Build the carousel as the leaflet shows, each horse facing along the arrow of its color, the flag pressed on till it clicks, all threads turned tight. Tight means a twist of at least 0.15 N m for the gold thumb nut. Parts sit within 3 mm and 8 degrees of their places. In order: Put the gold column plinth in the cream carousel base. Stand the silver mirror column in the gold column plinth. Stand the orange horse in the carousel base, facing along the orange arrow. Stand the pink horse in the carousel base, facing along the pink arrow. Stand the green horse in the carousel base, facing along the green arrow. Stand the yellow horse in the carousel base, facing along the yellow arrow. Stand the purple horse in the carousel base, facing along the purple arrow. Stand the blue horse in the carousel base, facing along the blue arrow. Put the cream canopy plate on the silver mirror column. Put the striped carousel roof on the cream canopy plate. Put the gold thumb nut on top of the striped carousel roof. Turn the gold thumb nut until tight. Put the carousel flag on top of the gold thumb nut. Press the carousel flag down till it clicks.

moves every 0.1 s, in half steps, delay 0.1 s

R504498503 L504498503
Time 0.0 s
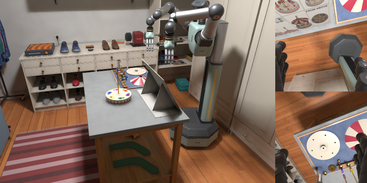C527 R526627723500600500496500400126t500425645i523574647m500574647r477574647e576545782 L556624629500600499504501600126t500576645i523426647m500426647r477426647e631538617

R502496503 L504496503
R502490503e500494496 L501488502e496490500
R504480503e498484497 L501478502e494480501
R504472503e498474497 L502470503e495472498
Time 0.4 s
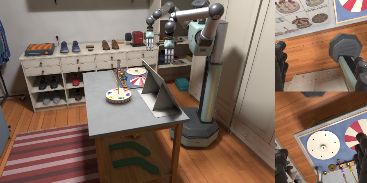C527 R526624723500600500496500400126t500425645i523574647m500574647r477574647e576543782 L556621629500600499504501600126t500576645i523426647m500426647r477426647e631535617

R504464503e498466497 L504464503e495466498
R501456502e500460496 L504456503e496458500
R501448502e502458495 L504448503e497454504
R504444503e503456494 L501444502e497452506
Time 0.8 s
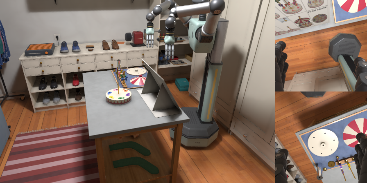C527 R526615723500600500496500400126t500425645i523574647m500574647r477574647e576534781 L556612629500600499504501600126t500576645i523426647m500426647r477426647e631527617

R504452503e502458495 L501450502e495456503
R502456503e502460495 L504454503e497458502
R502460503e500464496 L504460503e496460500
R503462501e498464497 L501462502e495462498
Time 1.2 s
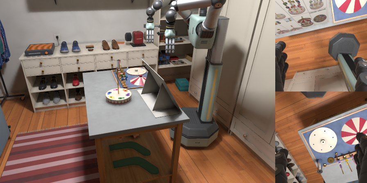C527 R526605723500600500496500400126t500425645i523574647m500574647r477574647e577525781 L556602629500600500504501600126t500576645i523426647m500426647r477426647e631517618

R503460501e498462497 L501460502e493460499
R504456503e500462496 L504456503e496458500
R504458503e500462496 L504458503e496460500
R502458503e500462496 L504456503e496460500
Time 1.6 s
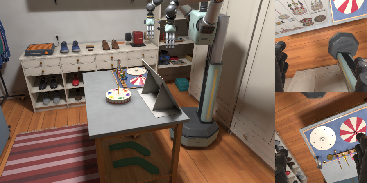C527 R526596723500600500496500400126t500425645i523574647m500574647r477574647e577516781 L556593629500600499504501600126t500576645i523426647m500426647r477426647e631508618

R502458503e498462497 L502458503e494460501
R504456503e500460496 L501456502e494458501
R504456503e500462496 L504456503e496458500
R502458503e497462495 L504458503e496458500
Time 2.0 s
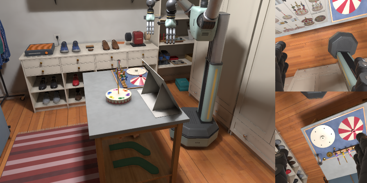C527 R526586723500600500496500400126t500425645i523574647m500574647r477574647e577506781 L556583629500600499504501600126t500576645i523426647m500426647r477426647e631499618

R504460503e497462495 L504460503e495460498
R504456503e500460496 L502454503e494458501
R504456503e500460496 L502454503e494458501
R502456503e500460496 L504456503e496458500
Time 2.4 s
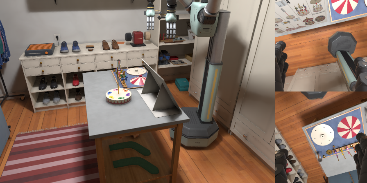C527 R527577723500600500496500400126t500425645i523574647m500574647r477574647e577497781 L556574629500600500504501600126t500576645i523426647m500426647r477426647e631490618

R502458503e499462494 L504458503e496458500
R504458503e499462494 L501456502e494458501
R504460503e499462494 L503458501e494460501
R504458503e500462496 L504458503e496460500
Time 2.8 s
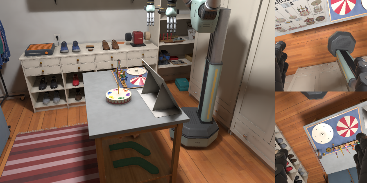C527 R526569723500600500496500400126t500425645i523574647m500574647r477574647e577488781 L556566629500600500504500600126t500576645i523426647m500426647r477426647e631480618

R504460503e497464495 L504460503e495460498
R504468503e494466497 L502468503e493464495
R502478503e495474496 L502478503e491472496
R502488503 L504486503
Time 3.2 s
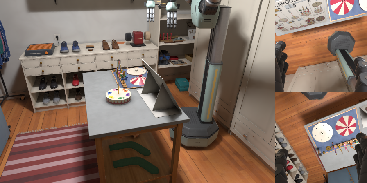C527 R526562723500600500496500400126t500425645i523574647m500574647r477574647e576480782 L556559629500600500504500600126t500576645i523426647m500426647r477426647e631473617

hold
L502496503
hold
hold
L504496503
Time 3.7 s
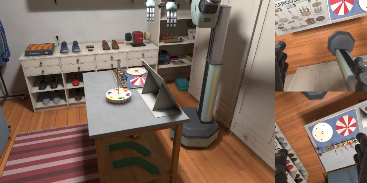C527 R526561723500600500496500400126t500425645i523574647m500574647r477574647e576480782 L556559629500600499504501600126t500576645i523426647m500426647r477426647e631473617

B502503502
B505509507
B509516513
B513523518
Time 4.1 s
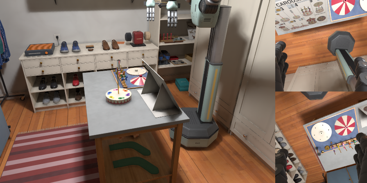C527 R524561716500600499499499400126t500425645i523574647m500574647r477574647e573480776 L557558623500600499501501600126t500576645i523426647m500426647r477426647e631472613

B517530524
B520536528
B523542532
B525546535
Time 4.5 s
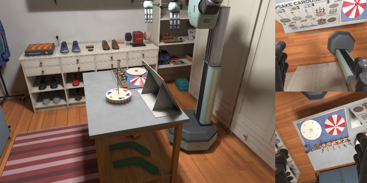C527 R518562691500600500507500400126t500425645i523574647m500574647r477574647e562480754 L557558600500600499493501600126t500576645i523426647m500426647r477426647e632473596

B528551540
B529554543
B530557545
B532559546
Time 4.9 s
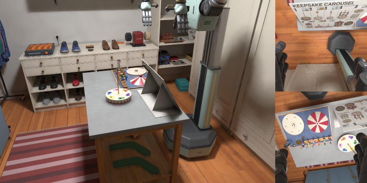C527 R512561650500600500520500402126t500425645i523574647m500574647r477574647e547480718 L563558565500600499480501598126t500576645i523426647m500426647r477426647e638473570

B532560547
B532560547
B532561547
B532559546
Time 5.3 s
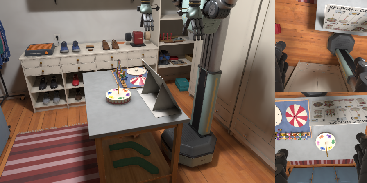C527 R512561597500600500535500406126t500425645i523574647m500574647r477574647e537480676 L576558521500600500465500594126t500576645i523426647m500426647r477426647e648473543

B530556544
B529553542
B527550539
B524545535
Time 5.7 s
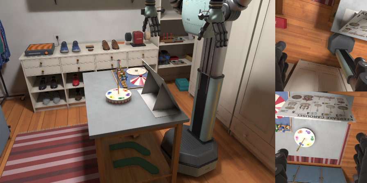C527 R517561561500600500545500411126t500425645i523574647m500574647r477574647e533480637 L589559493500600500455500589126t500576645i523426647m500426647r477426647e660472520

B522540532
B519534527
B516528522
B511520516
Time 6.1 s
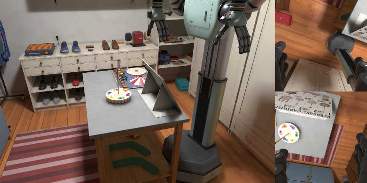C527 R524561534500600500553500415126t500425645i523574647m500574647r477574647e532480612 L601559472500600500447500585126t500576645i523426647m500426647r477426647e670472505

B508514512
B504507506
hold
hold
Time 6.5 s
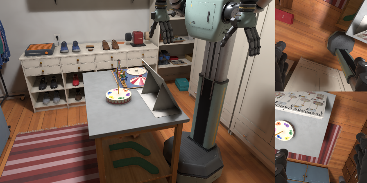C527 R526561528500600500555500416126t500425645i523574647m500574647r477574647e533480605 L605558468500600500445500584126t500576645i523426647m500426647r477426647e673472502

hold
hold
hold
hold
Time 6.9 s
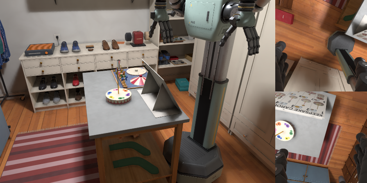C527 R526561528500600500555500416126t500425645i523574647m500574647r477574647e533480604 L605558468500600499446501584126t500576645i523426647m500426647r477426647e672472502

Ri500505498r500505498
Ri500514493r500514493
Ri500523487r500523487
hold
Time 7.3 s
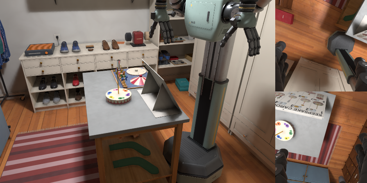C527 R526561528500600500555500416126t500425645i523585641m500574647r477585641e533480605 L605558468500600499445500584126t500576645i523426647m500426647r477426647e673472502

Ri500513491r500513491
Ri500510492r500510492
hold
hold
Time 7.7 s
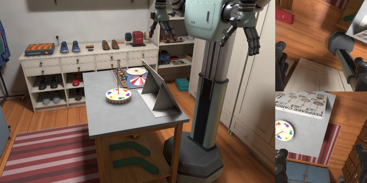C527 R526561528500600500555500416126t500424645i523601631m500574647r477601631e533480604 L605558468500600499445501584126t500576645i523426647m500426647r477426647e672472502

R494512526500494500500
R486528549500486500500
R479542569500478500500
R473550584499474498500
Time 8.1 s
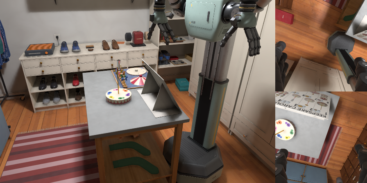C527 R523569539500600500565500424126t500424645i523602629m500574647r477602629e526480612 L605558468500600499445500584126t500576645i523426647m500426647r477426647e672472502

R468556595499472498500
R466560604500470500500e447510578
R464558605500472500500e457508579
R464554607500472500500
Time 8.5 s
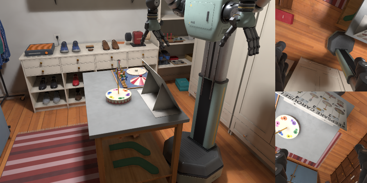C527 R516581558500600500578499437126t500424645i523602629m500574647r477602629e514483630 L604558468500600499445500584126t500576645i523426647m500426647r477426647e673473502

R460550609500474500500
R457550611500476500500
R457548611500478500500
R456544609500480500500e467544594
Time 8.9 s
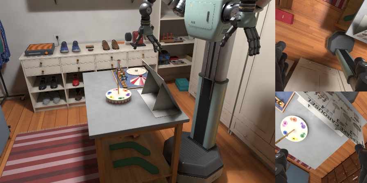C527 R506593585500600499589499455126t500424645i523602629m500574647r477602629e506488651 L605558468500600500445500584126t500576645i523426647m500426647r477426647e673473502

R455542612500482500500e466564604
R454540615503482501500e478558604
R452540616503482501500e495546601
R452538611500482500500e502556602
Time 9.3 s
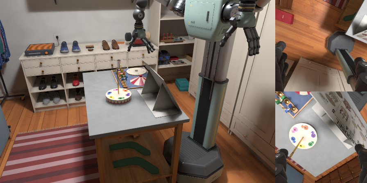C527 R497601607501600500594499466126t500424645i523602629m500574647r477602629e502500675 L604558468500600499445500584126t500576645i523426647m500426647r477426647e673473501

R453540613500482500500e510562604
R453540613501482502500
R455540612501482502500
R454538610501482502500e531560584
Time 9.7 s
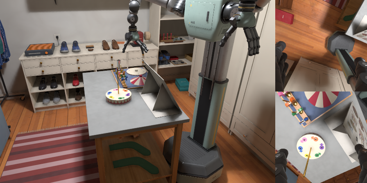C527 R487611632501600499598499480126t500424645i523603629m500574647r477602629e507513698 L604558468500600499445501584126t500576645i523426647m500426647r477426647e672473502

R453538609501482502500e535564579
R454540610501482502500e539564570
R454540610501482502500e539558558
R455538608500482500500e535550547
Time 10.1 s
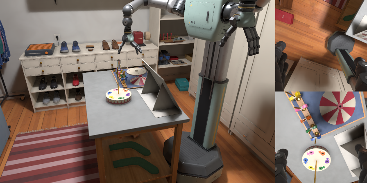C527 R477620656500600499600500493126t500424645i523603629m500574647r477602629e516527714 L604558468500600499445501584126t500576645i523426647m500426647r477426647e672473501

R454538610500482500500e532540537 L503498501
R452540611501482502500e526528531
R454538606501482502500e520518519
R456536609501480502500
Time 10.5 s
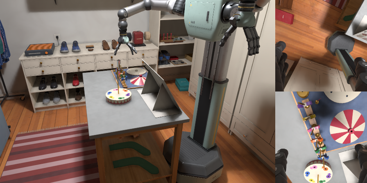C527 R466630684501600499600499508126t500424645i523603629m500574647r477602629e523534721 L604558468500600499445501584126t500576645i523426647m500426647r477426647e672473501

R459530612501480502500
R464524616501480502500
R471514617501480502500
R479504622501480502500
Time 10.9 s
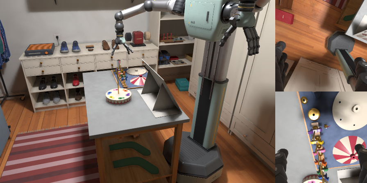C527 R460635707501600500598499521126t500424645i523603629m500574647r477602629e525536723 L604558468500600499445501584126t500576645i523426647m500426647r477426647e672473501

R487492624501480502500
R495482622501480502500
R504474622501480502500
R511466618501480502500
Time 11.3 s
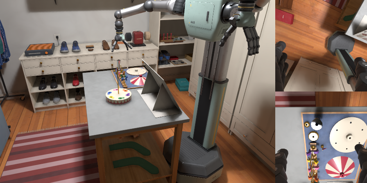C527 R459631738500600499593500538126t500424645i523603629m500574647r477602629e526537724 L604558469500600499445501584126t500576645i523426647m500426647r477426647e672473501

R516462603501482502500
R518464582501486502500
R515470560502490499500
R512476542502494499500
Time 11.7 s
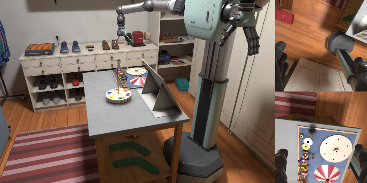C527 R462625754500600499589500546126t500424645i523603629m500574647r477603629e525536723 L604558469500600499445501584126t500576645i523426647m500426647r477426647e672473501

R506486519
hold
hold
hold
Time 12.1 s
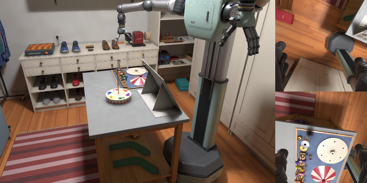C527 R462624756500600500588500547126t500424645i523603629m500574647r477603629e524536722 L604558469500600499445501584126t500576645i523426647m500426647r477426647e672473501

hold
hold
R506494499
hold
hold
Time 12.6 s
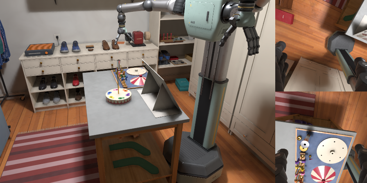C527 R463623756500600500588500547126t500424645i523603629m500574647r477603629e525536723 L604558469500600499445501584126t500576645i523426647m500426647r477426647e672473501

hold
R499516489500498500500t500503500m500497500
R495536475500496500500t500507500m500493500
R493552458500494500500t500510500m500490500
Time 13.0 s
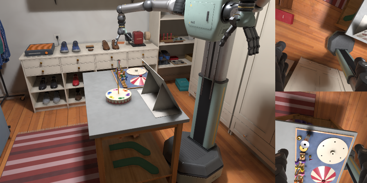C527 R461629753501600500587500549122t500429645i523603629m500569647r477603629e525537722 L604558469500600499445501584126t500576645i523426647m500426647r477426647e672473501

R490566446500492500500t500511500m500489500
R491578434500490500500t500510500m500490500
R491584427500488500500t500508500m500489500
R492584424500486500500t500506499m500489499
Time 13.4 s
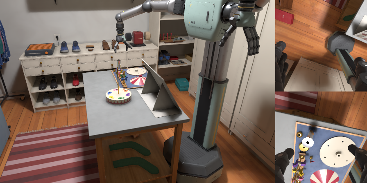C527 R458647738501600500583499556098t500440646i523603629m500556647r477603629e522538720 L604558469500600499445501584126t500576645i523426647m500426647r477426647e672473501

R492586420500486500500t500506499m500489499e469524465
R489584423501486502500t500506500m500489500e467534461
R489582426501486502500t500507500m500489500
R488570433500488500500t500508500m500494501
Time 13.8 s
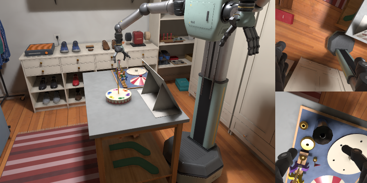C527 R455664723501600501577498563082t500445645i523603629m500545647r477603629e514545711 L604558469500600499445501584126t500576645i523426647m500426647r477426647e672472501

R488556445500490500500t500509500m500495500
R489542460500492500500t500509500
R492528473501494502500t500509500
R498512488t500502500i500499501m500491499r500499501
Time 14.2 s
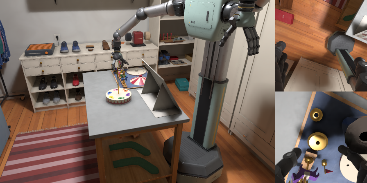C527 R452674714502600502573498568069t500454645i523603629m500540647r477603629e509552702 L604558468500600499445501584126t500576645i523426647m500426647r477426647e672472501

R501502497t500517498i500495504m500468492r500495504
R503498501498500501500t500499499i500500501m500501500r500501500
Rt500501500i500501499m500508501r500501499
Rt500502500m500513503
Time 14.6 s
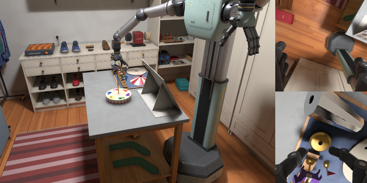C527 R452675714501600501573498568054t500459645i523601630m500531646r477601630e509552702 L604558469500600499445501584126t500576645i523426647m500426647r477426647e672472501

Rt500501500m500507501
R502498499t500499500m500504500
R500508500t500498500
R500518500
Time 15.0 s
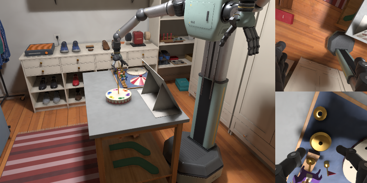C527 R452676714501600501573498568062t500459645i523602629m500539646r477602629e508553701 L604558468500600499445501584126t500576645i523426647m500426647r477426647e672472501

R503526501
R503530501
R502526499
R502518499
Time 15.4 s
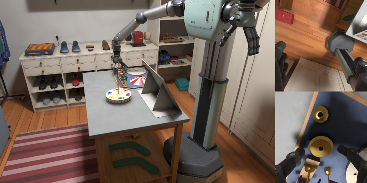C527 R452682714501600501573498568063t500459645i523602629m500539646r477602629e508559697 L604558468500600499445501584126t500576645i523426647m500426647r477426647e672472501

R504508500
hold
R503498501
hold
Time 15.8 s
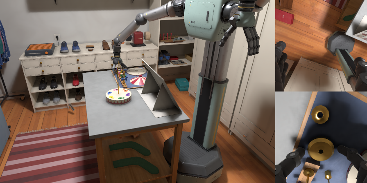C527 R452683714501600501573498568063t500459645i523602629m500539646r477602629e508560697 L604558468500600499445501584126t500576645i523426647m500426647r477426647e672472501

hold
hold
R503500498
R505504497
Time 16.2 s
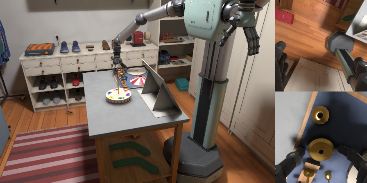C527 R452684713501600501573499568063t500459645i523602629m500539646r477602629e508561696 L604558468500600499445501584126t500576645i523426647m500426647r477426647e672472501

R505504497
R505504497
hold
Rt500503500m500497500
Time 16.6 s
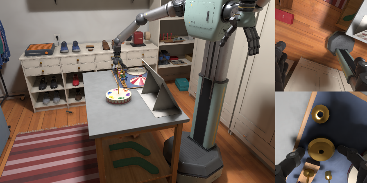C527 R452684713500600501573499568063t500459645i523602629m500539646r477602629e508561697 L605558468500600499445501584126t500576645i523426647m500426647r477426647e672472501

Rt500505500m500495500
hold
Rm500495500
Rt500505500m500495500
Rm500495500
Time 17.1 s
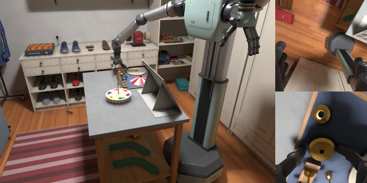C527 R452684713500600501573499568058t500461645i523602629m500536646r477602629e508561697 L604558468500600499445501584126t500576645i523426647m500426647r477426647e672472501

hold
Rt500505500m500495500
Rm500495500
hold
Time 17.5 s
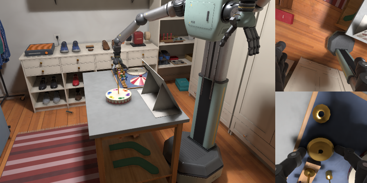C527 R452684713500600501573499568053t500462645i523602629m500533646r477602629e508561697 L605558468500600499445501584126t500576645i523426647m500426647r477426647e672472501

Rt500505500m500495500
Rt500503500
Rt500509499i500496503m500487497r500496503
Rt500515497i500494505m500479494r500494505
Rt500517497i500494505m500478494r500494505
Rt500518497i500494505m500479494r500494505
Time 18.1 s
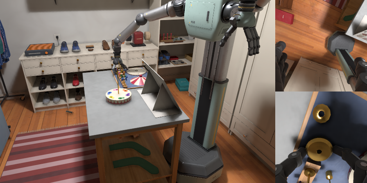C527 R452684713500600500573500568048t500463645i523598633m500528646r477598633e508561697 L604558468500600499445501584126t500576645i523426647m500426647r477426647e672472501

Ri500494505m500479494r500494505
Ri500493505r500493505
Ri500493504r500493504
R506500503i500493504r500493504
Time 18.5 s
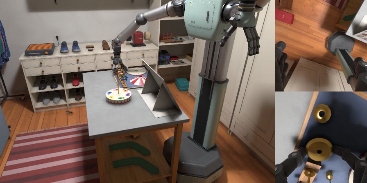C527 R452684713500600500573500568048t500463645i523589639m500528646r477589639e508561697 L604558468500600499445501584126t500576645i523426647m500426647r477426647e672472501

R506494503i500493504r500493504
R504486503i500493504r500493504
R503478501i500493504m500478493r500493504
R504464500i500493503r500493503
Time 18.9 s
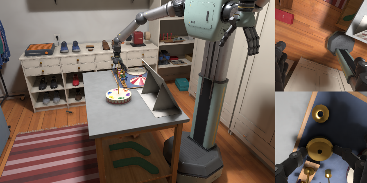C527 R452682713501600501573499568047t500464645i523583643m500529646r477582643e508558698 L604558469500600499445501584126t500576645i523426647m500426647r477426647e672472501

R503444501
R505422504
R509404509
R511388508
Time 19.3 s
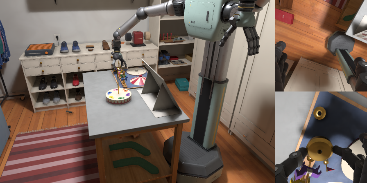C527 R453663714501600501573499568047t500464645i523578645m500529646r477577645e511546708 L604558468500600499445501584126t500576645i523426647m500426647r477426647e672472501

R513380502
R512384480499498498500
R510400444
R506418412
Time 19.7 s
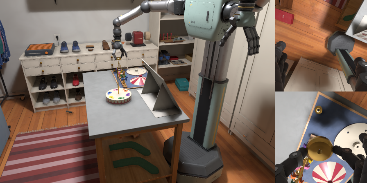C527 R455640707501600500572499569047t500464645i523578645m500529646r477577645e519537718 L605558469500600499445501584126t500576645i523426647m500426647r477426647e672472501

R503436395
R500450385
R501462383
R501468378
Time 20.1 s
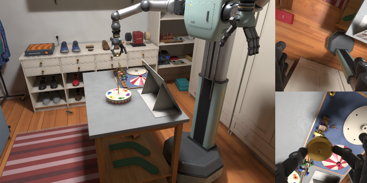C527 R454631685501600501572499569047t500464645i523578645m500529646r477577645e515535714 L604558468500600499445501584126t500576645i523426647m500426647r477426647e672472501

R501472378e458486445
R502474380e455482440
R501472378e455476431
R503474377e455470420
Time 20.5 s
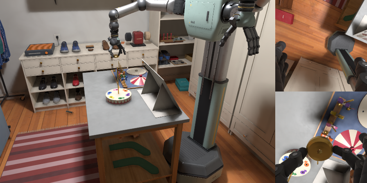C527 R453625658502600501573498569047t500464645i523578645m500529646r477577645e506531701 L604558469500600499445501584126t500576645i523426647m500426647r477426647e672472501

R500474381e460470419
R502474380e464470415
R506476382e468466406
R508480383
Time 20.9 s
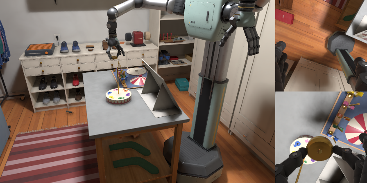C527 R453620631502600501573498569047t500464645i523578645m500529646r477577645e498524683 L604558468500600499445501584126t500576645i523426647m500426647r477426647e672472502

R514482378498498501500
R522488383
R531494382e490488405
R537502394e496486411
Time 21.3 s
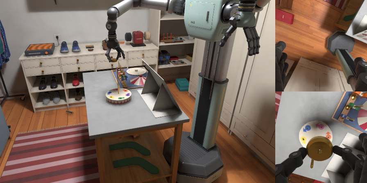C527 R456618604502600500572499569047t500464645i523578645m500529646r477577645e494522662 L604558468500600499445501584126t500576645i523426647m500426647r477426647e673473502

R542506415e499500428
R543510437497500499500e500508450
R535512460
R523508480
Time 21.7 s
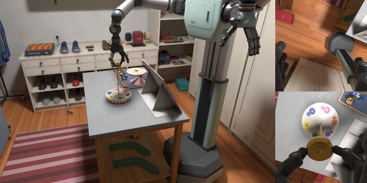C527 R464620589502600500572499569047t500464645i523578645m500529646r477577645e493522651 L605558468500600499445500584126t500576645i523426647m500426647r477426647e673472502

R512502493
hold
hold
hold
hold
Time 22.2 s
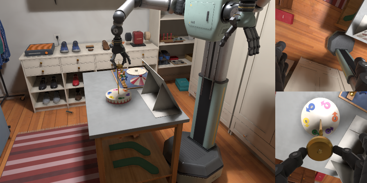C527 R466621587502600499572499569047t500464645i523578645m500529646r477577645e493522651 L605558468500600499445501584126t500576645i523426647m500426647r477426647e673472502

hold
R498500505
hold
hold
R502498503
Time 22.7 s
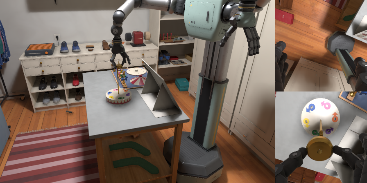C527 R465621588502600499572499569047t500464645i523578645m500529646r477577645e493523651 L605558468500600499445501584126t500576645i523426647m500426647r477426647e673472502

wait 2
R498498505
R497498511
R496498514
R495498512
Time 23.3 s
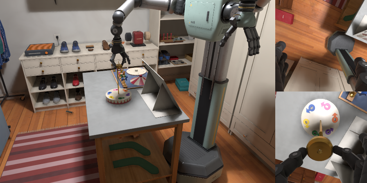C527 R465621589502600499572499569047t500464645i523578645m500529646r477577645e493522652 L605558468500600499445501584126t500576645i523426647m500426647r477426647e673472502

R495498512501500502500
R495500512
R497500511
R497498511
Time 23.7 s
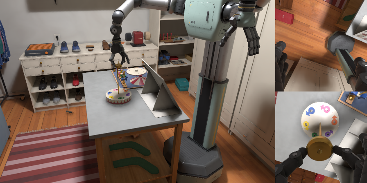C527 R463621591501600500572499569047t500464645i523578645m500529646r477577645e493523653 L605558468500600499445501584126t500576645i523426647m500426647r477426647e673472502

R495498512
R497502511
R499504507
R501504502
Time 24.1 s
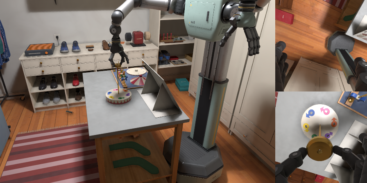C527 R462621593501600500572499569047t500464645i523578645m500529646r477577645e493523654 L605558468500600499445501584126t500576645i523426647m500426647r477426647e673472502

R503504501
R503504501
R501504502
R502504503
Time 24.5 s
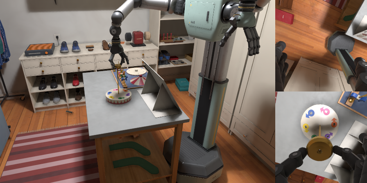C527 R462623593501600500572499569047t500464645i523578645m500529646r477577645e493523654 L605558468500600499445501584126t500576645i523426647m500426647r477426647e673472502

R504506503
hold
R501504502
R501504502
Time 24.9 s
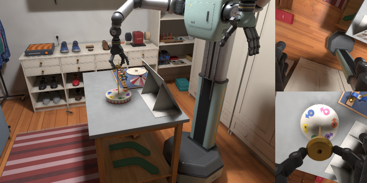C527 R462624593501600500572499569047t500464645i523578645m500529646r477577645e493524654 L605558468500600499445501584126t500576645i523426647m500426647r477426647e673472502

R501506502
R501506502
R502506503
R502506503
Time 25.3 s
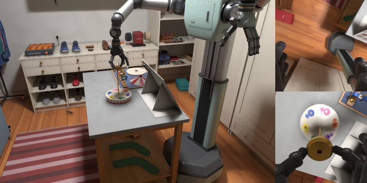C527 R462626593501600500572499569047t500464645i523578645m500529646r477577645e493525654 L605558468500600499445501584126t500576645i523426647m500426647r477426647e673472502

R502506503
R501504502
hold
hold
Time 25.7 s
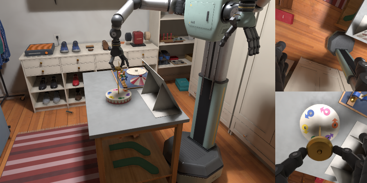C527 R462627593501600500572499569047t500464645i523578645m500529646r477577645e493526653 L605558468500600499445501584126t500576645i523426647m500426647r477426647e673472502

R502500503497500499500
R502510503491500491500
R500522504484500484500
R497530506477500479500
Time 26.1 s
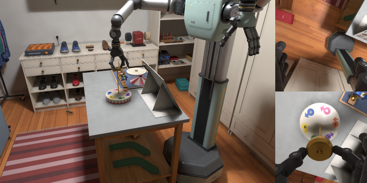C527 R462629593507600494572499569047t500464645i523578645m500529646r477577645e493528656 L605558468500600499445501584126t500576645i523426647m500426647r477426647e673472502

R497532506474500473500
R498536505474500473500
R498540505475500475500
R498544505476500477500
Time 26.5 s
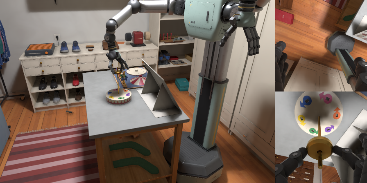C527 R462637593526593474572499570044t500466645i523578645m500528646r477577645e493537660 L605558468500600499445501584126t500576645i523426647m500426647r477426647e673472502

R497550504480500481500t500515496m500477493
R499564503488500486500
R501574502498498492500
R503576501505498497500
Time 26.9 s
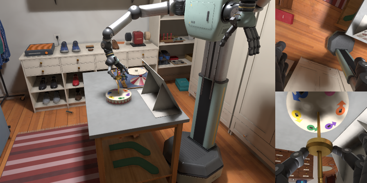C527 R461648594535587465571499570043t500467644i523578645m500528646r477577645e493548654 L605558468500600499445501584126t500576645i523426647m500426647r477426647e673472501

R502576499509498500500
R503580501510498501500
R504580503510498501500
R504568503507498501500
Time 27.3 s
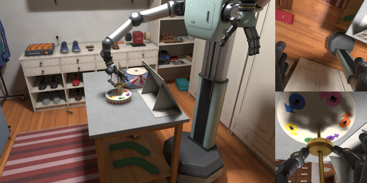C527 R461665593536588470570495571044t500468644i523578645m500529646r477577645e497559641 L605558468500600499445501584126t500576645i523426647m500426647r477426647e672472501

R504556503
R505542502
R506530503503500498500t500509499m500481495
R506518503t500503500m500493499
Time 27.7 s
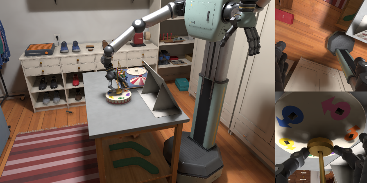C527 R461673593536589471569495572044t500468643i523578645m500530646r477577645e501566634 L605558468500600499445500584126t500576645i523426647m500426647r477426647e672472501

Rt500499500m500500501
Rm500499500
Rt500499500m500500499
Rt500499500m500500499
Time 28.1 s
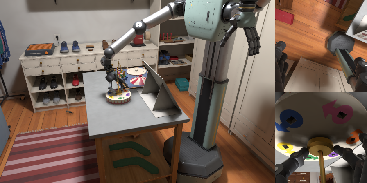C527 R461674593537589472569494572047t500467643i523578645m500532647r477577645e502568633 L604558468500600499445501584126t500576645i523426647m500426647r477426647e672472502

Rt500497500i500502499m500503499r500502499
Rt500492501i500509496m500508500r500509495
Rt500489501i500513493m500509500r500514493
Rt500492501i500517490m500506500r500518490
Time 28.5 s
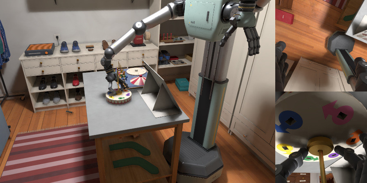C527 R461675593537589473569493572056t500463644i523582643m500536646r477582643e502568633 L605558468500600499445501584126t500576645i523426647m500426647r477426647e673472502

Rt500497501i500516489m500502500r500513492
Ri500512491r500511492
Ri500508494r500507494
hold
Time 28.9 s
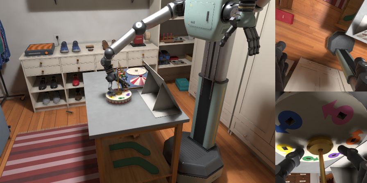C527 R461675593537589473569493572065t500458645i523599632m500540646r477599633e502568633 L604558468500600499445501584126t500576645i523426647m500426647r477426647e673472502

hold
Rr500503498
hold
Rr500502498
hold
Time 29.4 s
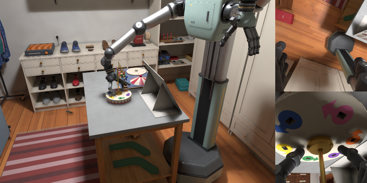C527 R461675593537589473569493572064t500458645i523602629m500540646r477602630e502567633 L605558468500600499445501584126t500576645i523426647m500426647r477426647e673472502

hold
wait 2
R506496503
hold
hold
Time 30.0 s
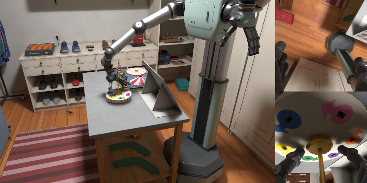C527 R462674593537589473569493572064t500458645i523602629m500540646r477602629e502567633 L605558468500600499445501584126t500576645i523426647m500426647r477426647e673472502

hold
R491478512
R479456523
R470434540498504501500
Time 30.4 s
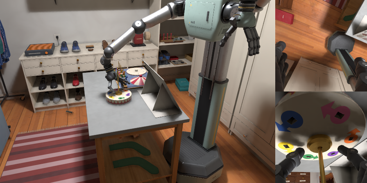C527 R459670595537589473569493572064t500458645i523602629m500540646r477602629e500564635 L605558468500600499445501584126t500576645i523426647m500426647r477426647e673472502

R470422553498512501500t500502500m500498500
R483424569500524500500t500501500m500499500
R502428577499534498500t500505500m500493500r500499501
R507428587497542499500t500501500m500499500r500501500
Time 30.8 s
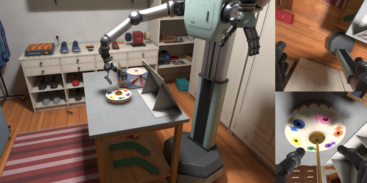C527 R455652611529589465583495555059t500460645i523602629m500537647r477602629e494550661 L604558468500600500445500584126t500576645i523426647m500426647r477426647e673473502

R510432600498544501500t500501500m500498500
R508442612498542501500t500508499i500499501m500490498r500498502
R503458620497538499500t500501500i500500499m500499500r500499500
R499476622497532499500t500505499i500499500m500494499
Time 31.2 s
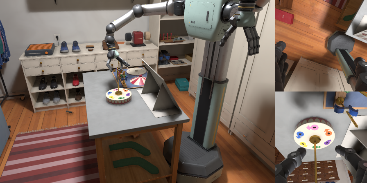C527 R456642633517589457595496530050t500464645i523602630m500532646r477601631e503543696 L605558469500600499445501584126t500576645i523426647m500426647r477426647e673472502

R497486625498528501500t500498500i500501499m500504501r500502498
R494494629498526501500i500504496r500504496
R494500629498522501500i500504496m500504501r500504496
R494502629498520501500i500504496
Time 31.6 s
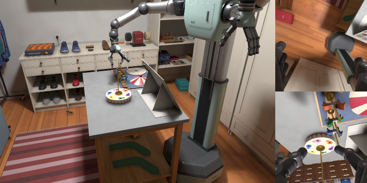C527 R455640664507588453600497509055t500463645i523600632m500535647r477600632e515541713 L604558468500600499445501584126t500576645i523426647m500426647r477426647e672472501

R492506626498522501500r500504496
R493512627498524501500r500504496
R495516626499526503500r500504496
R497518625499532503500
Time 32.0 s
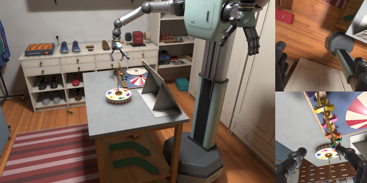C527 R453643689498588452600498493055t500462645i523600632m500535647r477599632e522540720 L604558469500600499445501584126t500576645i523426647m500426647r477426647e672472501

R498522627499536503500
R501528621499540503500
R503532620499546503500
R504534610499548503500r500504496
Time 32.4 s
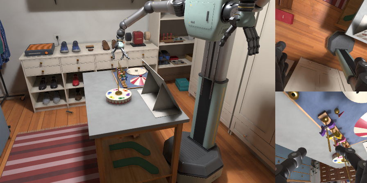C527 R453650720480587455591499459056t500462645i523600632m500536647r477599632e527540724 L604558469500600499445501584126t500576645i523426647m500426647r477426647e672472501

R505534596501546502500
R505530575501540502500
R505522550499532503500
R507512528499520503500r500504496
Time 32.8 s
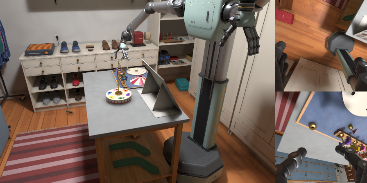C527 R453656734469587461578499437056t500462645i523600632m500536647r477599633e528542725 L604558469500600499445501584126t500576645i523426647m500426647r477426647e672472501

R504504511
R503500501501502502500
hold
Rr500504496
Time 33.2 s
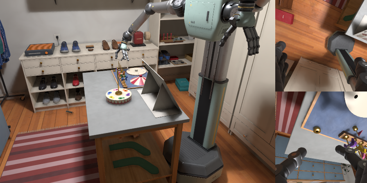C527 R454656735467587463575500434056t500462645i523600632m500536647r477598633e528543725 L604558468500600499445501584126t500576645i523426647m500426647r477426647e672472501

R500486500t500497500m500504500
R500464500t500493500m500507500
R500444500t500490500m500510500
R502434499t500488500m500512500r500504496
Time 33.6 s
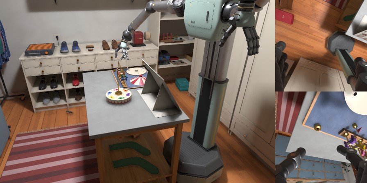C527 R453648736467587463575501434069t500456645i523600632m500543647r477598633e532538728 L604558469500600499445501584126t500576645i523426647m500426647r477426647e672472501

R503436498t500488500m500512500
R505446497e526478518
R505466497r500506494
R502484499
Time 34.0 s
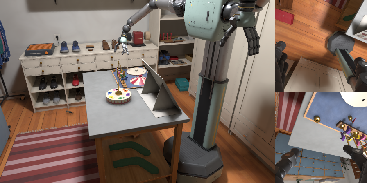C527 R454639735467587463575501434088t500447645i523600632m500552647r477598633e538532731 L604558469500600499445501584126t500576645i523426647m500426647r477426647e672472501

hold
Rr500504496
hold
hold
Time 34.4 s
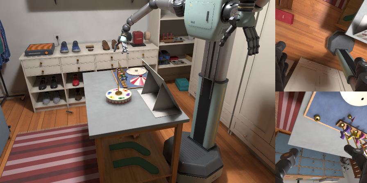C527 R454639735467587463575500434089t500446645i523600632m500553647r477599633e538532731 L604558469500600499445501584126t500576645i523426647m500426647r477426647e672472501

hold
R503498496
R503498496r500504496
hold
hold
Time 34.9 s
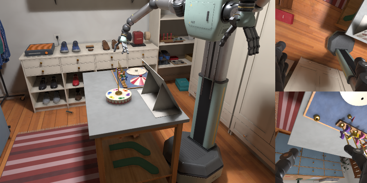C527 R454639735467587463575500434089t500446645i523600632m500553647r477598633e538532731 L604558469500600499445501584126t500576645i523426647m500426647r477426647e672472501

R504476500
R503452501r500504496
R501436502
R502432499
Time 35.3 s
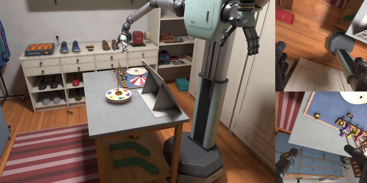C527 R453632735467587463575501434089t500446645i523600632m500553647r477598633e541528733 L604558469500600499445501584126t500576645i523426647m500426647r477426647e672472501

R503442498
R503456498r500506494
R503476498
Rr500504496
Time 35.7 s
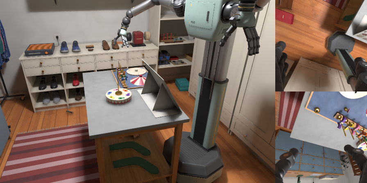C527 R454621735467587463575501434089t500446645i523600632m500553647r477598633e544524734 L604558468500600499445501584126t500576645i523426647m500426647r477426647e672472501

Rr500504496
hold
R504498503502500499500r500504496
R510496513506500494500
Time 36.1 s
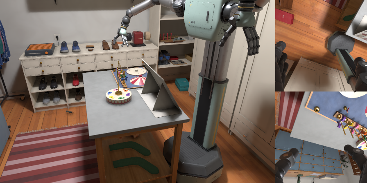C527 R454621735468587464575500434089t500446645i523600632m500553647r477598633e543524733 L604558469500600499445501584126t500576645i523426647m500426647r477426647e672472501

R517494527512500489500
R522490540521500484500
R528488551527500478500r500504496
R532488562531500474500
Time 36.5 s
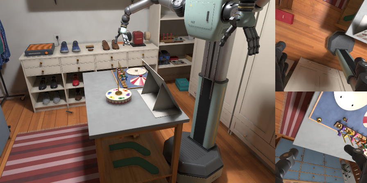C527 R458620744478595476575501434089t500446645i523600632m500553647r477598633e539522731 L604558469500600499445501584126t500576645i523426647m500426647r477426647e672472501

R535488567533500473500
R534488561531500474500
R530490554529500477500r500506494
R529492548525500479500
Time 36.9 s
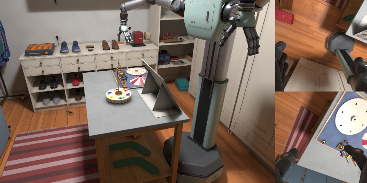C527 R465618758497600498575501434089t500446645i523600632m500553647r477598633e530524726 L604558469500600499445501584126t500576645i523426647m500426647r477426647e672472501

R525492537518500483500
R522496527514502488500r500504496
R521494525513502490500
R517492523511500491500
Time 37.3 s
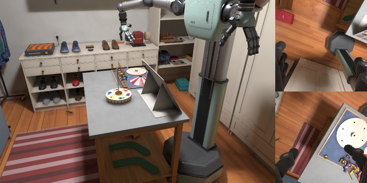C527 R470617765509599510575500434089t500446645i523600632m500553647r477599633e525527723 L604558469500600499445501584126t500576645i523426647m500426647r477426647e672472501

R514492522511500491500
R516494525515500489500
R521494534517500486500r500504496
R523492542520500482500
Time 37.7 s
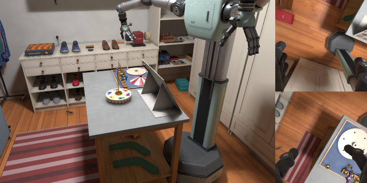C527 R473616773519596522575500434089t500446645i523600632m500553647r477598633e520525718 L604558469500600499445501584126t500576645i523426647m500426647r477426647e672472501

R526492547523500480500e461498458
R528492546524500482500e469500465
R529492543523500483500r500504496
R522492536517500486500
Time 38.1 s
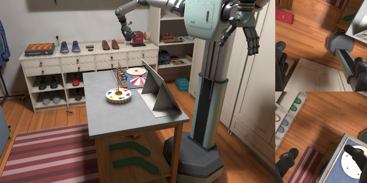C527 R478615781531588535575500434089t500446645i523600632m500553647r477598633e513526710 L604558468500600499445501584126t500576645i523426647m500426647r477426647e672472501

R516494525513500490500
R509496511
Rr500504496
R504496500500500500500
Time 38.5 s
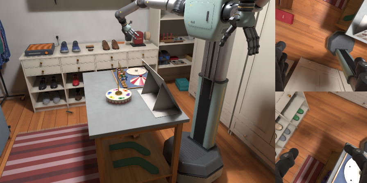C527 R480614785535585540575500434089t500446645i523600632m500553647r477598633e511528708 L604558469500600499445501584126t500576645i523426647m500426647r477426647e672472501

hold
hold
R506498503497512504500t500497500m500502500r500504496e494506494
R509498509495526507500t500498500e494510494
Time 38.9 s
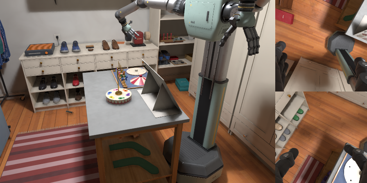C527 R480614785535586538573500431090t500446645i523600632m500553647r477598633e510529708 L604558468500600499445501584126t500576645i523426647m500426647r477426647e672473501

R514498513492540511500t500494500m500505500e501504502
R519496514489550513500t500498500m500502500e514506517
R528496517488556516500t500496500m500504500r500504496e528516537
R529496518490562519500t500499500m500501500e539522549
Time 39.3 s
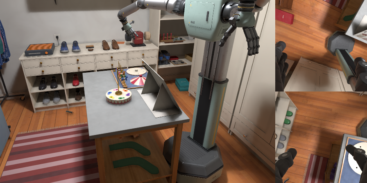C527 R483614787538591518544500410096t500442645i523600632m500556647r477597634e513531711 L604558468500600499445501584126t500576645i523426647m500426647r477426647e672472501

R527496519494564522500t500496500m500504500e544518546
R526496518496564521500t500499500m500501500e543512545
R523498512497556520500t500495500m500504500r500504497e536504532
R519498510500548516500t500498500m500501500e528500521
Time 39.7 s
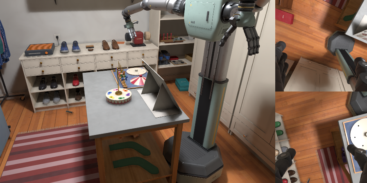C527 R488614791527596500499500400101t500440645i523600632m500559647r477597634e522534720 L604558469500600499445501584126t500576645i523426647m500426647r477426647e672473501

R515498506501536511500t500495500m500505500
R512498505502524508500t500493500m500507499r500504496
R508498502500512504500t500490500m500510499
Rt500490500m500510500r500504497
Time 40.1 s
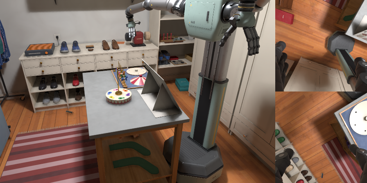C527 R490614792520598495479500402116t500433645i523600632m500566647r477599632e525534723 L604558468500600499445501584126t500576645i523426647m500426647r477426647e672472501

Rm500507500
Rt500496500
hold
B499499500
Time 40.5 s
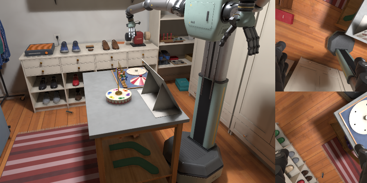C527 R490614792521598495479500402126t500426645i523600632m500573647r477603629e525534723 L604558469500600499445501584126t500576645i523426647m500426647r477426647e672472501

B497497502
B494493505
B490490507
B487486509
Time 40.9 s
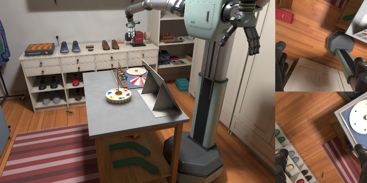C527 R488614794521598496481500402126t500425645i523600632m500573647r477603629e524534725 L607558472500600500444501583126t500576645i523426647m500426647r477426647e674472506

B484483511
B481479514
B478476516
B475474518
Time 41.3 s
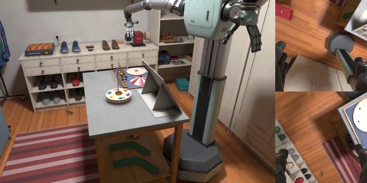C527 R482614801521598497485500401126t500425645i523600632m500573647r477603629e522534733 L616558485500600499440501580126t500576645i523426647m500426647r477426647e681472520

B473471519
B470467521
B468464523
B465462525
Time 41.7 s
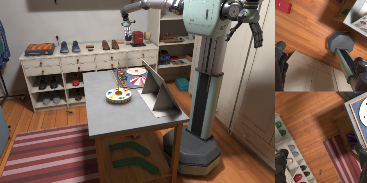C527 R473614810521598498492500400126t500425645i523600632m500573647r477603629e517534745 L628558504500600499435501576126t500576645i523426647m500426647r477426647e690472542

B463460527
B461458528
B460455530
B457452531
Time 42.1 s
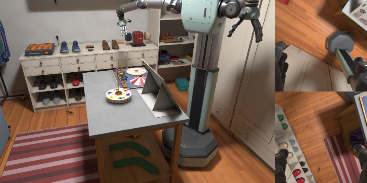C527 R460614822521598500501500400126t500425645i523600632m500573647r477603629e510534760 L642558531500600499429501570126t500576645i523426647m500426647r477426647e699472573

B456451532
B455450533
B454449534
B451446535
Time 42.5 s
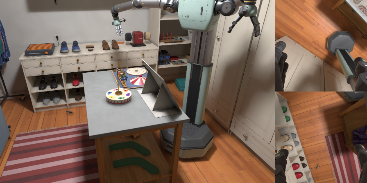C527 R446614832521598502510500400126t500425645i523600632m500573647r477603629e500534777 L652558558500600499423501563126t500576645i523426647m500426647r477426647e707472610

B451446536
B451445536
B451445536
B451445536
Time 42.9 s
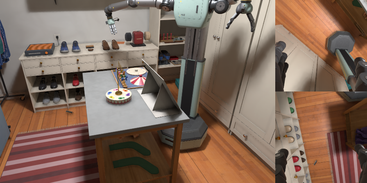C527 R427614843521598504521500402126t500425645i523600632m500573647r477603629e487534794 L663558594500600499416501554126t500576645i523426647m500426647r477426647e711472652

B451445536
B451445536
B452446535
B452447535
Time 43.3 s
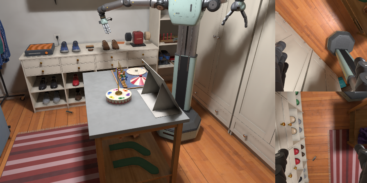C527 R407614852520598506532500405126t500425645i523600632m500573647r477603629e472534810 L669558630500600499411501545126t500576645i523426647m500426647r477426647e711472693

B452447535
B454449533
B456451532
B457452532
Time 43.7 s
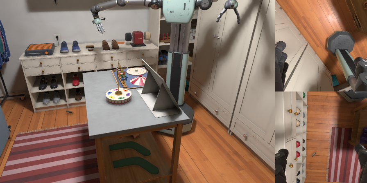C527 R388614859520598508541499409126t500425645i523600632m500573647r477603629e457534823 L671558666501600499406501535126t500576645i523426647m500426647r477426647e706472731

B458452532
B460455530
B461458528
B463461526
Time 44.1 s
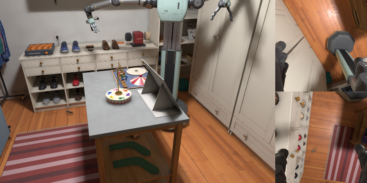C527 R369614862519598510550500413126t500425645i523600632m500573647r477603629e442534833 L670558696501600499404501527126t500576645i523426647m500426647r477426647e699472765

B465462525
B469465523
B471468521
B474472519
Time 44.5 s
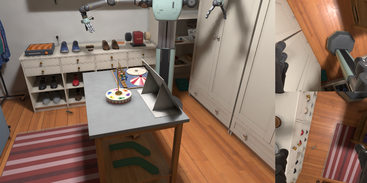C527 R355614864518598511556499417126t500425645i523600632m500573647r477603629e430534840 L667558720501600499402501519126t500576645i523426647m500426647r477426647e691473791

B475474517
B479477515
B482480513
B485484511
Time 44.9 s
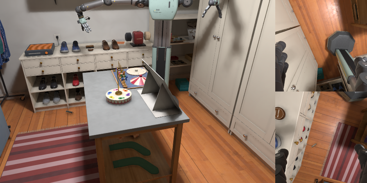C527 R346614865517598512560500420126t500425645i523600632m500573647r477603629e421534844 L664558735501600499401501515126t500576645i523426647m500426647r477426647e684473807

B488488508
B491491506
B495494504
hold
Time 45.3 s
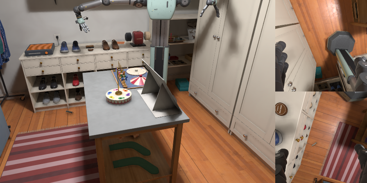C527 R342614865517598513561500421126t500425645i523600632m500573647r477603629e418534846 L663558742501600500401501513126t500576645i523426647m500426647r477426647e682473814

B500496501
B501490502
B503481503
B505473504
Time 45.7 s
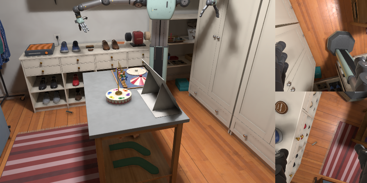C527 R339613863516598513562500421126t500425645i523600632m500573647r477603629e413534845 L661559742500600500401500512126t500576645i523426647m500426647r477426647e677472815

R491506505500500500500 B506466505
B507460506
B508454507
B509448508
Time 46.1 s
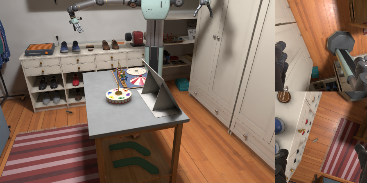C527 R318614857516598513563500423126t500425645i523600632m500573647r477603629e396534841 L641558743501600500401501510126t500576645i523426647m500426647r477426647e661472816

B510445509
R501500502 B511442509
B511441509
B511440509
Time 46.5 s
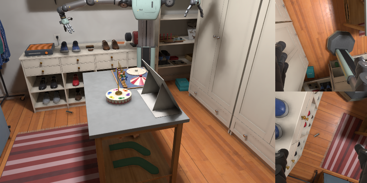C527 R295614850516598514565500424126t500425645i523600632m500573647r477603629e371534835 L621558743501600500400501508126t500576645i523426647m500426647r477426647e636472817

B511440510
B511442510
B510444509
B510446508
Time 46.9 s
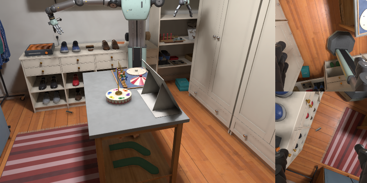C527 R268614840516598514567500426126t500425645i523600632m500573647r477603629e345534828 L597558744501600500400501505126t500576645i523426647m500426647r477426647e611473818

B509451508
B508457507
B506463506
B505469504
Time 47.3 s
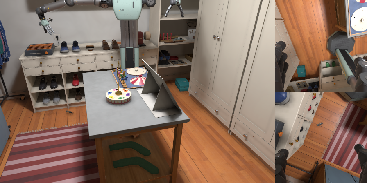C527 R248615832515598515569500428126t500425645i523600632m500573647r477603629e326534822 L579558743501600500400501503126t500576645i523426647m500426647r477426647e592473818

B504477503
B503485502
hold
hold
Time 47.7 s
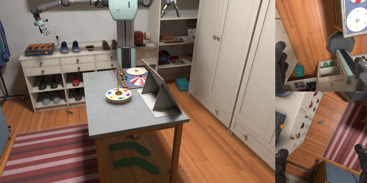C527 R242614830515598515570500428126t500425645i523600632m500573647r477603629e319534819 L574558744501600500400501502126t500576645i523426647m500426647r477426647e585473817

hold
hold
hold
hold
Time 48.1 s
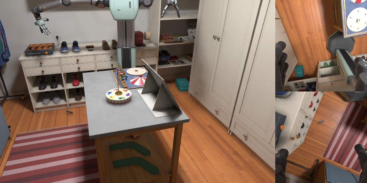C527 R242614830515598515570500428126t500425645i523600632m500573647r477603629e319534820 L574558743501600500400501502126t500576645i523426647m500426647r477426647e585472817

hold
hold
hold
hold
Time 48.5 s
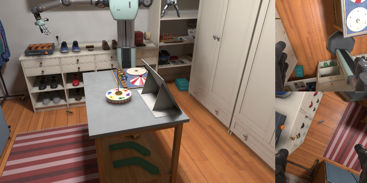C527 R243614830515598514570500428126t500425645i523600632m500573647r477603629e319534820 L574558743501600500400501502126t500576645i523426647m500426647r477426647e585472817

hold
R497504499 L497502499
R497510499e500508500 L497506499e500508500
R497516499e500514500 L497514499e500514500
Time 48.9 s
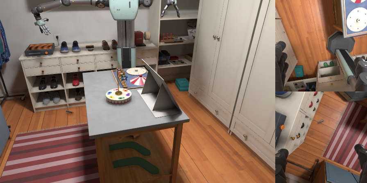C527 R242614830515598515570500428126t500425645i523600632m500573647r477603629e319535820 L574559743501600500400501502126t500576645i523426647m500426647r477426647e585473817

R499522498e500520500 L496520497e498520501
R499528498e500526500 L496526497e498526501
R497534499e500534500 L497532499e500534500
R497538499e500538500 L499536498e500538500
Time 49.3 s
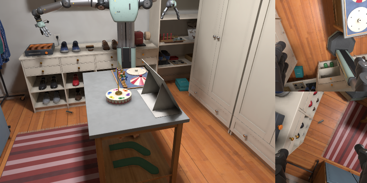C527 R242620830515598515570500428126t500425645i523600632m500573647r477603629e319540820 L574565743501600500400501502126t500576645i523426647m500426647r477426647e585479817

R497544499e500542500 L499542498e502542499
R496552497e501544502 L497550499e503544498
R497550499e501544502 L497548499e503544498
R499546498e500542500 L497544499e502542499
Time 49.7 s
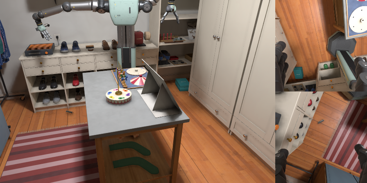C527 R242631830515598515570500428126t500425645i523600632m500573647r477603629e319550820 L574575743500600500400500502126t500576645i523426647m500426647r477426647e585489817

R499542498e500540500 L497540499e500540500
R497542499e500540500 L499538498e498540501
R497544499e500542500 L499542498e500542500
R497542499e500542500 L497540499e500540500
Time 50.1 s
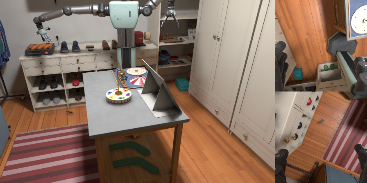C527 R242640830515598515570500428126t500425645i523600632m500573647r477603629e319559820 L574584743500600500400500502126t500576645i523426647m500426647r477426647e585498817

R497542499e500540500 L497540499e500540500
R499542498e500540500 L497538499e498540501
R499542498e500542500 L497540499e500542500
R497540499e500540500 L498538497e500540500
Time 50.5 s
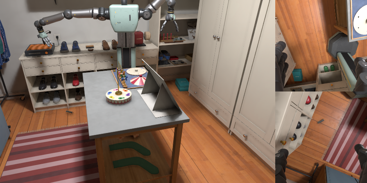C527 R242649830515598514570500428126t500425645i523600632m500573647r477603629e319568820 L574593743501600500400501502126t500576645i523426647m500426647r477426647e585507817

R497542499e500540500 L499540498e500540500
R499542498e500540500 L497540499e500540500
R499540498e500540500 L497538499e500540500
R497540499e500540500 L497538499e500540500
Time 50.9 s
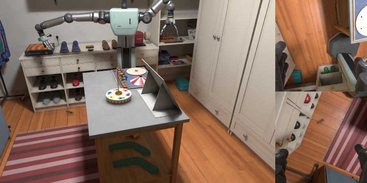C527 R242659830515598514570500428126t500425645i523600632m500573647r477603629e319577820 L574603743501600500400501502126t500576645i523426647m500426647r477426647e585516817

R497540499e500540500 L497538499e498540501
R497544499e500542500 L497542499e500542500
R499544498e500542500 L499542498e500540500
R500544500e500540500 L499540498e500540500
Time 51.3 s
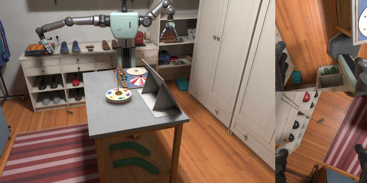C527 R242667830515598514570500428126t500425645i523600632m500573647r477603629e319586820 L574611743500600500400500502126t500576645i523426647m500426647r477426647e585525817

R497540499e500538500 L497536499e500538500
R497540499e500538500 L497538499e500538500
R497540499e500540500 L497540499e500540500
R499542498e500540500 L499540498e500540500
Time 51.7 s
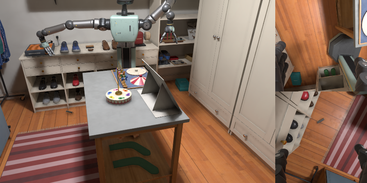C527 R242675830515598515570500428126t500425645i523600632m500573647r477603629e319595820 L574620743501600500400501502126t500576645i523426647m500426647r477426647e585533817

R499542498e500540500 L499540498e500540500
R499544498e500540500 L499542498e500542500
R497544499e500542500 L497542499e500542500
R497544499e500544500 L497542499e500542500
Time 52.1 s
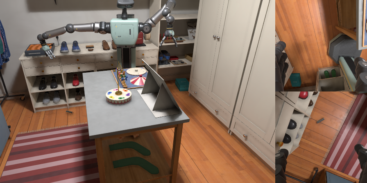C527 R242685830515598515570500428126t500425645i523600632m500573647r477603629e319604820 L574629743500600500400500502126t500576645i523426647m500426647r477426647e585542817

R498542501e500542500 L497540499e500540500
R500542500e500540500 L497540499e500540500
R499540498e500538500 L499538498e500540500
R499542498e500540500 L499540498e500542500
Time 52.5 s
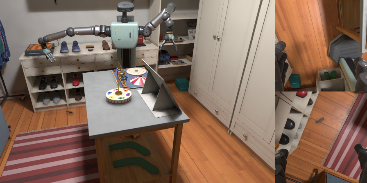C527 R242695830515598515569500428126t500425645i523600632m500573647r477603629e319613820 L574639743501600500400501502126t500576645i523426647m500426647r477426647e585551817

R497542499e500542500 L497540499e500540500
R497540499e500540500 L497538499e500538500
R500540500e500538500 L499536498e498538501
R500540500e500540500 L499538498e498540501
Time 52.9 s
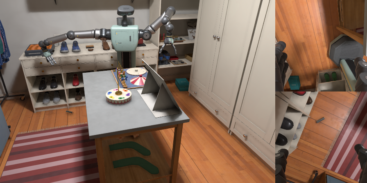C527 R242702830515598515569500428126t500425645i523600632m500573647r477603629e319621820 L574647743500600500400500502126t500576645i523426647m500426647r477426647e585560817

R497542499e500542500 L497540499e500542500
R497540499e500540500 L497538499e500540500
R499534498e499536498 L500532500e497536502
R499528498e501532497 L500526500e495532503
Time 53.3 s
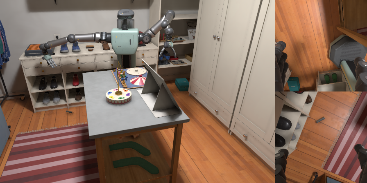C527 R242710830515598515570500428126t500425645i523600632m500573647r477603629e319630820 L574655743501600500400501502126t500576645i523426647m500426647r477426647e585569817

R499522498e500524500 L497520499e498524501
R498514501e500514500 L497514499e500514500
R498508501e500506500 Le502506499
hold
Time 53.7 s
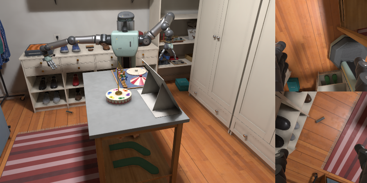C527 R242713830515598514570500428126t500425645i523600632m500573647r477603629e319634820 L574658743501600500400501502126t500576645i523426647m500426647r477426647e584572817

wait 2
R499504498
R499506498 L497506499
R499512498e500510500 L499512498e500512500
R500520500e500520500 L499516498e498518501
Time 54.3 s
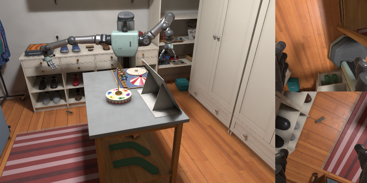C527 R242714830515598515570500428126t500425645i523600632m500573647r477603629e319635820 L574659743500600500400500502126t500576645i523426647m500426647r477426647e585573817

R499526498e500526500 L497522499e498524501
R497530499e500528500 L497528499e500528500
R497536499e500536500 L499536498e500536500
R500542500e500540500 L499540498e500540500
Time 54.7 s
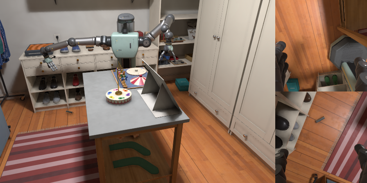C527 R242720830515598515570500428126t500425645i523600632m500573647r477603629e319641820 L574664743501600500400501502126t500576645i523426647m500426647r477426647e585580817

R500548500e500542500 L497546499e502544499
R497554499e499544503 L497552499e503546498
R497552499e499546503 L500548500e503546498
R500544500e500542500 L500542500e502542499
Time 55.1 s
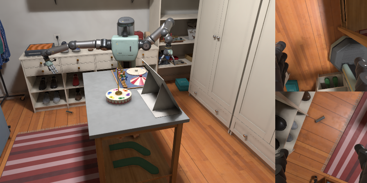C527 R242731830515598515570500428126t500425645i523600632m500573647r477603629e319651820 L574675743500600500400500502126t500576645i523426647m500426647r477426647e585590817

R500540500e500540500 L499540498e500540500
R499542498e500540500 L497540499e498540501
R497546499e500544500 L497542499e500542500
R497544499e500542500 L500540500e500542500
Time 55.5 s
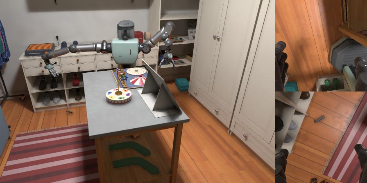C527 R242741830515598515570500428126t500425645i523600632m500573647r477603629e319660820 L574685743500600500400500502126t500576645i523426647m500426647r477426647e585599817

R499542498e500540500 L500540500e500540500
R499540498e500540500 L499538498e500538500
R498540501e500540500 L497538499e500538500
R498538501e500538500 L497538499e500538500
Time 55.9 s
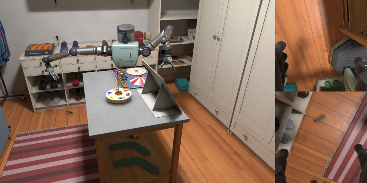C527 R242749830515598515570500428126t500425645i523600632m500573647r477603629e319669820 L574693743500600500400501502126t500576645i523426647m500426647r477426647e585607817

R500538500e500536500 L499538498e500538500
R499540498e500538500 L499538498e500540500
R499540498e500540500 L498536501e498538501
R500544500e500542500 L498542501e500542500
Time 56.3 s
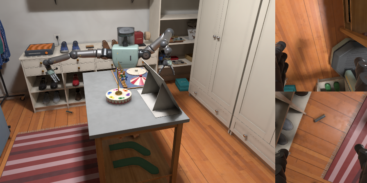C527 R242758830515598515570500428126t500425645i523600632m500573647r477603629e319677820 L574702743500600500400500502126t500576645i523426647m500426647r477426647e585616817

R500544500e500542500 L499542498e500542500
R497542499e500540500 L499540498e500540500
R497540499e500540500 L499538498e500540500
R500544500e500542500 L498542501e502542499
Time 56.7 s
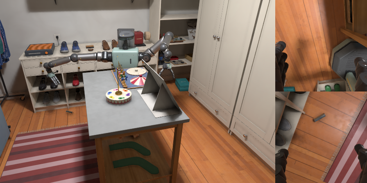C527 R242766830515598515570500428126t500425645i523600632m500573647r477603629e319686820 L574711743500600500400501502126t500576645i523426647m500426647r477426647e585625817

R499544498e500540500 L498542501e500540500
R500544500e500540500 L499540498e500540500
R500540500e500538500 L499536498e500538500
R497538499e500538500 L497538499e500538500
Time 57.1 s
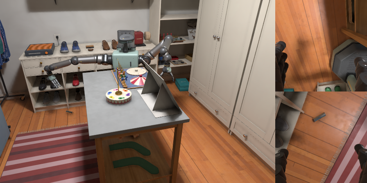C527 R242775830515598514569500428126t500425645i523600632m500573647r477603629e319695820 L574719743501600500400501502126t500576645i523426647m500426647r477426647e585634817

R498538501e500538500 L498538501e498538501
R500542500e500540500 L500540500e500540500
R499540498e500540500 L499538498e500540500
R499540498e500540500 L499538498e500540500
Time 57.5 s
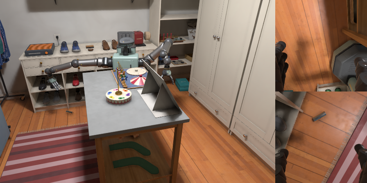C527 R242784830515598514569500428126t500425645i523600632m500573647r477603629e319704820 L574728743501600500400501502126t500576645i523426647m500426647r477426647e585643817

R499542498e500540500 L500540500e500540500
R500542500e500540500 L500540500e500540500
R500540500e500540500 L497538499e500540500
R498542501e500540500 L497538499e500540500
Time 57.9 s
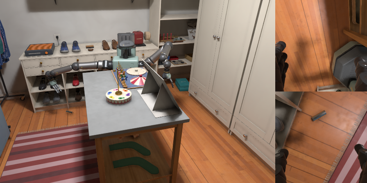C527 R242792830515598515569500428126t500425645i523600632m500573647r477603629e319713820 L574737743500600500400500502126t500576645i523426647m500426647r477426647e585651817

R498544501e500542500 L499542498e500542500
R500544500e500542500 L500542500e500542500
R499542498e500540500 L500540500e500540500
R499540498e500538500 L497538499e500538500
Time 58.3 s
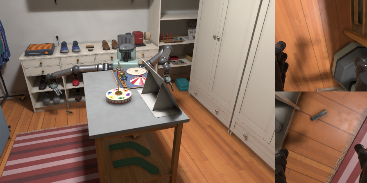C527 R242803830515598515570500428126t500425645i523600632m500573647r477603629e319722820 L574747743500600500400501502126t500576645i523426647m500426647r477426647e585661817

R500540500e500538500 L497538499e500538500
R500540500e500540500 L500538500e498538501
R500534500e500538500 L500532500e497536502
R500528500e501534497 L499526498e497534502
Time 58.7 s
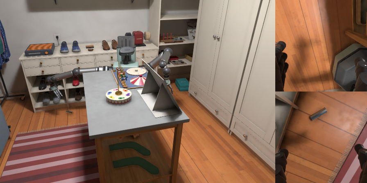C527 R242811830515598515569500428126t500425645i523600632m500573647r477603629e319730820 L574755743501600500400501502126t500576645i523426647m500426647r477426647e585669817

R499520498e500524500 L499518498e498524501
R499514498e500514500 L500512500e498514501
L498506501
hold
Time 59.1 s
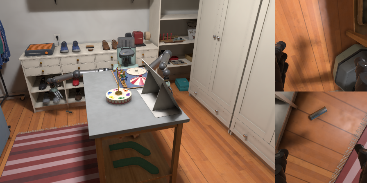C527 R242813830515598514569500428126t500425645i523600632m500573647r477603629e319734820 L574758743501600500400501502126t500576645i523426647m500426647r477426647e584672817

hold
L499502498
hold
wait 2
Re499490503 Le501500502
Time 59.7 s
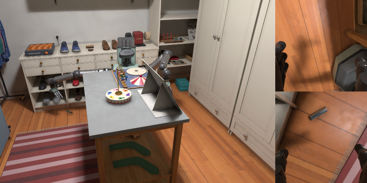C527 R242813830515598515570500428126t500425645i523600632m500573647r477603629e319734820 L574758743501600500400501502126t500576645i523426647m500426647r477426647e584672817

Re501484506
R499502498
Re500486504 Le502502499
hold
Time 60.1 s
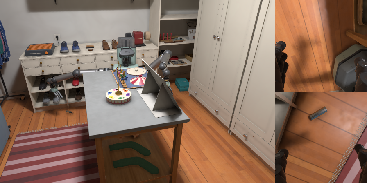C527 R242813830515598515570500428126t500425645i523600632m500573647r477603629e319731820 L574758743500600500400500502126t500576645i523426647m500426647r477426647e585672817

Re500488509
hold
hold
R499502498e499496507
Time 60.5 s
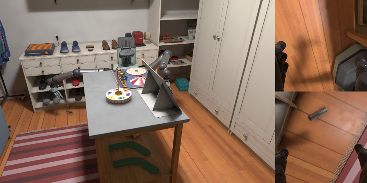C527 R242813830515598515569500428126t500425645i523600632m500573647r477603629e319729821 L574758743501600500400501502126t500576645i523426647m500426647r477426647e585673817

Re500498512
hold
Re500512512
hold
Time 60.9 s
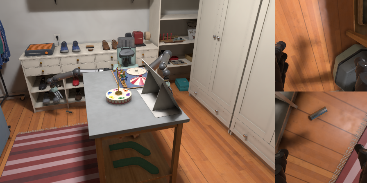C527 R242813830515598515569500428126t500425645i523600632m500573647r477603629e319730823 L574758743501600500400501502126t500576645i523426647m500426647r477426647e585673817

R500504500t500501500i500503498m500499500e498520513
R505518504497508502500t500505500m500495500e501506513
R513536511494518506500t500508500m500492500e498486508
R522550515492528507500t500510500m500490500e503468505
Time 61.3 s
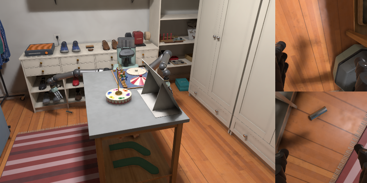C527 R243816831514598512566500425124t500428645i523602630m500570647r477603629e319730826 L574758743501600500400501502126t500576645i523426647m500426647r477426647e585672817

R529562523491534509500t500511500m500490500e503466505
R532570525491538512500t500509500m500489500
R532570525490540515500t500507500m500489500
R532572525491540517500t500506500m500489500
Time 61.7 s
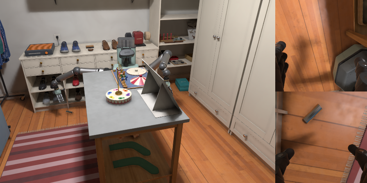C527 R250832836507600501540498408098t500440645i523602629m500556647r477603629e319724827 L574758743501600500400501502126t500576645i523426647m500426647r477426647e585673817

R530568525492538518500t500506500m500489500
R531568522495536519500t500507500m500489500
R531566522495534519500t500507500m500490500
R531564522496534521500t500508500m500495500
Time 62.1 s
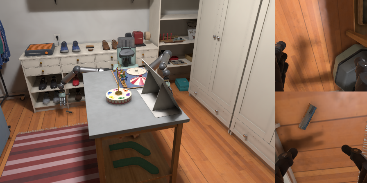C527 R257846841492600496513497401079t500447646i523602629m500543647r477603629e319723829 L574758743501600500400501502126t500576645i523426647m500426647r477426647e585673817

R530564520498534522500t500509500m500496500
R526560518501532522500t500509499
R529562518501534522500t500505500m500499500
R526560518502532524500t500500499i500499501m500493499r500498502
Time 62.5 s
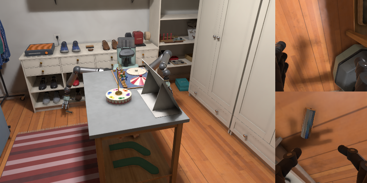C527 R262858845477597499491497400068t500454645i523602629m500540647r477603629e319726829 L574758743501600500400501502126t500576645i523426647m500426647r477426647e585673817

R528560517502530524500t500497500i500501500m500499500r500499501
R525556516504528523500t500501500
R523552517505528522500t500504500
R518542513507522517500
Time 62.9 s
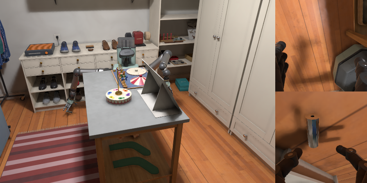C527 R268870849461592508469495405066t500454645i523603629m500538647r477602630e319735829 L574758743500600500400500502126t500576645i523426647m500426647r477426647e585673817

R513532507504516511500t500504500
R507518505t500504500i500499500m500493499
R503508501501502502500t500502500i500501499m500501500
hold
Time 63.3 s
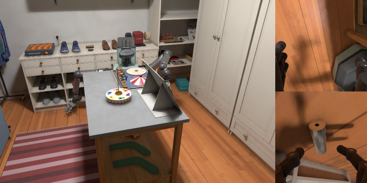C527 R270876851455588514460495409060t500458645i523601631m500536647r477602630e319739829 L574758743500600500400500502126t500576645i523426647m500426647r477426647e585673817

hold
Rm500502500
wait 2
R499504498
R498506497
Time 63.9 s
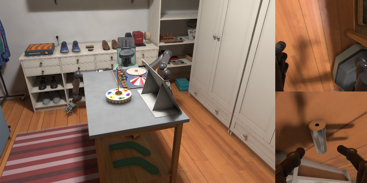C527 R270876850455588515460495409063t500459645i523601630m500539647r477602630e319739829 L574758743500600500400500502126t500576645i523426647m500426647r477426647e585673817

hold
hold
R493512504t500501500m500499500
R484522509500498500500t500503500i500501499m500496500
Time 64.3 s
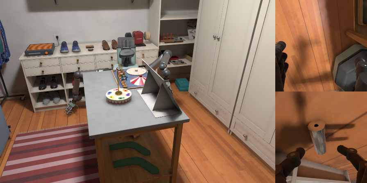C527 R269877850455588515460495409062t500459645i523601630m500539647r477602630e319740829 L574758743500600500400500502126t500576645i523426647m500426647r477426647e585673817

R482530512502496499500t500507499i500499501m500489498r500497503
R480534513503494501500t500501500i500502498m500499500r500501499
R481538511m500502500r500501499
R484536509500498500500i500502498
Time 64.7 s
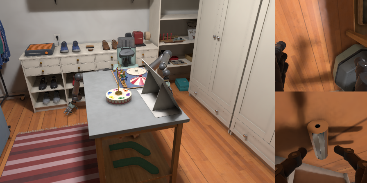C527 R265884853455588514463496407055t500462645i523601631m500535646r477601631e320750830 L574758743500600500400500502126t500576645i523426647m500426647r477426647e585673817

R490530506i500502498m500503500r500502498
R493522504
R496512500i500503497
hold
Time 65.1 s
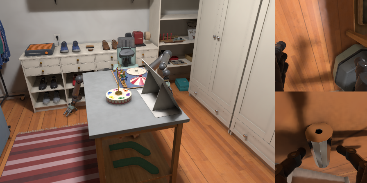C527 R263889854455588514463496407059t500461645i523601631m500538646r477601631e321755830 L574758743500600500400500502126t500576645i523426647m500426647r477426647e585673817

hold
Rt500502500i500502498m500498500r500502498
R500502500t500505500m500495500
hold
Rt500505500m500495500
Rt500505500m500495500
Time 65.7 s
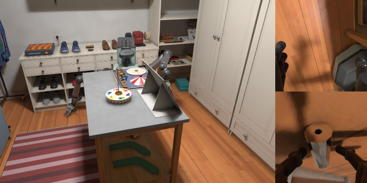C527 R263889854455588514463496407052t500464645i523600632m500534646r477600631e321755830 L574758743500600500400500502126t500576645i523426647m500426647r477426647e585673817

Rt500505500m500495500
Rt500505500m500495500
Rt500506500m500495500
Rt500506500m500495500
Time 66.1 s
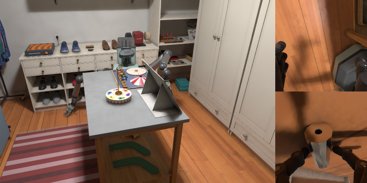C527 R263889854455588514463496407042t500469645i523600632m500529647r477600631e321755830 L574758743500600500400500502126t500576645i523426647m500426647r477426647e585673817

Rt500506500m500495500
Rt500506500m500495500
Rt500504499m500495499r500502498
R500502500t500509497i500500499m500486496r500499500
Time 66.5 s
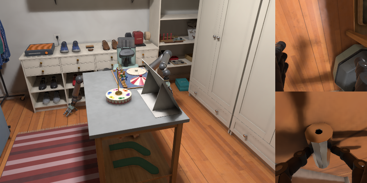C527 R263889854455588514463496407034t500474646i523600632m500526647r477600632e321755830 L574758743500600500400500502126t500576645i523426647m500426647r477426647e585673817

Rt500514495i500497503m500478492r500496503
Rt500515495i500494505m500476491r500494505
Rt500516495i500494505m500476491r500495504
Ri500494504r500497502
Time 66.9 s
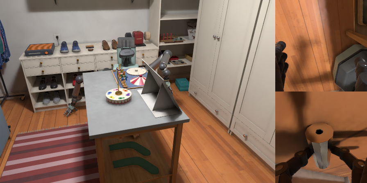C527 R263889854455588514463496407032t500475645i523595636m500524646r477593638e321755830 L574758743500600500400501502126t500576645i523426647m500426647r477426647e585673817

Ri500495503r500497502
Ri500496502
Ri500494503r500497502
Ri500493504r500497502
Ri500493504
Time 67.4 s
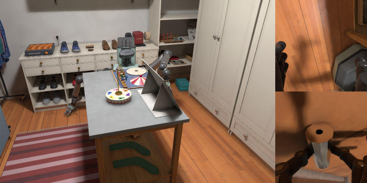C527 R263889854455588514463496407032t500475645i523586641m500525646r477589640e321755830 L574758743500600500400501502126t500576645i523426647m500426647r477426647e585673817

Ri500493504
hold
R500496500
R500490500
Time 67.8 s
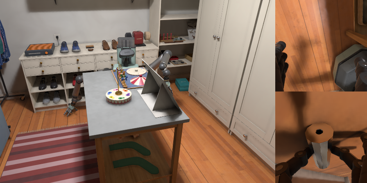C527 R263889854455588514463496407032t500475645i523580645m500525646r477587641e321755830 L574758743501600500400501502126t500576645i523426647m500426647r477426647e585673817

R500482500
R500474500
R497456499
R499442498499500498500
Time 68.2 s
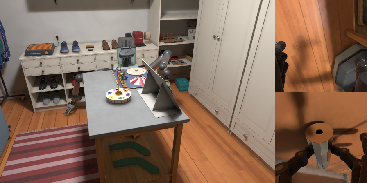C527 R263882854455588514463496407032t500475645i523579645m500525646r477587641e320748830 L574758743501600500400501502126t500576645i523426647m500426647r477426647e585673817

R500424496497500495500
R501414490497500490500
R500410484495500487500
R503412480493500483500
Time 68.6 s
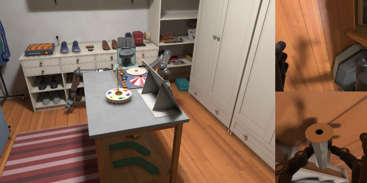C527 R264864852460591511463495407032t500475645i523579645m500525646r477587641e319729829 L574758743501600500400501502126t500576645i523426647m500426647r477426647e585673817

R503418477491500480500
R503426477492500477500
R501426477492500477500
R503426476490500478500
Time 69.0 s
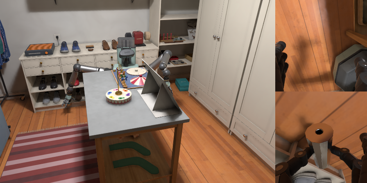C527 R265846847475597505463495407032t500475645i523579645m500525646r477587641e321713828 L574758743501600500400501502126t500576645i523426647m500426647r477426647e585673817

R503426477491500480500
R503428477493500479500
R503430476492500477500
R501428477490500478500e514466501
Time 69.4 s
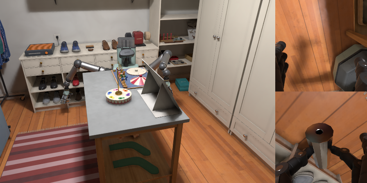C527 R266828841492600497462494408032t500475645i523579645m500525646r477587641e325702829 L574758743501600500400501502126t500576645i523426647m500426647r477426647e585673817

R501432477491500480500
R503438480494500481500
R500452484494500485500
R500466488497500490500
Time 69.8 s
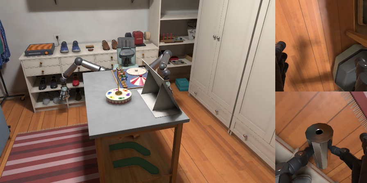C527 R267816837503600492461494408032t500475645i523579645m500525646r477587641e327696830 L574758743500600500400501502126t500576645i523426647m500426647r477426647e585673817

R502484495499500494500
hold
hold
hold
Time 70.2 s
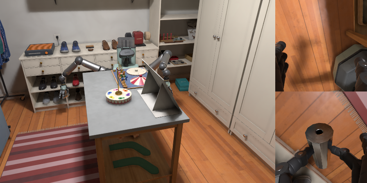C527 R267814836506599492461495408032t500475645i523579645m500525646r477587641e328695830 L574758743501600500400501502126t500576645i523426647m500426647r477426647e585673817

hold
R499498498 L499496498
R499492498e500490500 L499490498e500488500
R498486501e498482501 L498484501e500480500
R498480501e498478501 L498478501e502476499
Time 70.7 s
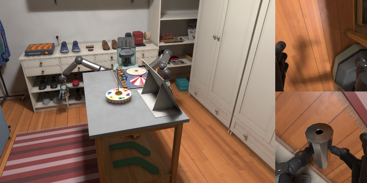C527 R267812836506599492461495408032t500475645i523579645m500525646r477587641e328693831 L574756743501600500400501502126t500576645i523426647m500426647r477426647e584670817

R500474500e500472500 L499472498e502474499
R499466498e500464500 L499464498e500466500
R499462498e500460500 L500460500e500460500
R498458501e502456499 L500456500e498456501
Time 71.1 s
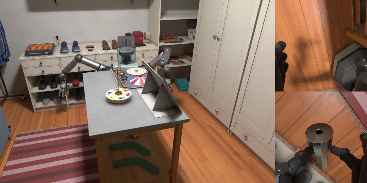C527 R267803836506599492461495408032t500475645i523579645m500525646r477587641e328686831 L574747743501600500400501502126t500576645i523426647m500426647r477426647e584663817

R498452501e502452499 L499450498e497454502
R500452500e503452501 L497450499e497454502
R499454498e503454501 L497454499e498456501
R499456498e502456499 L499456498e498458501
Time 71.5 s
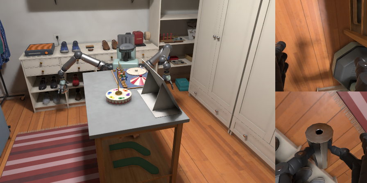C527 R267793836506599492461495408032t500475645i523579645m500525646r477587641e328675831 L574738743500600500400500502126t500576645i523426647m500426647r477426647e584653817

R500462500e500460500 L499458498e500460500
R500464500e500460500 L500460500e500460500
R499462498e500460500 L497460499e500460500
R497462499e500460500 L497462499e502460499
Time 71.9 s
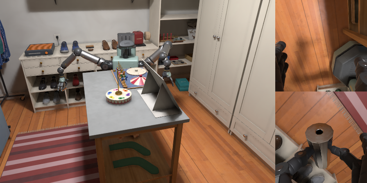C527 R267784836506599492461495408032t500475645i523579645m500525646r477587641e328666830 L574728743500600500400500502126t500576645i523426647m500426647r477426647e584644817

R498462501e500460500 L499460498e502460499
R500458500e500456500 L499456498e500458500
R499462498e500458500 L499460498e500460500
R499460498e500458500 L500458500e498458501
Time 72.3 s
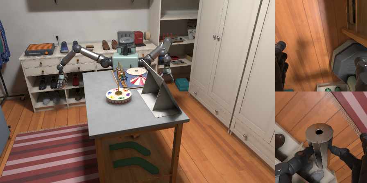C527 R267775836506599492461495408032t500475645i523579645m500525646r477587641e328657831 L574719743500600500400501502126t500576645i523426647m500426647r477426647e584635817

R500460500e500458500 L498458501e500458500
R498458501e500456500 L497456499e500458500
R497460499e500458500 L499458498e500458500
R499462498e500460500 L499460498e500460500
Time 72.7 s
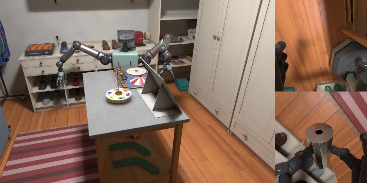C527 R267766836506599492461495408032t500475645i523579645m500525646r477587641e328648831 L574710743500600500400500502126t500576645i523426647m500426647r477426647e584626817

R499462498e500460500 L499460498e500460500
R500462500e500460500 L497462499e500460500
R500464500e500460500 L497462499e502462499
R498458501e500458500 L499456498e500458500
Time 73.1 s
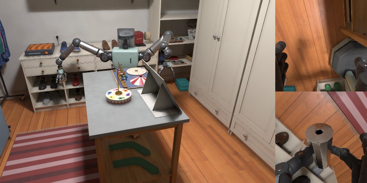C527 R267756836506599492461495408032t500475645i523579645m500525646r477587641e328639831 L574700743501600500400501502126t500576645i523426647m500426647r477426647e584617817

R497460499e500460500 L499458498e500458500
R499460498e500458500 L497458499e500458500
R499462498e500460500 L497460499e500460500
R497458499e502458499 L499458498e500458500
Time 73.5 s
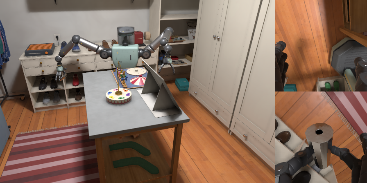C527 R267748836506599492461495408032t500475645i523579645m500525646r477587641e328630831 L574692743501600500400501502126t500576645i523426647m500426647r477426647e584607817

R500458500e502458499 L499458498e500458500
R500462500e500460500 L499460498e500460500
R499464498e500460500 L497460499e500460500
R497462499e500460500 L497460499e500460500
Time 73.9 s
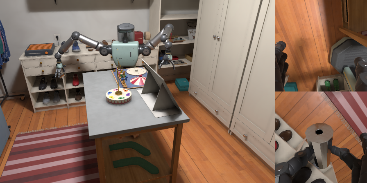C527 R267739836506599492461495408032t500475645i523579645m500525646r477587641e328621830 L574683743500600500400501502126t500576645i523426647m500426647r477426647e584599817

R497462499e500460500 L497460499e500460500
R499460498e500458500 L500460500e500460500
R499460498e500458500 L499460498e500460500
R498462501e500460500 L499460498e500460500
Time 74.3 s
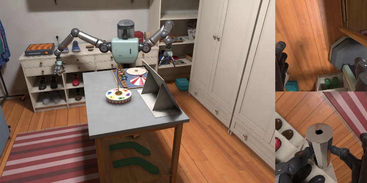C527 R267730836506599492461495408032t500475645i523579645m500525646r477587641e328612830 L574674743500600500400500502126t500576645i523426647m500426647r477426647e584589817

R498462501e500460500 L497460499e500460500
R499460498e500458500 L497458499e500460500
R499462498e500460500 L499460498e500460500
R499464498e500460500 L499462498e502460499
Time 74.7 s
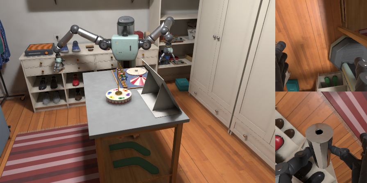C527 R267721836506599492461495408032t500475645i523579645m500525646r477587641e328603830 L574665743500600500400500502126t500576645i523426647m500426647r477426647e584581817

R499468498e497464499 L497466499e503462498
R497472499e497468499 L497472499e505466497
R497480499e497478499 L499480498e503476498
R499486498e500484500 L499484498e500484500
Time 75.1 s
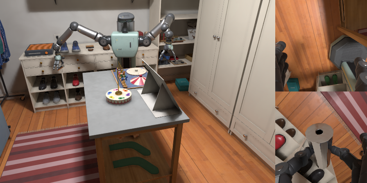C527 R267715836506599492461495408032t500475645i523579645m500525646r477587641e328596830 L574659743501600500400501502126t500576645i523426647m500426647r477426647e585573817

L497490499
hold
R497498499
hold
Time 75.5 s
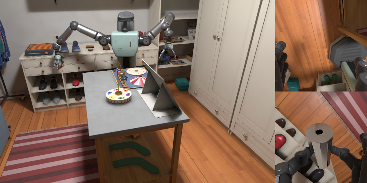C527 R267714836506599492461495408032t500475645i523579645m500525646r477587641e328596830 L574658743501600500400501502126t500576645i523426647m500426647r477426647e584573817

hold
hold
L499498498
R499496498e500492500 L499494498e502494499
R499488498e500486500 L497488499e502488499
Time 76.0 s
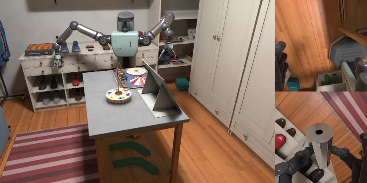C527 R267713836506599492461495408032t500475645i523579645m500525646r477587641e328595830 L574658743501600500400501502126t500576645i523426647m500426647r477426647e584572817

R497482499e500480500 L497480499e500480500
R498476501e500474500 L497474499e500474500
R500472500e500468500 L499468498e500468500
R499464498e500462500 L499464498e500464500
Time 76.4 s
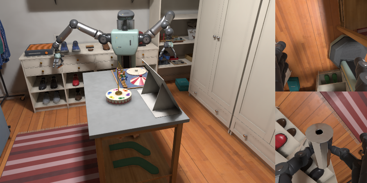C527 R267708836506599492461495408032t500475645i523579645m500525646r477587641e328589830 L574652743501600500400501502126t500576645i523426647m500426647r477426647e585566817

R497458499e502458499 L499458498e498460501
R497454499e503454501 L497452499e497456502
R499452498e503452501 L497448499e497454502
R499452498e503452501 L497450499e497454499
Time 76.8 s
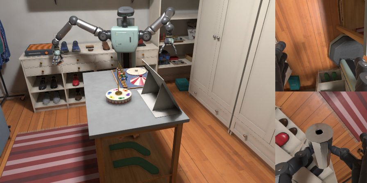C527 R267696836506599492461495408032t500475645i523579645m500525646r477587641e328580831 L574640743500600500400500502126t500576645i523426647m500426647r477426647e584557817

R498458501e500456500 L498456497e500458500
R497460499e500458500 L498458497e500458500
R499460498e500458500 L497458499e500458500
R499458498e502458499 L497458499e500458500
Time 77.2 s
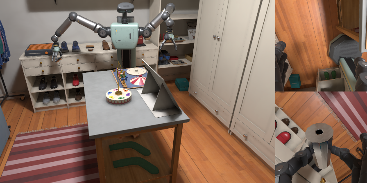C527 R267688836506599492461495408032t500475645i523579645m500525646r477587641e328570831 L574632743500600500400501502126t500576645i523426647m500426647r477426647e584547817

R497464499e499460498 L497462499e500460500
R497462499e500460500 L499460498e500460500
R499458498e500458500 L499456498e500458500
R499460498e500458500 L497458499e500458500
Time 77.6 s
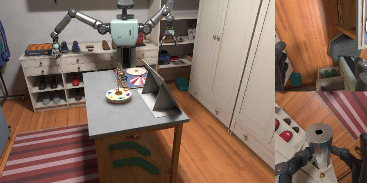C527 R267679836506599492461495408032t500475645i523579645m500525646r477587641e328561830 L574623743500600500400500502126t500576645i523426647m500426647r477426647e584538817

R497460499e500458500 L497458499e500458500
R497460499e500458500 L496458497e500458500
R497458499e500456500 L498456497e500458500
R499460498e500458500 L499458498e500458500
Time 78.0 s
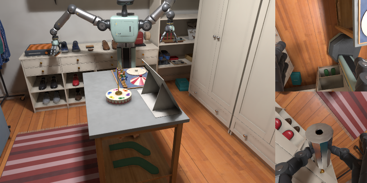C527 R267669836506599492461495408032t500475645i523579645m500525646r477587641e328552830 L574614743501600500400501502126t500576645i523426647m500426647r477426647e584529817

R499458498e500456500 L497456499e500458500
R499460498e500458500 L497460499e500458500
R497458499e500456500 L496456497e500456500
R497460499e500458500 L497458499e500458500
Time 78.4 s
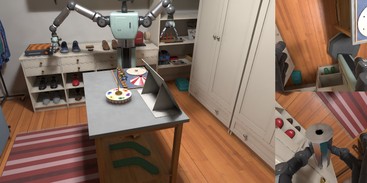C527 R267660836506599492461495408032t500475645i523579645m500525646r477587641e328542830 L574604743501600500400501502126t500576645i523426647m500426647r477426647e584519817

R497462499e500460500 L499460498e500460500
R499460498e500458500 L499458498e500460500
R499460498e500458500 L496458497e500458500
R497458499e500458500 L496458497e500458500
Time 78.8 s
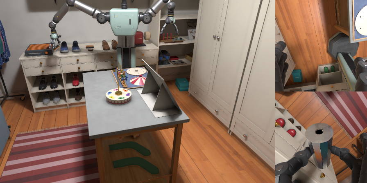C527 R267650836506599492461495408032t500475645i523579645m500525646r477587641e328533830 L574594743500600500400500502126t500576645i523426647m500426647r477426647e584510817

R497462499e500460500 L497460499e500460500
R497460499e500460500 L497458499e500460500
R498460497e500458500 L497458499e500458500
R497460499e500458500 L498458497e500458500
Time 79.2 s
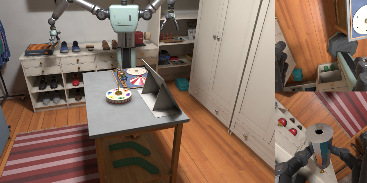C527 R267642836506599492461495408032t500475645i523579645m500525646r477587641e328524830 L574586743500600500400500502126t500576645i523426647m500426647r477426647e584501818

R499460498e500458500 L498458497e500458500
R499462498e500460500 L497462499e500460500
R496460497e500458500 L497460499e500460500
R497460499e500460500 L497458499e500460500
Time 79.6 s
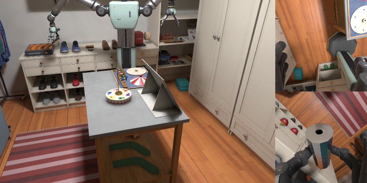C527 R267631836506599492461495408032t500475645i523579645m500525646r477587641e328515830 L574576743501600500400501502126t500576645i523426647m500426647r477426647e584492817

R497462499e500460500 L496458497e500460500
R497462499e500460500 L496460497e500460500
R499462498e500460500 L498460497e500460500
R499462498e500460500 L499460498e500460500
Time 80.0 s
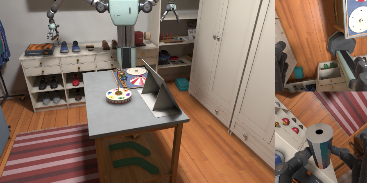C527 R267624836506599492461495408032t500475645i523579645m500525646r477587641e328506830 L574568743500600499400500502126t500576645i523426647m500426647r477426647e584483817

R496462497e500460500 L497462499e500460500
R496466497e498462501 L497466499e502462499
R497474499e496466500 L496470497e505466497
R497478499e497474499 L496476497e503472498
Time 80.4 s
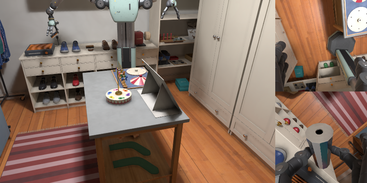C527 R267616836506599492461495408032t500475645i523579645m500525646r477587641e328498831 L574560743501600499400501502126t500576645i523426647m500426647r477426647e584475817

R497484499e500482500 L497484499e502482499
R499492498e502490499 L499490498
R499496498
hold
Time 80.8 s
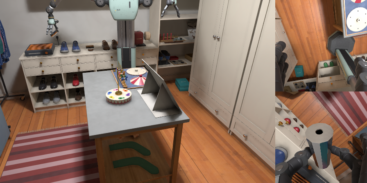C527 R267614836506599492461495408032t500475645i523579645m500525646r477587641e328496830 L575558743500600500400500502126t500576645i523426647m500426647r477426647e585473817

hold
hold
B500501500
B499506499
B497515498
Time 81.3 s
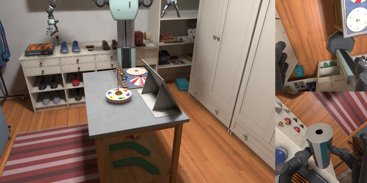C527 R268614837506599492461495408032t500475645i523579645m500525646r477587641e329495831 L574558743501600500400501502126t500576645i523426647m500426647r477426647e585473817

B495525497
L512502505 B493534496
B491543494
B489550493
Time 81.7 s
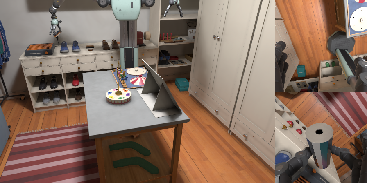C527 R280615841506599492460495409032t500475645i523579645m500525646r477587641e343494835 L586558743501600500400501503126t500576645i523426647m500426647r477426647e599473818

B488555492
B488559492
B487562491
B487566490
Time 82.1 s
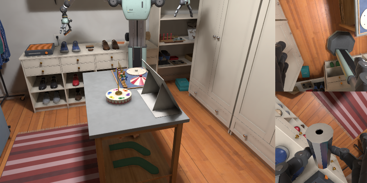C527 R311615853506599492457495410032t500475645i523579645m500525646r477587641e368495843 L613558746501600500400501507126t500576645i523426647m500426647r477426647e624473819

B487566490
B487566490
B487564490
B487562491
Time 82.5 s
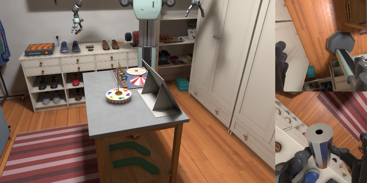C527 R337614862505599491455495411032t500475645i523579645m500525646r477587641e397495852 L637558746500600500400501509126t500576645i523426647m500426647r477426647e652473820

B488558491
B489553492
B491547493
B492539494
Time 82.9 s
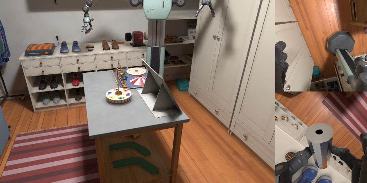C527 R362614869505599491452495412032t500475645i523579645m500525646r477587641e421495858 L658558747500600500401500512126t500576645i523426647m500426647r477426647e676473819

B494531495
B495523497
B497514498
B499505499
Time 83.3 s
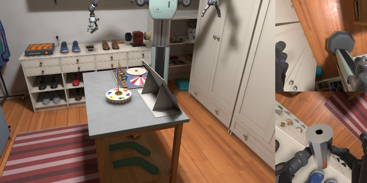C527 R374613872505599491451495413032t500475645i523579645m500525646r477587641e432495860 L669558746500600500401500513126t500576645i523426647m500426647r477426647e686473819

B502502499
B505504497
B508508494
B512512492
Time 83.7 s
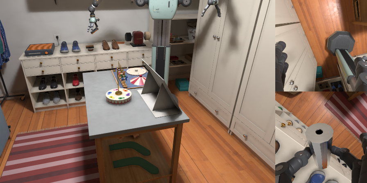C527 R373615872506599491451495413032t500475645i523579645m500525646r477587641e434495859 L666557744501600499401501514126t500576645i523426647m500426647r477426647e687473816

B515516490
B518519488
B521521486
B524523484
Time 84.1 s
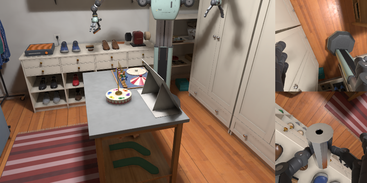C527 R382614870505599491448495415032t500475645i523579645m500525646r477587641e441495855 L671558731500600500401500517126t500576645i523426647m500426647r477426647e693473803

B527526482
B530529479
B533532477
B535534477
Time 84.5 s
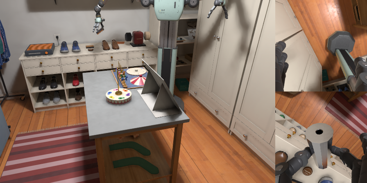C527 R393615868504599491442495419032t500475645i523579645m500525646r477587641e452495849 L673558711501600499403501523126t500576645i523426647m500426647r477426647e700473781

B538537475
B540538473
B543541471
B544542471
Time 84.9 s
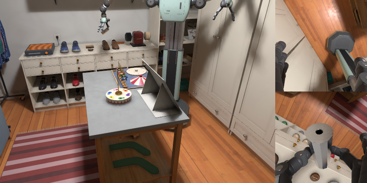C527 R411614861503599490435495424032t500475645i523579645m500525646r477587641e466495839 L675558679501600499405501532126t500576645i523426647m500426647r477426647e707473751

B547544469
Rt500515496m500475491 B548546468
B550548467
B551548466
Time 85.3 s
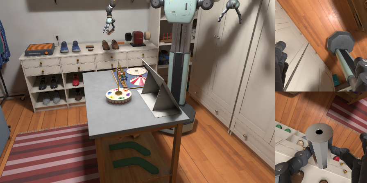C527 R427614854503599490429495430032t500475645i523579645m500524646r477587641e481495825 L674558650501600499409501540126t500576645i523426647m500426647r477426647e713472714

B552549466
B553550465
B553551464
B553550464
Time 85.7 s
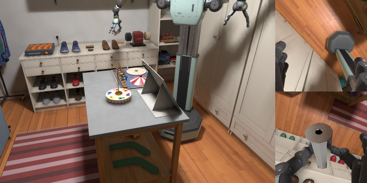C527 R446614843501599490422495438032t500475645i523579645m500524646r477587641e497495809 L670558613500600499413501550126t500576645i523426647m500426647r477426647e715472673

B554551465
B554551464
B553550465
B554551464
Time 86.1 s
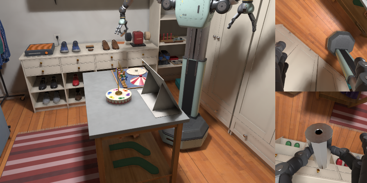C527 R464614830500599490415495447032t500475645i523579645m500524646r477587641e510495791 L661558577500600499419501559126t500576645i523426647m500426647r477426647e712472632

B553550465
B552549465
B550548467
B550547467
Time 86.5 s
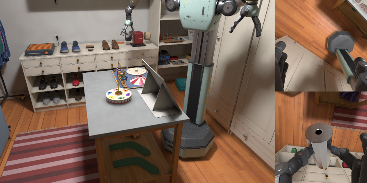C527 R480614815499599490410495457032t500475645i523579645m500524646r477587641e522495771 L649558543500600499426501567126t500576645i523426647m500426647r477426647e706472592

B548545468
B547544469
B543542471
B541540472
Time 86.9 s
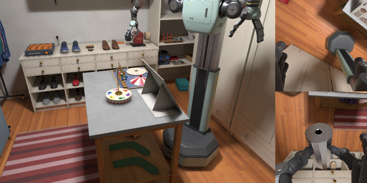C527 R492614801498599490406495465032t500475645i523579645m500524646r477587641e530495753 L634558513500600500433501574126t500576645i523426647m500426647r477426647e696472557

B540539473
B538537475
B535533477
B533531478
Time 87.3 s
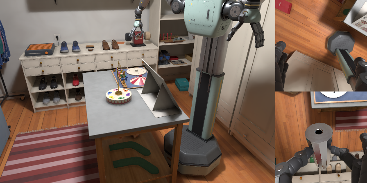C527 R502614788497599490404495473032t500475645i523579645m500524646r477587641e536495738 L621558491500600499439501579126t500576645i523426647m500426647r477426647e686473529

B530529480
B526526482
B523523484
B521521486
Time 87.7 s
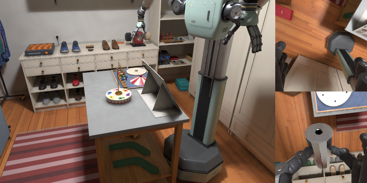C527 R508614779497599490403495478032t500475645i523579645m500524646r477587641e539495726 L610558475500600499444501583126t500576645i523426647m500426647r477426647e677473510

B517517488
B514514490
B511511492
B508508495
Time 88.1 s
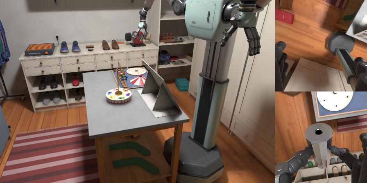C527 R511614774497599491402495481032t500475645i523579645m500524646r477587641e541495720 L604558466500600499446501584126t500576645i523426647m500426647r477426647e672473499

B505505497
hold
hold
hold
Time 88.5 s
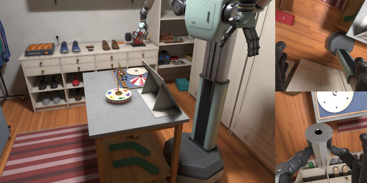C527 R512614773496599490402495482032t500475645i523579645m500524646r477587641e541495719 L603558465500600499447501585126t500576645i523426647m500426647r477426647e671473497

hold
hold
hold
hold
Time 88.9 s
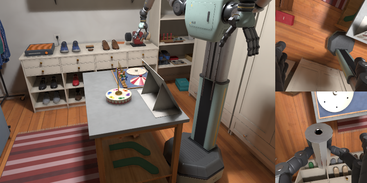C527 R512614773497599490402495482032t500475645i523579645m500524646r477587641e541495719 L602558465500600499447501585126t500576645i523426647m500426647r477426647e671472497

hold
hold
R500498484490500499500
R494496464479500496500
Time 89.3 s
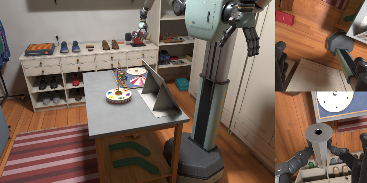C527 R511614771497599487402495482032t500475645i523579645m500524646r477587641e541496719 L603558465500600499447501585126t500576645i523426647m500426647r477426647e671472497

R490496449468500492500
R486496434459498493500
R486498421454498491500
R485498415450498489500
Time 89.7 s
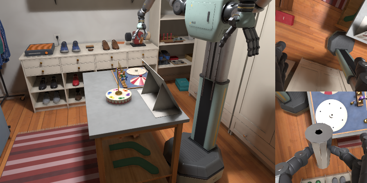C527 R508614757503592460402495482032t500475645i523579645m500524646r477587641e544502724 L602558465500600499447501585126t500576645i523426647m500426647r477426647e671472497

R481498401448498488500
R478498391452498488500
R475496381456498490500
R474496375461498492500
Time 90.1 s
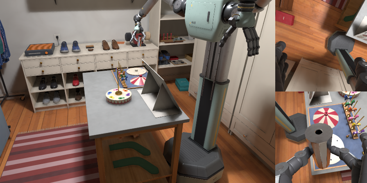C527 R502613733510571430402497482032t500475645i523579645m500524646r477587641e546513729 L602558465500600499447501585126t500576645i523426647m500426647r477426647e671472497

R475494369468498492500
R475494372476498493500
R475494372482498496500
R473496373487498498500
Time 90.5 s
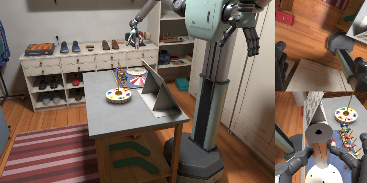C527 R495612704514555418402498481032t500475645i523579645m500524646r477587641e544515729 L603558465500600499447501585126t500576645i523426647m500426647r477426647e671473497

R474494375492498498500
R475494372495498498500e473498485
R475492372496498500500e471502484
R475494372496498500500
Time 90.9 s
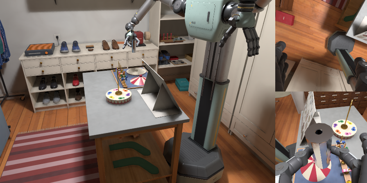C527 R488612676517551415402498479032t500475645i523579645m500524646r477587641e539515726 L603558465500600499447501585126t500576645i523426647m500426647r477426647e671473497

R473494373497498499500
R473494373497498499500
R473492373
R474492370497498499500
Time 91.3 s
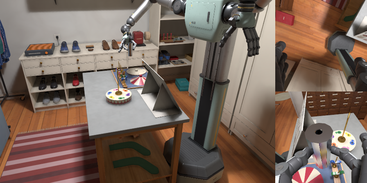C527 R480611645519548415403499477032t500475645i523579645m500524646r477587641e532523723 L603558465500600499447501585126t500576645i523426647m500426647r477426647e671473497

R473494373
R473494373498500501500
R472492376498498501500
R476492378
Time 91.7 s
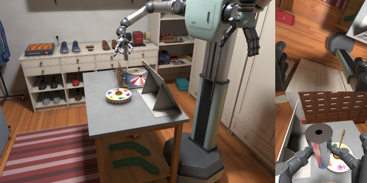C527 R474610620520547414403499476032t500475645i523579645m500524646r477587641e525547718 L603558465500600499447501585126t500576645i523426647m500426647r477426647e671473497

R480492385500498500500
R484494401500498500500
R490496428
R494496453
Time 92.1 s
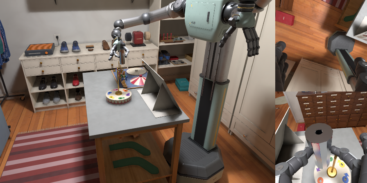C527 R469609599522546414403499475032t500475645i523579645m500524646r477587641e516562704 L602558465500600499447501585126t500576645i523426647m500426647r477426647e671473497

R499498478501500502500
R502498495
hold
hold
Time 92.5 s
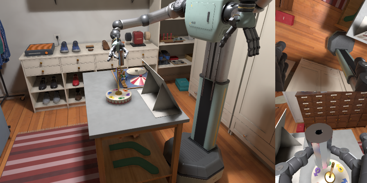C527 R469609595522547414403498475032t500475645i523579645m500524646r477587641e515564701 L603558465500600499447501585126t500576645i523426647m500426647r477426647e671473497

hold
hold
R504496503
hold
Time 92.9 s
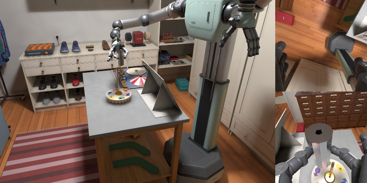C527 R468609596522547414403498475032t500475645i523579645m500524646r477587641e515564701 L603558465500600499447501585126t500576645i523426647m500426647r477426647e671473497

R505496502
hold
hold
hold
R500498500
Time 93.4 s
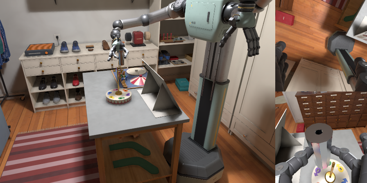C527 R469609596522547414403498475032t500475645i523579645m500524646r477587641e515564702 L603558465500600499447501585126t500576645i523426647m500426647r477426647e671473497

R496498500
R492496498500498500500
R492496498
R492498498
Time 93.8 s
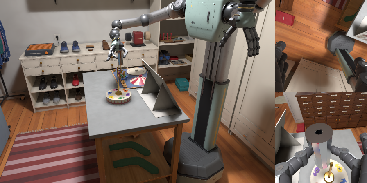C527 R467609595522547415403498474032t500475645i523579645m500524646r477587641e514564700 L603558465500600499447501585126t500576645i523426647m500426647r477426647e671473497

R492500498
R492498498500498500500
R493500499
R495504498
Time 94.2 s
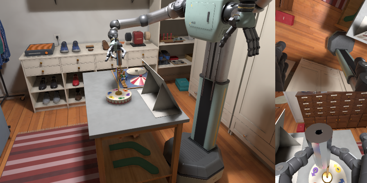C527 R464609595523547415404499473032t500475645i523579645m500524646r477587641e512564697 L603558465500600499447501585126t500576645i523426647m500426647r477426647e671473497

R494504497
R494504497
R493504499
R493502499500498500500
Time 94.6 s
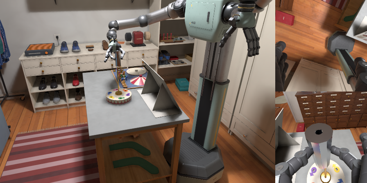C527 R462611594523547415404499473032t500475645i523579645m500524646r477587641e511564694 L603558465500600499447501585126t500576645i523426647m500426647r477426647e671473497

R495504498
R499504498
R503506501
R504504503
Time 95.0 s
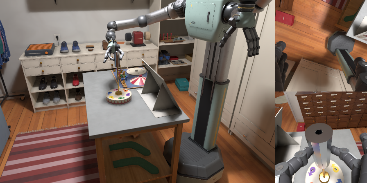C527 R461612594524547415404499472032t500475645i523579645m500524646r477587641e509564692 L603558465500600499447501585126t500576645i523426647m500426647r477426647e671473497

R504504503
R503504501
R503504501
R503504501
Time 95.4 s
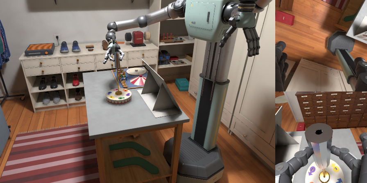C527 R461613594524547415404499472032t500475645i523579645m500524646r477587641e509565692 L603558465500600499447501585126t500576645i523426647m500426647r477426647e671473497

R503504501
R503504501
R503504501
R503504501
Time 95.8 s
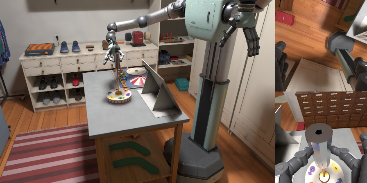C527 R461615594524547415404499472032t500475645i523579645m500524646r477587641e510565692 L603558465500600499447501585126t500576645i523426647m500426647r477426647e671473497

R503506501
R503506501
R503508501
R503508501
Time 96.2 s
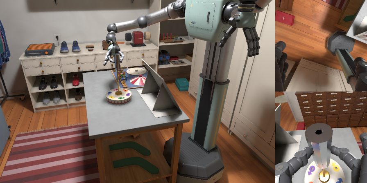C527 R461617594524547415404499472032t500475645i523579645m500524646r477587641e509566691 L603558465500600499447501585126t500576645i523426647m500426647r477426647e671473497

R503506501
hold
hold
hold
R503510501
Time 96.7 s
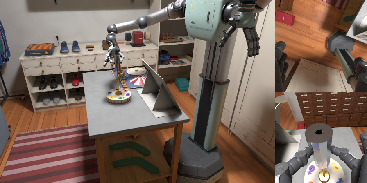C527 R461618594524547415404499472032t500475645i523579645m500524646r477587641e509566691 L603558465500600499447501585126t500576645i523426647m500426647r477426647e671473497

R503526501
R503540501
R503546501
R503556501
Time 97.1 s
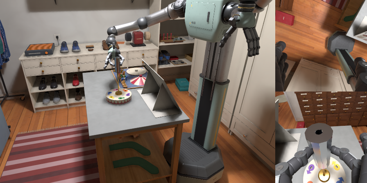C527 R461625594524547415404499472032t500475645i523579645m500524646r477587641e509569688 L603558465500600499447501585126t500576645i523426647m500426647r477426647e671473497

R504562503e495514475
R504562500
R503562501
R502562499
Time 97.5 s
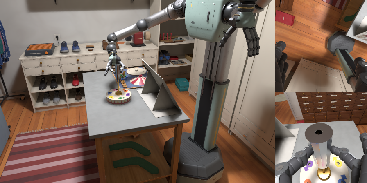C527 R461639594524547415404499472032t500475645i523579645m500524646r477587641e509573682 L603558465500600499447501585126t500576645i523426647m500426647r477426647e671473497

R502560499
R503562501
R503560501
R503552501
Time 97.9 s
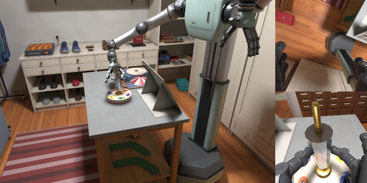C527 R461654594524547415404499472032t500475645i523579645m500524646r477587641e507577672 L603558465500600499447501585126t500576645i523426647m500426647r477426647e671473497

R503542501
R503530501
R503520501t500516494m500477491
R503510501
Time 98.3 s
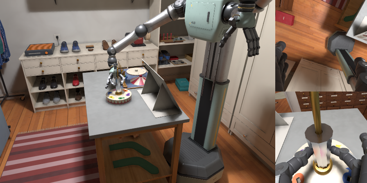C527 R461662594524547415404499472032t500475645i523579645m500524646r477587641e507579664 L603558465500600499447501585126t500576645i523426647m500426647r477426647e671473497

hold
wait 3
Rt500515495m500479492
Rt500507500i500504498m500486497r500502498
Rt500485506i500511494m500509505r500507495
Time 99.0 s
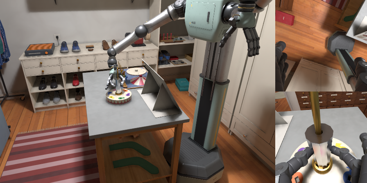C527 R461663594524547415404499472032t500475645i523579645m500524646r477587641e507579663 L603558465500600499447501585126t500576645i523426647m500426647r477426647e671473497

Rt500463504i500514492m500535504r500509494
Rt500455500i500518487m500543502r500511492
Rt500460496i500514489m500538497r500509492
Rt500477495m500524495r500507494
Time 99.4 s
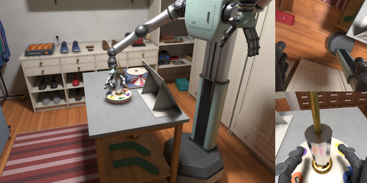C527 R461663594524547415404499472097t500442650i523595636m500557651r477597634e506579663 L603558465500600499447501585126t500576645i523426647m500426647r477426647e671473497

Rt500488496i500506495
Rt500494497
R502494503r500501499
R498478517
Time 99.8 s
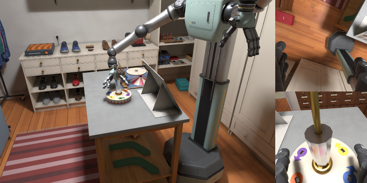C527 R461663594524547415404499472126t500426646i523603629m500573647r477602629e506579664 L603558465500600499447501585126t500576645i523426647m500426647r477426647e671473497

R493458536t500499499
R487436555
R485422572502500499500t500502500m500499500
R492426592508500502500t500505500m500495499
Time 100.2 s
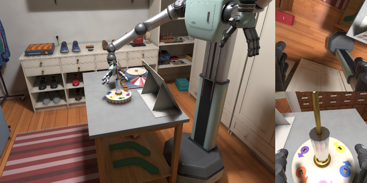C527 R458650605524548415404499472126t500425645i523603629m500574647r477603629e506573677 L603558465500600499447501585126t500576645i523426647m500426647r477426647e671473497

R502440606518500508500t500508500m500492499
R516462615532498512500t500510500m500490499e531444609
R527480613542498513500t500511500m500490500e532436599
R528492596545500516500t500509500m500489500
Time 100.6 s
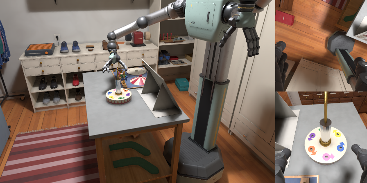C527 R461642630520568429404498472110t500435645i523603629m500563646r477603629e513561701 L603558465500600499447501585126t500576645i523426647m500426647r477426647e671473497

R523498579546500518500t500507500m500489500
R520504569547498519500t500506500m500488500
R516508562547498519500t500506500m500488500
R512510562549498518500t500507500m500488496
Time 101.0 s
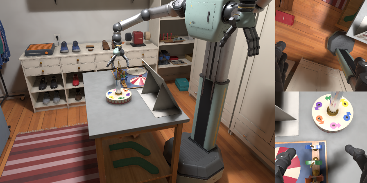C527 R464643645510588453404496471091t500442645i523603629m500551647r477603629e519551711 L603558465500600499447501585126t500576645i523426647m500426647r477426647e671473497

R506512561546498518500t500507499m500488491
R501512555544498517500t500508499m500488487
R496512546538498515500t500509499m500489488
R495512532527498512500t500509496m500490492
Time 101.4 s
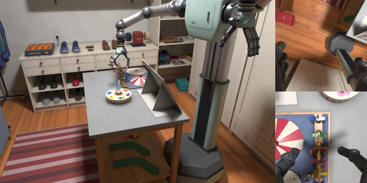C527 R465646658499599486405494468068t500449645i523603629m500535637r477603629e519550711 L603558465500600499447501585126t500576645i523426647m500426647r477426647e671473497

R497510524518500508500t500510492m500490496
R500502512509500504500t500510489m500491498
Rt500510487m500494499
Rt500509490m500495500
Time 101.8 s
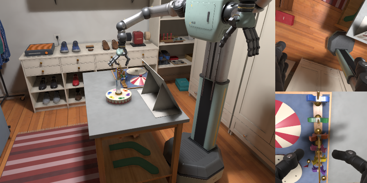C527 R464648663494600498406494467042t500464635i523603629m500523631r477603629e518550711 L603558465500600499447501585126t500576645i523426647m500426647r477426647e671473497

Rt500509494m500495500
Rt500508498m500495500
Rt500507500
Rt500507501
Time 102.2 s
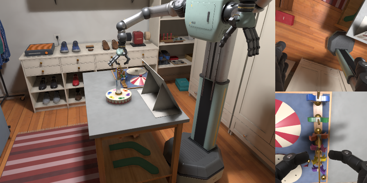C527 R464648663494600498406494467029t500472628i523603629m500519630r477603629e518550711 L603558465500600499447501585126t500576645i523426647m500426647r477426647e671473497

hold
R503506501t500504500
R503518501t500504500
R503530501502500499500t500501499
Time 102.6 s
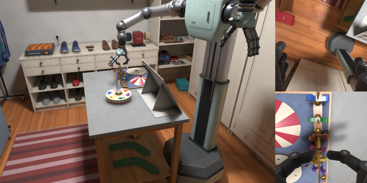C527 R464650662494600498406494467022t500478629i523603629m500517630r477603629e518551710 L603558465500600499447501585126t500576645i523426647m500426647r477426647e671473497

R503538501t500502498i500498502m500494498r500498502
R503536501t500501499i500500501m500499500r500501500
R503526501t500504500m500496500
R504516503t500504501m500496501
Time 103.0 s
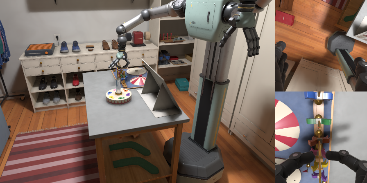C527 R464657662495600498406495467018t500479628i523603629m500515630r477603629e517555708 L603558465500600499447501585126t500576645i523426647m500426647r477426647e671473497

Rt500505501
Rt500504500m500495500
Rt500504500m500495500
Rt500504500m500495500r500501499
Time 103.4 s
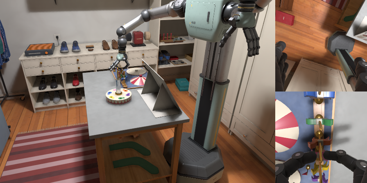C527 R464658663495600499406495467009t500484629i523601630m500510630r477602630e517555708 L603558465500600499447501585126t500576645i523426647m500426647r477426647e671473497

Rt500504500m500495500
Rt500505500m500496500
R502498499t500501499m500498499r500501499
Rt500506495i500499501m500489492r500499501
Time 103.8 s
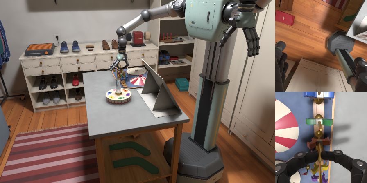C527 R464658663495600498406495467002t500487630i523601630m500507631r477601630e517555708 L603558465500600499447501585126t500576645i523426647m500426647r477426647e671473497

Rt500511491i500496503m500481485r500496503
Rt500514490i500493506m500478482r500493506
R503492501i500493506m500479484r500493506
R503486501t500514491i500494505m500478484r500494505
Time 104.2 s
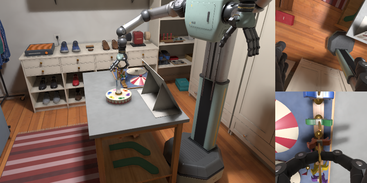C527 R464658663495600498406494467000t500488628i523597634m500505630r477597634e517555708 L603558465500600499447501585126t500576645i523426647m500426647r477426647e671473497

R500478500i500494504r500494504
R500472500i500495503r500495503
R497454499500494500500m500478483
R489434497500486500500
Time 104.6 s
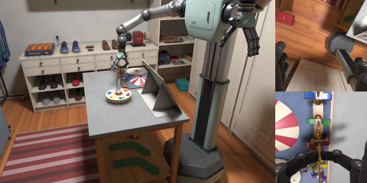C527 R464653662495600498406494466000t500488629i523587641m500505630r477587641e518553709 L603558465500600499447501585126t500576645i523426647m500426647r477426647e671473497

R465418487500470500500
R448412481500454500500
R447422479500452500500e467492461
R455438481502458499500e467478461
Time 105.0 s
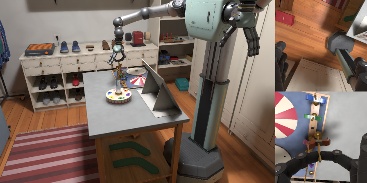C527 R455636660495600497418494443000t500488629i523584643m500505630r477584643e513550705 L603558465500600499447501585126t500576645i523426647m500426647r477426647e671472497

R461444483502462499500e464460460
R466438476500456500500e468446463
R478436457500444500500e469444457
R502442437501434502500e473444460
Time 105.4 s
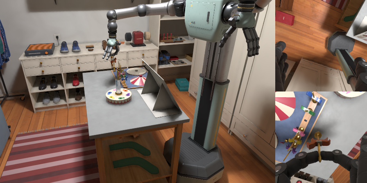C527 R446621653498600495447495416000t500488629i523584643m500505630r477584643e506539697 L603558465500600499447501585126t500576645i523426647m500426647r477426647e671473497

R540468420501436502500e485452474
R575494413500444500500e492458482
R596514417500456500500e494464485
R600526424500466500500e491474480
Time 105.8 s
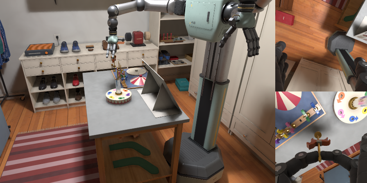C527 R456619636499600495483495402000t500488629i523584643m500505630r477584643e504530693 L603558465500600499447501585126t500576645i523426647m500426647r477426647e671473497

R600536428499468498500e487494473
R594544427499464498500e481508458
R586554425499456498500e476514445
R565562427499446498500e474522430
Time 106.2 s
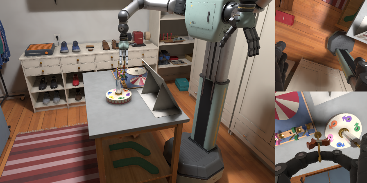C527 R477627619500600495510495401000t500488629i523584643m500505630r477584643e500530685 L603558465500600499447501585126t500576645i523426647m500426647r477426647e671472497

R535570435499434498500e476532424
R501566449499432498500e480532431 Le497502499
R477558467500438500500
R465546483498448501500
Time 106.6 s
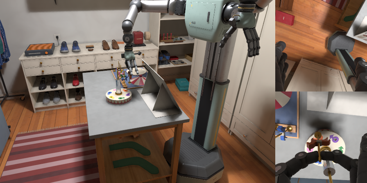C527 R482642606504600497555495417000t500488629i523584643m500505630r477584643e495536670 L603558465500600499447501585126t500576645i523426647m500426647r477426647e671473497

R467532493498462501500
R474518498498476501500
R489508501500488500500
hold
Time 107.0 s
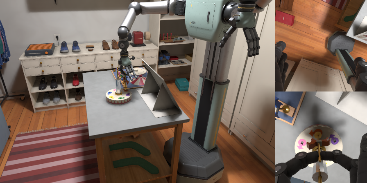C527 R475649604504600497574495433000t500488629i523584643m500505630r477584643e494538665 L603558465500600499447501585126t500576645i523426647m500426647r477426647e671473497

hold
hold
R501500502497498499500
R500506504497494495500
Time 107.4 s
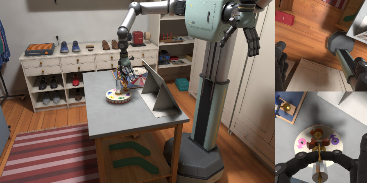C527 R475649604504600497576495435000t500488629i523584643m500505630r477584643e494538665 L603558465500600499447501585126t500576645i523426647m500426647r477426647e671473497

R500508504499494494500
R501508502
R503506501
R503504501
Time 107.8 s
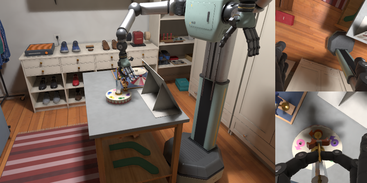C527 R475651604507600497577492437000t500488629i523584643m500505630r477584643e494539664 L603558465500600499447501585126t500576645i523426647m500426647r477426647e671473497

R503502501
R501504502
R501506502
R501506502
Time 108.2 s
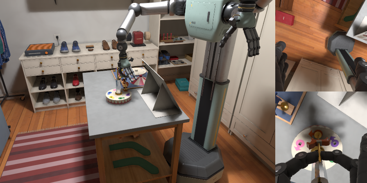C527 R475652604507600497577492437000t500488629i523584643m500505630r477584643e494540664 L603558465500600499447501585126t500576645i523426647m500426647r477426647e671473497

R501506502
R503506501
R503504501
hold
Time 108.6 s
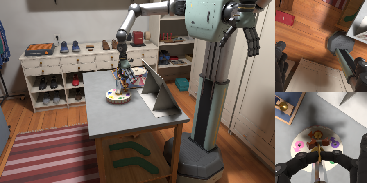C527 R475654604507600497577492437000t500488629i523584643m500505630r477584643e494541663 L603558465500600499447501585126t500576645i523426647m500426647r477426647e671473497

hold
Rt500511493i500504498m500482487r500504498
Rt500504498i500501499m500493496r500501499
R501496502t500499500i500499500m500499500r500499500
Ri500499501m500501500r500499501
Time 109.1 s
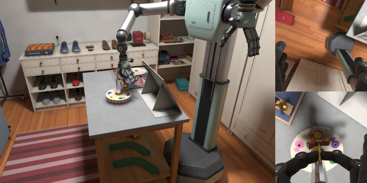C527 R475654604507600497577492437000t500488629i523585643m500505631r477584643e494541663 L603558465500600499447501585126t500576645i523426647m500426647r477426647e671473497

Rt500499500i500497502r500497502
Rt500499499m500501499
Rt500497499i500502499m500504499r500502499
Rt500493500i500509494m500510500r500509494
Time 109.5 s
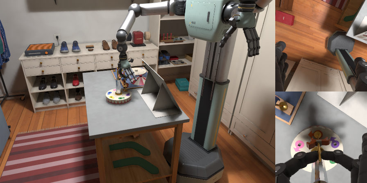C527 R475654604507600497577492437005t500485628i523584643m500508630r477584643e494541663 L603558465500600499447501585126t500576645i523426647m500426647r477426647e671473497

Rt500491500m500512500
Rt500494500i500512492m500508500r500512492
Rt500498500i500509494r500509493
Rt500501500i500513489r500513489
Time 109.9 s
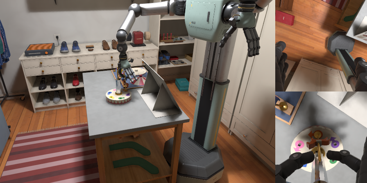C527 R475654604507600497577492437021t500479628i523593637m500517630r477592638e494541663 L603558465500600499447501585126t500576645i523426647m500426647r477426647e671473497

Ri500509493
Ri500507494r500510492
hold
Rr500507494
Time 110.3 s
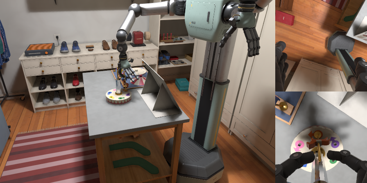C527 R475654604507600497577492437020t500480628i523602629m500518630r477600632e494541663 L603558465500600499447501585126t500576645i523426647m500426647r477426647e671473497

Rr500503497
hold
hold
R501486502
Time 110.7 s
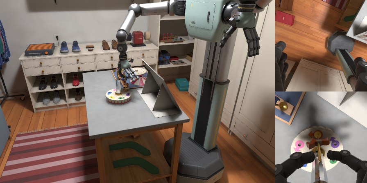C527 R475654604507600497577492437020t500480629i523603629m500518630r477602629e494541663 L603558465500600499447501585126t500576645i523426647m500426647r477426647e671473497

R500472504
R498454513500494500500
R497446527500486500500
R487458562498466501500e506466544 Le496500497
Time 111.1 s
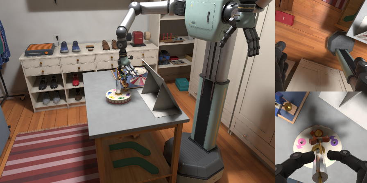C527 R474645607507600497580492441020t500480629i523603629m500518630r477603629e495536668 L603558465500600499447501585126t500576645i523426647m500426647r477426647e671473497

R479482599500446500500e512474558
R475496619500438500500e516482569
R476504626498436501500e524500576
R477506627498436501500e528508578
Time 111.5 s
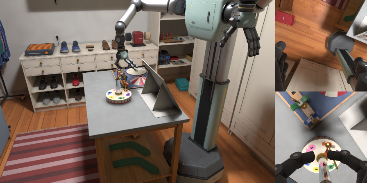C527 R469643631507600499598493481020t500480629i523603629m500518630r477603629e499532684 L603558465500600499447501585126t500576645i523426647m500426647r477426647e671473497

R479508626500438500500e531516572 Le495500498
R478508625501438502500
R479508619499438503500
R480508607498442501500e530512545
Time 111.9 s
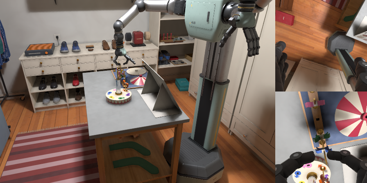C527 R465645658506600502596494527020t500480629i523603629m500518630r477603629e507534699 L603558465500600499447501585126t500576645i523426647m500426647r477426647e671473497

R482510590500450500500
R488510569500462500500
R491506546500472500500
R496502521501486502500
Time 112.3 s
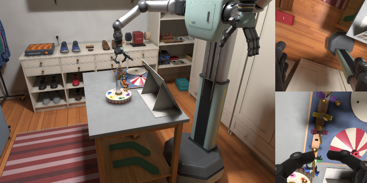C527 R461648675506600503583494556020t500480629i523603629m500518630r477603629e511536704 L603558465500600499447501585126t500576645i523426647m500426647r477426647e671473497

R500498504501496502500
hold
hold
R503498501
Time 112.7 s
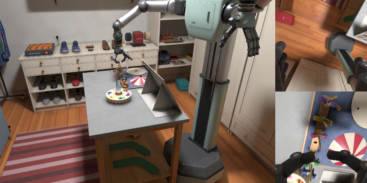C527 R461648675505600503582494556020t500480629i523603629m500518630r477603629e511536705 L603558465500600499447501585126t500576645i523426647m500426647r477426647e671473497

hold
R503506501
R505518497
R505530497498502501500
R505538497
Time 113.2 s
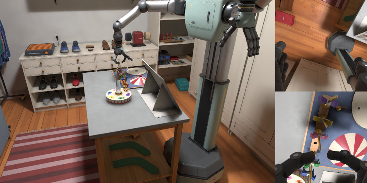C527 R462652675505600503583494556020t500480629i523603629m500518630r477603629e511537704 L603558465500600499447501585126t500576645i523426647m500426647r477426647e671473497

R503538498t500503500m500497500
R503528501t500505500m500495500
R503516501
Rt500504500m500495500
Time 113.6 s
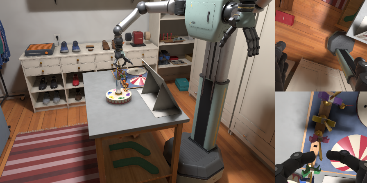C527 R462658675505600503583494556014t500483629i523603629m500515630r477603629e509540701 L603558465500600499447501585126t500576645i523426647m500426647r477426647e671473497

Rt500503500m500495500
Rt500503500
Rt500503500m500495500
Rt500504500m500495500
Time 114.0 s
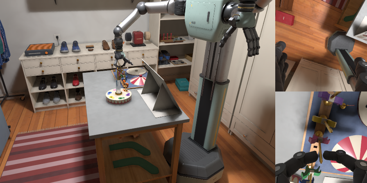C527 R462659675505600503583495556005t500487629i523603629m500509630r477603629e509540701 L603558465500600499447501585126t500576645i523426647m500426647r477426647e671473497

Rt500504500m500495500
Rt500500499m500499500
Rt500505496i500498502m500491494r500497503
R503496501t500510493i500495504m500483487r500494505
R503490501t500514490i500494505m500478482
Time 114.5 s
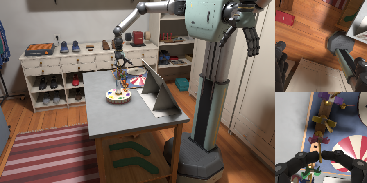C527 R462658675505600503583494556001t500488628i523602630m500506630r477602630e509540701 L603558465500600499447501585126t500576645i523426647m500426647r477426647e671473497

R502482499i500494505m500480484r500494505
R502476499t500514491i500494505m500479484r500494505
R500464496i500494505r500493505
R493446488i500493505r500493505
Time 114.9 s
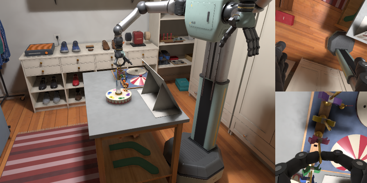C527 R462655675505600503583494556000t500489628i523595635m500506630r477595636e510538703 L603558465500600499447501585126t500576645i523426647m500426647r477426647e671473497

R478436464m500478484
R460440433r500494504
R449448409i500497502
R449456396
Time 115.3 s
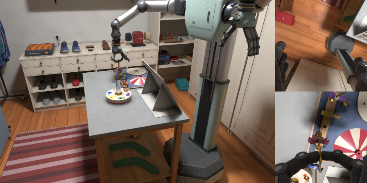C527 R455642664505600502583495556000t500489628i523589640m500506630r477588641e505535695 L603558465500600499447501585126t500576645i523426647m500426647r477426647e671473497

R463472383500498500500i500497502r500499500
R490498380
R513516379
R532530384m500478483r500497501
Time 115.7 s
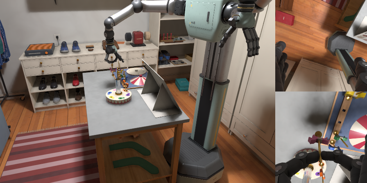C527 R448639639505600503582494556000t500489628i523587642m500506630r477585642e497536676 L602558465500600499447501585126t500576645i523426647m500426647r477426647e671473497

R539536394r500495502
R539534410
R531526428r500495502
R524518448
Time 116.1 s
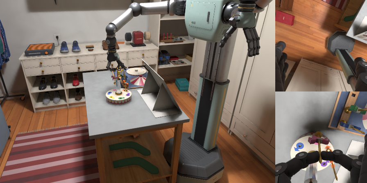C527 R455646616505600503582494556000t500489628i523586642m500506630r477581644e494541662 L603558465500600499447501585126t500576645i523426647m500426647r477426647e671473497

R516510471
R509504491
hold
hold
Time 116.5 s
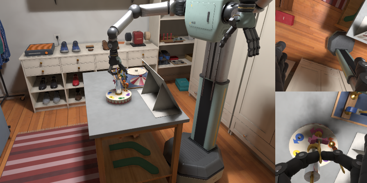C527 R457649610505600503582494556000t500489628i523586642m500506630r477578645e494542660 L603558465500600499447501585126t500576645i523426647m500426647r477426647e672473497

R501498502
R501500502499498498500
R501506502502496499500
R501508502502496499500
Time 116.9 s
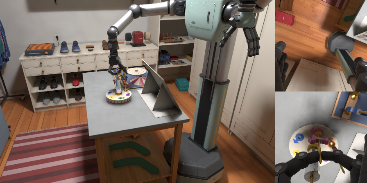C527 R457649610506600503582494557000t500489628i523586642m500506630r477578645e494542659 L603558465500600499447501585126t500576645i523426647m500426647r477426647e671473497

R501506502500496500500
R501506502500498500500
R501504502
R503504501
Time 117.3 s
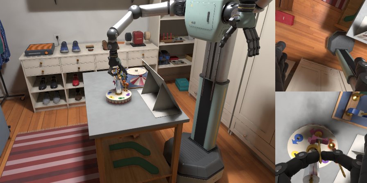C527 R457651610506600503581493559000t500489628i523586642m500506630r477578645e494543658 L603558465500600499447501585126t500576645i523426647m500426647r477426647e671473497

R503504501
R501504502
R502506503
R502508503
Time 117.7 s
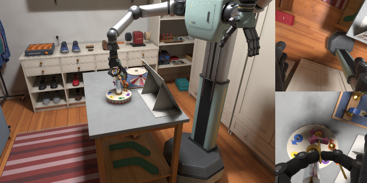C527 R457652610506600504581493559000t500489628i523586642m500506630r477578645e494544657 L603558465500600499447501585126t500576645i523426647m500426647r477426647e671473497

R501506502
R503504501
hold
hold
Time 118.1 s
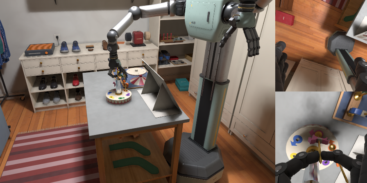C527 R457654610506600504581493559000t500489628i523586642m500506630r477578645e494545657 L603558465500600499447501585126t500576645i523426647m500426647r477426647e671473497

Rt500513492m500480485
Rt500506497m500490494
R501496502t500499500m500499500
Rm500501500
Rt500499500
Rt500499499m500501499
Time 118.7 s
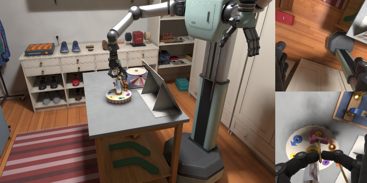C527 R457654610506600504581493559003t500487629i523586642m500508631r477578645e494545657 L603558465500600499447501585126t500576645i523426647m500426647r477426647e671473497

Rt500498499m500501499
Rt500494499i500503498m500506499r500504498
Rt500491500i500508494m500511500r500512493
Rt500493501i500508494m500509501r500514492
Rt500497501i500509493m500505501r500517489
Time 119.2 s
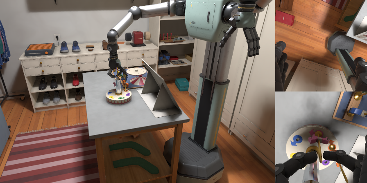C527 R457654610506600504581493559018t500481628i523591638m500516630r477587640e494545657 L603558465500600499447501585126t500576645i523426647m500426647r477426647e671473497

Rt500500501i500510492r500512493
Ri500508493
Ri500506495r500506496
Rr500504497
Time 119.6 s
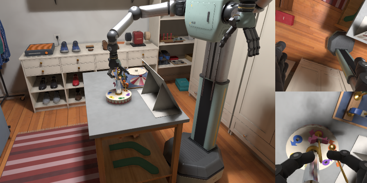C527 R457654610506600504581493559019t500480629i523600631m500517631r477599632e494545657 L603558465500600499447501585126t500576645i523426647m500426647r477426647e671473497

hold
hold
R501486502
R502472503
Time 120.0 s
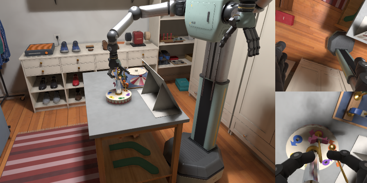C527 R457653610506600504581493559019t500480629i523602629m500517631r477602630e494544657 L603558465500600499447501585126t500576645i523426647m500426647r477426647e671473497

R503454510
R506446524500498500500
R514464558500492500500
R523492595500490500500e511482581
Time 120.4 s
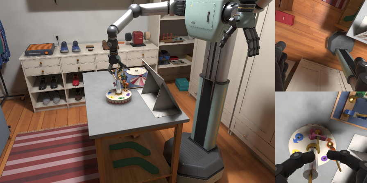C527 R458644614505600503580494560019t500480629i523602629m500517631r477602629e495539666 L603558465500600499447501585126t500576645i523426647m500426647r477426647e671473497

R527510615500490500500
R527512618500490500500
R525512607500490500500
R523510590500492500500
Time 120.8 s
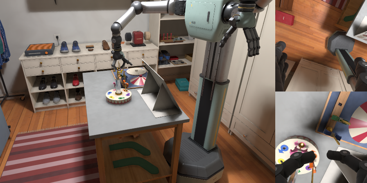C527 R464646638505600504575494566019t500480629i523602629m500517631r477602629e501537687 L603558465500600499447501585126t500576645i523426647m500426647r477426647e671473497

R519508567500494500500
R514506542500494500500
R509504520
R504500507
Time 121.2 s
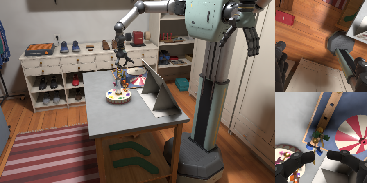C527 R467648651504600504571494570019t500480629i523602629m500517631r477602629e505538696 L603558465500600499447501585126t500576645i523426647m500426647r477426647e671473497

hold
hold
R506512499
R508526498
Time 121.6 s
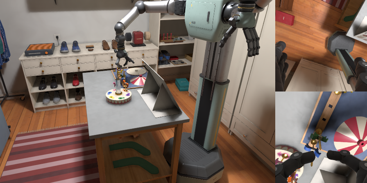C527 R468649651504600504571494570019t500480629i523602629m500517631r477602629e505538695 L603558465500600499447501585126t500576645i523426647m500426647r477426647e671473497

R506534499501500502500
R503536498t500502500m500498500
R502532499t500505500m500495500
R502522499
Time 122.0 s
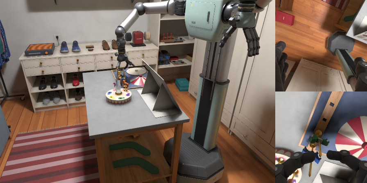C527 R468657650504600505571494570016t500482629i523602629m500516631r477602629e504541693 L603558465500600499447501585126t500576645i523426647m500426647r477426647e671473497

R503510501t500505500m500495500
Rt500504500m500495500
Rt500503500m500495500
Rt500504500m500495500
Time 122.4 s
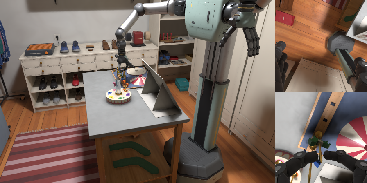C527 R469658651504600505571494570006t500487629i523602629m500510631r477602629e504542692 L603558465500600499447501585126t500576645i523426647m500426647r477426647e671473497

R500498500t500504500m500495500
Rt500505500m500495500
Rt500502498i500499501m500495497r500499501
Rt500507494i500495504m500486490r500496503
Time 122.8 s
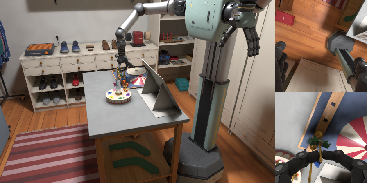C527 R468658650504600505571494570001t500489630i523602629m500508632r477602629e504542692 L603558465500600499447501585126t500576645i523426647m500426647r477426647e671473497

R503498501t500512489i500494505m500479482r500494505
R503492501t500513489i500494505m500478482r500494505
R503486501t500514490i500494505m500478483r500494505
R500480500i500494505r500494505
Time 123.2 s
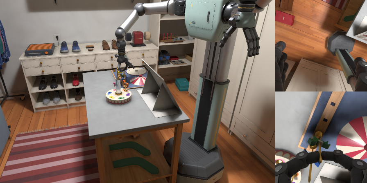C527 R468657650504600505571494570000t500489628i523595635m500506630r477595635e504541693 L603558465500600499447501585126t500576645i523426647m500426647r477426647e671473497

R500472500i500493505r500493505
R500454500500502500500i500493504r500493505
R496434497500506500500i500493504r500496503
R484412493500516500500i500493504r500496502e500464504
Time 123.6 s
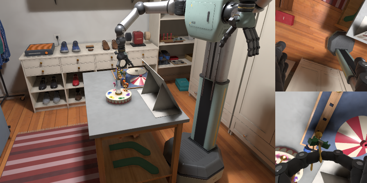C527 R467647650504600504573494568000t500489628i523588640m500506630r477589640e505538696 L603558465500600499447501585126t500576645i523426647m500426647r477426647e671473497

R475398489500526500500i500493504r500499500
R469386481500536500500
R471386473502544499500i500495502r500497502e489448476
R482400455502554499500r500494503e484438459
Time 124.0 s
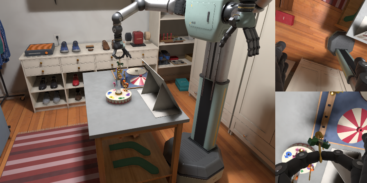C527 R461624646505600503588495547000t500489628i523581644m500506630r477587641e505529694 L603558465500600499447501585126t500576645i523426647m500426647r477426647e671473497

R495416437500566500500i500497501e484444454
R510444428502572499500r500497501e484458451
R521464422502572499500r500497501e485464449
R529480420500574500500r500497501e485482453
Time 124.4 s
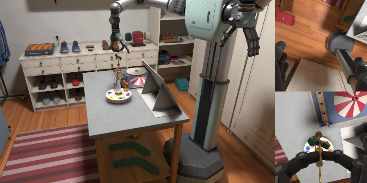C527 R462611630506600501600494496000t500489628i523578645m500506630r477581644e501518685 L603558465500600499447501585126t500576645i523426647m500426647r477426647e671473497

R534490417500574500500e486486455
R537498415500574500500e486488450
R538500412498574501500e487494448
R539506414498574501500
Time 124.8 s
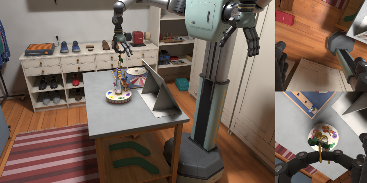C527 R469610611505600497583494444000t500489628i523578645m500506630r477579644e498516675 L603558465500600499447501585126t500576645i523426647m500426647r477426647e671473497

R538510417500574500500
R531516421500576500500
R524524427498574501500
R518534433498574501500
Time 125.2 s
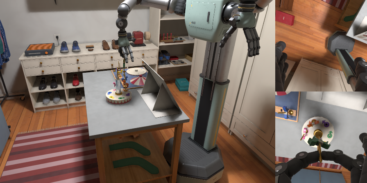C527 R475613593503600495540495408000t500489628i523578645m500506630r477579644e495520663 L603558465500600499447501585126t500576645i523426647m500426647r477426647e671473497

R508542441498576501500e492530440
R500552447500576500500e494532444
R493562454500574500500
R484574463498572501500
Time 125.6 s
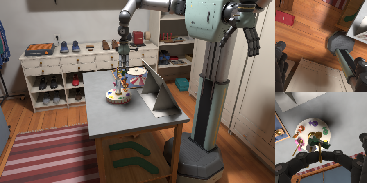C527 R474625580500600495485495401000t500489628i523578645m500506630r477579644e494528650 L603558465500600499447501585126t500576645i523426647m500426647r477426647e671473497

R476582470498572501500
R471578482498564501500
R472572491499554503500
R476556495499540503500
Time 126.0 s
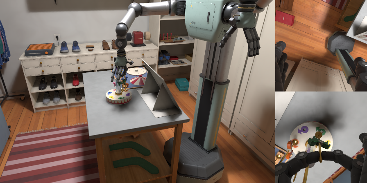C527 R468643575497600496440495420000t500489628i523578645m500506630r477579644e494541641 L603558465500600499447501585126t500576645i523426647m500426647r477426647e671473497

R483542498498526501500
R491520500498512501500
hold
hold
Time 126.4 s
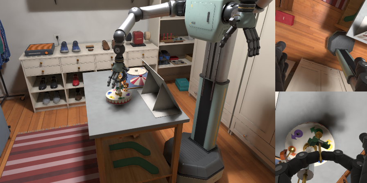C527 R466649574496600496430494428000t500489628i523578645m500506630r477579644e495545639 L603558465500600499447501585126t500576645i523426647m500426647r477426647e672473497

hold
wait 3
R500498504
hold
hold
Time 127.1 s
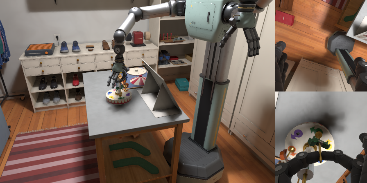C527 R465648575496600496431494428000t500489628i523578645m500506630r477579644e495545639 L603558465500600499447501585126t500576645i523426647m500426647r477426647e671473497

hold
R504500503
R504504503499500498500
R504508503497500499500
R504508503497498499500
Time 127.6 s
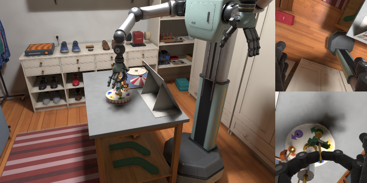C527 R466650575497600495431494428000t500489628i523578645m500506630r477579644e495546639 L603558465500600499447501585126t500576645i523426647m500426647r477426647e671473497

R504506503
R501506502
R501506502
R502504503e500498488
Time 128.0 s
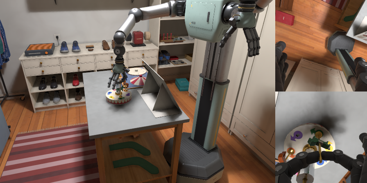C527 R466651575497600494431494428000t500489628i523578645m500506630r477579644e495547639 L603558465500600499447501585126t500576645i523426647m500426647r477426647e671473497

R502504503
R501504502
R501506502
R501506502
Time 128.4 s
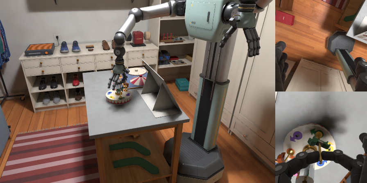C527 R466653574497600495431494428000t500489628i523578645m500506630r477579644e495547639 L603558465500600499447501585126t500576645i523426647m500426647r477426647e672473497

R502506503
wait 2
Rt500513491m500478484r500499501
Rt500507496m500489493r500499500
Rt500499500m500499500r500500499
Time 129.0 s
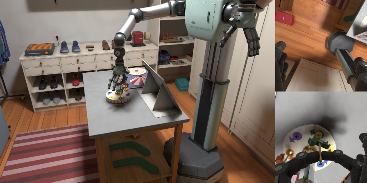C527 R466654575497600494431494428000t500489628i523578645m500506630r477579645e495547638 L603558465500600499447501585126t500576645i523426647m500426647r477426647e672473497

Rm500501500r500501500
Rt500499500r500501500
Rt500499499m500501499
Rt500498499m500501499
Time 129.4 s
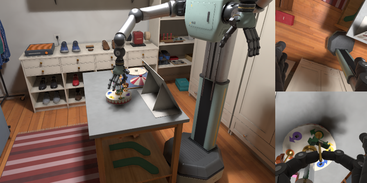C527 R466654575497600494431494428003t500488629i523578645m500508631r477579645e495547638 L603558465500600499447501585126t500576645i523426647m500426647r477426647e672473497

Rt500494499i500503499m500506499r500503499
Rt500491500i500512493m500510500r500513493
Rt500493501i500517490m500508501r500514492
Rt500497501i500516490r500517489
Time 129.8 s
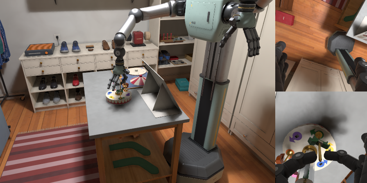C527 R466654575497600494431494428017t500481628i523587640m500516630r477588640e495547638 L603558465500600499447501585126t500576645i523426647m500426647r477426647e672473497

Ri500514490
Rr500509493
Ri500506495r500505495
hold
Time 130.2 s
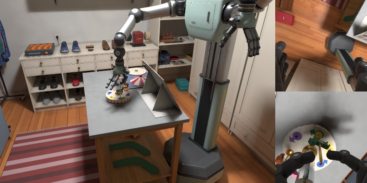C527 R466654575497600494431494428019t500480629i523600631m500517631r477600631e495547638 L603558465500600499447501585126t500576645i523426647m500426647r477426647e672473497

Rr500502498
Rr500504496
Rr500504496
hold
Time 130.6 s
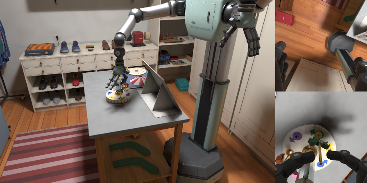C527 R466654575497600494431494428019t500480629i523602629m500517631r477599632e495547638 L603558465500600499447501585126t500576645i523426647m500426647r477426647e672473497

hold
R501492502
R502480503
R504462507500498500500r500504496
R509444511500494500500
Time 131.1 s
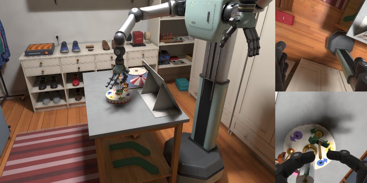C527 R466650575497600495432494427019t500480629i523602629m500517631r477598633e495545640 L603558465500600499447501585126t500576645i523426647m500426647r477426647e672473497

R525440532500476500500
R547450563500454500500
R551466591500438500500r500504496e494466592
R539476607500432500500e503468599
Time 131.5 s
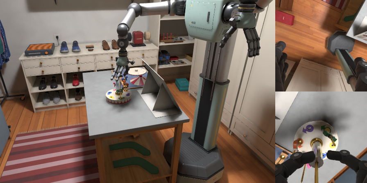C527 R475639586498600494457494410019t500480629i523602629m500517631r477598633e493537656 L603558465500600500447500585126t500576645i523426647m500426647r477426647e672473497

R525482619499428498500e511470606
R514484625501426497500
R507486624502426499500r500504496
R503488624500426500500
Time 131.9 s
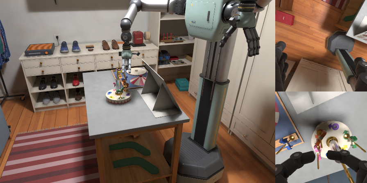C527 R479635613501600494511494401019t500480629i523602629m500517631r477598633e498531680 L603558465500600500447500585126t500576645i523426647m500426647r477426647e671472497

R497490623500430500500
R492494626500434500500
R484502623500440500500r500504496
R476508621503444501500
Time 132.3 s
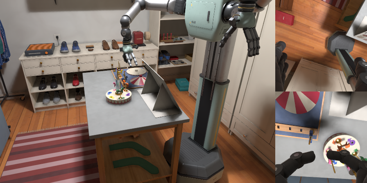C527 R478635640504600494557493418019t500480629i523602629m500517631r477598633e509532701 L603558465500600499447501585126t500576645i523426647m500426647r477426647e671472497

R469516618503450501500
R461522615500456500500
R457528611500462500500
R453532604501468502500r500504496
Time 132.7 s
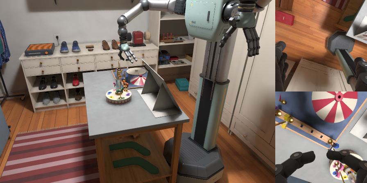C527 R470640666506600496581493442019t500480629i523602629m500517631r477597634e516534710 L603558465500600499447501585126t500576645i523426647m500426647r477426647e671472497

R454532594501476502500
R457530579501482502500
R466524558500486500500
R475518541500490500500
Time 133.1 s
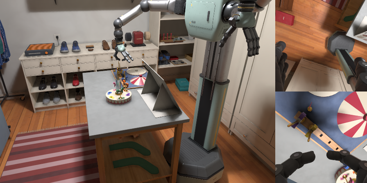C527 R460647685506600497589493456019t500480629i523602629m500517631r477597634e515536709 L603558465500600499447501585126t500576645i523426647m500426647r477426647e671472497

R486510524r500504497
R496502509
hold
Rr500504496
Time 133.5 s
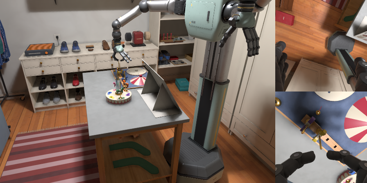C527 R458648687506600498590493456019t500480629i523602629m500517631r477599632e514537708 L603558465500600499447501585126t500576645i523426647m500426647r477426647e671472497

hold
Rr500504497
hold
R503498496
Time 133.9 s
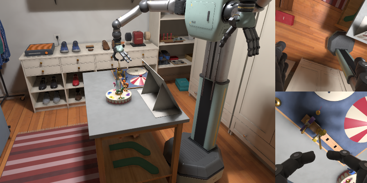C527 R458648687506600498590494456019t500480629i523602629m500517631r477602630e514537708 L603558465500600499447501585126t500576645i523426647m500426647r477426647e671472497

Rr500501499
hold
R504498500
hold
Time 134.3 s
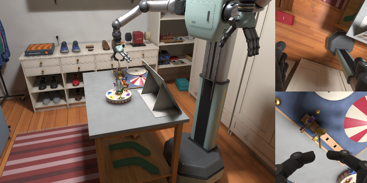C527 R459648686506600498590494456019t500480629i523602629m500517631r477602629e514537708 L603558465500600499447501585126t500576645i523426647m500426647r477426647e671472497

R503500501
R503512501499498503500
R504526500
R504536500500498500500
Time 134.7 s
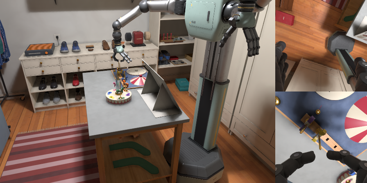C527 R459652687505600497590494457019t500480629i523602629m500517631r477602629e514538708 L603558465500600499447501585126t500576645i523426647m500426647r477426647e671472497

R503536498500498500500t500502500m500498500
R503530501t500505500m500495500
R503520501
Rt500505500m500495500
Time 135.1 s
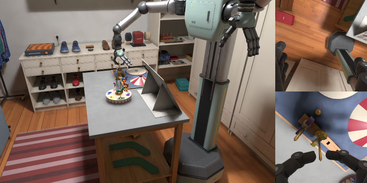C527 R459658686505600498591494458012t500484629i523602629m500514631r477602629e512540705 L602558465500600499447501585126t500576645i523426647m500426647r477426647e671472497

R503500501m500495500
Rt500503500m500495500
Rt500503500m500495500
Rt500504500m500495500
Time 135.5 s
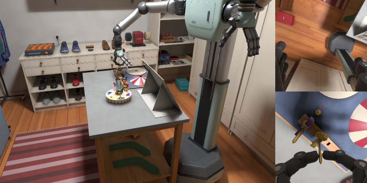C527 R459658687505600498591494458004t500487629i523602629m500509631r477602629e512540705 L603558465500600499447501585126t500576645i523426647m500426647r477426647e671472497

Rt500504500m500495500
Rt500503497i500500501m500494496r500499501
Rt500508494i500496504m500486490r500495504
Rt500513490i500494505m500479482r500494505
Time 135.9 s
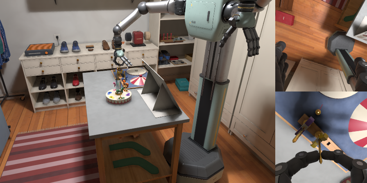C527 R459658686505600498591494458000t500489629i523602630m500506630r477601630e512540705 L603558465500600499447501585126t500576645i523426647m500426647r477426647e671472497

Rt500513490i500492506m500479483r500494505
Rt500514490i500493506m500478483r500494505
R503498501t500514491i500493505r500494505
Ri500493504r500493505
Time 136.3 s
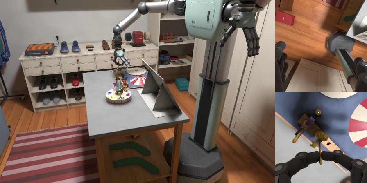C527 R459659687505600498591494458000t500489628i523593637m500506630r477594636e512540705 L603558465500600499447501585126t500576645i523426647m500426647r477426647e671472497

Ri500493504r500494504
Ri500493504m500477483r500497502
Ri500493504r500496502
R503494501i500493504r500496502
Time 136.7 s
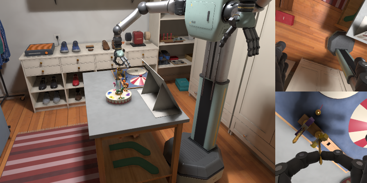C527 R459659687505600498591494458000t500489629i523584642m500506630r477588641e512540705 L603558465500600499447501585126t500576645i523426647m500426647r477426647e671472497

R503488501
R503482501i500495502r500496502
R504476500r500495502
R501464493500504500500
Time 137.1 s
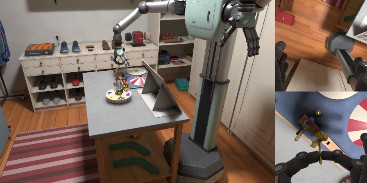C527 R459655687505600497591494458000t500489629i523578645m500506630r477583643e513539707 L603558465500600499447501585126t500576645i523426647m500426647r477426647e671472497

R497448483500510500500r500496502
R490448457500526500500r500497502
R481460426500544500500
R473468403500550500500
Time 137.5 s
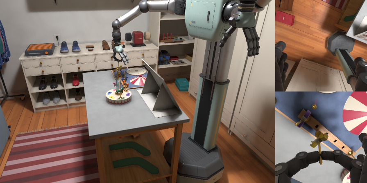C527 R456646677504600496580494441000t500489629i523578645m500506630r477579645e512537705 L603558465500600499447501585126t500576645i523426647m500426647r477426647e671472497

R467468392500544500500
R467464390500536500500
R467462392500530500500
R468460394500526500500
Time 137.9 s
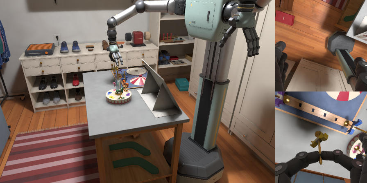C527 R446637650503600495558494419000t500489629i523578645m500506630r477578645e503536692 L602558465500600499447501585126t500576645i523426647m500426647r477426647e671472497

R467458395500524500500
R468462394500522500500e467488404
R473470389499522503500
R482480386499522503500
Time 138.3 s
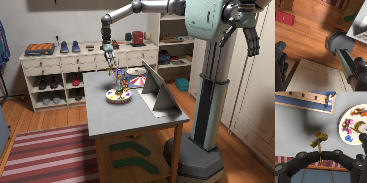C527 R439631629502600494545494411000t500489629i523578645m500506630r477578645e496534673 L603558465500600499447501585126t500576645i523426647m500426647r477426647e671473497

R494496382500524500500
R507512384500524500500
R519528391501524502500
R528540395499522503500
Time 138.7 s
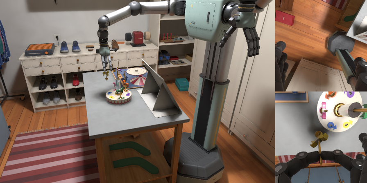C527 R439633604501600495527495404000t500489629i523578645m500506630r477578645e493538652 L603558465500600499447501585126t500576645i523426647m500426647r477426647e671473497

R537550402498520501500
R539552419498518501500
R538550433498516501500
R532540450498512501500
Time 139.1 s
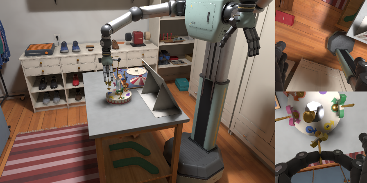C527 R447644584499600494514494401000t500489629i523578645m500506630r477578645e495546638 L603558465500600499447501585126t500576645i523426647m500426647r477426647e672473497

R525528468500508500500
R515516482500504500500
R506506494498502501500
hold
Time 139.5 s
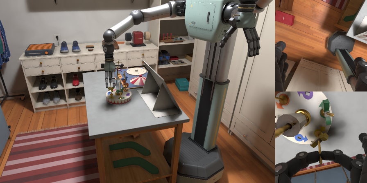C527 R450649579499600494509494401000t500489629i523578645m500506630r477578645e496549634 L603558465500600499447501585126t500576645i523426647m500426647r477426647e672473497

hold
hold
hold
R503498505
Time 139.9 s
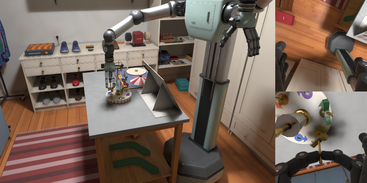C527 R450649579499600494509494401000t500489629i523578645m500506630r477578645e496549635 L603558465500600499447501585126t500576645i523426647m500426647r477426647e672473497

R501498506
hold
hold
hold
R501500502
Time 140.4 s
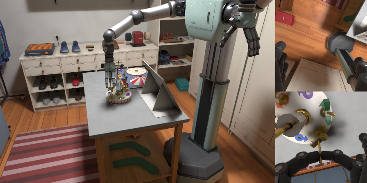C527 R449649579499600494509494401000t500489629i523578645m500506630r477578645e496549635 L603558465500600499447501585126t500576645i523426647m500426647r477426647e672473497

R501504502
R503508501
R503508501498500501500
R502506503e501498493
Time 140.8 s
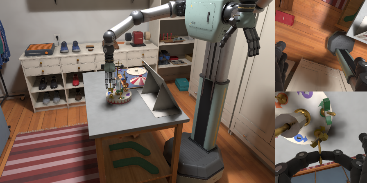C527 R449651579499600493509493401000t500489629i523578645m500506630r477578645e496550635 L603558465500600499447501585126t500576645i523426647m500426647r477426647e672473497

R502504503
R501502502
R502504503
R502504503
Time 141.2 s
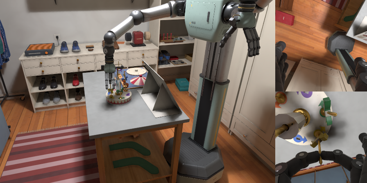C527 R449652579499600493509493401000t500489629i523578645m500506630r477578645e497550634 L603558465500600499447501585126t500576645i523426647m500426647r477426647e672473497

R503506501
R503506501
R504504503
R502504503
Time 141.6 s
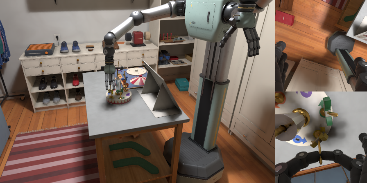C527 R449654579499600493509493401000t500489629i523578645m500506630r477578645e497551634 L603558465500600499447501585126t500576645i523426647m500426647r477426647e672473497

hold
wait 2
Rt500509495m500485490
Rt500502499m500497499
R502496503t500499500m500500501
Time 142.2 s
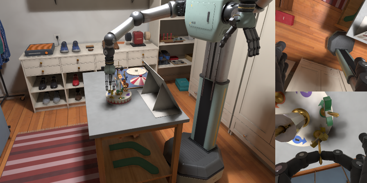C527 R449654579499600493509493401000t500489629i523578645m500506631r477578645e497551633 L603558465500600499447501585126t500576645i523426647m500426647r477426647e672473497

Rm500501500
Rt500499499
Rt500499500m500501499
Rt500496499m500504499
Rt500491500i500511494m500510499r500511494
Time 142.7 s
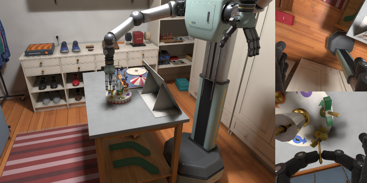C527 R449654579499600493509493401004t500487629i523578645m500509631r477578645e497551633 L603558465500600499447501585126t500576645i523426647m500426647r477426647e672473497

Ri500517491m500510499r500517490
Rt500495500m500507500r500517489
Rt500499500i500513491r500515489
Ri500510492r500510492
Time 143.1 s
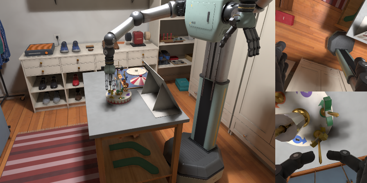C527 R449654579499600493509493401020t500480629i523594636m500518630r477595635e497551633 L603558465500600499447501585126t500576645i523426647m500426647r477426647e672473497

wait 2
Rr500502498
Ri500501499
Ri500501499
hold
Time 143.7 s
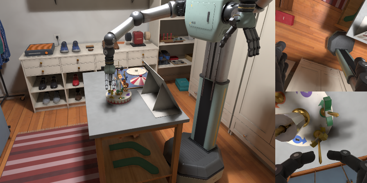C527 R449654579499600493509493401020t500480629i523602629m500518630r477602629e497551633 L603558465500600499447501585126t500576645i523426647m500426647r477426647e672473497

hold
R502486503
R502472503
R502452508500498500500
R500438516500494500500
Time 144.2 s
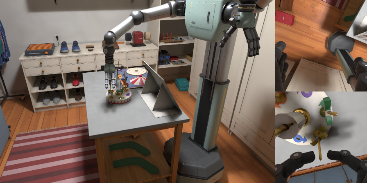C527 R449648579498600493510493401020t500480629i523602629m500518630r477602629e496548636 L603558465500600499447501585126t500576645i523426647m500426647r477426647e672473497

R496428539500484500500
R493420566500474500500
R491418583500468500500e491442574
R489422595501462497500e495432569
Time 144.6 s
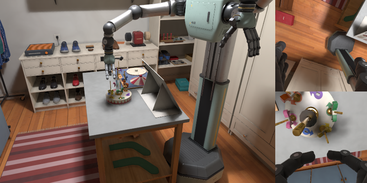C527 R448634589499600493524493403020t500480629i523602629m500518630r477603629e493537651 L603558465500600500447500585126t500576645i523426647m500426647r477426647e672473497

R492436605501456497500
R494452613502452499500
R499472617502448499500
R503492620502444499500
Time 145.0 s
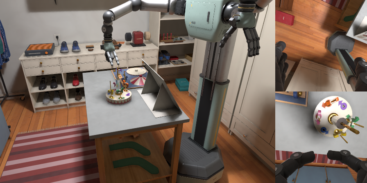C527 R447621612502600493555494417020t500480629i523602629m500518630r477603629e495528670 L603558465500600499447501585126t500576645i523426647m500426647r477426647e671473497

R504508622500442500500
R507522620502442499500
R510530616502444499500
R509536614500444500500
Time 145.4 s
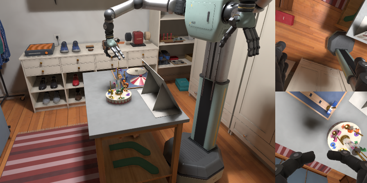C527 R449624638505600496585494448020t500480629i523602629m500518630r477603629e501528686 L603558465500600499447501585126t500576645i523426647m500426647r477426647e671473497

R510540613500444500500
R511540615502446499500
R512540612501448502500
R514542611501448502500
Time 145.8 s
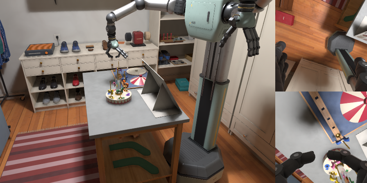C527 R451633664506600498599493487020t500480629i523602629m500518630r477603629e507531698 L603558465500600499447501585126t500576645i523426647m500426647r477426647e671473497

R513542610500448500500
R512542608500450500500e522526531
R513536593501458502500
R512532580501466502500
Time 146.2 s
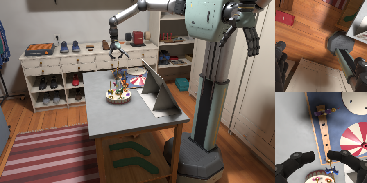C527 R454644690506600501596494528020t500480629i523602629m500518630r477603629e512536706 L603558465500600499447501585126t500576645i523426647m500426647r477426647e671473497

R508522555501474502500
R507514542501482502500
R504504519500490500500
R503500505
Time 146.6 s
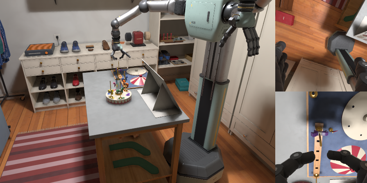C527 R456648699505600502591494541020t500480629i523602629m500518630r477603629e514537708 L603558465500600499447501585126t500576645i523426647m500426647r477426647e671473497

hold
hold
hold
hold
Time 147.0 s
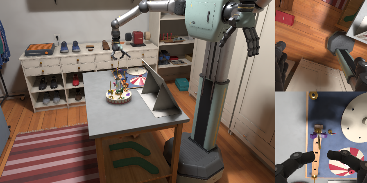C527 R455648699506600502591494542020t500480629i523602629m500518630r477603629e514537708 L603558465500600499447501585126t500576645i523426647m500426647r477426647e671473497

R503498498
hold
R503496498
R503496498
hold
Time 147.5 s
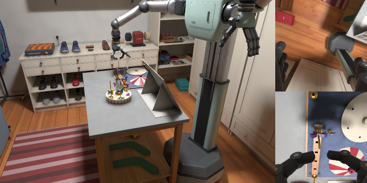C527 R456648699506600502591494542020t500480629i523602629m500518630r477603629e514537708 L603558465500600499447501585126t500576645i523426647m500426647r477426647e671473497

hold
R502512499501502502500
R502526499
R503536498
R503538498t500502500m500499500
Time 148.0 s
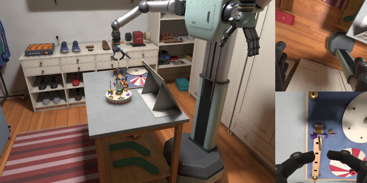C527 R456653699505600503591494541020t500480629i523602629m500518630r477603629e513539706 L603558465500600499447501585126t500576645i523426647m500426647r477426647e671473497

R502530499t500505500m500495500
R503522501e495516491
R504510500t500504500m500495500e499516498
Rt500503500m500495500
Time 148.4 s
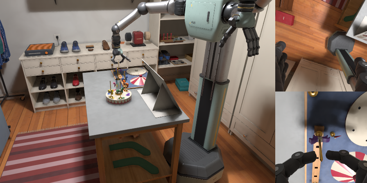C527 R456659699505600503591494541012t500484629i523602629m500514630r477603629e512542705 L602558465500600499447501585126t500576645i523426647m500426647r477426647e671473497

Rt500503500m500495500
Rt500503500m500495500
Rt500504500m500495500
Rt500504500m500495500
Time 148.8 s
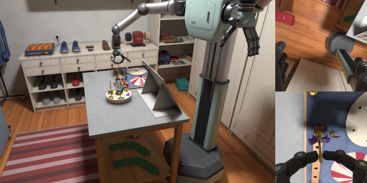C527 R456658699505600503591494541004t500487629i523602629m500509630r477603629e512542705 L603558465500600499447501585126t500576645i523426647m500426647r477426647e671473497

Rt500499500m500499500
R503498501t500504496i500498502m500492494r500497502
Rt500510492i500494505m500483487r500495504
Rt500515490m500478483r500494505
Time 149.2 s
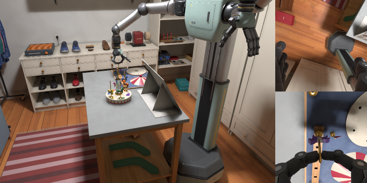C527 R456659699505600503591494541000t500488628i523601631m500506629r477600631e512542705 L603558465500600499447501585126t500576645i523426647m500426647r477426647e671473497

R503494501t500513491i500494505m500480485r500494505
R502488499t500514491i500494505m500479485r500494505
R502482499i500494505r500493505
R503476501i500493505r500493504
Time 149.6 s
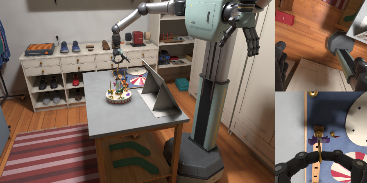C527 R455657699505600503591494541000t500489628i523594636m500506630r477593636e512541706 L603558465500600499447501585126t500576645i523426647m500426647r477426647e671473497

R504464495500502500500r500493504
R504448486500504500500r500493504
R506438465501514502500i500497502r500494503
R509438433500524500500i500496502r500494503
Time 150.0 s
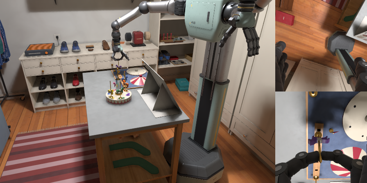C527 R456645693505600502594495534000t500489628i523588640m500506630r477584641e515538709 L603558465500600499447501585126t500576645i523426647m500426647r477426647e671473497

R510440407500532500500r500495503
R511444396502538499500
R511444393502540499500i500497502r500496502
R512444390499540498500i500496502r500496502
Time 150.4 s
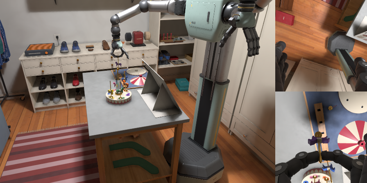C527 R457633670505600501600495506000t500489628i523584643m500506630r477580644e512536706 L602558465500600499447501585126t500576645i523426647m500426647r477426647e671473497

R513444392499542498500e472476458
R517448395500544500500i500499500e471464452
R521450394500546500500i500498500e472464454
R529456392500552500500e474462448
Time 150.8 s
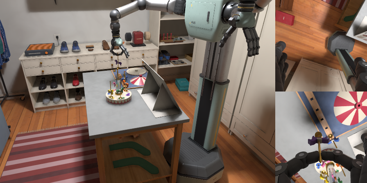C527 R460622646505600499596495472000t500489628i523580644m500506630r477577645e506529697 L603558465500600499447501585126t500576645i523426647m500426647r477426647e671473497

R538464392500558500500i500496501e476466449
R547472396500564500500e480472452
R559486405499570498500e483488461
R569500418498572501500e486502467
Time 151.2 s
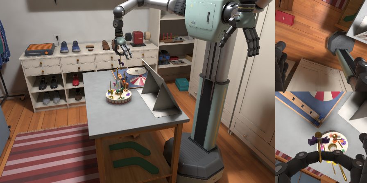C527 R471618623504600497571495430000t500489628i523577645m500506630r477577645e502523688 L603558465500600499447501585126t500576645i523426647m500426647r477426647e671473497

R577516429498572501500e488508475
R580526442498572501500
R572540440497572499500
R556558432499570498500
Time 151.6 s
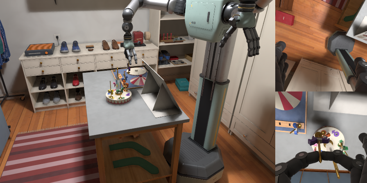C527 R486625608501600495524495403000t500489628i523577645m500506630r477577645e499527681 L603558465500600499447501585126t500576645i523426647m500426647r477426647e671473497

R533572424500562500500
R499578425498546501500
R477574430498532501500
R465564446498518501500
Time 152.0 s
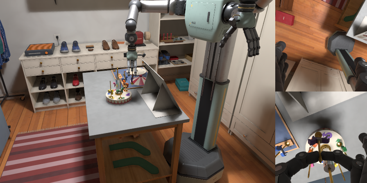C527 R486640594500600495495495400000t500489628i523577645m500506630r477577645e494536663 L603558465500600499447501585126t500576645i523426647m500426647r477426647e671473497

R465548462
R470534475498502501500
R481520486
hold
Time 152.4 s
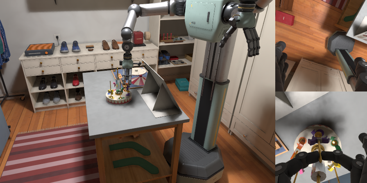C527 R479648587499600495491495401000t500489628i523577645m500506630r477577645e494541654 L603558465500600499447501585126t500576645i523426647m500426647r477426647e672473497

hold
hold
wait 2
R498498505
hold
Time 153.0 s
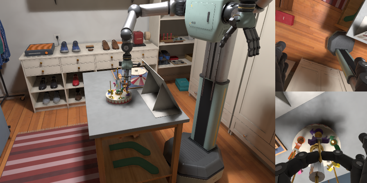C527 R479649587499600494491494401000t500489628i523577645m500506630r477577645e494541655 L603558465500600499447501585126t500576645i523426647m500426647r477426647e671473497

hold
hold
R503502501499500498500
R503506501498500497500
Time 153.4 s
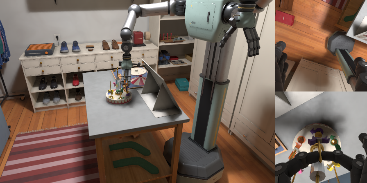C527 R479649587500600494491494401000t500489628i523577645m500506630r477577645e494542655 L603558465500600499447501585126t500576645i523426647m500426647r477426647e671473497

R501508502497502495500
R501508502
R501506502
R501506502
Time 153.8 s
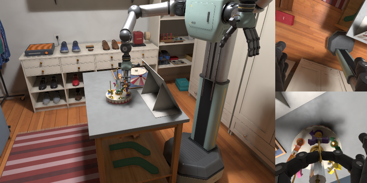C527 R479651587502600493490493401000t500489628i523577645m500506630r477577645e494543655 L603558465500600499447501585126t500576645i523426647m500426647r477426647e671473497

R501504502
R501504502
R501504502
R502506503
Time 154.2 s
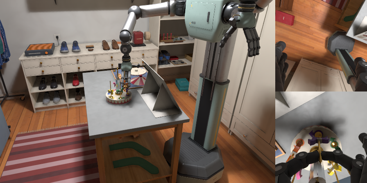C527 R479652587502600493490493401000t500489628i523577645m500506630r477577645e494544655 L603558465500600499447501585126t500576645i523426647m500426647r477426647e671473497

R502506503
R501506502
R501506502
hold
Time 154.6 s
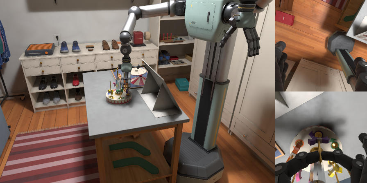C527 R479654587502600493490493401000t500489628i523577645m500506630r477577645e494545654 L603558465500600499447501585126t500576645i523426647m500426647r477426647e671473497

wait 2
Rt500509494m500485490
Rt500502499m500496498
Rt500499500m500500501
Rm500501500
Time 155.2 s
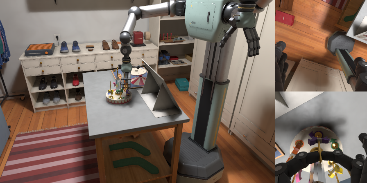C527 R479654587502600493490493401001t500488629i523577645m500507630r477577645e494545654 L603558465500600499447501585126t500576645i523426647m500426647r477426647e671473497

Rt500499500
Rt500499500m500501499
Rt500496499i500503499m500504499r500503499
Rt500491500i500511495m500510499r500512494
Ri500518490m500510500r500516491
Rt500495501i500515491m500507501r500516491
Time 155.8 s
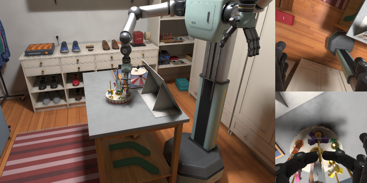C527 R479654587502600493490493401012t500483628i523583642m500513630r477584642e494545654 L603558465500600499447501585126t500576645i523426647m500426647r477426647e671473497

Rt500499500i500513491r500513491
Rt500501500i500509493r500510492
Ri500507495r500507494
Ri500505496
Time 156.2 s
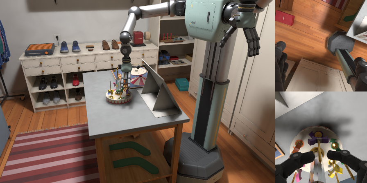C527 R479654587502600493490493401020t500480629i523600631m500518631r477600631e494545654 L603558465500600499447501585126t500576645i523426647m500426647r477426647e671473497

hold
hold
R501486502i500502498
R502472503
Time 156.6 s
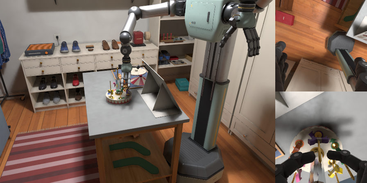C527 R479654587502600493490493401019t500481629i523600631m500518631r477602630e494544654 L603558465500600499447501585126t500576645i523426647m500426647r477426647e671473497

R500454509500498500500
R499444519500492500500
R492442548500480500500
R487452580500466500500e506462568
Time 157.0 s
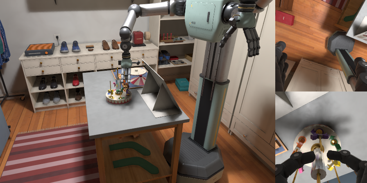C527 R479644590502600493495493400019t500481629i523601631m500518631r477602630e494538661 L603558465500600499447501585126t500576645i523426647m500426647r477426647e671473497

R481468602500452500500e509466578
R479482610500440500500
R483500601500434500500
R485514588501430502500
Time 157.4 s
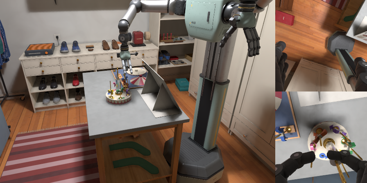C527 R475638612504600494533493406019t500481629i523601631m500518631r477602630e498533679 L603558465500600499447501585126t500576645i523426647m500426647r477426647e671473497

R484522582501430502500
R485526577501432502500
R491528567499440503500e510498526
R495528558498450501500e507500521
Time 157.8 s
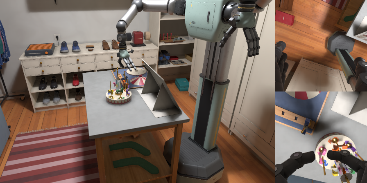C527 R472643629505600497576494435019t500481629i523601631m500518631r477602630e501533687 L603558465500600499447501585126t500576645i523426647m500426647r477426647e671472497

R496522546500462500500e506512515
R497516531500474500500e504518511
R500508516501486502500e503512505
hold
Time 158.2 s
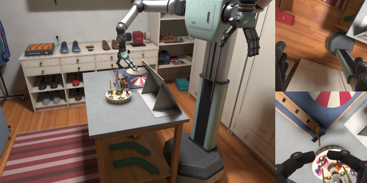C527 R471648638506600498590494457019t500481629i523601631m500518631r477602630e503536691 L603558465500600499447501585126t500576645i523426647m500426647r477426647e671473497

hold
hold
hold
hold
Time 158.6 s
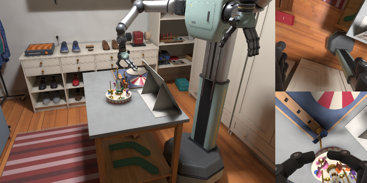C527 R471648638505600498590494457019t500481629i523601631m500518631r477602630e503536691 L603558465500600499447501585126t500576645i523426647m500426647r477426647e671473497

hold
R502498499
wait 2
R503498501
hold
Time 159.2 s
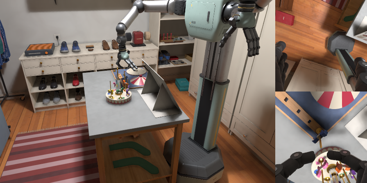C527 R471648638505600498590494457019t500481629i523601631m500518631r477602630e503536691 L603558465500600499447501585126t500576645i523426647m500426647r477426647e671473497

R504504503
R505518502497500499500
R505530502
R504536503
R502534499t500503500i500502498m500497500
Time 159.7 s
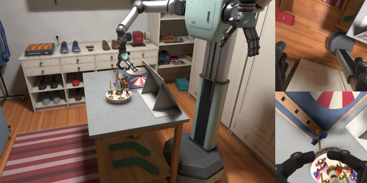C527 R472653638506600497590494457019t500481629i523601631m500518631r477602630e502538690 L603558465500600499447501585126t500576645i523426647m500426647r477426647e671473497

R503526501t500505500m500495500
R503516501
Rt500504500i500502498m500495500
Rt500503500m500495500
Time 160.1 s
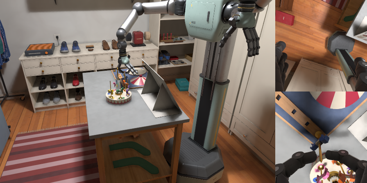C527 R472658638506600497590494457011t500485629i523601631m500513631r477602630e502540688 L603558465500600499447501585126t500576645i523426647m500426647r477426647e671473497

Rt500503500m500495500
Rt500503500m500495500
Rt500504500m500495500
Rt500504500m500495500
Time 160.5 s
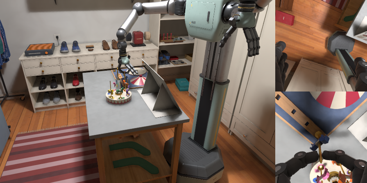C527 R472658638506600497590494457003t500487629i523600631m500508631r477602630e502540688 L603558465500600499447501585126t500576645i523426647m500426647r477426647e671473497

Rt500502498i500502498m500495497
Rt500507494i500499500m500487490r500496504
R503496501t500512490i500497503m500480483r500494505
R503490501t500513490i500494504m500479483
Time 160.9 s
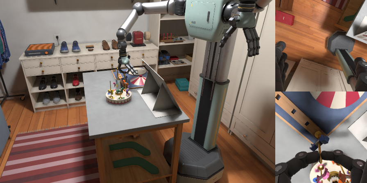C527 R472658638506600497590494457000t500489628i523597635m500506630r477598633e502540688 L603558465500600499447501585126t500576645i523426647m500426647r477426647e671473497

R501482502t500514491i500495504m500478484r500494505
R501476502i500494504r500494505
R500466500500504500500i500493504r500493505
R495450498500508500500i500495503
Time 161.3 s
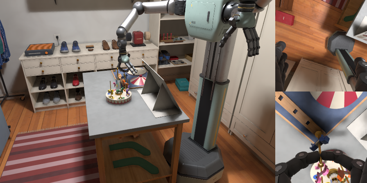C527 R471653638505600497590494456000t500489628i523590639m500506630r477593638e502538690 L603558465500600499447501585126t500576645i523426647m500426647r477426647e671473497

R476440495500524500500i500494504
R455442489500544500500i500493504r500496502e492478486
R441450485500560500500i500494503r500495503
R434456480500568500500i500498501r500495503
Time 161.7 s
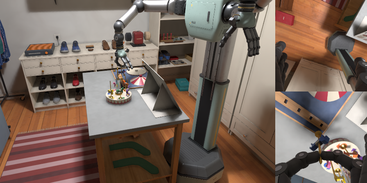C527 R462641636504600495572493431000t500489628i523582643m500506630r477587641e502534689 L603558465500600499447501585126t500576645i523426647m500426647r477426647e671473497

R442466478502568499500i500498501r500495503
R450474475500568500500i500497501
R455482472500570500500
R464488472500570500500
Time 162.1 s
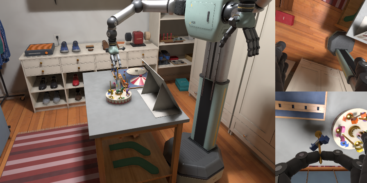C527 R450635631502600493527493404000t500489628i523579645m500506630r477582644e499535682 L603558465500600499447501585126t500576645i523426647m500426647r477426647e671473497

R468492467501570502500i500498501e487504457
R472498465501570502500
R476502456501572502500
R483512450500570500500
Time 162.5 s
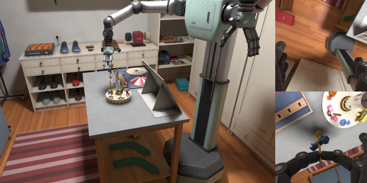C527 R443635622498600494474494404000t500489628i523578645m500506630r477582644e496537672 L603558465500600499447501585126t500576645i523426647m500426647r477426647e671473497

R491524439501568502500
R503534427501568502500
R510538423499560503500
R517540428498548501500
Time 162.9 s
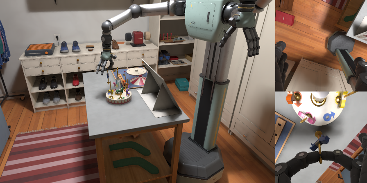C527 R441642607495600496431494428000t500489628i523577645m500506630r477582644e494544658 L603558465500600499447501585126t500576645i523426647m500426647r477426647e671473497

R520536441498536501500
R516526459500522500500
R510514476500512500500e504508466
R504504491e502498483
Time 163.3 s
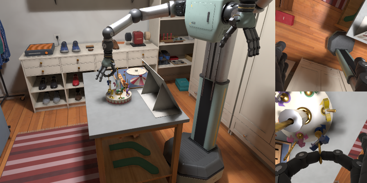C527 R444648597495600497418494443000t500489628i523577645m500506630r477582644e494549649 L603558465500600499447501585126t500576645i523426647m500426647r477426647e672473497

hold
hold
hold
hold
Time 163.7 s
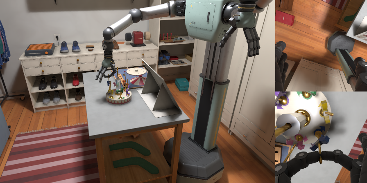C527 R444648596494600497418493443000t500489628i523577645m500506630r477582644e494548649 L603558465500600499447501585126t500576645i523426647m500426647r477426647e672473497

hold
R502500503
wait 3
R504500503501500502500
R503504501504500503500
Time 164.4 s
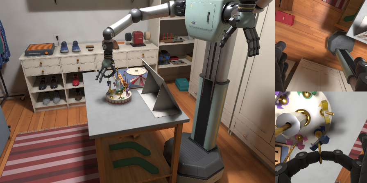C527 R444649597494600497418493443000t500489628i523577645m500506630r477582644e494548649 L603558465500600499447501585126t500576645i523426647m500426647r477426647e671473497

R503508501504498503500
R503508501
R501506502
R501504502
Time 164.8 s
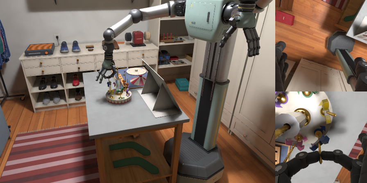C527 R444651596493600499419494442000t500489628i523577645m500506630r477582644e495549648 L603558465500600499447501585126t500576645i523426647m500426647r477426647e671473497

R501504502
R501504502
R504504503
R504506503
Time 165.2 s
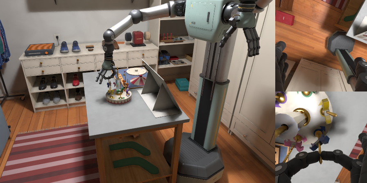C527 R444652597493600499419493442000t500489628i523577645m500506630r477582644e495550647 L603558465500600499447501585126t500576645i523426647m500426647r477426647e672473497

R501506502
R501506502
R504504503
hold
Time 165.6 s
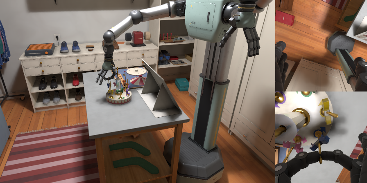C527 R444654596493600499419493442000t500489628i523577645m500506630r477582644e495551647 L603558465500600499447501585126t500576645i523426647m500426647r477426647e672473497

hold
R501500502
hold
hold
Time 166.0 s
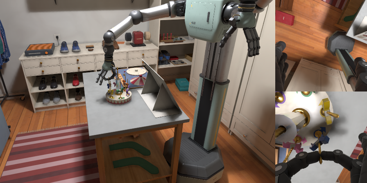C527 R444654596493600499419493442000t500489628i523577645m500506630r477582644e495551646 L603558465500600499447501585126t500576645i523426647m500426647r477426647e671473497

Rt500511493m500483488
Rt500504498m500493497
R502498503t500499500m500499500
Rm500501500
Rt500499500
Rt500499500m500501500
Rt500497500m500503500
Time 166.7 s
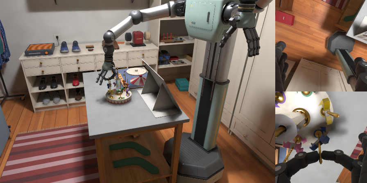C527 R444654597493600499419493442003t500487629i523577645m500508631r477582644e495551647 L603558465500600499447501585126t500576645i523426647m500426647r477426647e671473497

Rt500492500i500508496m500509500r500507496
Rt500490500i500514492m500511499r500512493
Rt500494500i500519488m500508500r500512492
Rt500498500i500515490m500503500r500510493
Rt500501500i500512491r500508494
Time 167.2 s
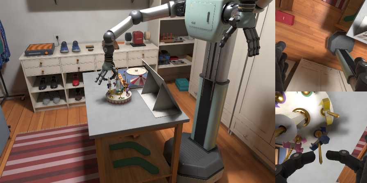C527 R444654597493600499419493442020t500480629i523592637m500518630r477593637e495551647 L603558465500600499447501585126t500576645i523426647m500426647r477426647e671473497

Ri500507494r500508493
Ri500505496r500506495
hold
Rr500504496
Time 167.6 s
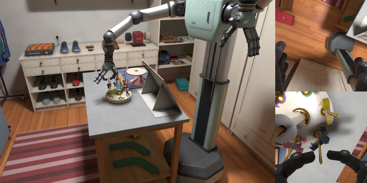C527 R444654597493600499419493442019t500481629i523602630m500517630r477600631e495551647 L603558465500600499447501585126t500576645i523426647m500426647r477426647e671473497

Rr500502498
Rr500502498
Rr500503497
R501496502
R501488502
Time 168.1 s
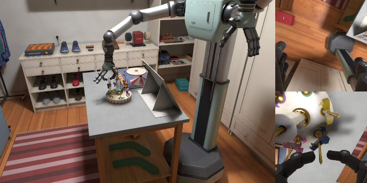C527 R444654597493600499419493442019t500481629i523602629m500517630r477600631e495551647 L603558465500600499447501585126t500576645i523426647m500426647r477426647e671473497

R504474503
R504458503
R502442503
R502422503
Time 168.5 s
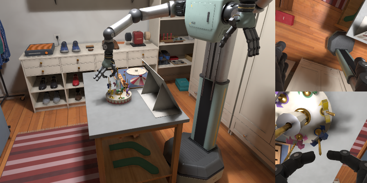C527 R444643597493600499419493442019t500481629i523602629m500517630r477600631e494547650 L603558465500600499447501585126t500576645i523426647m500426647r477426647e672473497

R501406502e496444509
R501406502e496430500
R501410502e500422496
R504428503e502436495
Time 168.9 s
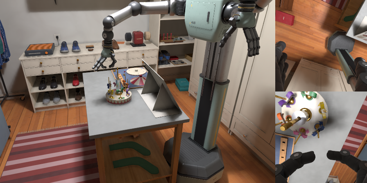C527 R444625597493600498419493442019t500481629i523602629m500517630r477600631e493532653 L603558465500600499447501585126t500576645i523426647m500426647r477426647e671473497

R504450503e502458492
R502472503e502474492
Re501490490
R501500502501500502500
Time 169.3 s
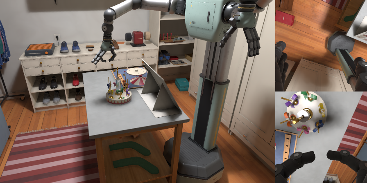C527 R444619597493600499419493442019t500481629i523602629m500517630r477600631e494525653 L603558465500600499447501585126t500576645i523426647m500426647r477426647e671473497

hold
R501498502500500500500
hold
hold
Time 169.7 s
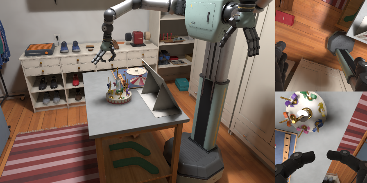C527 R444619597492600499419493442019t500481629i523602629m500517630r477600631e494525652 L603558465500600499447501585126t500576645i523426647m500426647r477426647e671473497

B500499500
B497491496
B492477490
B488463484
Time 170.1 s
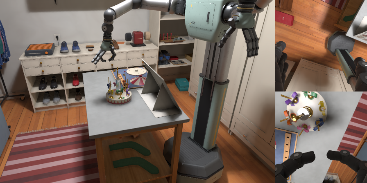C527 R443618602492600500418494443019t500481629i523602629m500517630r477600631e493525659 L600559467500600500448500585126t500576645i523426647m500426647r477426647e669473501

B486456480
B485456480
B488464484
B493479491
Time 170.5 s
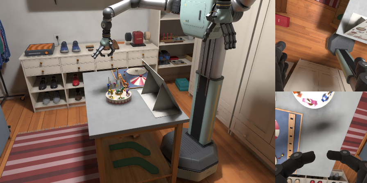C527 R437619638493600498415493449019t500481629i523602629m500517630r477600631e492525686 L585557496500600498453502588126t500576645i523426647m500426647r477426647e658473518

hold
hold
hold
hold
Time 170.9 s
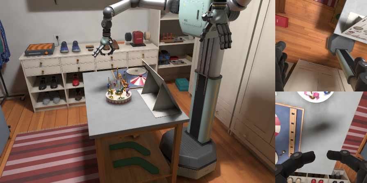C527 R438618632492600500415493448019t500481629i523602629m500517630r477600631e492525686 L587560489500600500453500588126t500576645i523426647m500426647r477426647e657473518

hold
hold
hold
hold
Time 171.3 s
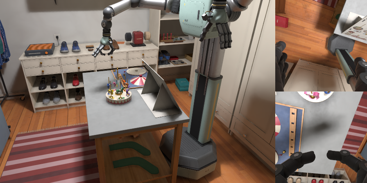C527 R438619637492600499414493449019t500481629i523602629m500517630r477600631e492525687 L586557493500600499453501588126t500576645i523426647m500426647r477426647e657473519

hold
hold
R514496481500492500500
R525498468499484498500
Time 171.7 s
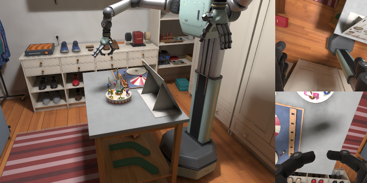C527 R439619633493600499416493446019t500481629i523602629m500517630r477600631e492525686 L586559491500600500453500588126t500576645i523426647m500426647r477426647e657473519

R535498451501478497500
R540498436501474497500
R548498418503468496500
R554498408502464495500e506494421
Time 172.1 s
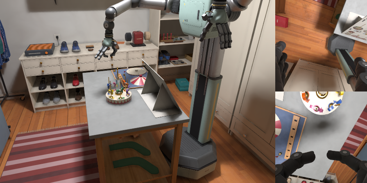C527 R447618619495600499428496431019t500481629i523602629m500517630r477600631e491525677 L586558492500600499453501588126t500576645i523426647m500426647r477426647e657473519

R557498404502462495500
R554496413503464496500
R549498424501468497500
R539498439501474497500
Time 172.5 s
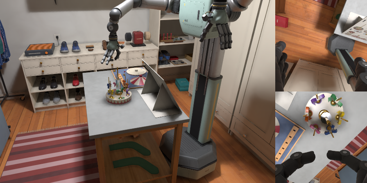C527 R458618599498600500449499414019t500481629i523602629m500517630r477600631e494524660 L586558491500600499453500588126t500576645i523426647m500426647r477426647e657473519

R529498457501480497500
R520498470501486497500
R510500485500494500500
hold
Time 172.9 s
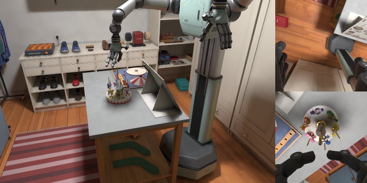C527 R462618591500600501459501409019t500481629i523602629m500517630r477600631e496524653 L586558491500600499453501588126t500576645i523426647m500426647r477426647e657473519

R502498503
hold
hold
hold
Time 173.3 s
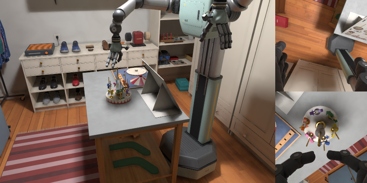C527 R462618591500600500459500409019t500481629i523602629m500517630r477600631e496524653 L586558492500600499453501588126t500576645i523426647m500426647r477426647e657473519

R500498504
R499498507
hold
hold
hold
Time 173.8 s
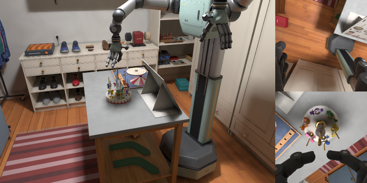C527 R462618591500600500459500409019t500481629i523602629m500517630r477600631e496524653 L586558492500600499453500588126t500576645i523426647m500426647r477426647e657473519

Rt500498503m500502503
Rt500487512m500514511
Rt500466519m500534518
Rt500452514m500544514
Rt500456506m500540506
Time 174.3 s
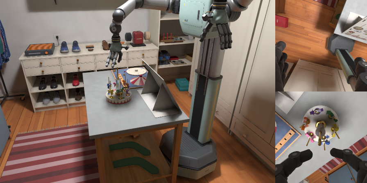C527 R462618591500600500459500409057t500463643i523602629m500538645r477600631e496524653 L586558492500600499453500588126t500576645i523426647m500426647r477426647e657473519

Rt500470499m500528499
Rt500484497
hold
hold
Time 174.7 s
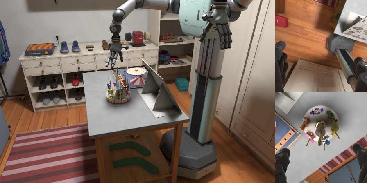C527 R462618591500600500459500409126t500426645i523602629m500573647r477600631e496524653 L586558492500600499453501588126t500576645i523426647m500426647r477426647e657473519

R511488519t500503500m500496500r500502498e497484515
R521480541t500506500m500493500e491470542
R527484570t500509500m500490500e486470570
R530496591t500511499m500490499e485480588
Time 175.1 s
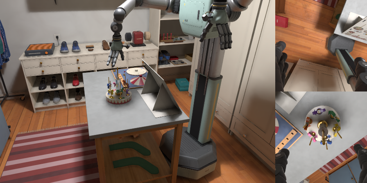C527 R465616596499600500459500409121t500429646i523602629m500569647r477600632e494519663 L586558491500600500453500588126t500576645i523426647m500426647r477426647e657473519

R529510605t500510499m500489499e486496599
R527524613t500508500m500489500e491508603
R524538617t500506500m500489500e497514602
R521544612t500506500m500489500
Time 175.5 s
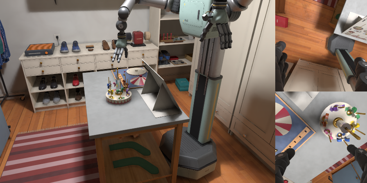C527 R471620619499600500459500409098t500440645i523602629m500556647r477600632e493519687 L586558492500600499453500588126t500576645i523426647m500426647r477426647e657473519

R521548607t500506500m500489500e507536595
R521552607t500507500m500488500
R519554608500502500500t500508500m500488500
R518554607t500509500m500488500
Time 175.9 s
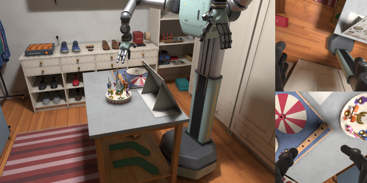C527 R477633646499600500458500409076t500447645i523602629m500541647r477600632e496527709 L586558492500600499453500588126t500576645i523426647m500426647r477426647e657473519

R518554607t500509500m500488500
R519554608t500509500m500495500
R518554607t500509500m500495500e547542584 Le496498500
R519556608t500509500m500496500
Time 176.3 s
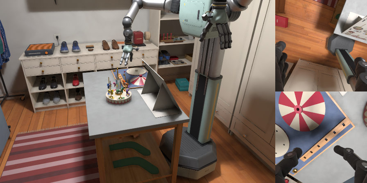C527 R481645669500600500458500409057t500457645i523602629m500531647r477600632e505535728 L586558492500600499453501588126t500576645i523426647m500426647r477426647e657473519

R522556609500500500500t500509500
R522554605t500511500m500498500
R523554604t500503499m500494499
R525552603t500511497i500496503m500482495r500501499
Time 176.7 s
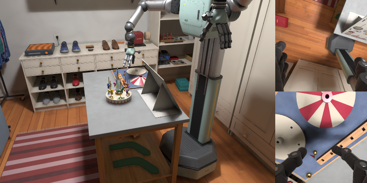C527 R485656690500600500458500409045t500465646i523602629m500528647r477600632e517540742 L586558492500600499453501588126t500576645i523426647m500426647r477426647e657473519

R530552603t500502499i500501500m500501500r500503497
R529552598t500503500m500505501r500504496
R529546585r500504496
R527538574
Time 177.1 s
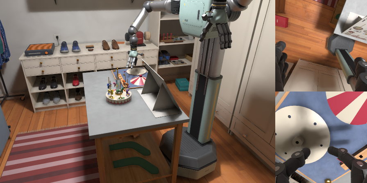C527 R492668712500600500458500409038t500469644i523602630m500525646r477599632e527541750 L586558492500600499453501588126t500576645i523426647m500426647r477426647e657473519

R521526555
R517520539
R508510518
R505500504
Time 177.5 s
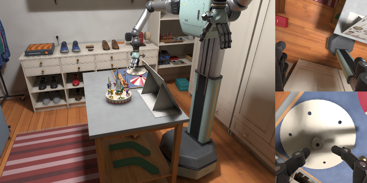C527 R496674723500600500458500409040t500470645i523602629m500528647r477599633e530541752 L586558492500600499453501588126t500576645i523426647m500426647r477426647e657473519

hold
hold
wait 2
R501498497
R502498495
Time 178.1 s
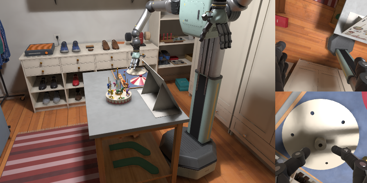C527 R496674723500600500458500409040t500470645i523602629m500528647r477599633e530541752 L586558492500600499453501588126t500576645i523426647m500426647r477426647e657473519

hold
hold
hold
R503510505499500498500
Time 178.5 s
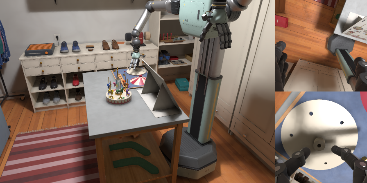C527 R496674722499600500458500409040t500470645i523602629m500528647r477599633e530541752 L586558492500600499453501588126t500576645i523426647m500426647r477426647e657473519

R502520508
R499526507e489512488
R500528504t500501500m500498500e489520488
R504526503t500505500m500495500e487514489
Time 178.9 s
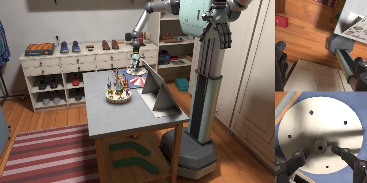C527 R495679724501600500458500409040t500470645i523602629m500528647r477599633e527544750 L586558492500600499453501588126t500576645i523426647m500426647r477426647e657473519

R503518501
Rm500495500
R503500501t500505500m500495500
Rt500504500m500495500
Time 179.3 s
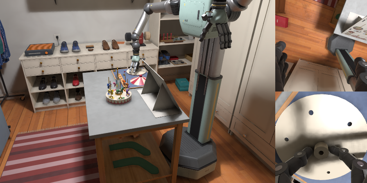C527 R496682724500600500458500409030t500475645i523602629m500522647r477599633e526545749 L586558492500600499453501588126t500576645i523426647m500426647r477426647e657473519

Rt500504500m500495500
Rt500504500m500501500
Rt500503499m500494498r500504497
Rt500511496i500496504m500482493r500501499
Rt500517493i500494505m500471487r500498502
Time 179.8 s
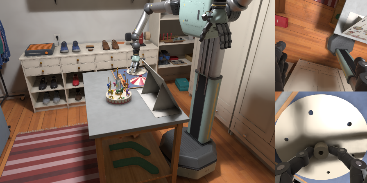C527 R496682724500600500458500409024t500478645i523602629m500519646r477600631e526545749 L586558492500600499453501588126t500576645i523426647m500426647r477426647e657473519

Rt500520492m500469485r500493505
R503492501t500520492i500494505m500469485
R503486501i500494505r500494505
R503478501i500493505r500493504
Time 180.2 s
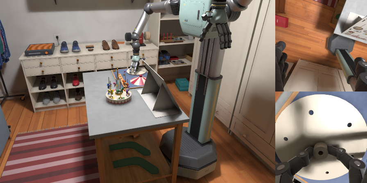C527 R496681724500600500458500409021t500479644i523595635m500518646r477594636e527545749 L586558492500600499453501588126t500576645i523426647m500426647r477426647e657473519

R502470499r500493504
R501452493i500496503r500493504
R499434482i500495503r500493504
R494418456i500495503r500493504
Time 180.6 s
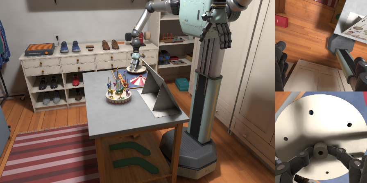C527 R495671722500600500458500409021t500479644i523589640m500518646r477586641e532541753 L586558492500600499453501588126t500576645i523426647m500426647r477426647e657473519

R490410432i500498501r500493504
R487404416i500498501
R487406411i500498501r500496501
R484408406
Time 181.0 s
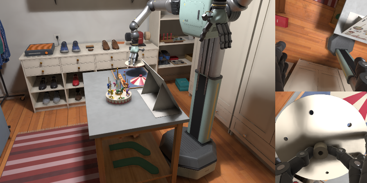C527 R492651705500600500458500409021t500479644i523585642m500518646r477579645e531539753 L586558492500600499453501588126t500576645i523426647m500426647r477426647e657473519

R483412404
R482418402i500497501
R480424394e430490440
R479430388e425484427
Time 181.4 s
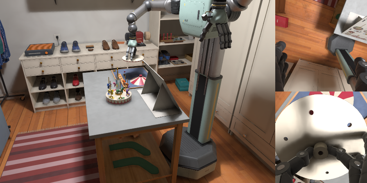C527 R486631680500600500458500409021t500479644i523581644m500518646r477577645e519538744 L586558492500600499453501588126t500576645i523426647m500426647r477426647e657473519

R477438389i500497501e424472417
R475442386i500496502e428450403
R475444381e433428393
R473448382e446420386
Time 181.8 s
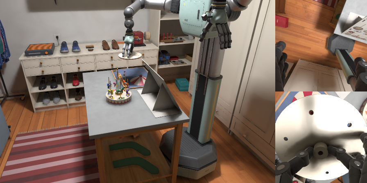C527 R481620657501600500458500409021t500479644i523578645m500518646r477577645e503527723 L586558492500600499453501588126t500576645i523426647m500426647r477426647e657473519

R473454385e458432379
R473456382e468440373
R472460380e477456373
R471464379e486472375
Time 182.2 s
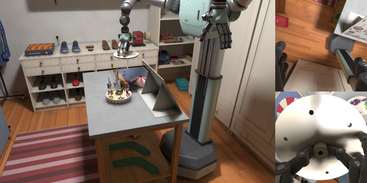C527 R473611632501600500458500409021t500479644i523577646m500518646r477577645e495514697 L586558492500600499453501588126t500576645i523426647m500426647r477426647e657473519

R470472377
R470486377
R471502381
R476526403
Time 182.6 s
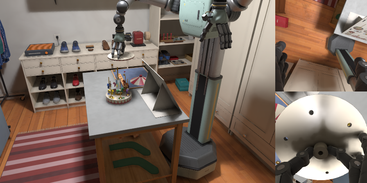C527 R465608601501600500458500409021t500479644i523577646m500518646r477577645e494514668 L586558491500600499453501588126t500576645i523426647m500426647r477426647e657473519

R481546428
R487550457498500501500
R491540480
R495520496
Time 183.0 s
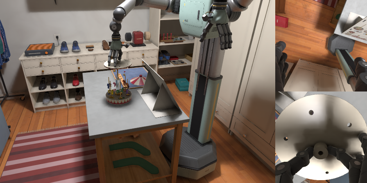C527 R462618592501600500458500409021t500479644i523577646m500518646r477577645e496521654 L586558491500600499453500588126t500576645i523426647m500426647r477426647e657473519

hold
hold
hold
R502498503
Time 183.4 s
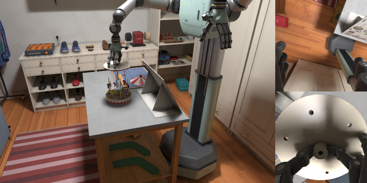C527 R462618592501600500458500409021t500479644i523577646m500518646r477577645e496522654 L586558492500600499453501588126t500576645i523426647m500426647r477426647e657473519

hold
R500500504500498500500
R500500504498496501500
R500502504498496501500
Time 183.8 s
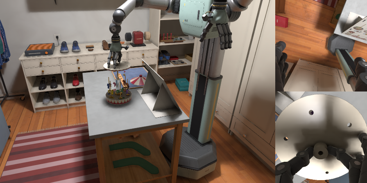C527 R462619592500600499460499408021t500479644i523577646m500518646r477577645e496522654 L586558491500600499453500588126t500576645i523426647m500426647r477426647e657473519

R501504506
R503506505
R502504503
R501504502
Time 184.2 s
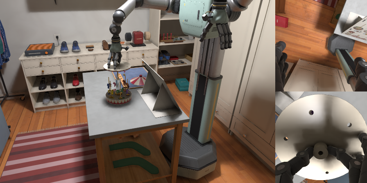C527 R462620592500600499460499408021t500479644i523577646m500518646r477577645e496523654 L586558492500600499453501588126t500576645i523426647m500426647r477426647e657473519

R502504503
R502502503
R502502503
R502502503
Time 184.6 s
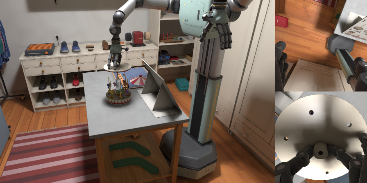C527 R462621592500600499460499408021t500479644i523577646m500518646r477577645e495524654 L586558492500600499453501588126t500576645i523426647m500426647r477426647e657473519

R500504504
R500504504
R502506503
R502508503t500521491m500471486e503504489
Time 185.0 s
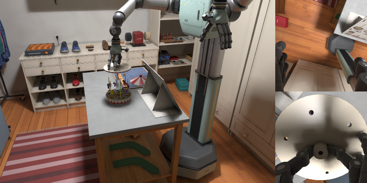C527 R462623592500600499460499408021t500479644i523577646m500518646r477577645e495524654 L586558492500600499453501588126t500576645i523426647m500426647r477426647e657473519

R502510503e503504489
R502508503
R502508503
R502508503
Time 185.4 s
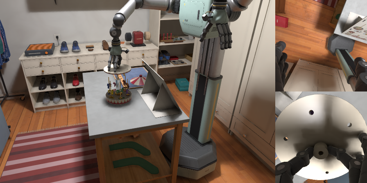C527 R462625592500600499460499408021t500479644i523577646m500518646r477577645e495525653 L586558492500600499453501588126t500576645i523426647m500426647r477426647e657473519

R502510503
R502510503
R502508503
R502508503
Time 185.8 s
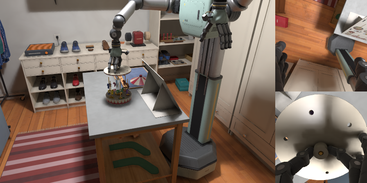C527 R462628592500600499460499408021t500479644i523577646m500518646r477577645e495527653 L586558492500600499453501588126t500576645i523426647m500426647r477426647e657473519

R502508503
R502508503
R502508503
R502508503
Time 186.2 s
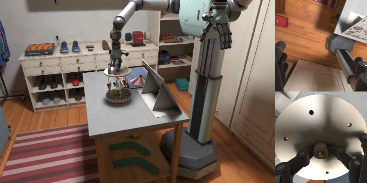C527 R462630592500600499460499408021t500479644i523577646m500518646r477577645e495528653 L586558492500600499453501588126t500576645i523426647m500426647r477426647e657473519

R502508503
R502508503
R500508504
R500510504
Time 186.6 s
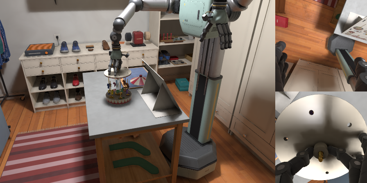C527 R462632592500600499460499408021t500479644i523577646m500518646r477577645e495530652 L586558492500600499453501588126t500576645i523426647m500426647r477426647e657473519

R501510502
R503508501
R502508503
R502508503
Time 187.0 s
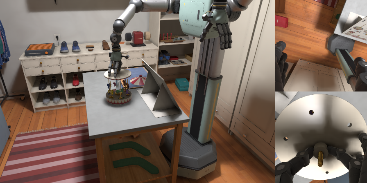C527 R462635592500600499460499408021t500479644i523577646m500518646r477577645e496531652 L586558492500600499453501588126t500576645i523426647m500426647r477426647e657473519

R502508503
R502508503
R502510503
R502510503
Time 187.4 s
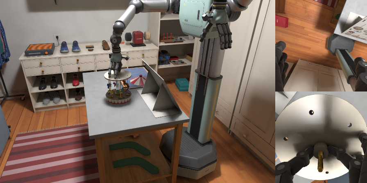C527 R462637592500600499460499408021t500479644i523577646m500518646r477577645e496533651 L586558492500600499453501588126t500576645i523426647m500426647r477426647e657473519

R502508503
R502508503
R502508503
R502508503
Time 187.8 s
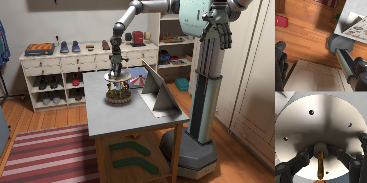C527 R462640592500600499460499408021t500479644i523577646m500518646r477577645e496535651 L586558492500600499453501588126t500576645i523426647m500426647r477426647e657473519

R501508502
R501510502
R502510503
R502508503
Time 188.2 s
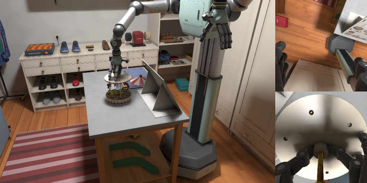C527 R462642592500600499460499408021t500479644i523577646m500518646r477577645e496536650 L586558492500600499453501588126t500576645i523426647m500426647r477426647e657473519

R502508503
R502506503
hold
hold
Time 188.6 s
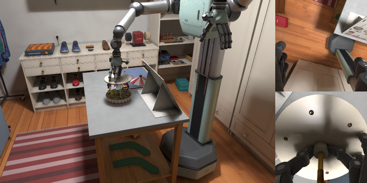C527 R462644592500600499460499408021t500479644i523577646m500518646r477577645e496537650 L586558492500600499453501588126t500576645i523426647m500426647r477426647e657473519

Rt500515494m500477490
Rt500505499m500492498
Rt500499500m500500501
Rm500501500
Rt500499500
Rm500500499
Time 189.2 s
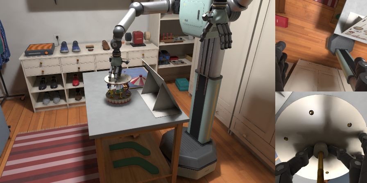C527 R462644592500600499460499408027t500476645i523578645m500521646r477578645e496537650 L586558492500600499453501588126t500576645i523426647m500426647r477426647e657473519

Rt500497500i500503499m500503500r500503499
Rt500492500i500510495m500508500r500510495
Rt500491500i500514492m500510500r500513493
Ri500517489m500510500r500517490
Rt500497500i500516489
Rt500501500i500512491r500509494
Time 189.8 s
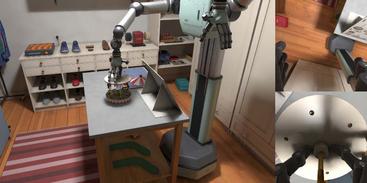C527 R462644592500600499460499408043t500469645i523592637m500530646r477592637e496537650 L586558492500600499453501588126t500576645i523426647m500426647r477426647e657473519

Rr500508494
hold
Ri500503498m500500499
Rt500506499i500502498m500491498
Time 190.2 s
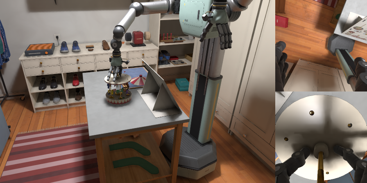C527 R462644592500600499460499408044t500470645i523600632m500532646r477602630e496537650 L586558492500600499453501588126t500576645i523426647m500426647r477426647e657473519

Rt500514496i500499501m500478494r500497503
Rt500521493i500494505m500468489r500493506
Rt500496501i500501499m500504502r500501499
Rt500492502m500511504
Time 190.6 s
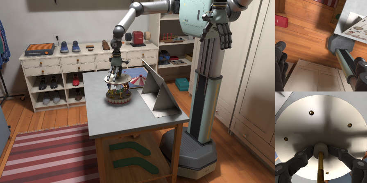C527 R462644592500600499460499408022t500478643i523599633m500518643r477599633e496537650 L586558492500600499453501588126t500576645i523426647m500426647r477426647e657473519

Rt500490503m500513504r500504496
Rt500494502m500507502
Rt500498500m500502500
hold
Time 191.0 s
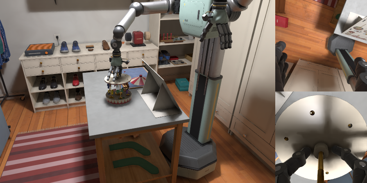C527 R462644592500600499460499408041t500470645i523602629m500529647r477602629e496537650 L586558492500600499453501588126t500576645i523426647m500426647r477426647e657473519

hold
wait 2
R501498506
R499498507m500499500
hold
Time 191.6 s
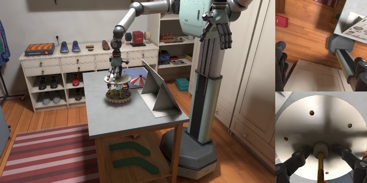C527 R462644592500600499460499408041t500470645i523602629m500529647r477602629e496537650 L586558492500600499453500588126t500576645i523426647m500426647r477426647e657473519

hold
hold
R503490505
R501476506
R498452505e499468503
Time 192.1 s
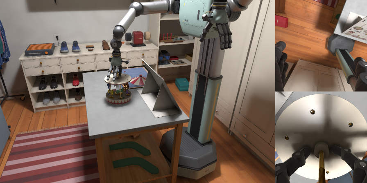C527 R461641593500600499460499408040t500470645i523602629m500528647r477602629e496536651 L586558491500600499453500588126t500576645i523426647m500426647r477426647e657473519

R502432508e499452507
R510414522500498500500
R521408541t500501500m500499500
R536432576t500503500m500495499r500499501
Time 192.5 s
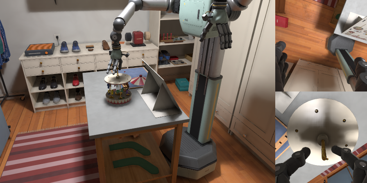C527 R464624597500600499461499408041t500470645i523602629m500529647r477602629e494523660 L586558491500600500453500588126t500576645i523426647m500426647r477426647e657472519

R549462608t500501500m500499500r500501500 L501496506
R555492620502498499500t500504500i500499501m500494499r500499501e493484619
R560508620t500500501i500501500m500502500r500501500e501492609
R565524617e506506609
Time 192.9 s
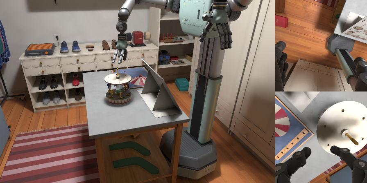C527 R474620617500600499462499408035t500472645i523602629m500525646r477602630e493519686 L586558492500600499453501588126t500576645i523426647m500426647r477426647e657473519

R564532611t500499500e511514602
R560546604502498499500r500501499
R556560601
R554574593e519558579
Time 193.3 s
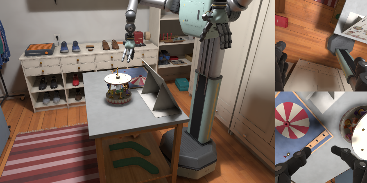C527 R489631643500600500463500407038t500472645i523602630m500527646r477603629e496524708 L586558492500600499453500588126t500576645i523426647m500426647r477426647e657473519

R550586586e521564571
R546594579500498500500e523564558 Le494500497
R542598571e525564548
R535592558e521556534
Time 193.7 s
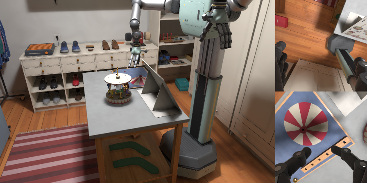C527 R499648659500600500463500407038t500472645i523602630m500527646r477603629e502538722 L586558492500600499453501588126t500576645i523426647m500426647r477426647e657473519

R529580548e519548526
R521560534e517540523
R515542523
R508520514
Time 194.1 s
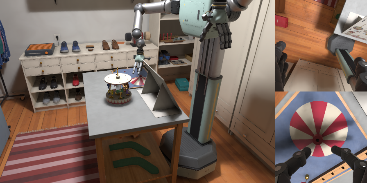C527 R504665669500600500463500407038t500472645i523602630m500527646r477603629e505547726 L586558492500600499453501588126t500576645i523426647m500426647r477426647e657473519

hold
hold
R502498499
hold
hold
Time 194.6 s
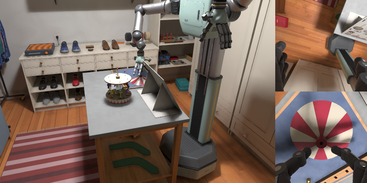C527 R505666669500600500463500407038t500472645i523602630m500527646r477603629e506547727 L586558492500600499453501588126t500576645i523426647m500426647r477426647e657473519

R502500499
R503500496
hold
hold
hold
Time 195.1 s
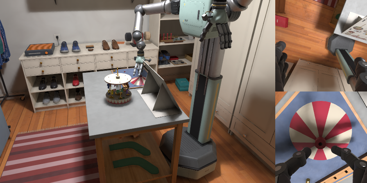C527 R505666668500600500463500407038t500472645i523602630m500527646r477603629e505547726 L586558492500600499453501588126t500576645i523426647m500426647r477426647e657473519

R504508503
R504518503
R504524503499500498500
R504528503t500501500i500501499m500499500
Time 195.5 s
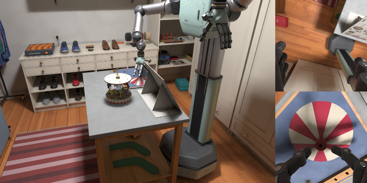C527 R505669668500600500463500407038t500472645i523602630m500527646r477603629e505549725 L586558492500600499453501588126t500576645i523426647m500426647r477426647e657473519

R501524502t500505500m500496500
R501516502
Rt500505500m500496500
R503500501t500505500m500496500
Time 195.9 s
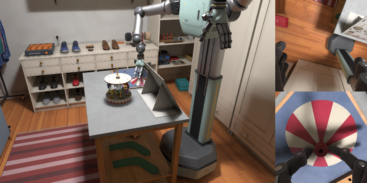C527 R505674669501600500464500407031t500475645i523601630m500524646r477603629e505551724 L586558492500600499453501588126t500576645i523426647m500426647r477426647e657473519

Rt500505500m500496500
Rt500505500m500496500
Rt500505500m500496500
Rt500501500m500499500
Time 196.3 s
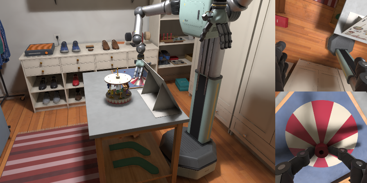C527 R505674669501600500464500407023t500480645i523601631m500521647r477603629e505551724 L586558492500600499453501588126t500576645i523426647m500426647r477426647e657473519

Rt500508497i500499500m500488496r500497503
Rt500515494i500497503m500476490r500494505
Rt500520491i500494505m500469485
R501492502i500494505m500471486r500494505
R501486502t500521491i500493505m500470486r500494505
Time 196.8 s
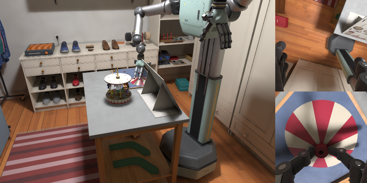C527 R505673669501600500464500407019t500481644i523596635m500518646r477597634e505551724 L586558492500600499453501588126t500576645i523426647m500426647r477426647e657473519

R503480501i500494504r500494505
R502472499i500496503r500493505
R498456497i500495503
R491438491
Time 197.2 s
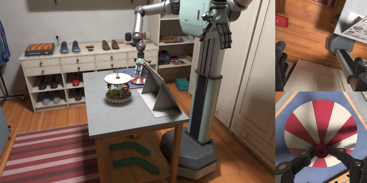C527 R505667668501600500464500407019t500482644i523590639m500519646r477590640e506548726 L586558492500600499453501588126t500576645i523426647m500426647r477426647e657473519

R475424475i500498501r500498501e492464498
R458416462i500497501m500470485r500497501e482462476
R447410450i500497502r500497502e477462467
R445408442502502499500i500496502r500496502e474462457
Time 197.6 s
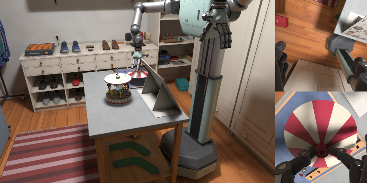C527 R495647659501600499463500407019t500482644i523585642m500519646r477586641e503540724 L586558492500600499453501588126t500576645i523426647m500426647r477426647e657473519

R444408437i500496502r500495503e472460449
R449412437i500498501r500498501e474460446
R453412432500502500500i500498501r500498501e476454436
R456414429e477438426
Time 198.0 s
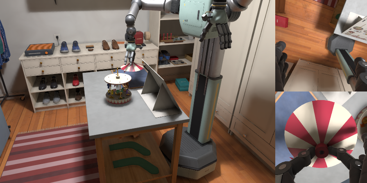C527 R484630647501600500462500407019t500482644i523582644m500519646r477583643e497531713 L586558492500600499453501588126t500576645i523426647m500426647r477426647e657473519

R455416424500502500500e481428417
R456418421e488424413
R460422415501502502500i500499500r500498500e494432407
R459430410e497452401
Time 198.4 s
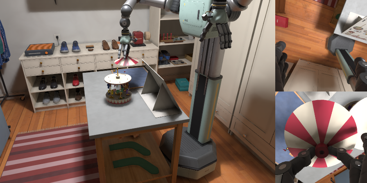C527 R474612629501600500461500408019t500482644i523581644m500519646r477581644e494515695 L586558492500600499453501588126t500576645i523426647m500426647r477426647e657473519

R461444401500502500500e500470393
R464466394i500498501r500497501e506476380
R469498391e511494372
R475524397e514518378
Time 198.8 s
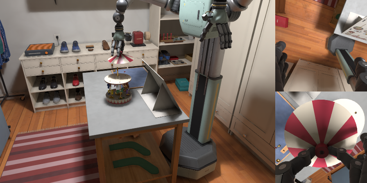C527 R465605606502600500460501408019t500482644i523579645m500519646r477578644e495510669 L586558492500600499453501588126t500576645i523426647m500426647r477426647e657473519

R485546419
R490556449
R496554477498502501500
R499542498
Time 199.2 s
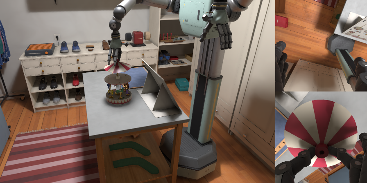C527 R462616592502600501460501408019t500482644i523578645m500519646r477578645e497518653 L586558491500600499453500588126t500576645i523426647m500426647r477426647e657473519

R500522504
hold
hold
hold
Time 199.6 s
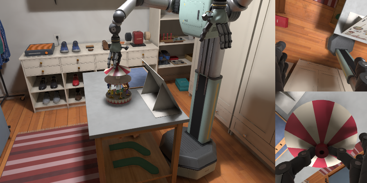C527 R462619592501600500459501409019t500482644i523578645m500519646r477578645e496520653 L586558492500600499453501588126t500576645i523426647m500426647r477426647e657473519

hold
hold
R500498509
hold
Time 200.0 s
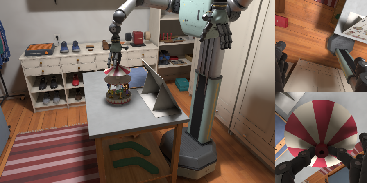C527 R462619593501600500459501409019t500482644i523578645m500519646r477578645e496520653 L586558492500600499453500588126t500576645i523426647m500426647r477426647e657473519

hold
hold
hold
R502502503498498501500
R502506503497496502500
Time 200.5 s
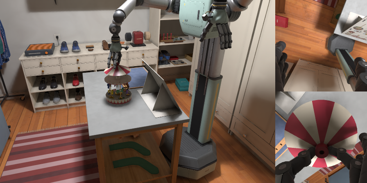C527 R462619592501600500460500409019t500482644i523578645m500519646r477578645e496520654 L586558492500600499453501588126t500576645i523426647m500426647r477426647e657473519

R502508503495496503500
R502508503
R502506503
R501504502
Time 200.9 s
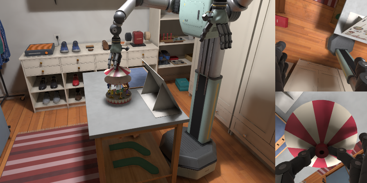C527 R462622593500600498462498408019t500482644i523578645m500519646r477578645e495521655 L586558492500600499453501588126t500576645i523426647m500426647r477426647e657473519

R501504502
R502504503
R502504503
R502502503
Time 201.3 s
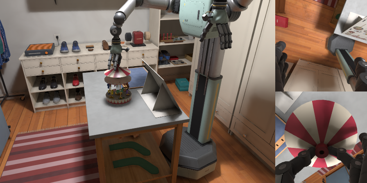C527 R462623592500600498462498408019t500482644i523578645m500519646r477578645e495522655 L586558491500600499453500588126t500576645i523426647m500426647r477426647e657473519

R502502503
R502504503
R502506503
R502506503
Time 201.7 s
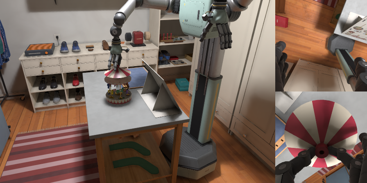C527 R462624592500600498462498408019t500482644i523578645m500519646r477578645e495523655 L586558492500600499453501588126t500576645i523426647m500426647r477426647e657473519

R502508503
R502508503
R502508503
R500508504
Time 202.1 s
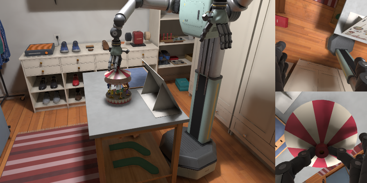C527 R462626592500600498462498408019t500482644i523578645m500519646r477578645e495524655 L586558492500600499453500588126t500576645i523426647m500426647r477426647e657473519

R500510504
R502510503
R502510503
R502508503
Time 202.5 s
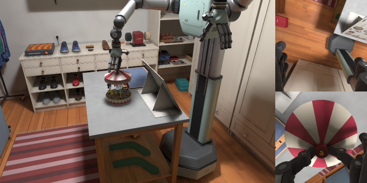C527 R462629592500600498462498408019t500482644i523578645m500519646r477578645e495526654 L586558492500600499453501588126t500576645i523426647m500426647r477426647e657473519

R502508503
R499508503
R499510503
R502510503
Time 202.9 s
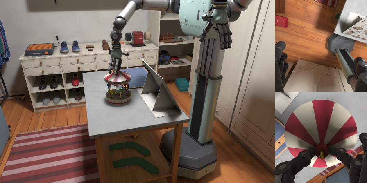C527 R462631592500600498462498408019t500482644i523578645m500519646r477578645e495528654 L586558492500600499453501588126t500576645i523426647m500426647r477426647e657473519

R502510503
R502510503
R502508503
hold
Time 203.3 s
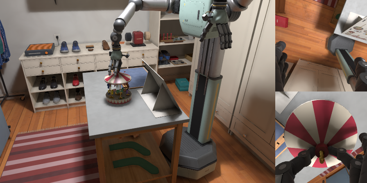C527 R462634592500600498462498408019t500482644i523578645m500519646r477578645e495529653 L586558492500600499453501588126t500576645i523426647m500426647r477426647e657473519

hold
Rt500515494m500476489
Rt500505498m500491497
Rt500499500m500500501
Rm500501500
Rt500499500
Rm500500499
Rt500497500i500502499m500502500r500502499
Rt500492500i500509495m500507500r500509495
Rt500490500i500514492m500508500r500514493
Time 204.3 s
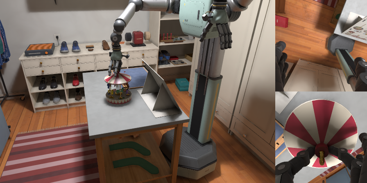C527 R462634592500600498462498408028t500478645i523580644m500523646r477579644e495529653 L586558492500600499453501588126t500576645i523426647m500426647r477426647e657473519

Rt500493500i500516490m500505500r500518490
Rt500497500i500513491m500501500r500513492
Ri500511492r500511492
Ri500508494r500507494
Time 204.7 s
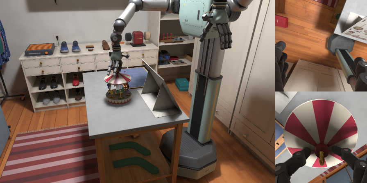C527 R462634592500600498462498408039t500471645i523597634m500527646r477597634e495529653 L586558492500600499453501588126t500576645i523426647m500426647r477426647e657473519

Ri500506496
hold
Ri500501499r500503498
hold
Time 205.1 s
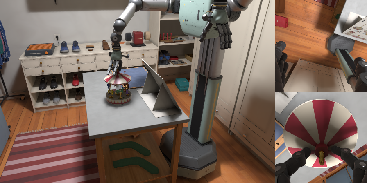C527 R462634592500600498462498408038t500471645i523602630m500527646r477600632e495529653 L586558492500600499453501588126t500576645i523426647m500426647r477426647e657473519

Ri500502498r500502498
Rr500501499
hold
R502488503
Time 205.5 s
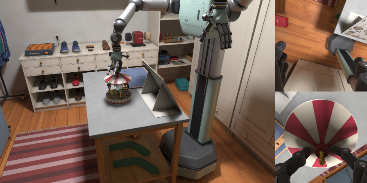C527 R462634592500600498462498408038t500471645i523600631m500527646r477603629e495529653 L586558492500600499453501588126t500576645i523426647m500426647r477426647e657473519

R500476504
R497458511500498500500
R494448522500496500500
R477458554500488500500
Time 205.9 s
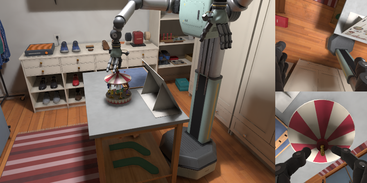C527 R461626594499600498463498407038t500471645i523600631m500527646r477603629e495524657 L586558491500600499453500588126t500576645i523426647m500426647r477426647e657473519

R464482587500482500500
R455500608500476500500e488486569
R452510616500472500500e488502578
R459518615500464500500e490518577
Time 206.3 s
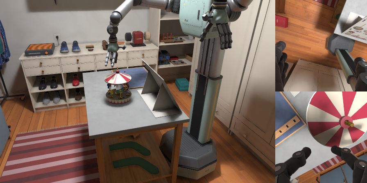C527 R452625616500600498480498402038t500471645i523601631m500527646r477603629e492521673 L586558492500600499453501588126t500576645i523426647m500426647r477426647e657473519

R467528614500458500500e493526575
R474532613500450500500e497530577
R477538616500444500500e501528572
R483546617500438500500e505532563
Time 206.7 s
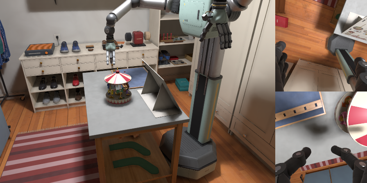C527 R446633644501600498523497403038t500471645i523601631m500527646r477603629e492527691 L586558492500600499453500588126t500576645i523426647m500426647r477426647e657473519

R487548612500434500500e507536562
R491550611500432500500e509534557
R492552610500432500500e512536550
R494554609501430502500e512532546
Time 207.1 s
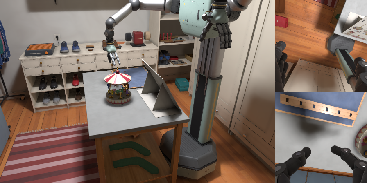C527 R444643665502600498562497422038t500471645i523601631m500527646r477603629e495534705 L586558492500600499453501588126t500576645i523426647m500426647r477426647e657473519

R494556609499428503500e515530544
R497554605498430501500e515538540
R496554608500432500500e514538529
R496556608500434500500e513536520
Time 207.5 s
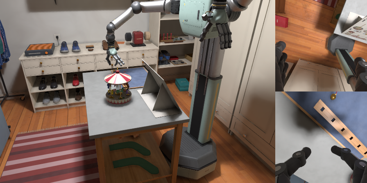C527 R443656690502600499594498465038t500471645i523601631m500527646r477603629e498542714 L586558492500600499453501588126t500576645i523426647m500426647r477426647e657473519

R495556606500436500500e512540514
R496556608498438501500e509542509
R497554602499442503500e506544503
R497546589499450503500e506544494
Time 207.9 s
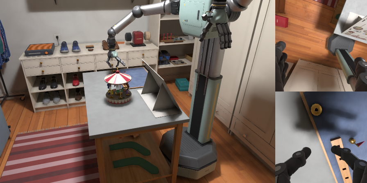C527 R442670715502600500599498515038t500471645i523601631m500527646r477603629e501550717 L586558492500600499453501588126t500576645i523426647m500426647r477426647e657473519

R499540576501458502500e505546488
R500530557501470502500
R500520537500480500500
R502508520500490500500
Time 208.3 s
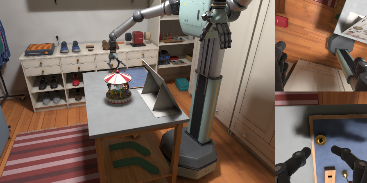C527 R442676726502600500594498534038t500471645i523601631m500527646r477603629e502559714 L586558492500600499453501588126t500576645i523426647m500426647r477426647e657473519

R503500505
R503498501501500502500
hold
hold
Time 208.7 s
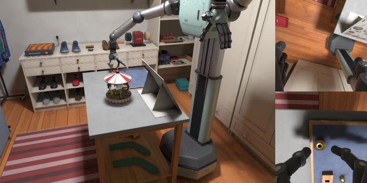C527 R442677727502600501593498536038t500471645i523601631m500527646r477603629e502559714 L586558492500600499453501588126t500576645i523426647m500426647r477426647e657473519

hold
hold
R503498498
R504496495
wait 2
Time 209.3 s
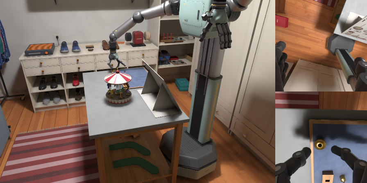C527 R442677727502600501593498535038t500471645i523601631m500527646r477603629e502558715 L586558492500600499453501588126t500576645i523426647m500426647r477426647e657473519

hold
R503514501
R500528500
R500530500
R500524500
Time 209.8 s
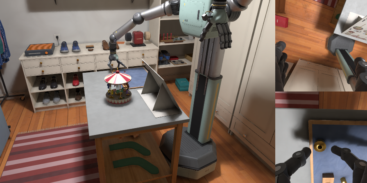C527 R441681727502600501593498535038t500471645i523601631m500527646r477603629e502564710 L586558492500600499453501588126t500576645i523426647m500426647r477426647e657473519

R503512501
hold
hold
hold
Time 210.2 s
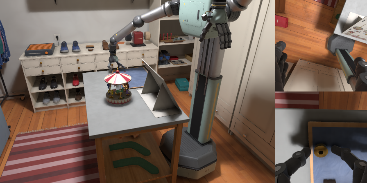C527 R441683727502600501593498535038t500471645i523601631m500527646r477603629e502567709 L586558492500600499453501588126t500576645i523426647m500426647r477426647e657473519

hold
R502500499
R503502498
R505502497
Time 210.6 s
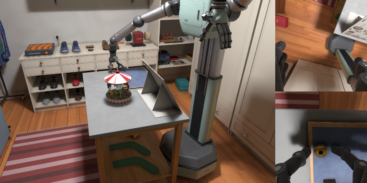C527 R441684727502600501593498535038t500471645i523601631m500527646r477603629e502567708 L586558492500600499453501588126t500576645i523426647m500426647r477426647e657473519

hold
R503502498
Rt500501500i500502498m500499500
Rt500505500m500496501
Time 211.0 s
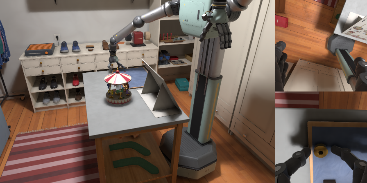C527 R441684727502600501593498535038t500471645i523601631m500526646r477603629e502568708 L586558492500600499453501588126t500576645i523426647m500426647r477426647e657473519

hold
hold
Rt500504500m500495500
R502500499t500499500m500495500
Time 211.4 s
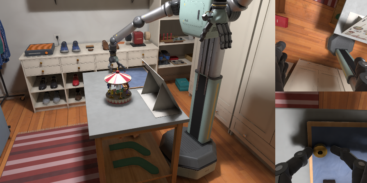C527 R441684727502600501593498535033t500475645i523600632m500525647r477603629e502568708 L586558492500600499453501588126t500576645i523426647m500426647r477426647e657473519

hold
Rt500499500m500495500
Rm500495500
R502502499m500495500
Rm500495500
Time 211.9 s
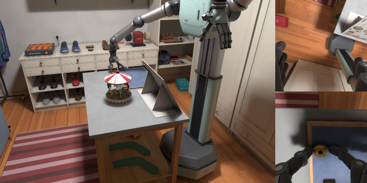C527 R441684727502600501594498535029t500474645i523600632m500521647r477603629e502567708 L586558492500600499453501588126t500576645i523426647m500426647r477426647e657473519

Rm500495500
Rm500495500
R500500500m500495500
Rm500494500
R502502499t500501500m500498499
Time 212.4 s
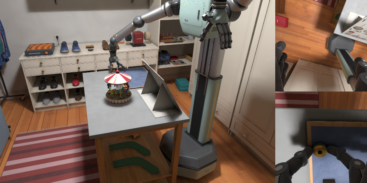C527 R441684727502600501593498535026t500474645i523600632m500518647r477603629e502567708 L586558492500600499453501588126t500576645i523426647m500426647r477426647e657473519

R502502499t500506499i500501499m500491497r500498502
Rt500511497i500498501m500485494r500494505
R502500499t500514496i500495504m500481492
Ri500494505r500494505
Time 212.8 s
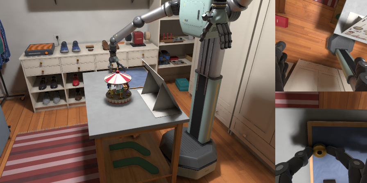C527 R441684726502600501593498535023t500476645i523596635m500516646r477598633e502567708 L586558492500600499453501588126t500576645i523426647m500426647r477426647e657473519

Rt500513496i500495504m500481493r500494505
Ri500497502r500494505
Ri500497502r500493505
R503498501
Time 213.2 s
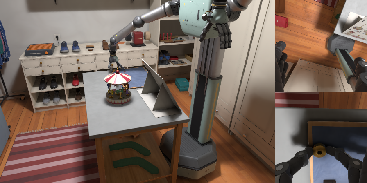C527 R441684726502600501593498535022t500476645i523590639m500516646r477592638e502567708 L586558492500600499453501588126t500576645i523426647m500426647r477426647e657473519

R503494501i500498501
R503486501i500498501r500497502
R503478501i500497502r500496502
R504470500i500496502
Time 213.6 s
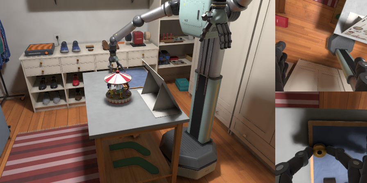C527 R441682726502600501593498536022t500476645i523588641m500516646r477588641e502564710 L586558492500600499453501588126t500576645i523426647m500426647r477426647e657473519

R506454490500496500500
R507440476500488500500i500498501m500482492r500497502
R514438442498474501500i500497501r500496502
R519444411500460500500e501450522
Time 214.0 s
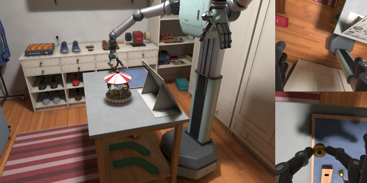C527 R442671720501600501589499545022t500476645i523584642m500516646r477584643e502551719 L586558492500600499453501588126t500576645i523426647m500426647r477426647e657473519

R523448393500450500500
R526452387499448498500i500496502r500498501
R526450382500446500500
R525452385500446500500
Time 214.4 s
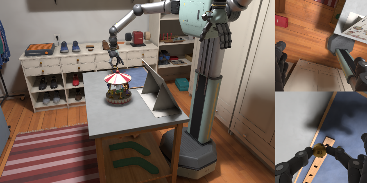C527 R447659692500600501561499579022t500476645i523579645m500516646r477580645e501543719 L586558492500600499453501588126t500576645i523426647m500426647r477426647e657473519

R526452387499448498500
R525452385499448498500
R525452385500446500500
R525452385500446500500e477470437
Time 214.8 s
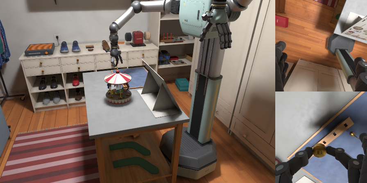C527 R451650670500600502530498596022t500476645i523578645m500516646r477580645e497537711 L586558492500600499453501588126t500576645i523426647m500426647r477426647e657473519

R526450382500446500500e477468430
R525450385500446500500e481472426
R525452385499448498500e484472422
R525452385499448498500
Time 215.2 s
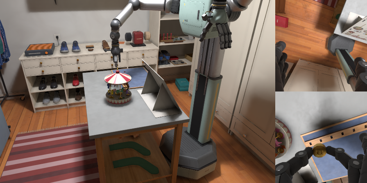C527 R456638640500600502484498599022t500476645i523578645m500516646r477580645e492530696 L586558492500600499453501588126t500576645i523426647m500426647r477426647e657473519

R526452387498448501500
R525452388498448501500
R525454388500448500500
R524454391500448500500
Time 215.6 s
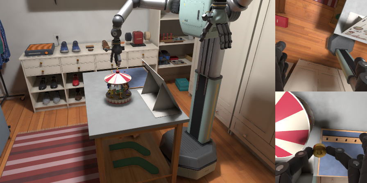C527 R461628615499600501446498584022t500476645i523578645m500516646r477580645e492524677 L586558492500600499453501588126t500576645i523426647m500426647r477426647e657473519

R522458401499454498500
R519464419499460498500
R514472439498470501500
R510480460498480501500
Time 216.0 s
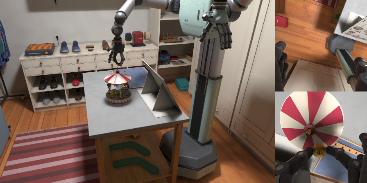C527 R464621598499600501425499567022t500476645i523578645m500516646r477580645e494520661 L586558491500600499453500588126t500576645i523426647m500426647r477426647e657473519

R506490483
R502496499
hold
hold
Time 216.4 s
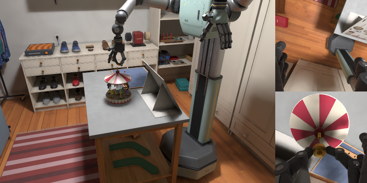C527 R464621596499600500424499565022t500476645i523578645m500516646r477580645e495519658 L586558492500600499453501588126t500576645i523426647m500426647r477426647e657473519

hold
R501498502
R500498500
R496498497501498502500
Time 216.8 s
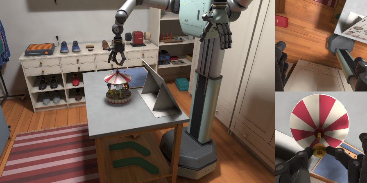C527 R464621596499600500424499565022t500476645i523578645m500516646r477580645e495520658 L586558492500600499453500588126t500576645i523426647m500426647r477426647e657473519

R494498497
R493498495
R495500496
R495500496
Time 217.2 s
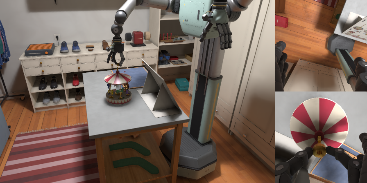C527 R463621594498600501423498564022t500476645i523578645m500516646r477580645e496520655 L586558492500600499453500588126t500576645i523426647m500426647r477426647e657473519

R494498494501500502500
R494498494
R496502497
R499504503
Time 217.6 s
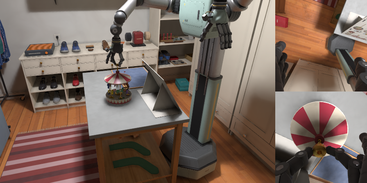C527 R461621592498600502423497564022t500476645i523578645m500516646r477580645e496521652 L586558492500600499453501588126t500576645i523426647m500426647r477426647e657473519

R500504504
R500504504
R500504504
R501504502
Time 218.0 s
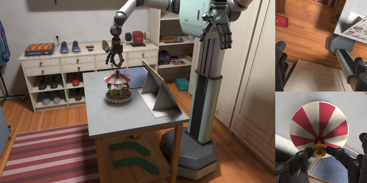C527 R461623593498600502423497564022t500476645i523578645m500516646r477580645e496521652 L586558492500600499453501588126t500576645i523426647m500426647r477426647e657473519

R501504502
R502504503
R502504503
R502504503
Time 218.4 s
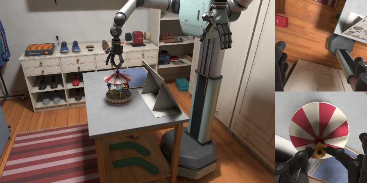C527 R461624592498600502423497564022t500476645i523578645m500516646r477580645e496522652 L586558492500600499453501588126t500576645i523426647m500426647r477426647e657473519

R502506503
R502508503
R502508503
R502508503
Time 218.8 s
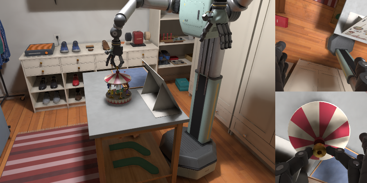C527 R461626592498600502423497564022t500476645i523578645m500516646r477580645e496523651 L586558492500600499453501588126t500576645i523426647m500426647r477426647e657473519

R502508503
R502508503t500513495i500499500m500483493
R502508503
R502508503
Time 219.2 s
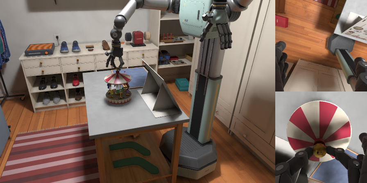C527 R461628592498600502423497564022t500476644i523577645m500516646r477580645e496525651 L586558492500600499453501588126t500576645i523426647m500426647r477426647e657473519

R502506503
hold
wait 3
R500498504
R498498505
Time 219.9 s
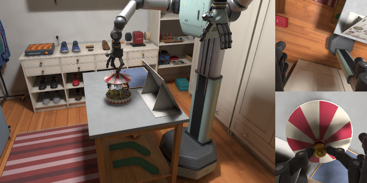C527 R461629593498600502423497564022t500476644i523577645m500516646r477580645e496525651 L586558492500600499453500588126t500576645i523426647m500426647r477426647e657473519

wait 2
R499498507496538497500t500514495m500481492
R500498509495578496500t500515495m500480492
R502500508496598497500
R503500505499608498500
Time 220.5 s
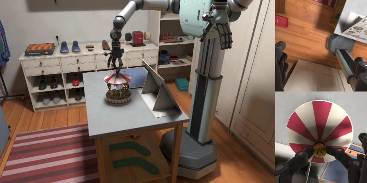C527 R461629593500600500462500593022t500476644i523577645m500516646r477580645e495529654 L586558492500600499453500588126t500576645i523426647m500426647r477426647e657473519

R503498505500612500500
R505500504500616500500e500520500
R505500504500612500500e501508497
R504500503501614502500e504500491
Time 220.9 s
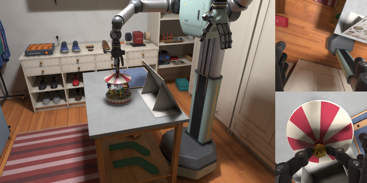C527 R462629593500600500535500594022t500476644i523577645m500516646r477580645e494533655 L586558492500600499453500588126t500576645i523426647m500426647r477426647e657473519

R504500503501614502500e504502491
R504498503500612500500e505502493
R501500502500612500500e503500489
R501500502500612500500e501500490
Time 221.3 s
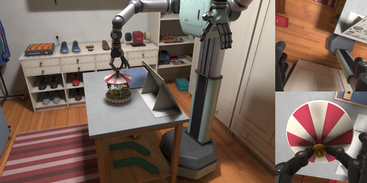C527 R462629593500600500594500534022t500476644i523577645m500516646r477580645e495532654 L586558492500600499453500588126t500576645i523426647m500426647r477426647e657473519

R501498502500614500500e504502491
R501500502500614500500e501498490
R501500502501614502500e503498489
R498500501501614502500e507502487
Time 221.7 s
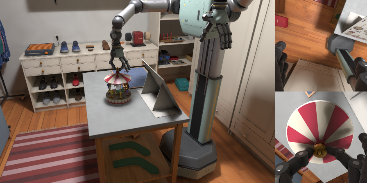C527 R462629592500600500581500441022t500477644i523577645m500516646r477580645e495532653 L586558492500600499453501588126t500576645i523426647m500426647r477426647e657473519

R498498501500612500500e501504490
R499500503500614500500e501508493
R497500504501612502500e502508492
R497500504501614502500e504500491
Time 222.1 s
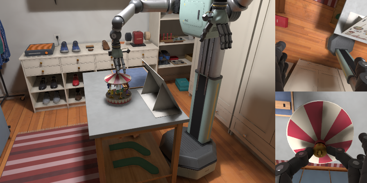C527 R462629592501600500519500402022t500477644i523577645m500516646r477580645e495533653 L586558492500600499453500588126t500576645i523426647m500426647r477426647e657473519

R497500504500612500500e502496492
R497498504500614500500
R497500506500616500500e501508497
R497500506500612500500
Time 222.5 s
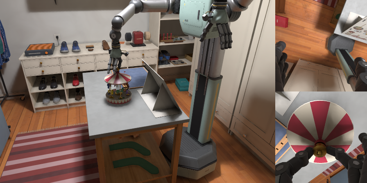C527 R461629592500600500438500422022t500477644i523577645m500516646r477580645e495533653 L587558492500600499453500588126t500576645i523426647m500426647r477426647e657473519

R497498506500602500500e501510497
R498500505500586500500t500511496m500484494e502502495
R500500504502552499500t500504499m500494498
R502498503502518499500t500499500m500501500
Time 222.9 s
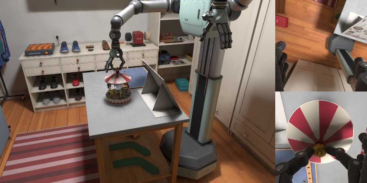C527 R461629592500600499402500481022t500476645i523577645m500516646r477580645e495534653 L586558492500600499453500588126t500576645i523426647m500426647r477426647e657473518

R500498504
Rm500501500
Rt500500499m500501500
Rt500498500m500503500
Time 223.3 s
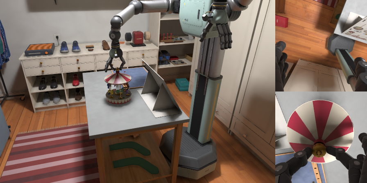C527 R461629592501600500401501484026t500474645i523577645m500518647r477580645e495534653 L586558492500600499453501588126t500576645i523426647m500426647r477426647e657472519

Rt500497500m500504500
Rt500497500
hold
Rt500499500i500510495m500504500r500509495
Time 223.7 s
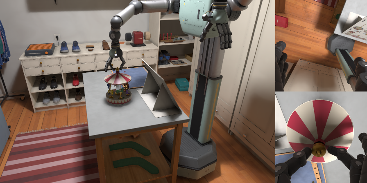C527 R460629592501600500401501484032t500471645i523577645m500521647r477580645e495534653 L586558492500600499453501588126t500576645i523426647m500426647r477426647e657472519

Rt500501500i500517491m500504500r500514492
R502498503498494501500t500502500i500518489r500514492
R502500503498462501500i500514490r500511492
R504500503500428500500t500502500i500510492r500507495
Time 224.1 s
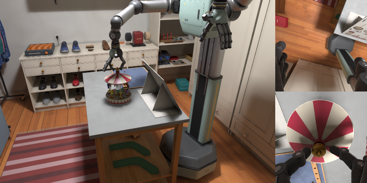C527 R461629592500600500404500472035t500472645i523595635m500525647r477594636e495534653 L586558492500600499453500588126t500576645i523426647m500426647r477426647e657473519

R504498500500406500500i500507494r500505496e506476483
R504498500500394500500i500505496r500506495
R504498503500390500500r500504497
R505498504500388500500r500504497
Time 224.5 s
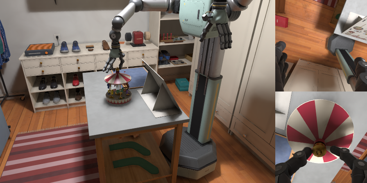C527 R461629592500600500442500418034t500473645i523602630m500525647r477598634e496528651 L586558492500600499453500588126t500576645i523426647m500426647r477426647e657473519

R503498505499390498500r500504496
R503498505499388498500r500504496
R503498505500388500500e503496494
R505498504500388500500r500502498e500504500
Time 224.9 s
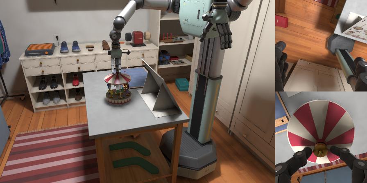C527 R462629592500600500533500406034t500473645i523603629m500525647r477599633e497525650 L586558492500600499453501588126t500576645i523426647m500426647r477426647e657473519

R503500505500390500500
R500498504500390500500e501498497
R503496505499388498500r500505496e501502497
R503498505499388498500e501502497
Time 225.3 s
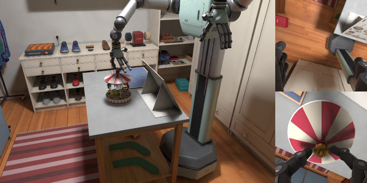C527 R462629592500600500592500461034t500473645i523603629m500525647r477597634e496524651 L586558492500600499453501588126t500576645i523426647m500426647r477426647e657473519

R500498504500386500500e501502497
R500498504500388500500e501502497
R500498504500388500500r500502498e501502497
R500498504499388498500
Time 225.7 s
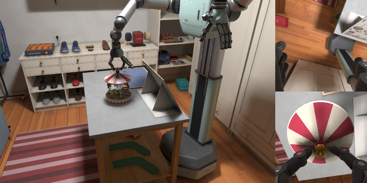C527 R462629593500600501594500535034t500473645i523603629m500525647r477601630e496524651 L586558492500600499453501588126t500576645i523426647m500426647r477426647e657473519

R500498504499388498500e503496494
R500498504500390500500r500503498e501504497
R500500504498390501500e499510498
R501498502498388501500r500502498e499510498
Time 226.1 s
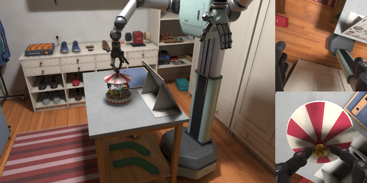C527 R461629593500600500536500593034t500473645i523603629m500525647r477601630e496523651 L586558492500600499453500588126t500576645i523426647m500426647r477426647e657473519

R502498503500386500500
R500498504500388500500e502504492
R501498502499388498500e502506495
R501500502499392498500
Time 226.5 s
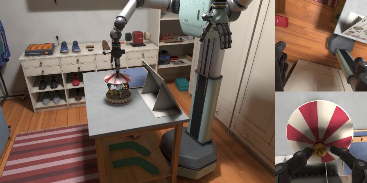C527 R461629593500600500453500588034t500473645i523603629m500525647r477603629e497523651 L586558492500600499453501588126t500576645i523426647m500426647r477426647e657473519

R501498502500400500500
R502496503500414500500t500501500m500498500
R502498503500446500500t500504500m500495500
hold
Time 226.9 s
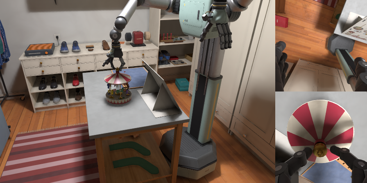C527 R461629592500600500407500538033t500474645i523603629m500524647r477603629e498519649 L586558492500600499453501588126t500576645i523426647m500426647r477426647e657473519

R500498504t500504500m500495500
R500498504498500501500t500504500m500495500
Rt500499500m500495500
R500498504500500500500t500501500m500499500
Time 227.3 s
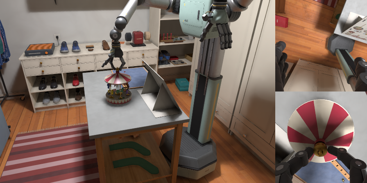C527 R461629592500600500406500534025t500477645i523603629m500519647r477603629e498519649 L586558492500600499453500588126t500576645i523426647m500426647r477426647e657473519

Rt500506498i500498502m500491497r500498502
Rt500513496i500494505m500484493r500494505
R502498503500506500500t500516494m500478490
R502498503500536500500i500494505r500494505
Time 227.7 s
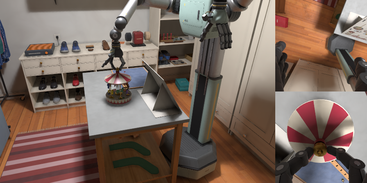C527 R461629593500600500406500535023t500477645i523600632m500517646r477600632e498519649 L586558492500600499453501588126t500576645i523426647m500426647r477426647e657473519

R502500503500570500500t500515495i500494505r500494505
R505500504500592500500i500494505r500494505
R505500504500604500500i500493505r500493505
R504500503500608500500i500494504
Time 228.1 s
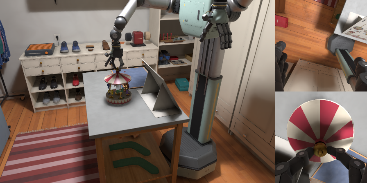C527 R462629593500600500439500579022t500478644i523593637m500517646r477594637e496524651 L586558492500600499453501588126t500576645i523426647m500426647r477426647e657473519

R504500503500608500500
R505500502500610500500i500496502r500496502
R505500502500610500500i500496502r500495503
R505500502500608500500
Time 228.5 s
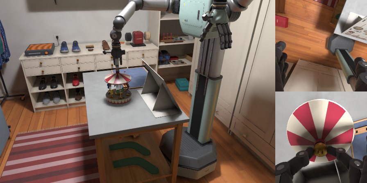C527 R462629593500600500527500596022t500478644i523586641m500517646r477587641e495530653 L586558492500600499453501588126t500576645i523426647m500426647r477426647e657473519

R504500500500610500500i500495502r500495503
R504498500501608502500e502512492
R504500500501610502500i500495502r500498501e505500488
R504500500500610500500i500496502e501500490
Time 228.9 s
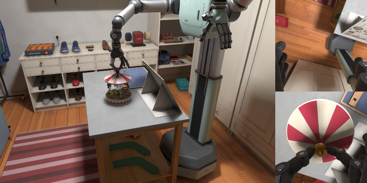C527 R462629592500600500584500554022t500478644i523581643m500517646r477583643e495532654 L586558492500600499453501588126t500576645i523426647m500426647r477426647e657473519

R502498499500608500500e503506489
R502500499500610500500e503502489 Le492498498
R502498499500610500500t500515495r500499500e502498487
R502500499500610500500e503504489
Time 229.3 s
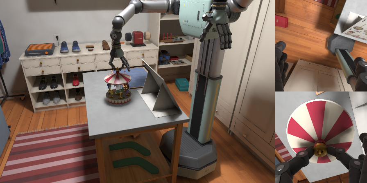C527 R462629592500600500597500475022t500478645i523578645m500517646r477582644e495532653 L586558492500600499453501588126t500576645i523426647m500426647r477426647e657473519

R500500500500610500500e502504492 Le492500498
R500498500500610500500r500497501e501506490
R500500500500610500500e501506490
R501498502499608503500e501500497
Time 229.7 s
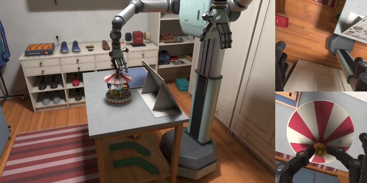C527 R462629592500600501546500411022t500478645i523578645m500517646r477580644e495533652 L586558492500600499453501588126t500576645i523426647m500426647r477426647e657473519

R501498502499610503500e501500497
R499500503500610500500e503502494 Le495500498
R499500503500608500500e500500491
R501498502500608500500e503504494
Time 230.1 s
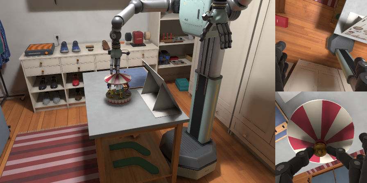C527 R461629592500600501466501406022t500478645i523578645m500517646r477579645e495533652 L586559492500600499453500588126t500576645i523426647m500426647r477426647e657473519

R500498504500608500500e498504497
R502498503498600501500
R502498503498584501500t500512496m500485494
R502498503500548500500t500504499m500495499
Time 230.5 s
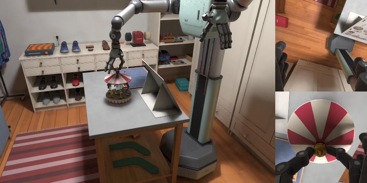C527 R461629592500600500410500457022t500478645i523578645m500517646r477579645e495535654 L586558492500600499453501588126t500576645i523426647m500426647r477426647e657473519

R501498502500518500500t500499500m500501500
hold
R501498502t500499500
Rt500499500m500500499
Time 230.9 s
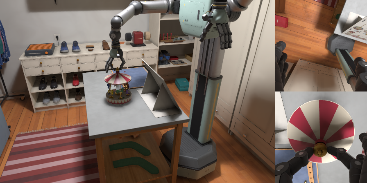C527 R461629592500600500404500471026t500476645i523578645m500519646r477579645e495535653 L586558492500600499453501588126t500576645i523426647m500426647r477426647e657473519

Rt500497500m500502500
Rt500496500m500503500
hold
Rt500499500i500508496m500504500r500508496
Rt500501500i500515491r500514492
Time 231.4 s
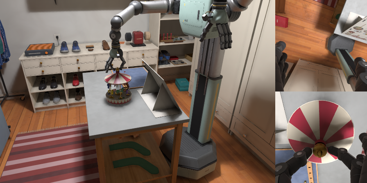C527 R461629592500600500404500470032t500472645i523579645m500522646r477580644e495535653 L586558492500600499453501588126t500576645i523426647m500426647r477426647e657473519

Ri500519488r500514492
R502498503500494500500i500515490m500502501r500513491
R502500503500464500500i500511492r500511492e503488489
R501500502500428500500i500507495r500509493
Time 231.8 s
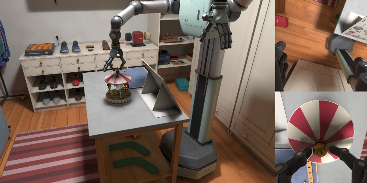C527 R461629592500600500406500465034t500473645i523597634m500524646r477594636e495534653 L586558492500600499453501588126t500576645i523426647m500426647r477426647e657473519

R503498501500404500500
R504498503500394500500i500502498r500504497
R504500503499388498500e507476484
R504498503499390498500
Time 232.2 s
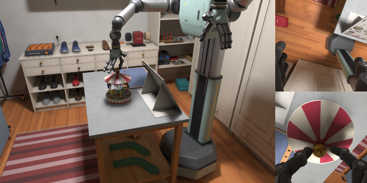C527 R461630592500600500464501407034t500473645i523602630m500525647r477603629e496529651 L586558492500600499453500588126t500576645i523426647m500426647r477426647e657473519

R502498503498390501500i500501499
R504498503498390501500
R505498504500390500500e504494491
R505498504500388500500
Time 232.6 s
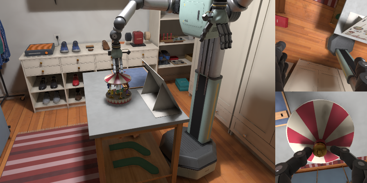C527 R462629591500600500536500407034t500473645i523603629m500525647r477603629e497525650 L586558492500600499453501588126t500576645i523426647m500426647r477426647e657473519

R500500504500388500500e502502495
R502498503500388500500e502506495
R503500505499390498500e502504495
R500498504499388498500e502502495
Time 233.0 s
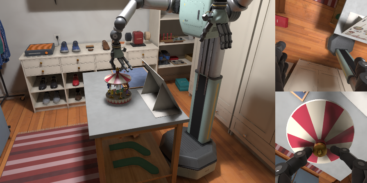C527 R462630592500600500597500475034t500473645i523603629m500525647r477603629e497524650 L586558492500600499453500588126t500576645i523426647m500426647r477426647e657473519

R501498506500388500500e501502497
R503498505500388500500e501502497
R502496503500388500500e502502495
R500498504500388500500e502502495
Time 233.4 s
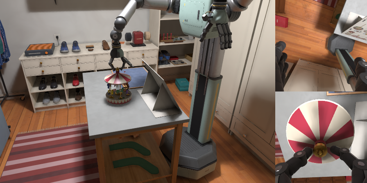C527 R462629592500600500583500556034t500473645i523603629m500525647r477603629e497524651 L586558492500600499453501588126t500576645i523426647m500426647r477426647e657473519

R500500504500388500500e501504497
R500498504499388498500
R500498504499388498500e503496494
R501498502498390501500e501504497
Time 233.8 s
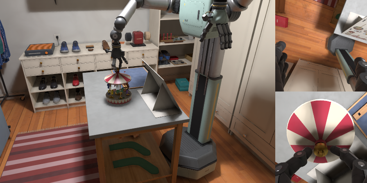C527 R462629592500600500522500598034t500473645i523603629m500525647r477603629e497523650 L586558492500600499453501588126t500576645i523426647m500426647r477426647e657473519

R502500503498390501500e499510498
R502498503500388500500e502504495
R499498503499390498500e505498488
R501500502499390498500
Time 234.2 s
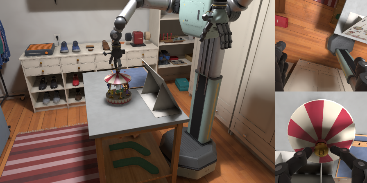C527 R462629592500600500442500581034t500473645i523603629m500525647r477603629e497523650 L586558492500600499453501588126t500576645i523426647m500426647r477426647e657473519

R501498502500398500500
R502498503500414500500t500502500m500498500
R502498503500448500500t500505500m500494500
Rt500505500
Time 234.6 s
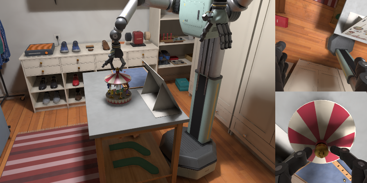C527 R462629592500600500403500525033t500474645i523603629m500524647r477603629e499518647 L586558492500600499453501588126t500576645i523426647m500426647r477426647e657473519

Rt500505500m500494500
R500498504498500501500t500505500m500499500
Rt500502499m500495498
Rt500508497i500496503m500487495r500498502
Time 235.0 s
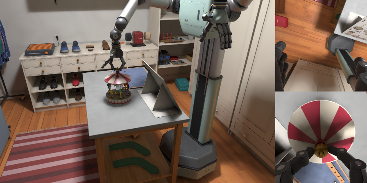C527 R462629592500600500402500521025t500478645i523603629m500521647r477603629e499518648 L586558492500600499453501588126t500576645i523426647m500426647r477426647e657473519

R502498503500506500500t500513495i500494505m500478491r500494505
R502500503500538500500t500515494i500494505m500476490r500492506
R502500503500572500500i500494505r500493506
R502498503500594500500i500494505r500494505
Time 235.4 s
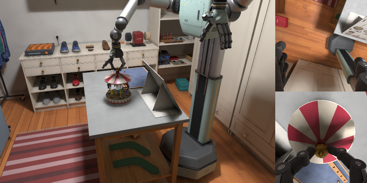C527 R462630592500600500408500540022t500479644i523597633m500519646r477596634e498520649 L586558492500600499453500588126t500576645i523426647m500426647r477426647e657473519

R502500503500606500500i500493505r500493505
R502500503500610500500i500493504
R502498503500610500500i500493504
R502498503500612500500i500493504r500495503
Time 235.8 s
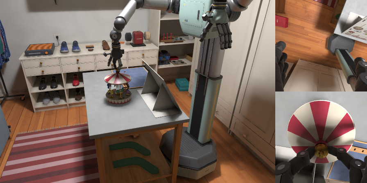C527 R461630592500600500465500594022t500479644i523589639m500519646r477589640e496527651 L586558492500600499453501588126t500576645i523426647m500426647r477426647e657473519

R504500503500610500500i500493504r500495503
R504500503500610500500i500493504r500495503
R504498503498612501500i500493503r500496502
R504498503500610500500e501514497
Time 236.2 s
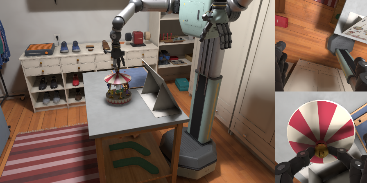C527 R461630592500600500547500588022t500480644i523582643m500519646r477585642e495533654 L586558492500600499453501588126t500576645i523426647m500426647r477426647e657473519

R504500503500610500500e501500493
R504498503501612502500i500499501r500498501
R504498503500612500500e500508496
R504500503500614500500e502502492
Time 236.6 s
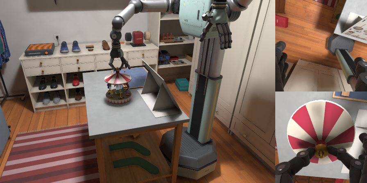C527 R462630592500600500597500524022t500479644i523578645m500519646r477582643e495533654 L586558492500600499453501588126t500576645i523426647m500426647r477426647e657473519

R503498501500614500500e500500491
R503498501500612500500e501498490
R503500501500610500500e501498490
R503498501501610502500
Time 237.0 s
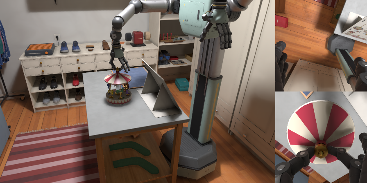C527 R462630592500600500582500443022t500479644i523578645m500519646r477581644e495532653 L586558492500600499453501588126t500576645i523426647m500426647r477426647e657473519

R503498501501612502500e500504491
R501500502500614500500e501496490
R501498502500612500500m500479492r500498500e500502491
R501498502500610500500e501504493
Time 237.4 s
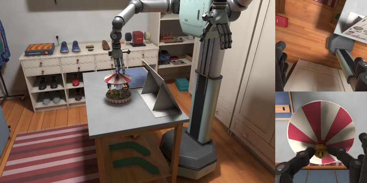C527 R462630592500600501501501400022t500479644i523578645m500518646r477581644e495533653 L586558492500600499453501588126t500576645i523426647m500426647r477426647e657473519

R501500502500612500500e502502492
R501498502501610502500t500515495r500498501e502504492
R502498503501610502500e502504495
R502498503500602500500
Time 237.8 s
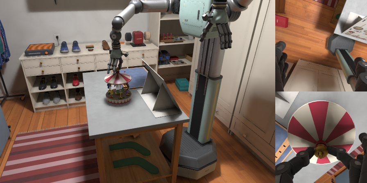C527 R462630592500600501434501425022t500479644i523578645m500518646r477579644e495533653 L586558492500600499453501588126t500576645i523426647m500426647r477426647e657473519

R502500503500588500500t500511496m500483494e500514496
R502498503500550500500t500504499m500494498r500501500
R502498503500516500500t500499500m500499500r500501499
R502498503t500499500m500500499
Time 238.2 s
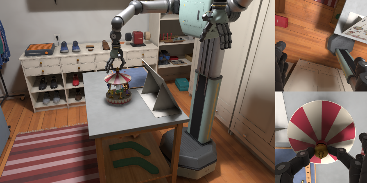C527 R462630592500600500405501468023t500479645i523578645m500520647r477578645e495535653 L586558492500600499453501588126t500576645i523426647m500426647r477426647e657473519

Rt500499500m500500499
Rt500499500m500500499
Rt500497500m500502500
Rt500496499m500503500
Rt500497500
Rt500499500i500507496r500507497
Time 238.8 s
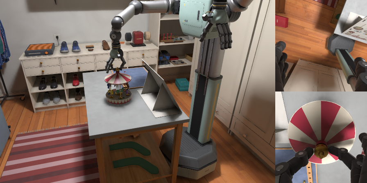C527 R462630592501600500405501468030t500475644i523578645m500523646r477578644e495535653 L586558492500600499453501588126t500576645i523426647m500426647r477426647e657473519

Rt500499500i500514492m500502500r500515492
Ri500519488r500515492
R502498503500494500500t500499500i500516490r500516490
R502500503500464500500i500512491r500511492
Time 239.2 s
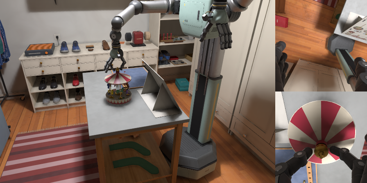C527 R462630592501600501405501467033t500474644i523592637m500525646r477592637e495534653 L586558492500600499453501588126t500576645i523426647m500426647r477426647e657473519

R502500503498430501500i500507494r500508493
R502498503498406501500e503478494
R502498503500394500500i500503498
R502498503500390500500r500502499
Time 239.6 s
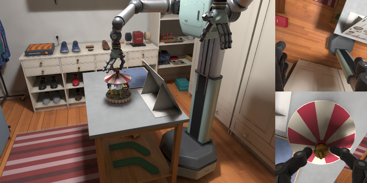C527 R462630592500600500446500416034t500473644i523602630m500525646r477601630e495530652 L586558492500600499453500588126t500576645i523426647m500426647r477426647e657474519

R502498503499388498500
R500498504500388500500e507472487
R503498505500388500500
R502496503500388500500e504490491
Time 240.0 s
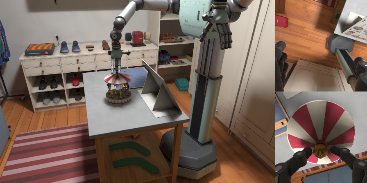C527 R462630592499600500518500402034t500473644i523603629m500525646r477603629e497524651 L586558492500600499453501588126t500576645i523426647m500426647r477426647e657473519

R502500503500388500500e502506495
R500500504500388500500e501504497
R500498504499388498500e501502497
R500496504499388498500e501500497
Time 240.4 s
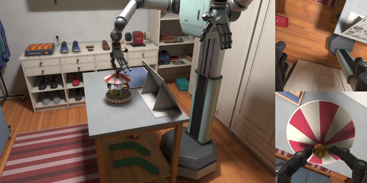C527 R462630592500600500586501448034t500473644i523603629m500525646r477602629e496524651 L586558492500600499453500588126t500576645i523426647m500426647r477426647e657473519

R502498503500390500500e502502495
R502498503500388500500e502504495
R502498503500388500500e502504495
R501498502500390500500
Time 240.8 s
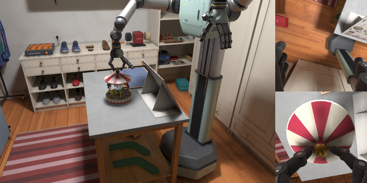C527 R462630592500600500592500540034t500473644i523603629m500525646r477602629e496524651 L586558492500600499453500588126t500576645i523426647m500426647r477426647e657473519

R499498503500388500500e502502495
R502498503499388498500e499510498
R501500506499388498500e501504497
R500498504498388501500e503498494
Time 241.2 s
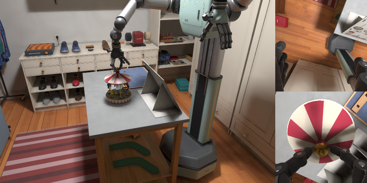C527 R462630592500600500541500591034t500473644i523603629m500525646r477602629e497524651 L586558492500600499453500588126t500576645i523426647m500426647r477426647e657473519

R501498502498386501500e502504495
R503498501499388498500e502504492
R502498503499388498500e502506492
R502498503500386500500
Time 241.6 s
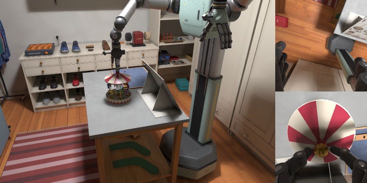C527 R462630592501600500458501591034t500473644i523603629m500525646r477602629e497523650 L586558492500600499453501588126t500576645i523426647m500426647r477426647e657473519

R500500504500390500500
R502498503500400500500
R501498502498414501500t500501500m500499500
R500498504498448501500t500504500m500496500
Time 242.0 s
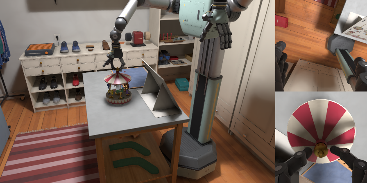C527 R462630592500600500406500534034t500473644i523603629m500525646r477602629e499519648 L586558492500600499453501588126t500576645i523426647m500426647r477426647e657473519

R501498506
R500498504500498500500m500496500
Rt500504500m500496500
Rt500504500m500496500
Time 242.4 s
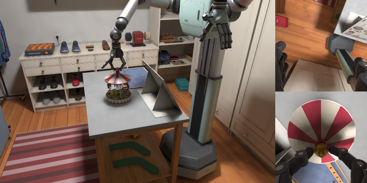C527 R462630592500600500402500519026t500477645i523603629m500521646r477602629e499518648 L586558492500600499453501588126t500576645i523426647m500426647r477426647e657473519

Rt500499500m500496500
Rt500503499m500495498
Rt500508497i500497503m500486495r500497503
Rt500514495i500494505m500479491r500494505
Rt500514495i500493506m500479491r500494505
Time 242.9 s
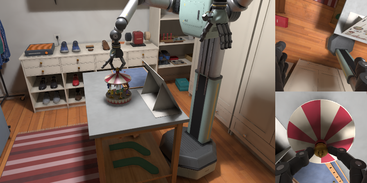C527 R462630592500600500402500519023t500478644i523600631m500519646r477600631e499518648 L586558492500600499453501588126t500576645i523426647m500426647r477426647e657473519

Rt500514495i500494505r500494505
R502498503i500494505r500494505
Ri500493505m500479492r500494505
R502498503500506500500r500494504
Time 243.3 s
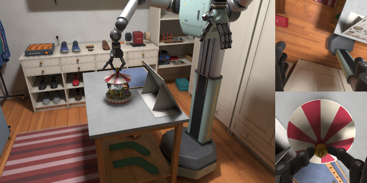C527 R462630592500600500402500519022t500479644i523593637m500519646r477593637e499518648 L586558492500600499453501588126t500576645i523426647m500426647r477426647e657473519

R502498503500536500500
R502500503500572500500i500496502r500497502
R502500503500596500500i500496502r500496503
R502500503500606500500i500496502r500495503
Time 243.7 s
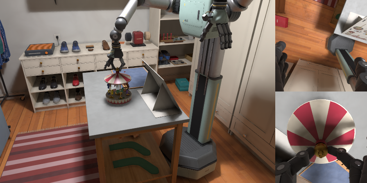C527 R462630592500600500421500561022t500479644i523587641m500519646r477589640e497521649 L586558492500600499453500588126t500576645i523426647m500426647r477426647e657473519

R502500503500612500500i500495503r500498501
R502500503500612500500i500495503r500501499
R504500503500610500500i500495502r500499500
R504500503498612501500
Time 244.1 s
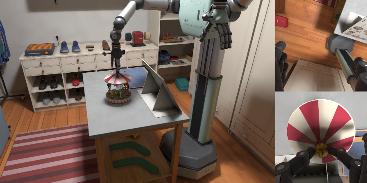C527 R462630592500600500494500600022t500479644i523582644m500519646r477587641e496528652 L586558492500600499453500588126t500576645i523426647m500426647r477426647e657473519

R504500503500612500500r500496502
R504500503500610500500i500497501r500496502
R504500503500610500500e499516498
R504500503500610500500r500496502
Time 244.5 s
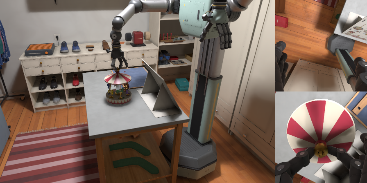C527 R462630592500600499571500571022t500479644i523579645m500518646r477582643e495533654 L586558492500600499453501588126t500576645i523426647m500426647r477426647e657473519

R504500503501612502500e502504492
R502500503500614500500e502498492
R501500502500610500500e503502489
R501500502500612500500e501506490
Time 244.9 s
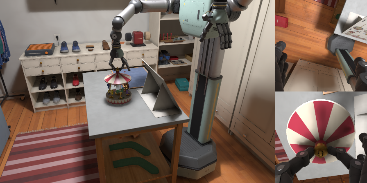C527 R462630592500600500599500483022t500479644i523578645m500518646r477580645e495533654 L586558492500600499453500588126t500576645i523426647m500426647r477426647e657473519

R502500503500612500500e502498492
R502500503500612500500
R502500503500610500500e503506494
R502500503500612500500e503500489 Le492498498
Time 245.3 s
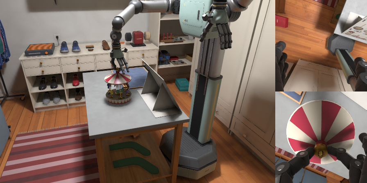C527 R462630592500600500553500415022t500479644i523578645m500518646r477580645e495533653 L586558492500600499453501588126t500576645i523426647m500426647r477426647e657472519

R502500503501612502500e504502491
R502498503500614500500e502504495
R502500503500614500500e504500491
R502500503500610500500e501504493
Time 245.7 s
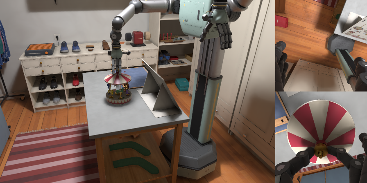C527 R462630592500600501481501402022t500479644i523578645m500518646r477580645e495533653 L586558492500600499453501588126t500576645i523426647m500426647r477426647e657473519

R502500503500610500500e503504494
R502500503500608500500e501502493
R502500503500602500500
R502498503500586500500t500510497m500484494r500499500e501512497
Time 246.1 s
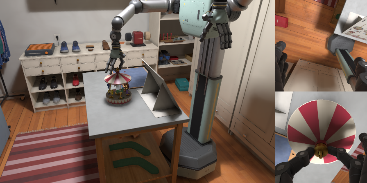C527 R462630592500600500412500453022t500479644i523578645m500518646r477580645e495534653 L586558492500600499453500588126t500576645i523426647m500426647r477426647e657473519

R502498503500552500500t500504499m500494498
R504498503500518500500t500499500m500500501r500501500
Rm500501500r500501500
Rt500499500
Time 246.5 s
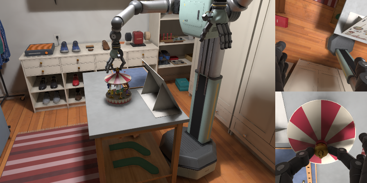C527 R462630592501600500406501467025t500478644i523578645m500521647r477580645e495535653 L586558492500600499453501588126t500576645i523426647m500426647r477426647e657473519

Rt500499500m500500499
Rt500497500m500502499
Rt500497500
hold
R500498504t500499500i500506497m500502500r500505497
Rt500499500i500513493r500512493
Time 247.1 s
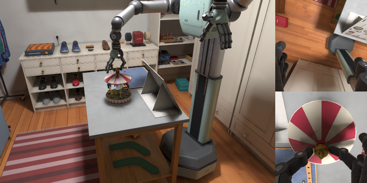C527 R462630592501600500406501467030t500475644i523578645m500523646r477580645e495535653 L586558492500600499453501588126t500576645i523426647m500426647r477426647e657473519

Ri500514492m500502501r500517489
R502498503500494500500i500517490r500516489
R502500503500464500500i500514490r500512491
R501500502500428500500t500499500
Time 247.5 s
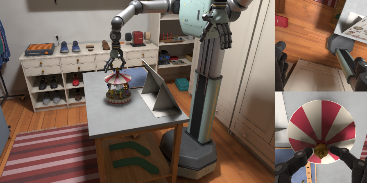C527 R462630592501600501410501456033t500474644i523598633m500525647r477598633e495534653 L586558492500600499453501588126t500576645i523426647m500426647r477426647e657473519

R501498502498404501500i500504496r500504496e504478491
R502496503498396501500r500502498
R503498505500390500500
R502498503500388500500e507474484
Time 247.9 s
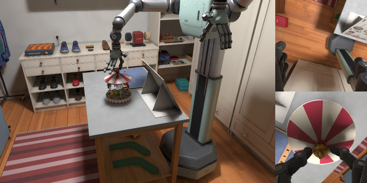C527 R462630592500600500457500410034t500474644i523598633m500525647r477602630e496529652 L586558492500600499453500588126t500576645i523426647m500426647r477426647e657473519

R502498503500390500500
R502498503500388500500e507484487
R502500503499388498500e502502495
R502498503499390498500
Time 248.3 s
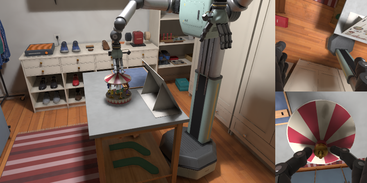C527 R462630592500600500539501408034t500474644i523598633m500525647r477602629e496525651 L586558492500600499453500588126t500576645i523426647m500426647r477426647e657473519

R500498504500386500500e501500497
R502498503500388500500e502506495
R503498505500390500500e502506495
R502498503500390500500e501500497
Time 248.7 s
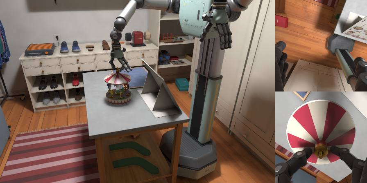C527 R462630592500600500595500469034t500473644i523598633m500525647r477602629e496525651 L586558492500600499453501588126t500576645i523426647m500426647r477426647e657473519

R502498503500390500500e501498497
R502498503499388498500e501500497
R500498504499390498500e503498494
R500498504500390500500e502504495
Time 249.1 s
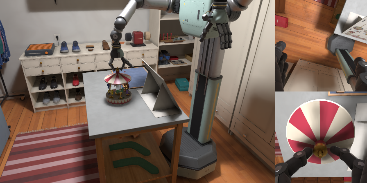C527 R462630592500600500586500550034t500473644i523598633m500525647r477602629e497524651 L586558492500600499453500588126t500576645i523426647m500426647r477426647e657473519

R501498502498388501500
R502498503498388501500e502502495
R502498503500386500500e502508495
R500500504499388498500e502506492
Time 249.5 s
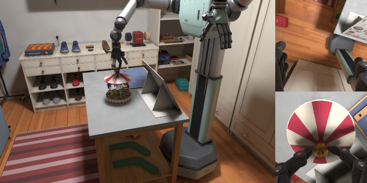C527 R462630592500600500508500600034t500473644i523598633m500525647r477602629e497524651 L586558492500600499453500588126t500576645i523426647m500426647r477426647e657473519

R499498503499390498500e502504492
R501496502500386500500e502506492
R502500503500388500500
R502498503498390501500
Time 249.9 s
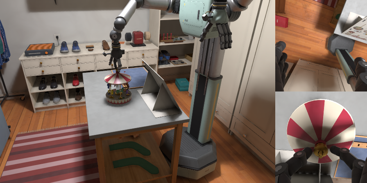C527 R462630592501600500438500579034t500473644i523598633m500525647r477602629e497523650 L586558492500600499453501588126t500576645i523426647m500426647r477426647e657473519

R502498503500400500500
R500496504500416500500t500501501i500505496m500498500
R502498503499448498500t500504501m500495500
R500498504499482498500t500504500m500495500
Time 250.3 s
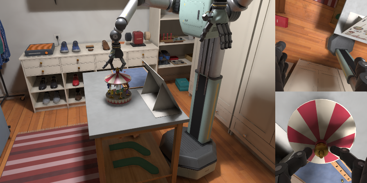C527 R462630592501600500402501519032t500474645i523600632m500523647r477602629e499518648 L587558492500600499453500588126t500576645i523426647m500426647r477426647e657473519

Rt500505500m500495500
Rt500506500m500495500
Rm500498500
Rt500505498m500492497r500499501
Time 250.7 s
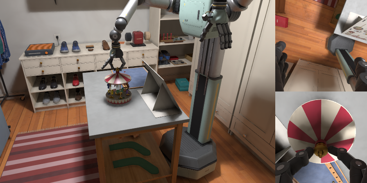C527 R462630592501600500402501518025t500478646i523602630m500520647r477602629e499518648 L586558492500600499453501588126t500576645i523426647m500426647r477426647e657473519

R502498503501506502500t500511495i500498502m500482492r500495504
R502500503499534503500t500520491i500495504m500468484r500494505
R502500503499566503500t500527486i500493506m500459475r500494505
R502500503501588502500i500493506r500494505
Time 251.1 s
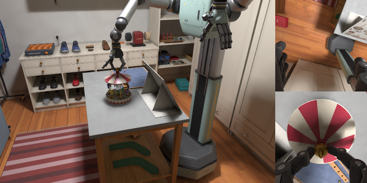C527 R462630592500600500413499550021t500480644i523597634m500518646r477596634e498520649 L586558492500600499453501588126t500576645i523426647m500426647r477426647e657473519

R504500503500598500500t500527487i500494505m500459476r500493505e490542508
R504498503500594500500i500494504r500493505
R502498503500584500500r500493504
R502498503500572500500i500497502r500493504
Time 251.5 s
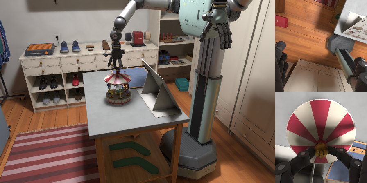C527 R462630592500600501457499590021t500480644i523588640m500519646r477590639e496527651 L586558492500600499453501588126t500576645i523426647m500426647r477426647e657473519

R502498503500562500500r500493504
R502498503500558500500r500493504
R502498503500556500500r500493504
R504498503500556500500
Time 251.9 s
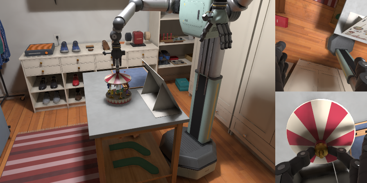C527 R462630592500600501502499600021t500480644i523586642m500519646r477582643e496530652 L586558492500600499453500588126t500576645i523426647m500426647r477426647e657473519

R504498503500556500500
R504498503500556500500
R504498503500556500500
R504498503500556500500
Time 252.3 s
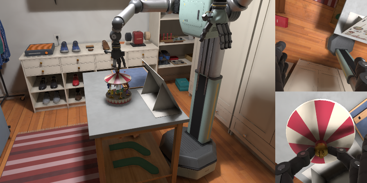C527 R462630592501600501549499587021t500480644i523587642m500519646r477579645e495533652 L586558492500600499453501588126t500576645i523426647m500426647r477426647e657473519

R504498503500556500500e502506495
R504498503500556500500
R504498503501556502500e501500493
R504500503501556502500e503494494 Le492492493
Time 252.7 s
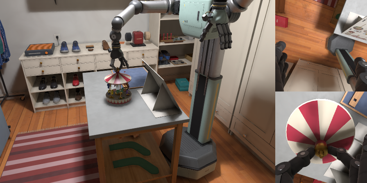C527 R462630592500600501581499559021t500480644i523587642m500519646r477579645e495534653 L586558492500600499453501588126t500576645i523426647m500426647r477426647e657474520

R504498503500556500500
R504498503500556500500e501506493
R504498503498556501500e502500499
R504498503498556501500
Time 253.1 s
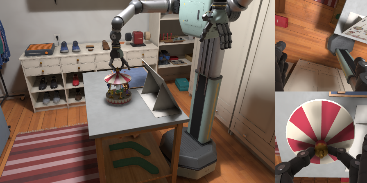C527 R462630592500600500598500520021t500480644i523587642m500518646r477579645e495533653 L586558492500600499453501588126t500576645i523426647m500426647r477426647e657473519

R502500503500556500500e502500492
R502498503500556500500
R504498503500556500500
R504498503500558500500e499502494
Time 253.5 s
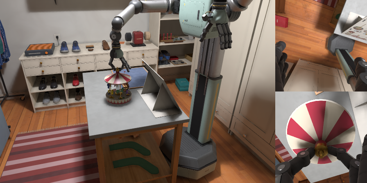C527 R462630592501600500597499477021t500480644i523587642m500518646r477579645e495534653 L586558492500600499453501588126t500576645i523426647m500426647r477426647e657473519

R504498503500558500500
R504498503500556500500e503502494
R504498503500556500500e501500493
R503498501500556500500e504498491
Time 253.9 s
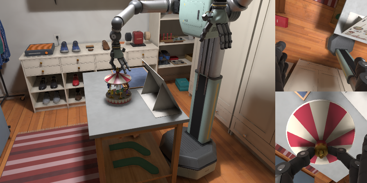C527 R462630592501600500582499443021t500480644i523587642m500518646r477579645e495534653 L586558492500600499453501588126t500576645i523426647m500426647r477426647e657473519

R503498501500554500500
R502498503500482500500
R502498503
hold
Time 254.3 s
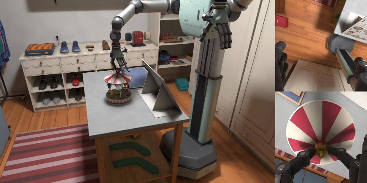C527 R462630592501600500580499440021t500480644i523587641m500518646r477579645e495533653 L586558492500600499453501588126t500576645i523426647m500426647r477426647e657473519

hold
hold
R501498502498512501500
R503500501499522503500
R503502501499526503500
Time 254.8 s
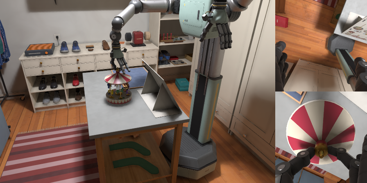C527 R462630592501600500576499435021t500480644i523587641m500518646r477579645e495533653 L586558492500600499453501588126t500576645i523426647m500426647r477426647e657473519

R501502502500526500500e504502491
R501502502500528500500
R501502502501528502500
R501502502500528500500
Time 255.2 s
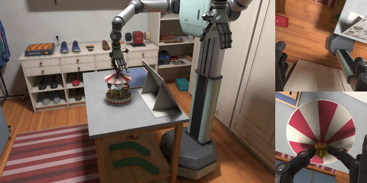C527 R462630592499600500560500420020t500480644i523587641m500518646r477579645e495534653 L586558492500600499453500588126t500576645i523426647m500426647r477426647e657473519

R504502503500526500500
R505502504500528500500e502502495
R504502503500526500500e503490489
R504502503500520500500
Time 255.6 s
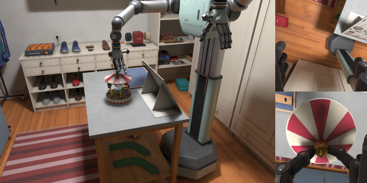C527 R461630592500600500545500411020t500480644i523587641m500518646r477579645e495533653 L586558492500600499453501588126t500576645i523426647m500426647r477426647e657473519

R504502503500514500500
R504502503500512500500
R504502503500510500500
R504502503500510500500
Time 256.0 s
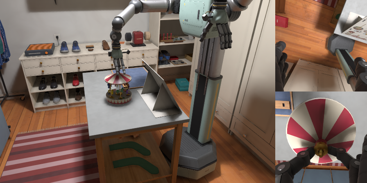C527 R461630592499600500536500407020t500480644i523587641m500518646r477579645e495533653 L586558492500600499453501588126t500576645i523426647m500426647r477426647e657473519

R505502502500510500500
hold
hold
hold
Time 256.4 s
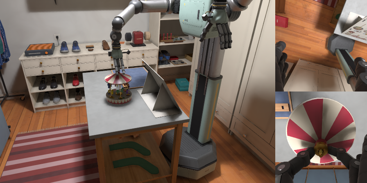C527 R461630592499600500532500405020t500480644i523587641m500518646r477579645e495533653 L586558492500600499453501588126t500576645i523426647m500426647r477426647e657473519

R502498503500500500500
hold
hold
hold
hold
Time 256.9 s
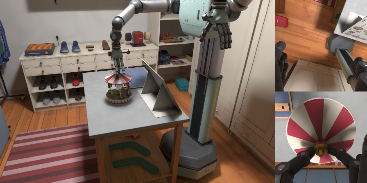C527 R461630592499600500533500406020t500480644i523587641m500518646r477579645e495533653 L586558492500600499453501588126t500576645i523426647m500426647r477426647e657473519

R502498503500500500500
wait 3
Rt500522490i500501499m500466482
R504500503500502500500t500509497i500501500m500486495
R504500503500504500500t500499500m500500501
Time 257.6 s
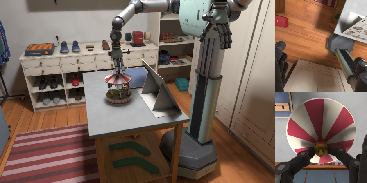C527 R461630592499600500533500406021t500480644i523586642m500518646r477579645e495533653 L586558492500600499453501588126t500576645i523426647m500426647r477426647e657473519

Ri500501499m500501500
hold
R502502503500502500500t500500499m500500499
Rt500498500m500502500
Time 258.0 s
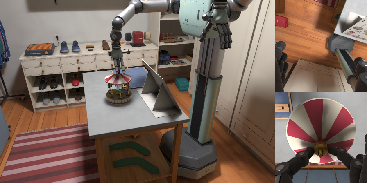C527 R462630592499600500532500405025t500477644i523586641m500520646r477579645e495533653 L586558492500600499453501588126t500576645i523426647m500426647r477426647e657473519

Rt500494500i500505497m500507500r500507496
Rt500493500i500510493m500508500r500514492
R502498503i500511492m500505500r500517489
Rt500498500i500509493r500513491
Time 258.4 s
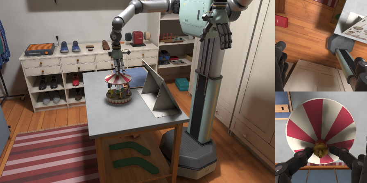C527 R462631592499600500531500405036t500472644i523592638m500526646r477587641e495534653 L586558492500600499453500588126t500576645i523426647m500426647r477426647e657473519

Ri500508494r500512491
hold
Ri500503497
Rt500500501i500502498r500502498
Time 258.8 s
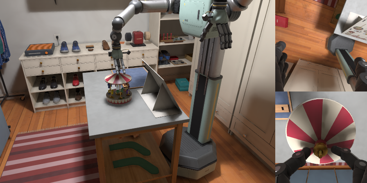C527 R462631592499600500531500405038t500471644i523601631m500527646r477601631e495534653 L586558492500600499453501588126t500576645i523426647m500426647r477426647e657473519

Ri500503497r500501499
Ri500503497
Ri500504496
hold
Ri500504496
R503498501
hold
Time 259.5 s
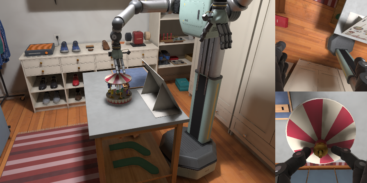C527 R462631592499600500531500405038t500471645i523600632m500527646r477602629e495534653 L586558492500600499453501588126t500576645i523426647m500426647r477426647e657473519

hold
hold
R502490503
R505480504
R511466517e495470516
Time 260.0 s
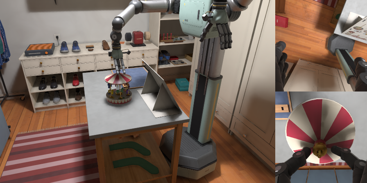C527 R462629592499600500531500405038t500471645i523600632m500527646r477602629e495532653 L586558492500600499453501588126t500576645i523426647m500426647r477426647e657473519

R521462534499498498500t500502500i500503497m500499501e492460534
R534484561499496498500t500505500m500496501
R540512588500494500500m500495500
R528530608499492498500t500505499i500503497m500493498
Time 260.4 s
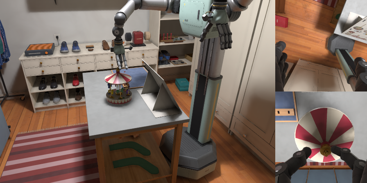C527 R469626603499600500534500406032t500474645i523599632m500524647r477602629e492527669 L587558491500600500453500588126t500576645i523426647m500426647r477426647e657473519

R511536615499492498500t500513496i500501499m500481493r500495504
R503538617499494498500t500501500i500502498m500499500r500501500e499512597
R498538616500494500500e505510591
R495538615500494500500i500503498m500509503e510514593
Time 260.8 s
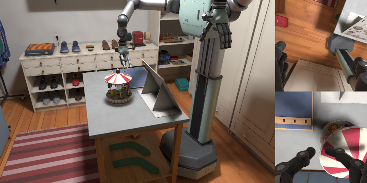C527 R471633626500600499538499408017t500480644i523598633m500515644r477600631e492530692 L586558492500600499453501588126t500576645i523426647m500426647r477426647e657473519

R494540618499494498500e517518591
R492542617499494498500i500504496e519516588
R490542613500494500500i500504497e523518574
R493548614500494500500e526518570
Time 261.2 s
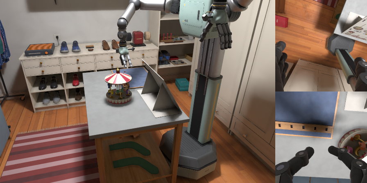C527 R469642651501600499543499410027t500477645i523600631m500522646r477602629e497533711 L586558492500600499453501588126t500576645i523426647m500426647r477426647e657473519

R492550610500494500500e530524566
R493552607500494500500e533532564
R494556609500494500500
R494558604500496500500
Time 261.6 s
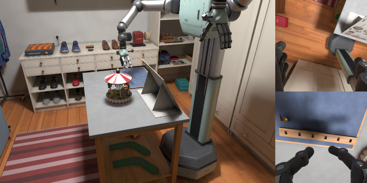C527 R468654675501600499547498412027t500477645i523602629m500522646r477602629e504539726 L586558492500600499453501588126t500576645i523426647m500426647r477426647e657472519

R495560599500496500500
R495556585498494501500e523528529
R497548568
R500538553500498500500
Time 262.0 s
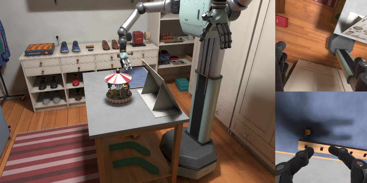C527 R467668697502600498550498414027t500477645i523602629m500522646r477602629e509545732 L586558492500600499453501588126t500576645i523426647m500426647r477426647e657473519

R501524534
R503512517
hold
hold
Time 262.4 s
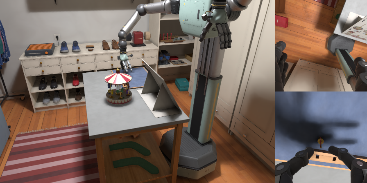C527 R467672702502600498551498414027t500477645i523602629m500522646r477602629e509546732 L586558492500600499453501588126t500576645i523426647m500426647r477426647e657473519

hold
hold
R502498499
R503498496
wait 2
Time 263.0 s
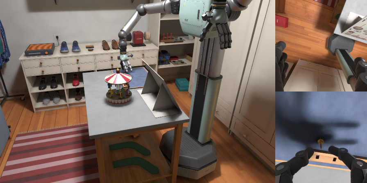C527 R467672702502600498551498414027t500477645i523602629m500522646r477602629e509546732 L586558492500600499453501588126t500576645i523426647m500426647r477426647e657473519

R502498499
hold
R503500501
R503512501500498500500
R503526501501496502500
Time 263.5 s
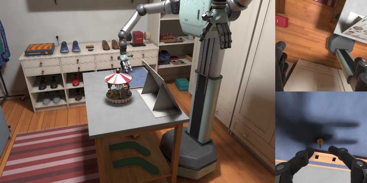C527 R467673702502600498551498414027t500477645i523602629m500522646r477602629e509547731 L586558492500600499453501588126t500576645i523426647m500426647r477426647e657473519

R501536502
R502540503
R503534501498500501500
R502522499
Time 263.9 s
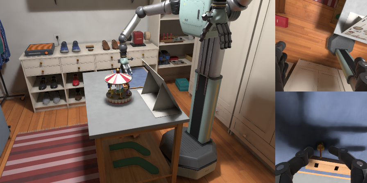C527 R467682702501600499552498415027t500477645i523602629m500522646r477602629e507552728 L586558492500600499453501588126t500576645i523426647m500426647r477426647e657473519

R502510499
hold
hold
hold
hold
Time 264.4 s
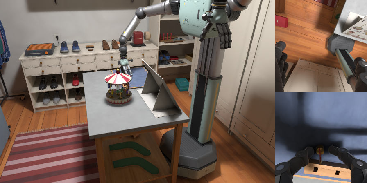C527 R467683702501600498552498415027t500477645i523602629m500522646r477602629e507552727 L586558492500600499453501588126t500576645i523426647m500426647r477426647e657473519

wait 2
R501500502
hold
R502502499
hold
R502500499t500502500m500499500
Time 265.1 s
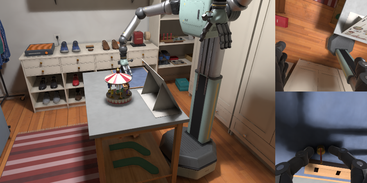C527 R467684702501600498552498415027t500477645i523602629m500522646r477602629e507553727 L586558492500600499453501588126t500576645i523426647m500426647r477426647e657473519

Rt500505500m500496500
hold
Rt500505500m500496500
Rt500505500m500496500
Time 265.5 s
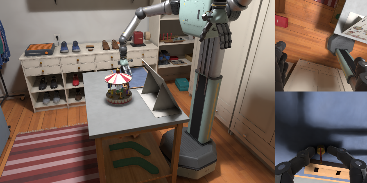C527 R466684702501600499552499415020t500481645i523602629m500518646r477602629e507553727 L586558492500600499453501588126t500576645i523426647m500426647r477426647e657473519

Rt500505500m500496500
Rt500505500m500496500
Rt500505500m500496500
Rt500501500m500499500
Rt500505498i500498502m500492497r500498502
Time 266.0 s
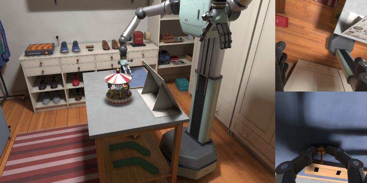C527 R466684702500600499552499415013t500484645i523602629m500515647r477602629e507553727 L586558492500600499453501588126t500576645i523426647m500426647r477426647e657473519

R503502501t500509496i500494505m500485494r500495505
Rt500512494m500481491r500494505
Ri500494505m500482492r500494505
Rt500512495i500494505m500482492r500494505
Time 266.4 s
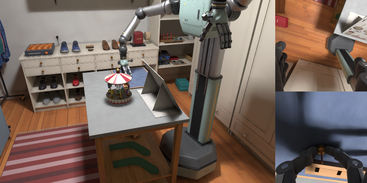C527 R466684702501600498552498415010t500485644i523597634m500514646r477597634e507553727 L586558492500600499453501588126t500576645i523426647m500426647r477426647e657473519

Ri500494505r500494505
R502500499i500493505r500493505
hold
R502502499
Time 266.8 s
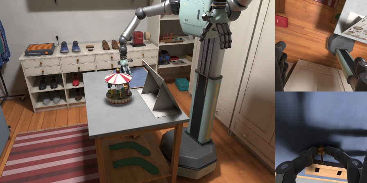C527 R466684702501600498552498415010t500486644i523589640m500514646r477589640e507553726 L586558492500600499453501588126t500576645i523426647m500426647r477426647e657473519

Ri500497502r500497502
R503500501i500497502r500496502
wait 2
Rr500496502
hold
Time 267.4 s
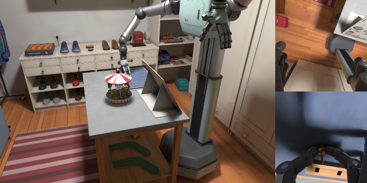C527 R467684702501600498552498415010t500486644i523586642m500514646r477583643e507553726 L586558492500600499453501588126t500576645i523426647m500426647r477426647e657473519

Rr500496502
hold
R503496501m500481492r500497501
R503488501
R500480500r500497501
R500472500t500508498m500487495
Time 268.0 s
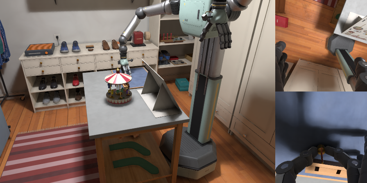C527 R467681702501600498552498415010t500485644i523586642m500513646r477578645e507552728 L586558492500600499453501588126t500576645i523426647m500426647r477426647e657473519

R500456491500496500500t500505499m500492497
R502440478500488500500i500501499r500501500
R500434447500474500500
R500438418500462500500t500507498m500491497
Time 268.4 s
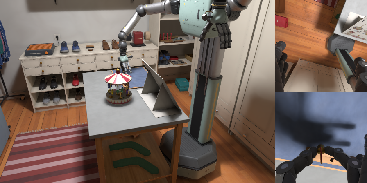C527 R466670696501600498561498421012t500484645i523586642m500514646r477579645e508546730 L586558492500600499453501588126t500576645i523426647m500426647r477426647e657473519

R498440398499458498500t500508497i500498501m500489496
R499440391501460497500i500497502r500499500
R499438391502464499500i500496502e462478436
R500438390500466500500r500499500e466472434
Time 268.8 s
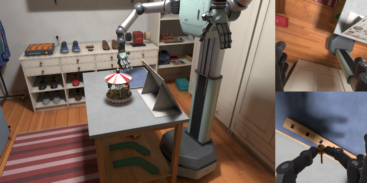C527 R465657672502600499582498443011t500485645i523584643m500514646r477578645e501542720 L586558492500600499453501588126t500576645i523426647m500426647r477426647e657473519

R502440393499468498500e467476429
R502440393499470498500i500498501e468476422
R500438390500470500500
R500438388500470500500
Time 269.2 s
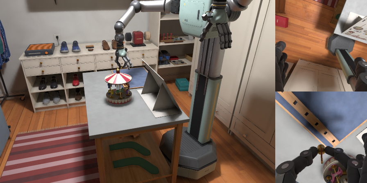C527 R464644648503600499593497464011t500485645i523582644m500514646r477578645e494536704 L586558492500600499453501588126t500576645i523426647m500426647r477426647e657473519

R501440392499472498500
R501440392499472498500
R500442390500470500500
R500444390500470500500
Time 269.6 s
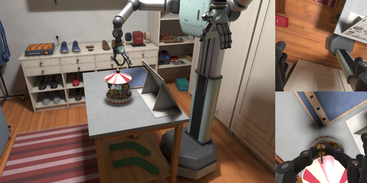C527 R464631623504600500599496486011t500485645i523581644m500514646r477578645e491530684 L586558492500600499453501588126t500576645i523426647m500426647r477426647e657473519

R502448389501468497500e508468383
R502454389501466497500
R500466402500468500500
R502478417500470500500
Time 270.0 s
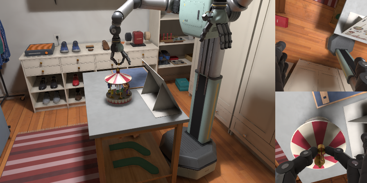C527 R463621597505600502599495513011t500485645i523581644m500514646r477578645e494525659 L586558491500600499453501588126t500576645i523426647m500426647r477426647e657473519

R502492437500474500500
R502500458498480501500
R502502483498488501500
hold
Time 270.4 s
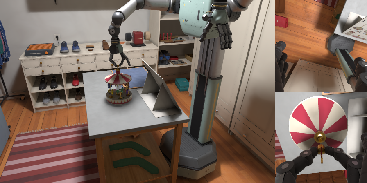C527 R463621588505600502596495526011t500485645i523581644m500514646r477578645e498525647 L586558491500600499453500588126t500576645i523426647m500426647r477426647e657473519

hold
hold
hold
hold
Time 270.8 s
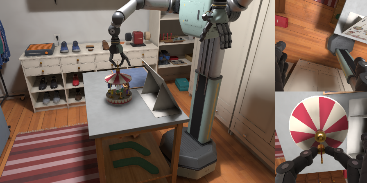C527 R463621588505600502596495526011t500485645i523581644m500514646r477578645e498525647 L586558492500600499453501588126t500576645i523426647m500426647r477426647e657473519

R502500503
R501500506
hold
hold
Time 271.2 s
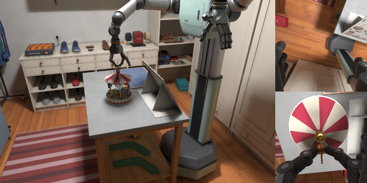C527 R463621589505600502596495526011t500485645i523581644m500514646r477578645e498526647 L586558492500600499453500588126t500576645i523426647m500426647r477426647e657473519

hold
hold
R501498506
R501498511
R499498514
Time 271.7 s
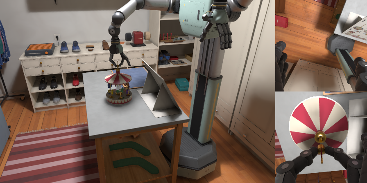C527 R463621590505600502596495526011t500485645i523581644m500514646r477578645e497525648 L586558491500600499453500588126t500576645i523426647m500426647r477426647e657473519

R500498516498500501500
R500498516
R499500514
R500502509
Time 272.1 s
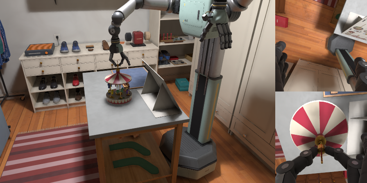C527 R462621592504600501596496526011t500485645i523581644m500514646r477578645e496525651 L586558492500600499453501588126t500576645i523426647m500426647r477426647e657473519

hold
R502504503
R502506503
R502504503
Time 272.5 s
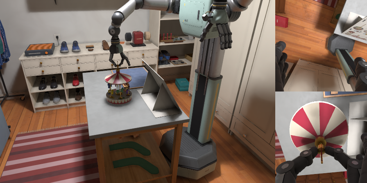C527 R462622592504600502596496526011t500485645i523581644m500514646r477578645e496526651 L586558491500600499453500588126t500576645i523426647m500426647r477426647e657473519

R502502503
R502504503
R502504503
R502504503
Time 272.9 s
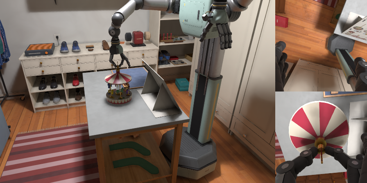C527 R462623592504600501596496526011t500485645i523581644m500514646r477578645e496526651 L586558492500600499453501588126t500576645i523426647m500426647r477426647e657473519

R502504503
R502504503
R502504503
hold
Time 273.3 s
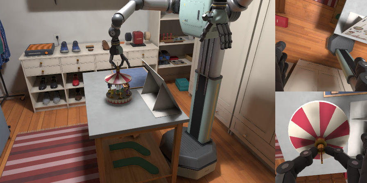C527 R462625592504600501596496526011t500485645i523581644m500514646r477578645e496527651 L586558492500600499453501588126t500576645i523426647m500426647r477426647e657473519

R502500503t500505498i500499500m500491497
Rr500501500
hold
Rt500504499m500494498
Rt500501500m500498500r500499500
Rt500499500m500501500
hold
Rt500499500m500501500
Rt500499500m500501500
Rt500496500m500504500
Rt500495500
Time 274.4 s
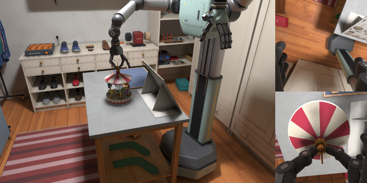C527 R462625592504600501596496526015t500483645i523580644m500516647r477578645e496527651 L586558492500600499453500588126t500576645i523426647m500426647r477426647e657473519

Ri500504498r500505498
Rt500498500i500512493r500512493
Ri500516490r500514492
R500496504i500516490r500514492
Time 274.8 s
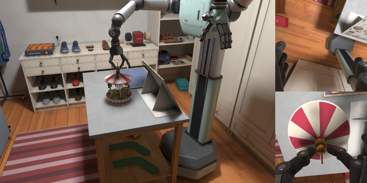C527 R462625592504600501596496526023t500479645i523586641m500519647r477584642e496527651 L586558492500600499453501588126t500576645i523426647m500426647r477426647e657473519

R500494504499500503500i500512491r500511493
R503490505i500508494r500509493
R503486505498500505500t500503500i500505496m500498500r500507494
R503482505497500506500t500506500m500495500r500506495
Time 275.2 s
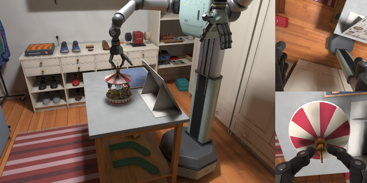C527 R462624592503600501597497526023t500479645i523601631m500519647r477598633e496526653 L586558492500600499453501588126t500576645i523426647m500426647r477426647e657473519

R503482505498500505500
R501488506499500503500t500506500m500495500
R502496503t500506500m500495500
Rt500502500m500497500
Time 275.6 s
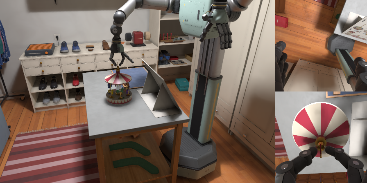C527 R462621593499600500597501526010t500486645i523603629m500514647r477603629e495524655 L586558492500600499453501588126t500576645i523426647m500426647r477426647e657473519

Rt500511496i500498501m500484494r500497502
R502500503t500502500i500499500m500498500r500499500
Rt500506498m500493497r500499501
Rt500499501i500502499m500503502r500502499
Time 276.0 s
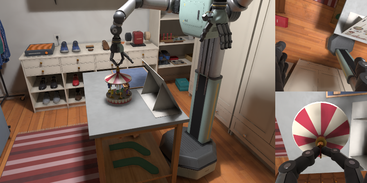C527 R462621592499600500597501526001t500490645i523601630m500508646r477601630e495524655 L586558492500600499453500588126t500576645i523426647m500426647r477426647e657473519

Rt500499500
Rt500498501m500503502
R502500503
Rm500501500
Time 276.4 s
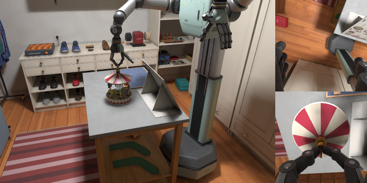C527 R462621593499600500597501526004t500489645i523603629m500510647r477602630e495524655 L586558492500600499453501588126t500576645i523426647m500426647r477426647e657473519

R502502503m500500499
R502504503
R502506503
R502506503
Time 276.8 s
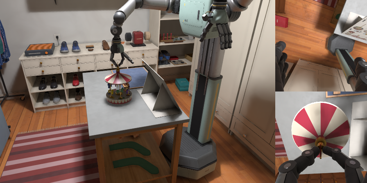C527 R463622592499600500597501526004t500488645i523603629m500510646r477602630e495525655 L586558492500600499453501588126t500576645i523426647m500426647r477426647e657473519

R500506504t500501499
R500508504m500500501
R502510503
R502512503
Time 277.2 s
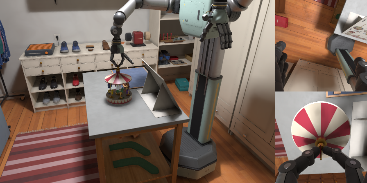C527 R463622592499600500597501526004t500489645i523603629m500510646r477602630e495525654 L587558492500600499453500588126t500576645i523426647m500426647r477426647e657473519

R502516503t500503499i500499501m500496499
R500518504500500500500t500505498i500497503m500493497r500498502
R500520504i500496504r500497503
R500522504r500496503
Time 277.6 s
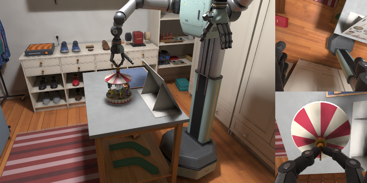C527 R463623592499600500597501526003t500489644i523601630m500510645r477601631e495526654 L587558492500600499453500588126t500576645i523426647m500426647r477426647e657473519

R502524503
R503526505
R503530505m500493499r500498502
R501532506r500498501
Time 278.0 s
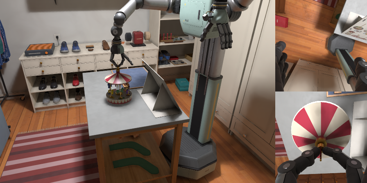C527 R462623592498600499597502526003t500489643i523599633m500510644r477597633e495526654 L587558492500600499453500588126t500576645i523426647m500426647r477426647e657473519

R498500501500500500500
R499500503r500501499
hold
R502504503500500500500m500493498r500506495
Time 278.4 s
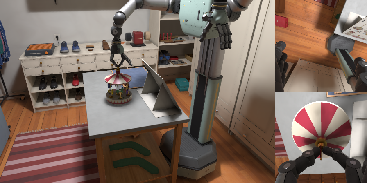C527 R462623592499600500597501526002t500490644i523599633m500510645r477595636e495525655 L586558492500600499453501588126t500576645i523426647m500426647r477426647e657473519

L503498505
hold
R502504503t500503499m500494498
R503502505t500501499m500498499r500502499
R503500505t500499500m500501500r500501500
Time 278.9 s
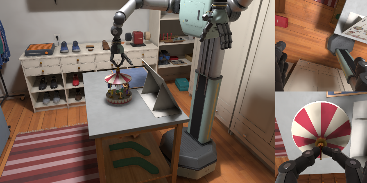C527 R462623592499600500597501526002t500490644i523599633m500509645r477595636e495525655 L586558492500600499453501588126t500576645i523426647m500426647r477426647e657473519

hold
Rt500499500m500502500
Rt500499500
R502498503t500497500m500504501
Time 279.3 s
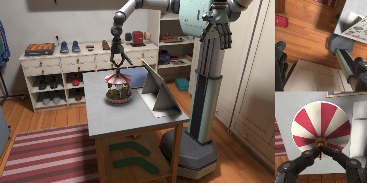C527 R463623592499600500597501526004t500489644i523599633m500511645r477595636e495525655 L586558492500600499453501588126t500576645i523426647m500426647r477426647e657473519

R502486503t500492500i500501499m500507501r500502498
R502466503t500486501i500502498m500511501r500505496
R507444508t500485501i500503497m500513501
R515430515t500486501i500503497m500513501r500504497e506446510
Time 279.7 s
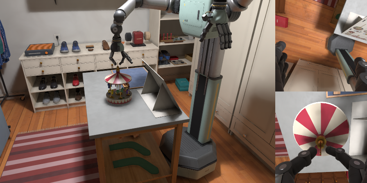C527 R463616593499600500597501526024t500478644i523600631m500520646r477597634e495521657 L586558492500600499453500588126t500576645i523426647m500426647r477426647e657473519

R535438533t500490500m500510500r500504496e502442533
R557454549r500504496e497454557
R565470555i500501499e499460560
R562474555t500498500r500503498e501468555
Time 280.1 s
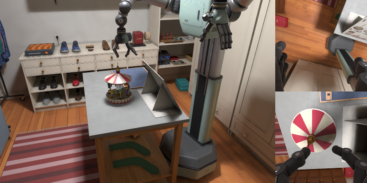C527 R474605601498600499597502526043t500469645i523602629m500530646r477598633e495509669 L587558492500600500453500588126t500576645i523426647m500426647r477426647e657473519

R552480544e501482543
R538486531r500504496
R521492518r500503497
hold
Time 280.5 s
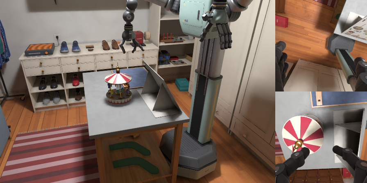C527 R482602608498600499597502526044t500468645i523602629m500530646r477601630e496506677 L586558492500600499453501588126t500576645i523426647m500426647r477426647e657473519

R502500503
hold
hold
hold
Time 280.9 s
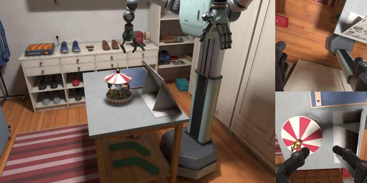C527 R483602608499600500597501526044t500468645i523602629m500530646r477602629e496506677 L586558492500600499453501588126t500576645i523426647m500426647r477426647e657473519

hold
hold
hold
hold
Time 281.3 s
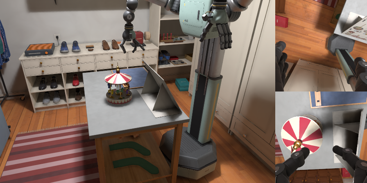C527 R483602608499600500597501526044t500468645i523602629m500530646r477602629e496507677 L586558492500600499453501588126t500576645i523426647m500426647r477426647e657473519

hold
hold
hold
hold
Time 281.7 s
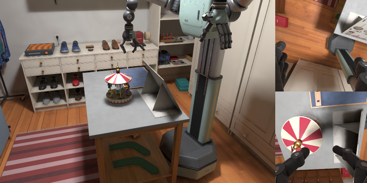C527 R483602608499600500597501526044t500468645i523602629m500530646r477602629e496507677 L586558492500600499453501588126t500576645i523426647m500426647r477426647e657473519

done
